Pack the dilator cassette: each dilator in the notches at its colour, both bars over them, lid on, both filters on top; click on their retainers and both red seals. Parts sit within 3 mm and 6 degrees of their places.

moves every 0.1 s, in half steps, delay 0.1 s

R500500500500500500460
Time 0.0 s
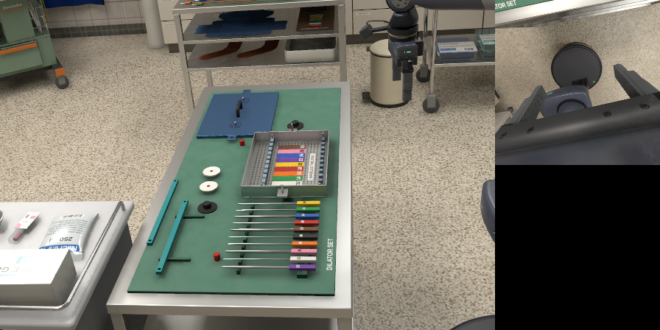C530 R578669609500600499501501600110e656602578

R485512500500500500460
R463530501500502500460
R440548502500504500460
R420560502500504500460
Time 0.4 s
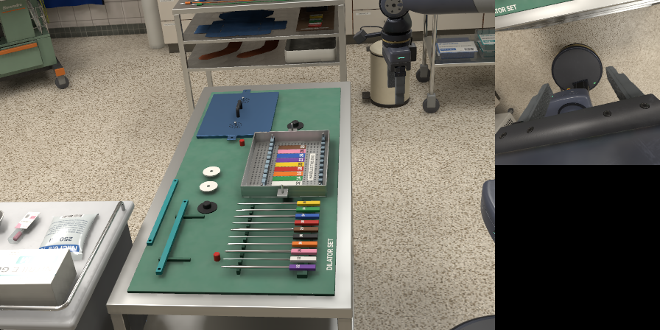C530 R573674609500600500502500600083e653602580

R411568502500504500460
R409572503501506502460
R411572502501506502460
R413568501501504502465
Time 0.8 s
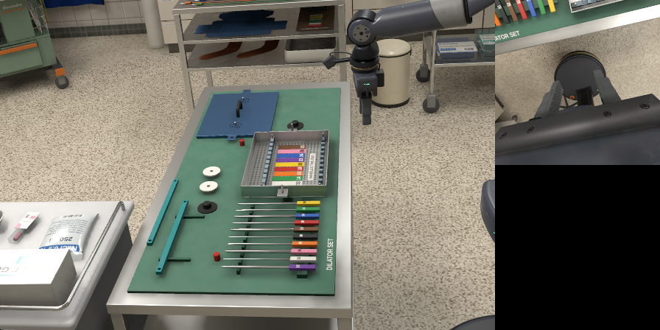C530 R554689609501600500506500600047e634604586

R411570502501504502500
R411570502499504503500
R412570504498506501500
R411570502500506500500
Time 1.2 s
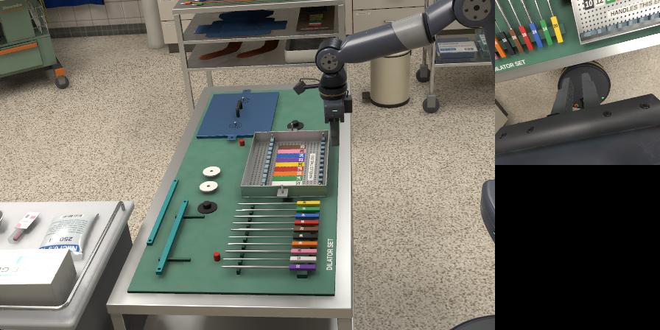C530 R535704609500600500509500600017e613612590

R411570502501504502500
R416568502501504502500
R425568502501504502500
R439566501
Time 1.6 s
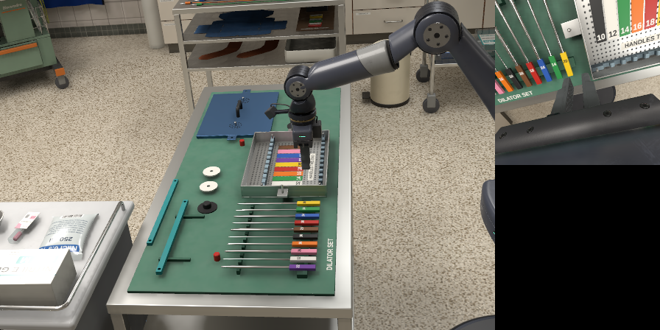C530 R516720610501600500513500599017e594626593

R457556501
R468550501
R481534502
R494514501
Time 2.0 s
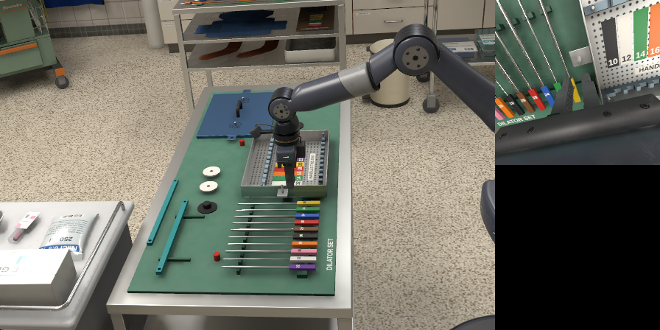C530 R507732610501600500513500599017e583638594

hold
hold
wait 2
R503496501
hold
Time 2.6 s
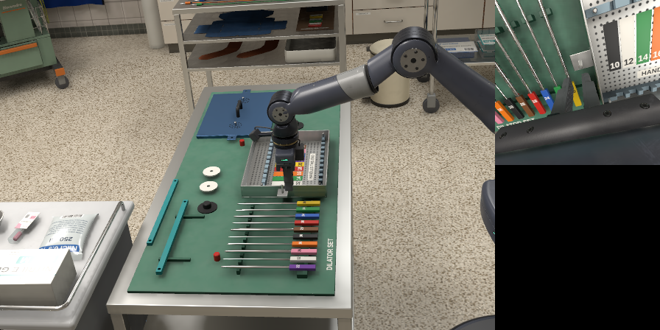C530 R506733610500600500513500599017e582640594

hold
R501500497
R496506482500502500500
R490518467
R492534473
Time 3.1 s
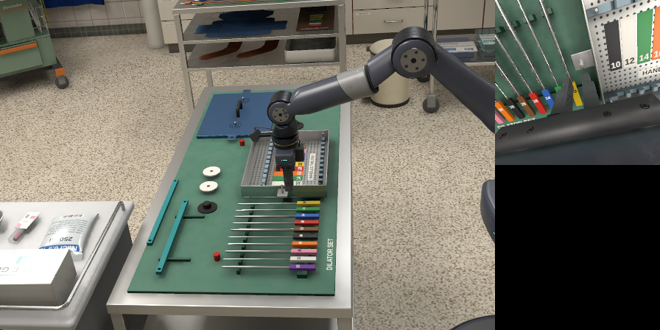C530 R506733608500600500514500599017e582640594

R500542489
R504540500
R503534501
R503538501497500499484
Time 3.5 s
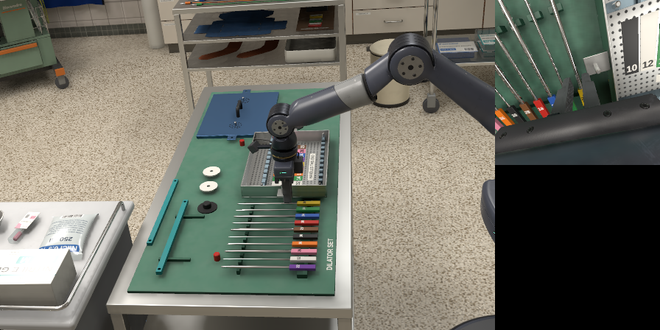C530 R504739605500600501514500599016e579643592

hold
R503538501497500497500
hold
hold
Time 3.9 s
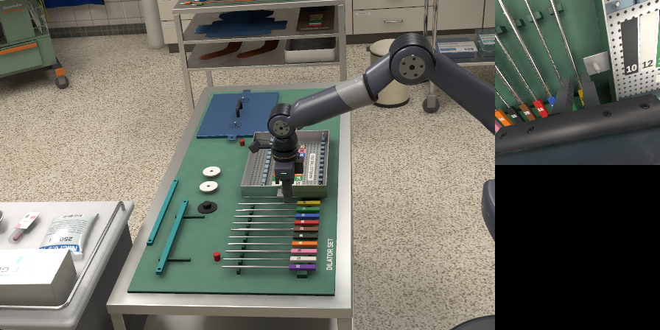C530 R504739605499600501514499599016e579643592

hold
hold
hold
hold
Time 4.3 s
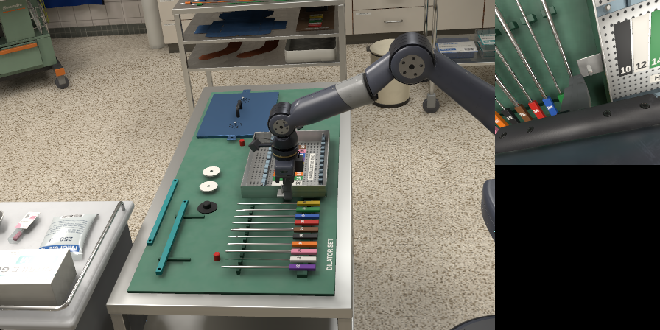C530 R505739607499600503515498599000e579643593

hold
R500538485493500499517
hold
hold
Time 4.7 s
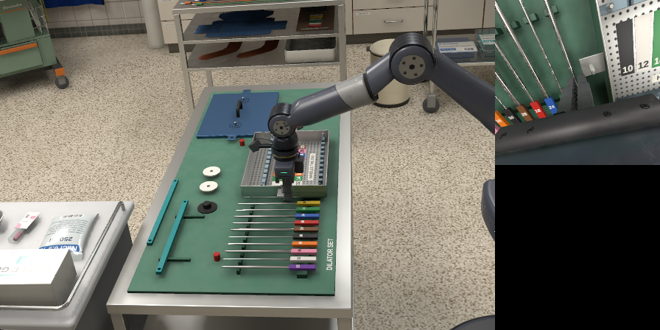C530 R505739606499600502515498599010e579643592

hold
hold
hold
R502522499
R502508499
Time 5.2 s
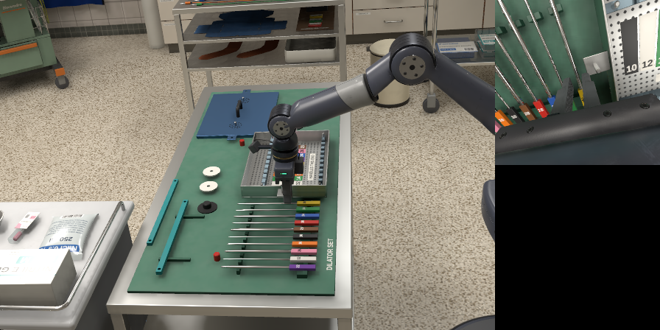C530 R504739605499600502515498599017e579643592

R503496501
R503486501
R503484501
hold
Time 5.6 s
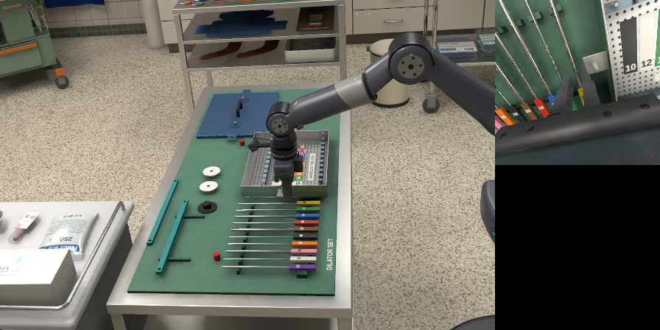C530 R505738605500600500515500599017e580642592

hold
hold
R502512499
R502524499
R502532499
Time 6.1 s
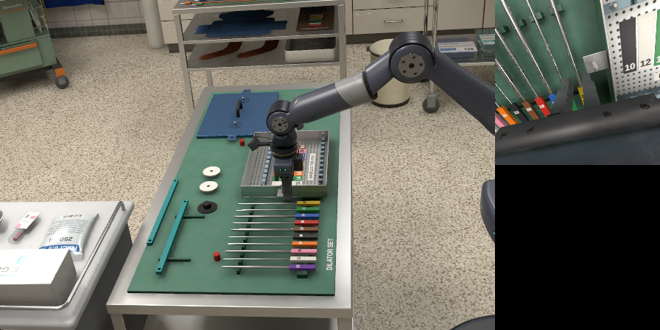C530 R505738605500600500515500599017e580642592

R503536501500498500483
R503538501
R502538499498500496500
R501538493
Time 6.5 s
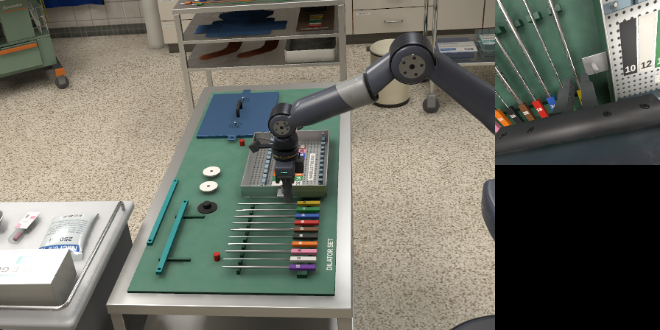C530 R505739606498600502514499599009e579643592

hold
hold
R500538485493498499517
hold
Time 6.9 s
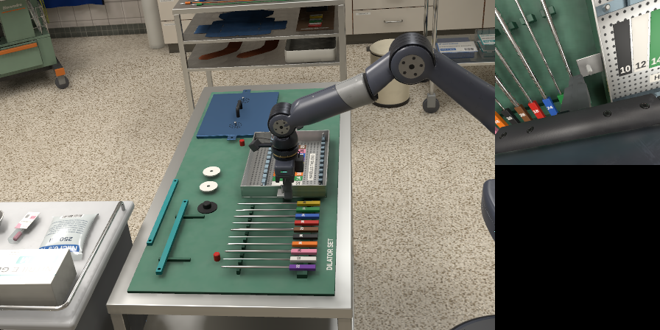C530 R505739607499600503515497599000e579643593

R500538485
hold
hold
hold
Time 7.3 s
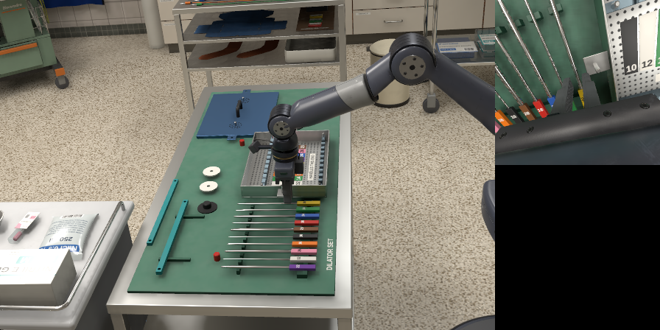C530 R505739605499600502515498599017e579643592

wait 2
R502510499
R504488498
R511478500
R519478498
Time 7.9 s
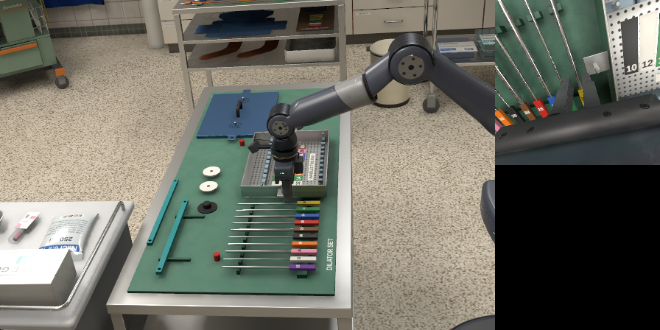C530 R505739605500600501514499599017e580642592

hold
R506496499
hold
hold
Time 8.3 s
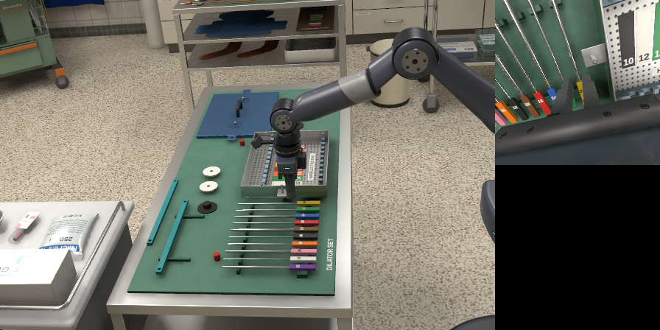C530 R507736604500600500514500599017e582639592

R502518499
R502534499
R502538499
R501530502
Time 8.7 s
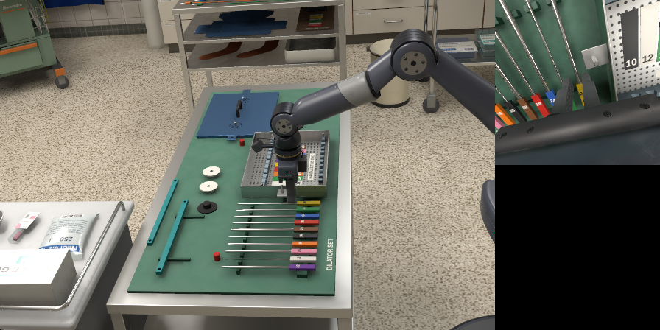C530 R507739604500600500514500599017e581641592

R503518501
hold
hold
R500498500500500500483
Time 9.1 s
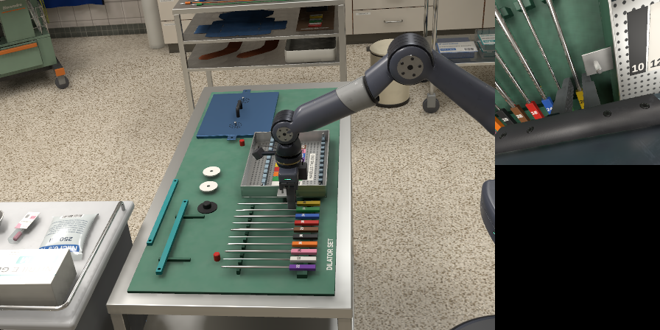C530 R507744604500600500514500599017e579643592

hold
hold
R503500501
hold
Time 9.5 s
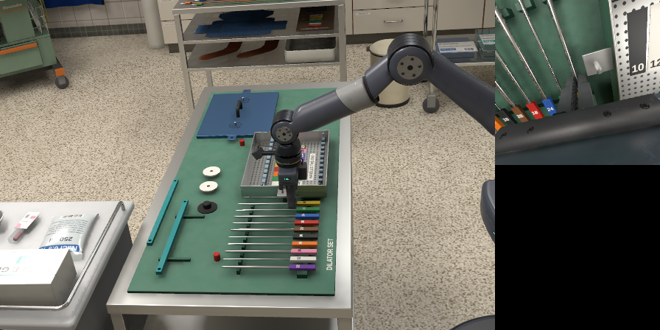C530 R507744604500600500514500599005e579643592

hold
R503478501
R503454503
R505424517
R510412537
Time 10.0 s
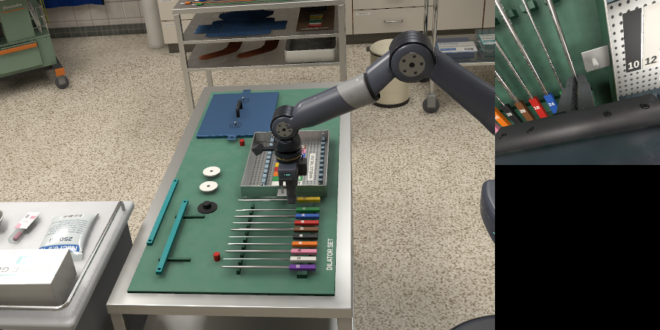C530 R507739605500600500514500599005e581641592

R515428570
R522460595
R523486608499502498500
R526494613
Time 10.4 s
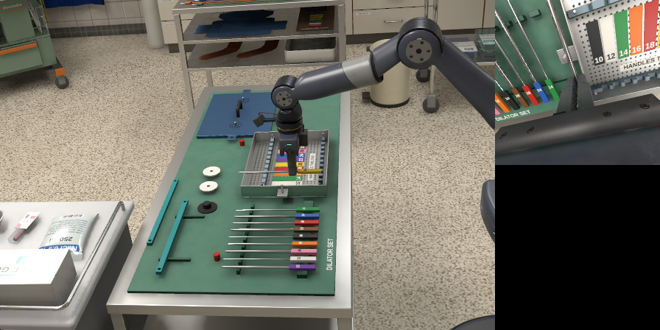C530 R510726618500600499514501599005e586636598

R525500611
R527500611
R523506603503502501500
R522516595
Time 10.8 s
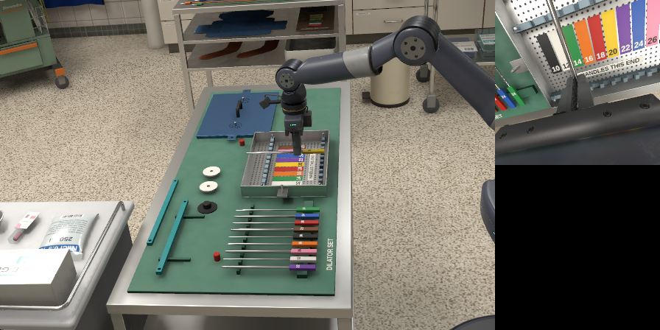C530 R514725643500600499515501599005e588639610

R517530569
R511536539500500500500
R505524515
hold
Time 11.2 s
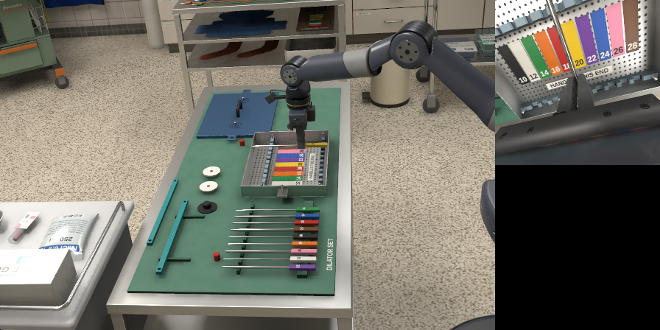C530 R518730657500600500516500599005e587645618

hold
hold
R502498499
R502506499
R498520501500498500500
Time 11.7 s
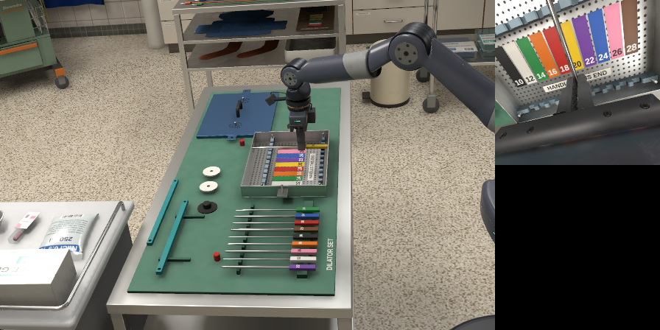C530 R518732659500600500516500599005e587646619

R496532502498498501500
R496538502499498503500
R499538503
R500532500
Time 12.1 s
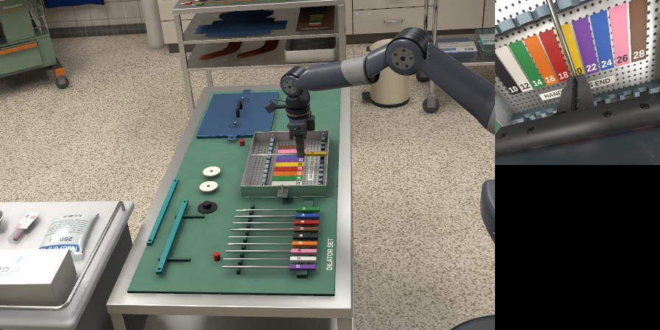C530 R517740659499600499514501599005e586649620

R500520500
R502508499
hold
hold
R502500499500500500512
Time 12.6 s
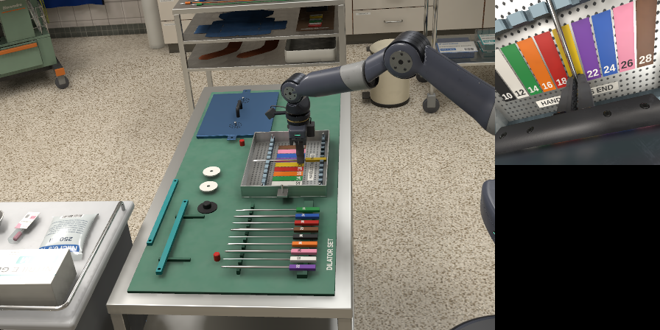C530 R516743659499600499514501599005e585652621

hold
hold
hold
hold
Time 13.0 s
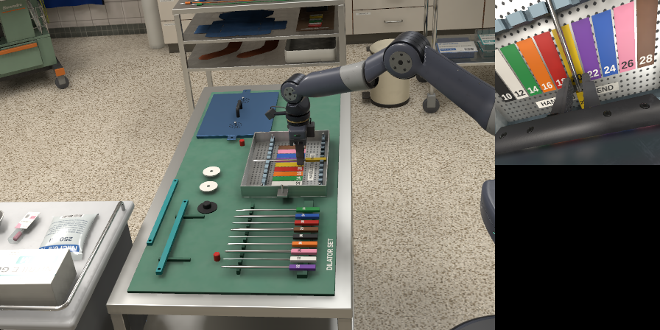C530 R516744659499600499514501599017e585652621

hold
R502476499
R502454495
R497440473
R490442448
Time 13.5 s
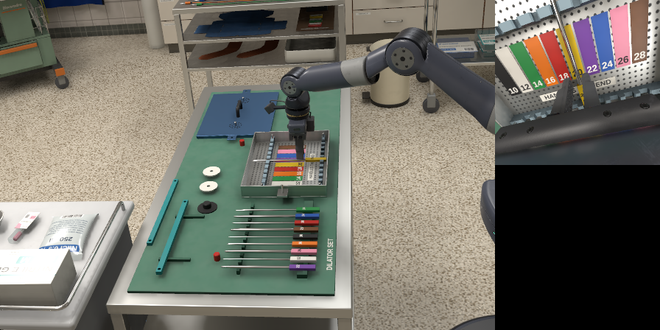C530 R516737658499600499514501599017e586649620

R485460421
R482484405
R480496400
R477498399
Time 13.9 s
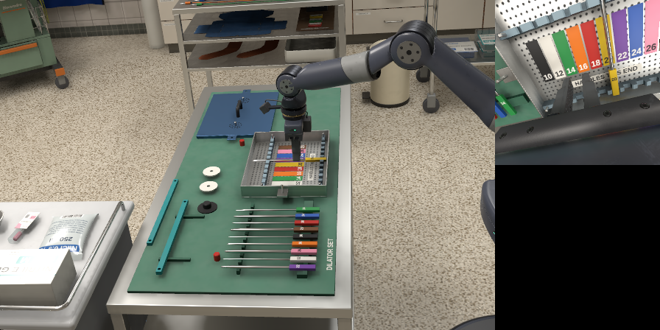C530 R513731641499600499514501599017e586642611

R480498400
R481498401
R480498400
R481500401
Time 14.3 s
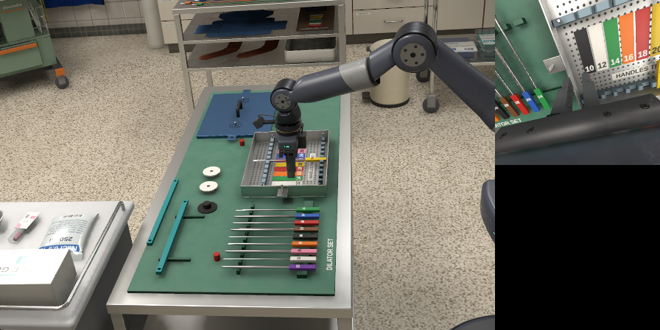C530 R508731619499600500514501599017e584639600

R481508408
R484518420
R490530443
R494534466
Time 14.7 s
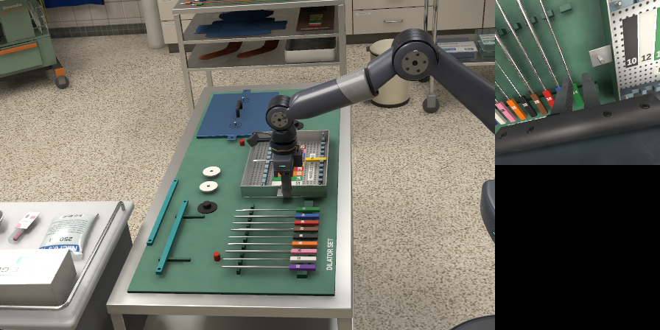C530 R504734600500600500514501599017e581640591

R499522487
hold
hold
hold
R503510503
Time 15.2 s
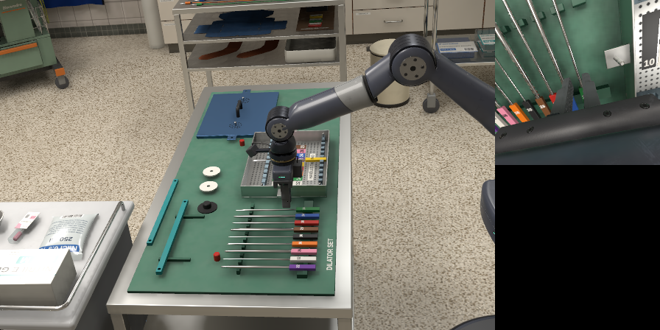C530 R503738597500600499514501599017e579642589

R503522503
R503530501
R501530502
R503518501
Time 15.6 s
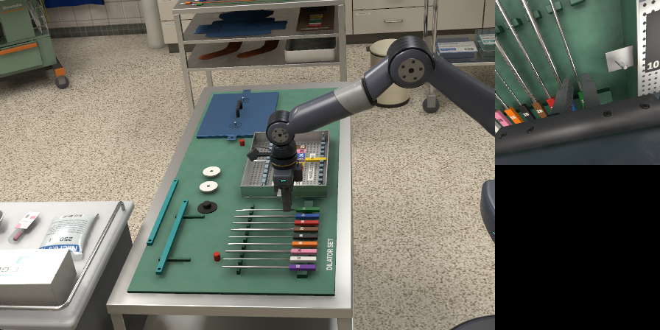C530 R504742598500600499514501599017e578644589

R503504501
hold
R500498500500500500483
hold
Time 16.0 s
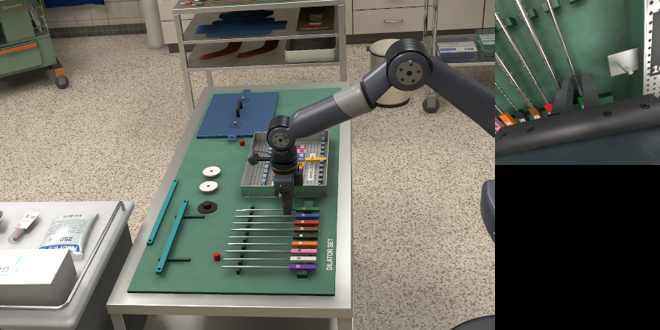C530 R504745598500600499514501599017e578645589

hold
hold
hold
hold
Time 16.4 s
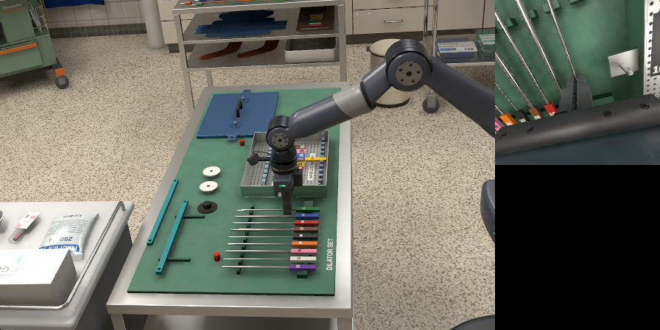C530 R503745598500600499514501599003e578645589

R503478501
R504454505
R507434525
R512432552
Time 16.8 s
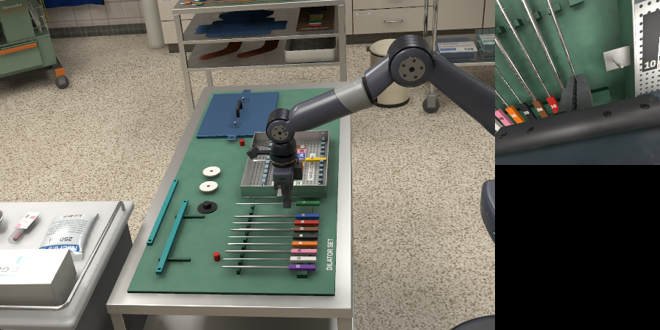C530 R504738598500600499514501599003e579643589

R517450578
R519478594
R521496602
R523500601
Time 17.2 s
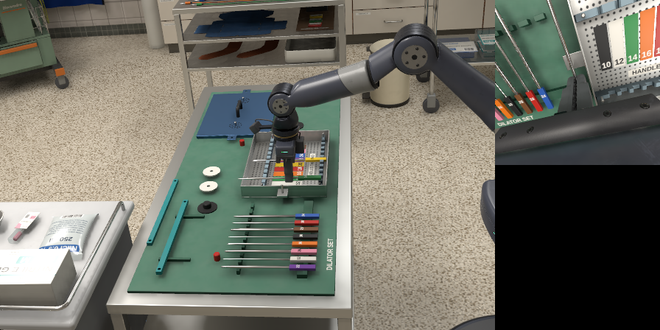C530 R506730613499600499514501599003e583639596

R522504600
R520508591
R517520569
R510526542
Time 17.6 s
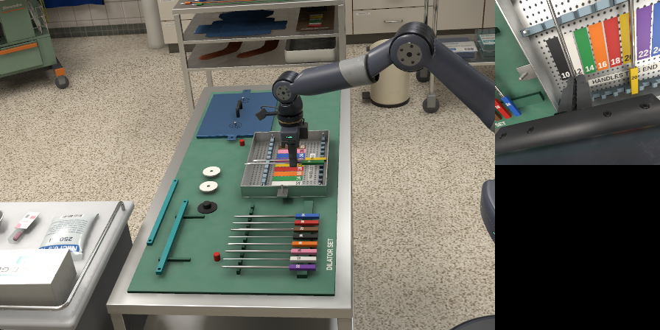C530 R510731634499600499514501599003e585641607

R504518520
hold
hold
hold
hold
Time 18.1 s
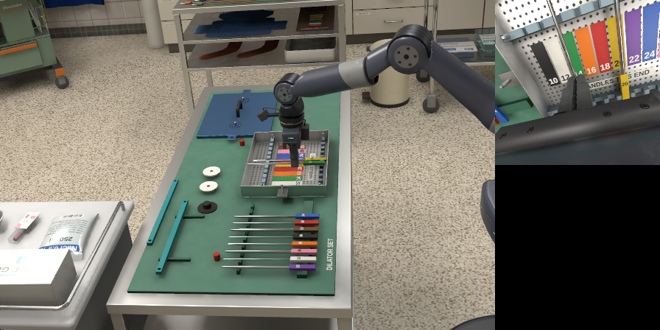C530 R511735640499600499514501599003e584644610

hold
hold
R504498498
hold
R502498499
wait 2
R502522499
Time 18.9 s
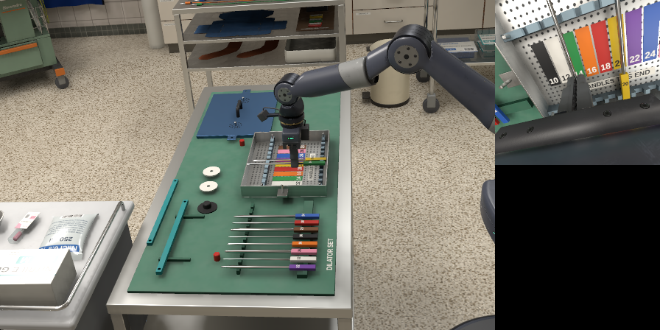C530 R511735640500600499514501599003e584644610

R502542499
R502542499
R503528501
R504514500
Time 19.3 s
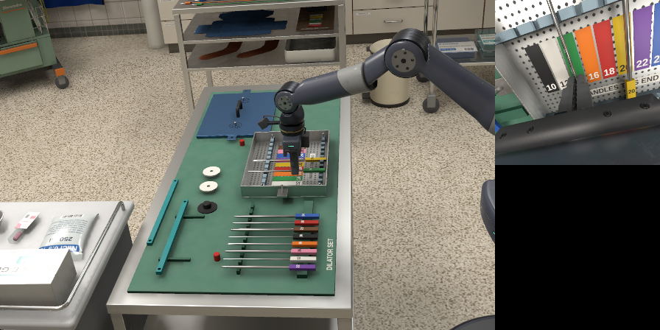C530 R511742640500600499514501599003e582647611

hold
R502500499
hold
R502500499500500500514
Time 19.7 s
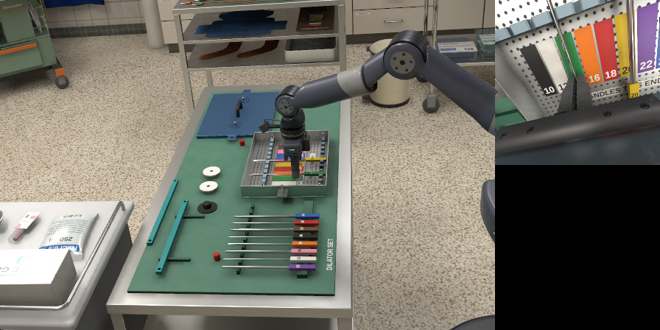C530 R512744640500600499514501599003e582648611

hold
hold
hold
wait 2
R500476500
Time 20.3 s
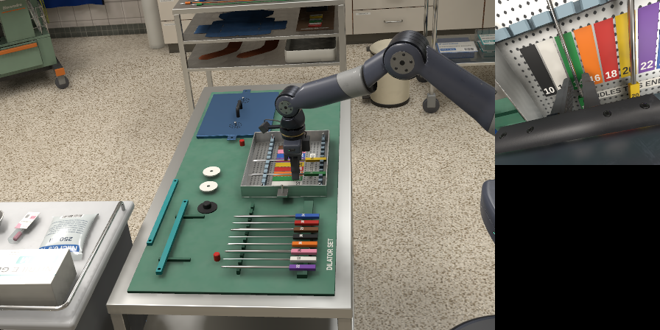C530 R512744640500600499514501599017e582648611

R500454496
R498440475
R493442449501500502500
R488458422502500504500
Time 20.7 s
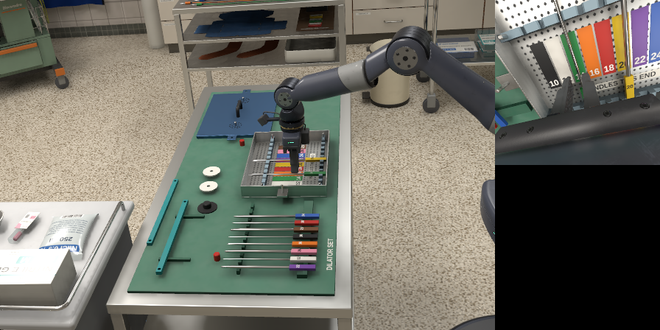C530 R511736638500600499514501599017e584644609

R485480406500500504500
R484494400500500504500
R483498402500500504500
R484500400500500504500
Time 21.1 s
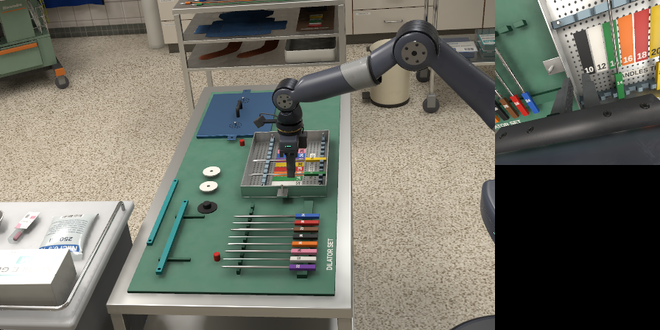C530 R508731619497600500514501599017e585638599

R483500401500500504500
R485508411500500504500
R487520421
R493530444
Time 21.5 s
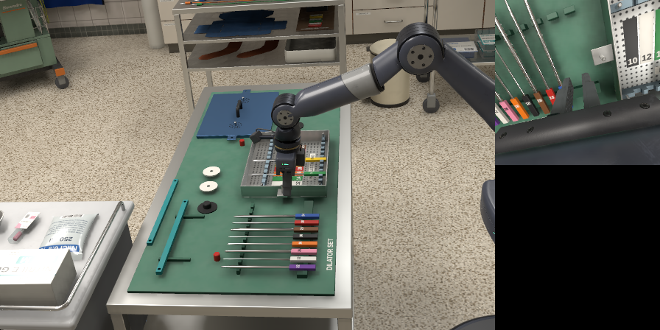C530 R504732599494600500514501599017e584636589

R497534469
R499520487499500503500
hold
R503498501
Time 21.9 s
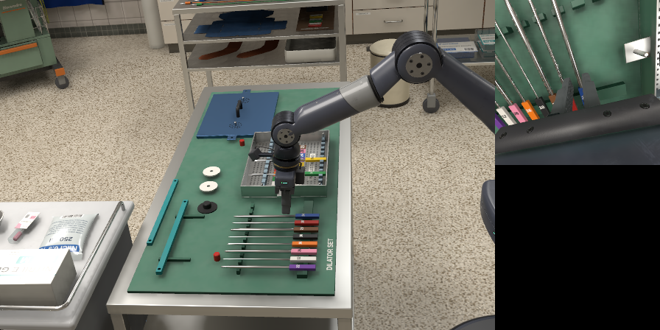C530 R503738590493600500515501599017e581639585

hold
R501500502
R501510502
R503522501
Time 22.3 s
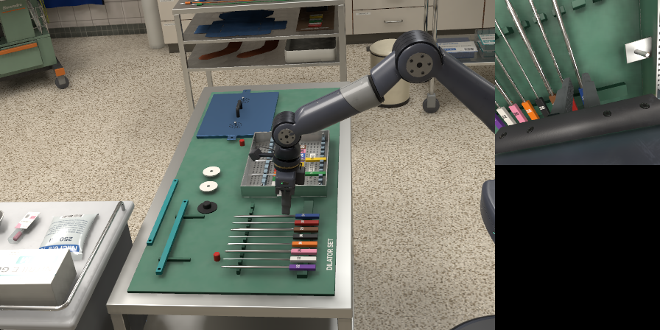C530 R503738590492600500514501599017e581639585

R503530501
R503528501
R503518501
hold
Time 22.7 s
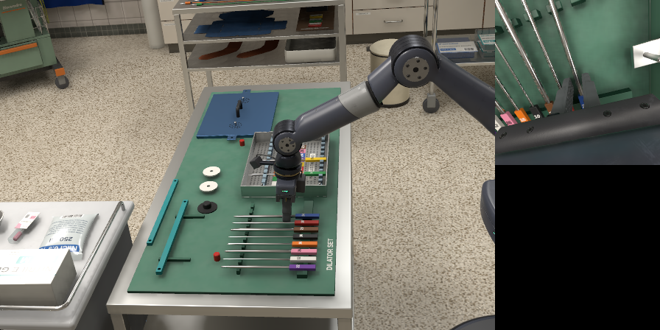C530 R503744590492600500514501599017e580641585

hold
R502498499500500500483
hold
hold
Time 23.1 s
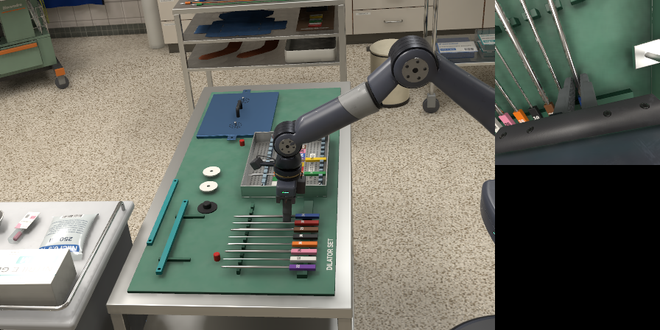C530 R503745590492600500515501599012e579642585

hold
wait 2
R501476502
R502454505
R507434530
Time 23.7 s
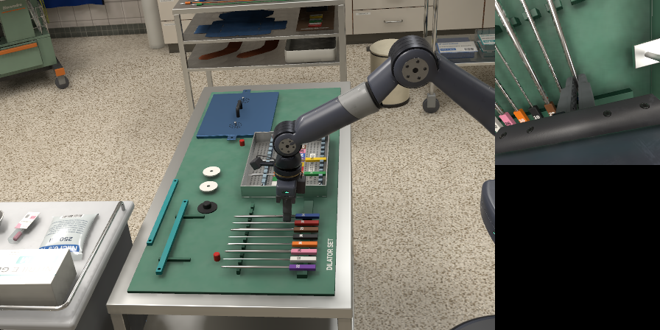C530 R503743590493600500514501599007e580641585

R512430558
R516450587
R518480601
R520494609
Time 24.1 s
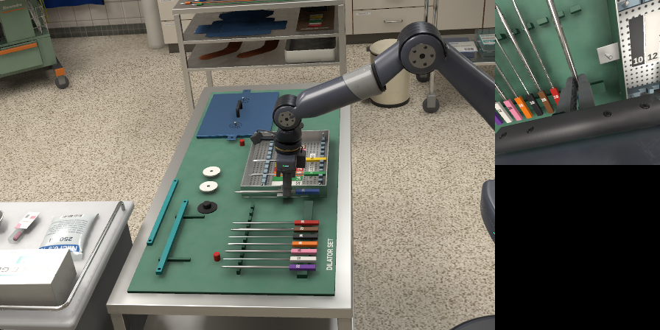C530 R505731601492600500514501599007e585635590

R520498611
R520498611
R521498609
R522498610
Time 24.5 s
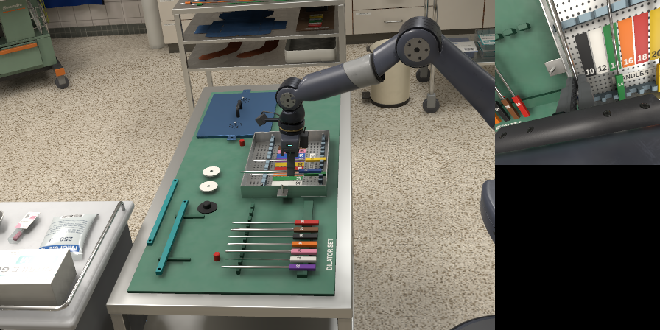C530 R508730625492600499514502599007e586637602

R520498609
R520498611
R521500609
R522502606
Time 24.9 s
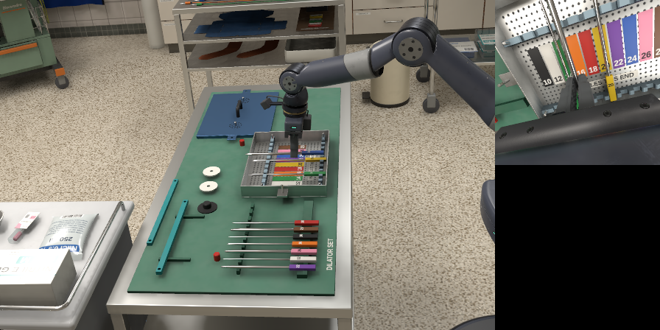C530 R512730646492600499514502599007e588642614

R518508597
R513520575
R510526548
R507518521
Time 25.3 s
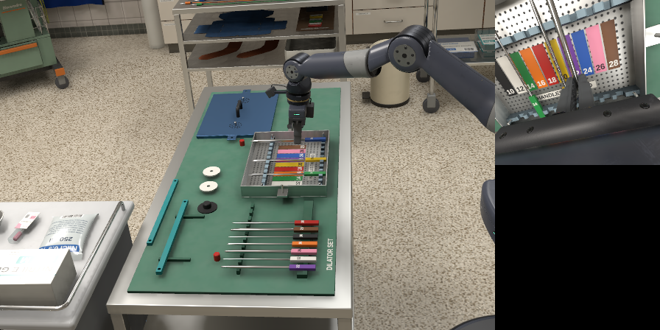C530 R515732668492600499514502599007e588650625

hold
R502498499
hold
R502500499
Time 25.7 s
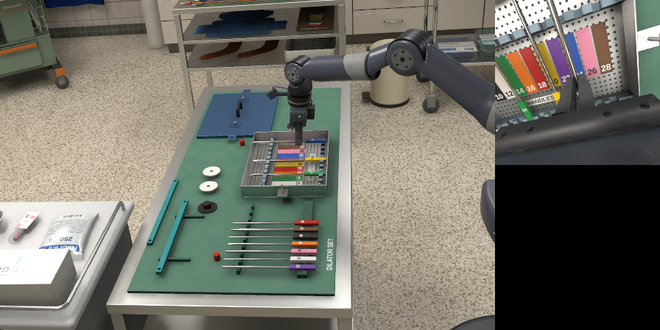C530 R516735672492600500514501599007e588653626

R501520497500498500500
R502538499
R502540499
R502528499
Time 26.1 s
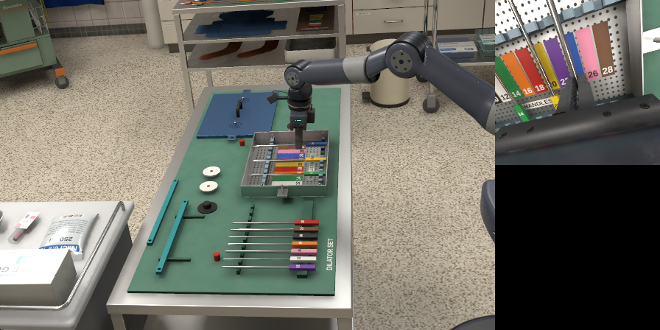C530 R516740672492600500513501599007e587655627

R502514499
hold
hold
hold
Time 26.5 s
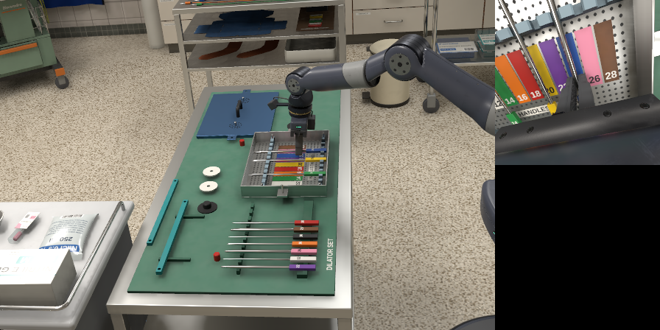C530 R516744672492600500514501599007e586656627

R504500498499500498510
hold
R502498499
hold
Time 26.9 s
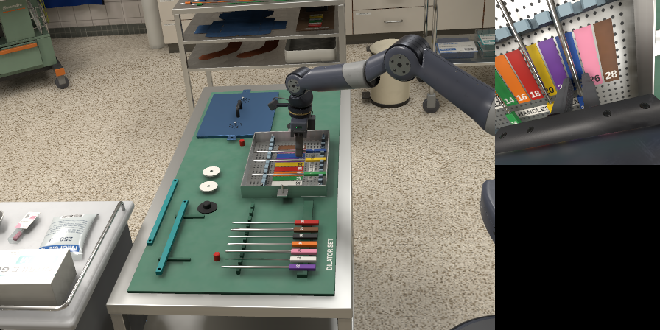C530 R516744672492600499514502599017e586657627

hold
hold
R502476499
R502454495
R497438473
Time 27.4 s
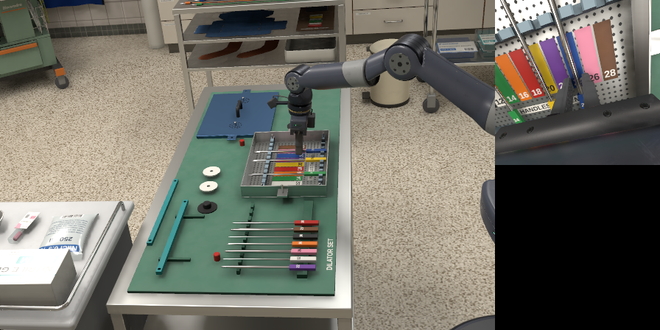C530 R516742672493600499514502599017e587656627

R492438442502500499500
R486456414501500497500
R484484400
R484496394499500498500
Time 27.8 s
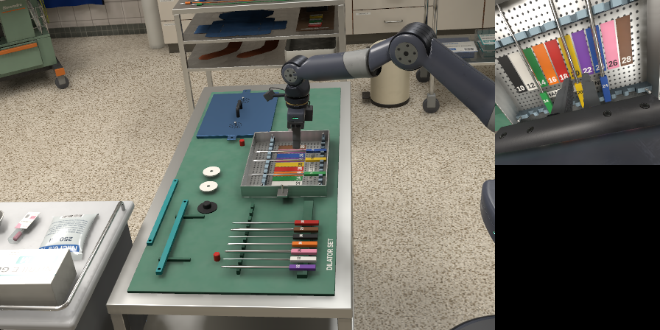C530 R514731659494600500514501599017e588647620

R486498393499500498500
R486498393498500496500
R484498394
R484498394499500498500
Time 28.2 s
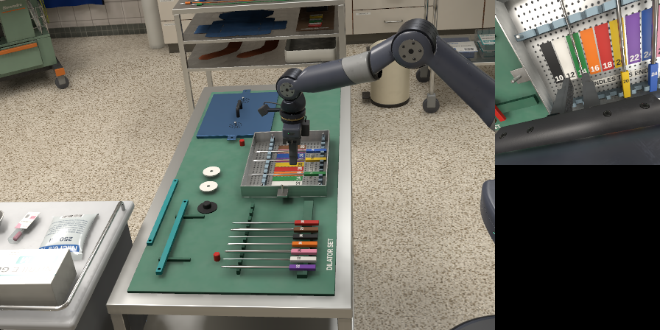C530 R510731636496600500514501599017e586640608

R484498394499500498500
R484498394499500498500
R484498394499500498500
R485498395499500498500
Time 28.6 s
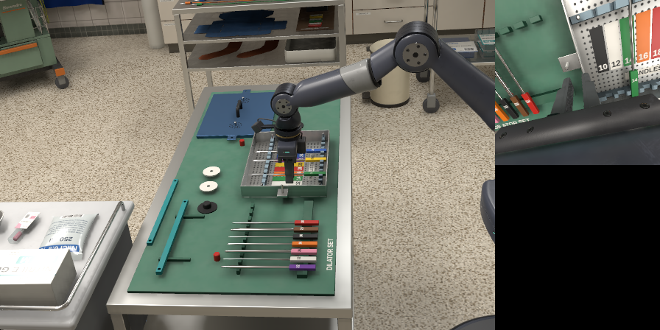C530 R506731612497600500514501599017e584638597

R484500394498500496500
R486508403
R487518410499500498500
R490528437
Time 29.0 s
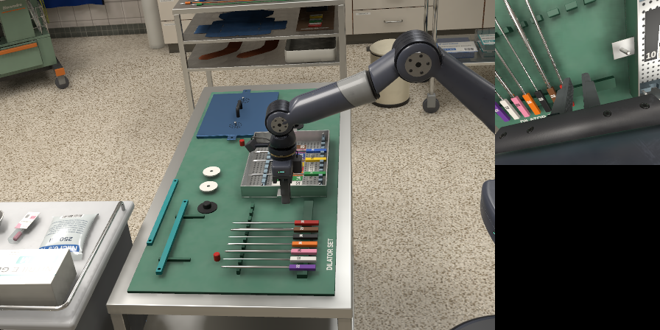C530 R503732590499600500514501599017e581639586

R495532465
R501524487
hold
R501498502
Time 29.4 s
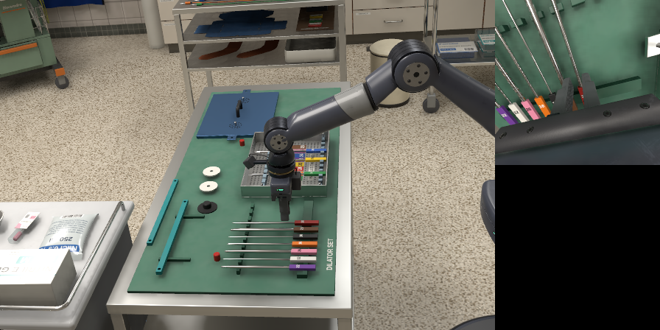C530 R502738583500600500514500599017e579642582

hold
R501500502
R503512501
R503522501
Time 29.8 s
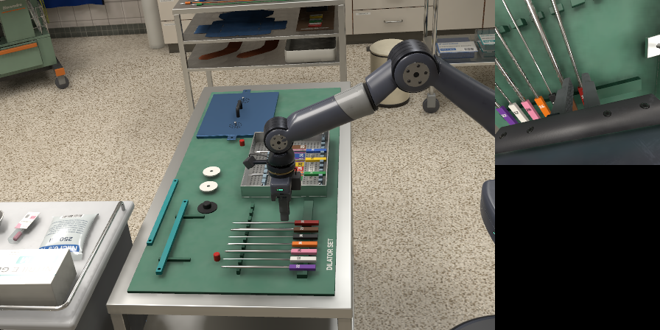C530 R502738583500600499514501599017e578643582

R501528502
R500528500
R502518499
hold
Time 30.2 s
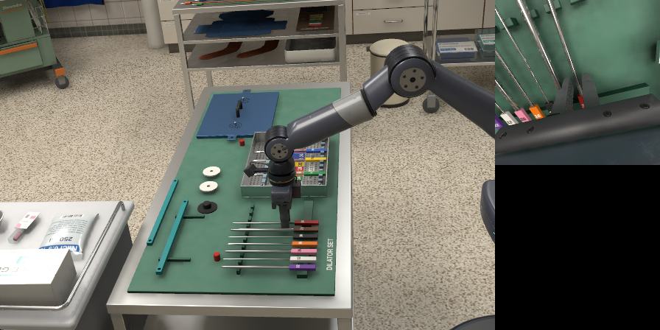C530 R501744583500600499514501599017e577645582

R503498501
R501498502500500500483
hold
hold
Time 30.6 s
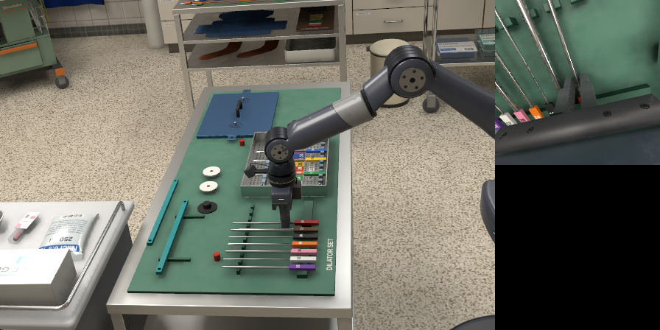C530 R502745583500600499514501599007e577646582

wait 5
R503498501
hold
hold
R503478501
R502454505
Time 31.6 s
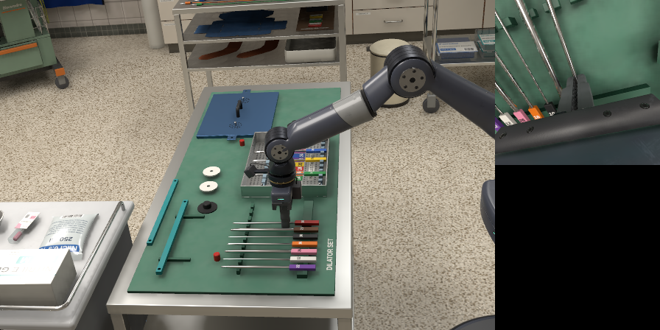C530 R502745583500600499514501599004e577646582

R507434530
R512430558
R515450585
R518478601
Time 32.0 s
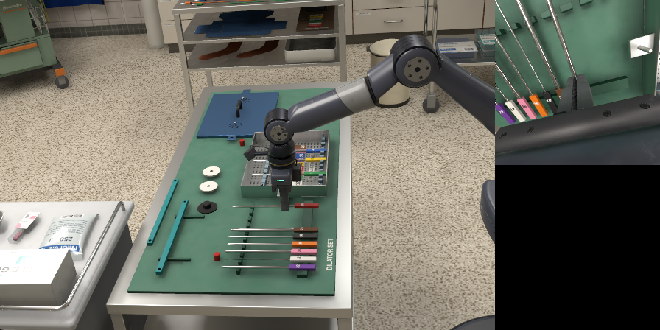C530 R503733589500600499514501599004e581640585

R522496610
R523498612
R522498610
R520498609
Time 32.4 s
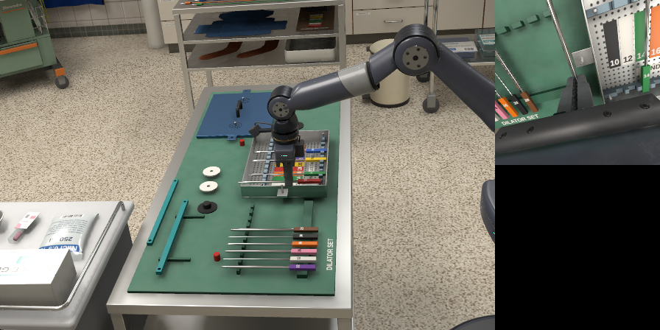C530 R507730612500600499514501599004e583638596

R520500611
R520500609
R522502604
R519508599
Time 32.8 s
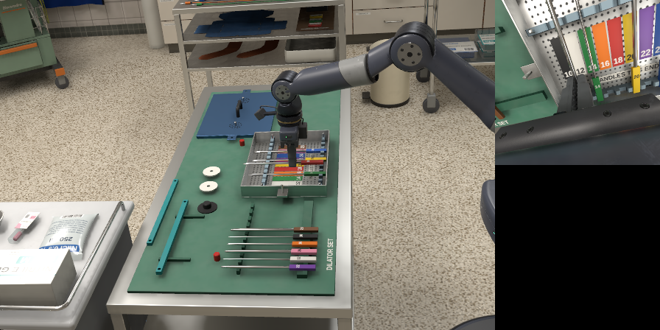C530 R510730636500600499514501599004e585642607

R515520574
R511528545
R507518521
hold
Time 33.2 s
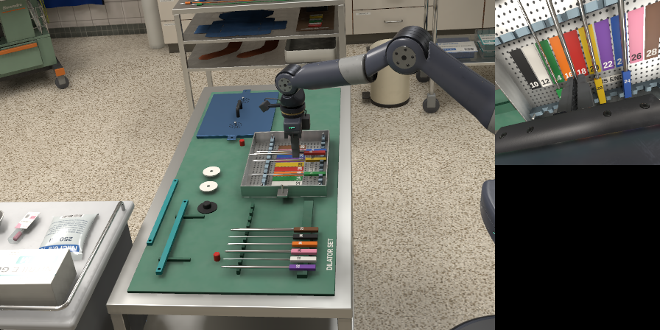C530 R513734652500600499514501599004e585648616

hold
R502498499
R502502499
R502520499
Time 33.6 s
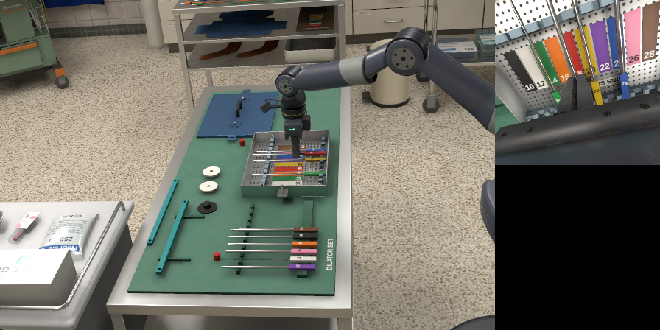C530 R513735653499600499514501599004e585648617

R501538497
R501542497
R502528499
R502514499
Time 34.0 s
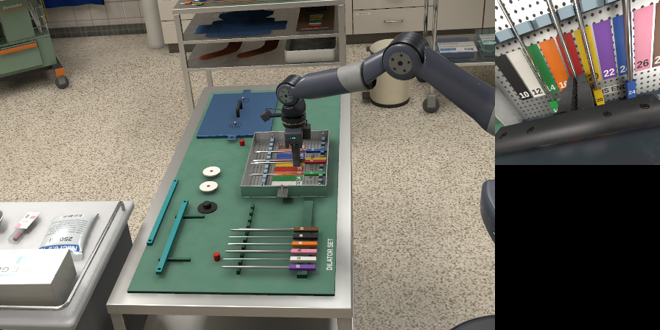C530 R513742653500600499514501599004e583651617

hold
hold
R502500499500500500513
hold
hold
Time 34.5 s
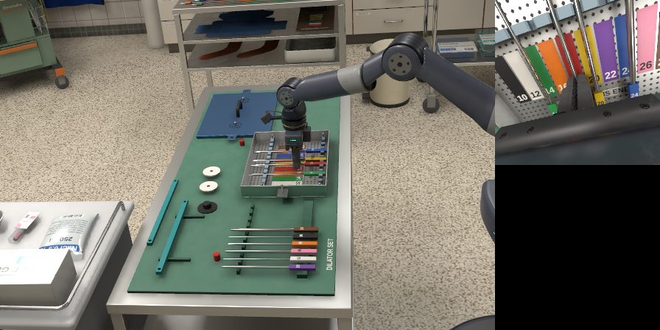C530 R513744653499600499514501599004e583652617

hold
hold
hold
R502476499
R502454495
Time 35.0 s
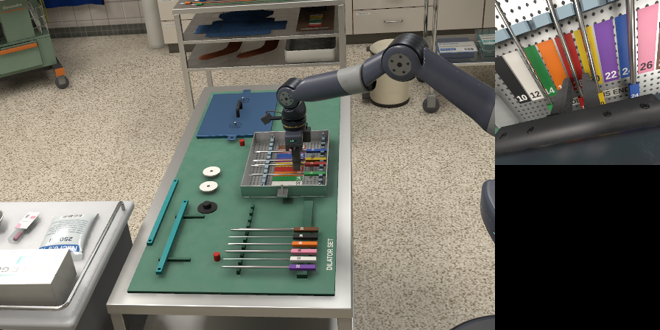C530 R513744653499600499514501599017e583652617

R499438472
R492440442501500502500
R487458416500498504500
R485482402500500504500
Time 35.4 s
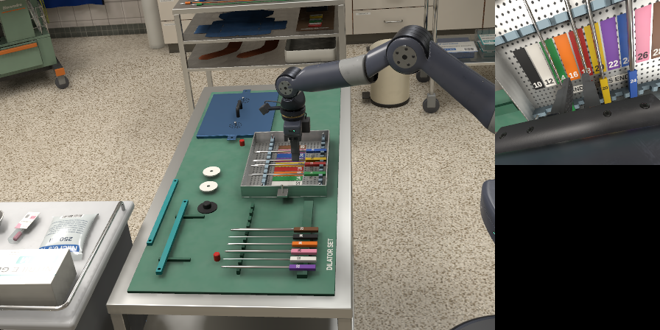C530 R512733647499600500514501599017e585645613

R485496395500500504500
R484498394501500506500
R485498395501500506500
R485498395501500506500
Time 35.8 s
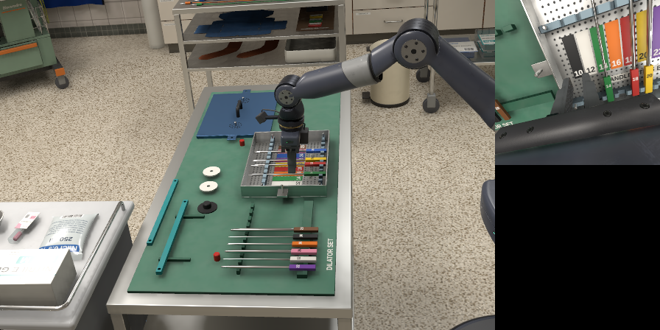C530 R509731625495600500514501599017e586638602

R484498394501500506500
R482498394501500506500
R484498398501500506500
R485500395501500506500
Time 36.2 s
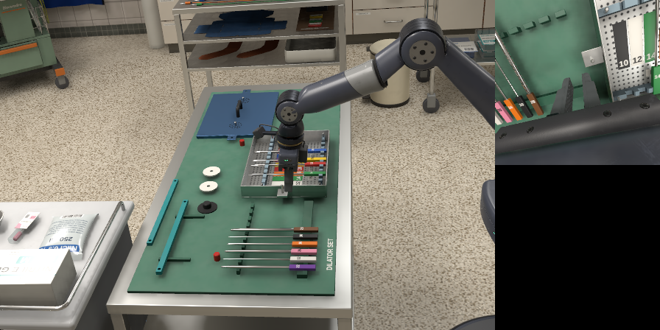C530 R505731602490600501514500599017e585634590

R486508403498500505500
R487518412500500504500
R491530439
R495534463499500503500
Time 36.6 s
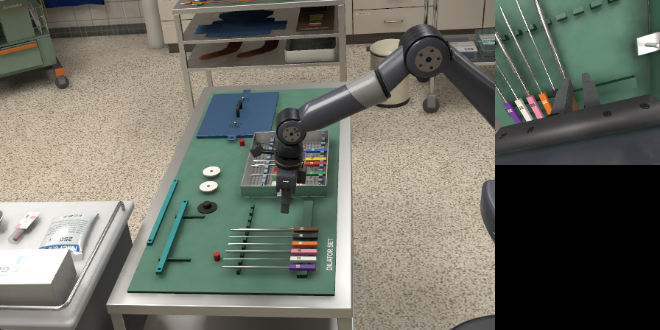C530 R501733581487599501514501599017e584635580

R499522487
hold
R503498501
hold
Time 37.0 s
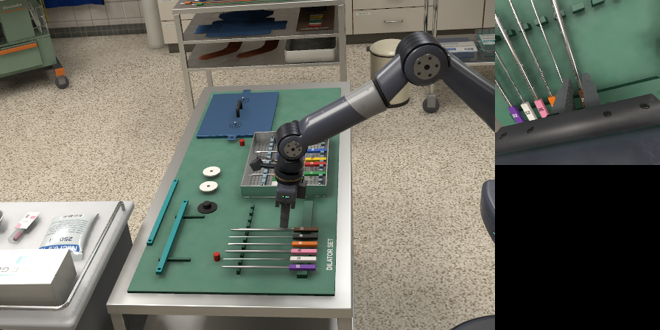C530 R501738576486599501514501599017e582637578

R503500501
R503510501
R501522502
R501530502
R503528501
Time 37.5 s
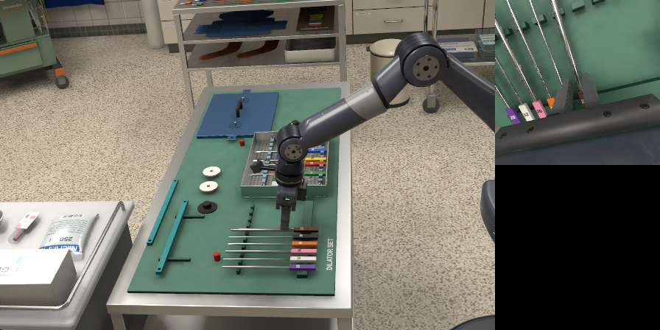C530 R501740576486599501514501599017e582638578

R503518501
hold
hold
R502496499500500500483
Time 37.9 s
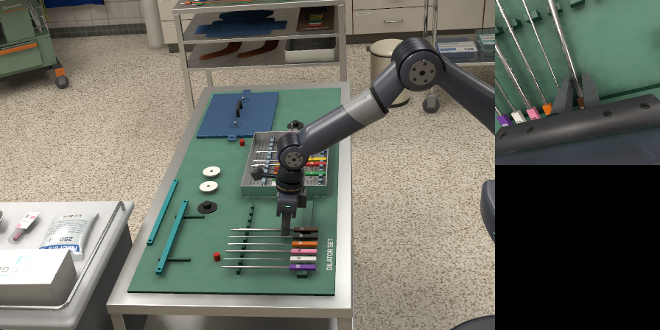C530 R501745576486599501514501599017e580640578

hold
hold
hold
hold
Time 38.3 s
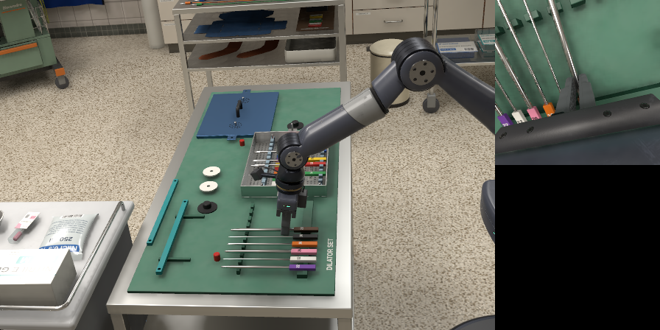C530 R501745576486599501514501599008e580640578

hold
R501478502
R502454505
R507434530
R513430560
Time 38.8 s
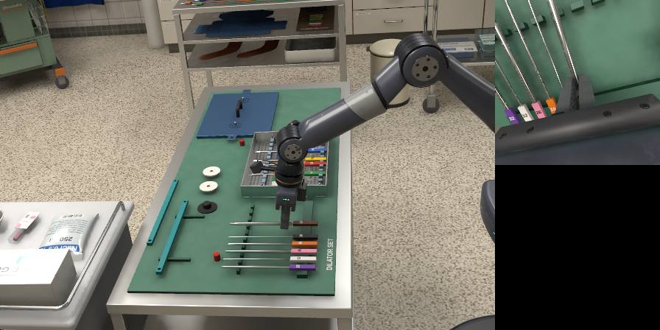C530 R501738577486599501514501599008e582638578

R517452589
R518478606
R519494614
R521498613
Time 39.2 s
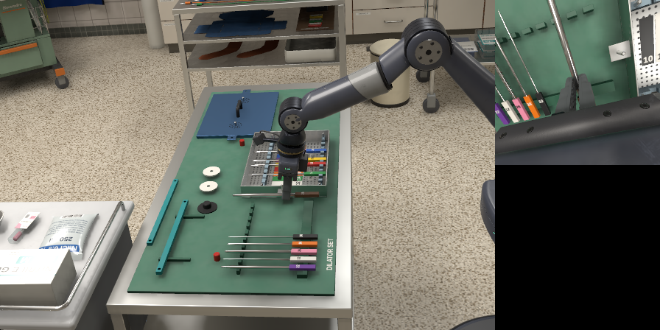C530 R503730594486599501514501599008e587632586

R522500615
R521498613
R521498613
R519498612
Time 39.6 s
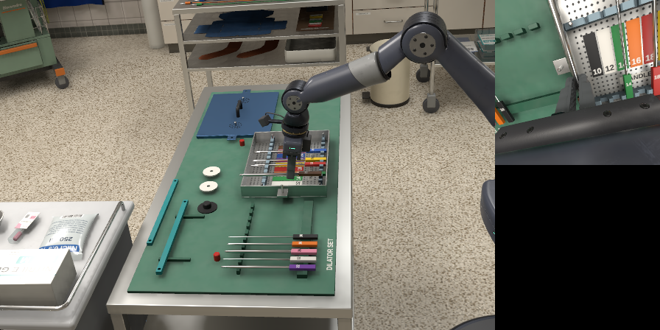C530 R507730618486599501514501599008e588633598

R520498616
R521498613
R520498609
R520498611
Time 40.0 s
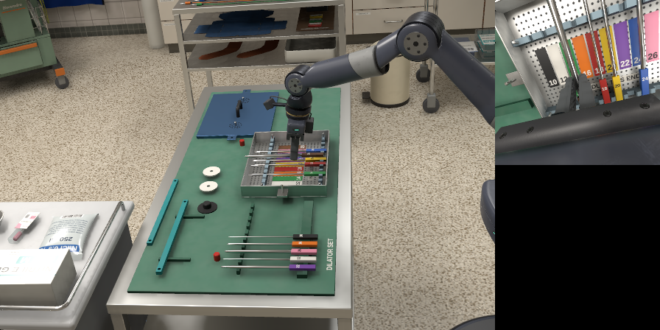C530 R511730643486599501514501599008e590637610

R520496611
R520498611
R520502609
R518508606
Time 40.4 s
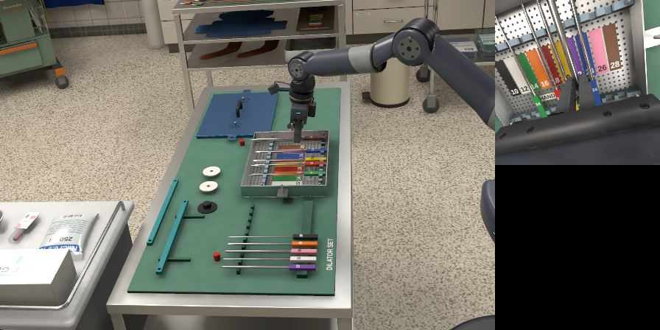C530 R515730670486599500514502599008e590645622

R515520579
R510528548
R505518522
hold
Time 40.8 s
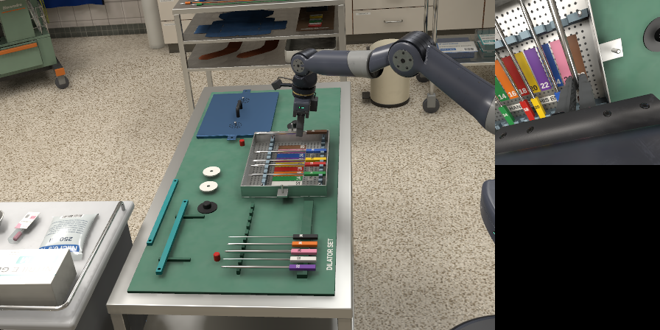C530 R518735685486599501514501599008e590656632

hold
hold
R502498499
hold
R502510499
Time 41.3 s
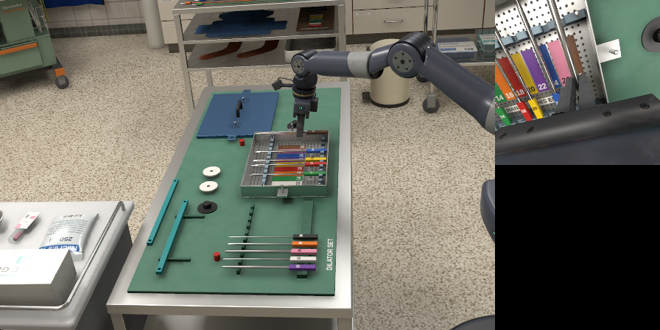C530 R518735686486599501514501599008e590657633

R501530497
R501540497
R501534497
R502520499
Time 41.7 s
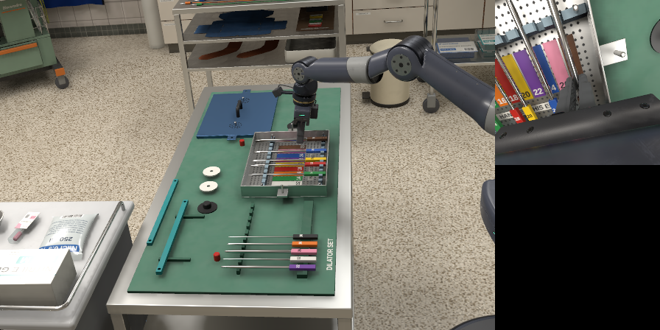C530 R518742685486599501514501599008e589660633

R502508499
hold
hold
R504500498499500498510
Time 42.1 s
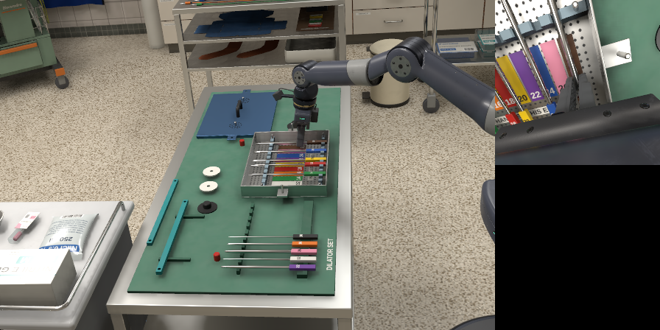C530 R518744685485599501514501599008e589661634

R504500498499500498509
hold
hold
hold
hold
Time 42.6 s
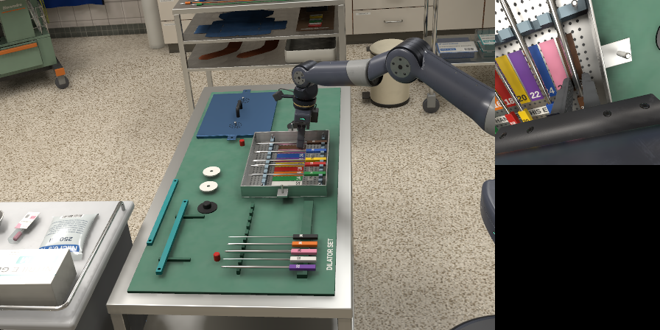C530 R518744685486599501514501599017e589661634

hold
hold
R501498497
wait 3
R504476498
R502452495
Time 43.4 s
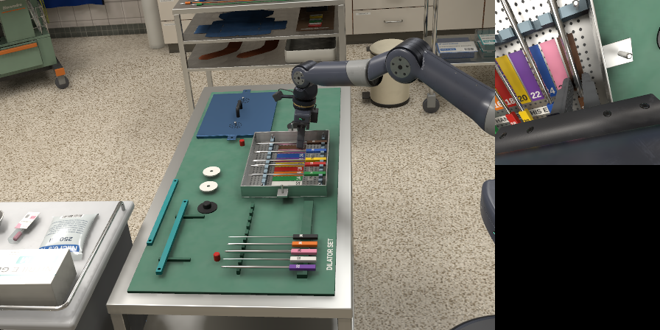C530 R518744685486599501514501599017e589661634

R498436470
R491438439
R487458412501498497500
R485482395500500496500
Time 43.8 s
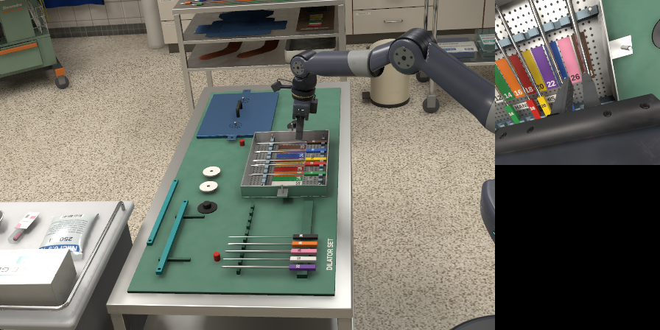C530 R517733679486599501514501599017e590652629

R484496389500500496500
R484498389498500496500
R485498391498500496500
R484498389498500496500
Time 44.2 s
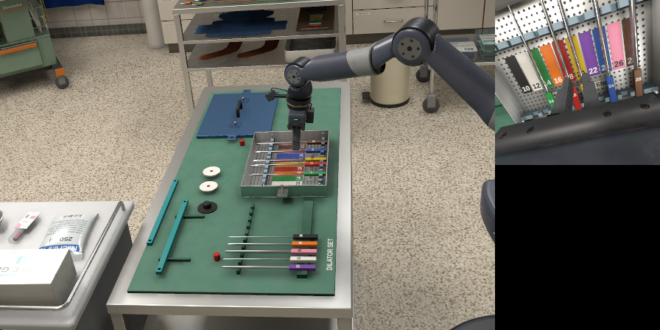C530 R513731656489599501514501599017e589642617

R484498389498500496500
R483498392498500496500
R483498392498500496500
R485498391498500496500
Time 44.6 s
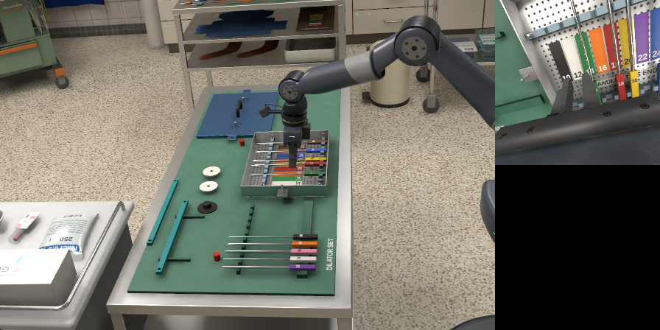C530 R510731635492600500514501599017e587638605

R485498391498500496500
R484498389500500496500
R484498394500500496500
R483500392498500496500
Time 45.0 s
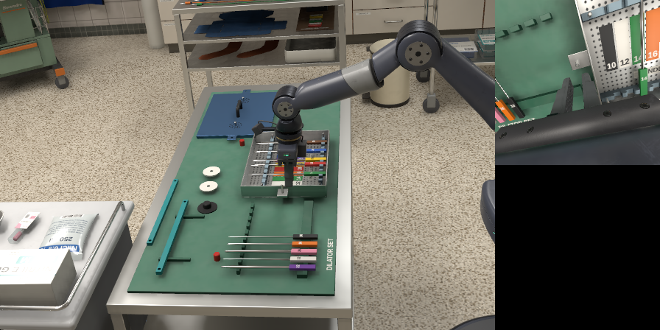C530 R506731608495600500514500599017e584636593

R484500389498500496500
R484500394498500496500
R485506397
R486516408497500499500
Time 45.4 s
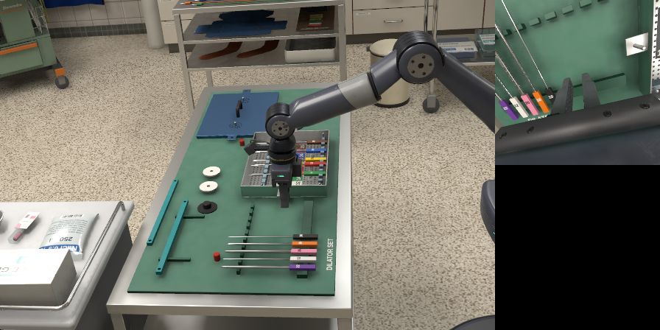C530 R502731584498600500514500599017e581639582

R491528434499500498500
R497534462499500498500
R500524485
hold
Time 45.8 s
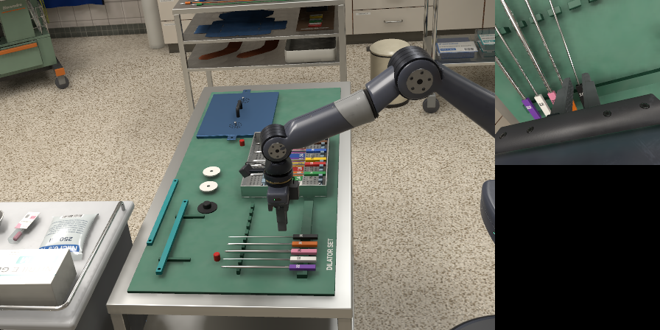C530 R500737569500600500515500599017e577644575

hold
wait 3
R501498502
R502498504
hold
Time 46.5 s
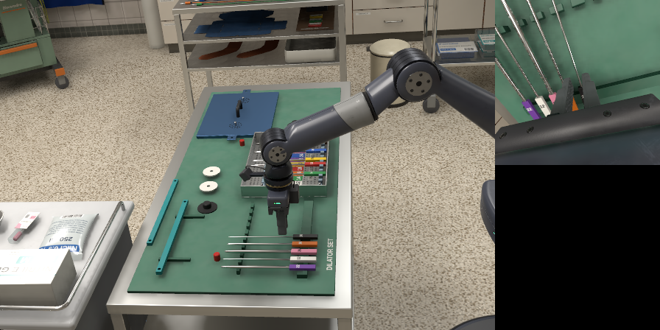C530 R500738569500600499514501599017e577645575

R501498502
hold
hold
R503512501
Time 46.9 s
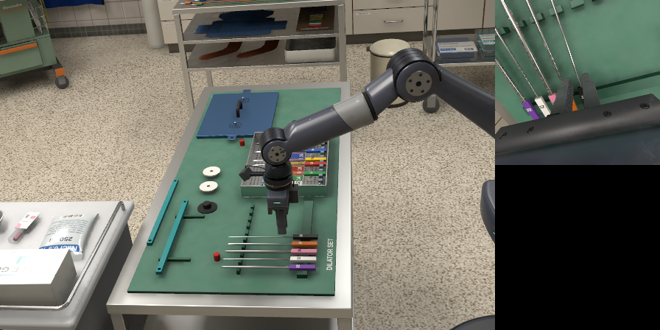C530 R499738569500600499514501599017e577645575

R504524500500498500500
R504530498
R502528499
R503518501
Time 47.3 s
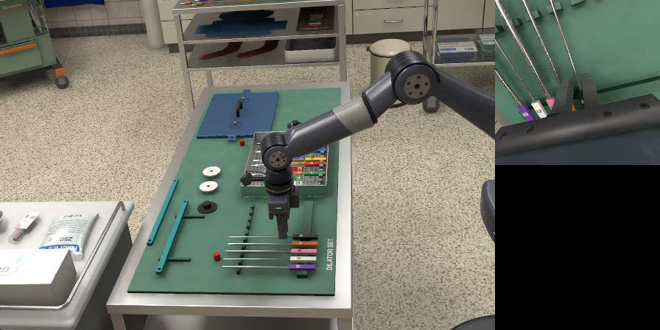C530 R500742569500600499514501599017e576646575

hold
R503498501
R501498502500500500483
hold
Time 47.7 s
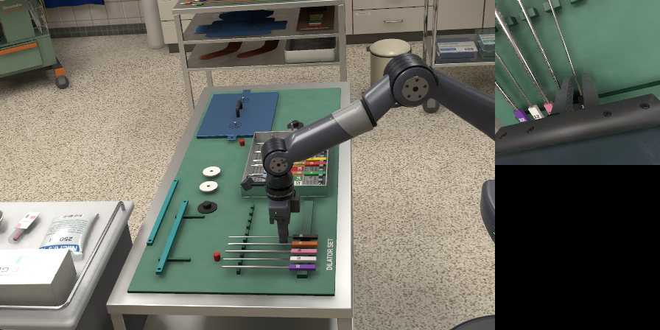C530 R500744569500600499514501599017e575648575

hold
hold
hold
hold
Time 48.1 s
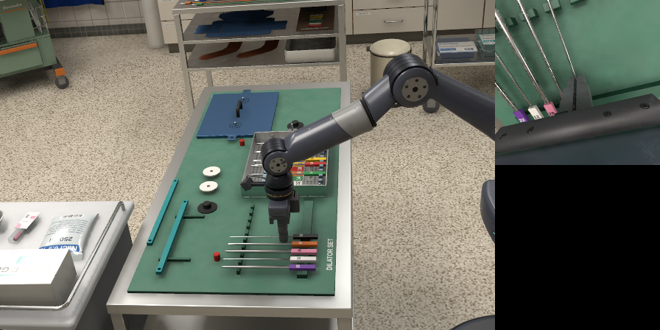C530 R500744569500600499514501599002e575648575

R502478499
R502454505
R506432528
R512432558
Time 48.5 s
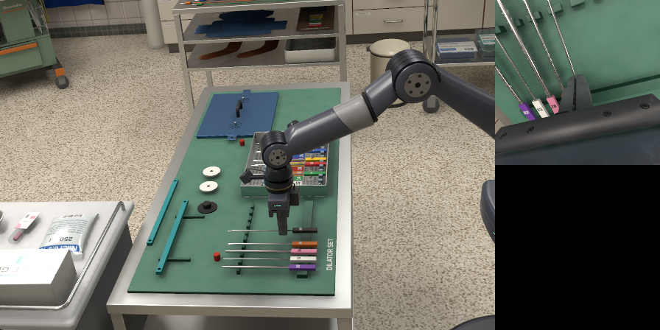C530 R500738570500600499513501599002e577645575

R518452586
R521480602
R523494612
R522498610
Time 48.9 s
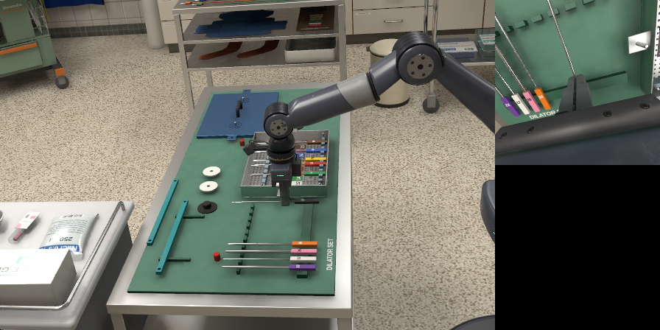C530 R503730589500600499513501599002e581639583

R521498609
R522498610
R522502606
R521510602
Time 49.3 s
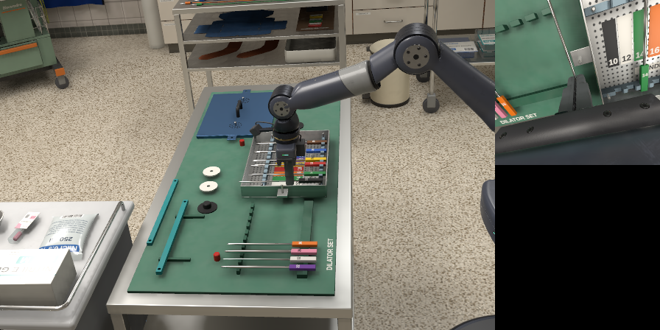C530 R507730613500600499513501599002e583638594

R515520574
R510526548
R506518524
hold
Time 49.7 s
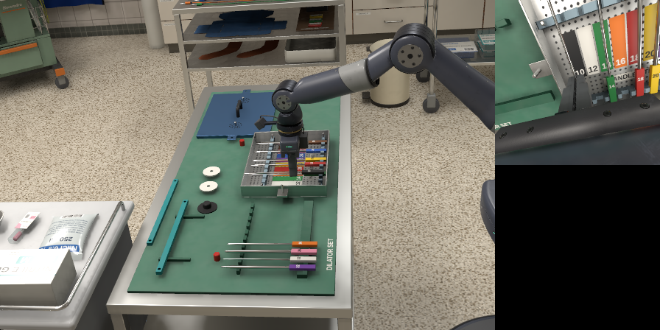C530 R510735627500600499513501599002e584641603

hold
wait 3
R501500497
hold
hold
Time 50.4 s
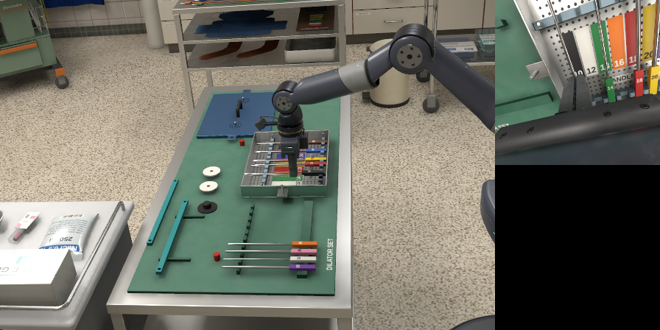C530 R510735627500600499514501599002e583641603

hold
R504520498
R504542498
R504544498
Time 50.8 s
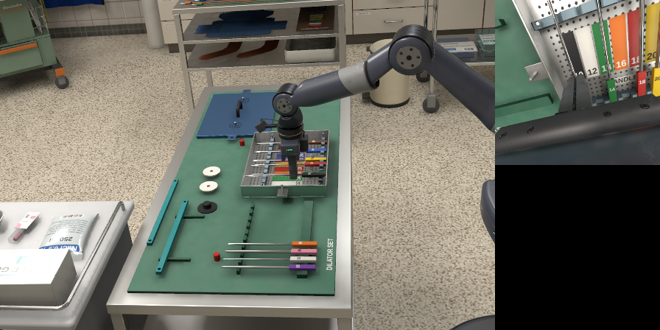C530 R510738627500600499514501599002e583642604

R502528499
R502514499
hold
R502500499500500500500
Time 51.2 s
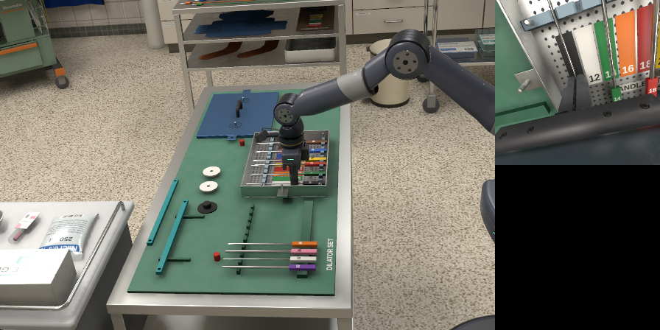C530 R510744627500600499514501599002e581645604

hold
R502498499500500500515
hold
hold
hold
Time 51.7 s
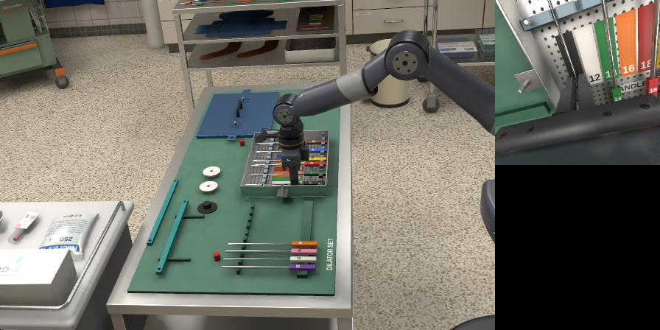C530 R510744627501600499514501599011e581645604

hold
hold
hold
R500478500
R500454496
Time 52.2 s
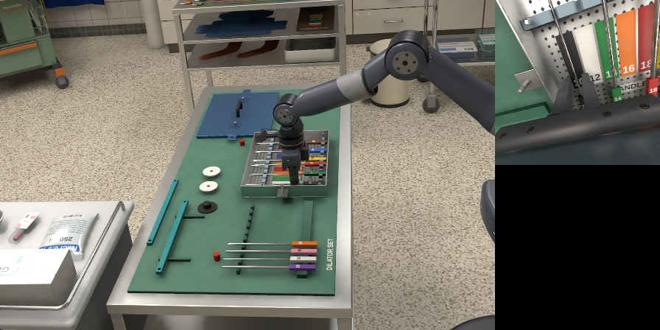C530 R510744627500600499514501599017e581645604

R498432477
R494428450
R487450421
R483480401
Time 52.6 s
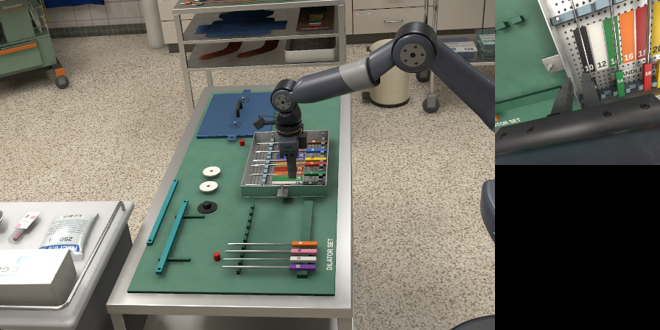C530 R509730620500600499514501599017e584639600

R482496390
R482498390499500503500
R482498390
R481498388
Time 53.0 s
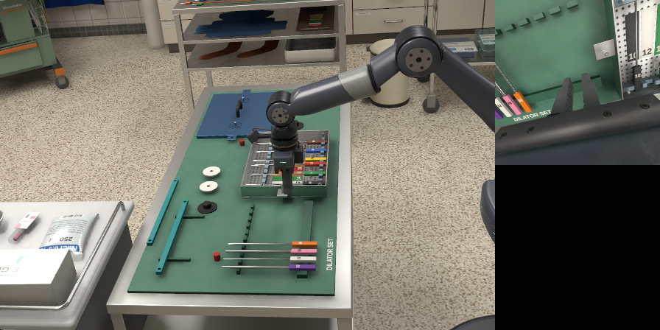C530 R505729596500600499514501599017e583637589

R481498388
R483500392
R484514400
R488528418
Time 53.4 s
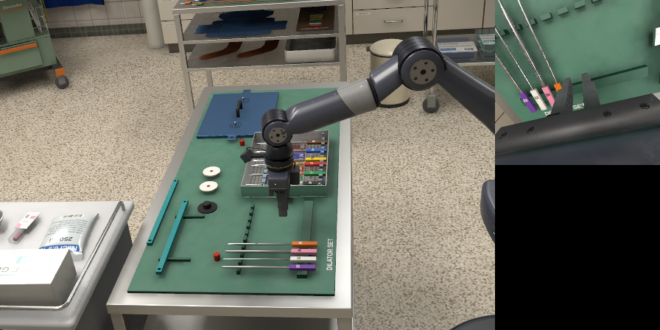C530 R501729575500600499514501599017e580640578

R491538445
R496540471
R499528487
hold
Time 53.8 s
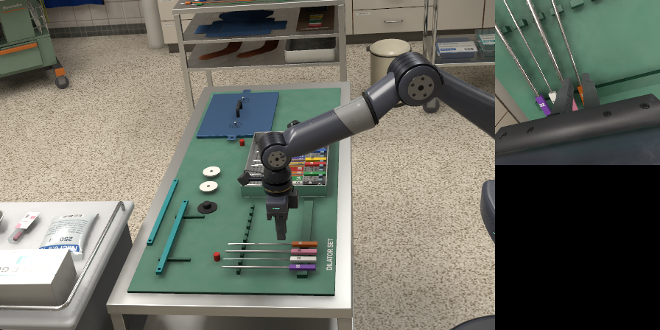C530 R499737561500600499514501599017e577646571

hold
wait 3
R502498504
R502498505
hold
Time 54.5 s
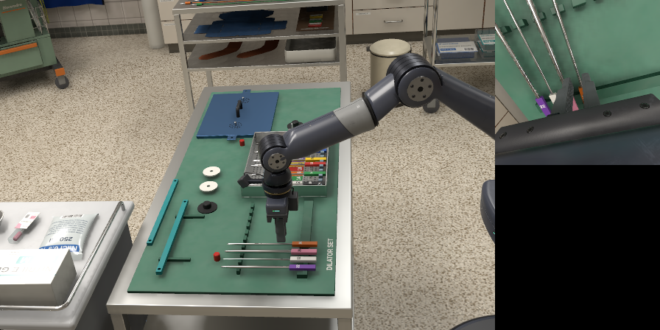C530 R499738561500600499514501599017e577646571

R503498501
hold
R503500501
R503512501
R503524501
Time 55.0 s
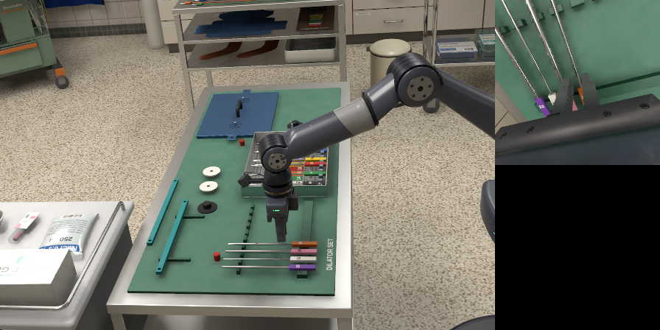C530 R499738562499600499514501599017e577646571

R503530501
R503526501
R503516501
hold
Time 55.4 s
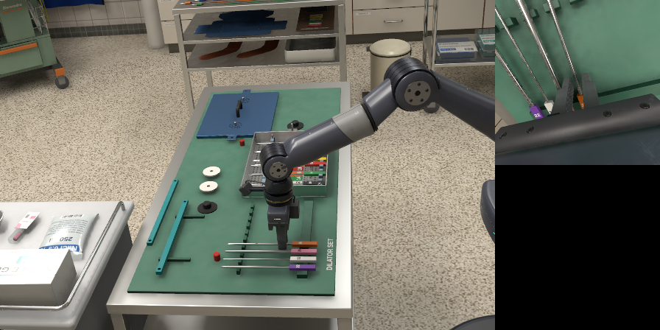C530 R499744562500600499514501599017e575648571

hold
R501498502500500500483
hold
hold
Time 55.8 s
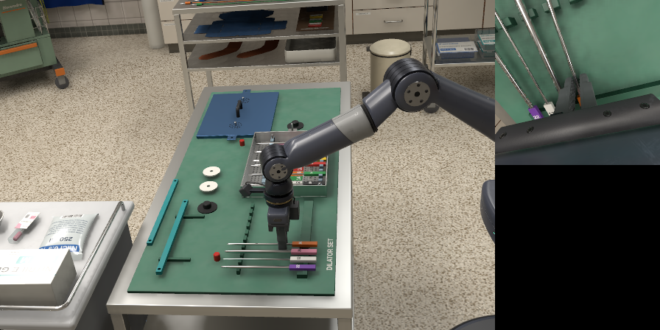C530 R499745562500600499514501599010e575649571

hold
R502498499
hold
hold
hold
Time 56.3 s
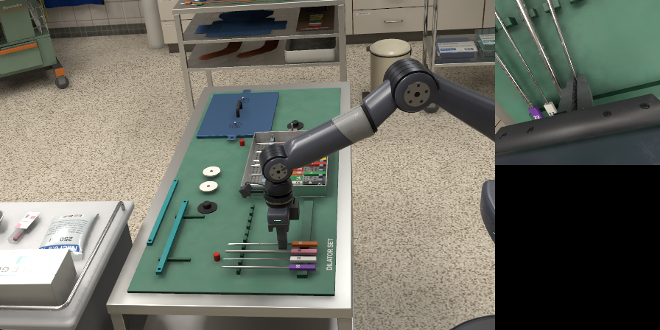C530 R499745562500600499514501599004e575649571

R501476502
R503454507
R507434532
R513430560
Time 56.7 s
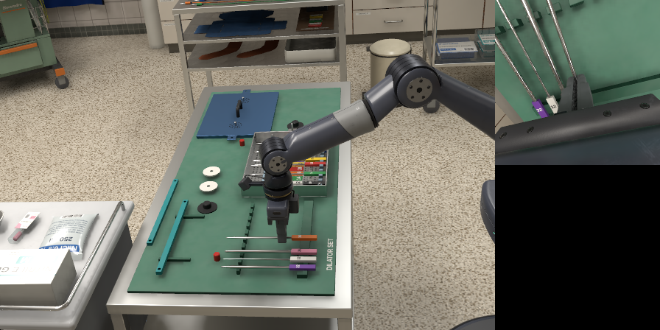C530 R499738563500600499514501599004e576647571

R517450589
R520478605
R521496613
R521498613
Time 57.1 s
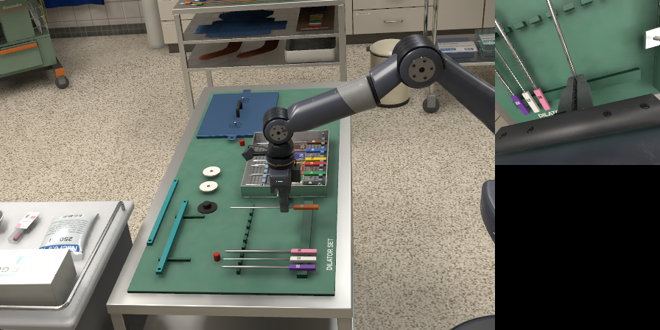C530 R502730582500600499514501599004e581639580

R522500615
R521498613
R521498613
R522498615
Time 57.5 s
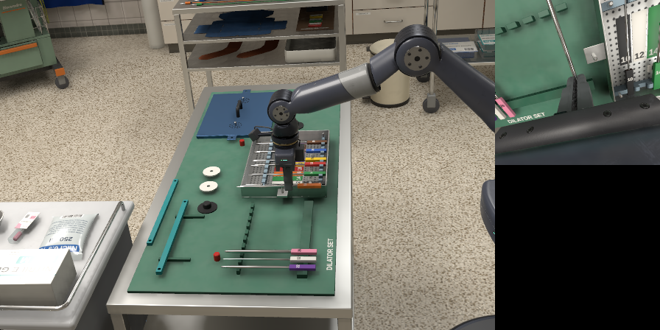C530 R506730607499600499514501599004e583638592

R521498613
R520498611
R520504611
R519508603
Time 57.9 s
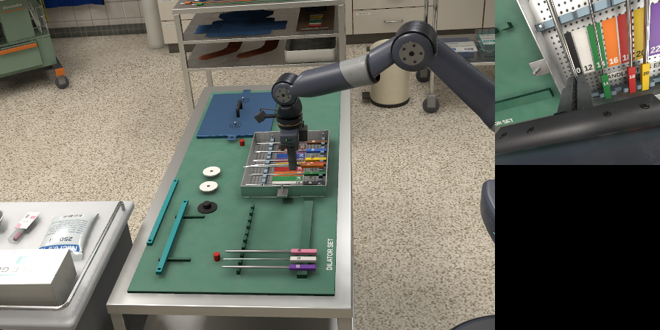C530 R510730631499600499514501599004e585640604

R515518579
R511526550
R506520524
hold
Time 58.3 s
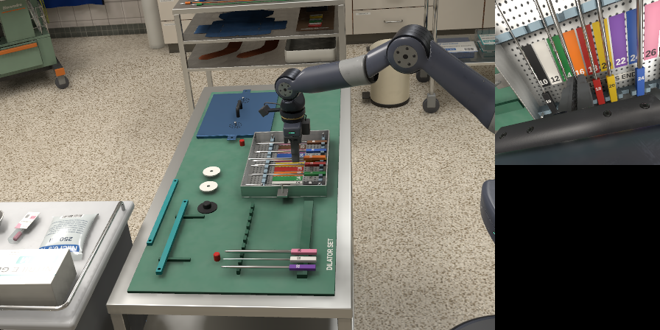C530 R513735647500600499514501599004e585645613

hold
hold
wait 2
R502498495
hold
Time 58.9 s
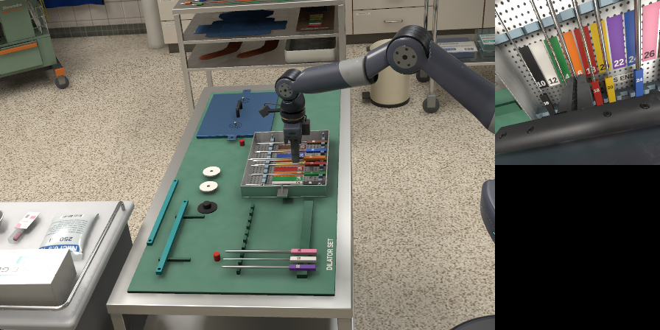C530 R513735647499600499514501599004e584646613

hold
hold
R503520501
R503542501
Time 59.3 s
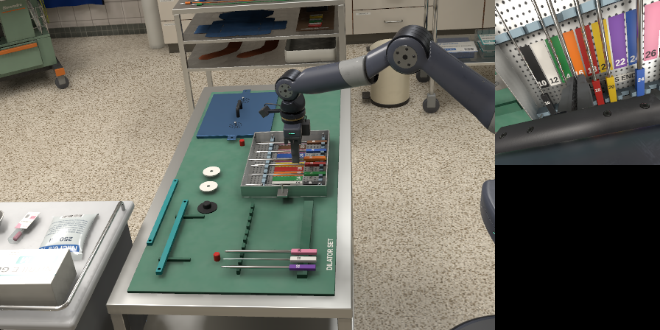C530 R513735646499600499514501599004e584646613

R502544499
R502528499
R502512499
hold
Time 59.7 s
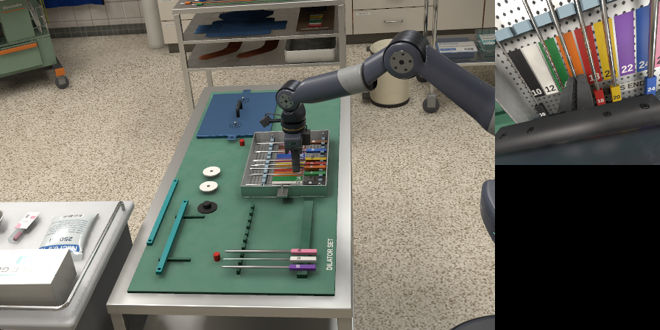C530 R513743646499600499514501599004e583649614

R502498499
hold
R502498499500500500513
hold
hold
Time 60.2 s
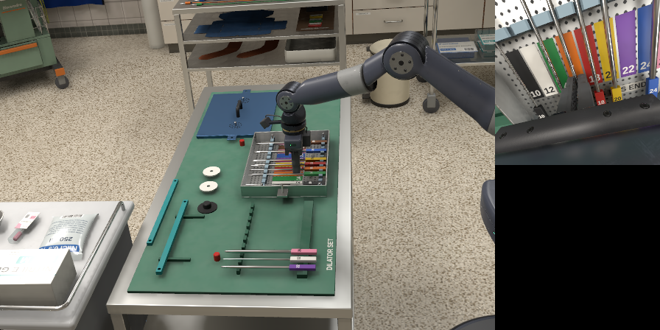C530 R513744646499600499514501599005e583649614

hold
hold
hold
R502478499
R502456495
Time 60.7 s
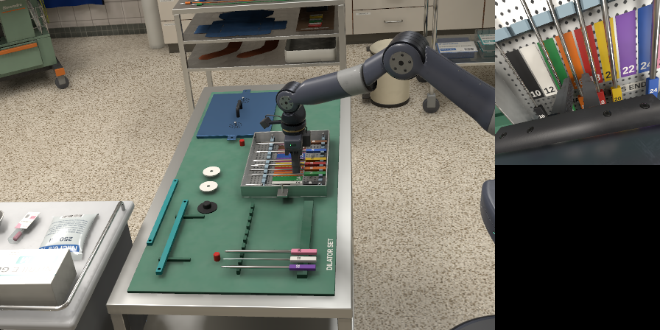C530 R513744646500600499514501599017e582649614

R496446467
R490452432
R487470410501500502500
R486486399
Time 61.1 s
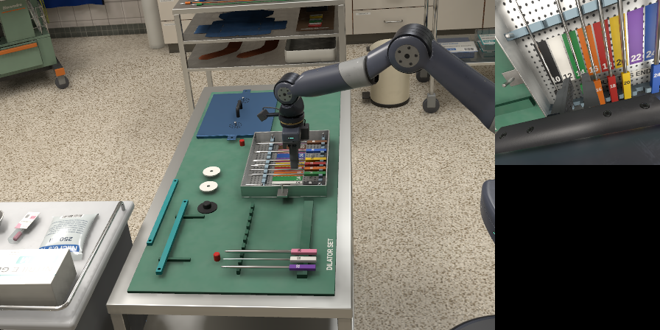C530 R511733637499600499514501599017e584643609

R484496394499500503500
R482498394500500504500
R483498392
R485498395
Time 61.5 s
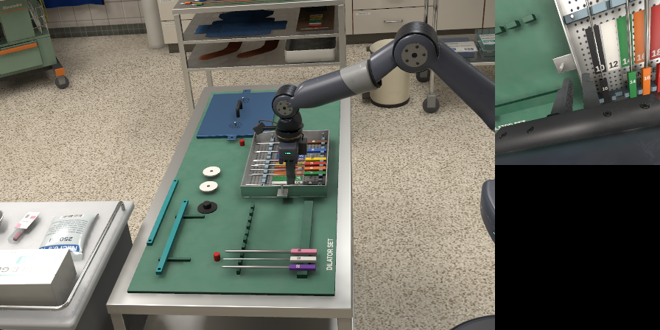C530 R508733617497600500514501599017e584638598

R485498395499500503500
R485498395
R484498394499500503500
R483500396499500503500
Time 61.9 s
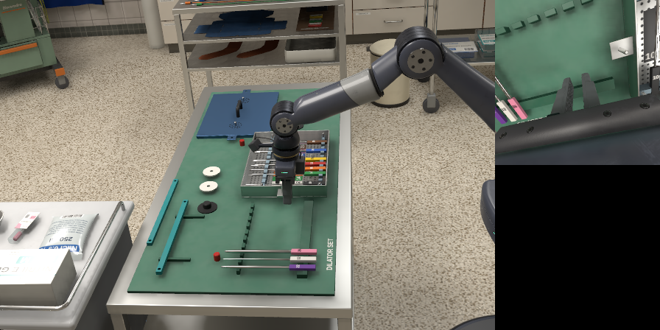C530 R504733591496600500514501599017e583637587

R484498394500500504500
R485498395
R485502397
R486510408499500503500
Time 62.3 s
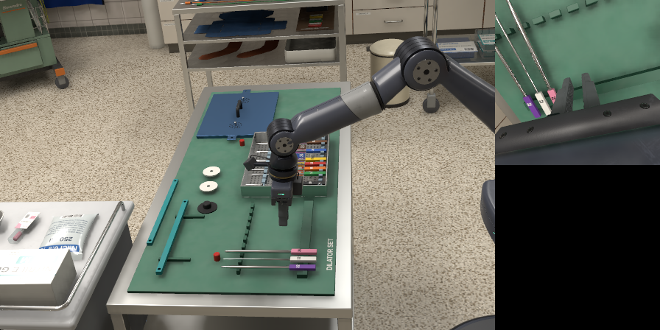C530 R500733568494600500514501599017e581639575

R489520430
R494526457
R496518482
hold
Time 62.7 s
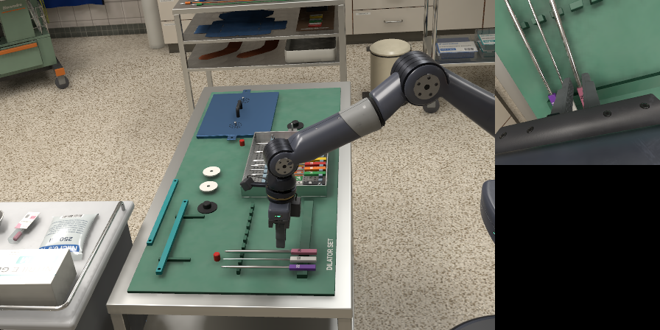C530 R498737555493600500515501599017e579644568

hold
hold
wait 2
R502498505
hold
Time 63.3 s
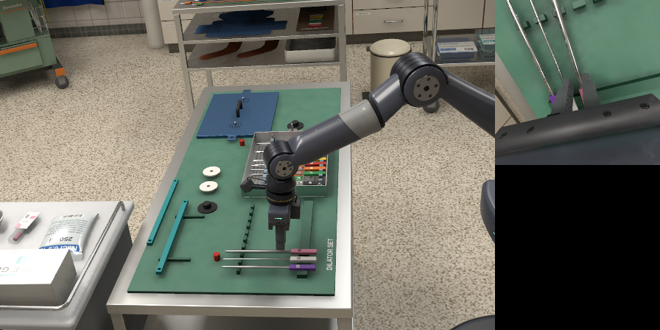C530 R498738554493600500514501599017e578644567

hold
hold
R503510501
R503524501
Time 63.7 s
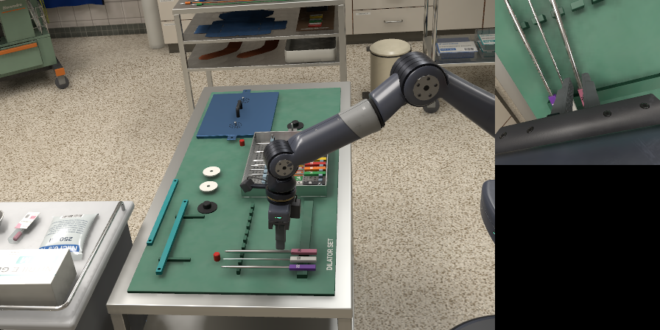C530 R498738555493600500514501599017e578644567

R502530499
R502528499
R503518501500498500500
hold
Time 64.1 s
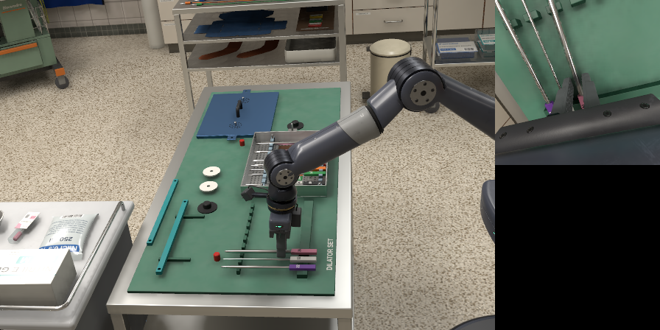C530 R498744554493600500514501599017e577647567

hold
R503496501501500502483
hold
R503498501500500500500
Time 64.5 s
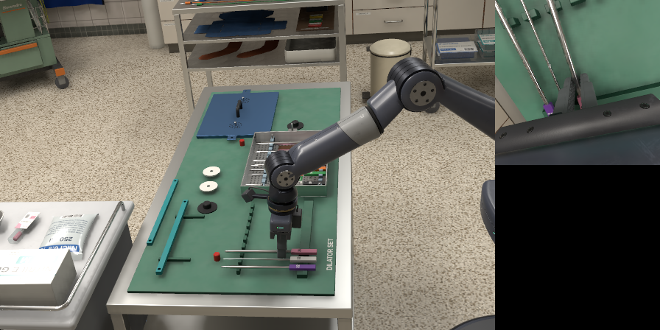C530 R498745554493600500514501599009e577647567

R501498502
hold
hold
hold
R503478501
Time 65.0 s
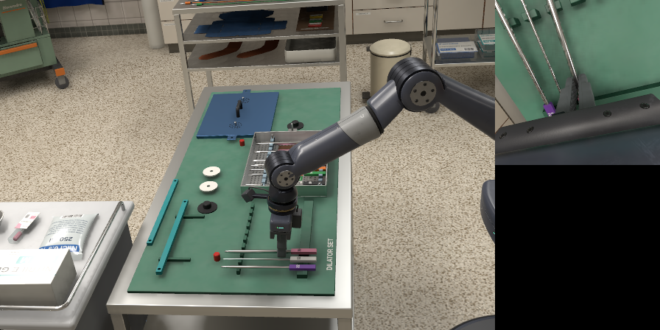C530 R498744555493600500514501599007e577647567

R502454505
R505434526
R511428554
R516448582
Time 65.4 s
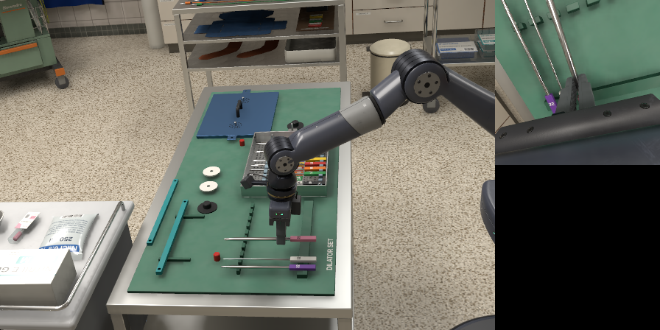C530 R498735558493600500513501599007e579643568

R517478599
R517496604
R519496608
R521498607
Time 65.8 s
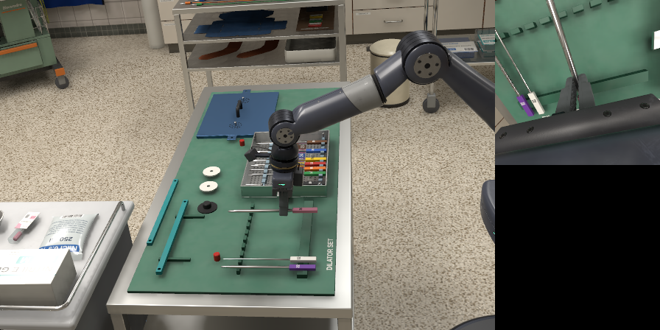C530 R501730579493600500514501599007e583637578

R520498605
R519498608
R519498608
R520498605
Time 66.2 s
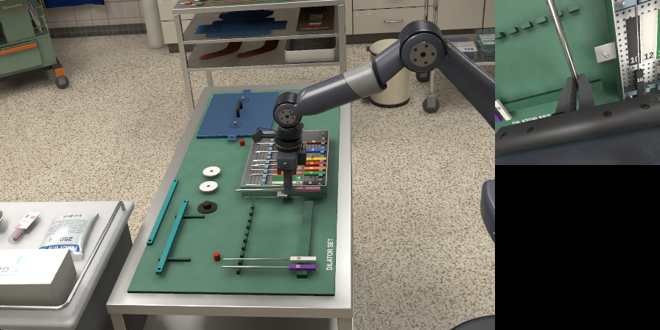C530 R505730602493600500514501599007e585635589

R519498603
R518498606
R519498608
R520498605
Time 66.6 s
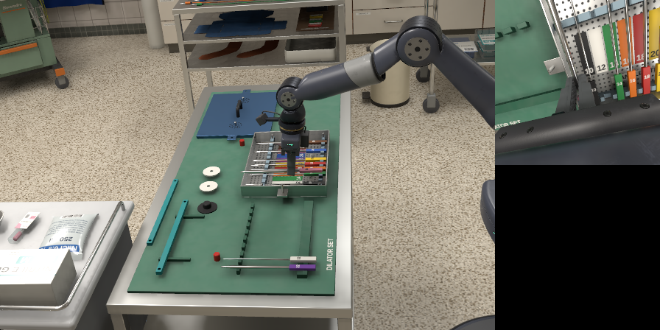C530 R509730625493600500513501599007e586636600

R521498607
R519498603
R517498604
R517498604
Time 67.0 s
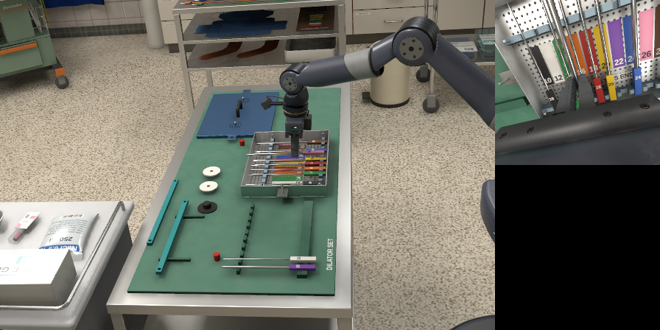C530 R512730648493600499513502599007e588640612

R520498605
R519502603
R516508591
R513520569
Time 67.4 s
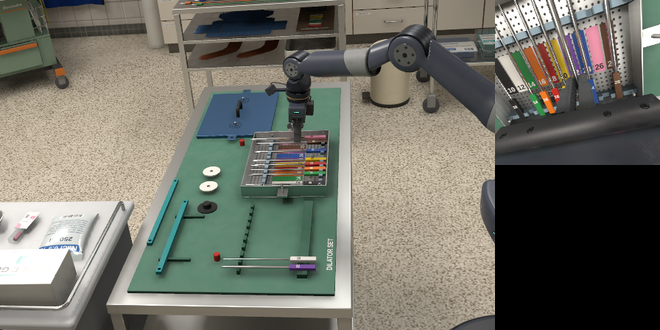C530 R515730668492600499513502599007e588649624

R510526542
R507518521
R502504505
hold
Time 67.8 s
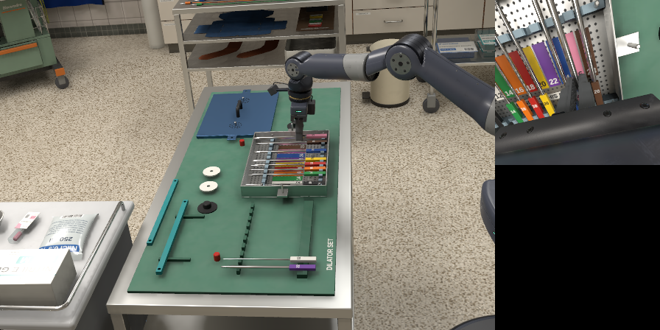C530 R517735679493600500513501599007e588657630

hold
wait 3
R503496497
hold
hold
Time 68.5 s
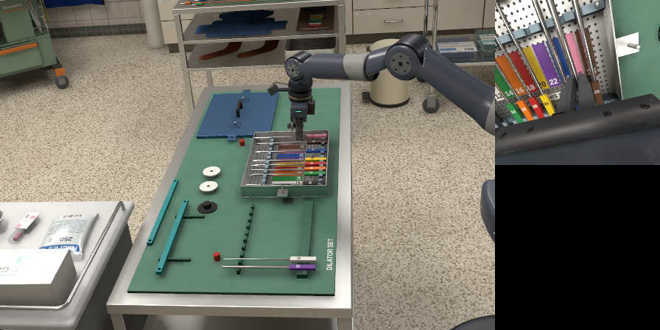C530 R517735679492600500513501599007e588657630

hold
R501522497
R501542497
R501542497
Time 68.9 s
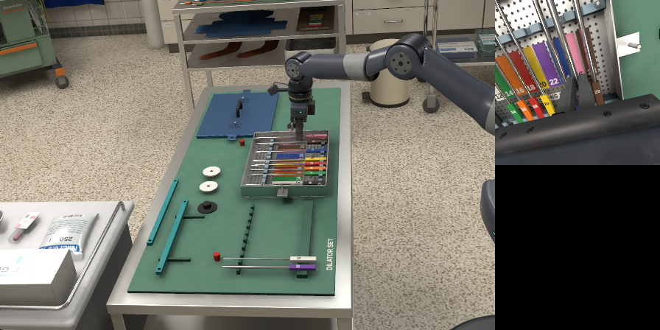C530 R517735679492600500513501599007e588657630

R502526499
R502514499
R503504497500500500500
R501498497
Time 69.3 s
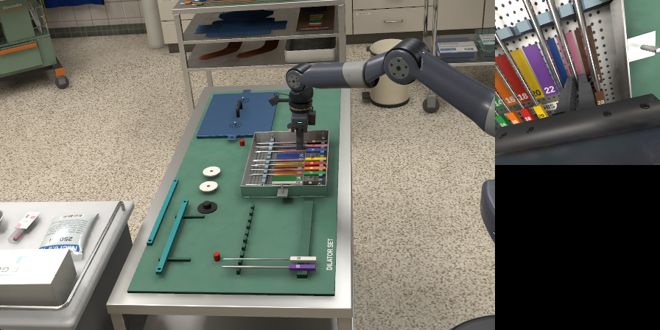C530 R517743679492600500514501599007e587660630

hold
R502498499500500500510
hold
hold
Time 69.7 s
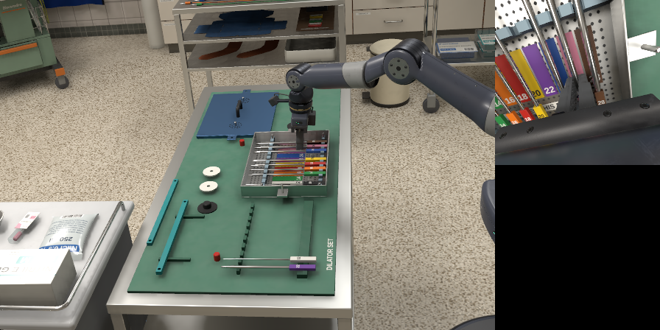C530 R517744679493600500514501599008e587660630

hold
hold
hold
R502476499
R501456493
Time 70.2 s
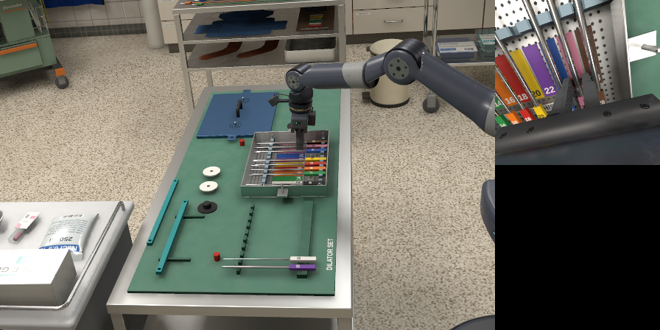C530 R517743679493600500514501599017e587660630

R495446463
R491454430
R487468405
R486486393499500498500
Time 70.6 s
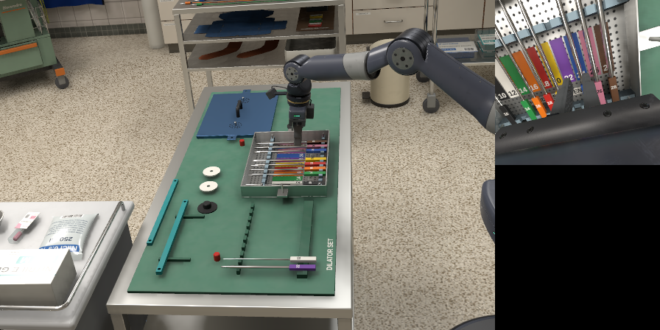C530 R515733669492600500514501599017e588652625

R483496387
R484498389499500498500
R485498391499500498500
R485498391499500498500
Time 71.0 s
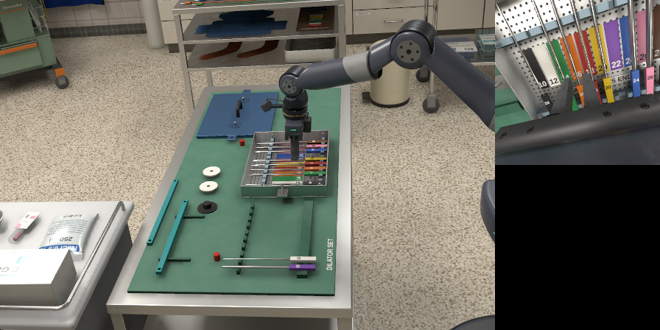C530 R512733645494600500514501599017e587642613

R483498387499500498500
R485498391499500498500
R485498391499500498500
R484498389
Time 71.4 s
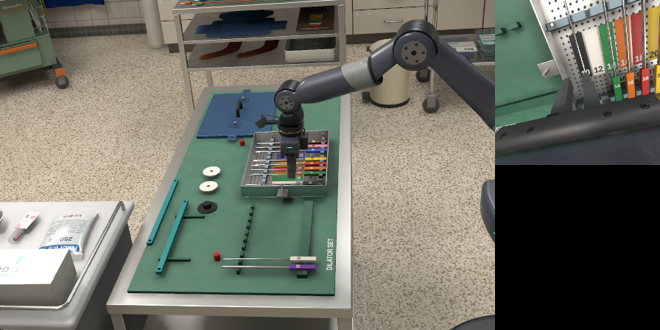C530 R508733621496600500514501599017e585638601

R484498389499500498500
R485498391
R484498394497500499500
R484498394
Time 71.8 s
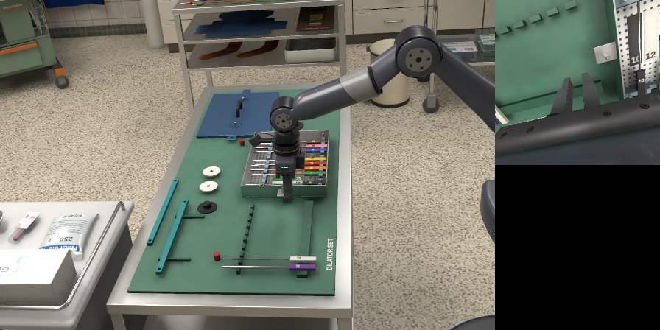C530 R504733597497600500514500599017e583638589

R485500391499500498500
R485500391499500498500
R485500391499500498500
R482498390
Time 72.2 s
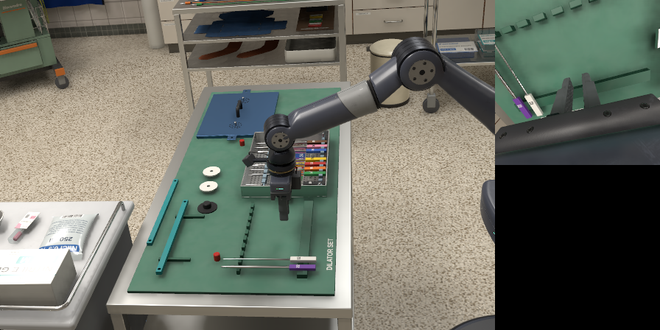C530 R501733576498600500515501599017e580640578

R484502394499500498500
R486508403
R489520426
R494526452
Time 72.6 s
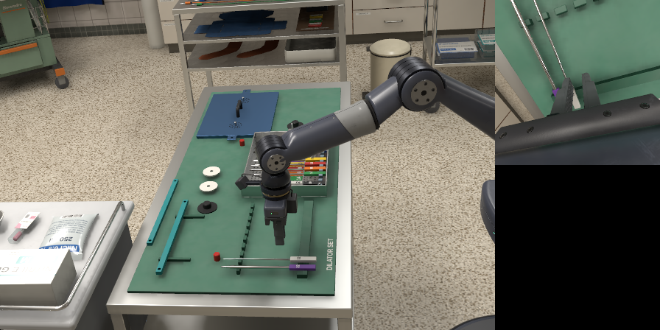C530 R497734551500600500514500599017e577647567

R498518481
hold
hold
hold
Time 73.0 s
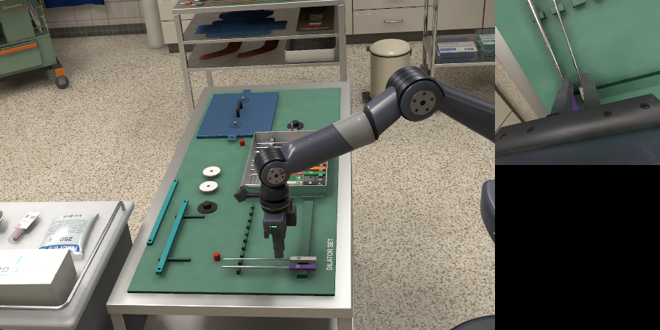C530 R497738547500600500515500599017e575650563

hold
R502498504
R502500505
hold
R501498502
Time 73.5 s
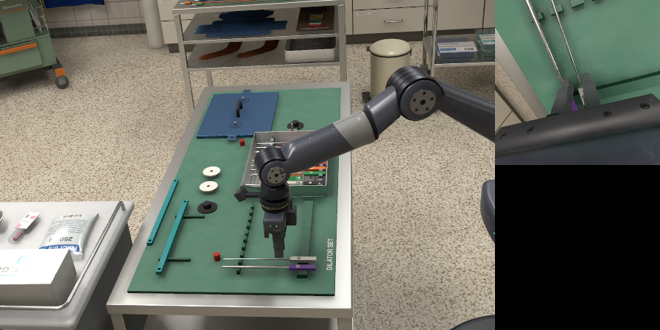C530 R497738547500600499515501599017e575650564

hold
hold
R503510501
R503524501
R503530501
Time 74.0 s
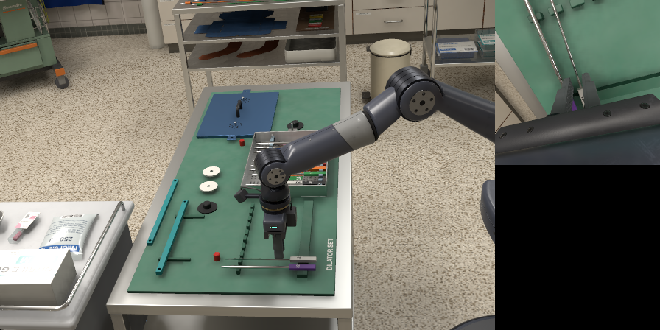C530 R497739547500600499515501599017e575651564

R503528501
R503516501
hold
hold
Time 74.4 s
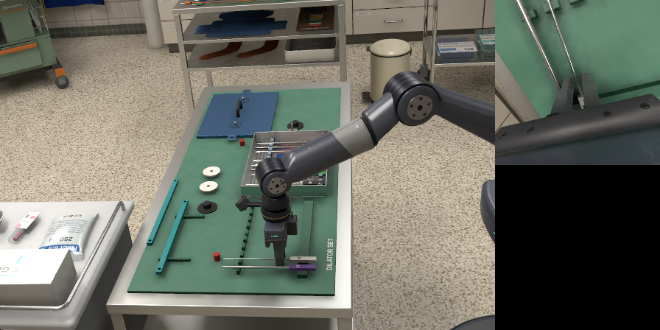C530 R497745547500600499515501599017e574653563

R501498502500500500483
hold
hold
hold
hold
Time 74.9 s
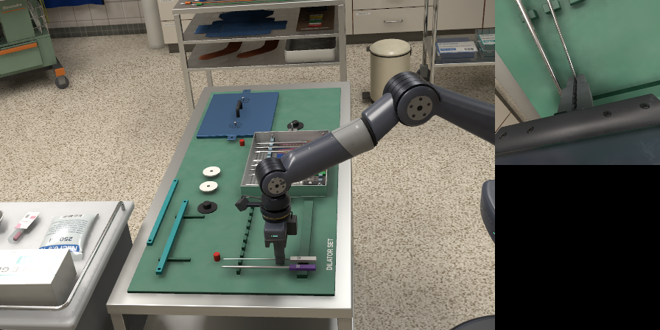C530 R497744547500600500515501599003e574653563

hold
R503478501
R502454505
R507434525
R512432552
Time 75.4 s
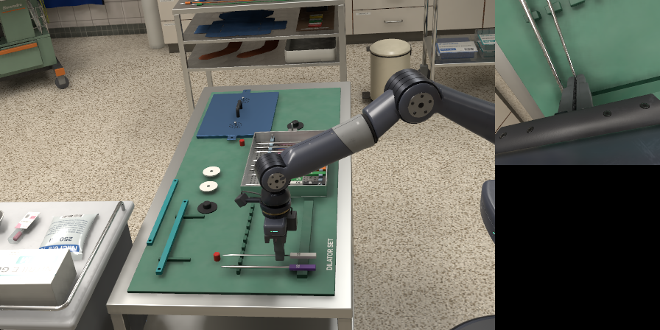C530 R497742547500600499515501599002e575651564

R515450579
R518476597
R519494603
R519498603
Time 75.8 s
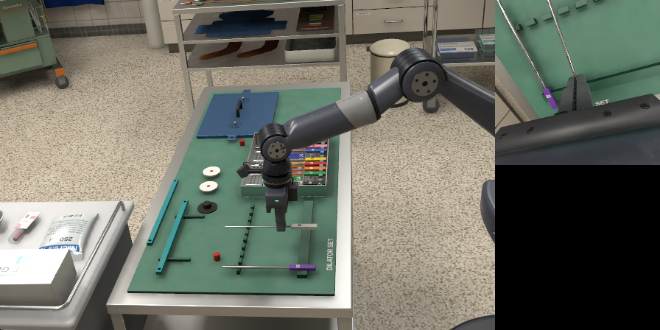C530 R499730563500600499514501599002e579642572

R520498605
R519498603
R518498601
R519498603
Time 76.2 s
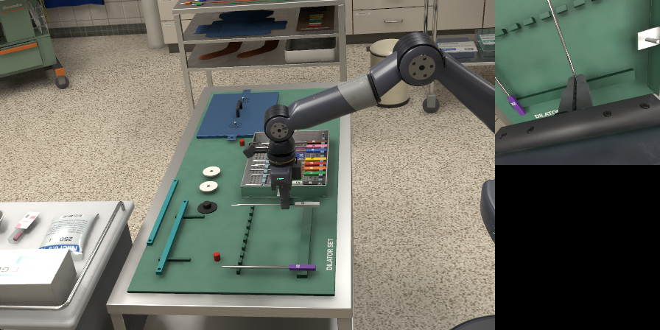C530 R503730585499600499515501599002e581638583

R519498603
R521498602
R521498602
R518500601
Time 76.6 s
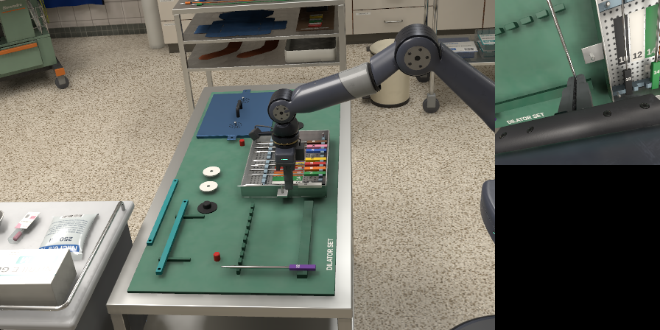C530 R506730604499600499514501599002e583638593

R517504598
R516510591
R514520566
R510526542
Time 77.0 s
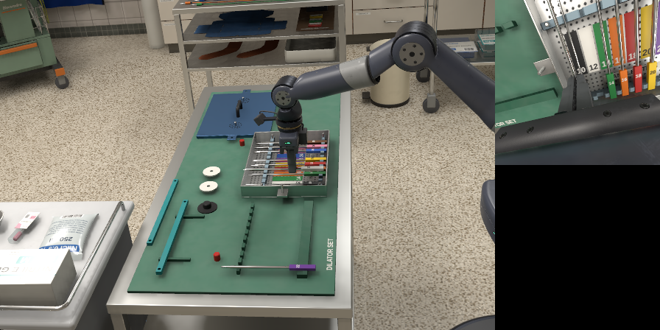C530 R509731626499600499515501599002e584640604

R505516517
hold
R503498501
hold
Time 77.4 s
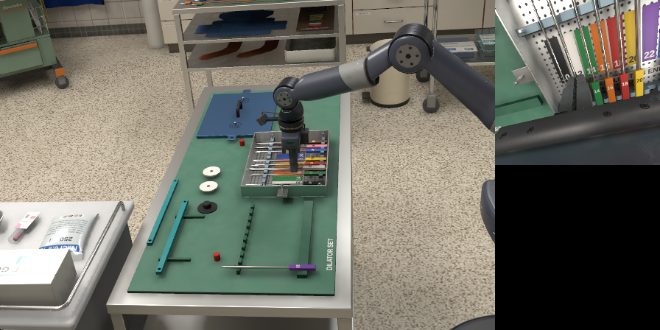C530 R511735634499600499514501599002e584642607

hold
R502498499500498500500
R501510497
R501530497500500500500
R502542499
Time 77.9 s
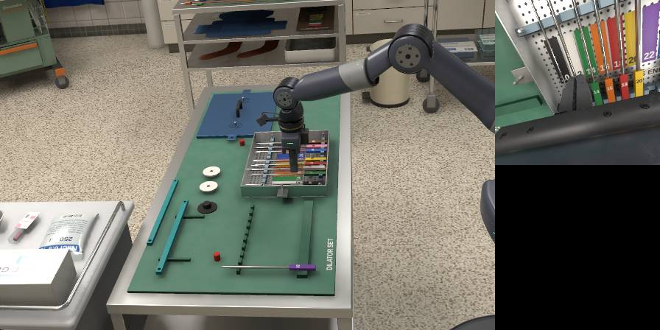C530 R511736634499600499514501599002e584643607

R504536498
R502520499
R503510501
hold
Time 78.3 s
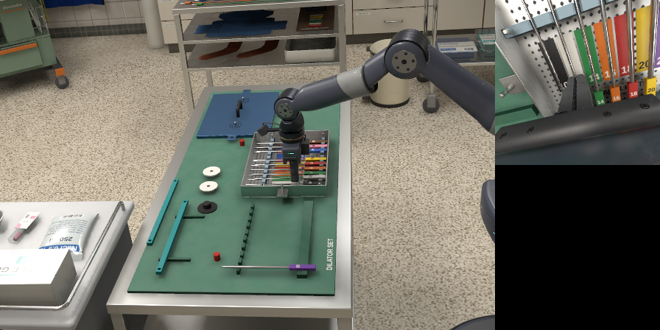C530 R511743634500600499514501599003e582646607

hold
R502500499500500500514
hold
hold
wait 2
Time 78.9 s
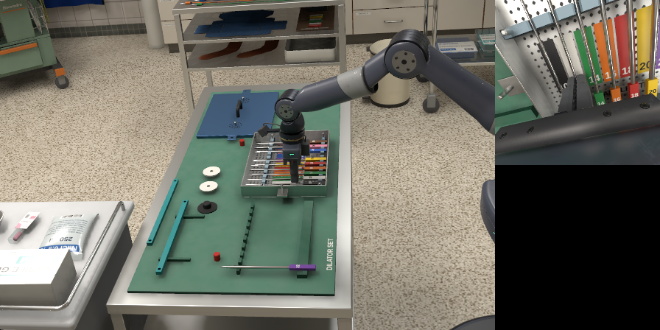C530 R511744634499600499514501599003e582646608

hold
hold
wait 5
R504498498
hold
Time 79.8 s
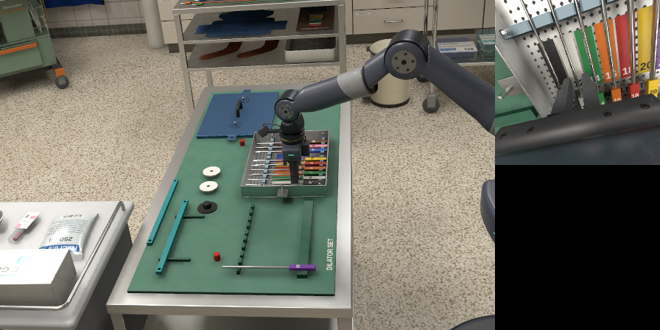C530 R511744634499600499514501599017e582646607

hold
hold
R502476499
R499456494
R495446465
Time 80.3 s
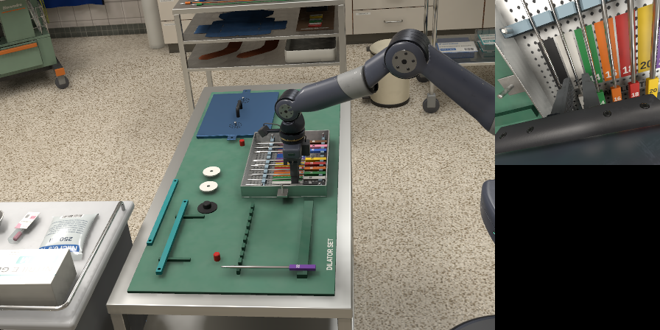C530 R511742633499600499514501599017e582645607

R490452432
R486468408
R485488397
R485496391
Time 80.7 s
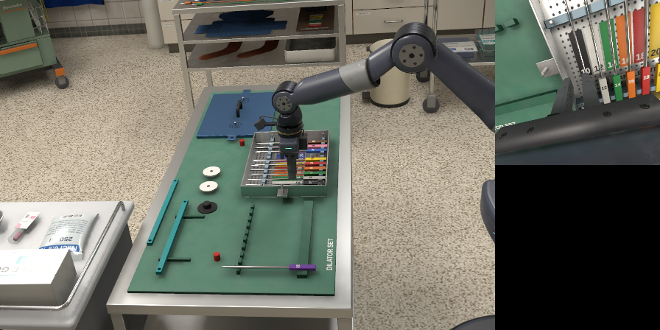C530 R509733624499600499514501599017e584640600

R485498391
R485498395
R484500394
R483500392
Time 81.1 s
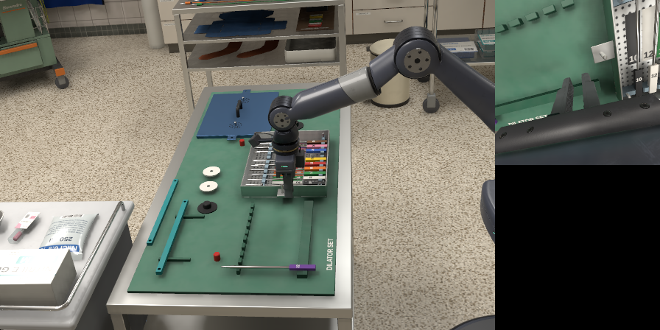C530 R505733598499600500514500599017e582638589

R483498392
R485498391
R483498392
R483498396
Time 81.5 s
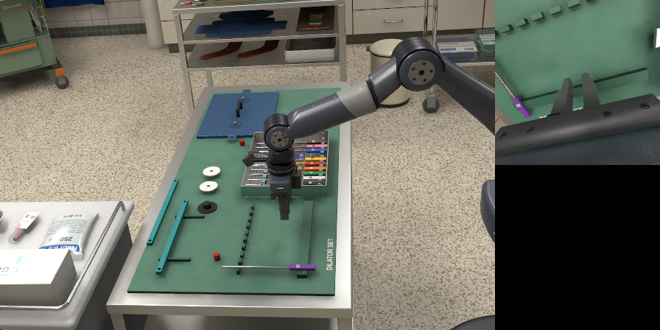C530 R502733577499600500514500599017e580641577

R485500395497500499500
R485504397
R484510404
R489518430
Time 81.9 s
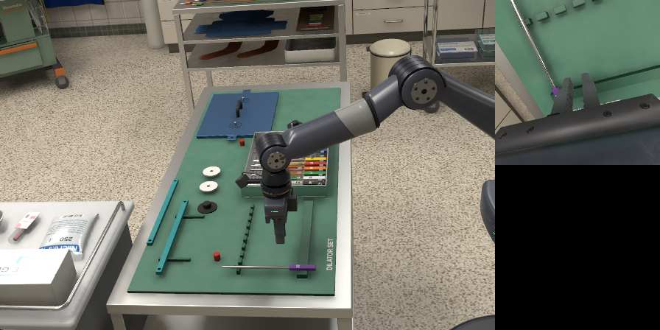C530 R498733551500600499514501599017e577647566

R494526457
R498518481
R500504496
hold
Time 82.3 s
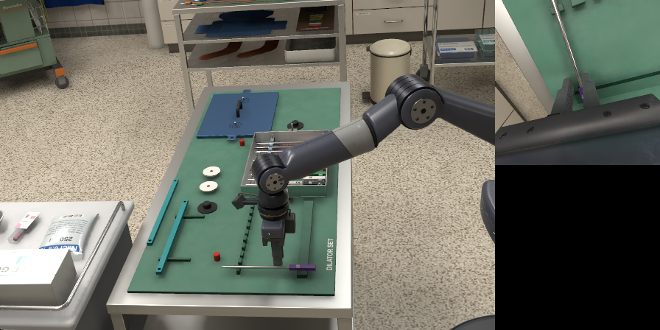C530 R496738540500600499514501599017e574654560

hold
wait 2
R502498505
hold
hold
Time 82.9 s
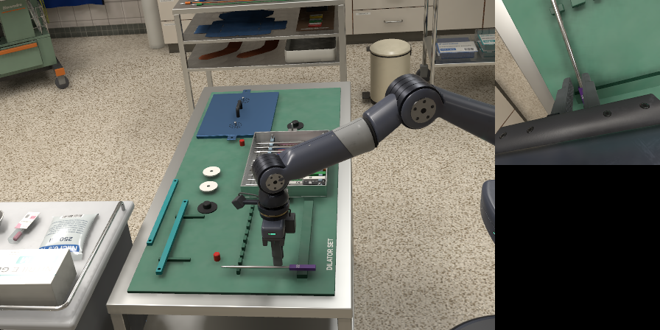C530 R496738540500600499514501599017e574653560

hold
R503510501
R503524501
R503530501
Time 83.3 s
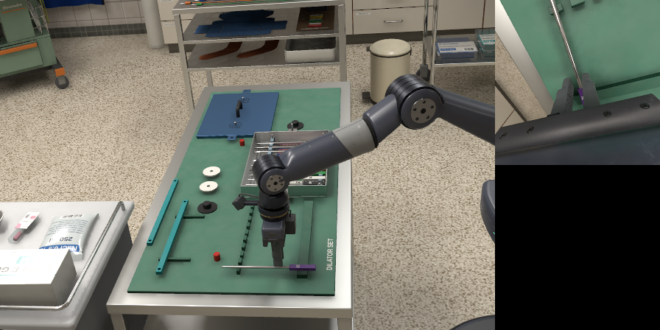C530 R496740540500600499514501599017e574654560

R503528501
R503516501
hold
hold
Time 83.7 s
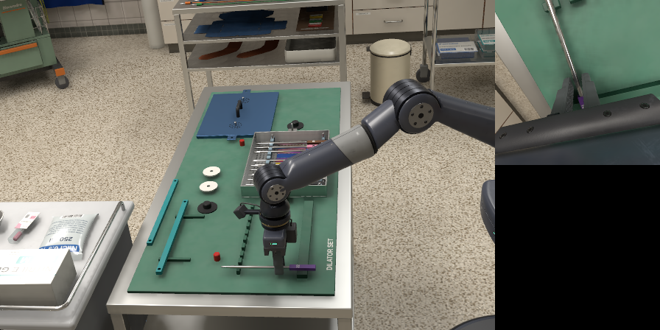C530 R496745540500600499514501599017e573656560

R503498501500500500483
hold
hold
hold
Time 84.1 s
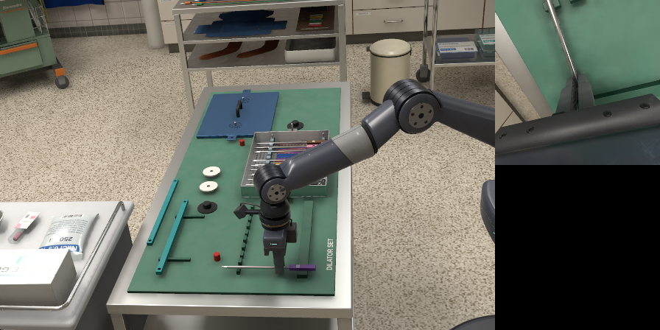C530 R496745540500600499514501599007e573656560

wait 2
R502478504
R503454507
R506432528
R511430554
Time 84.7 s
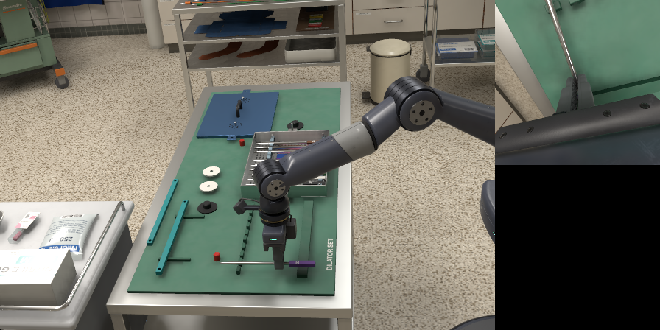C530 R496742540500600499514501599006e574654560

R515448583
R518478601
R519494608
R519496608
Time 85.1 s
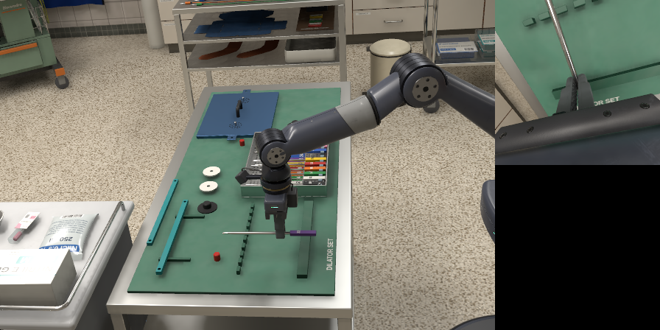C530 R499730557500600499514501599006e578644569

R520498609
R520498609
R519498608
R518498606
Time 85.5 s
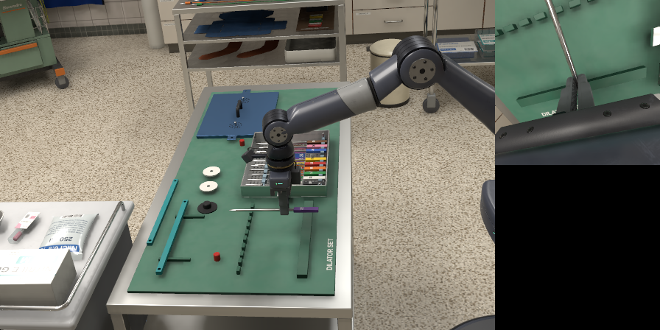C530 R502730580500600498514502599006e581639580

R520498605
R520498609
R519498608
R518498606
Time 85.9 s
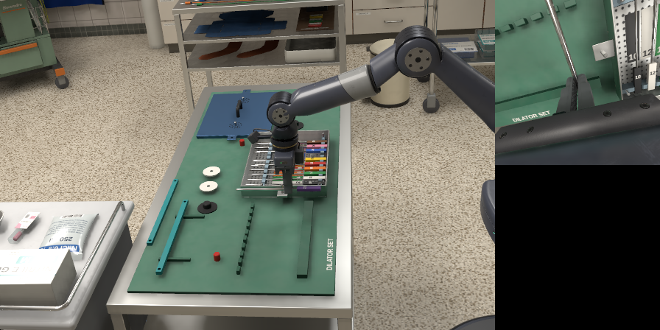C530 R506730603500600498514502599006e583638591

R519498608
R519498608
R520498605
R521498607
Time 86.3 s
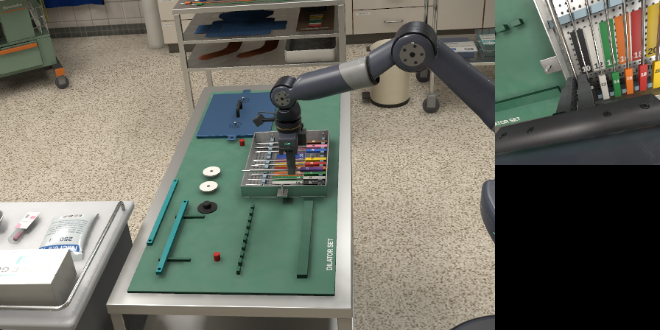C530 R509730626500600498514502599006e584640603

R519498608
R517500604
R518504601
R518508595
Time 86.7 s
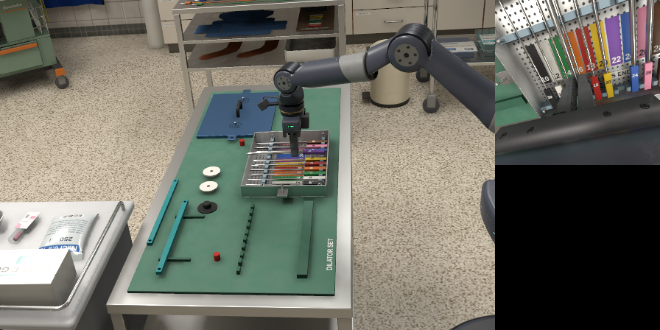C530 R513730649500600498514502599006e585645614

R514518572
R509526546
R504518520
hold
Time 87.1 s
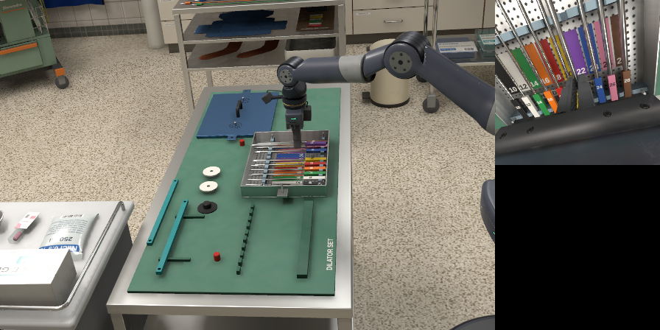C530 R515734665500600498514502599006e585654623

hold
hold
hold
hold
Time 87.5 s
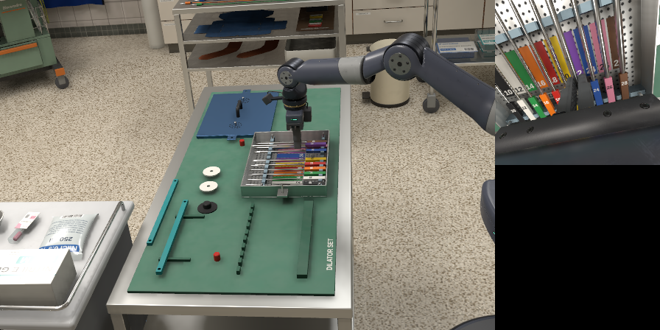C530 R515735666500600499514501599006e585654624

R503498497
R502498495
hold
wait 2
R502520499
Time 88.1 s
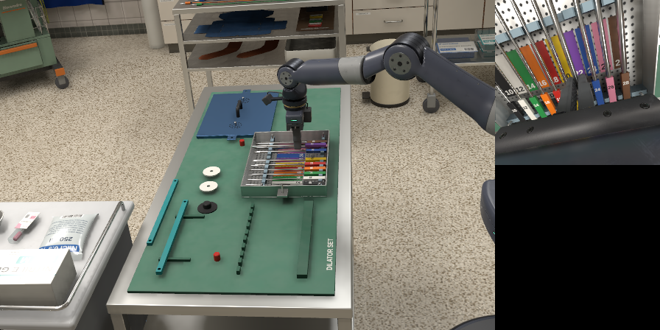C530 R515735666500600499514501599006e585654623

R502540499
R502544499
R502528499
R504514498
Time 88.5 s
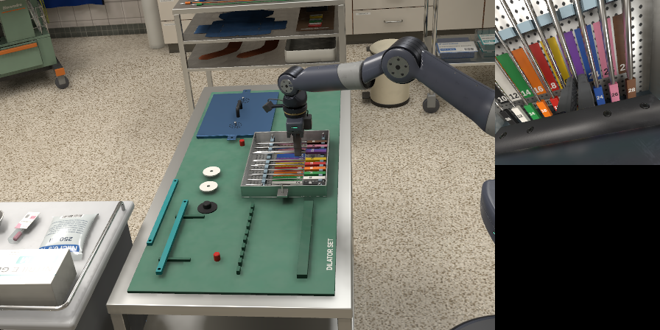C530 R515741666500600499514501599006e584657624

hold
hold
hold
R502498499500498500511
hold
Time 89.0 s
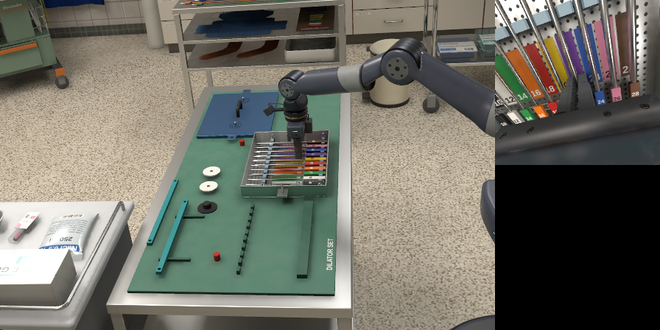C530 R515744666500600499514501599006e584657624

hold
hold
hold
hold
R502478499500500500506
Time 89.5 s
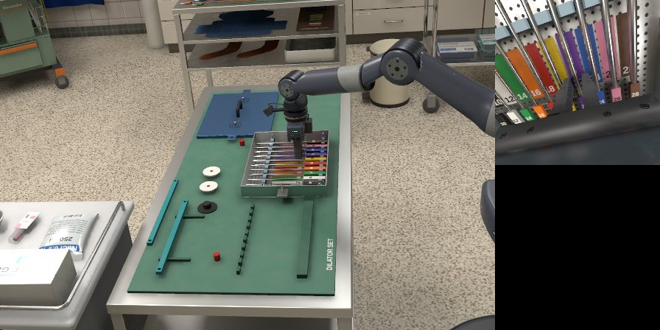C530 R515744666500600499514501599017e584658624

R502456499
R502448499
R502456499
R502472499
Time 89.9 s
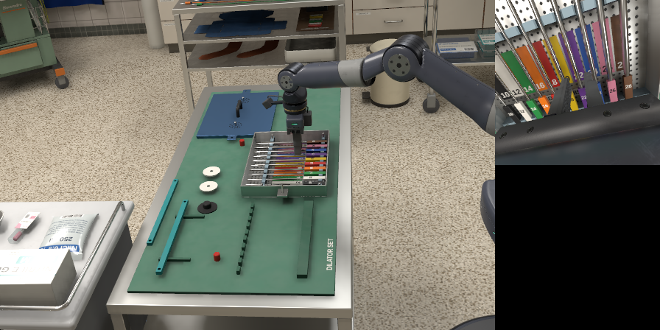C530 R515738666500600499513501599023e585655623

R502488499
hold
hold
hold
B504504499
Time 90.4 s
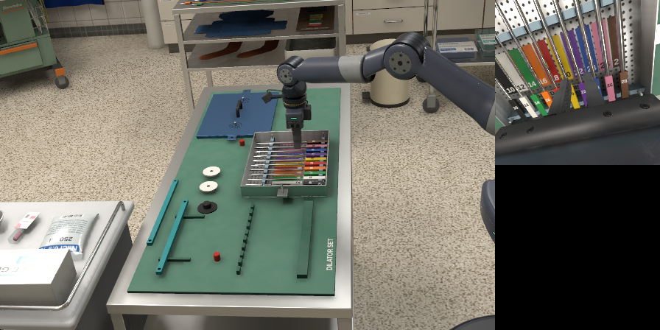C530 R515733666500600499513501599023e585654623

B510512497
B517521494
B523528492
B530535490
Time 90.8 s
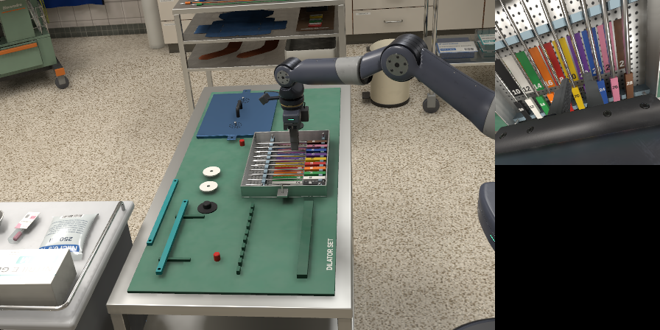C530 R512733663500600498514502599023e582654619

B535541488
B538545487
B541549486
B542550486
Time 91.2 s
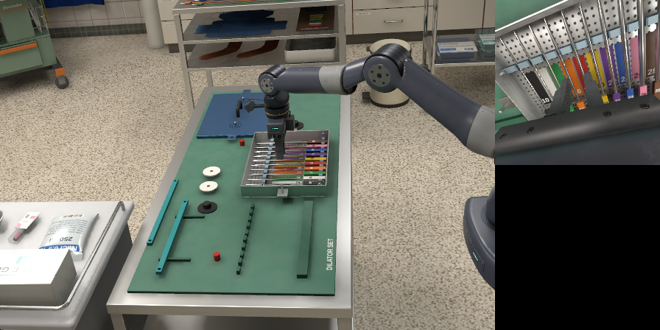C530 R500733651500600499518501598023e568654605

B543551486
B543550486
B541548486
B537544487
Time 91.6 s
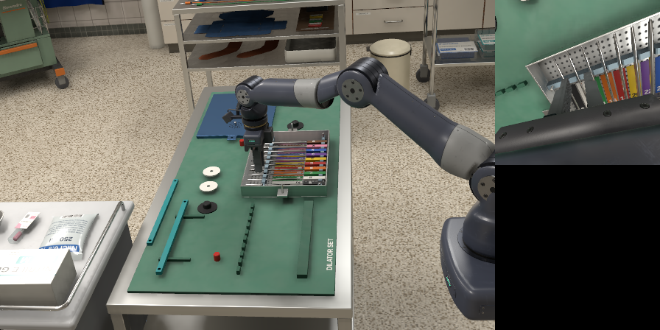C530 R485733636500600499522501598023e551654588

B532538489
B527532491
B521525493
B514517495
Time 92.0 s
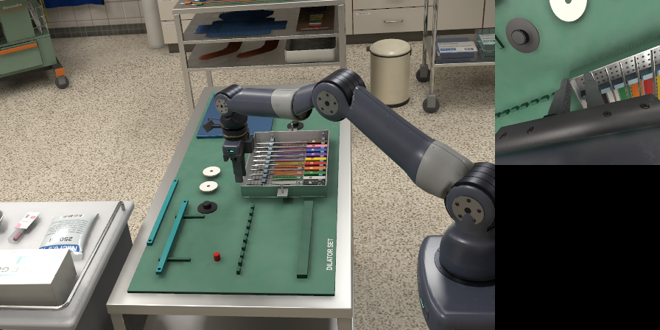C530 R472733626500600499525501597023e536653575

B508509497
hold
hold
hold
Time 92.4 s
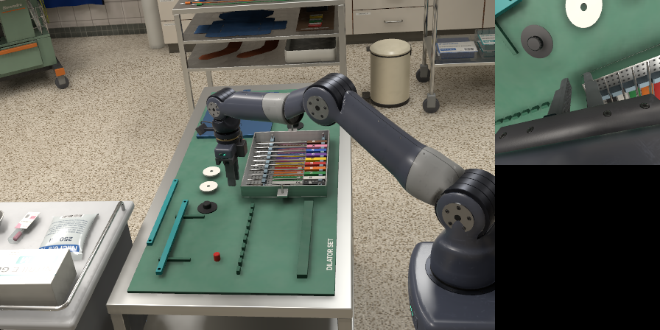C530 R468733623500600499526501596023e532653572

hold
R498498495500502500500
R485496476500516500500
R468496451498534501500
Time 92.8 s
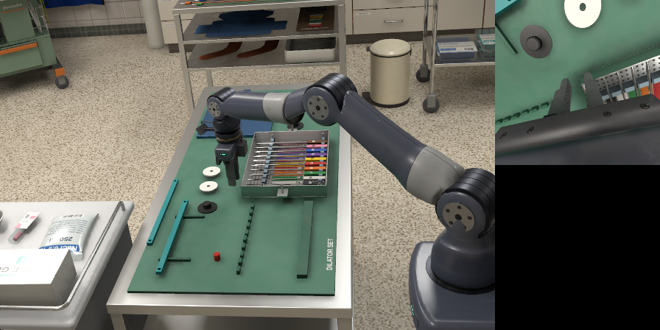C530 R468733623500600499527501596023e532654572

R453494427497550503500
R443492414497560503500
R437492407497564503500
R434492404497566503500
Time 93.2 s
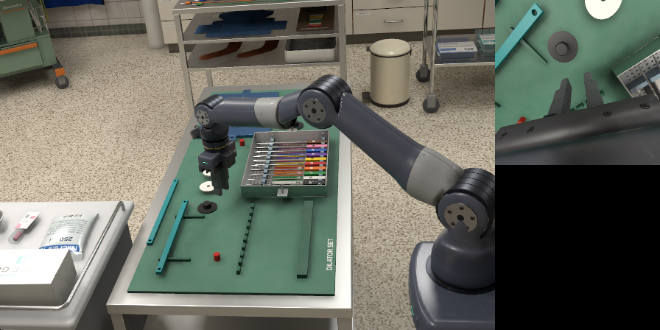C530 R459733609498600497557503582023e528652565

R437492407495566504500
R438492409496566506500
R439494411498564505500
R435492406498566505500
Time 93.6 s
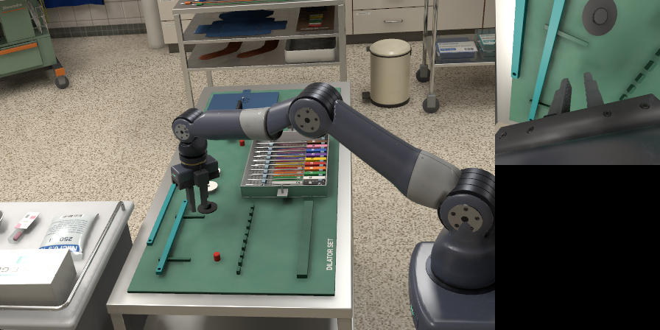C530 R445731589494600497589507545023e522652555

R436494410500564504500
R439496411500562504500
R451508428500548504500
R468514451500530504500
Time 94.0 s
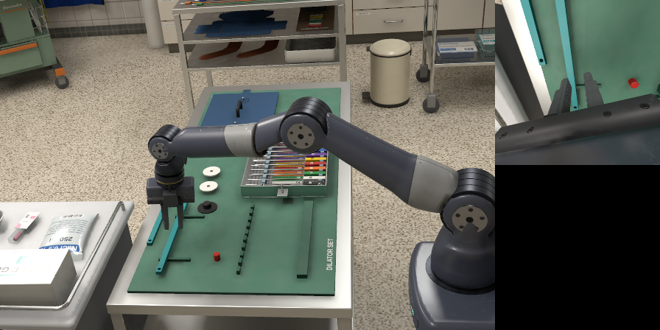C530 R433730572491600500599509505023e516655544

R485512476499514503500
hold
hold
hold
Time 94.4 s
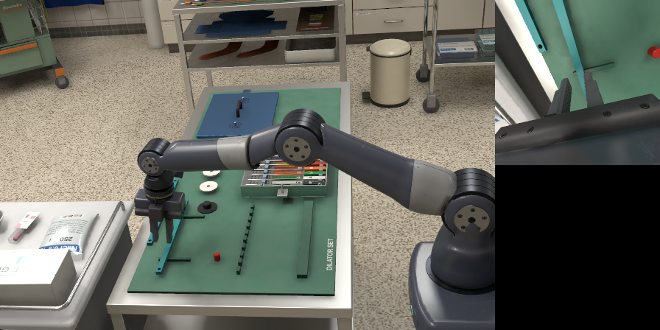C530 R426733562489599501598511486023e514659541

R501498502500500500500
R501500502
R503514503
R505528507
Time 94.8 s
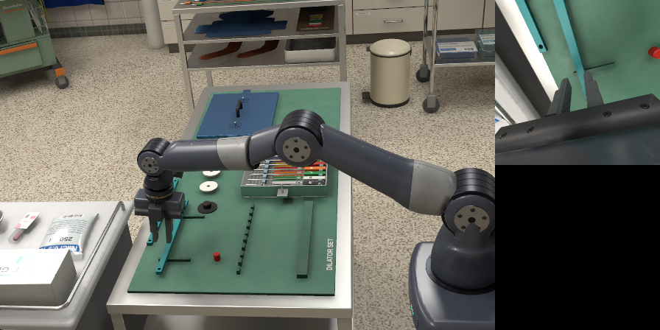C530 R426733562489599501598511486023e513659541

R504536509
R504538509
R502534505
R502526504
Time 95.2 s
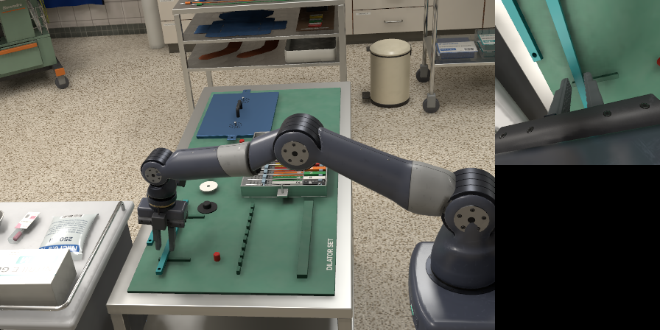C530 R427741564489599501598511486023e513662542

R501514502
hold
hold
R502498499500498500477
hold
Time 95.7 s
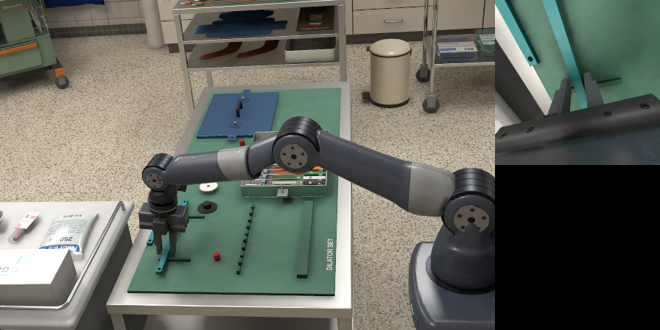C530 R427744564489599501598511486023e512664542

R502500499500500500500
hold
hold
hold
R503488501
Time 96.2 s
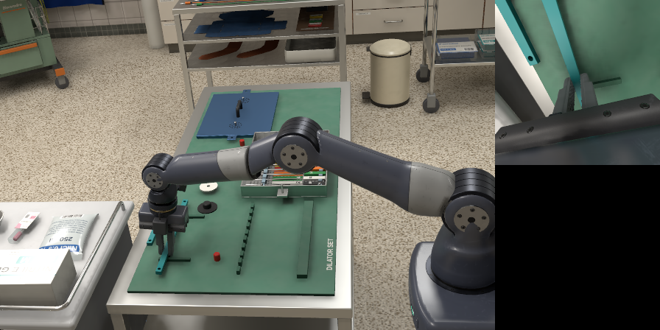C530 R427744564489599501598511486013e512664542

R506472504
R520446522
R539434544
R558448566499500498500
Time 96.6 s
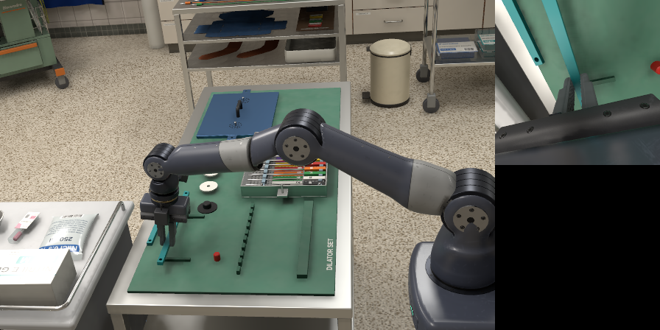C530 R429737567489599501598511486013e514660543

R568474581500500496500
R573494588500500496500
R576498589500500496500
R576498589
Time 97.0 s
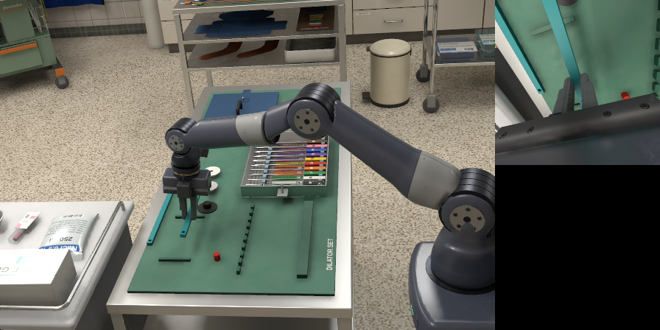C530 R441732583491600501599509486013e522649551

R573498586500500496500
R575496585
R575498585500500496500
R575498585500500496500
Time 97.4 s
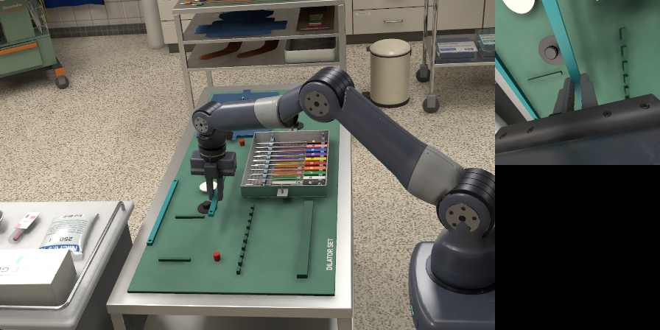C530 R459732604494600500599506486013e529645560

R573500586500500496500
R575498587
R575498587500500496500
R575498587
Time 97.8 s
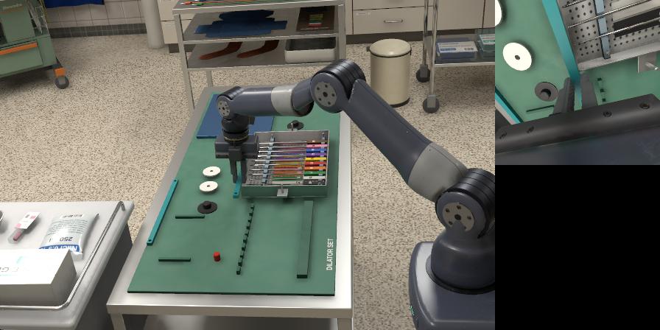C530 R475732623496600500599504486013e536645569

R568502581500500496500
R557510565
R542516545
R522512521
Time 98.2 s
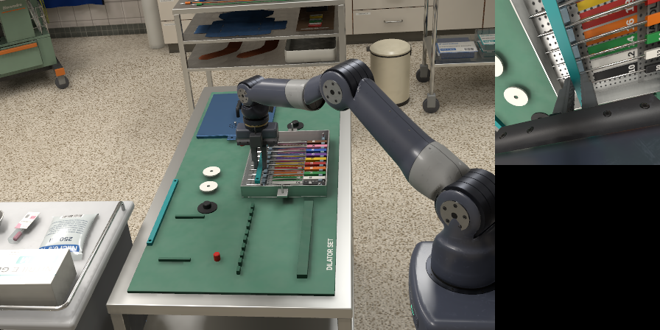C530 R488734639499600499599501486013e542649579

hold
hold
R499498498
hold
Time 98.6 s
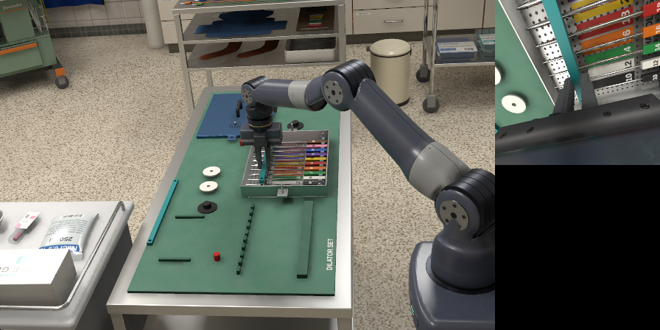C530 R490735641499600500599501486013e543650580

hold
R502502499
R501508502
R501514502
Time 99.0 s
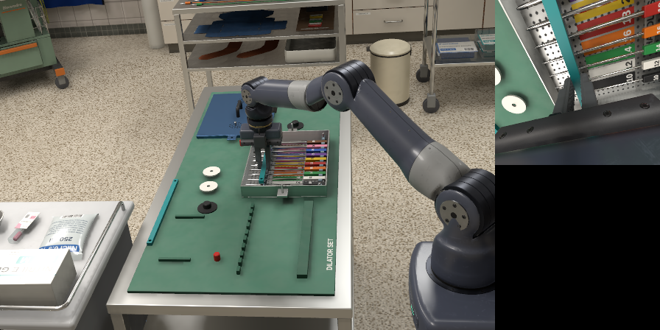C530 R490735641499600500599501486013e543650580

R500516500
R501516497
R501514497
R502508499
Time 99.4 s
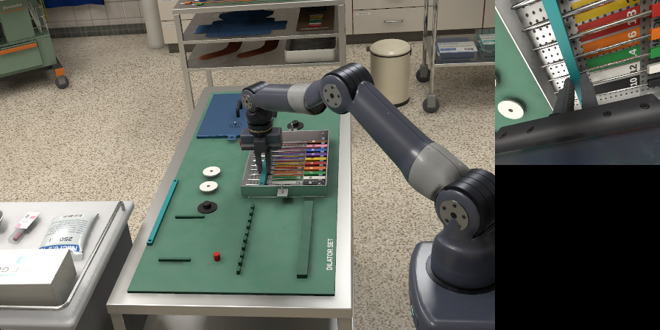C530 R489739642499600500599501486013e543652581

hold
hold
R502498499500500500510
R502498499500500500505
hold
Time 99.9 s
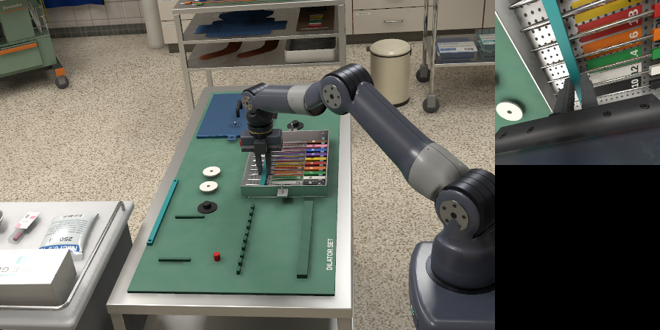C530 R489740642499600500599501486013e542653581

hold
R501498497
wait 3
R502488499
R502472495500500500505
R501448478
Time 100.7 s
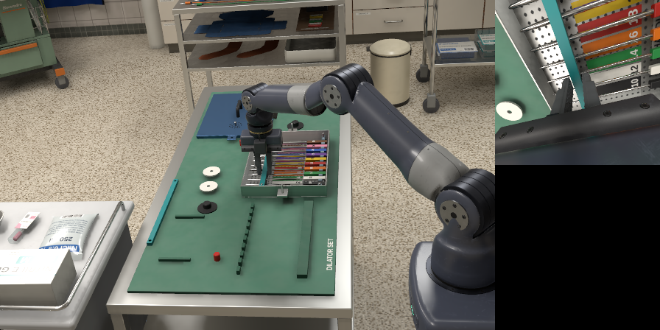C530 R489739642499600500599501486018e542653581

R502432455
R502446429
R503468411
R503486418
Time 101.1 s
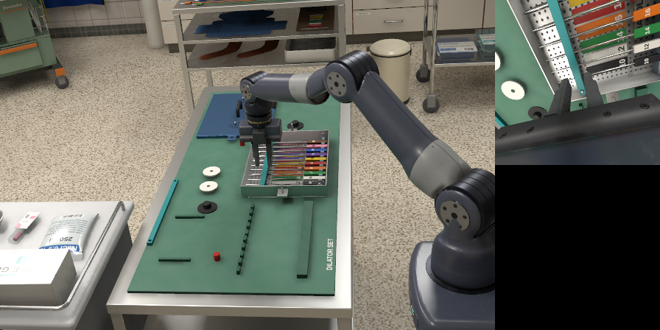C530 R489728633499600500599501486023e545641574

R502494440
R501498467
R502500490
hold
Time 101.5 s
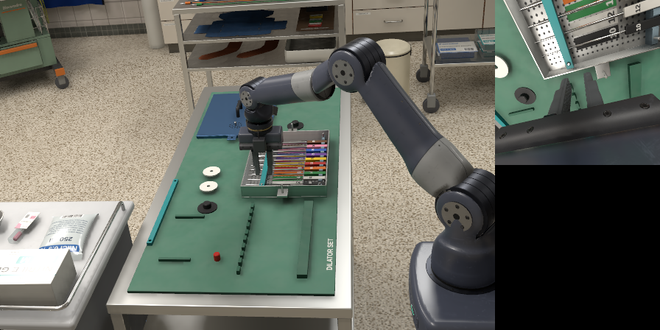C530 R490726620499600500599501486023e546633567

hold
hold
hold
B499502497
B498509489
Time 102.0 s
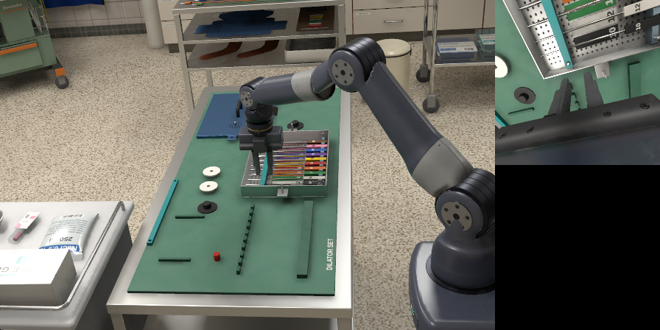C530 R490727620499600500599501486023e546633567

B496519478
B494529466
B492537456
B491545445
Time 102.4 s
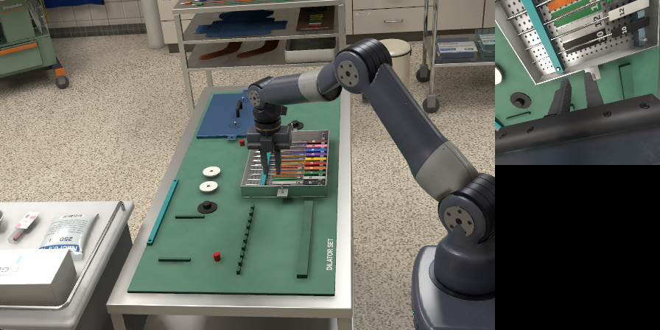C530 R495727620499600500598501482023e550633563

B490552437
B490558431
B489563426
B489565422
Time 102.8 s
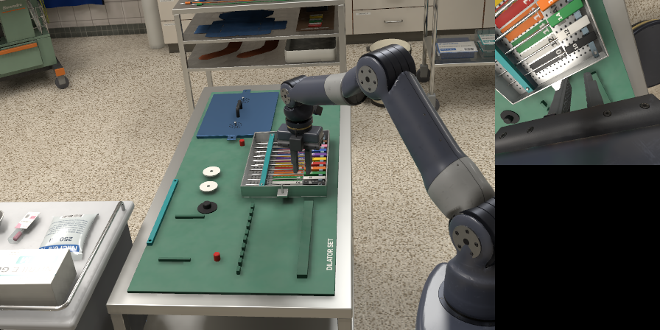C530 R518727617499600500593501463023e560633551

B489566420
R499498498 B489565422
B489562426
B489559429
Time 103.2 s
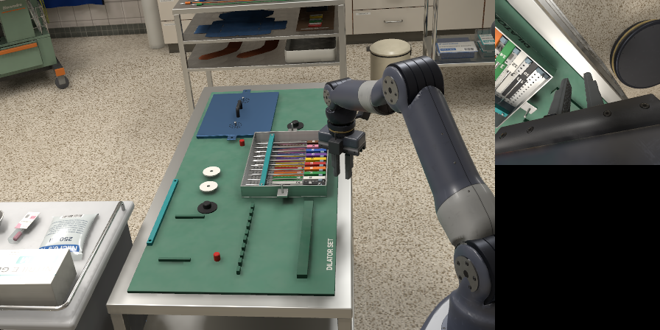C530 R543726606499600500582501442023e569633534

B490553436
B491546445
B492540452
B494530464
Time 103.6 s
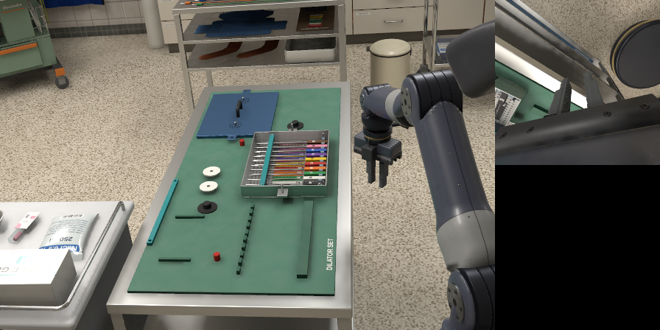C530 R562727594499600500568501427023e573633517

B496521474
B498511486
B500505494
B502507490
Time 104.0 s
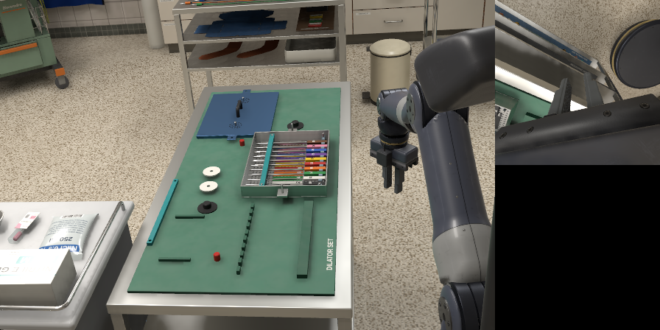C530 R569726588499600501562501422023e574633511

B505515479
B508525468
B511533457
B514540447
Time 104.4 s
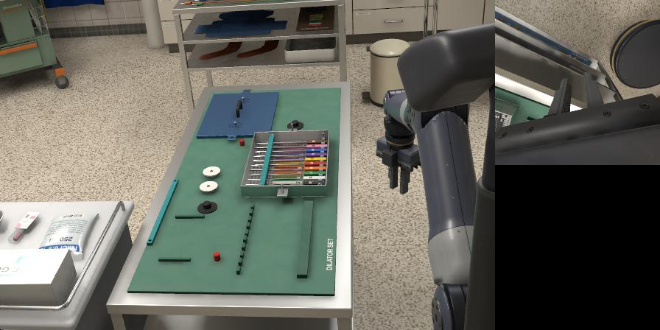C530 R573727587499600500558501418023e572633509

B517546439
B519550433
B520553428
B521556424
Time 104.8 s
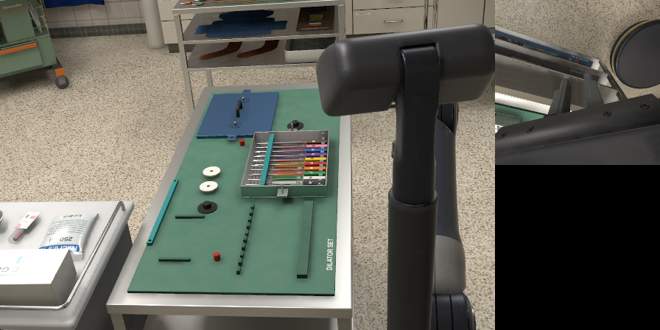C530 R581726580499600501542501409023e567633504

B522557422
B522558421
B522557422
B521555425
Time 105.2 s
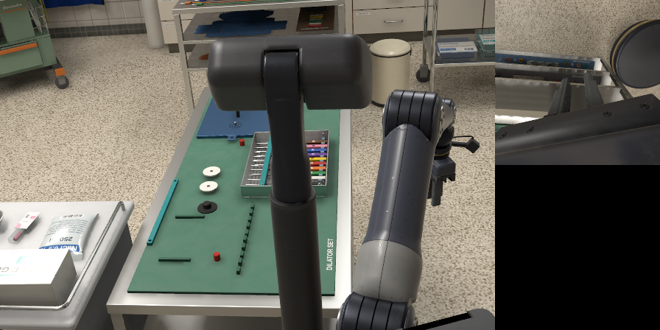C530 R590727571499600501520501402023e559633500

B520552430
B518548436
B515541444
B512535453
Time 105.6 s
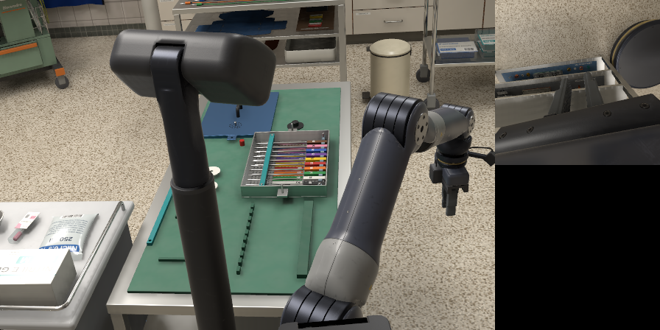C530 R596726560500600501499501400023e551633497

B509527464
B506519474
B504511484
hold
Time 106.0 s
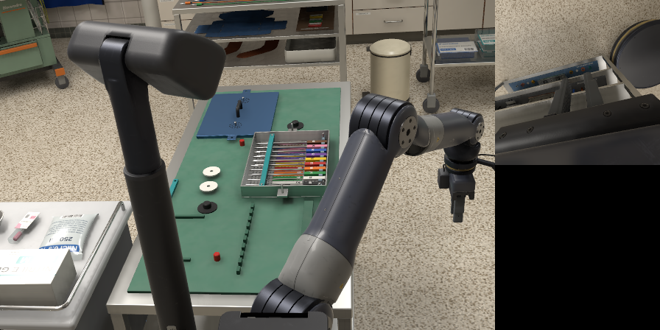C530 R599727554500600501487501401023e547633497

hold
hold
hold
hold
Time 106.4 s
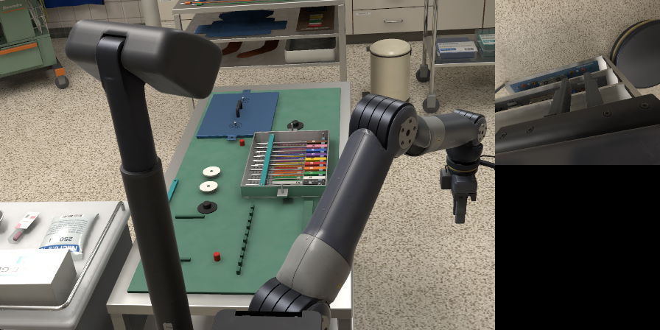C530 R600727553500600501486501401023e547633497

R471498504500494500500
R441498510500486500500
R414498518500478500500
R400498522500474500500
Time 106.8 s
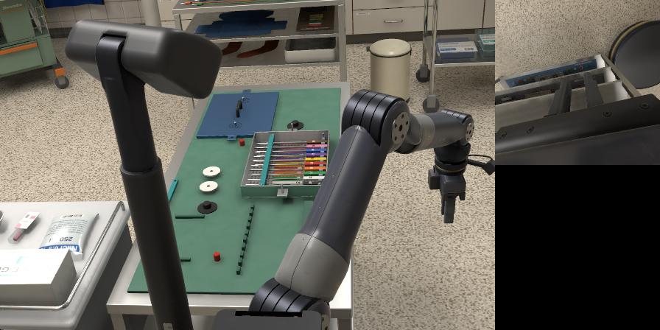C530 R591727555500600501493501400023e543630497

R394498522500474500500
R390498524500474500500
R392498523500474500500
R394498522500474500500
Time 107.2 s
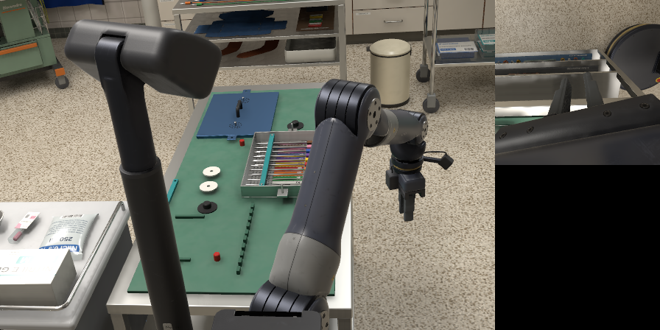C530 R568727560500600500513500401023e532624498

R392498523501472502500
R392500523501472502500
R394500522501474502500
R392498523500474500500
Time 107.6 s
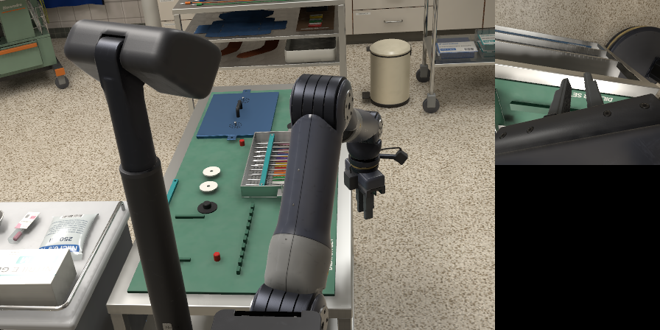C530 R545727565500600501533501406023e521621499

R392498523500474500500
R392498523501472502500
R394498522501474502500
R394498522500474500500
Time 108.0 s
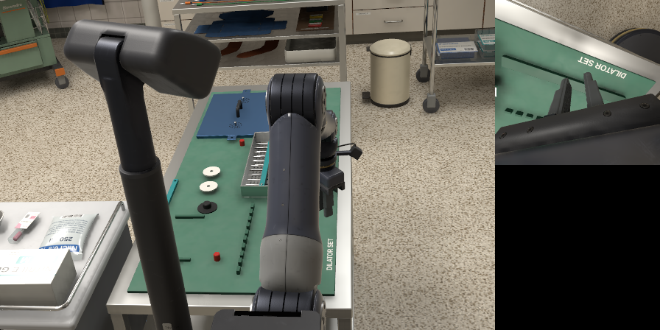C530 R521726570500600501552501414023e510620501

R394500522500474500500
R392500523501472502500
R394500522501472502500
R394498522500474500500
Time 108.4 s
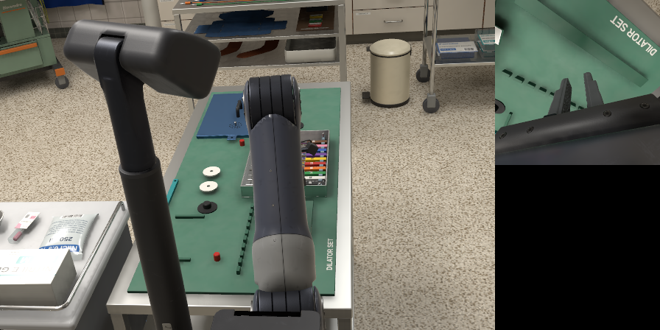C530 R498727576500600500568501426023e500621504

R395498524500474500500
R395498524501474502500
R392498523501474502500
R396498522501474502500
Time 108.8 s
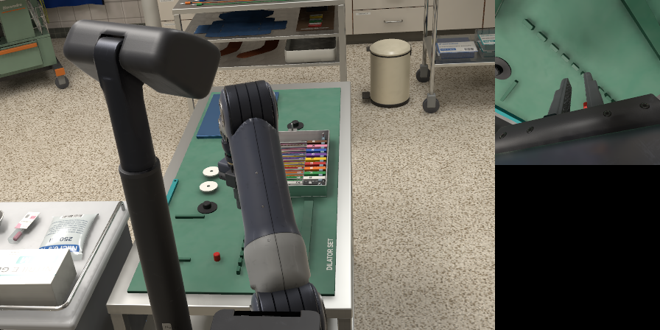C530 R474727581500600500581500441023e489625508

R396500522501472502500
R396498522500474500500
R397498523500474500500
R393498525501472502500
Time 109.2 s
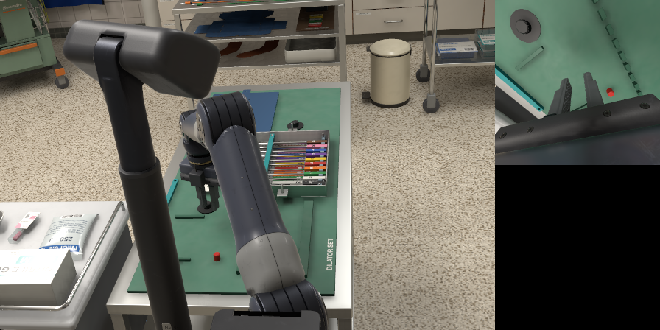C530 R451726586500600500591500459023e478632512

R396500522501474502500
R396500522501474502500
R402506521500476500500
R412516519500480500500
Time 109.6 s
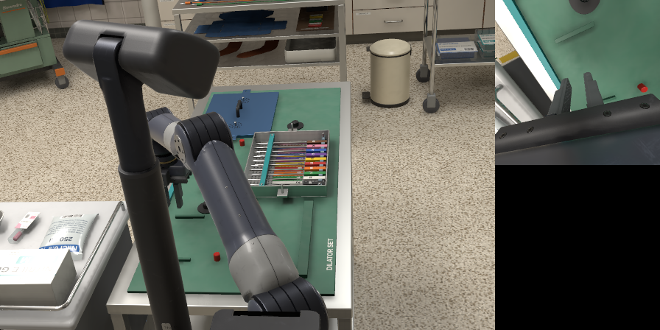C530 R428727591499600500598501478023e466643517

R436528513501488502500
R460532509501494502500
R482520504
hold
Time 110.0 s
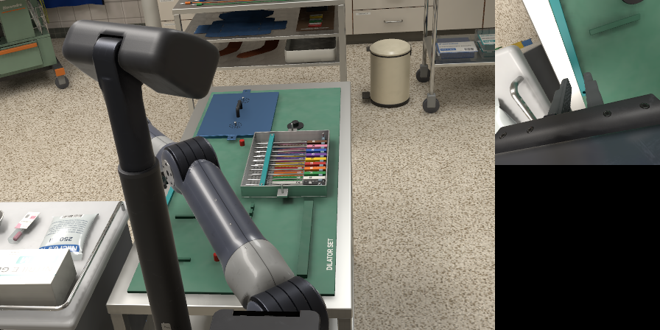C530 R416732594499600500599501486023e458658521

hold
hold
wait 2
R505498498
hold
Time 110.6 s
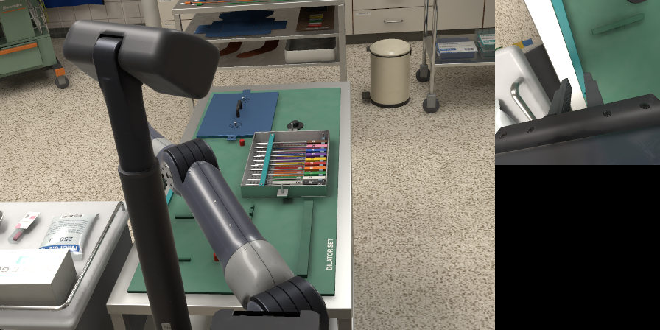C530 R415733594499600500599501486023e457659522

hold
hold
R504514498
R504532498
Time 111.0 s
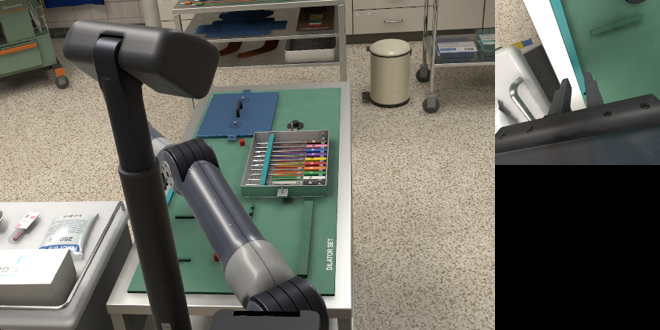C530 R416733594499600500599501486023e458659522

R502544499
R501546497
R501534497
R501520497
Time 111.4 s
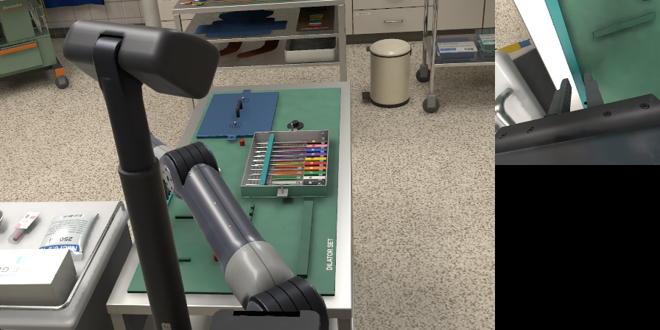C530 R416742594499600500599501486023e457662523

R502504499
hold
R502498499502500499477
hold
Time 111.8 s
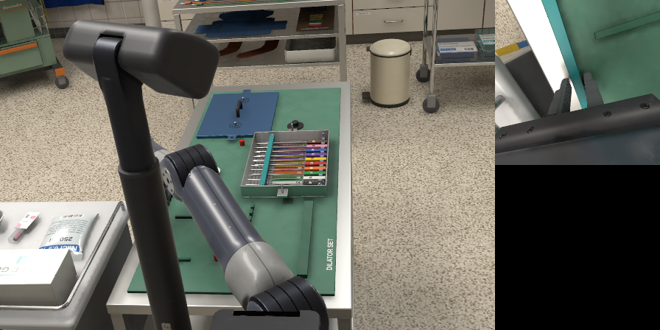C530 R416745594499600500599501486023e457663523

R501498497
hold
hold
hold
R501486497
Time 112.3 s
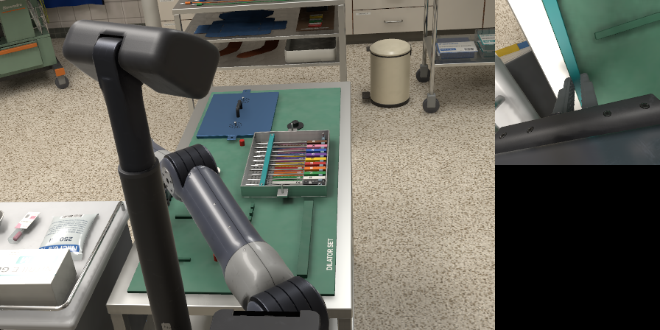C530 R416745594500600500599500486013e457663523

R505472496
R523452488
R543442479
R566452471
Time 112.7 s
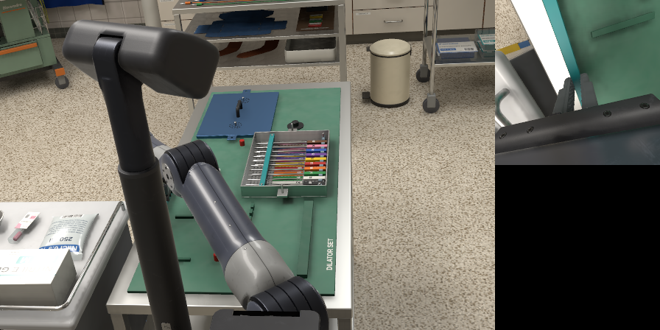C530 R417740593500600500599500486013e458658522

R576478464
R567494468
R550496476
R527498486
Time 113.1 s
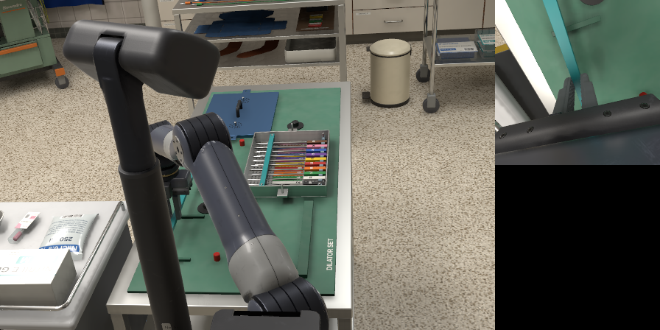C530 R432734587499600501599501486013e466642516

R510498493
R501498497
hold
hold
B499495505
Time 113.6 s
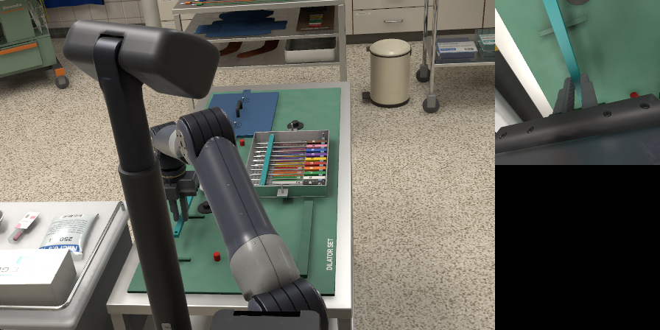C530 R435734586500600500599500486013e468640515

B497487515
B494477527
B492469537
B491461546
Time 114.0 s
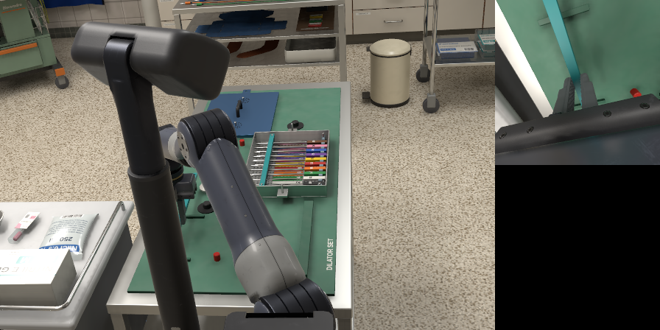C530 R434734582500600500599500489013e470640512

B490454554
B489447562
B488441568
B488437573
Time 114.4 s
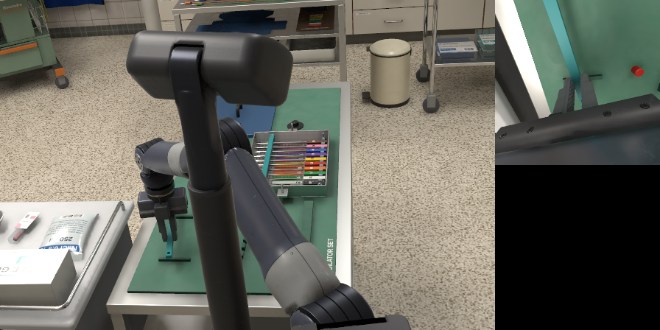C530 R429734562500600500600500506013e476640500

B487435576
B487432580
B487433580
B488434578
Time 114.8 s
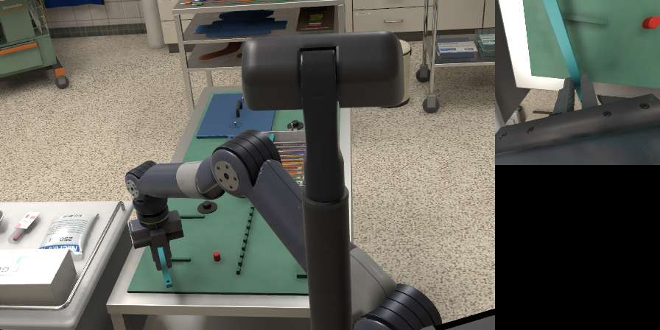C530 R429734535500600500596500529013e489640486

B488436576
B488440571
B488445565
B489450559
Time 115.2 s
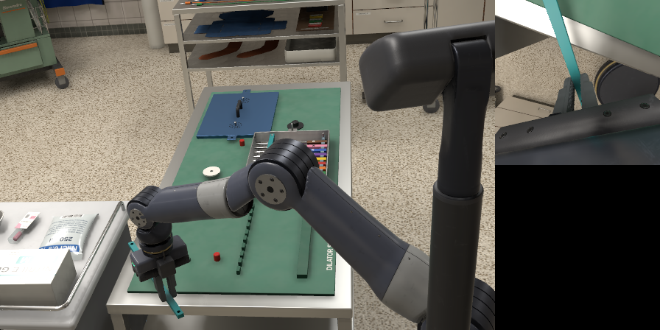C530 R435734510499600500587500550013e504640475

B491458549
B492465541
B494474531
B496483520
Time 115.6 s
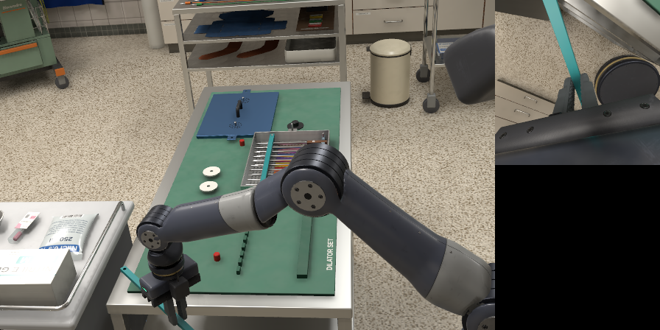C530 R442734493500600500578500563013e516640469

B498493509
B500497503
B502495503
B504489505
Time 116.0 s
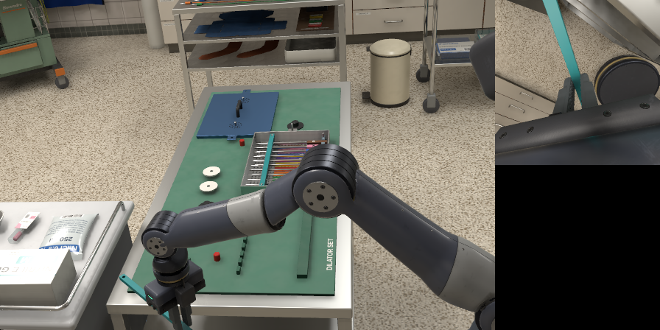C530 R444734489500600500575500566013e519640468

B507483508
B509478511
B511473514
B512468516
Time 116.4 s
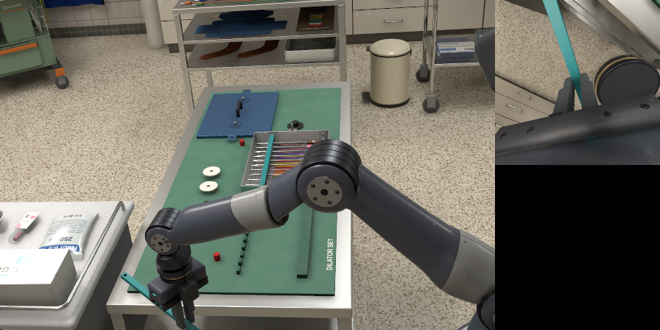C530 R446734492500600500574500567013e521640473

B514464517
B516460520
B518457522
B520452525
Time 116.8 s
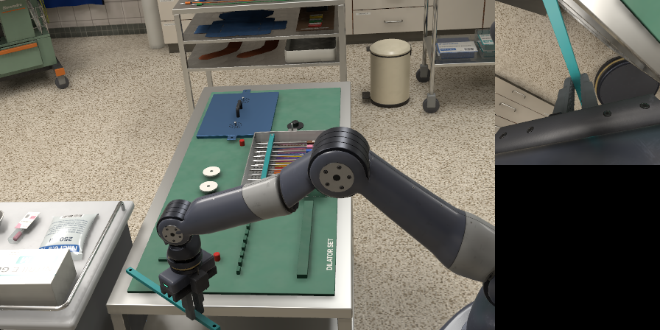C530 R451734498499600500570500571013e527640483

B521449526
B523446527
B524443529
B525439531
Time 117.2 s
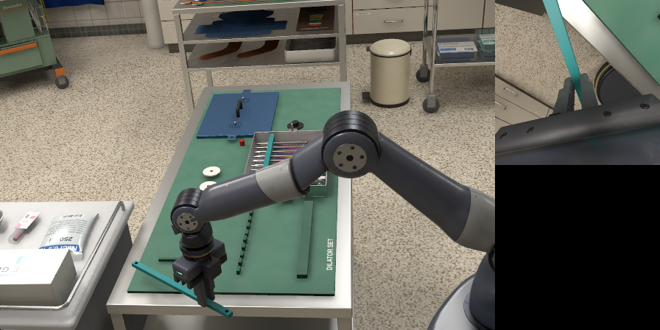C530 R456734508500600500565500576013e533640499

B526437532
B527436533
B528435533
B528434534
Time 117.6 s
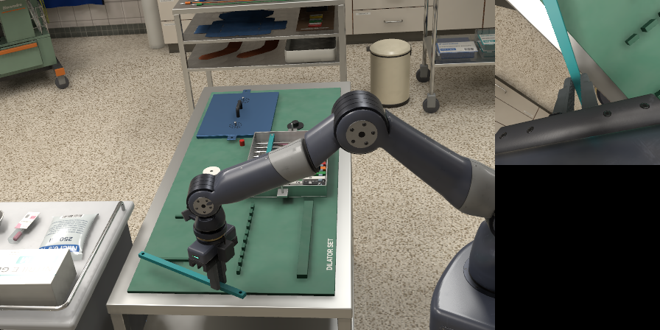C530 R462734519499600500558500582013e540640519

B529431535
B530430535
B530430535
B529433535
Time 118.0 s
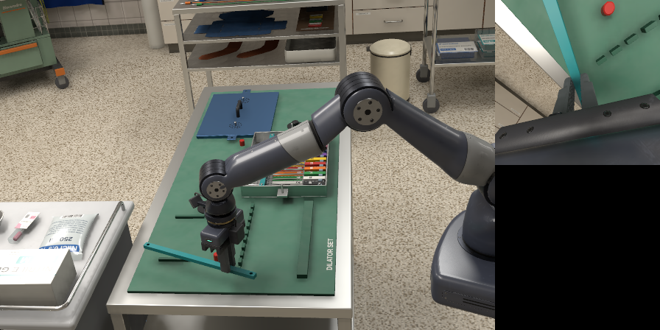C530 R468734535500600500548500588013e545640541

B529432536
B528433534
B528433534
B527437532
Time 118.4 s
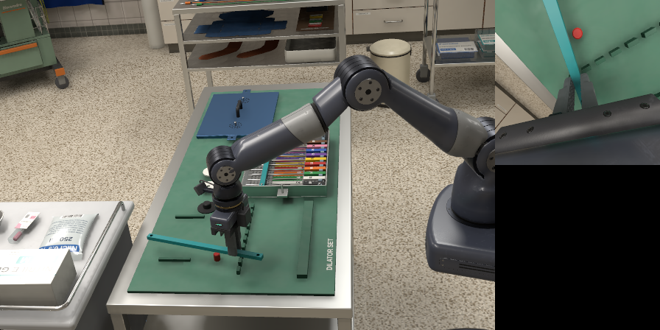C530 R471734549500600500538500592013e547640564

B525440531
B524441530
B523443529
B522447526
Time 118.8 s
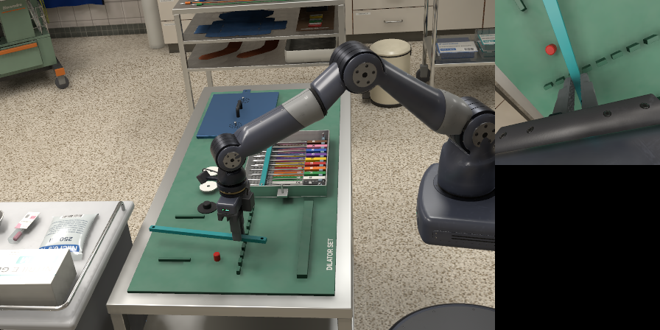C530 R473734561500600500531500595013e548640584

B521450525
B519454523
B518458522
B515463519
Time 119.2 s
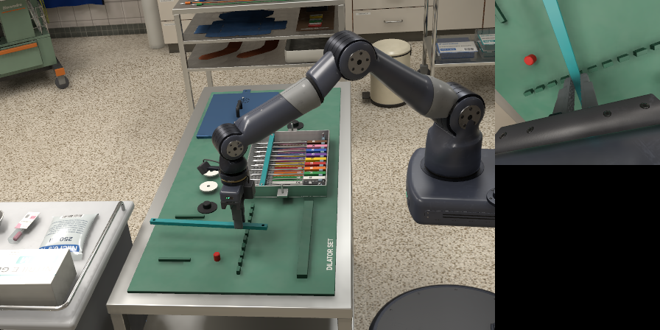C530 R474734573500600500523500597013e546640601

B513467517
B511471514
B510476512
B508481510
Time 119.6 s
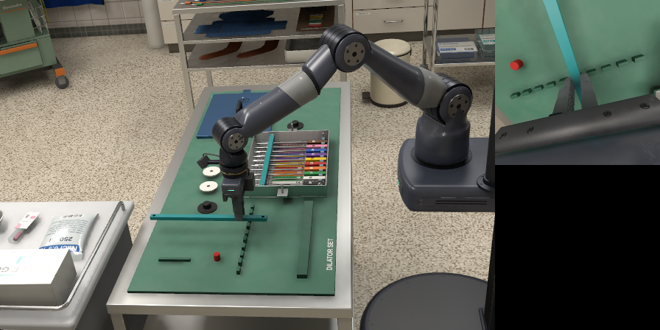C530 R474734582500600500517500599013e545640613

B506486507
B503491504
hold
hold
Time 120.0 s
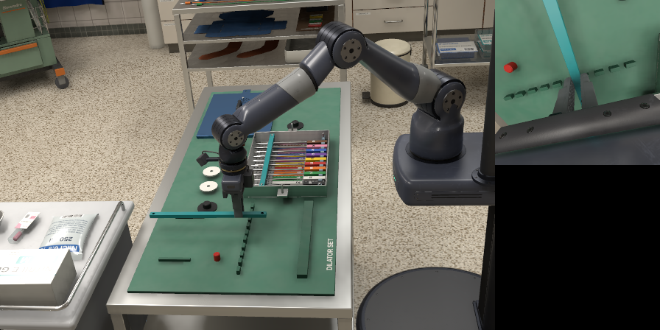C530 R474734585500600500515500599013e544640618

hold
hold
hold
R515478513500506500500
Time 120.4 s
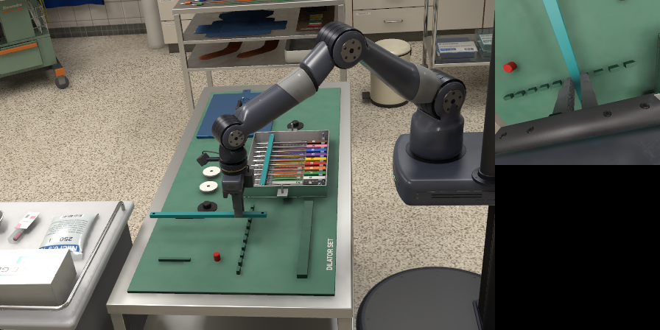C530 R474734585500600500515500599013e544640618

R532462528500516500500
R555466546500536500500
R570484561500556500500
R578494568500564500500
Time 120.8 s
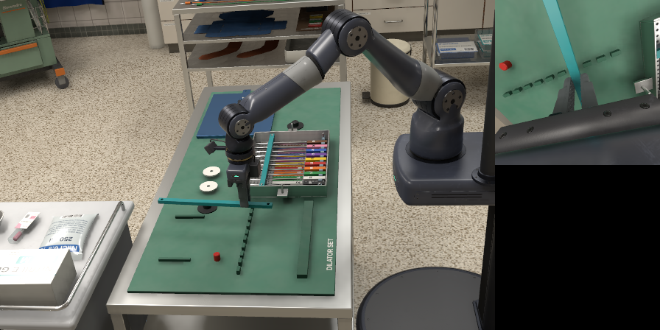C530 R480729590500600500528500596013e549632621

R578498568500564500500
R580498568500566500500
R577496567500564500500
R577498567500566500500
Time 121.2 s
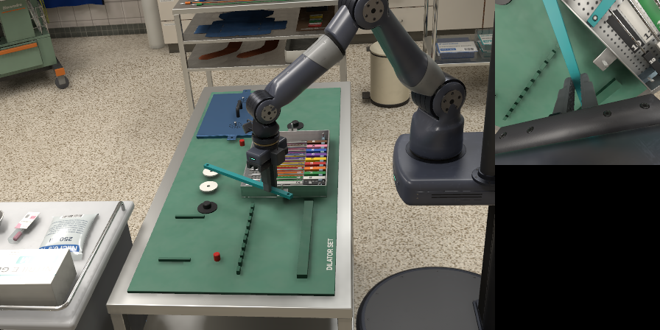C530 R496728605500600500570501571013e561620629

R577498567500566500500
R577498567500564500500
R578498568500566500500
R576502565500564500500
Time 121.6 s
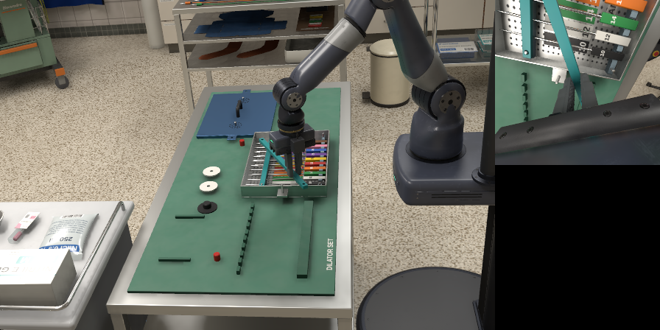C530 R513728619499600500596501529013e572611637

R572508560500556500500
R553520547502538499500
R535528530502522499500
R515520513
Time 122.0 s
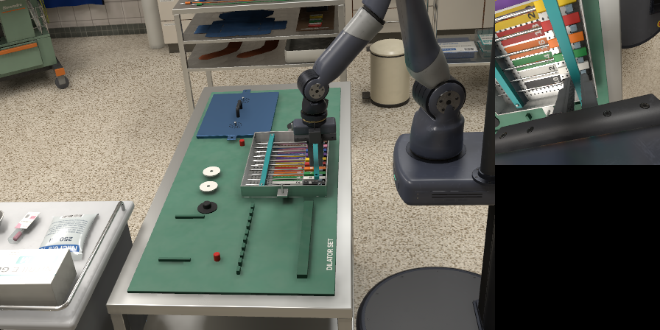C530 R526730631499600499600501492013e581607642

R505506507500502500500
hold
hold
hold
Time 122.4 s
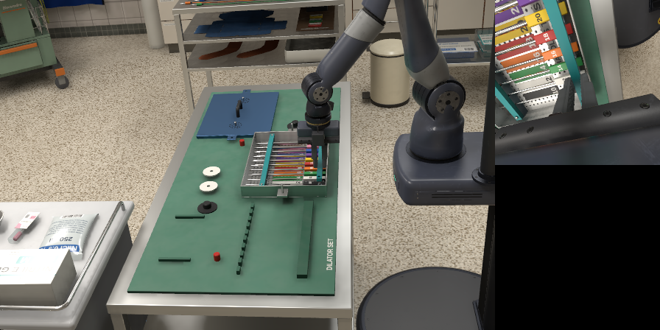C530 R529733634499600500599501486013e580607643

hold
R500500500
R499500498
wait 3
R503506503
R503512503
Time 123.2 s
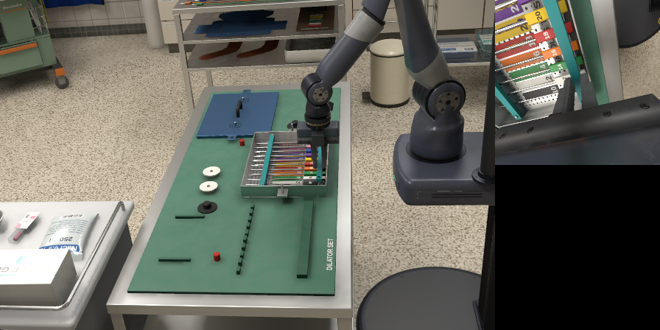C530 R529733633499600500599501486013e580608643

R503514503
R503514501
hold
hold
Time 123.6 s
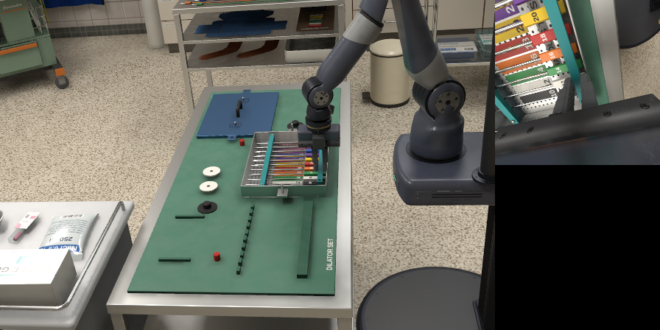C530 R529736633499600500599501486013e578608642

hold
R501500502500500500510
R501500502500500500505
hold
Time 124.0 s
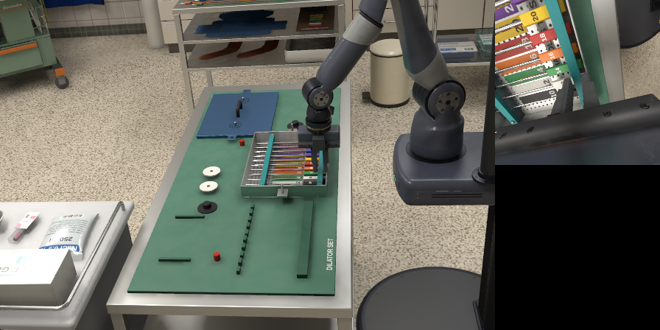C530 R529737633499600500599501486018e577609642

hold
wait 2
R501488502
R500472504500500500518
R489446520
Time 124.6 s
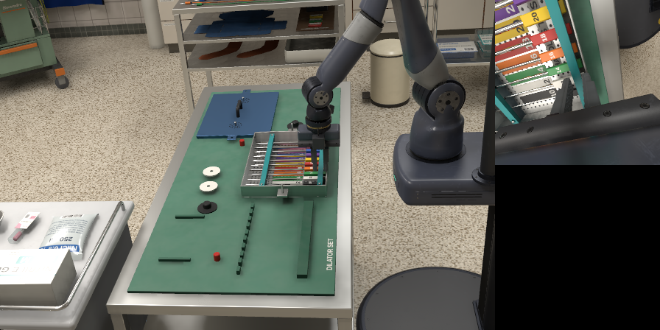C530 R529735634500600500599500486018e578608642

R478430540502500499500
R463440564504500498500
R452464580506500499500
R444484592506500499500
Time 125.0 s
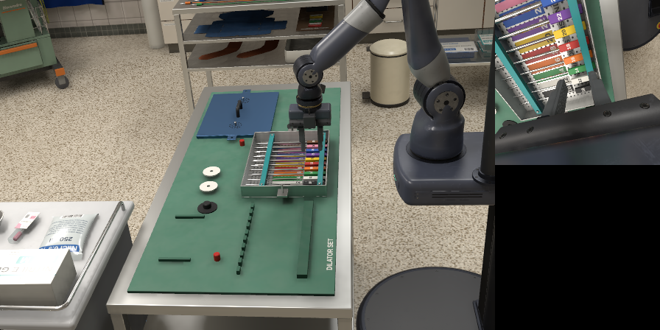C530 R523723644500600501599500486036e585606646

R445496594508498499500
R445500594508498499500
R445500594508500499500
R444500597509500500500
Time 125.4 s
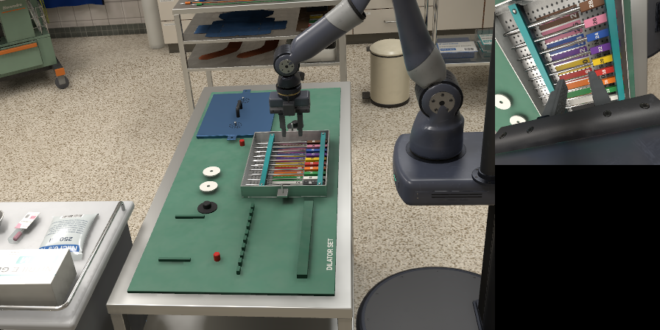C530 R511721663501600506599500486036e577609652

R445500594509500500500
R446500591509500500500
R445500594508500499500
R443500595508498499500
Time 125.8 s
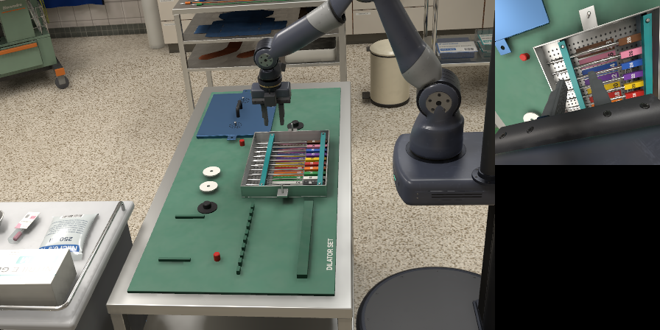C530 R500721681501599511599500486036e567614659

R443500595509498500500
R446500591509500500500
R446498591509500500500
R446498591509500500500
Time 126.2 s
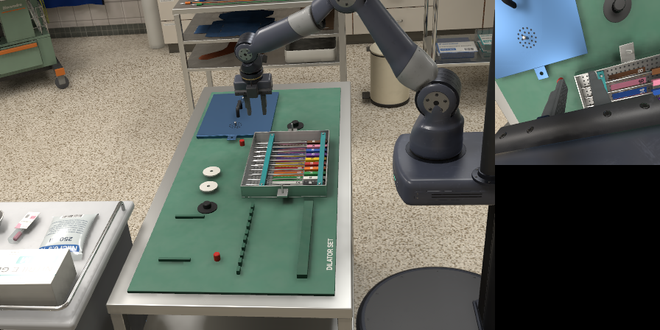C530 R487722702502599517599500487036e557623668

R447498593509498500500
R445502594508498499500
R447504589508500499500
R460512568507500501500
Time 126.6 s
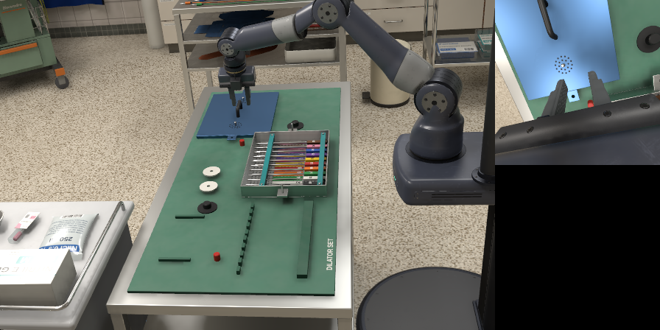C530 R474722724503597523599500488036e547636677

R474516546
R488510523503500501500
hold
R499498498
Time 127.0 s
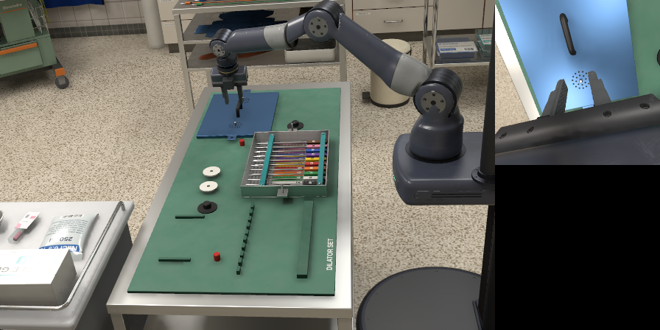C530 R469725733503597526599500488036e541647683

hold
R502498504
R506498528
R509500555500502500500
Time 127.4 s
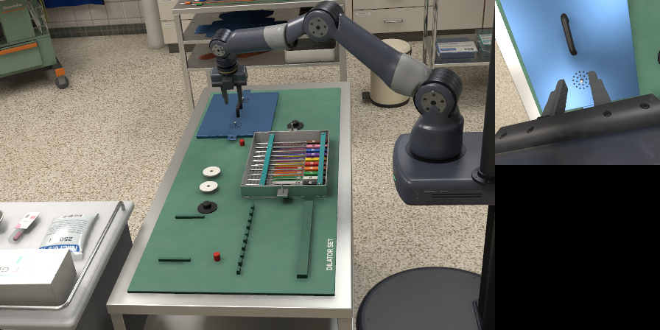C530 R468725733503597526599500488036e541647683

R512512571
R512524571500502500500
R509540560
R507552541
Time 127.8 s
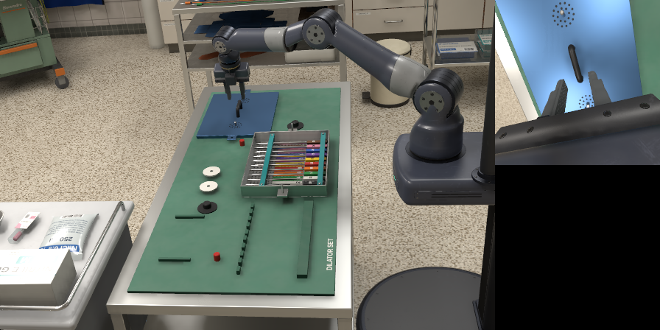C530 R470727747503597526599500487036e541655690

R506550524
R504540514
R502524505
hold
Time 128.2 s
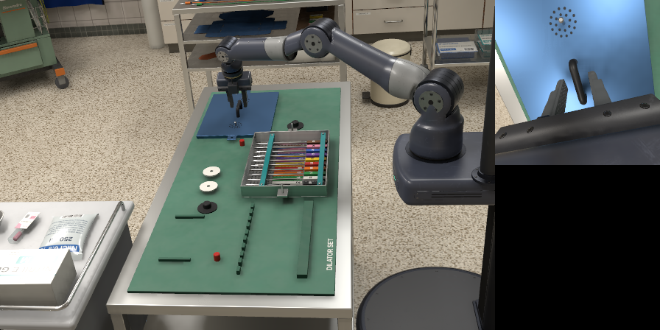C530 R471738753503597526599500486036e539663694

R502498499
R502498499500500500464
hold
hold
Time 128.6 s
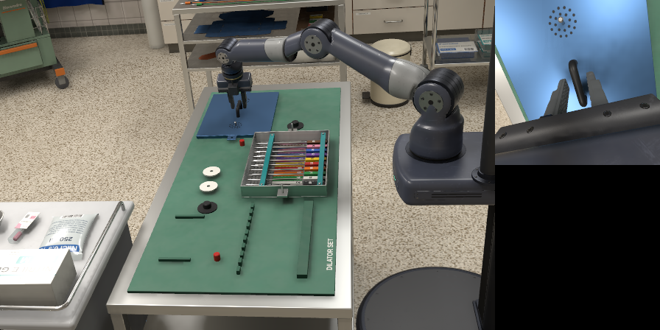C530 R471739753503597526599500486026e539663695

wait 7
R501496497
hold
R503496497
hold
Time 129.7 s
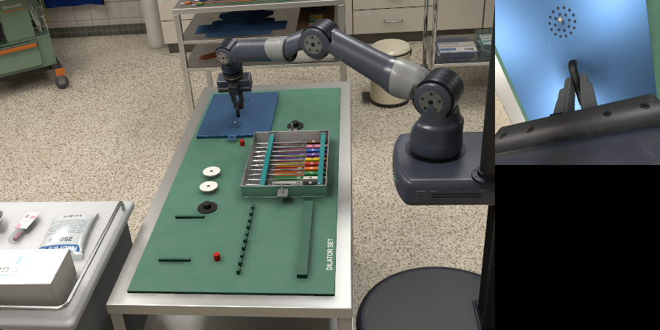C530 R471739753503597526599500486011e539663695

hold
R502484499
R503464497
R505428487501500502500
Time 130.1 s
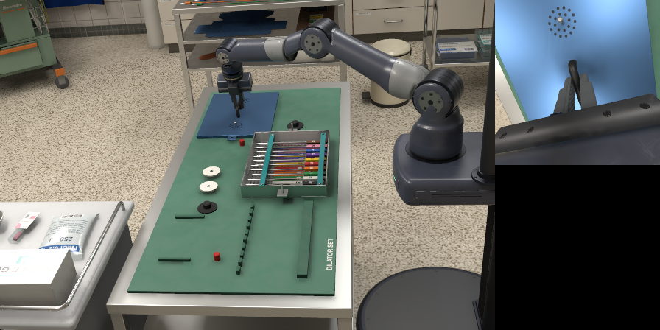C530 R471739753503597526599500486011e539663695

R513400470
R522406445
R531430421
R537460401
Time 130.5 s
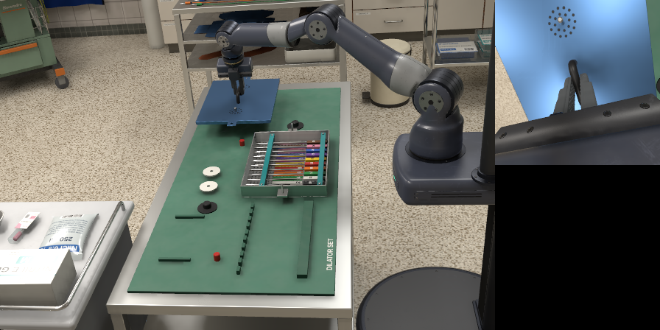C530 R473722747503597526599501486011e544649690

R541482395
R544494391
R544494391
R542494392
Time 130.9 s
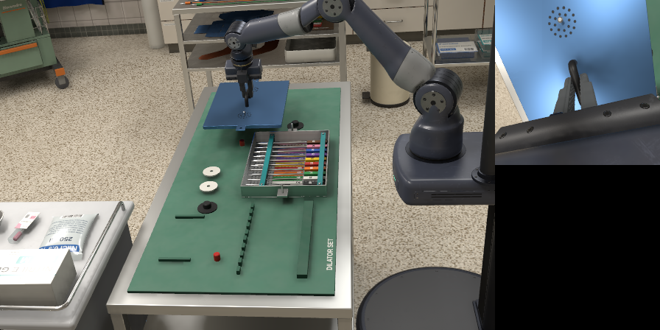C530 R482718725503596526599501486011e552630677

R542494392
R541494395
R542494392
R541496395
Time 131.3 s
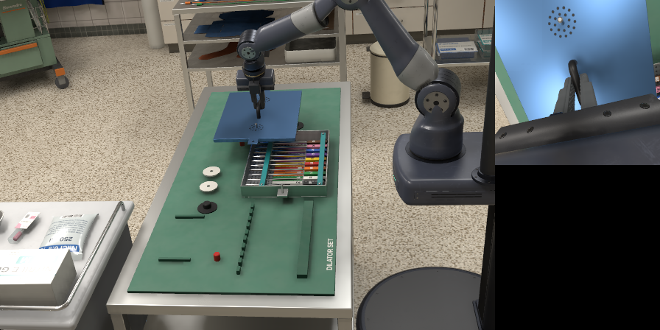C530 R490718705503596526599501486011e560620665

R542496392
R541496395
R541496395
R539504400
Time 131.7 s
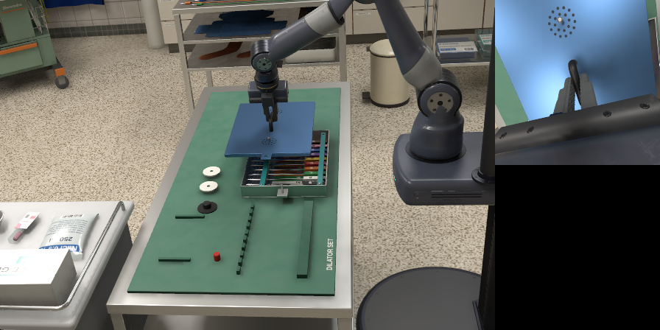C530 R500718679503596526599501486011e567614655

R537512410
R527524436
R515532460
R508524483
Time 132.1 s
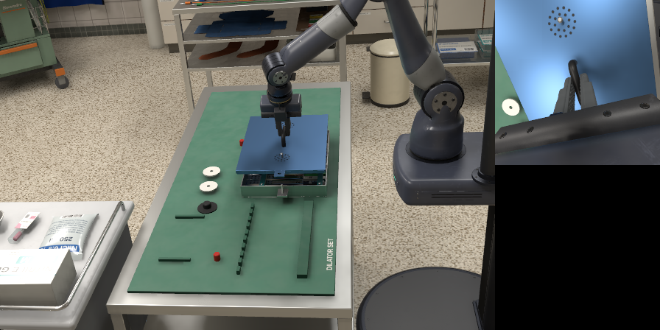C530 R507721660503596526599501486011e571611647

hold
hold
hold
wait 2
R501496502
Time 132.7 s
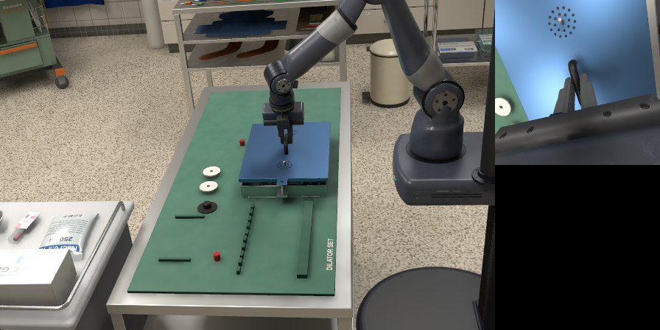C530 R508725658503597526599500486011e569612646

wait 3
R503500501
R503508501
R503514501
R502514499
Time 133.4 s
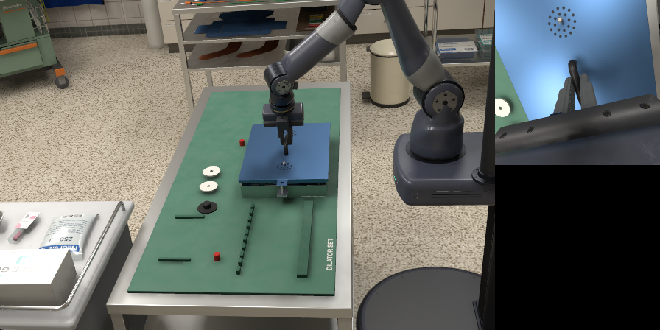C530 R508726659503597526599500486011e568613646

R502514499
R502514499
hold
hold
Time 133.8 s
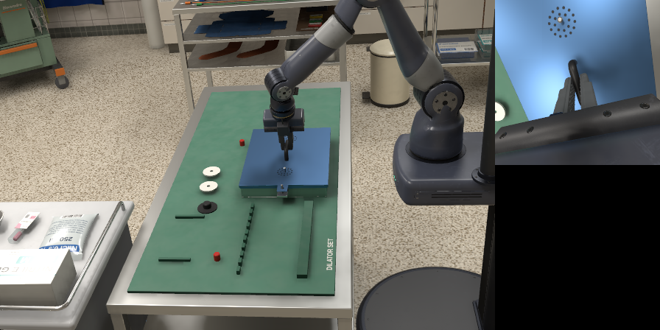C530 R508731658503596526599500486011e566614646

R501496502
hold
R503500501500500500511
hold
hold
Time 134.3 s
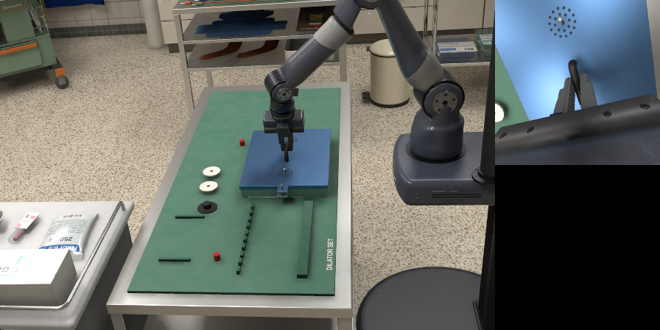C530 R508731658504596526599500486016e565614646

hold
hold
hold
R501478502
R497456499500496500540
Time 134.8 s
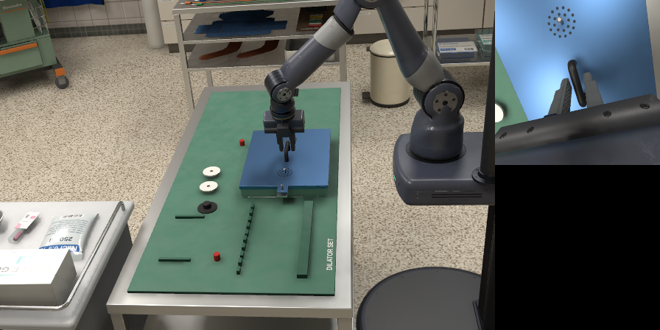C530 R508731658504596526599500486022e565614646

R476440491496484502500
R453442483494470501500
R438464477493454499500
R429486472490440498500
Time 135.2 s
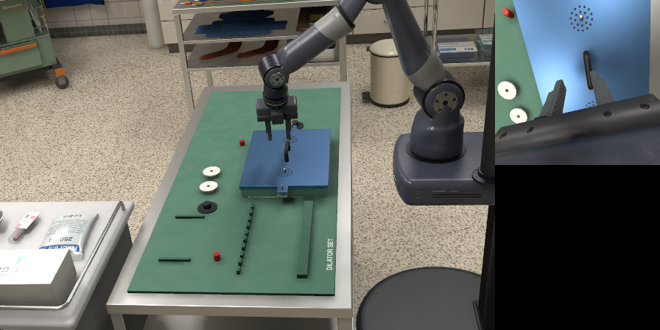C530 R501719656499597523600500502046e570612646

R426498471488436499500
R424500472488434499500
R425500474489434496500
R427500473491434495500
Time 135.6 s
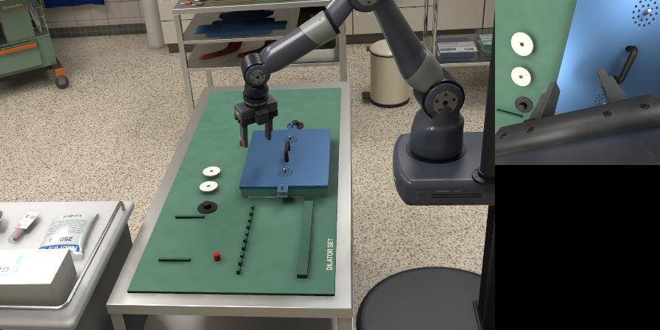C530 R485719649492599513588500548062e563616646

R424500472490432493500
R426498471492434492500
R424498472494434492500
R426502471494436492500
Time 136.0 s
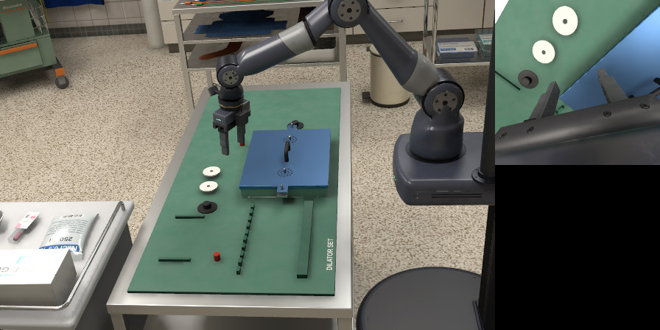C530 R468719643494600504554500584062e551625645

R432514475496442491500
R440528478497452493500
R455544483498468496500
R471554489500486500500
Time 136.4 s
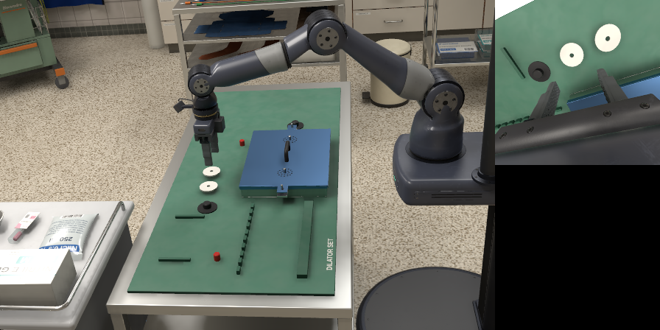C530 R454723637500600499517501599062e537641644

R482552493
R488546497498500501500
R495528498
hold
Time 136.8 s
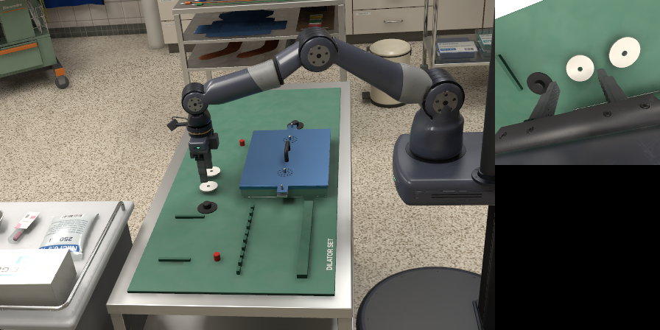C530 R450734636500600499514501599062e531651643

hold
hold
R501528508
R501556513
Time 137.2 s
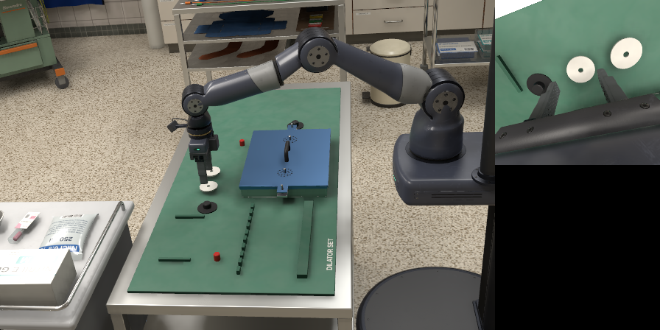C530 R450735636500600499514501599062e531651643

R502550510
R502524504
R503508501
hold
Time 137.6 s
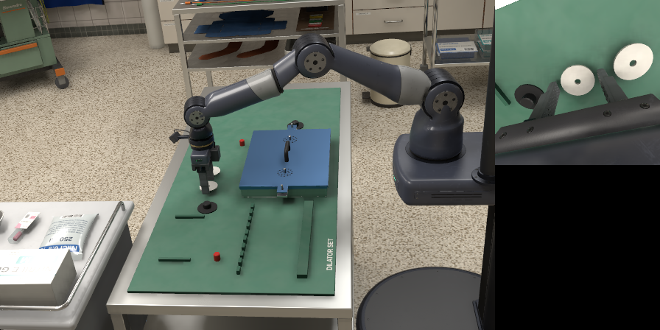C530 R450744637500600499514501599062e529655643

hold
R503498501500500500497
hold
hold
R501498502500500500497
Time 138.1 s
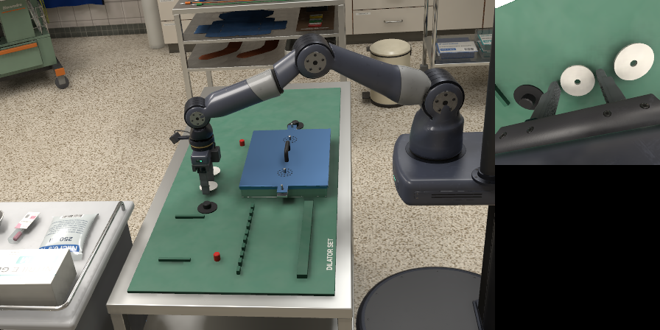C530 R450745637500600499514501599059e529655643

hold
R503498501501500502497
R503498501
R503496501500500500497
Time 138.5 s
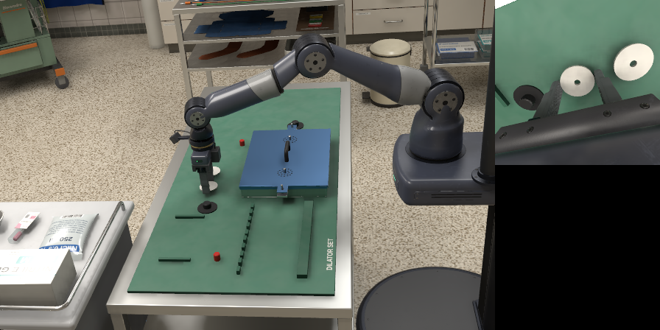C530 R450745637500600499514501599053e529655643

hold
hold
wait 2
R502490499
R504478500
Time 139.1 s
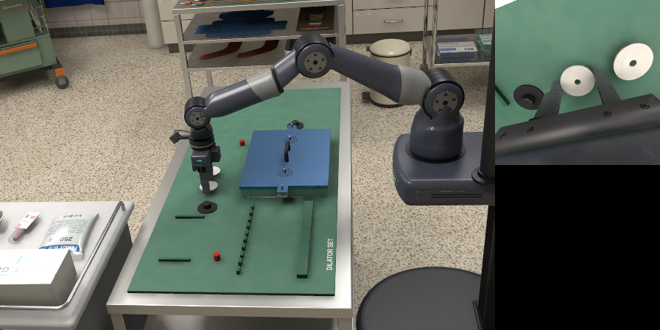C530 R450744637500600499514501599051e529655643

R520452500
R537428499
R556418497
R573428496
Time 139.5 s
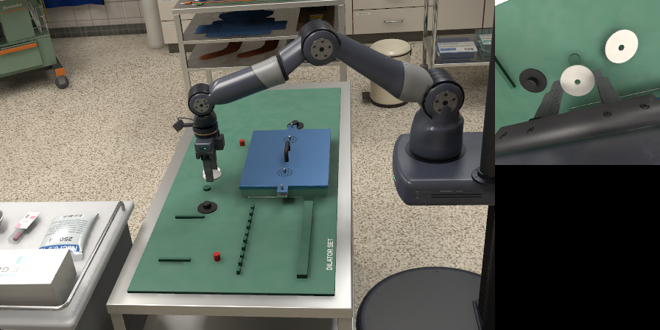C530 R454735637500600499514501599051e533647643

R588454496
R601476495
R609490494
R607496495
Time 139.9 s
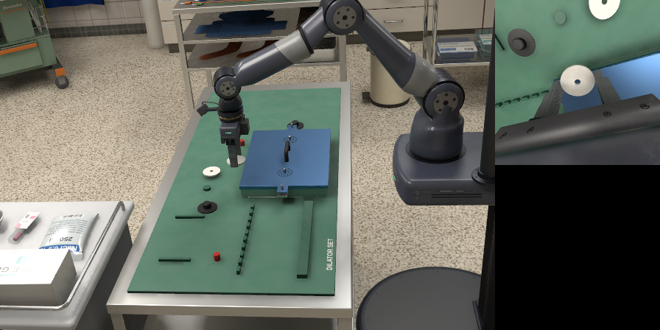C530 R472725636499600499514501599051e548628643

R607500495
R602504494
R582512497
R556518499
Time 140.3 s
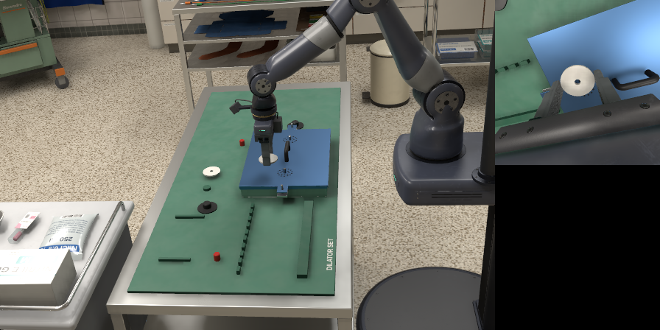C530 R496725635499600499514501599051e563616643

R528512499
hold
hold
hold
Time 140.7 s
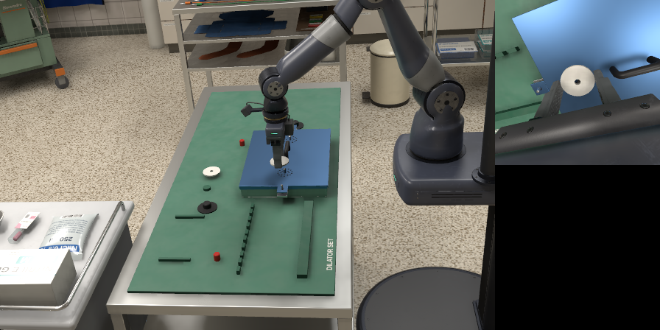C530 R501727634500600499514501599051e566614643

R513510499
R523522497
R519526498
R509526500
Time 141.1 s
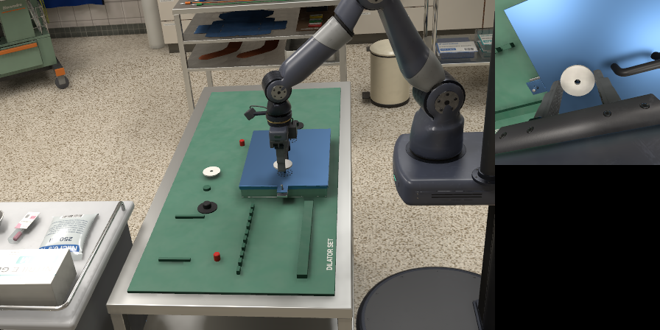C530 R504730634500600499514501599051e566614643

R503524501
R501522502
R501514502
hold
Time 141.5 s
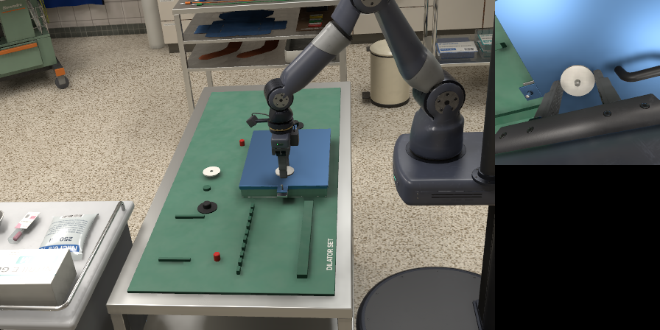C530 R504736634500600499514501599051e563616642

hold
R503498501500500500508
hold
hold
hold
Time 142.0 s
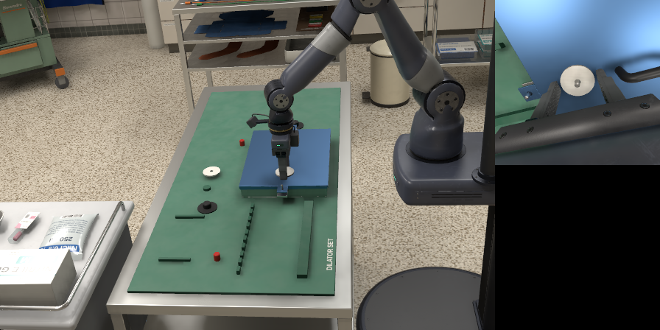C530 R504736634500600499514501599059e563616642

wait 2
R501488502
R497472503500500500503
R482450510
R462438519
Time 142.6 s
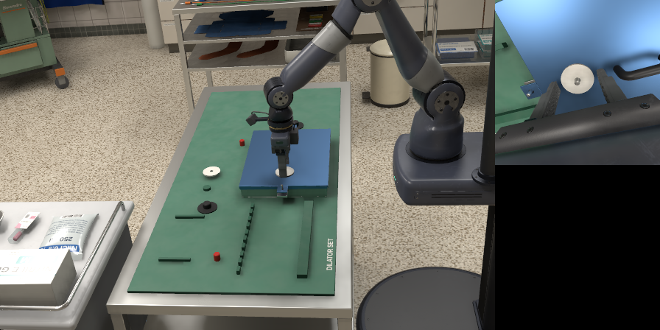C530 R504733634500600499514501599062e564615642

R435452531
R415478540
R407496543
R406500545
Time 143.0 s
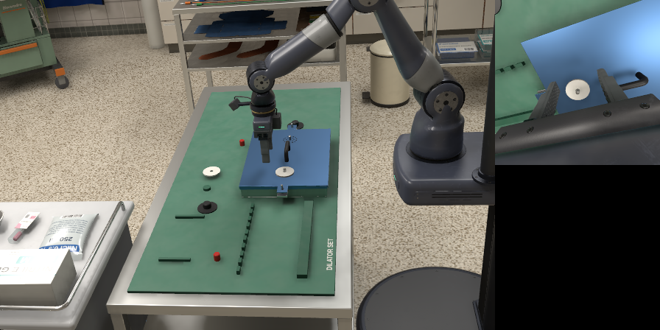C530 R494724639500600499514501599062e561617645

R405500546
R408500545
R407502543
R409506542
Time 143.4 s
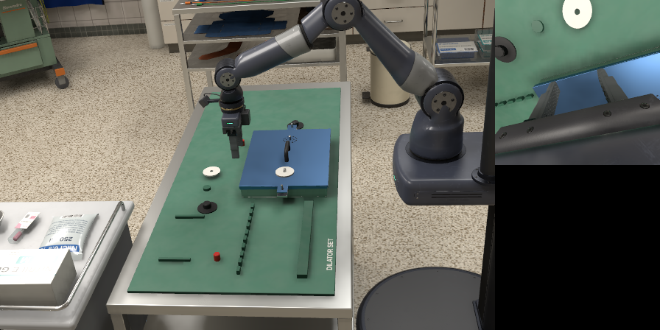C530 R470724649500600499514501599062e547629649

R422522536
R442538528
R468544516
R482542510
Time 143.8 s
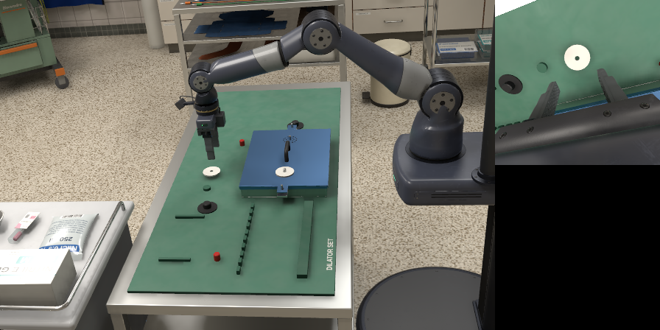C530 R455728656501600499514501599062e534645653

R493524505
R499508503
hold
hold
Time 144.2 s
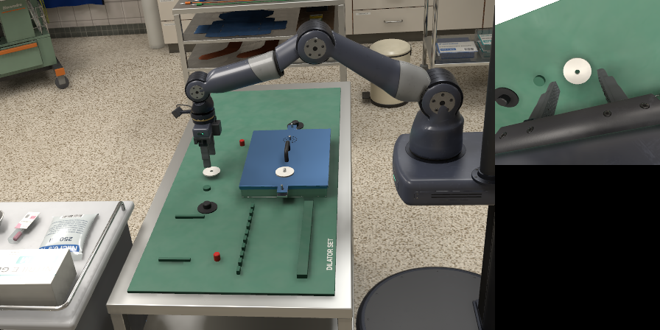C530 R451735658500600499514501599062e532650654

R502528499
R502554499
R502550499
R501526502
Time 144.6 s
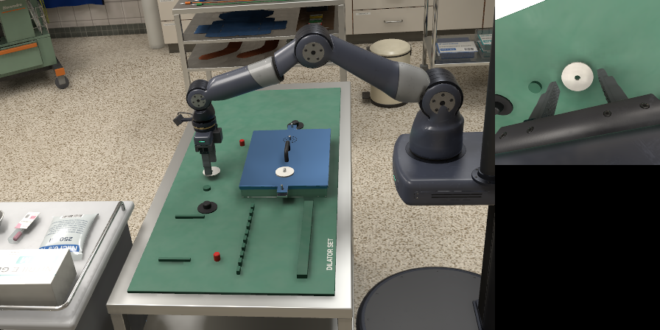C530 R451741658500600499514501599062e530653654

R503510501
hold
hold
R501498502498500501497
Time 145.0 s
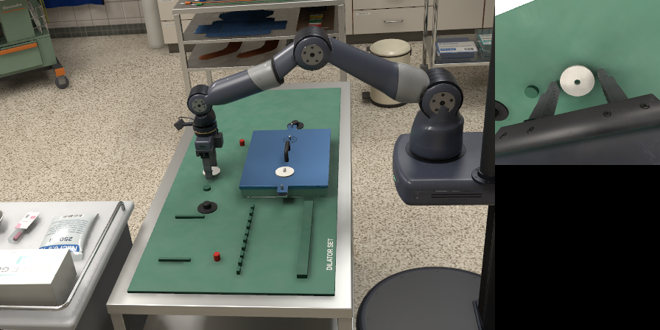C530 R451745658500600499514501599062e530654654

R501498502498500501496
R503498501500500500497
hold
R502498499500500500497
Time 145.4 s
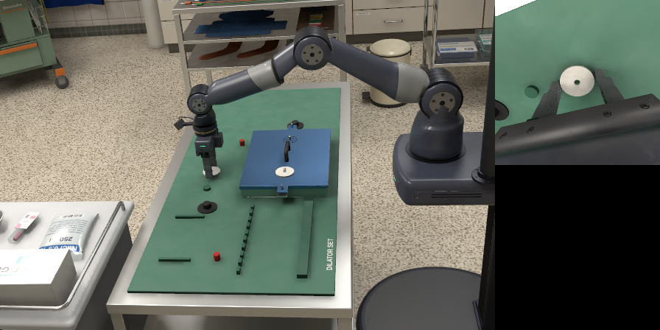C530 R451745658500600499514501599057e530654654

hold
R501498502500500500497
hold
R503498501501500502497
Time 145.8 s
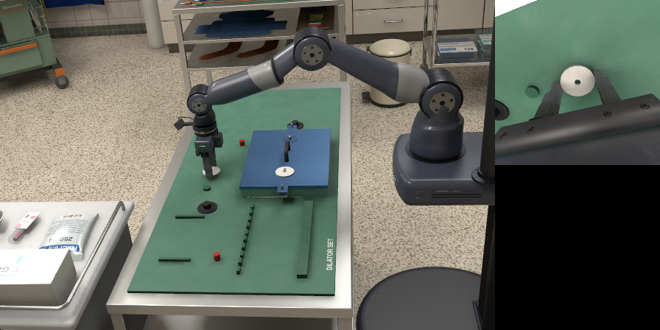C530 R451745658500600499514501599052e530654654

hold
hold
hold
R503492501
R505478502
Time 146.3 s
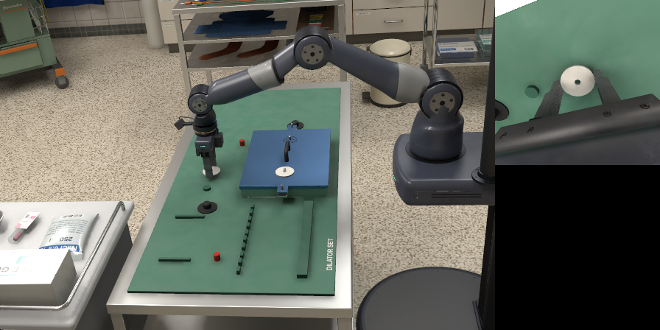C530 R451744658499600499514501599051e530654654

R518452507
R534428513
R551418521
R564426527
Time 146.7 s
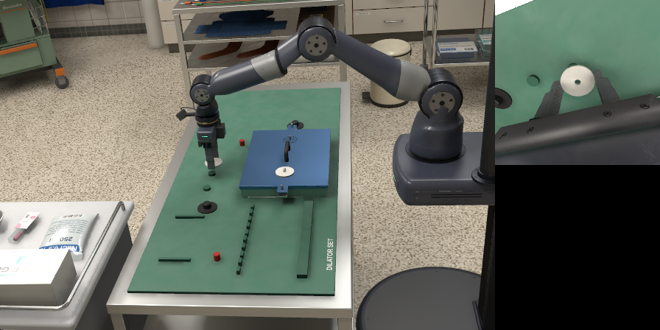C530 R454735659499600499514501599051e534646654

R580450533
R593474538
R598490540
R598496540
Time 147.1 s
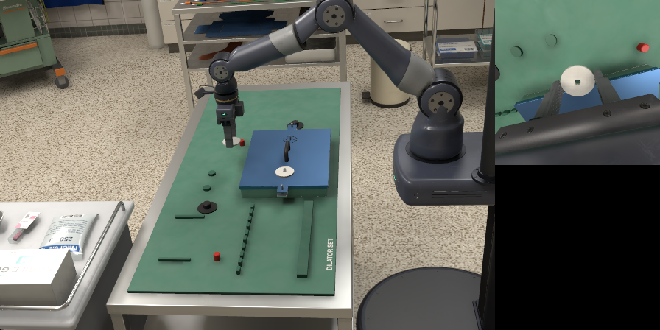C530 R470725666499600499514501599051e547629657

R597498538
R600500539
R596500539
R591504539
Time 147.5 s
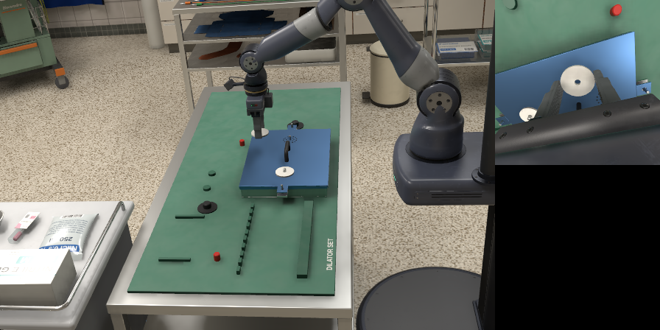C530 R491724674499600499514501599051e561618660

R572510530
R547516519
R526512508
R508504503
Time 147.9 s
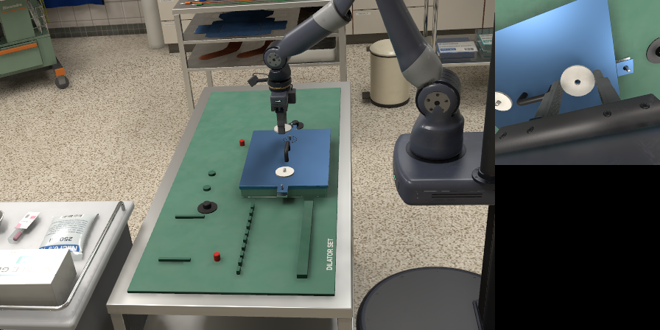C530 R506726681499600499514501599051e569613662

hold
hold
R513510499
R523522497
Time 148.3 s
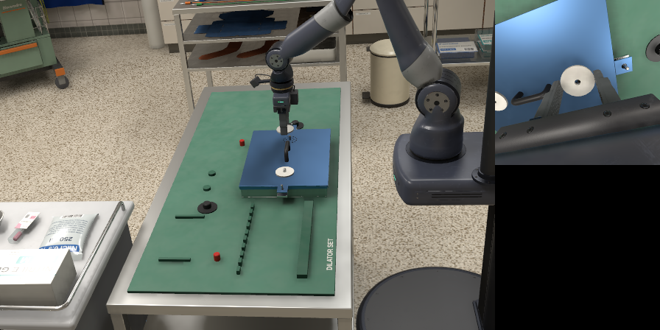C530 R507727681499600499514501599051e569613662

R519526498
R508524499
R502526499
R500522500
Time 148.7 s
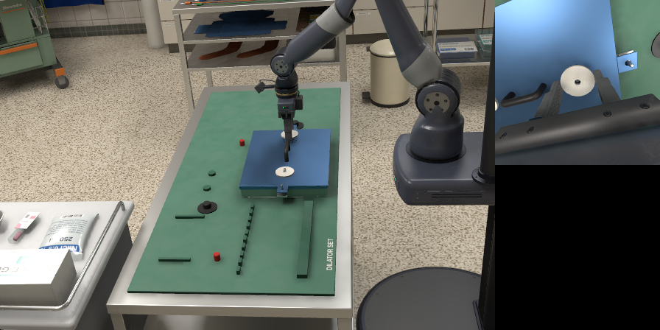C530 R511732681499600499514501599051e568614663

R501514502
hold
hold
hold
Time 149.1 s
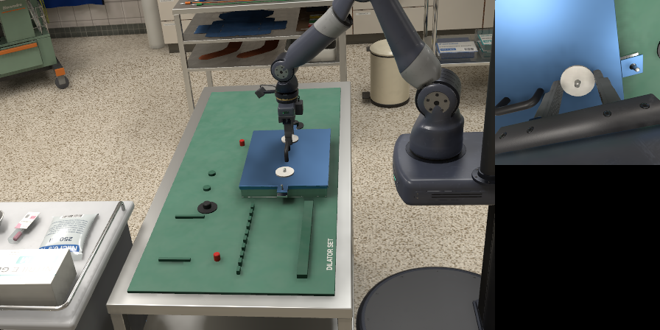C530 R510736681499600499514501599051e566615664

R502498499500498500509
hold
R502500499500500500500
hold
hold
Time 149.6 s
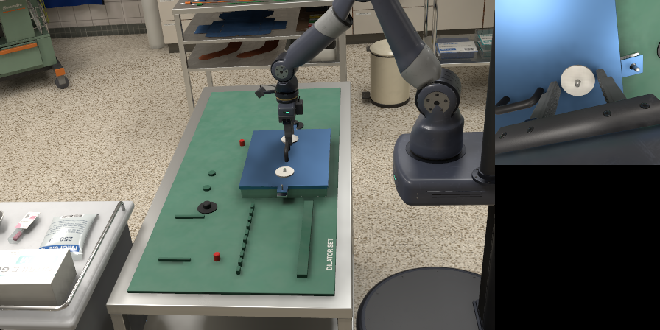C530 R510736681499600499513501599060e566615663

hold
R501486502
R501474506500502500497
R505462531500510500500
R511460561500520500497
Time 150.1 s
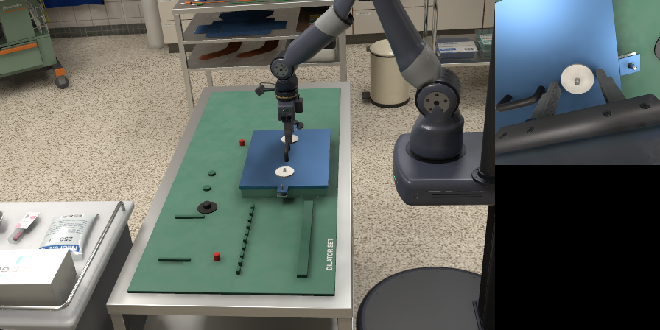C530 R510733681499600499514501599057e568614663

R516474582500532500500
R517490598500540500497
R516498602500542500500
R517502599500542500497
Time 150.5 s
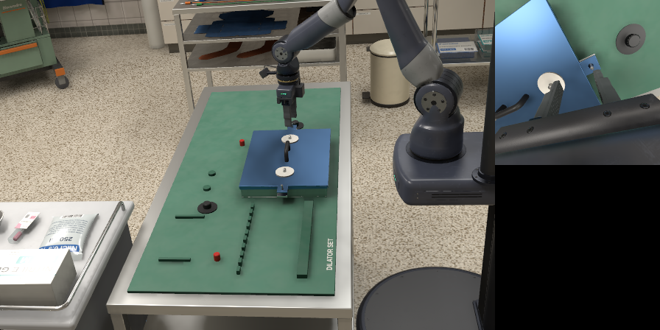C530 R513728698499600499535501594051e571614669

R514514588500536500500
R512528573502528499497
R510536552502516499500
R507534530500506500497
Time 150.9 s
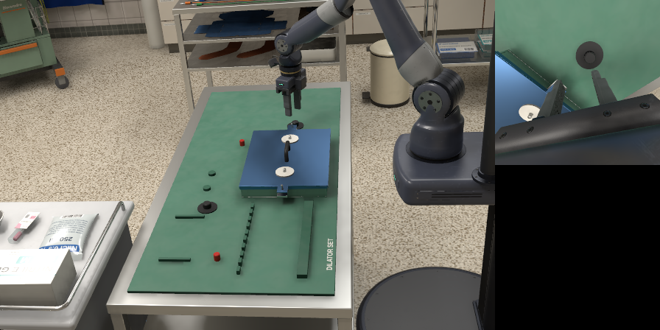C530 R516731717499600499559501581045e569618679

R504522514
R502508504502500499497
hold
R501498497501500502497
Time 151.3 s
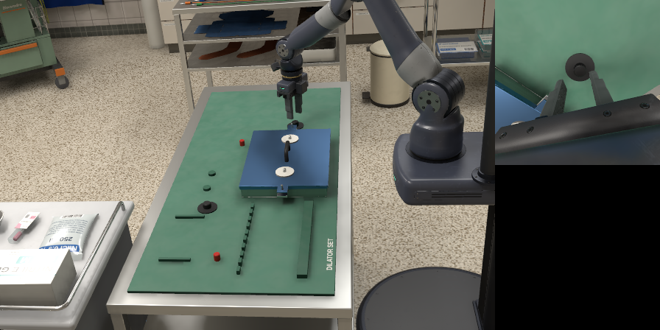C530 R517736721500600499561501579039e567621683

hold
R502498499500500500497
hold
hold
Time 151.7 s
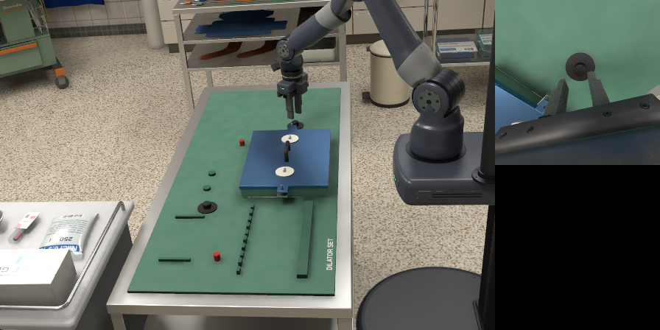C530 R517736721499600500561501579033e568621683

hold
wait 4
R501526506
R501550513
R502550510
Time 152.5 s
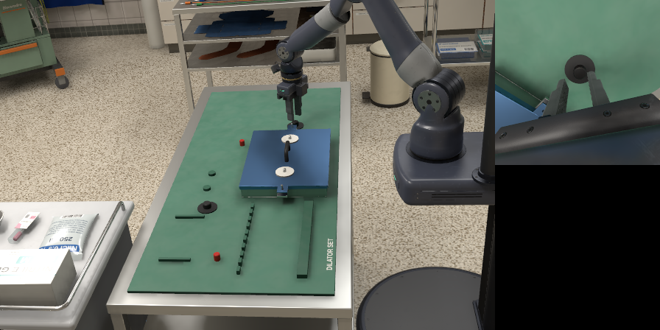C530 R516740722499600500561501579033e567622684

R502532504
R502516499
hold
hold
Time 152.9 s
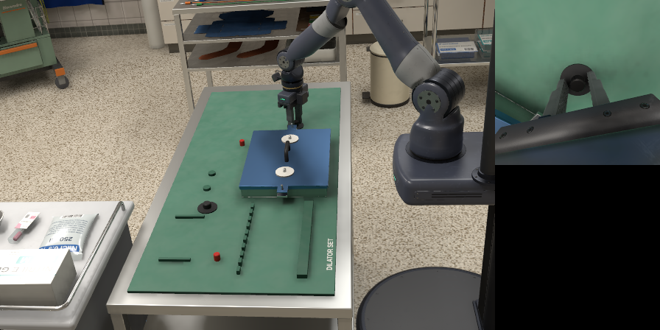C530 R516746723499600500561501579033e563626687

R502498499500500500467
hold
hold
hold
hold
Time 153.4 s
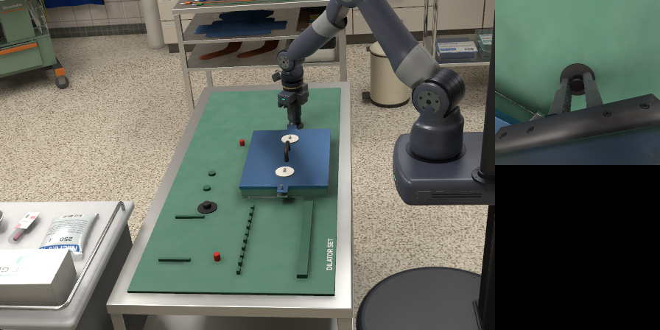C530 R517746723499600500561501579021e563626687

hold
R502492499
R500480496
R498450481
R493424464
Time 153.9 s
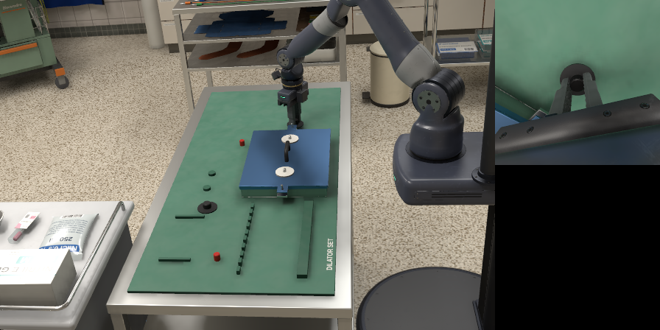C530 R516743722499600499561501579021e564625686

R489412446
R486420434
R484446418
R481472401
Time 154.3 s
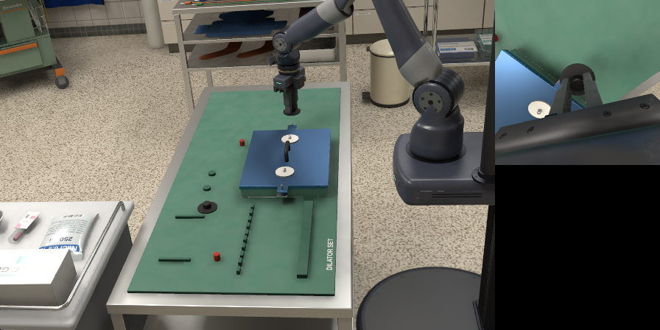C530 R514726710499600500561500579021e571616676

R478490396
R480500400
R484512418
R488518444
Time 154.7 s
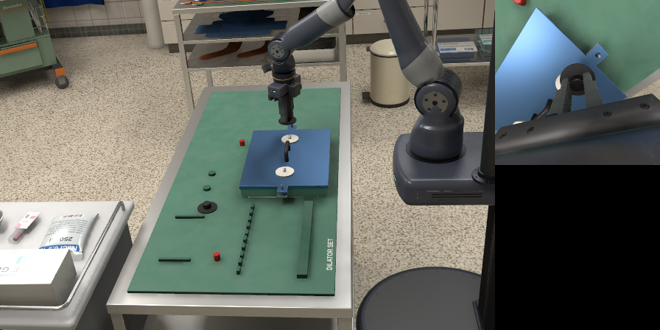C530 R509724688500600500561500579021e572613665

R494514472
hold
hold
hold
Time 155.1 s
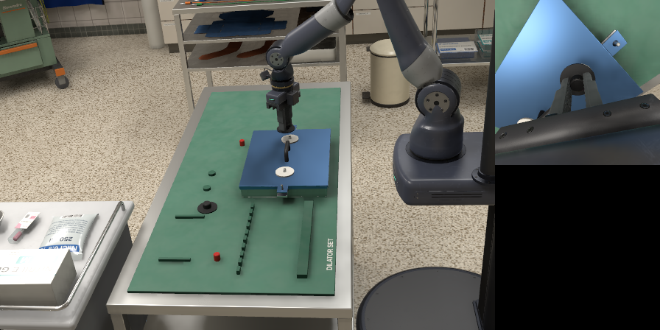C530 R508727682500600500561501579021e570613663

hold
R510512493
R519526487
R516532491
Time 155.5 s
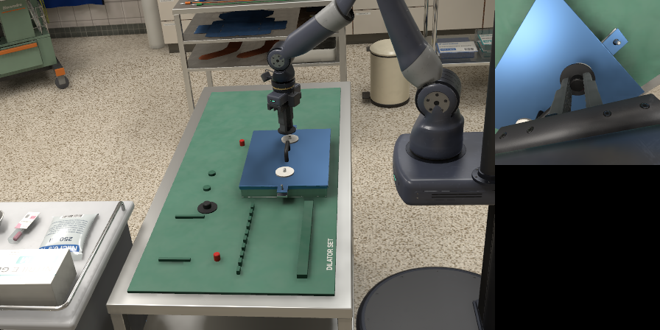C530 R509728682499600500561501579021e570613662

R507534497
R502528499
R500524500
R502524499
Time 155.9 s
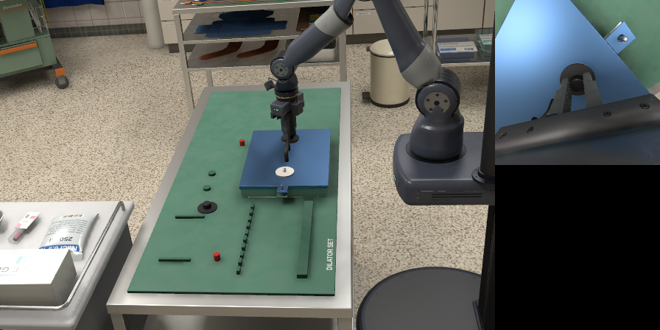C530 R510734681499600500561501579021e567615663

R502530499
R502532499
hold
hold
R502514499
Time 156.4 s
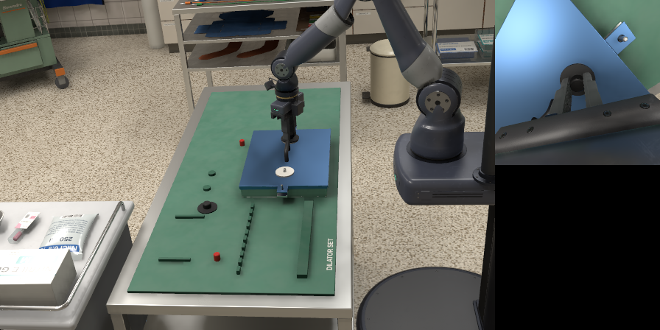C530 R510734681499600500561501579021e567615663

R502498499
R502494499
hold
hold
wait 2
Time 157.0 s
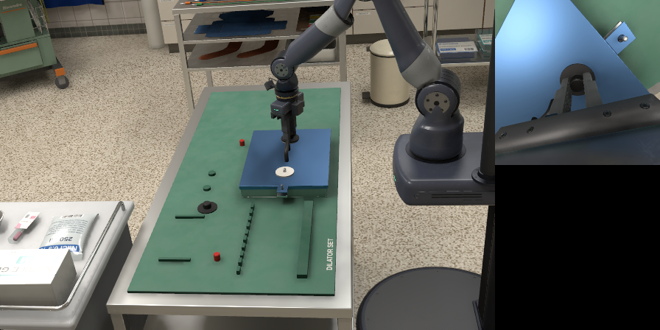C530 R511734681499600500561500579021e567615663

R500498500
R500500500498500501510
R502500499498500501509
R503500501
hold
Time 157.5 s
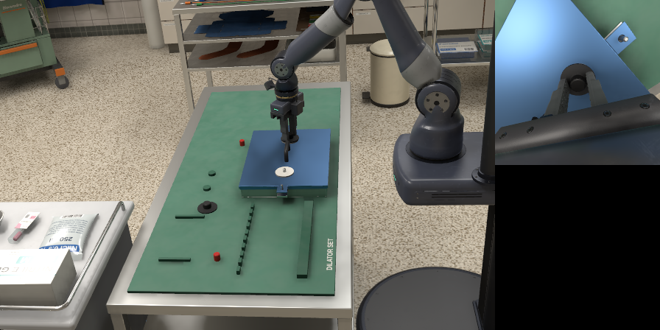C530 R510734681499600499561501579030e567615663

hold
hold
R502482499
R498466495500500500503
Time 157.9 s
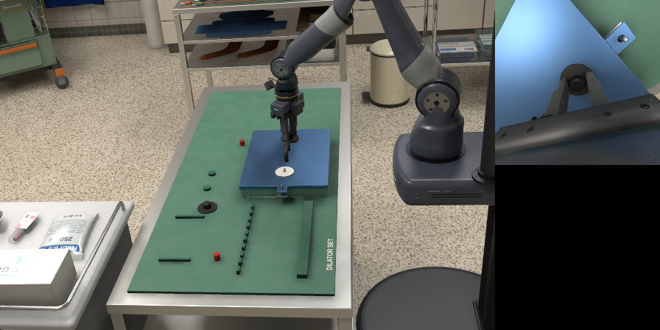C530 R510734681499600499561501579030e567615663

R475464472501492502500
R449472444503482501500
R435484426503476501500
R431494421501474502500
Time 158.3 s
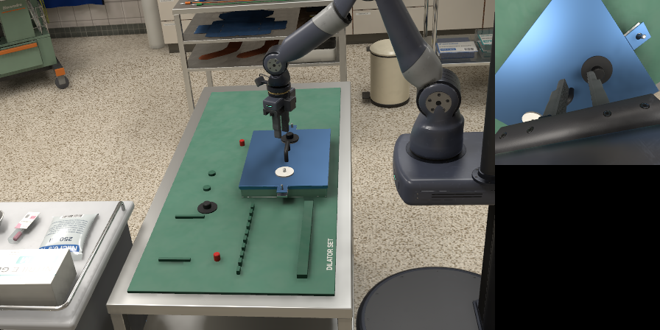C530 R503727673499600500554500584033e568614659

R429500418499472503500
R431500421500472504500
R428500420502470504500
R428500420502472504500
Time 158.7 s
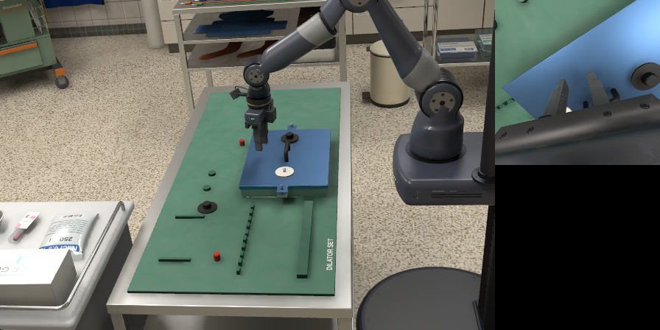C530 R489727657497600500538501592033e560618652

R428500420500472504500
R430498419500472504500
R430498419500472504500
R431500421500472504500
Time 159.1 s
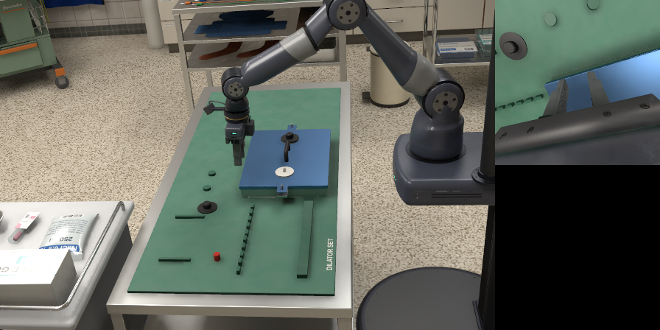C530 R472727637494600500515500599033e550626644

R429500422499472503500
R431502421499472503500
R439516431500476504500
R449530444500484504500
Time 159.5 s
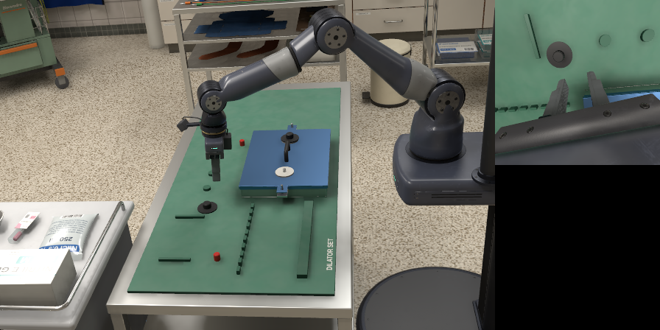C530 R456728620493600499494501600033e540638636

R465536461499492503500
R478536475498496501500
R491522489
hold
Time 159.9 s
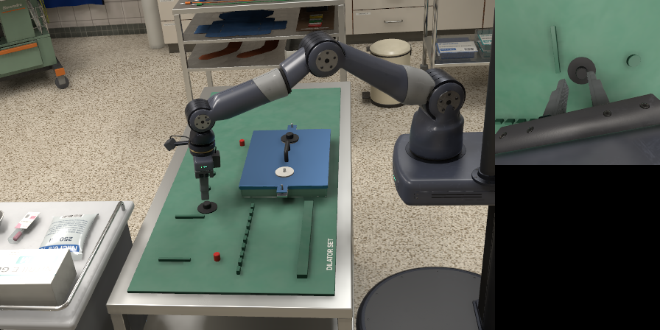C530 R449736612492600498488501599033e533650631

hold
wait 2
R502498504
R502498505
hold
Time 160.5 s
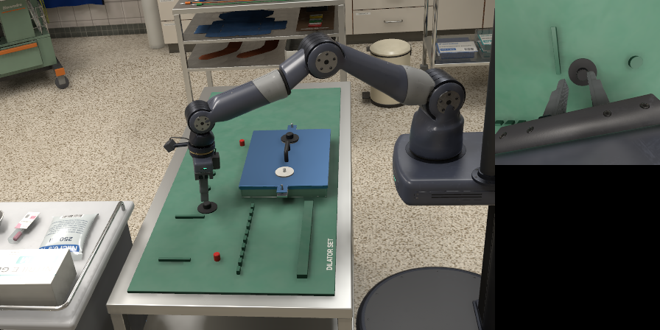C530 R449736612492600498488501599033e533651631

hold
hold
R503524507
R501550513
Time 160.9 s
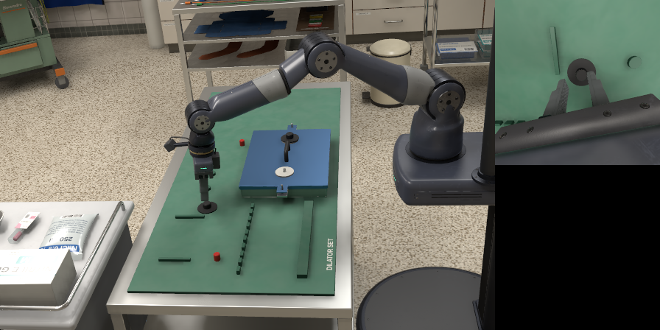C530 R449736612491600498488501599033e533650631

R500550511
R500532504
R500512500
hold
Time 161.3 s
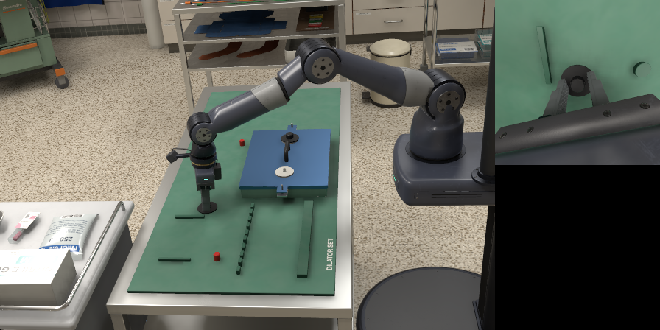C530 R449746614492600498488501599033e531654632

hold
R503498501500500500467
hold
hold
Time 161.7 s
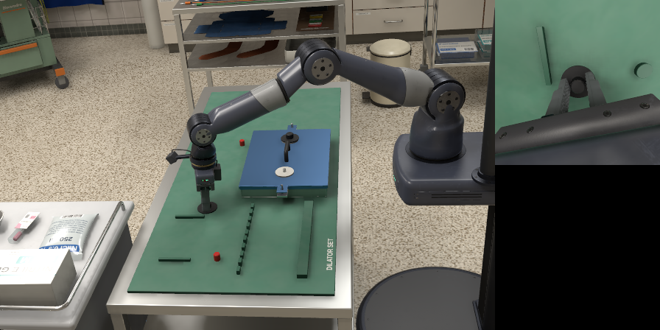C530 R449746614492600498488501599023e531655632

hold
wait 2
R501490502
R505478502
R521448508
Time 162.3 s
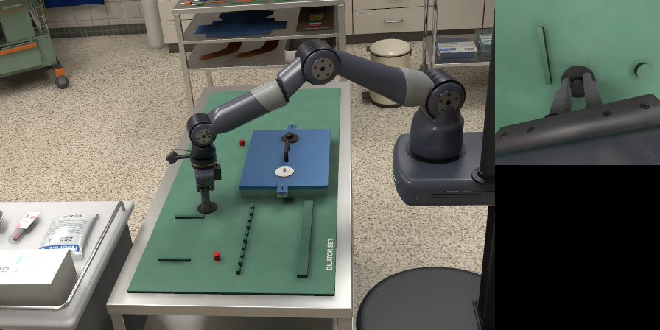C530 R449745614492600498488501599020e531655632

R538422516
R556408523
R570418526
R586444532
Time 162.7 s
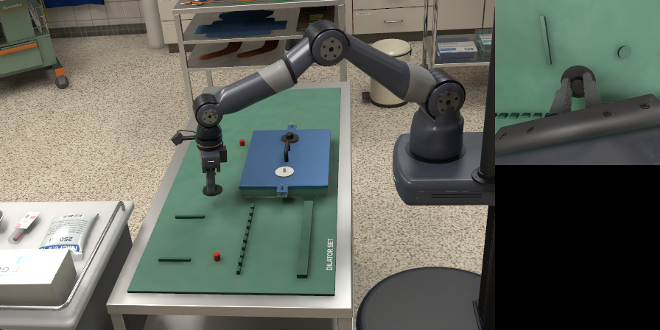C530 R454733616491600498488501599020e538641634

R600472539
R605490541
R608496542
R610500541
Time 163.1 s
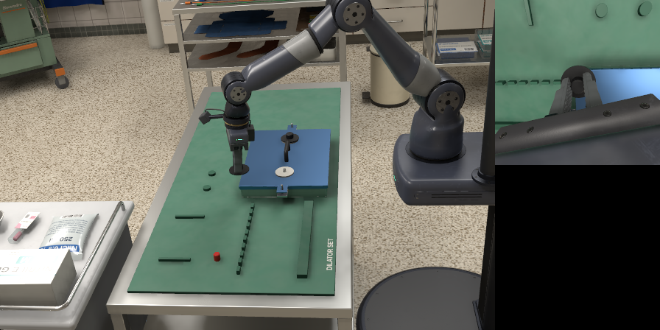C530 R476723624491600498488501599020e554623638

R605502539
R584510533
R558518523
R532514512
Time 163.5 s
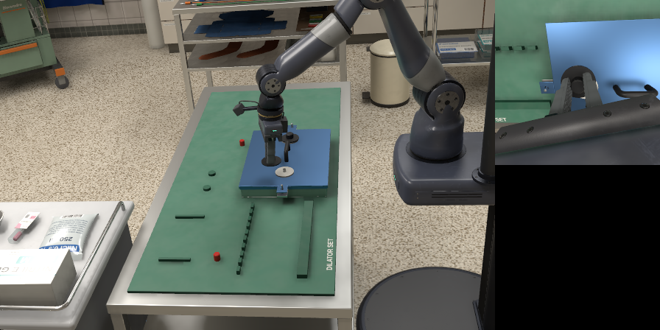C530 R496724632491600498488501599020e568613642

hold
hold
hold
hold
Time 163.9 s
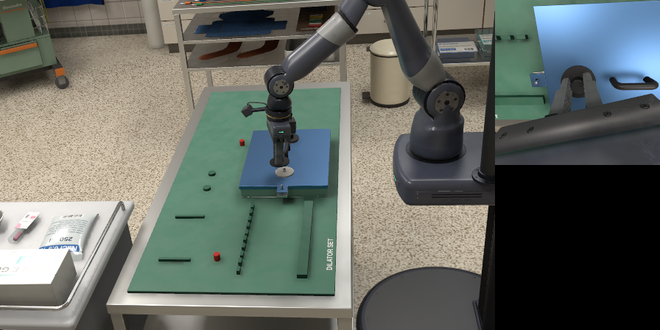C530 R500726633492600498488501599020e569612643

hold
R500500500
hold
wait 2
R514512503
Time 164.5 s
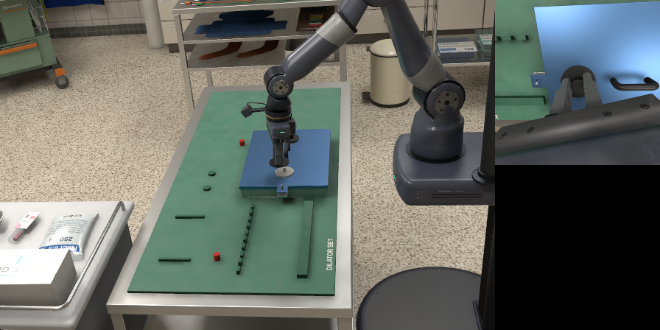C530 R500726633492600498488501599020e569613643

R525526502
R519532503
R507532501
R503528501
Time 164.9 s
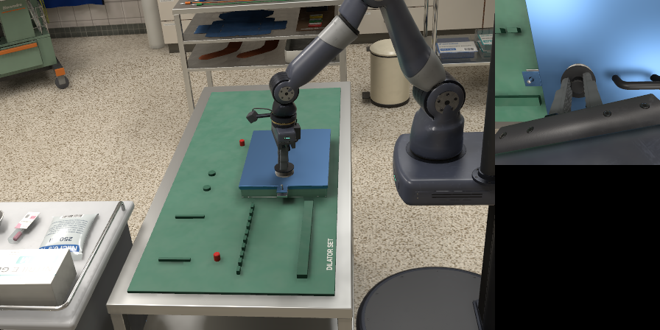C530 R503732634492600498488501599020e568613643

R500522500
R500524500
R501530502
R501532502
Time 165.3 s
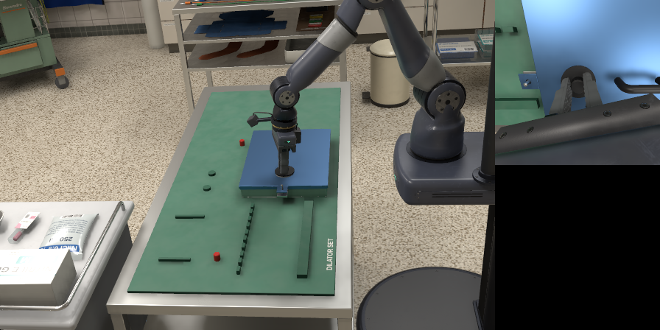C530 R503734633491600498488501599020e566614642

hold
hold
R501514502
R501498502
R503496501
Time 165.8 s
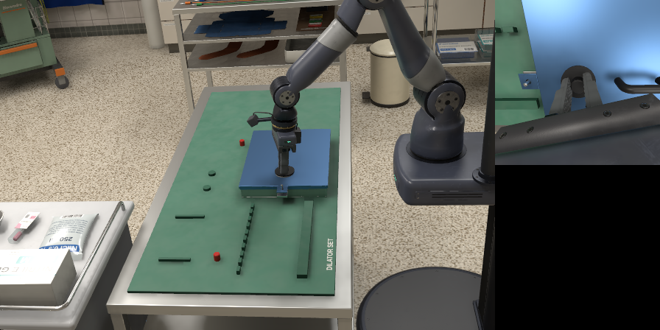C530 R503734633491600498488501599020e566614642

R503494501
hold
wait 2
R501498502
R501500502500500500510
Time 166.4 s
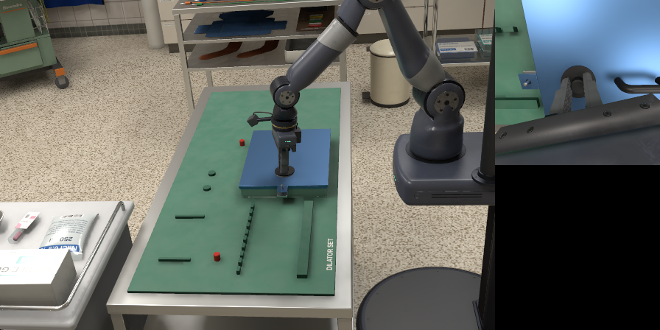C530 R503734634491600498488501599020e567614643

hold
hold
hold
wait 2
R503484501
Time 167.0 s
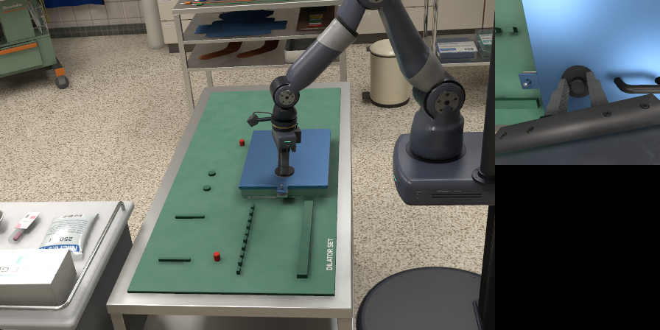C530 R503734634491600498488501599030e566614643

R498468495500500500496
R481464467500496500500
R464470437499494503500
R454484420499492503500
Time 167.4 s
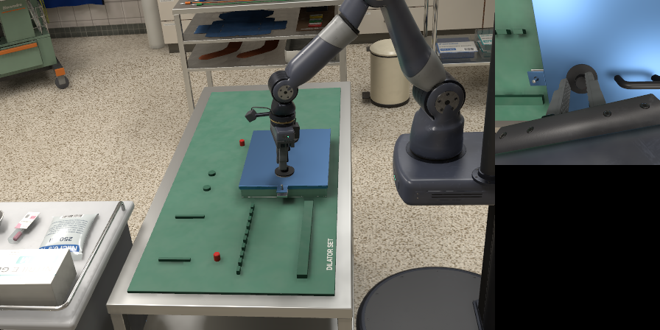C530 R502729632491600498488501599026e568613642

R451494412499490503500
R449500409499490503500
R446500408500490504500
R448498411498492505500
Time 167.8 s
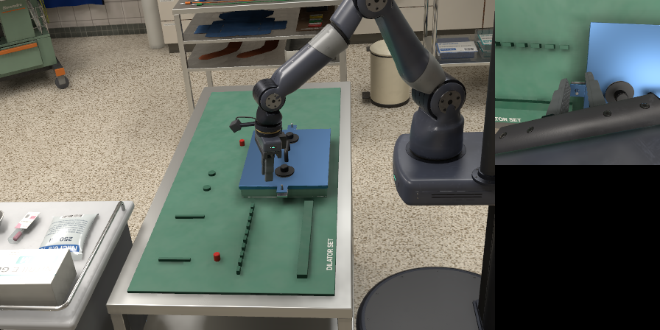C530 R491727612490599497480501598026e562618634

R448498411498490505500
R450498411497490503500
R450500411499490503500
R449498413499490503500
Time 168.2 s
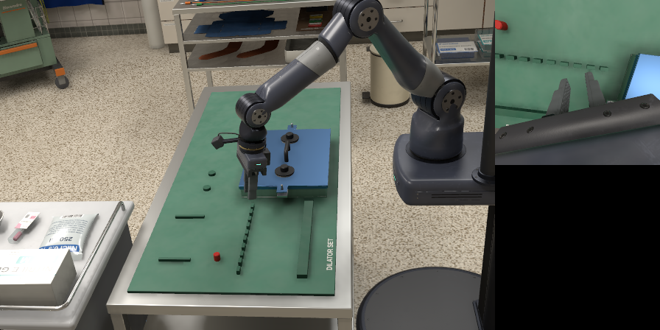C530 R480727592487599496473501596026e555626624

R449498413498490505500
R451500412498492505500
R451502412497492503500
R455514422497492503500
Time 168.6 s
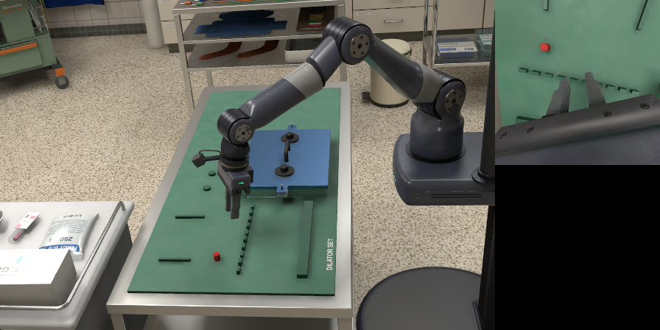C530 R468727573485599494467501594026e547639614

R463524435497494503500
R475532454
R483532472
R492520486
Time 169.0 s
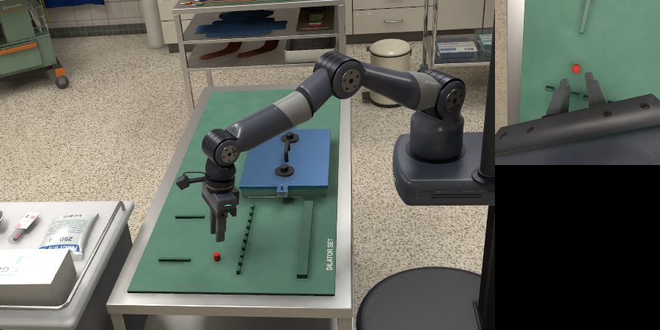C530 R460732558485599493463501593026e540656606

R498506496
hold
hold
hold
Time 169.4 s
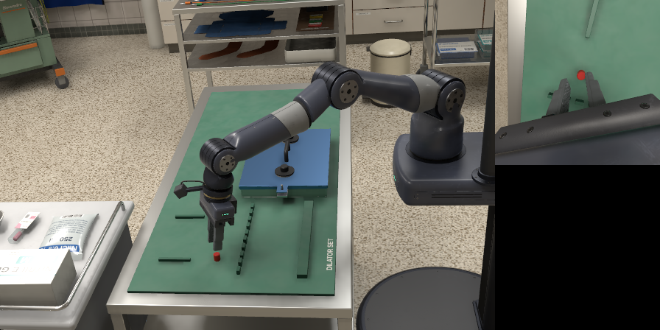C530 R459735556484598492463501593026e539660604

hold
R503496503
hold
R503496501
hold
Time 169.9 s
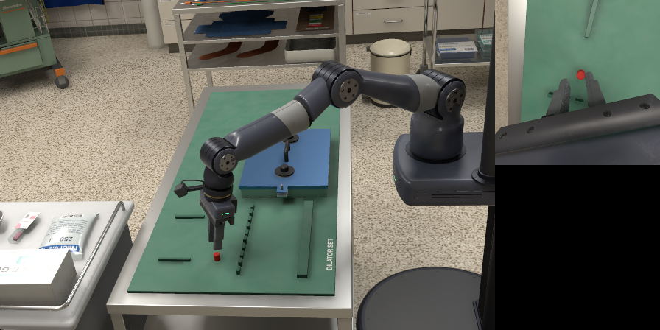C530 R459735556484598492463501593026e539659604

hold
hold
R498522505
R494546507
R493550505
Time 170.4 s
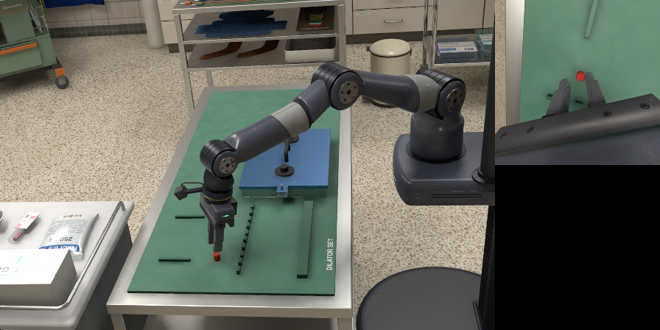C530 R459736556484598492463501593026e539660604

R496532502
R498514501
R501502502
hold
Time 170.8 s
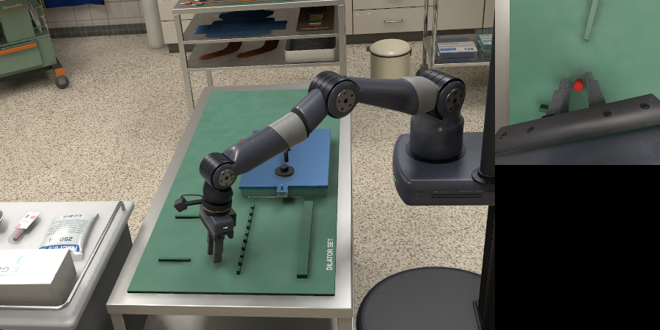C530 R458745556484598492463501593026e537665604

R503498503500498500474
R503498501
hold
hold
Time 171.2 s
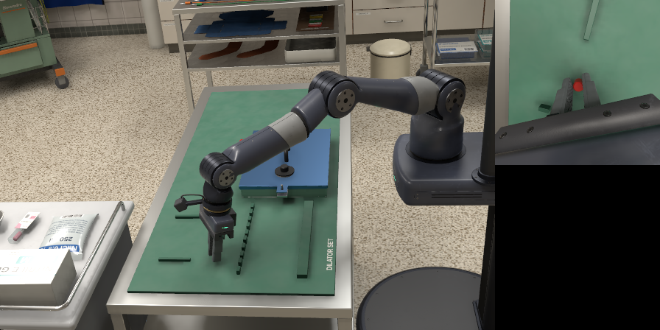C530 R458745557484598492462501592016e537665604

hold
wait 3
R503490501
R504476505
R514446518
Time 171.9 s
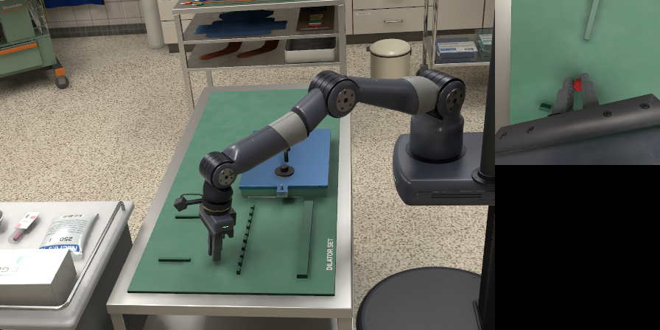C530 R458744556484598492462501592015e537665604

R526420534
R540412552
R553428566
R563456579
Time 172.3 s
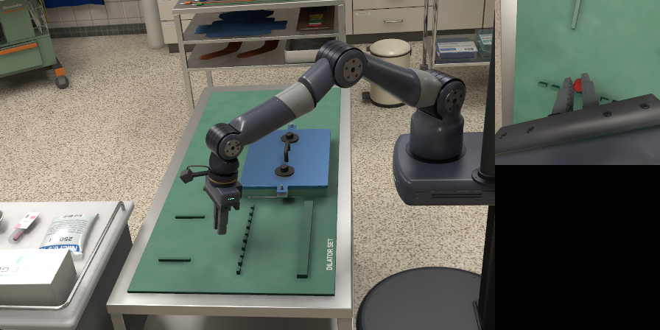C530 R464728565484598492462502592015e543648609

R570480589
R571496591
R573498592
R574498594
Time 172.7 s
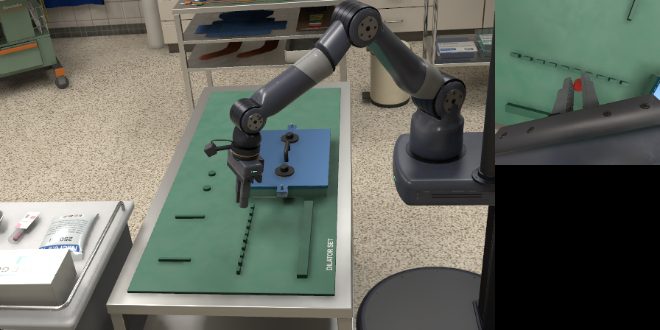C530 R478724584484598492462502592015e554629620

R574498594
R573502592
R570504589
R556510574
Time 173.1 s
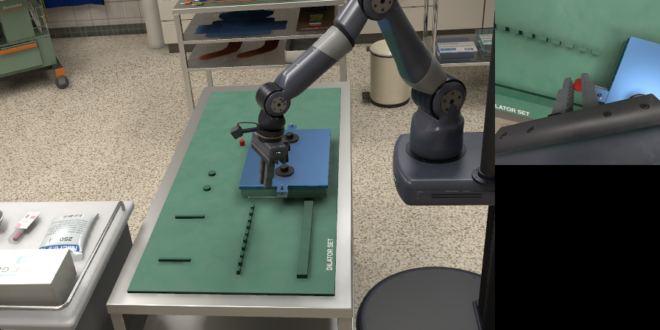C530 R493724604484598492462502593015e565617631

R540516550
R521514528
hold
hold
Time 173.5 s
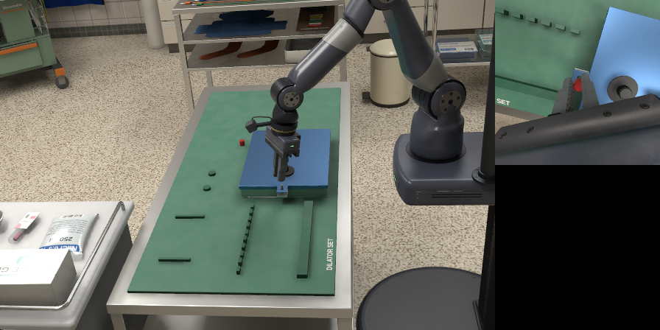C530 R500727613484598492462501593015e570613636

hold
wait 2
R500500500
hold
hold
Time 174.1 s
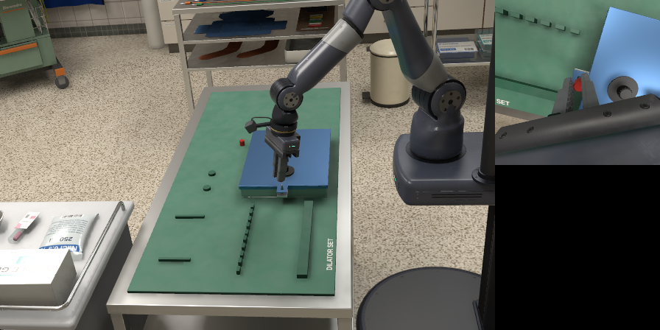C530 R500727613484598492462501593015e570613636

hold
R503508503
R503518503
R503528501
R501532502
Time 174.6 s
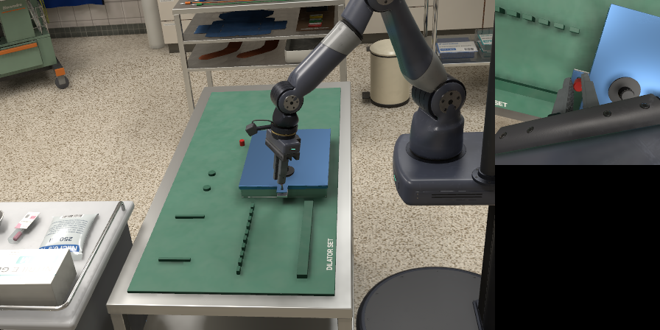C530 R500730613484598492462501593015e569614635

R501536502
R500534500
R500530500
hold
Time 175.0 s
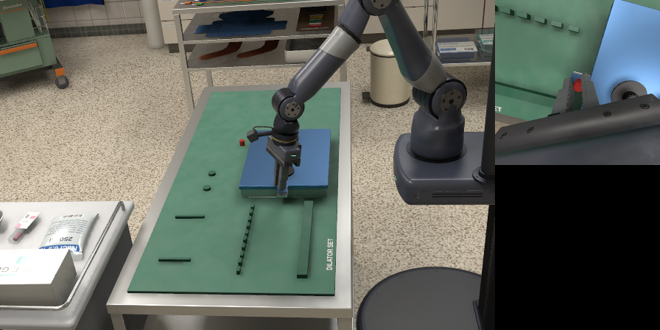C530 R500734613484598492462501593015e565615634

hold
hold
R501510502
R503498501
R503496503
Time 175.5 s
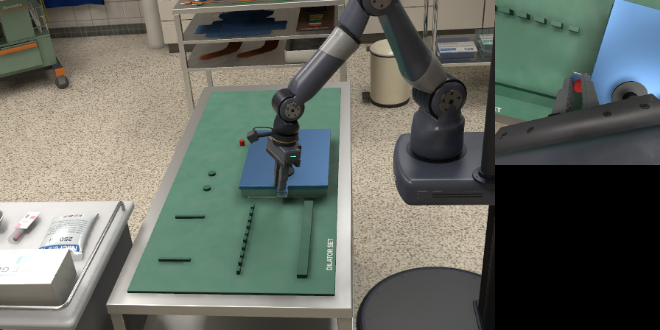C530 R500734613484598492462501593015e565616634

hold
hold
hold
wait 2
R503498501500500500510
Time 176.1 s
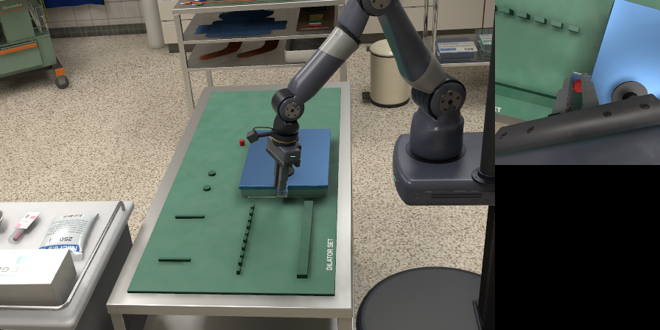C530 R500734613484598492462501593015e566615635

hold
R501498502
hold
R501500502
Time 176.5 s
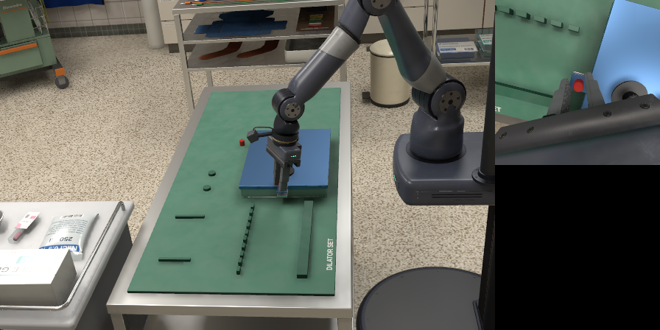C530 R500734613484598492462501593025e566615635

hold
hold
R501486502
R499470507500502500503
R491460534501506497500
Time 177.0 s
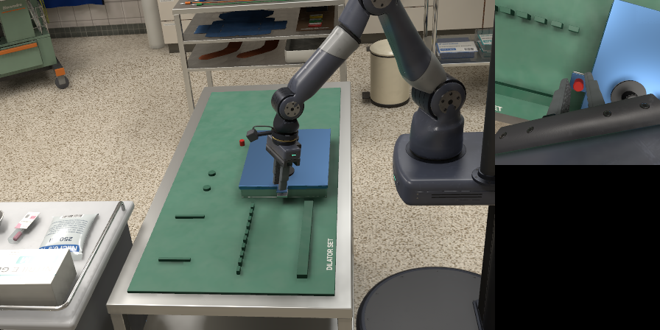C530 R500733613484598492462501593025e566615635

R482460564501510497500
R476472589500514496500
R472488600502518495500
R471500602504520494500
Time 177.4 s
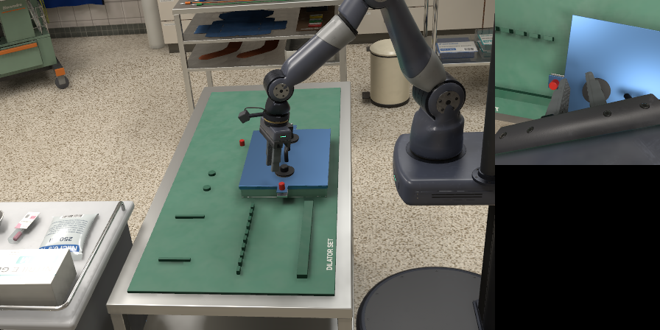C530 R496726625485599493469502595028e568613640

R468500606504520494500
R470500605501518493500
R470498601501518493500
R469498603502520495500
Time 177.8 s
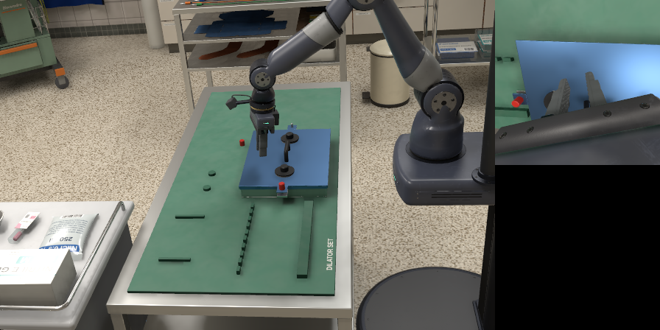C530 R488726649491600497484502599028e563616649

R470500605502520495500
R470500605502520495500
R470500605502520495500
R470500601499520494500
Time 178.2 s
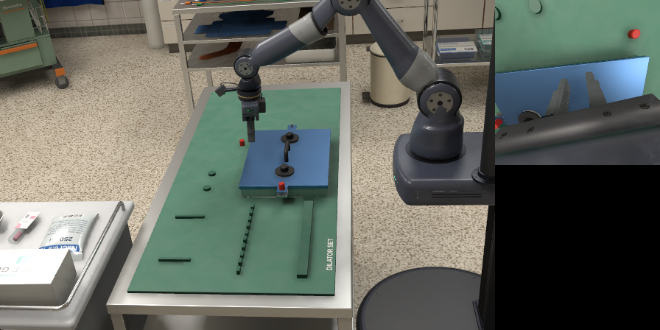C530 R482726669494600499497501600028e556622658

R470502601499518494500
R474516590500516496500
R479530572501512497500
R487540549
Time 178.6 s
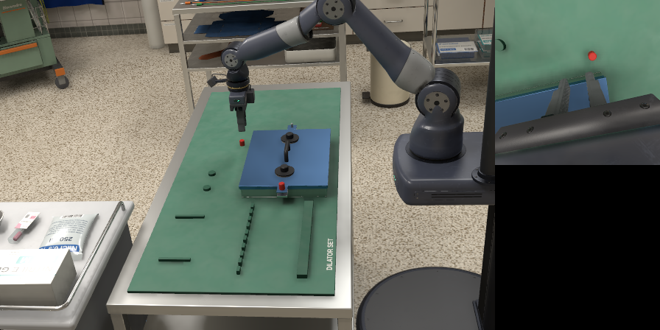C530 R475728692499600499512502599028e549630669

R492540532502502499500
R497524514
hold
hold
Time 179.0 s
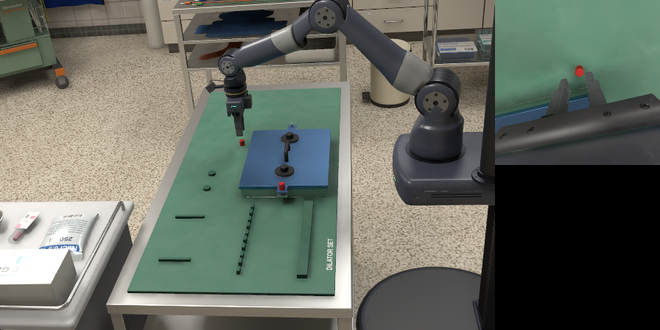C530 R473735698500600499514501599028e544637673

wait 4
R502498499
hold
hold
R503524503
R503548507
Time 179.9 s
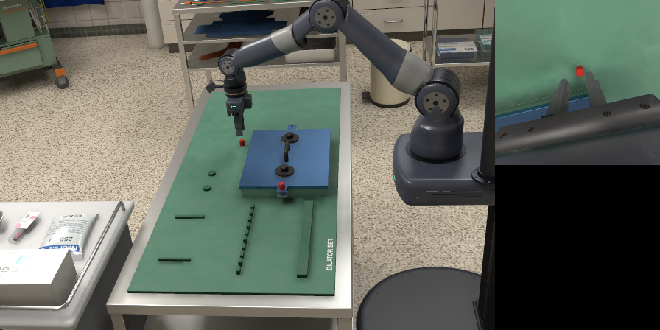C530 R473735698500600499514501599028e544637673

R502550505
R503534501
R504516498
hold
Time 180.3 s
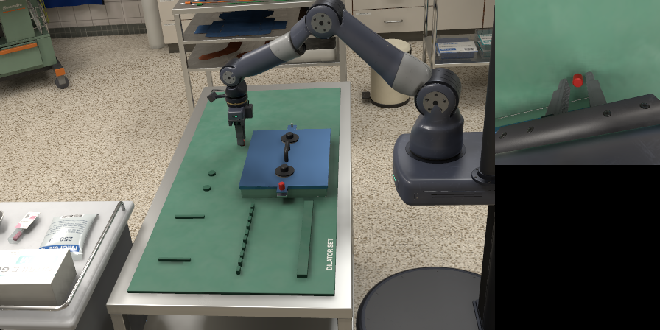C530 R473744699500600499514501599028e541641675

hold
R501498502500500500472
hold
hold
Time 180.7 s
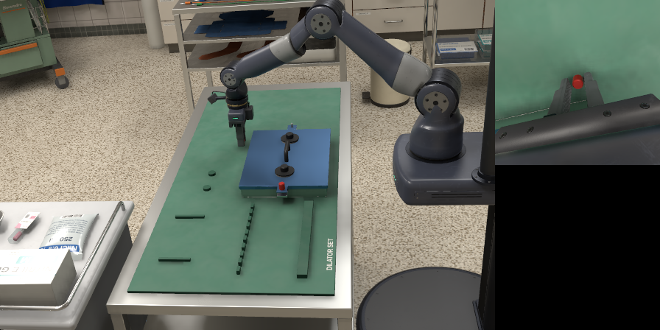C530 R473745699500600499514501599023e541642675

hold
R502498499
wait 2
R502490499
R504478500
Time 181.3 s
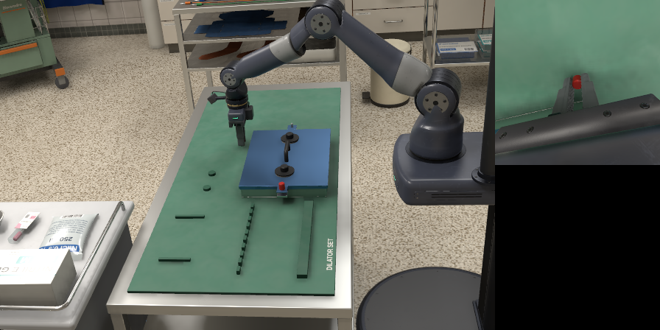C530 R473745699500600499514501599014e541642675

R518446501
R534418503
R554408503
R571418504
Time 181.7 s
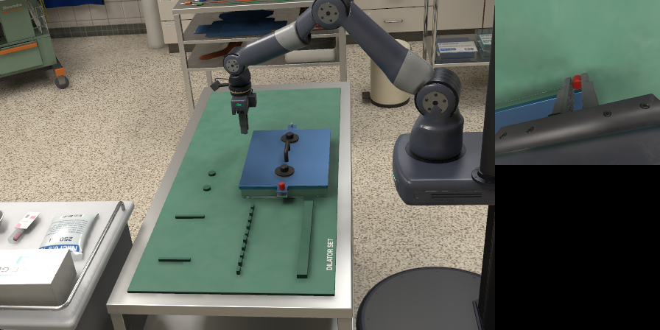C530 R478732699499600500514501599014e546635673

R592446506
R605478506
R614498507
R608508507
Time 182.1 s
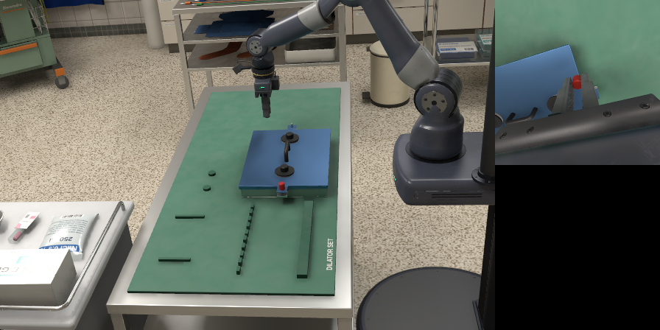C530 R498723700499600499514501599014e562620671

R583520505
R554526503
R524518500
R509506500
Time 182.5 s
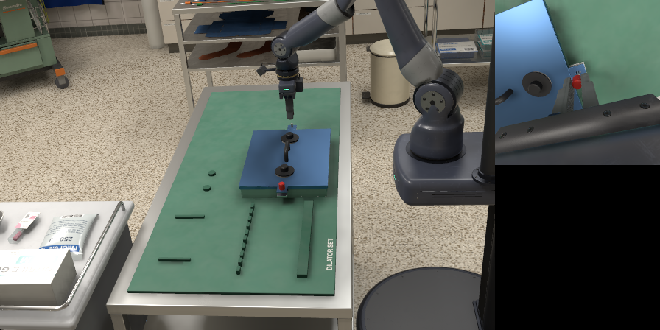C530 R513727701499600499514501599014e571615671

hold
hold
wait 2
R498508501
R498518501
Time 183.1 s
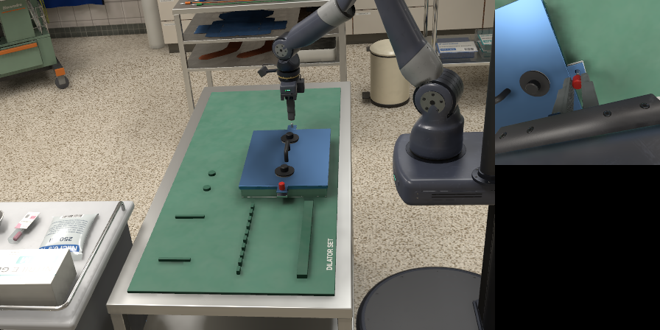C530 R514728701500600499514501599014e571615671

R498526501
R502532499
R502538499
R502534499
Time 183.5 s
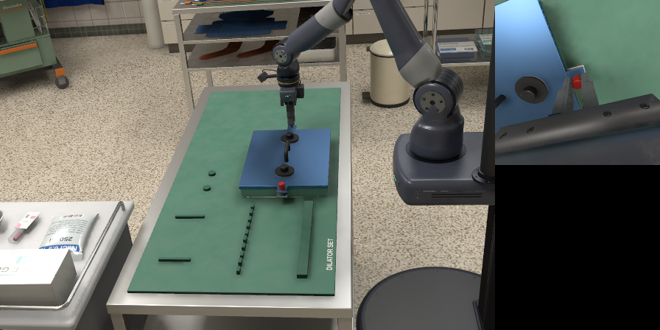C530 R513732702500600499514501599014e568617673

R500530500
hold
hold
hold
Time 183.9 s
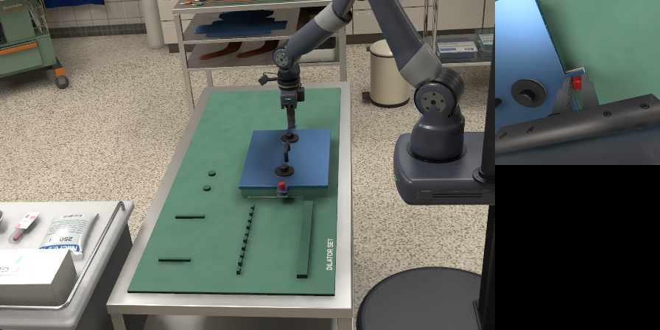C530 R513735702499600500514500599015e567617673

R502510499
R502498499
R502494499
hold
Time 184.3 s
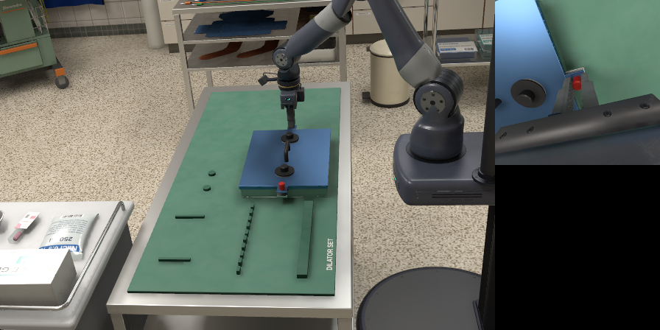C530 R513735702499600500514500599014e567617673

hold
hold
hold
R502496499
R502498499500500500510
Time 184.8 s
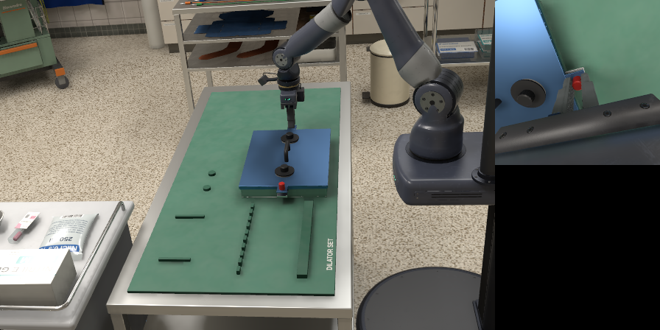C530 R513735702500600500514500599014e567617673

hold
hold
hold
hold
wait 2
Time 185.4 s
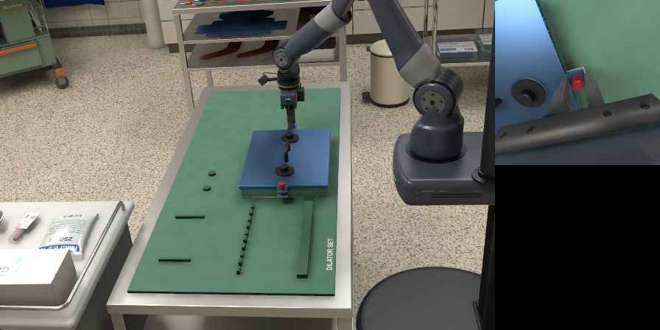C530 R513735702500600500514500599024e567617673

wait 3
R502478499500500500516
R504452498
R515428494
R527412486500500500525
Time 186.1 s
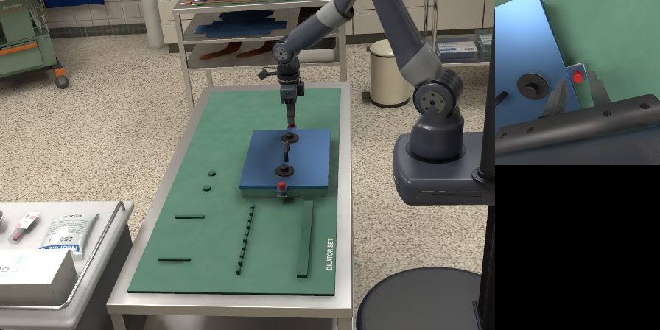C530 R514728701500600500514500599039e570615671

R537408479
R542416477
R537434479
R528452485
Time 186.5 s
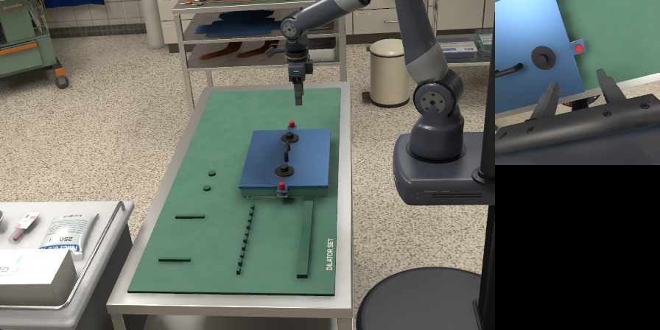C530 R521710697499600500514500599060e584607664

R515474494
R505492498
R500500500
hold
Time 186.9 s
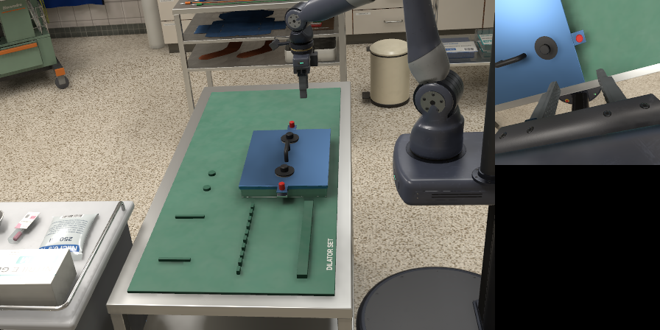C530 R524705696500600500514500599060e590605661

hold
hold
hold
hold
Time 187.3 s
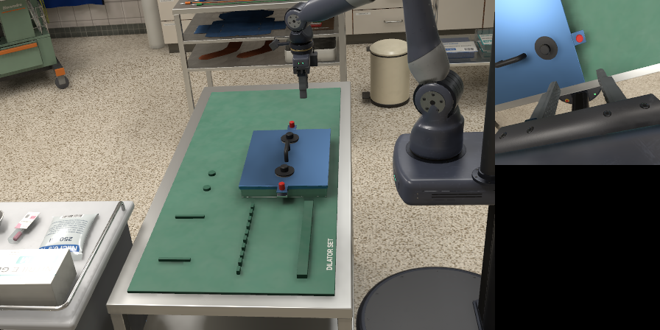C530 R524705695500600500514500599060e589605661

hold
hold
hold
hold
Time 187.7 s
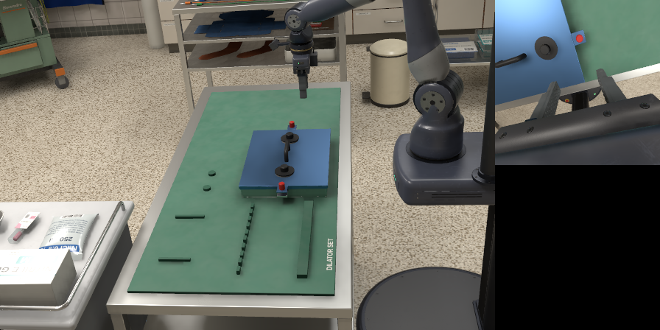C530 R524705696500600500514500599060e589605661

done
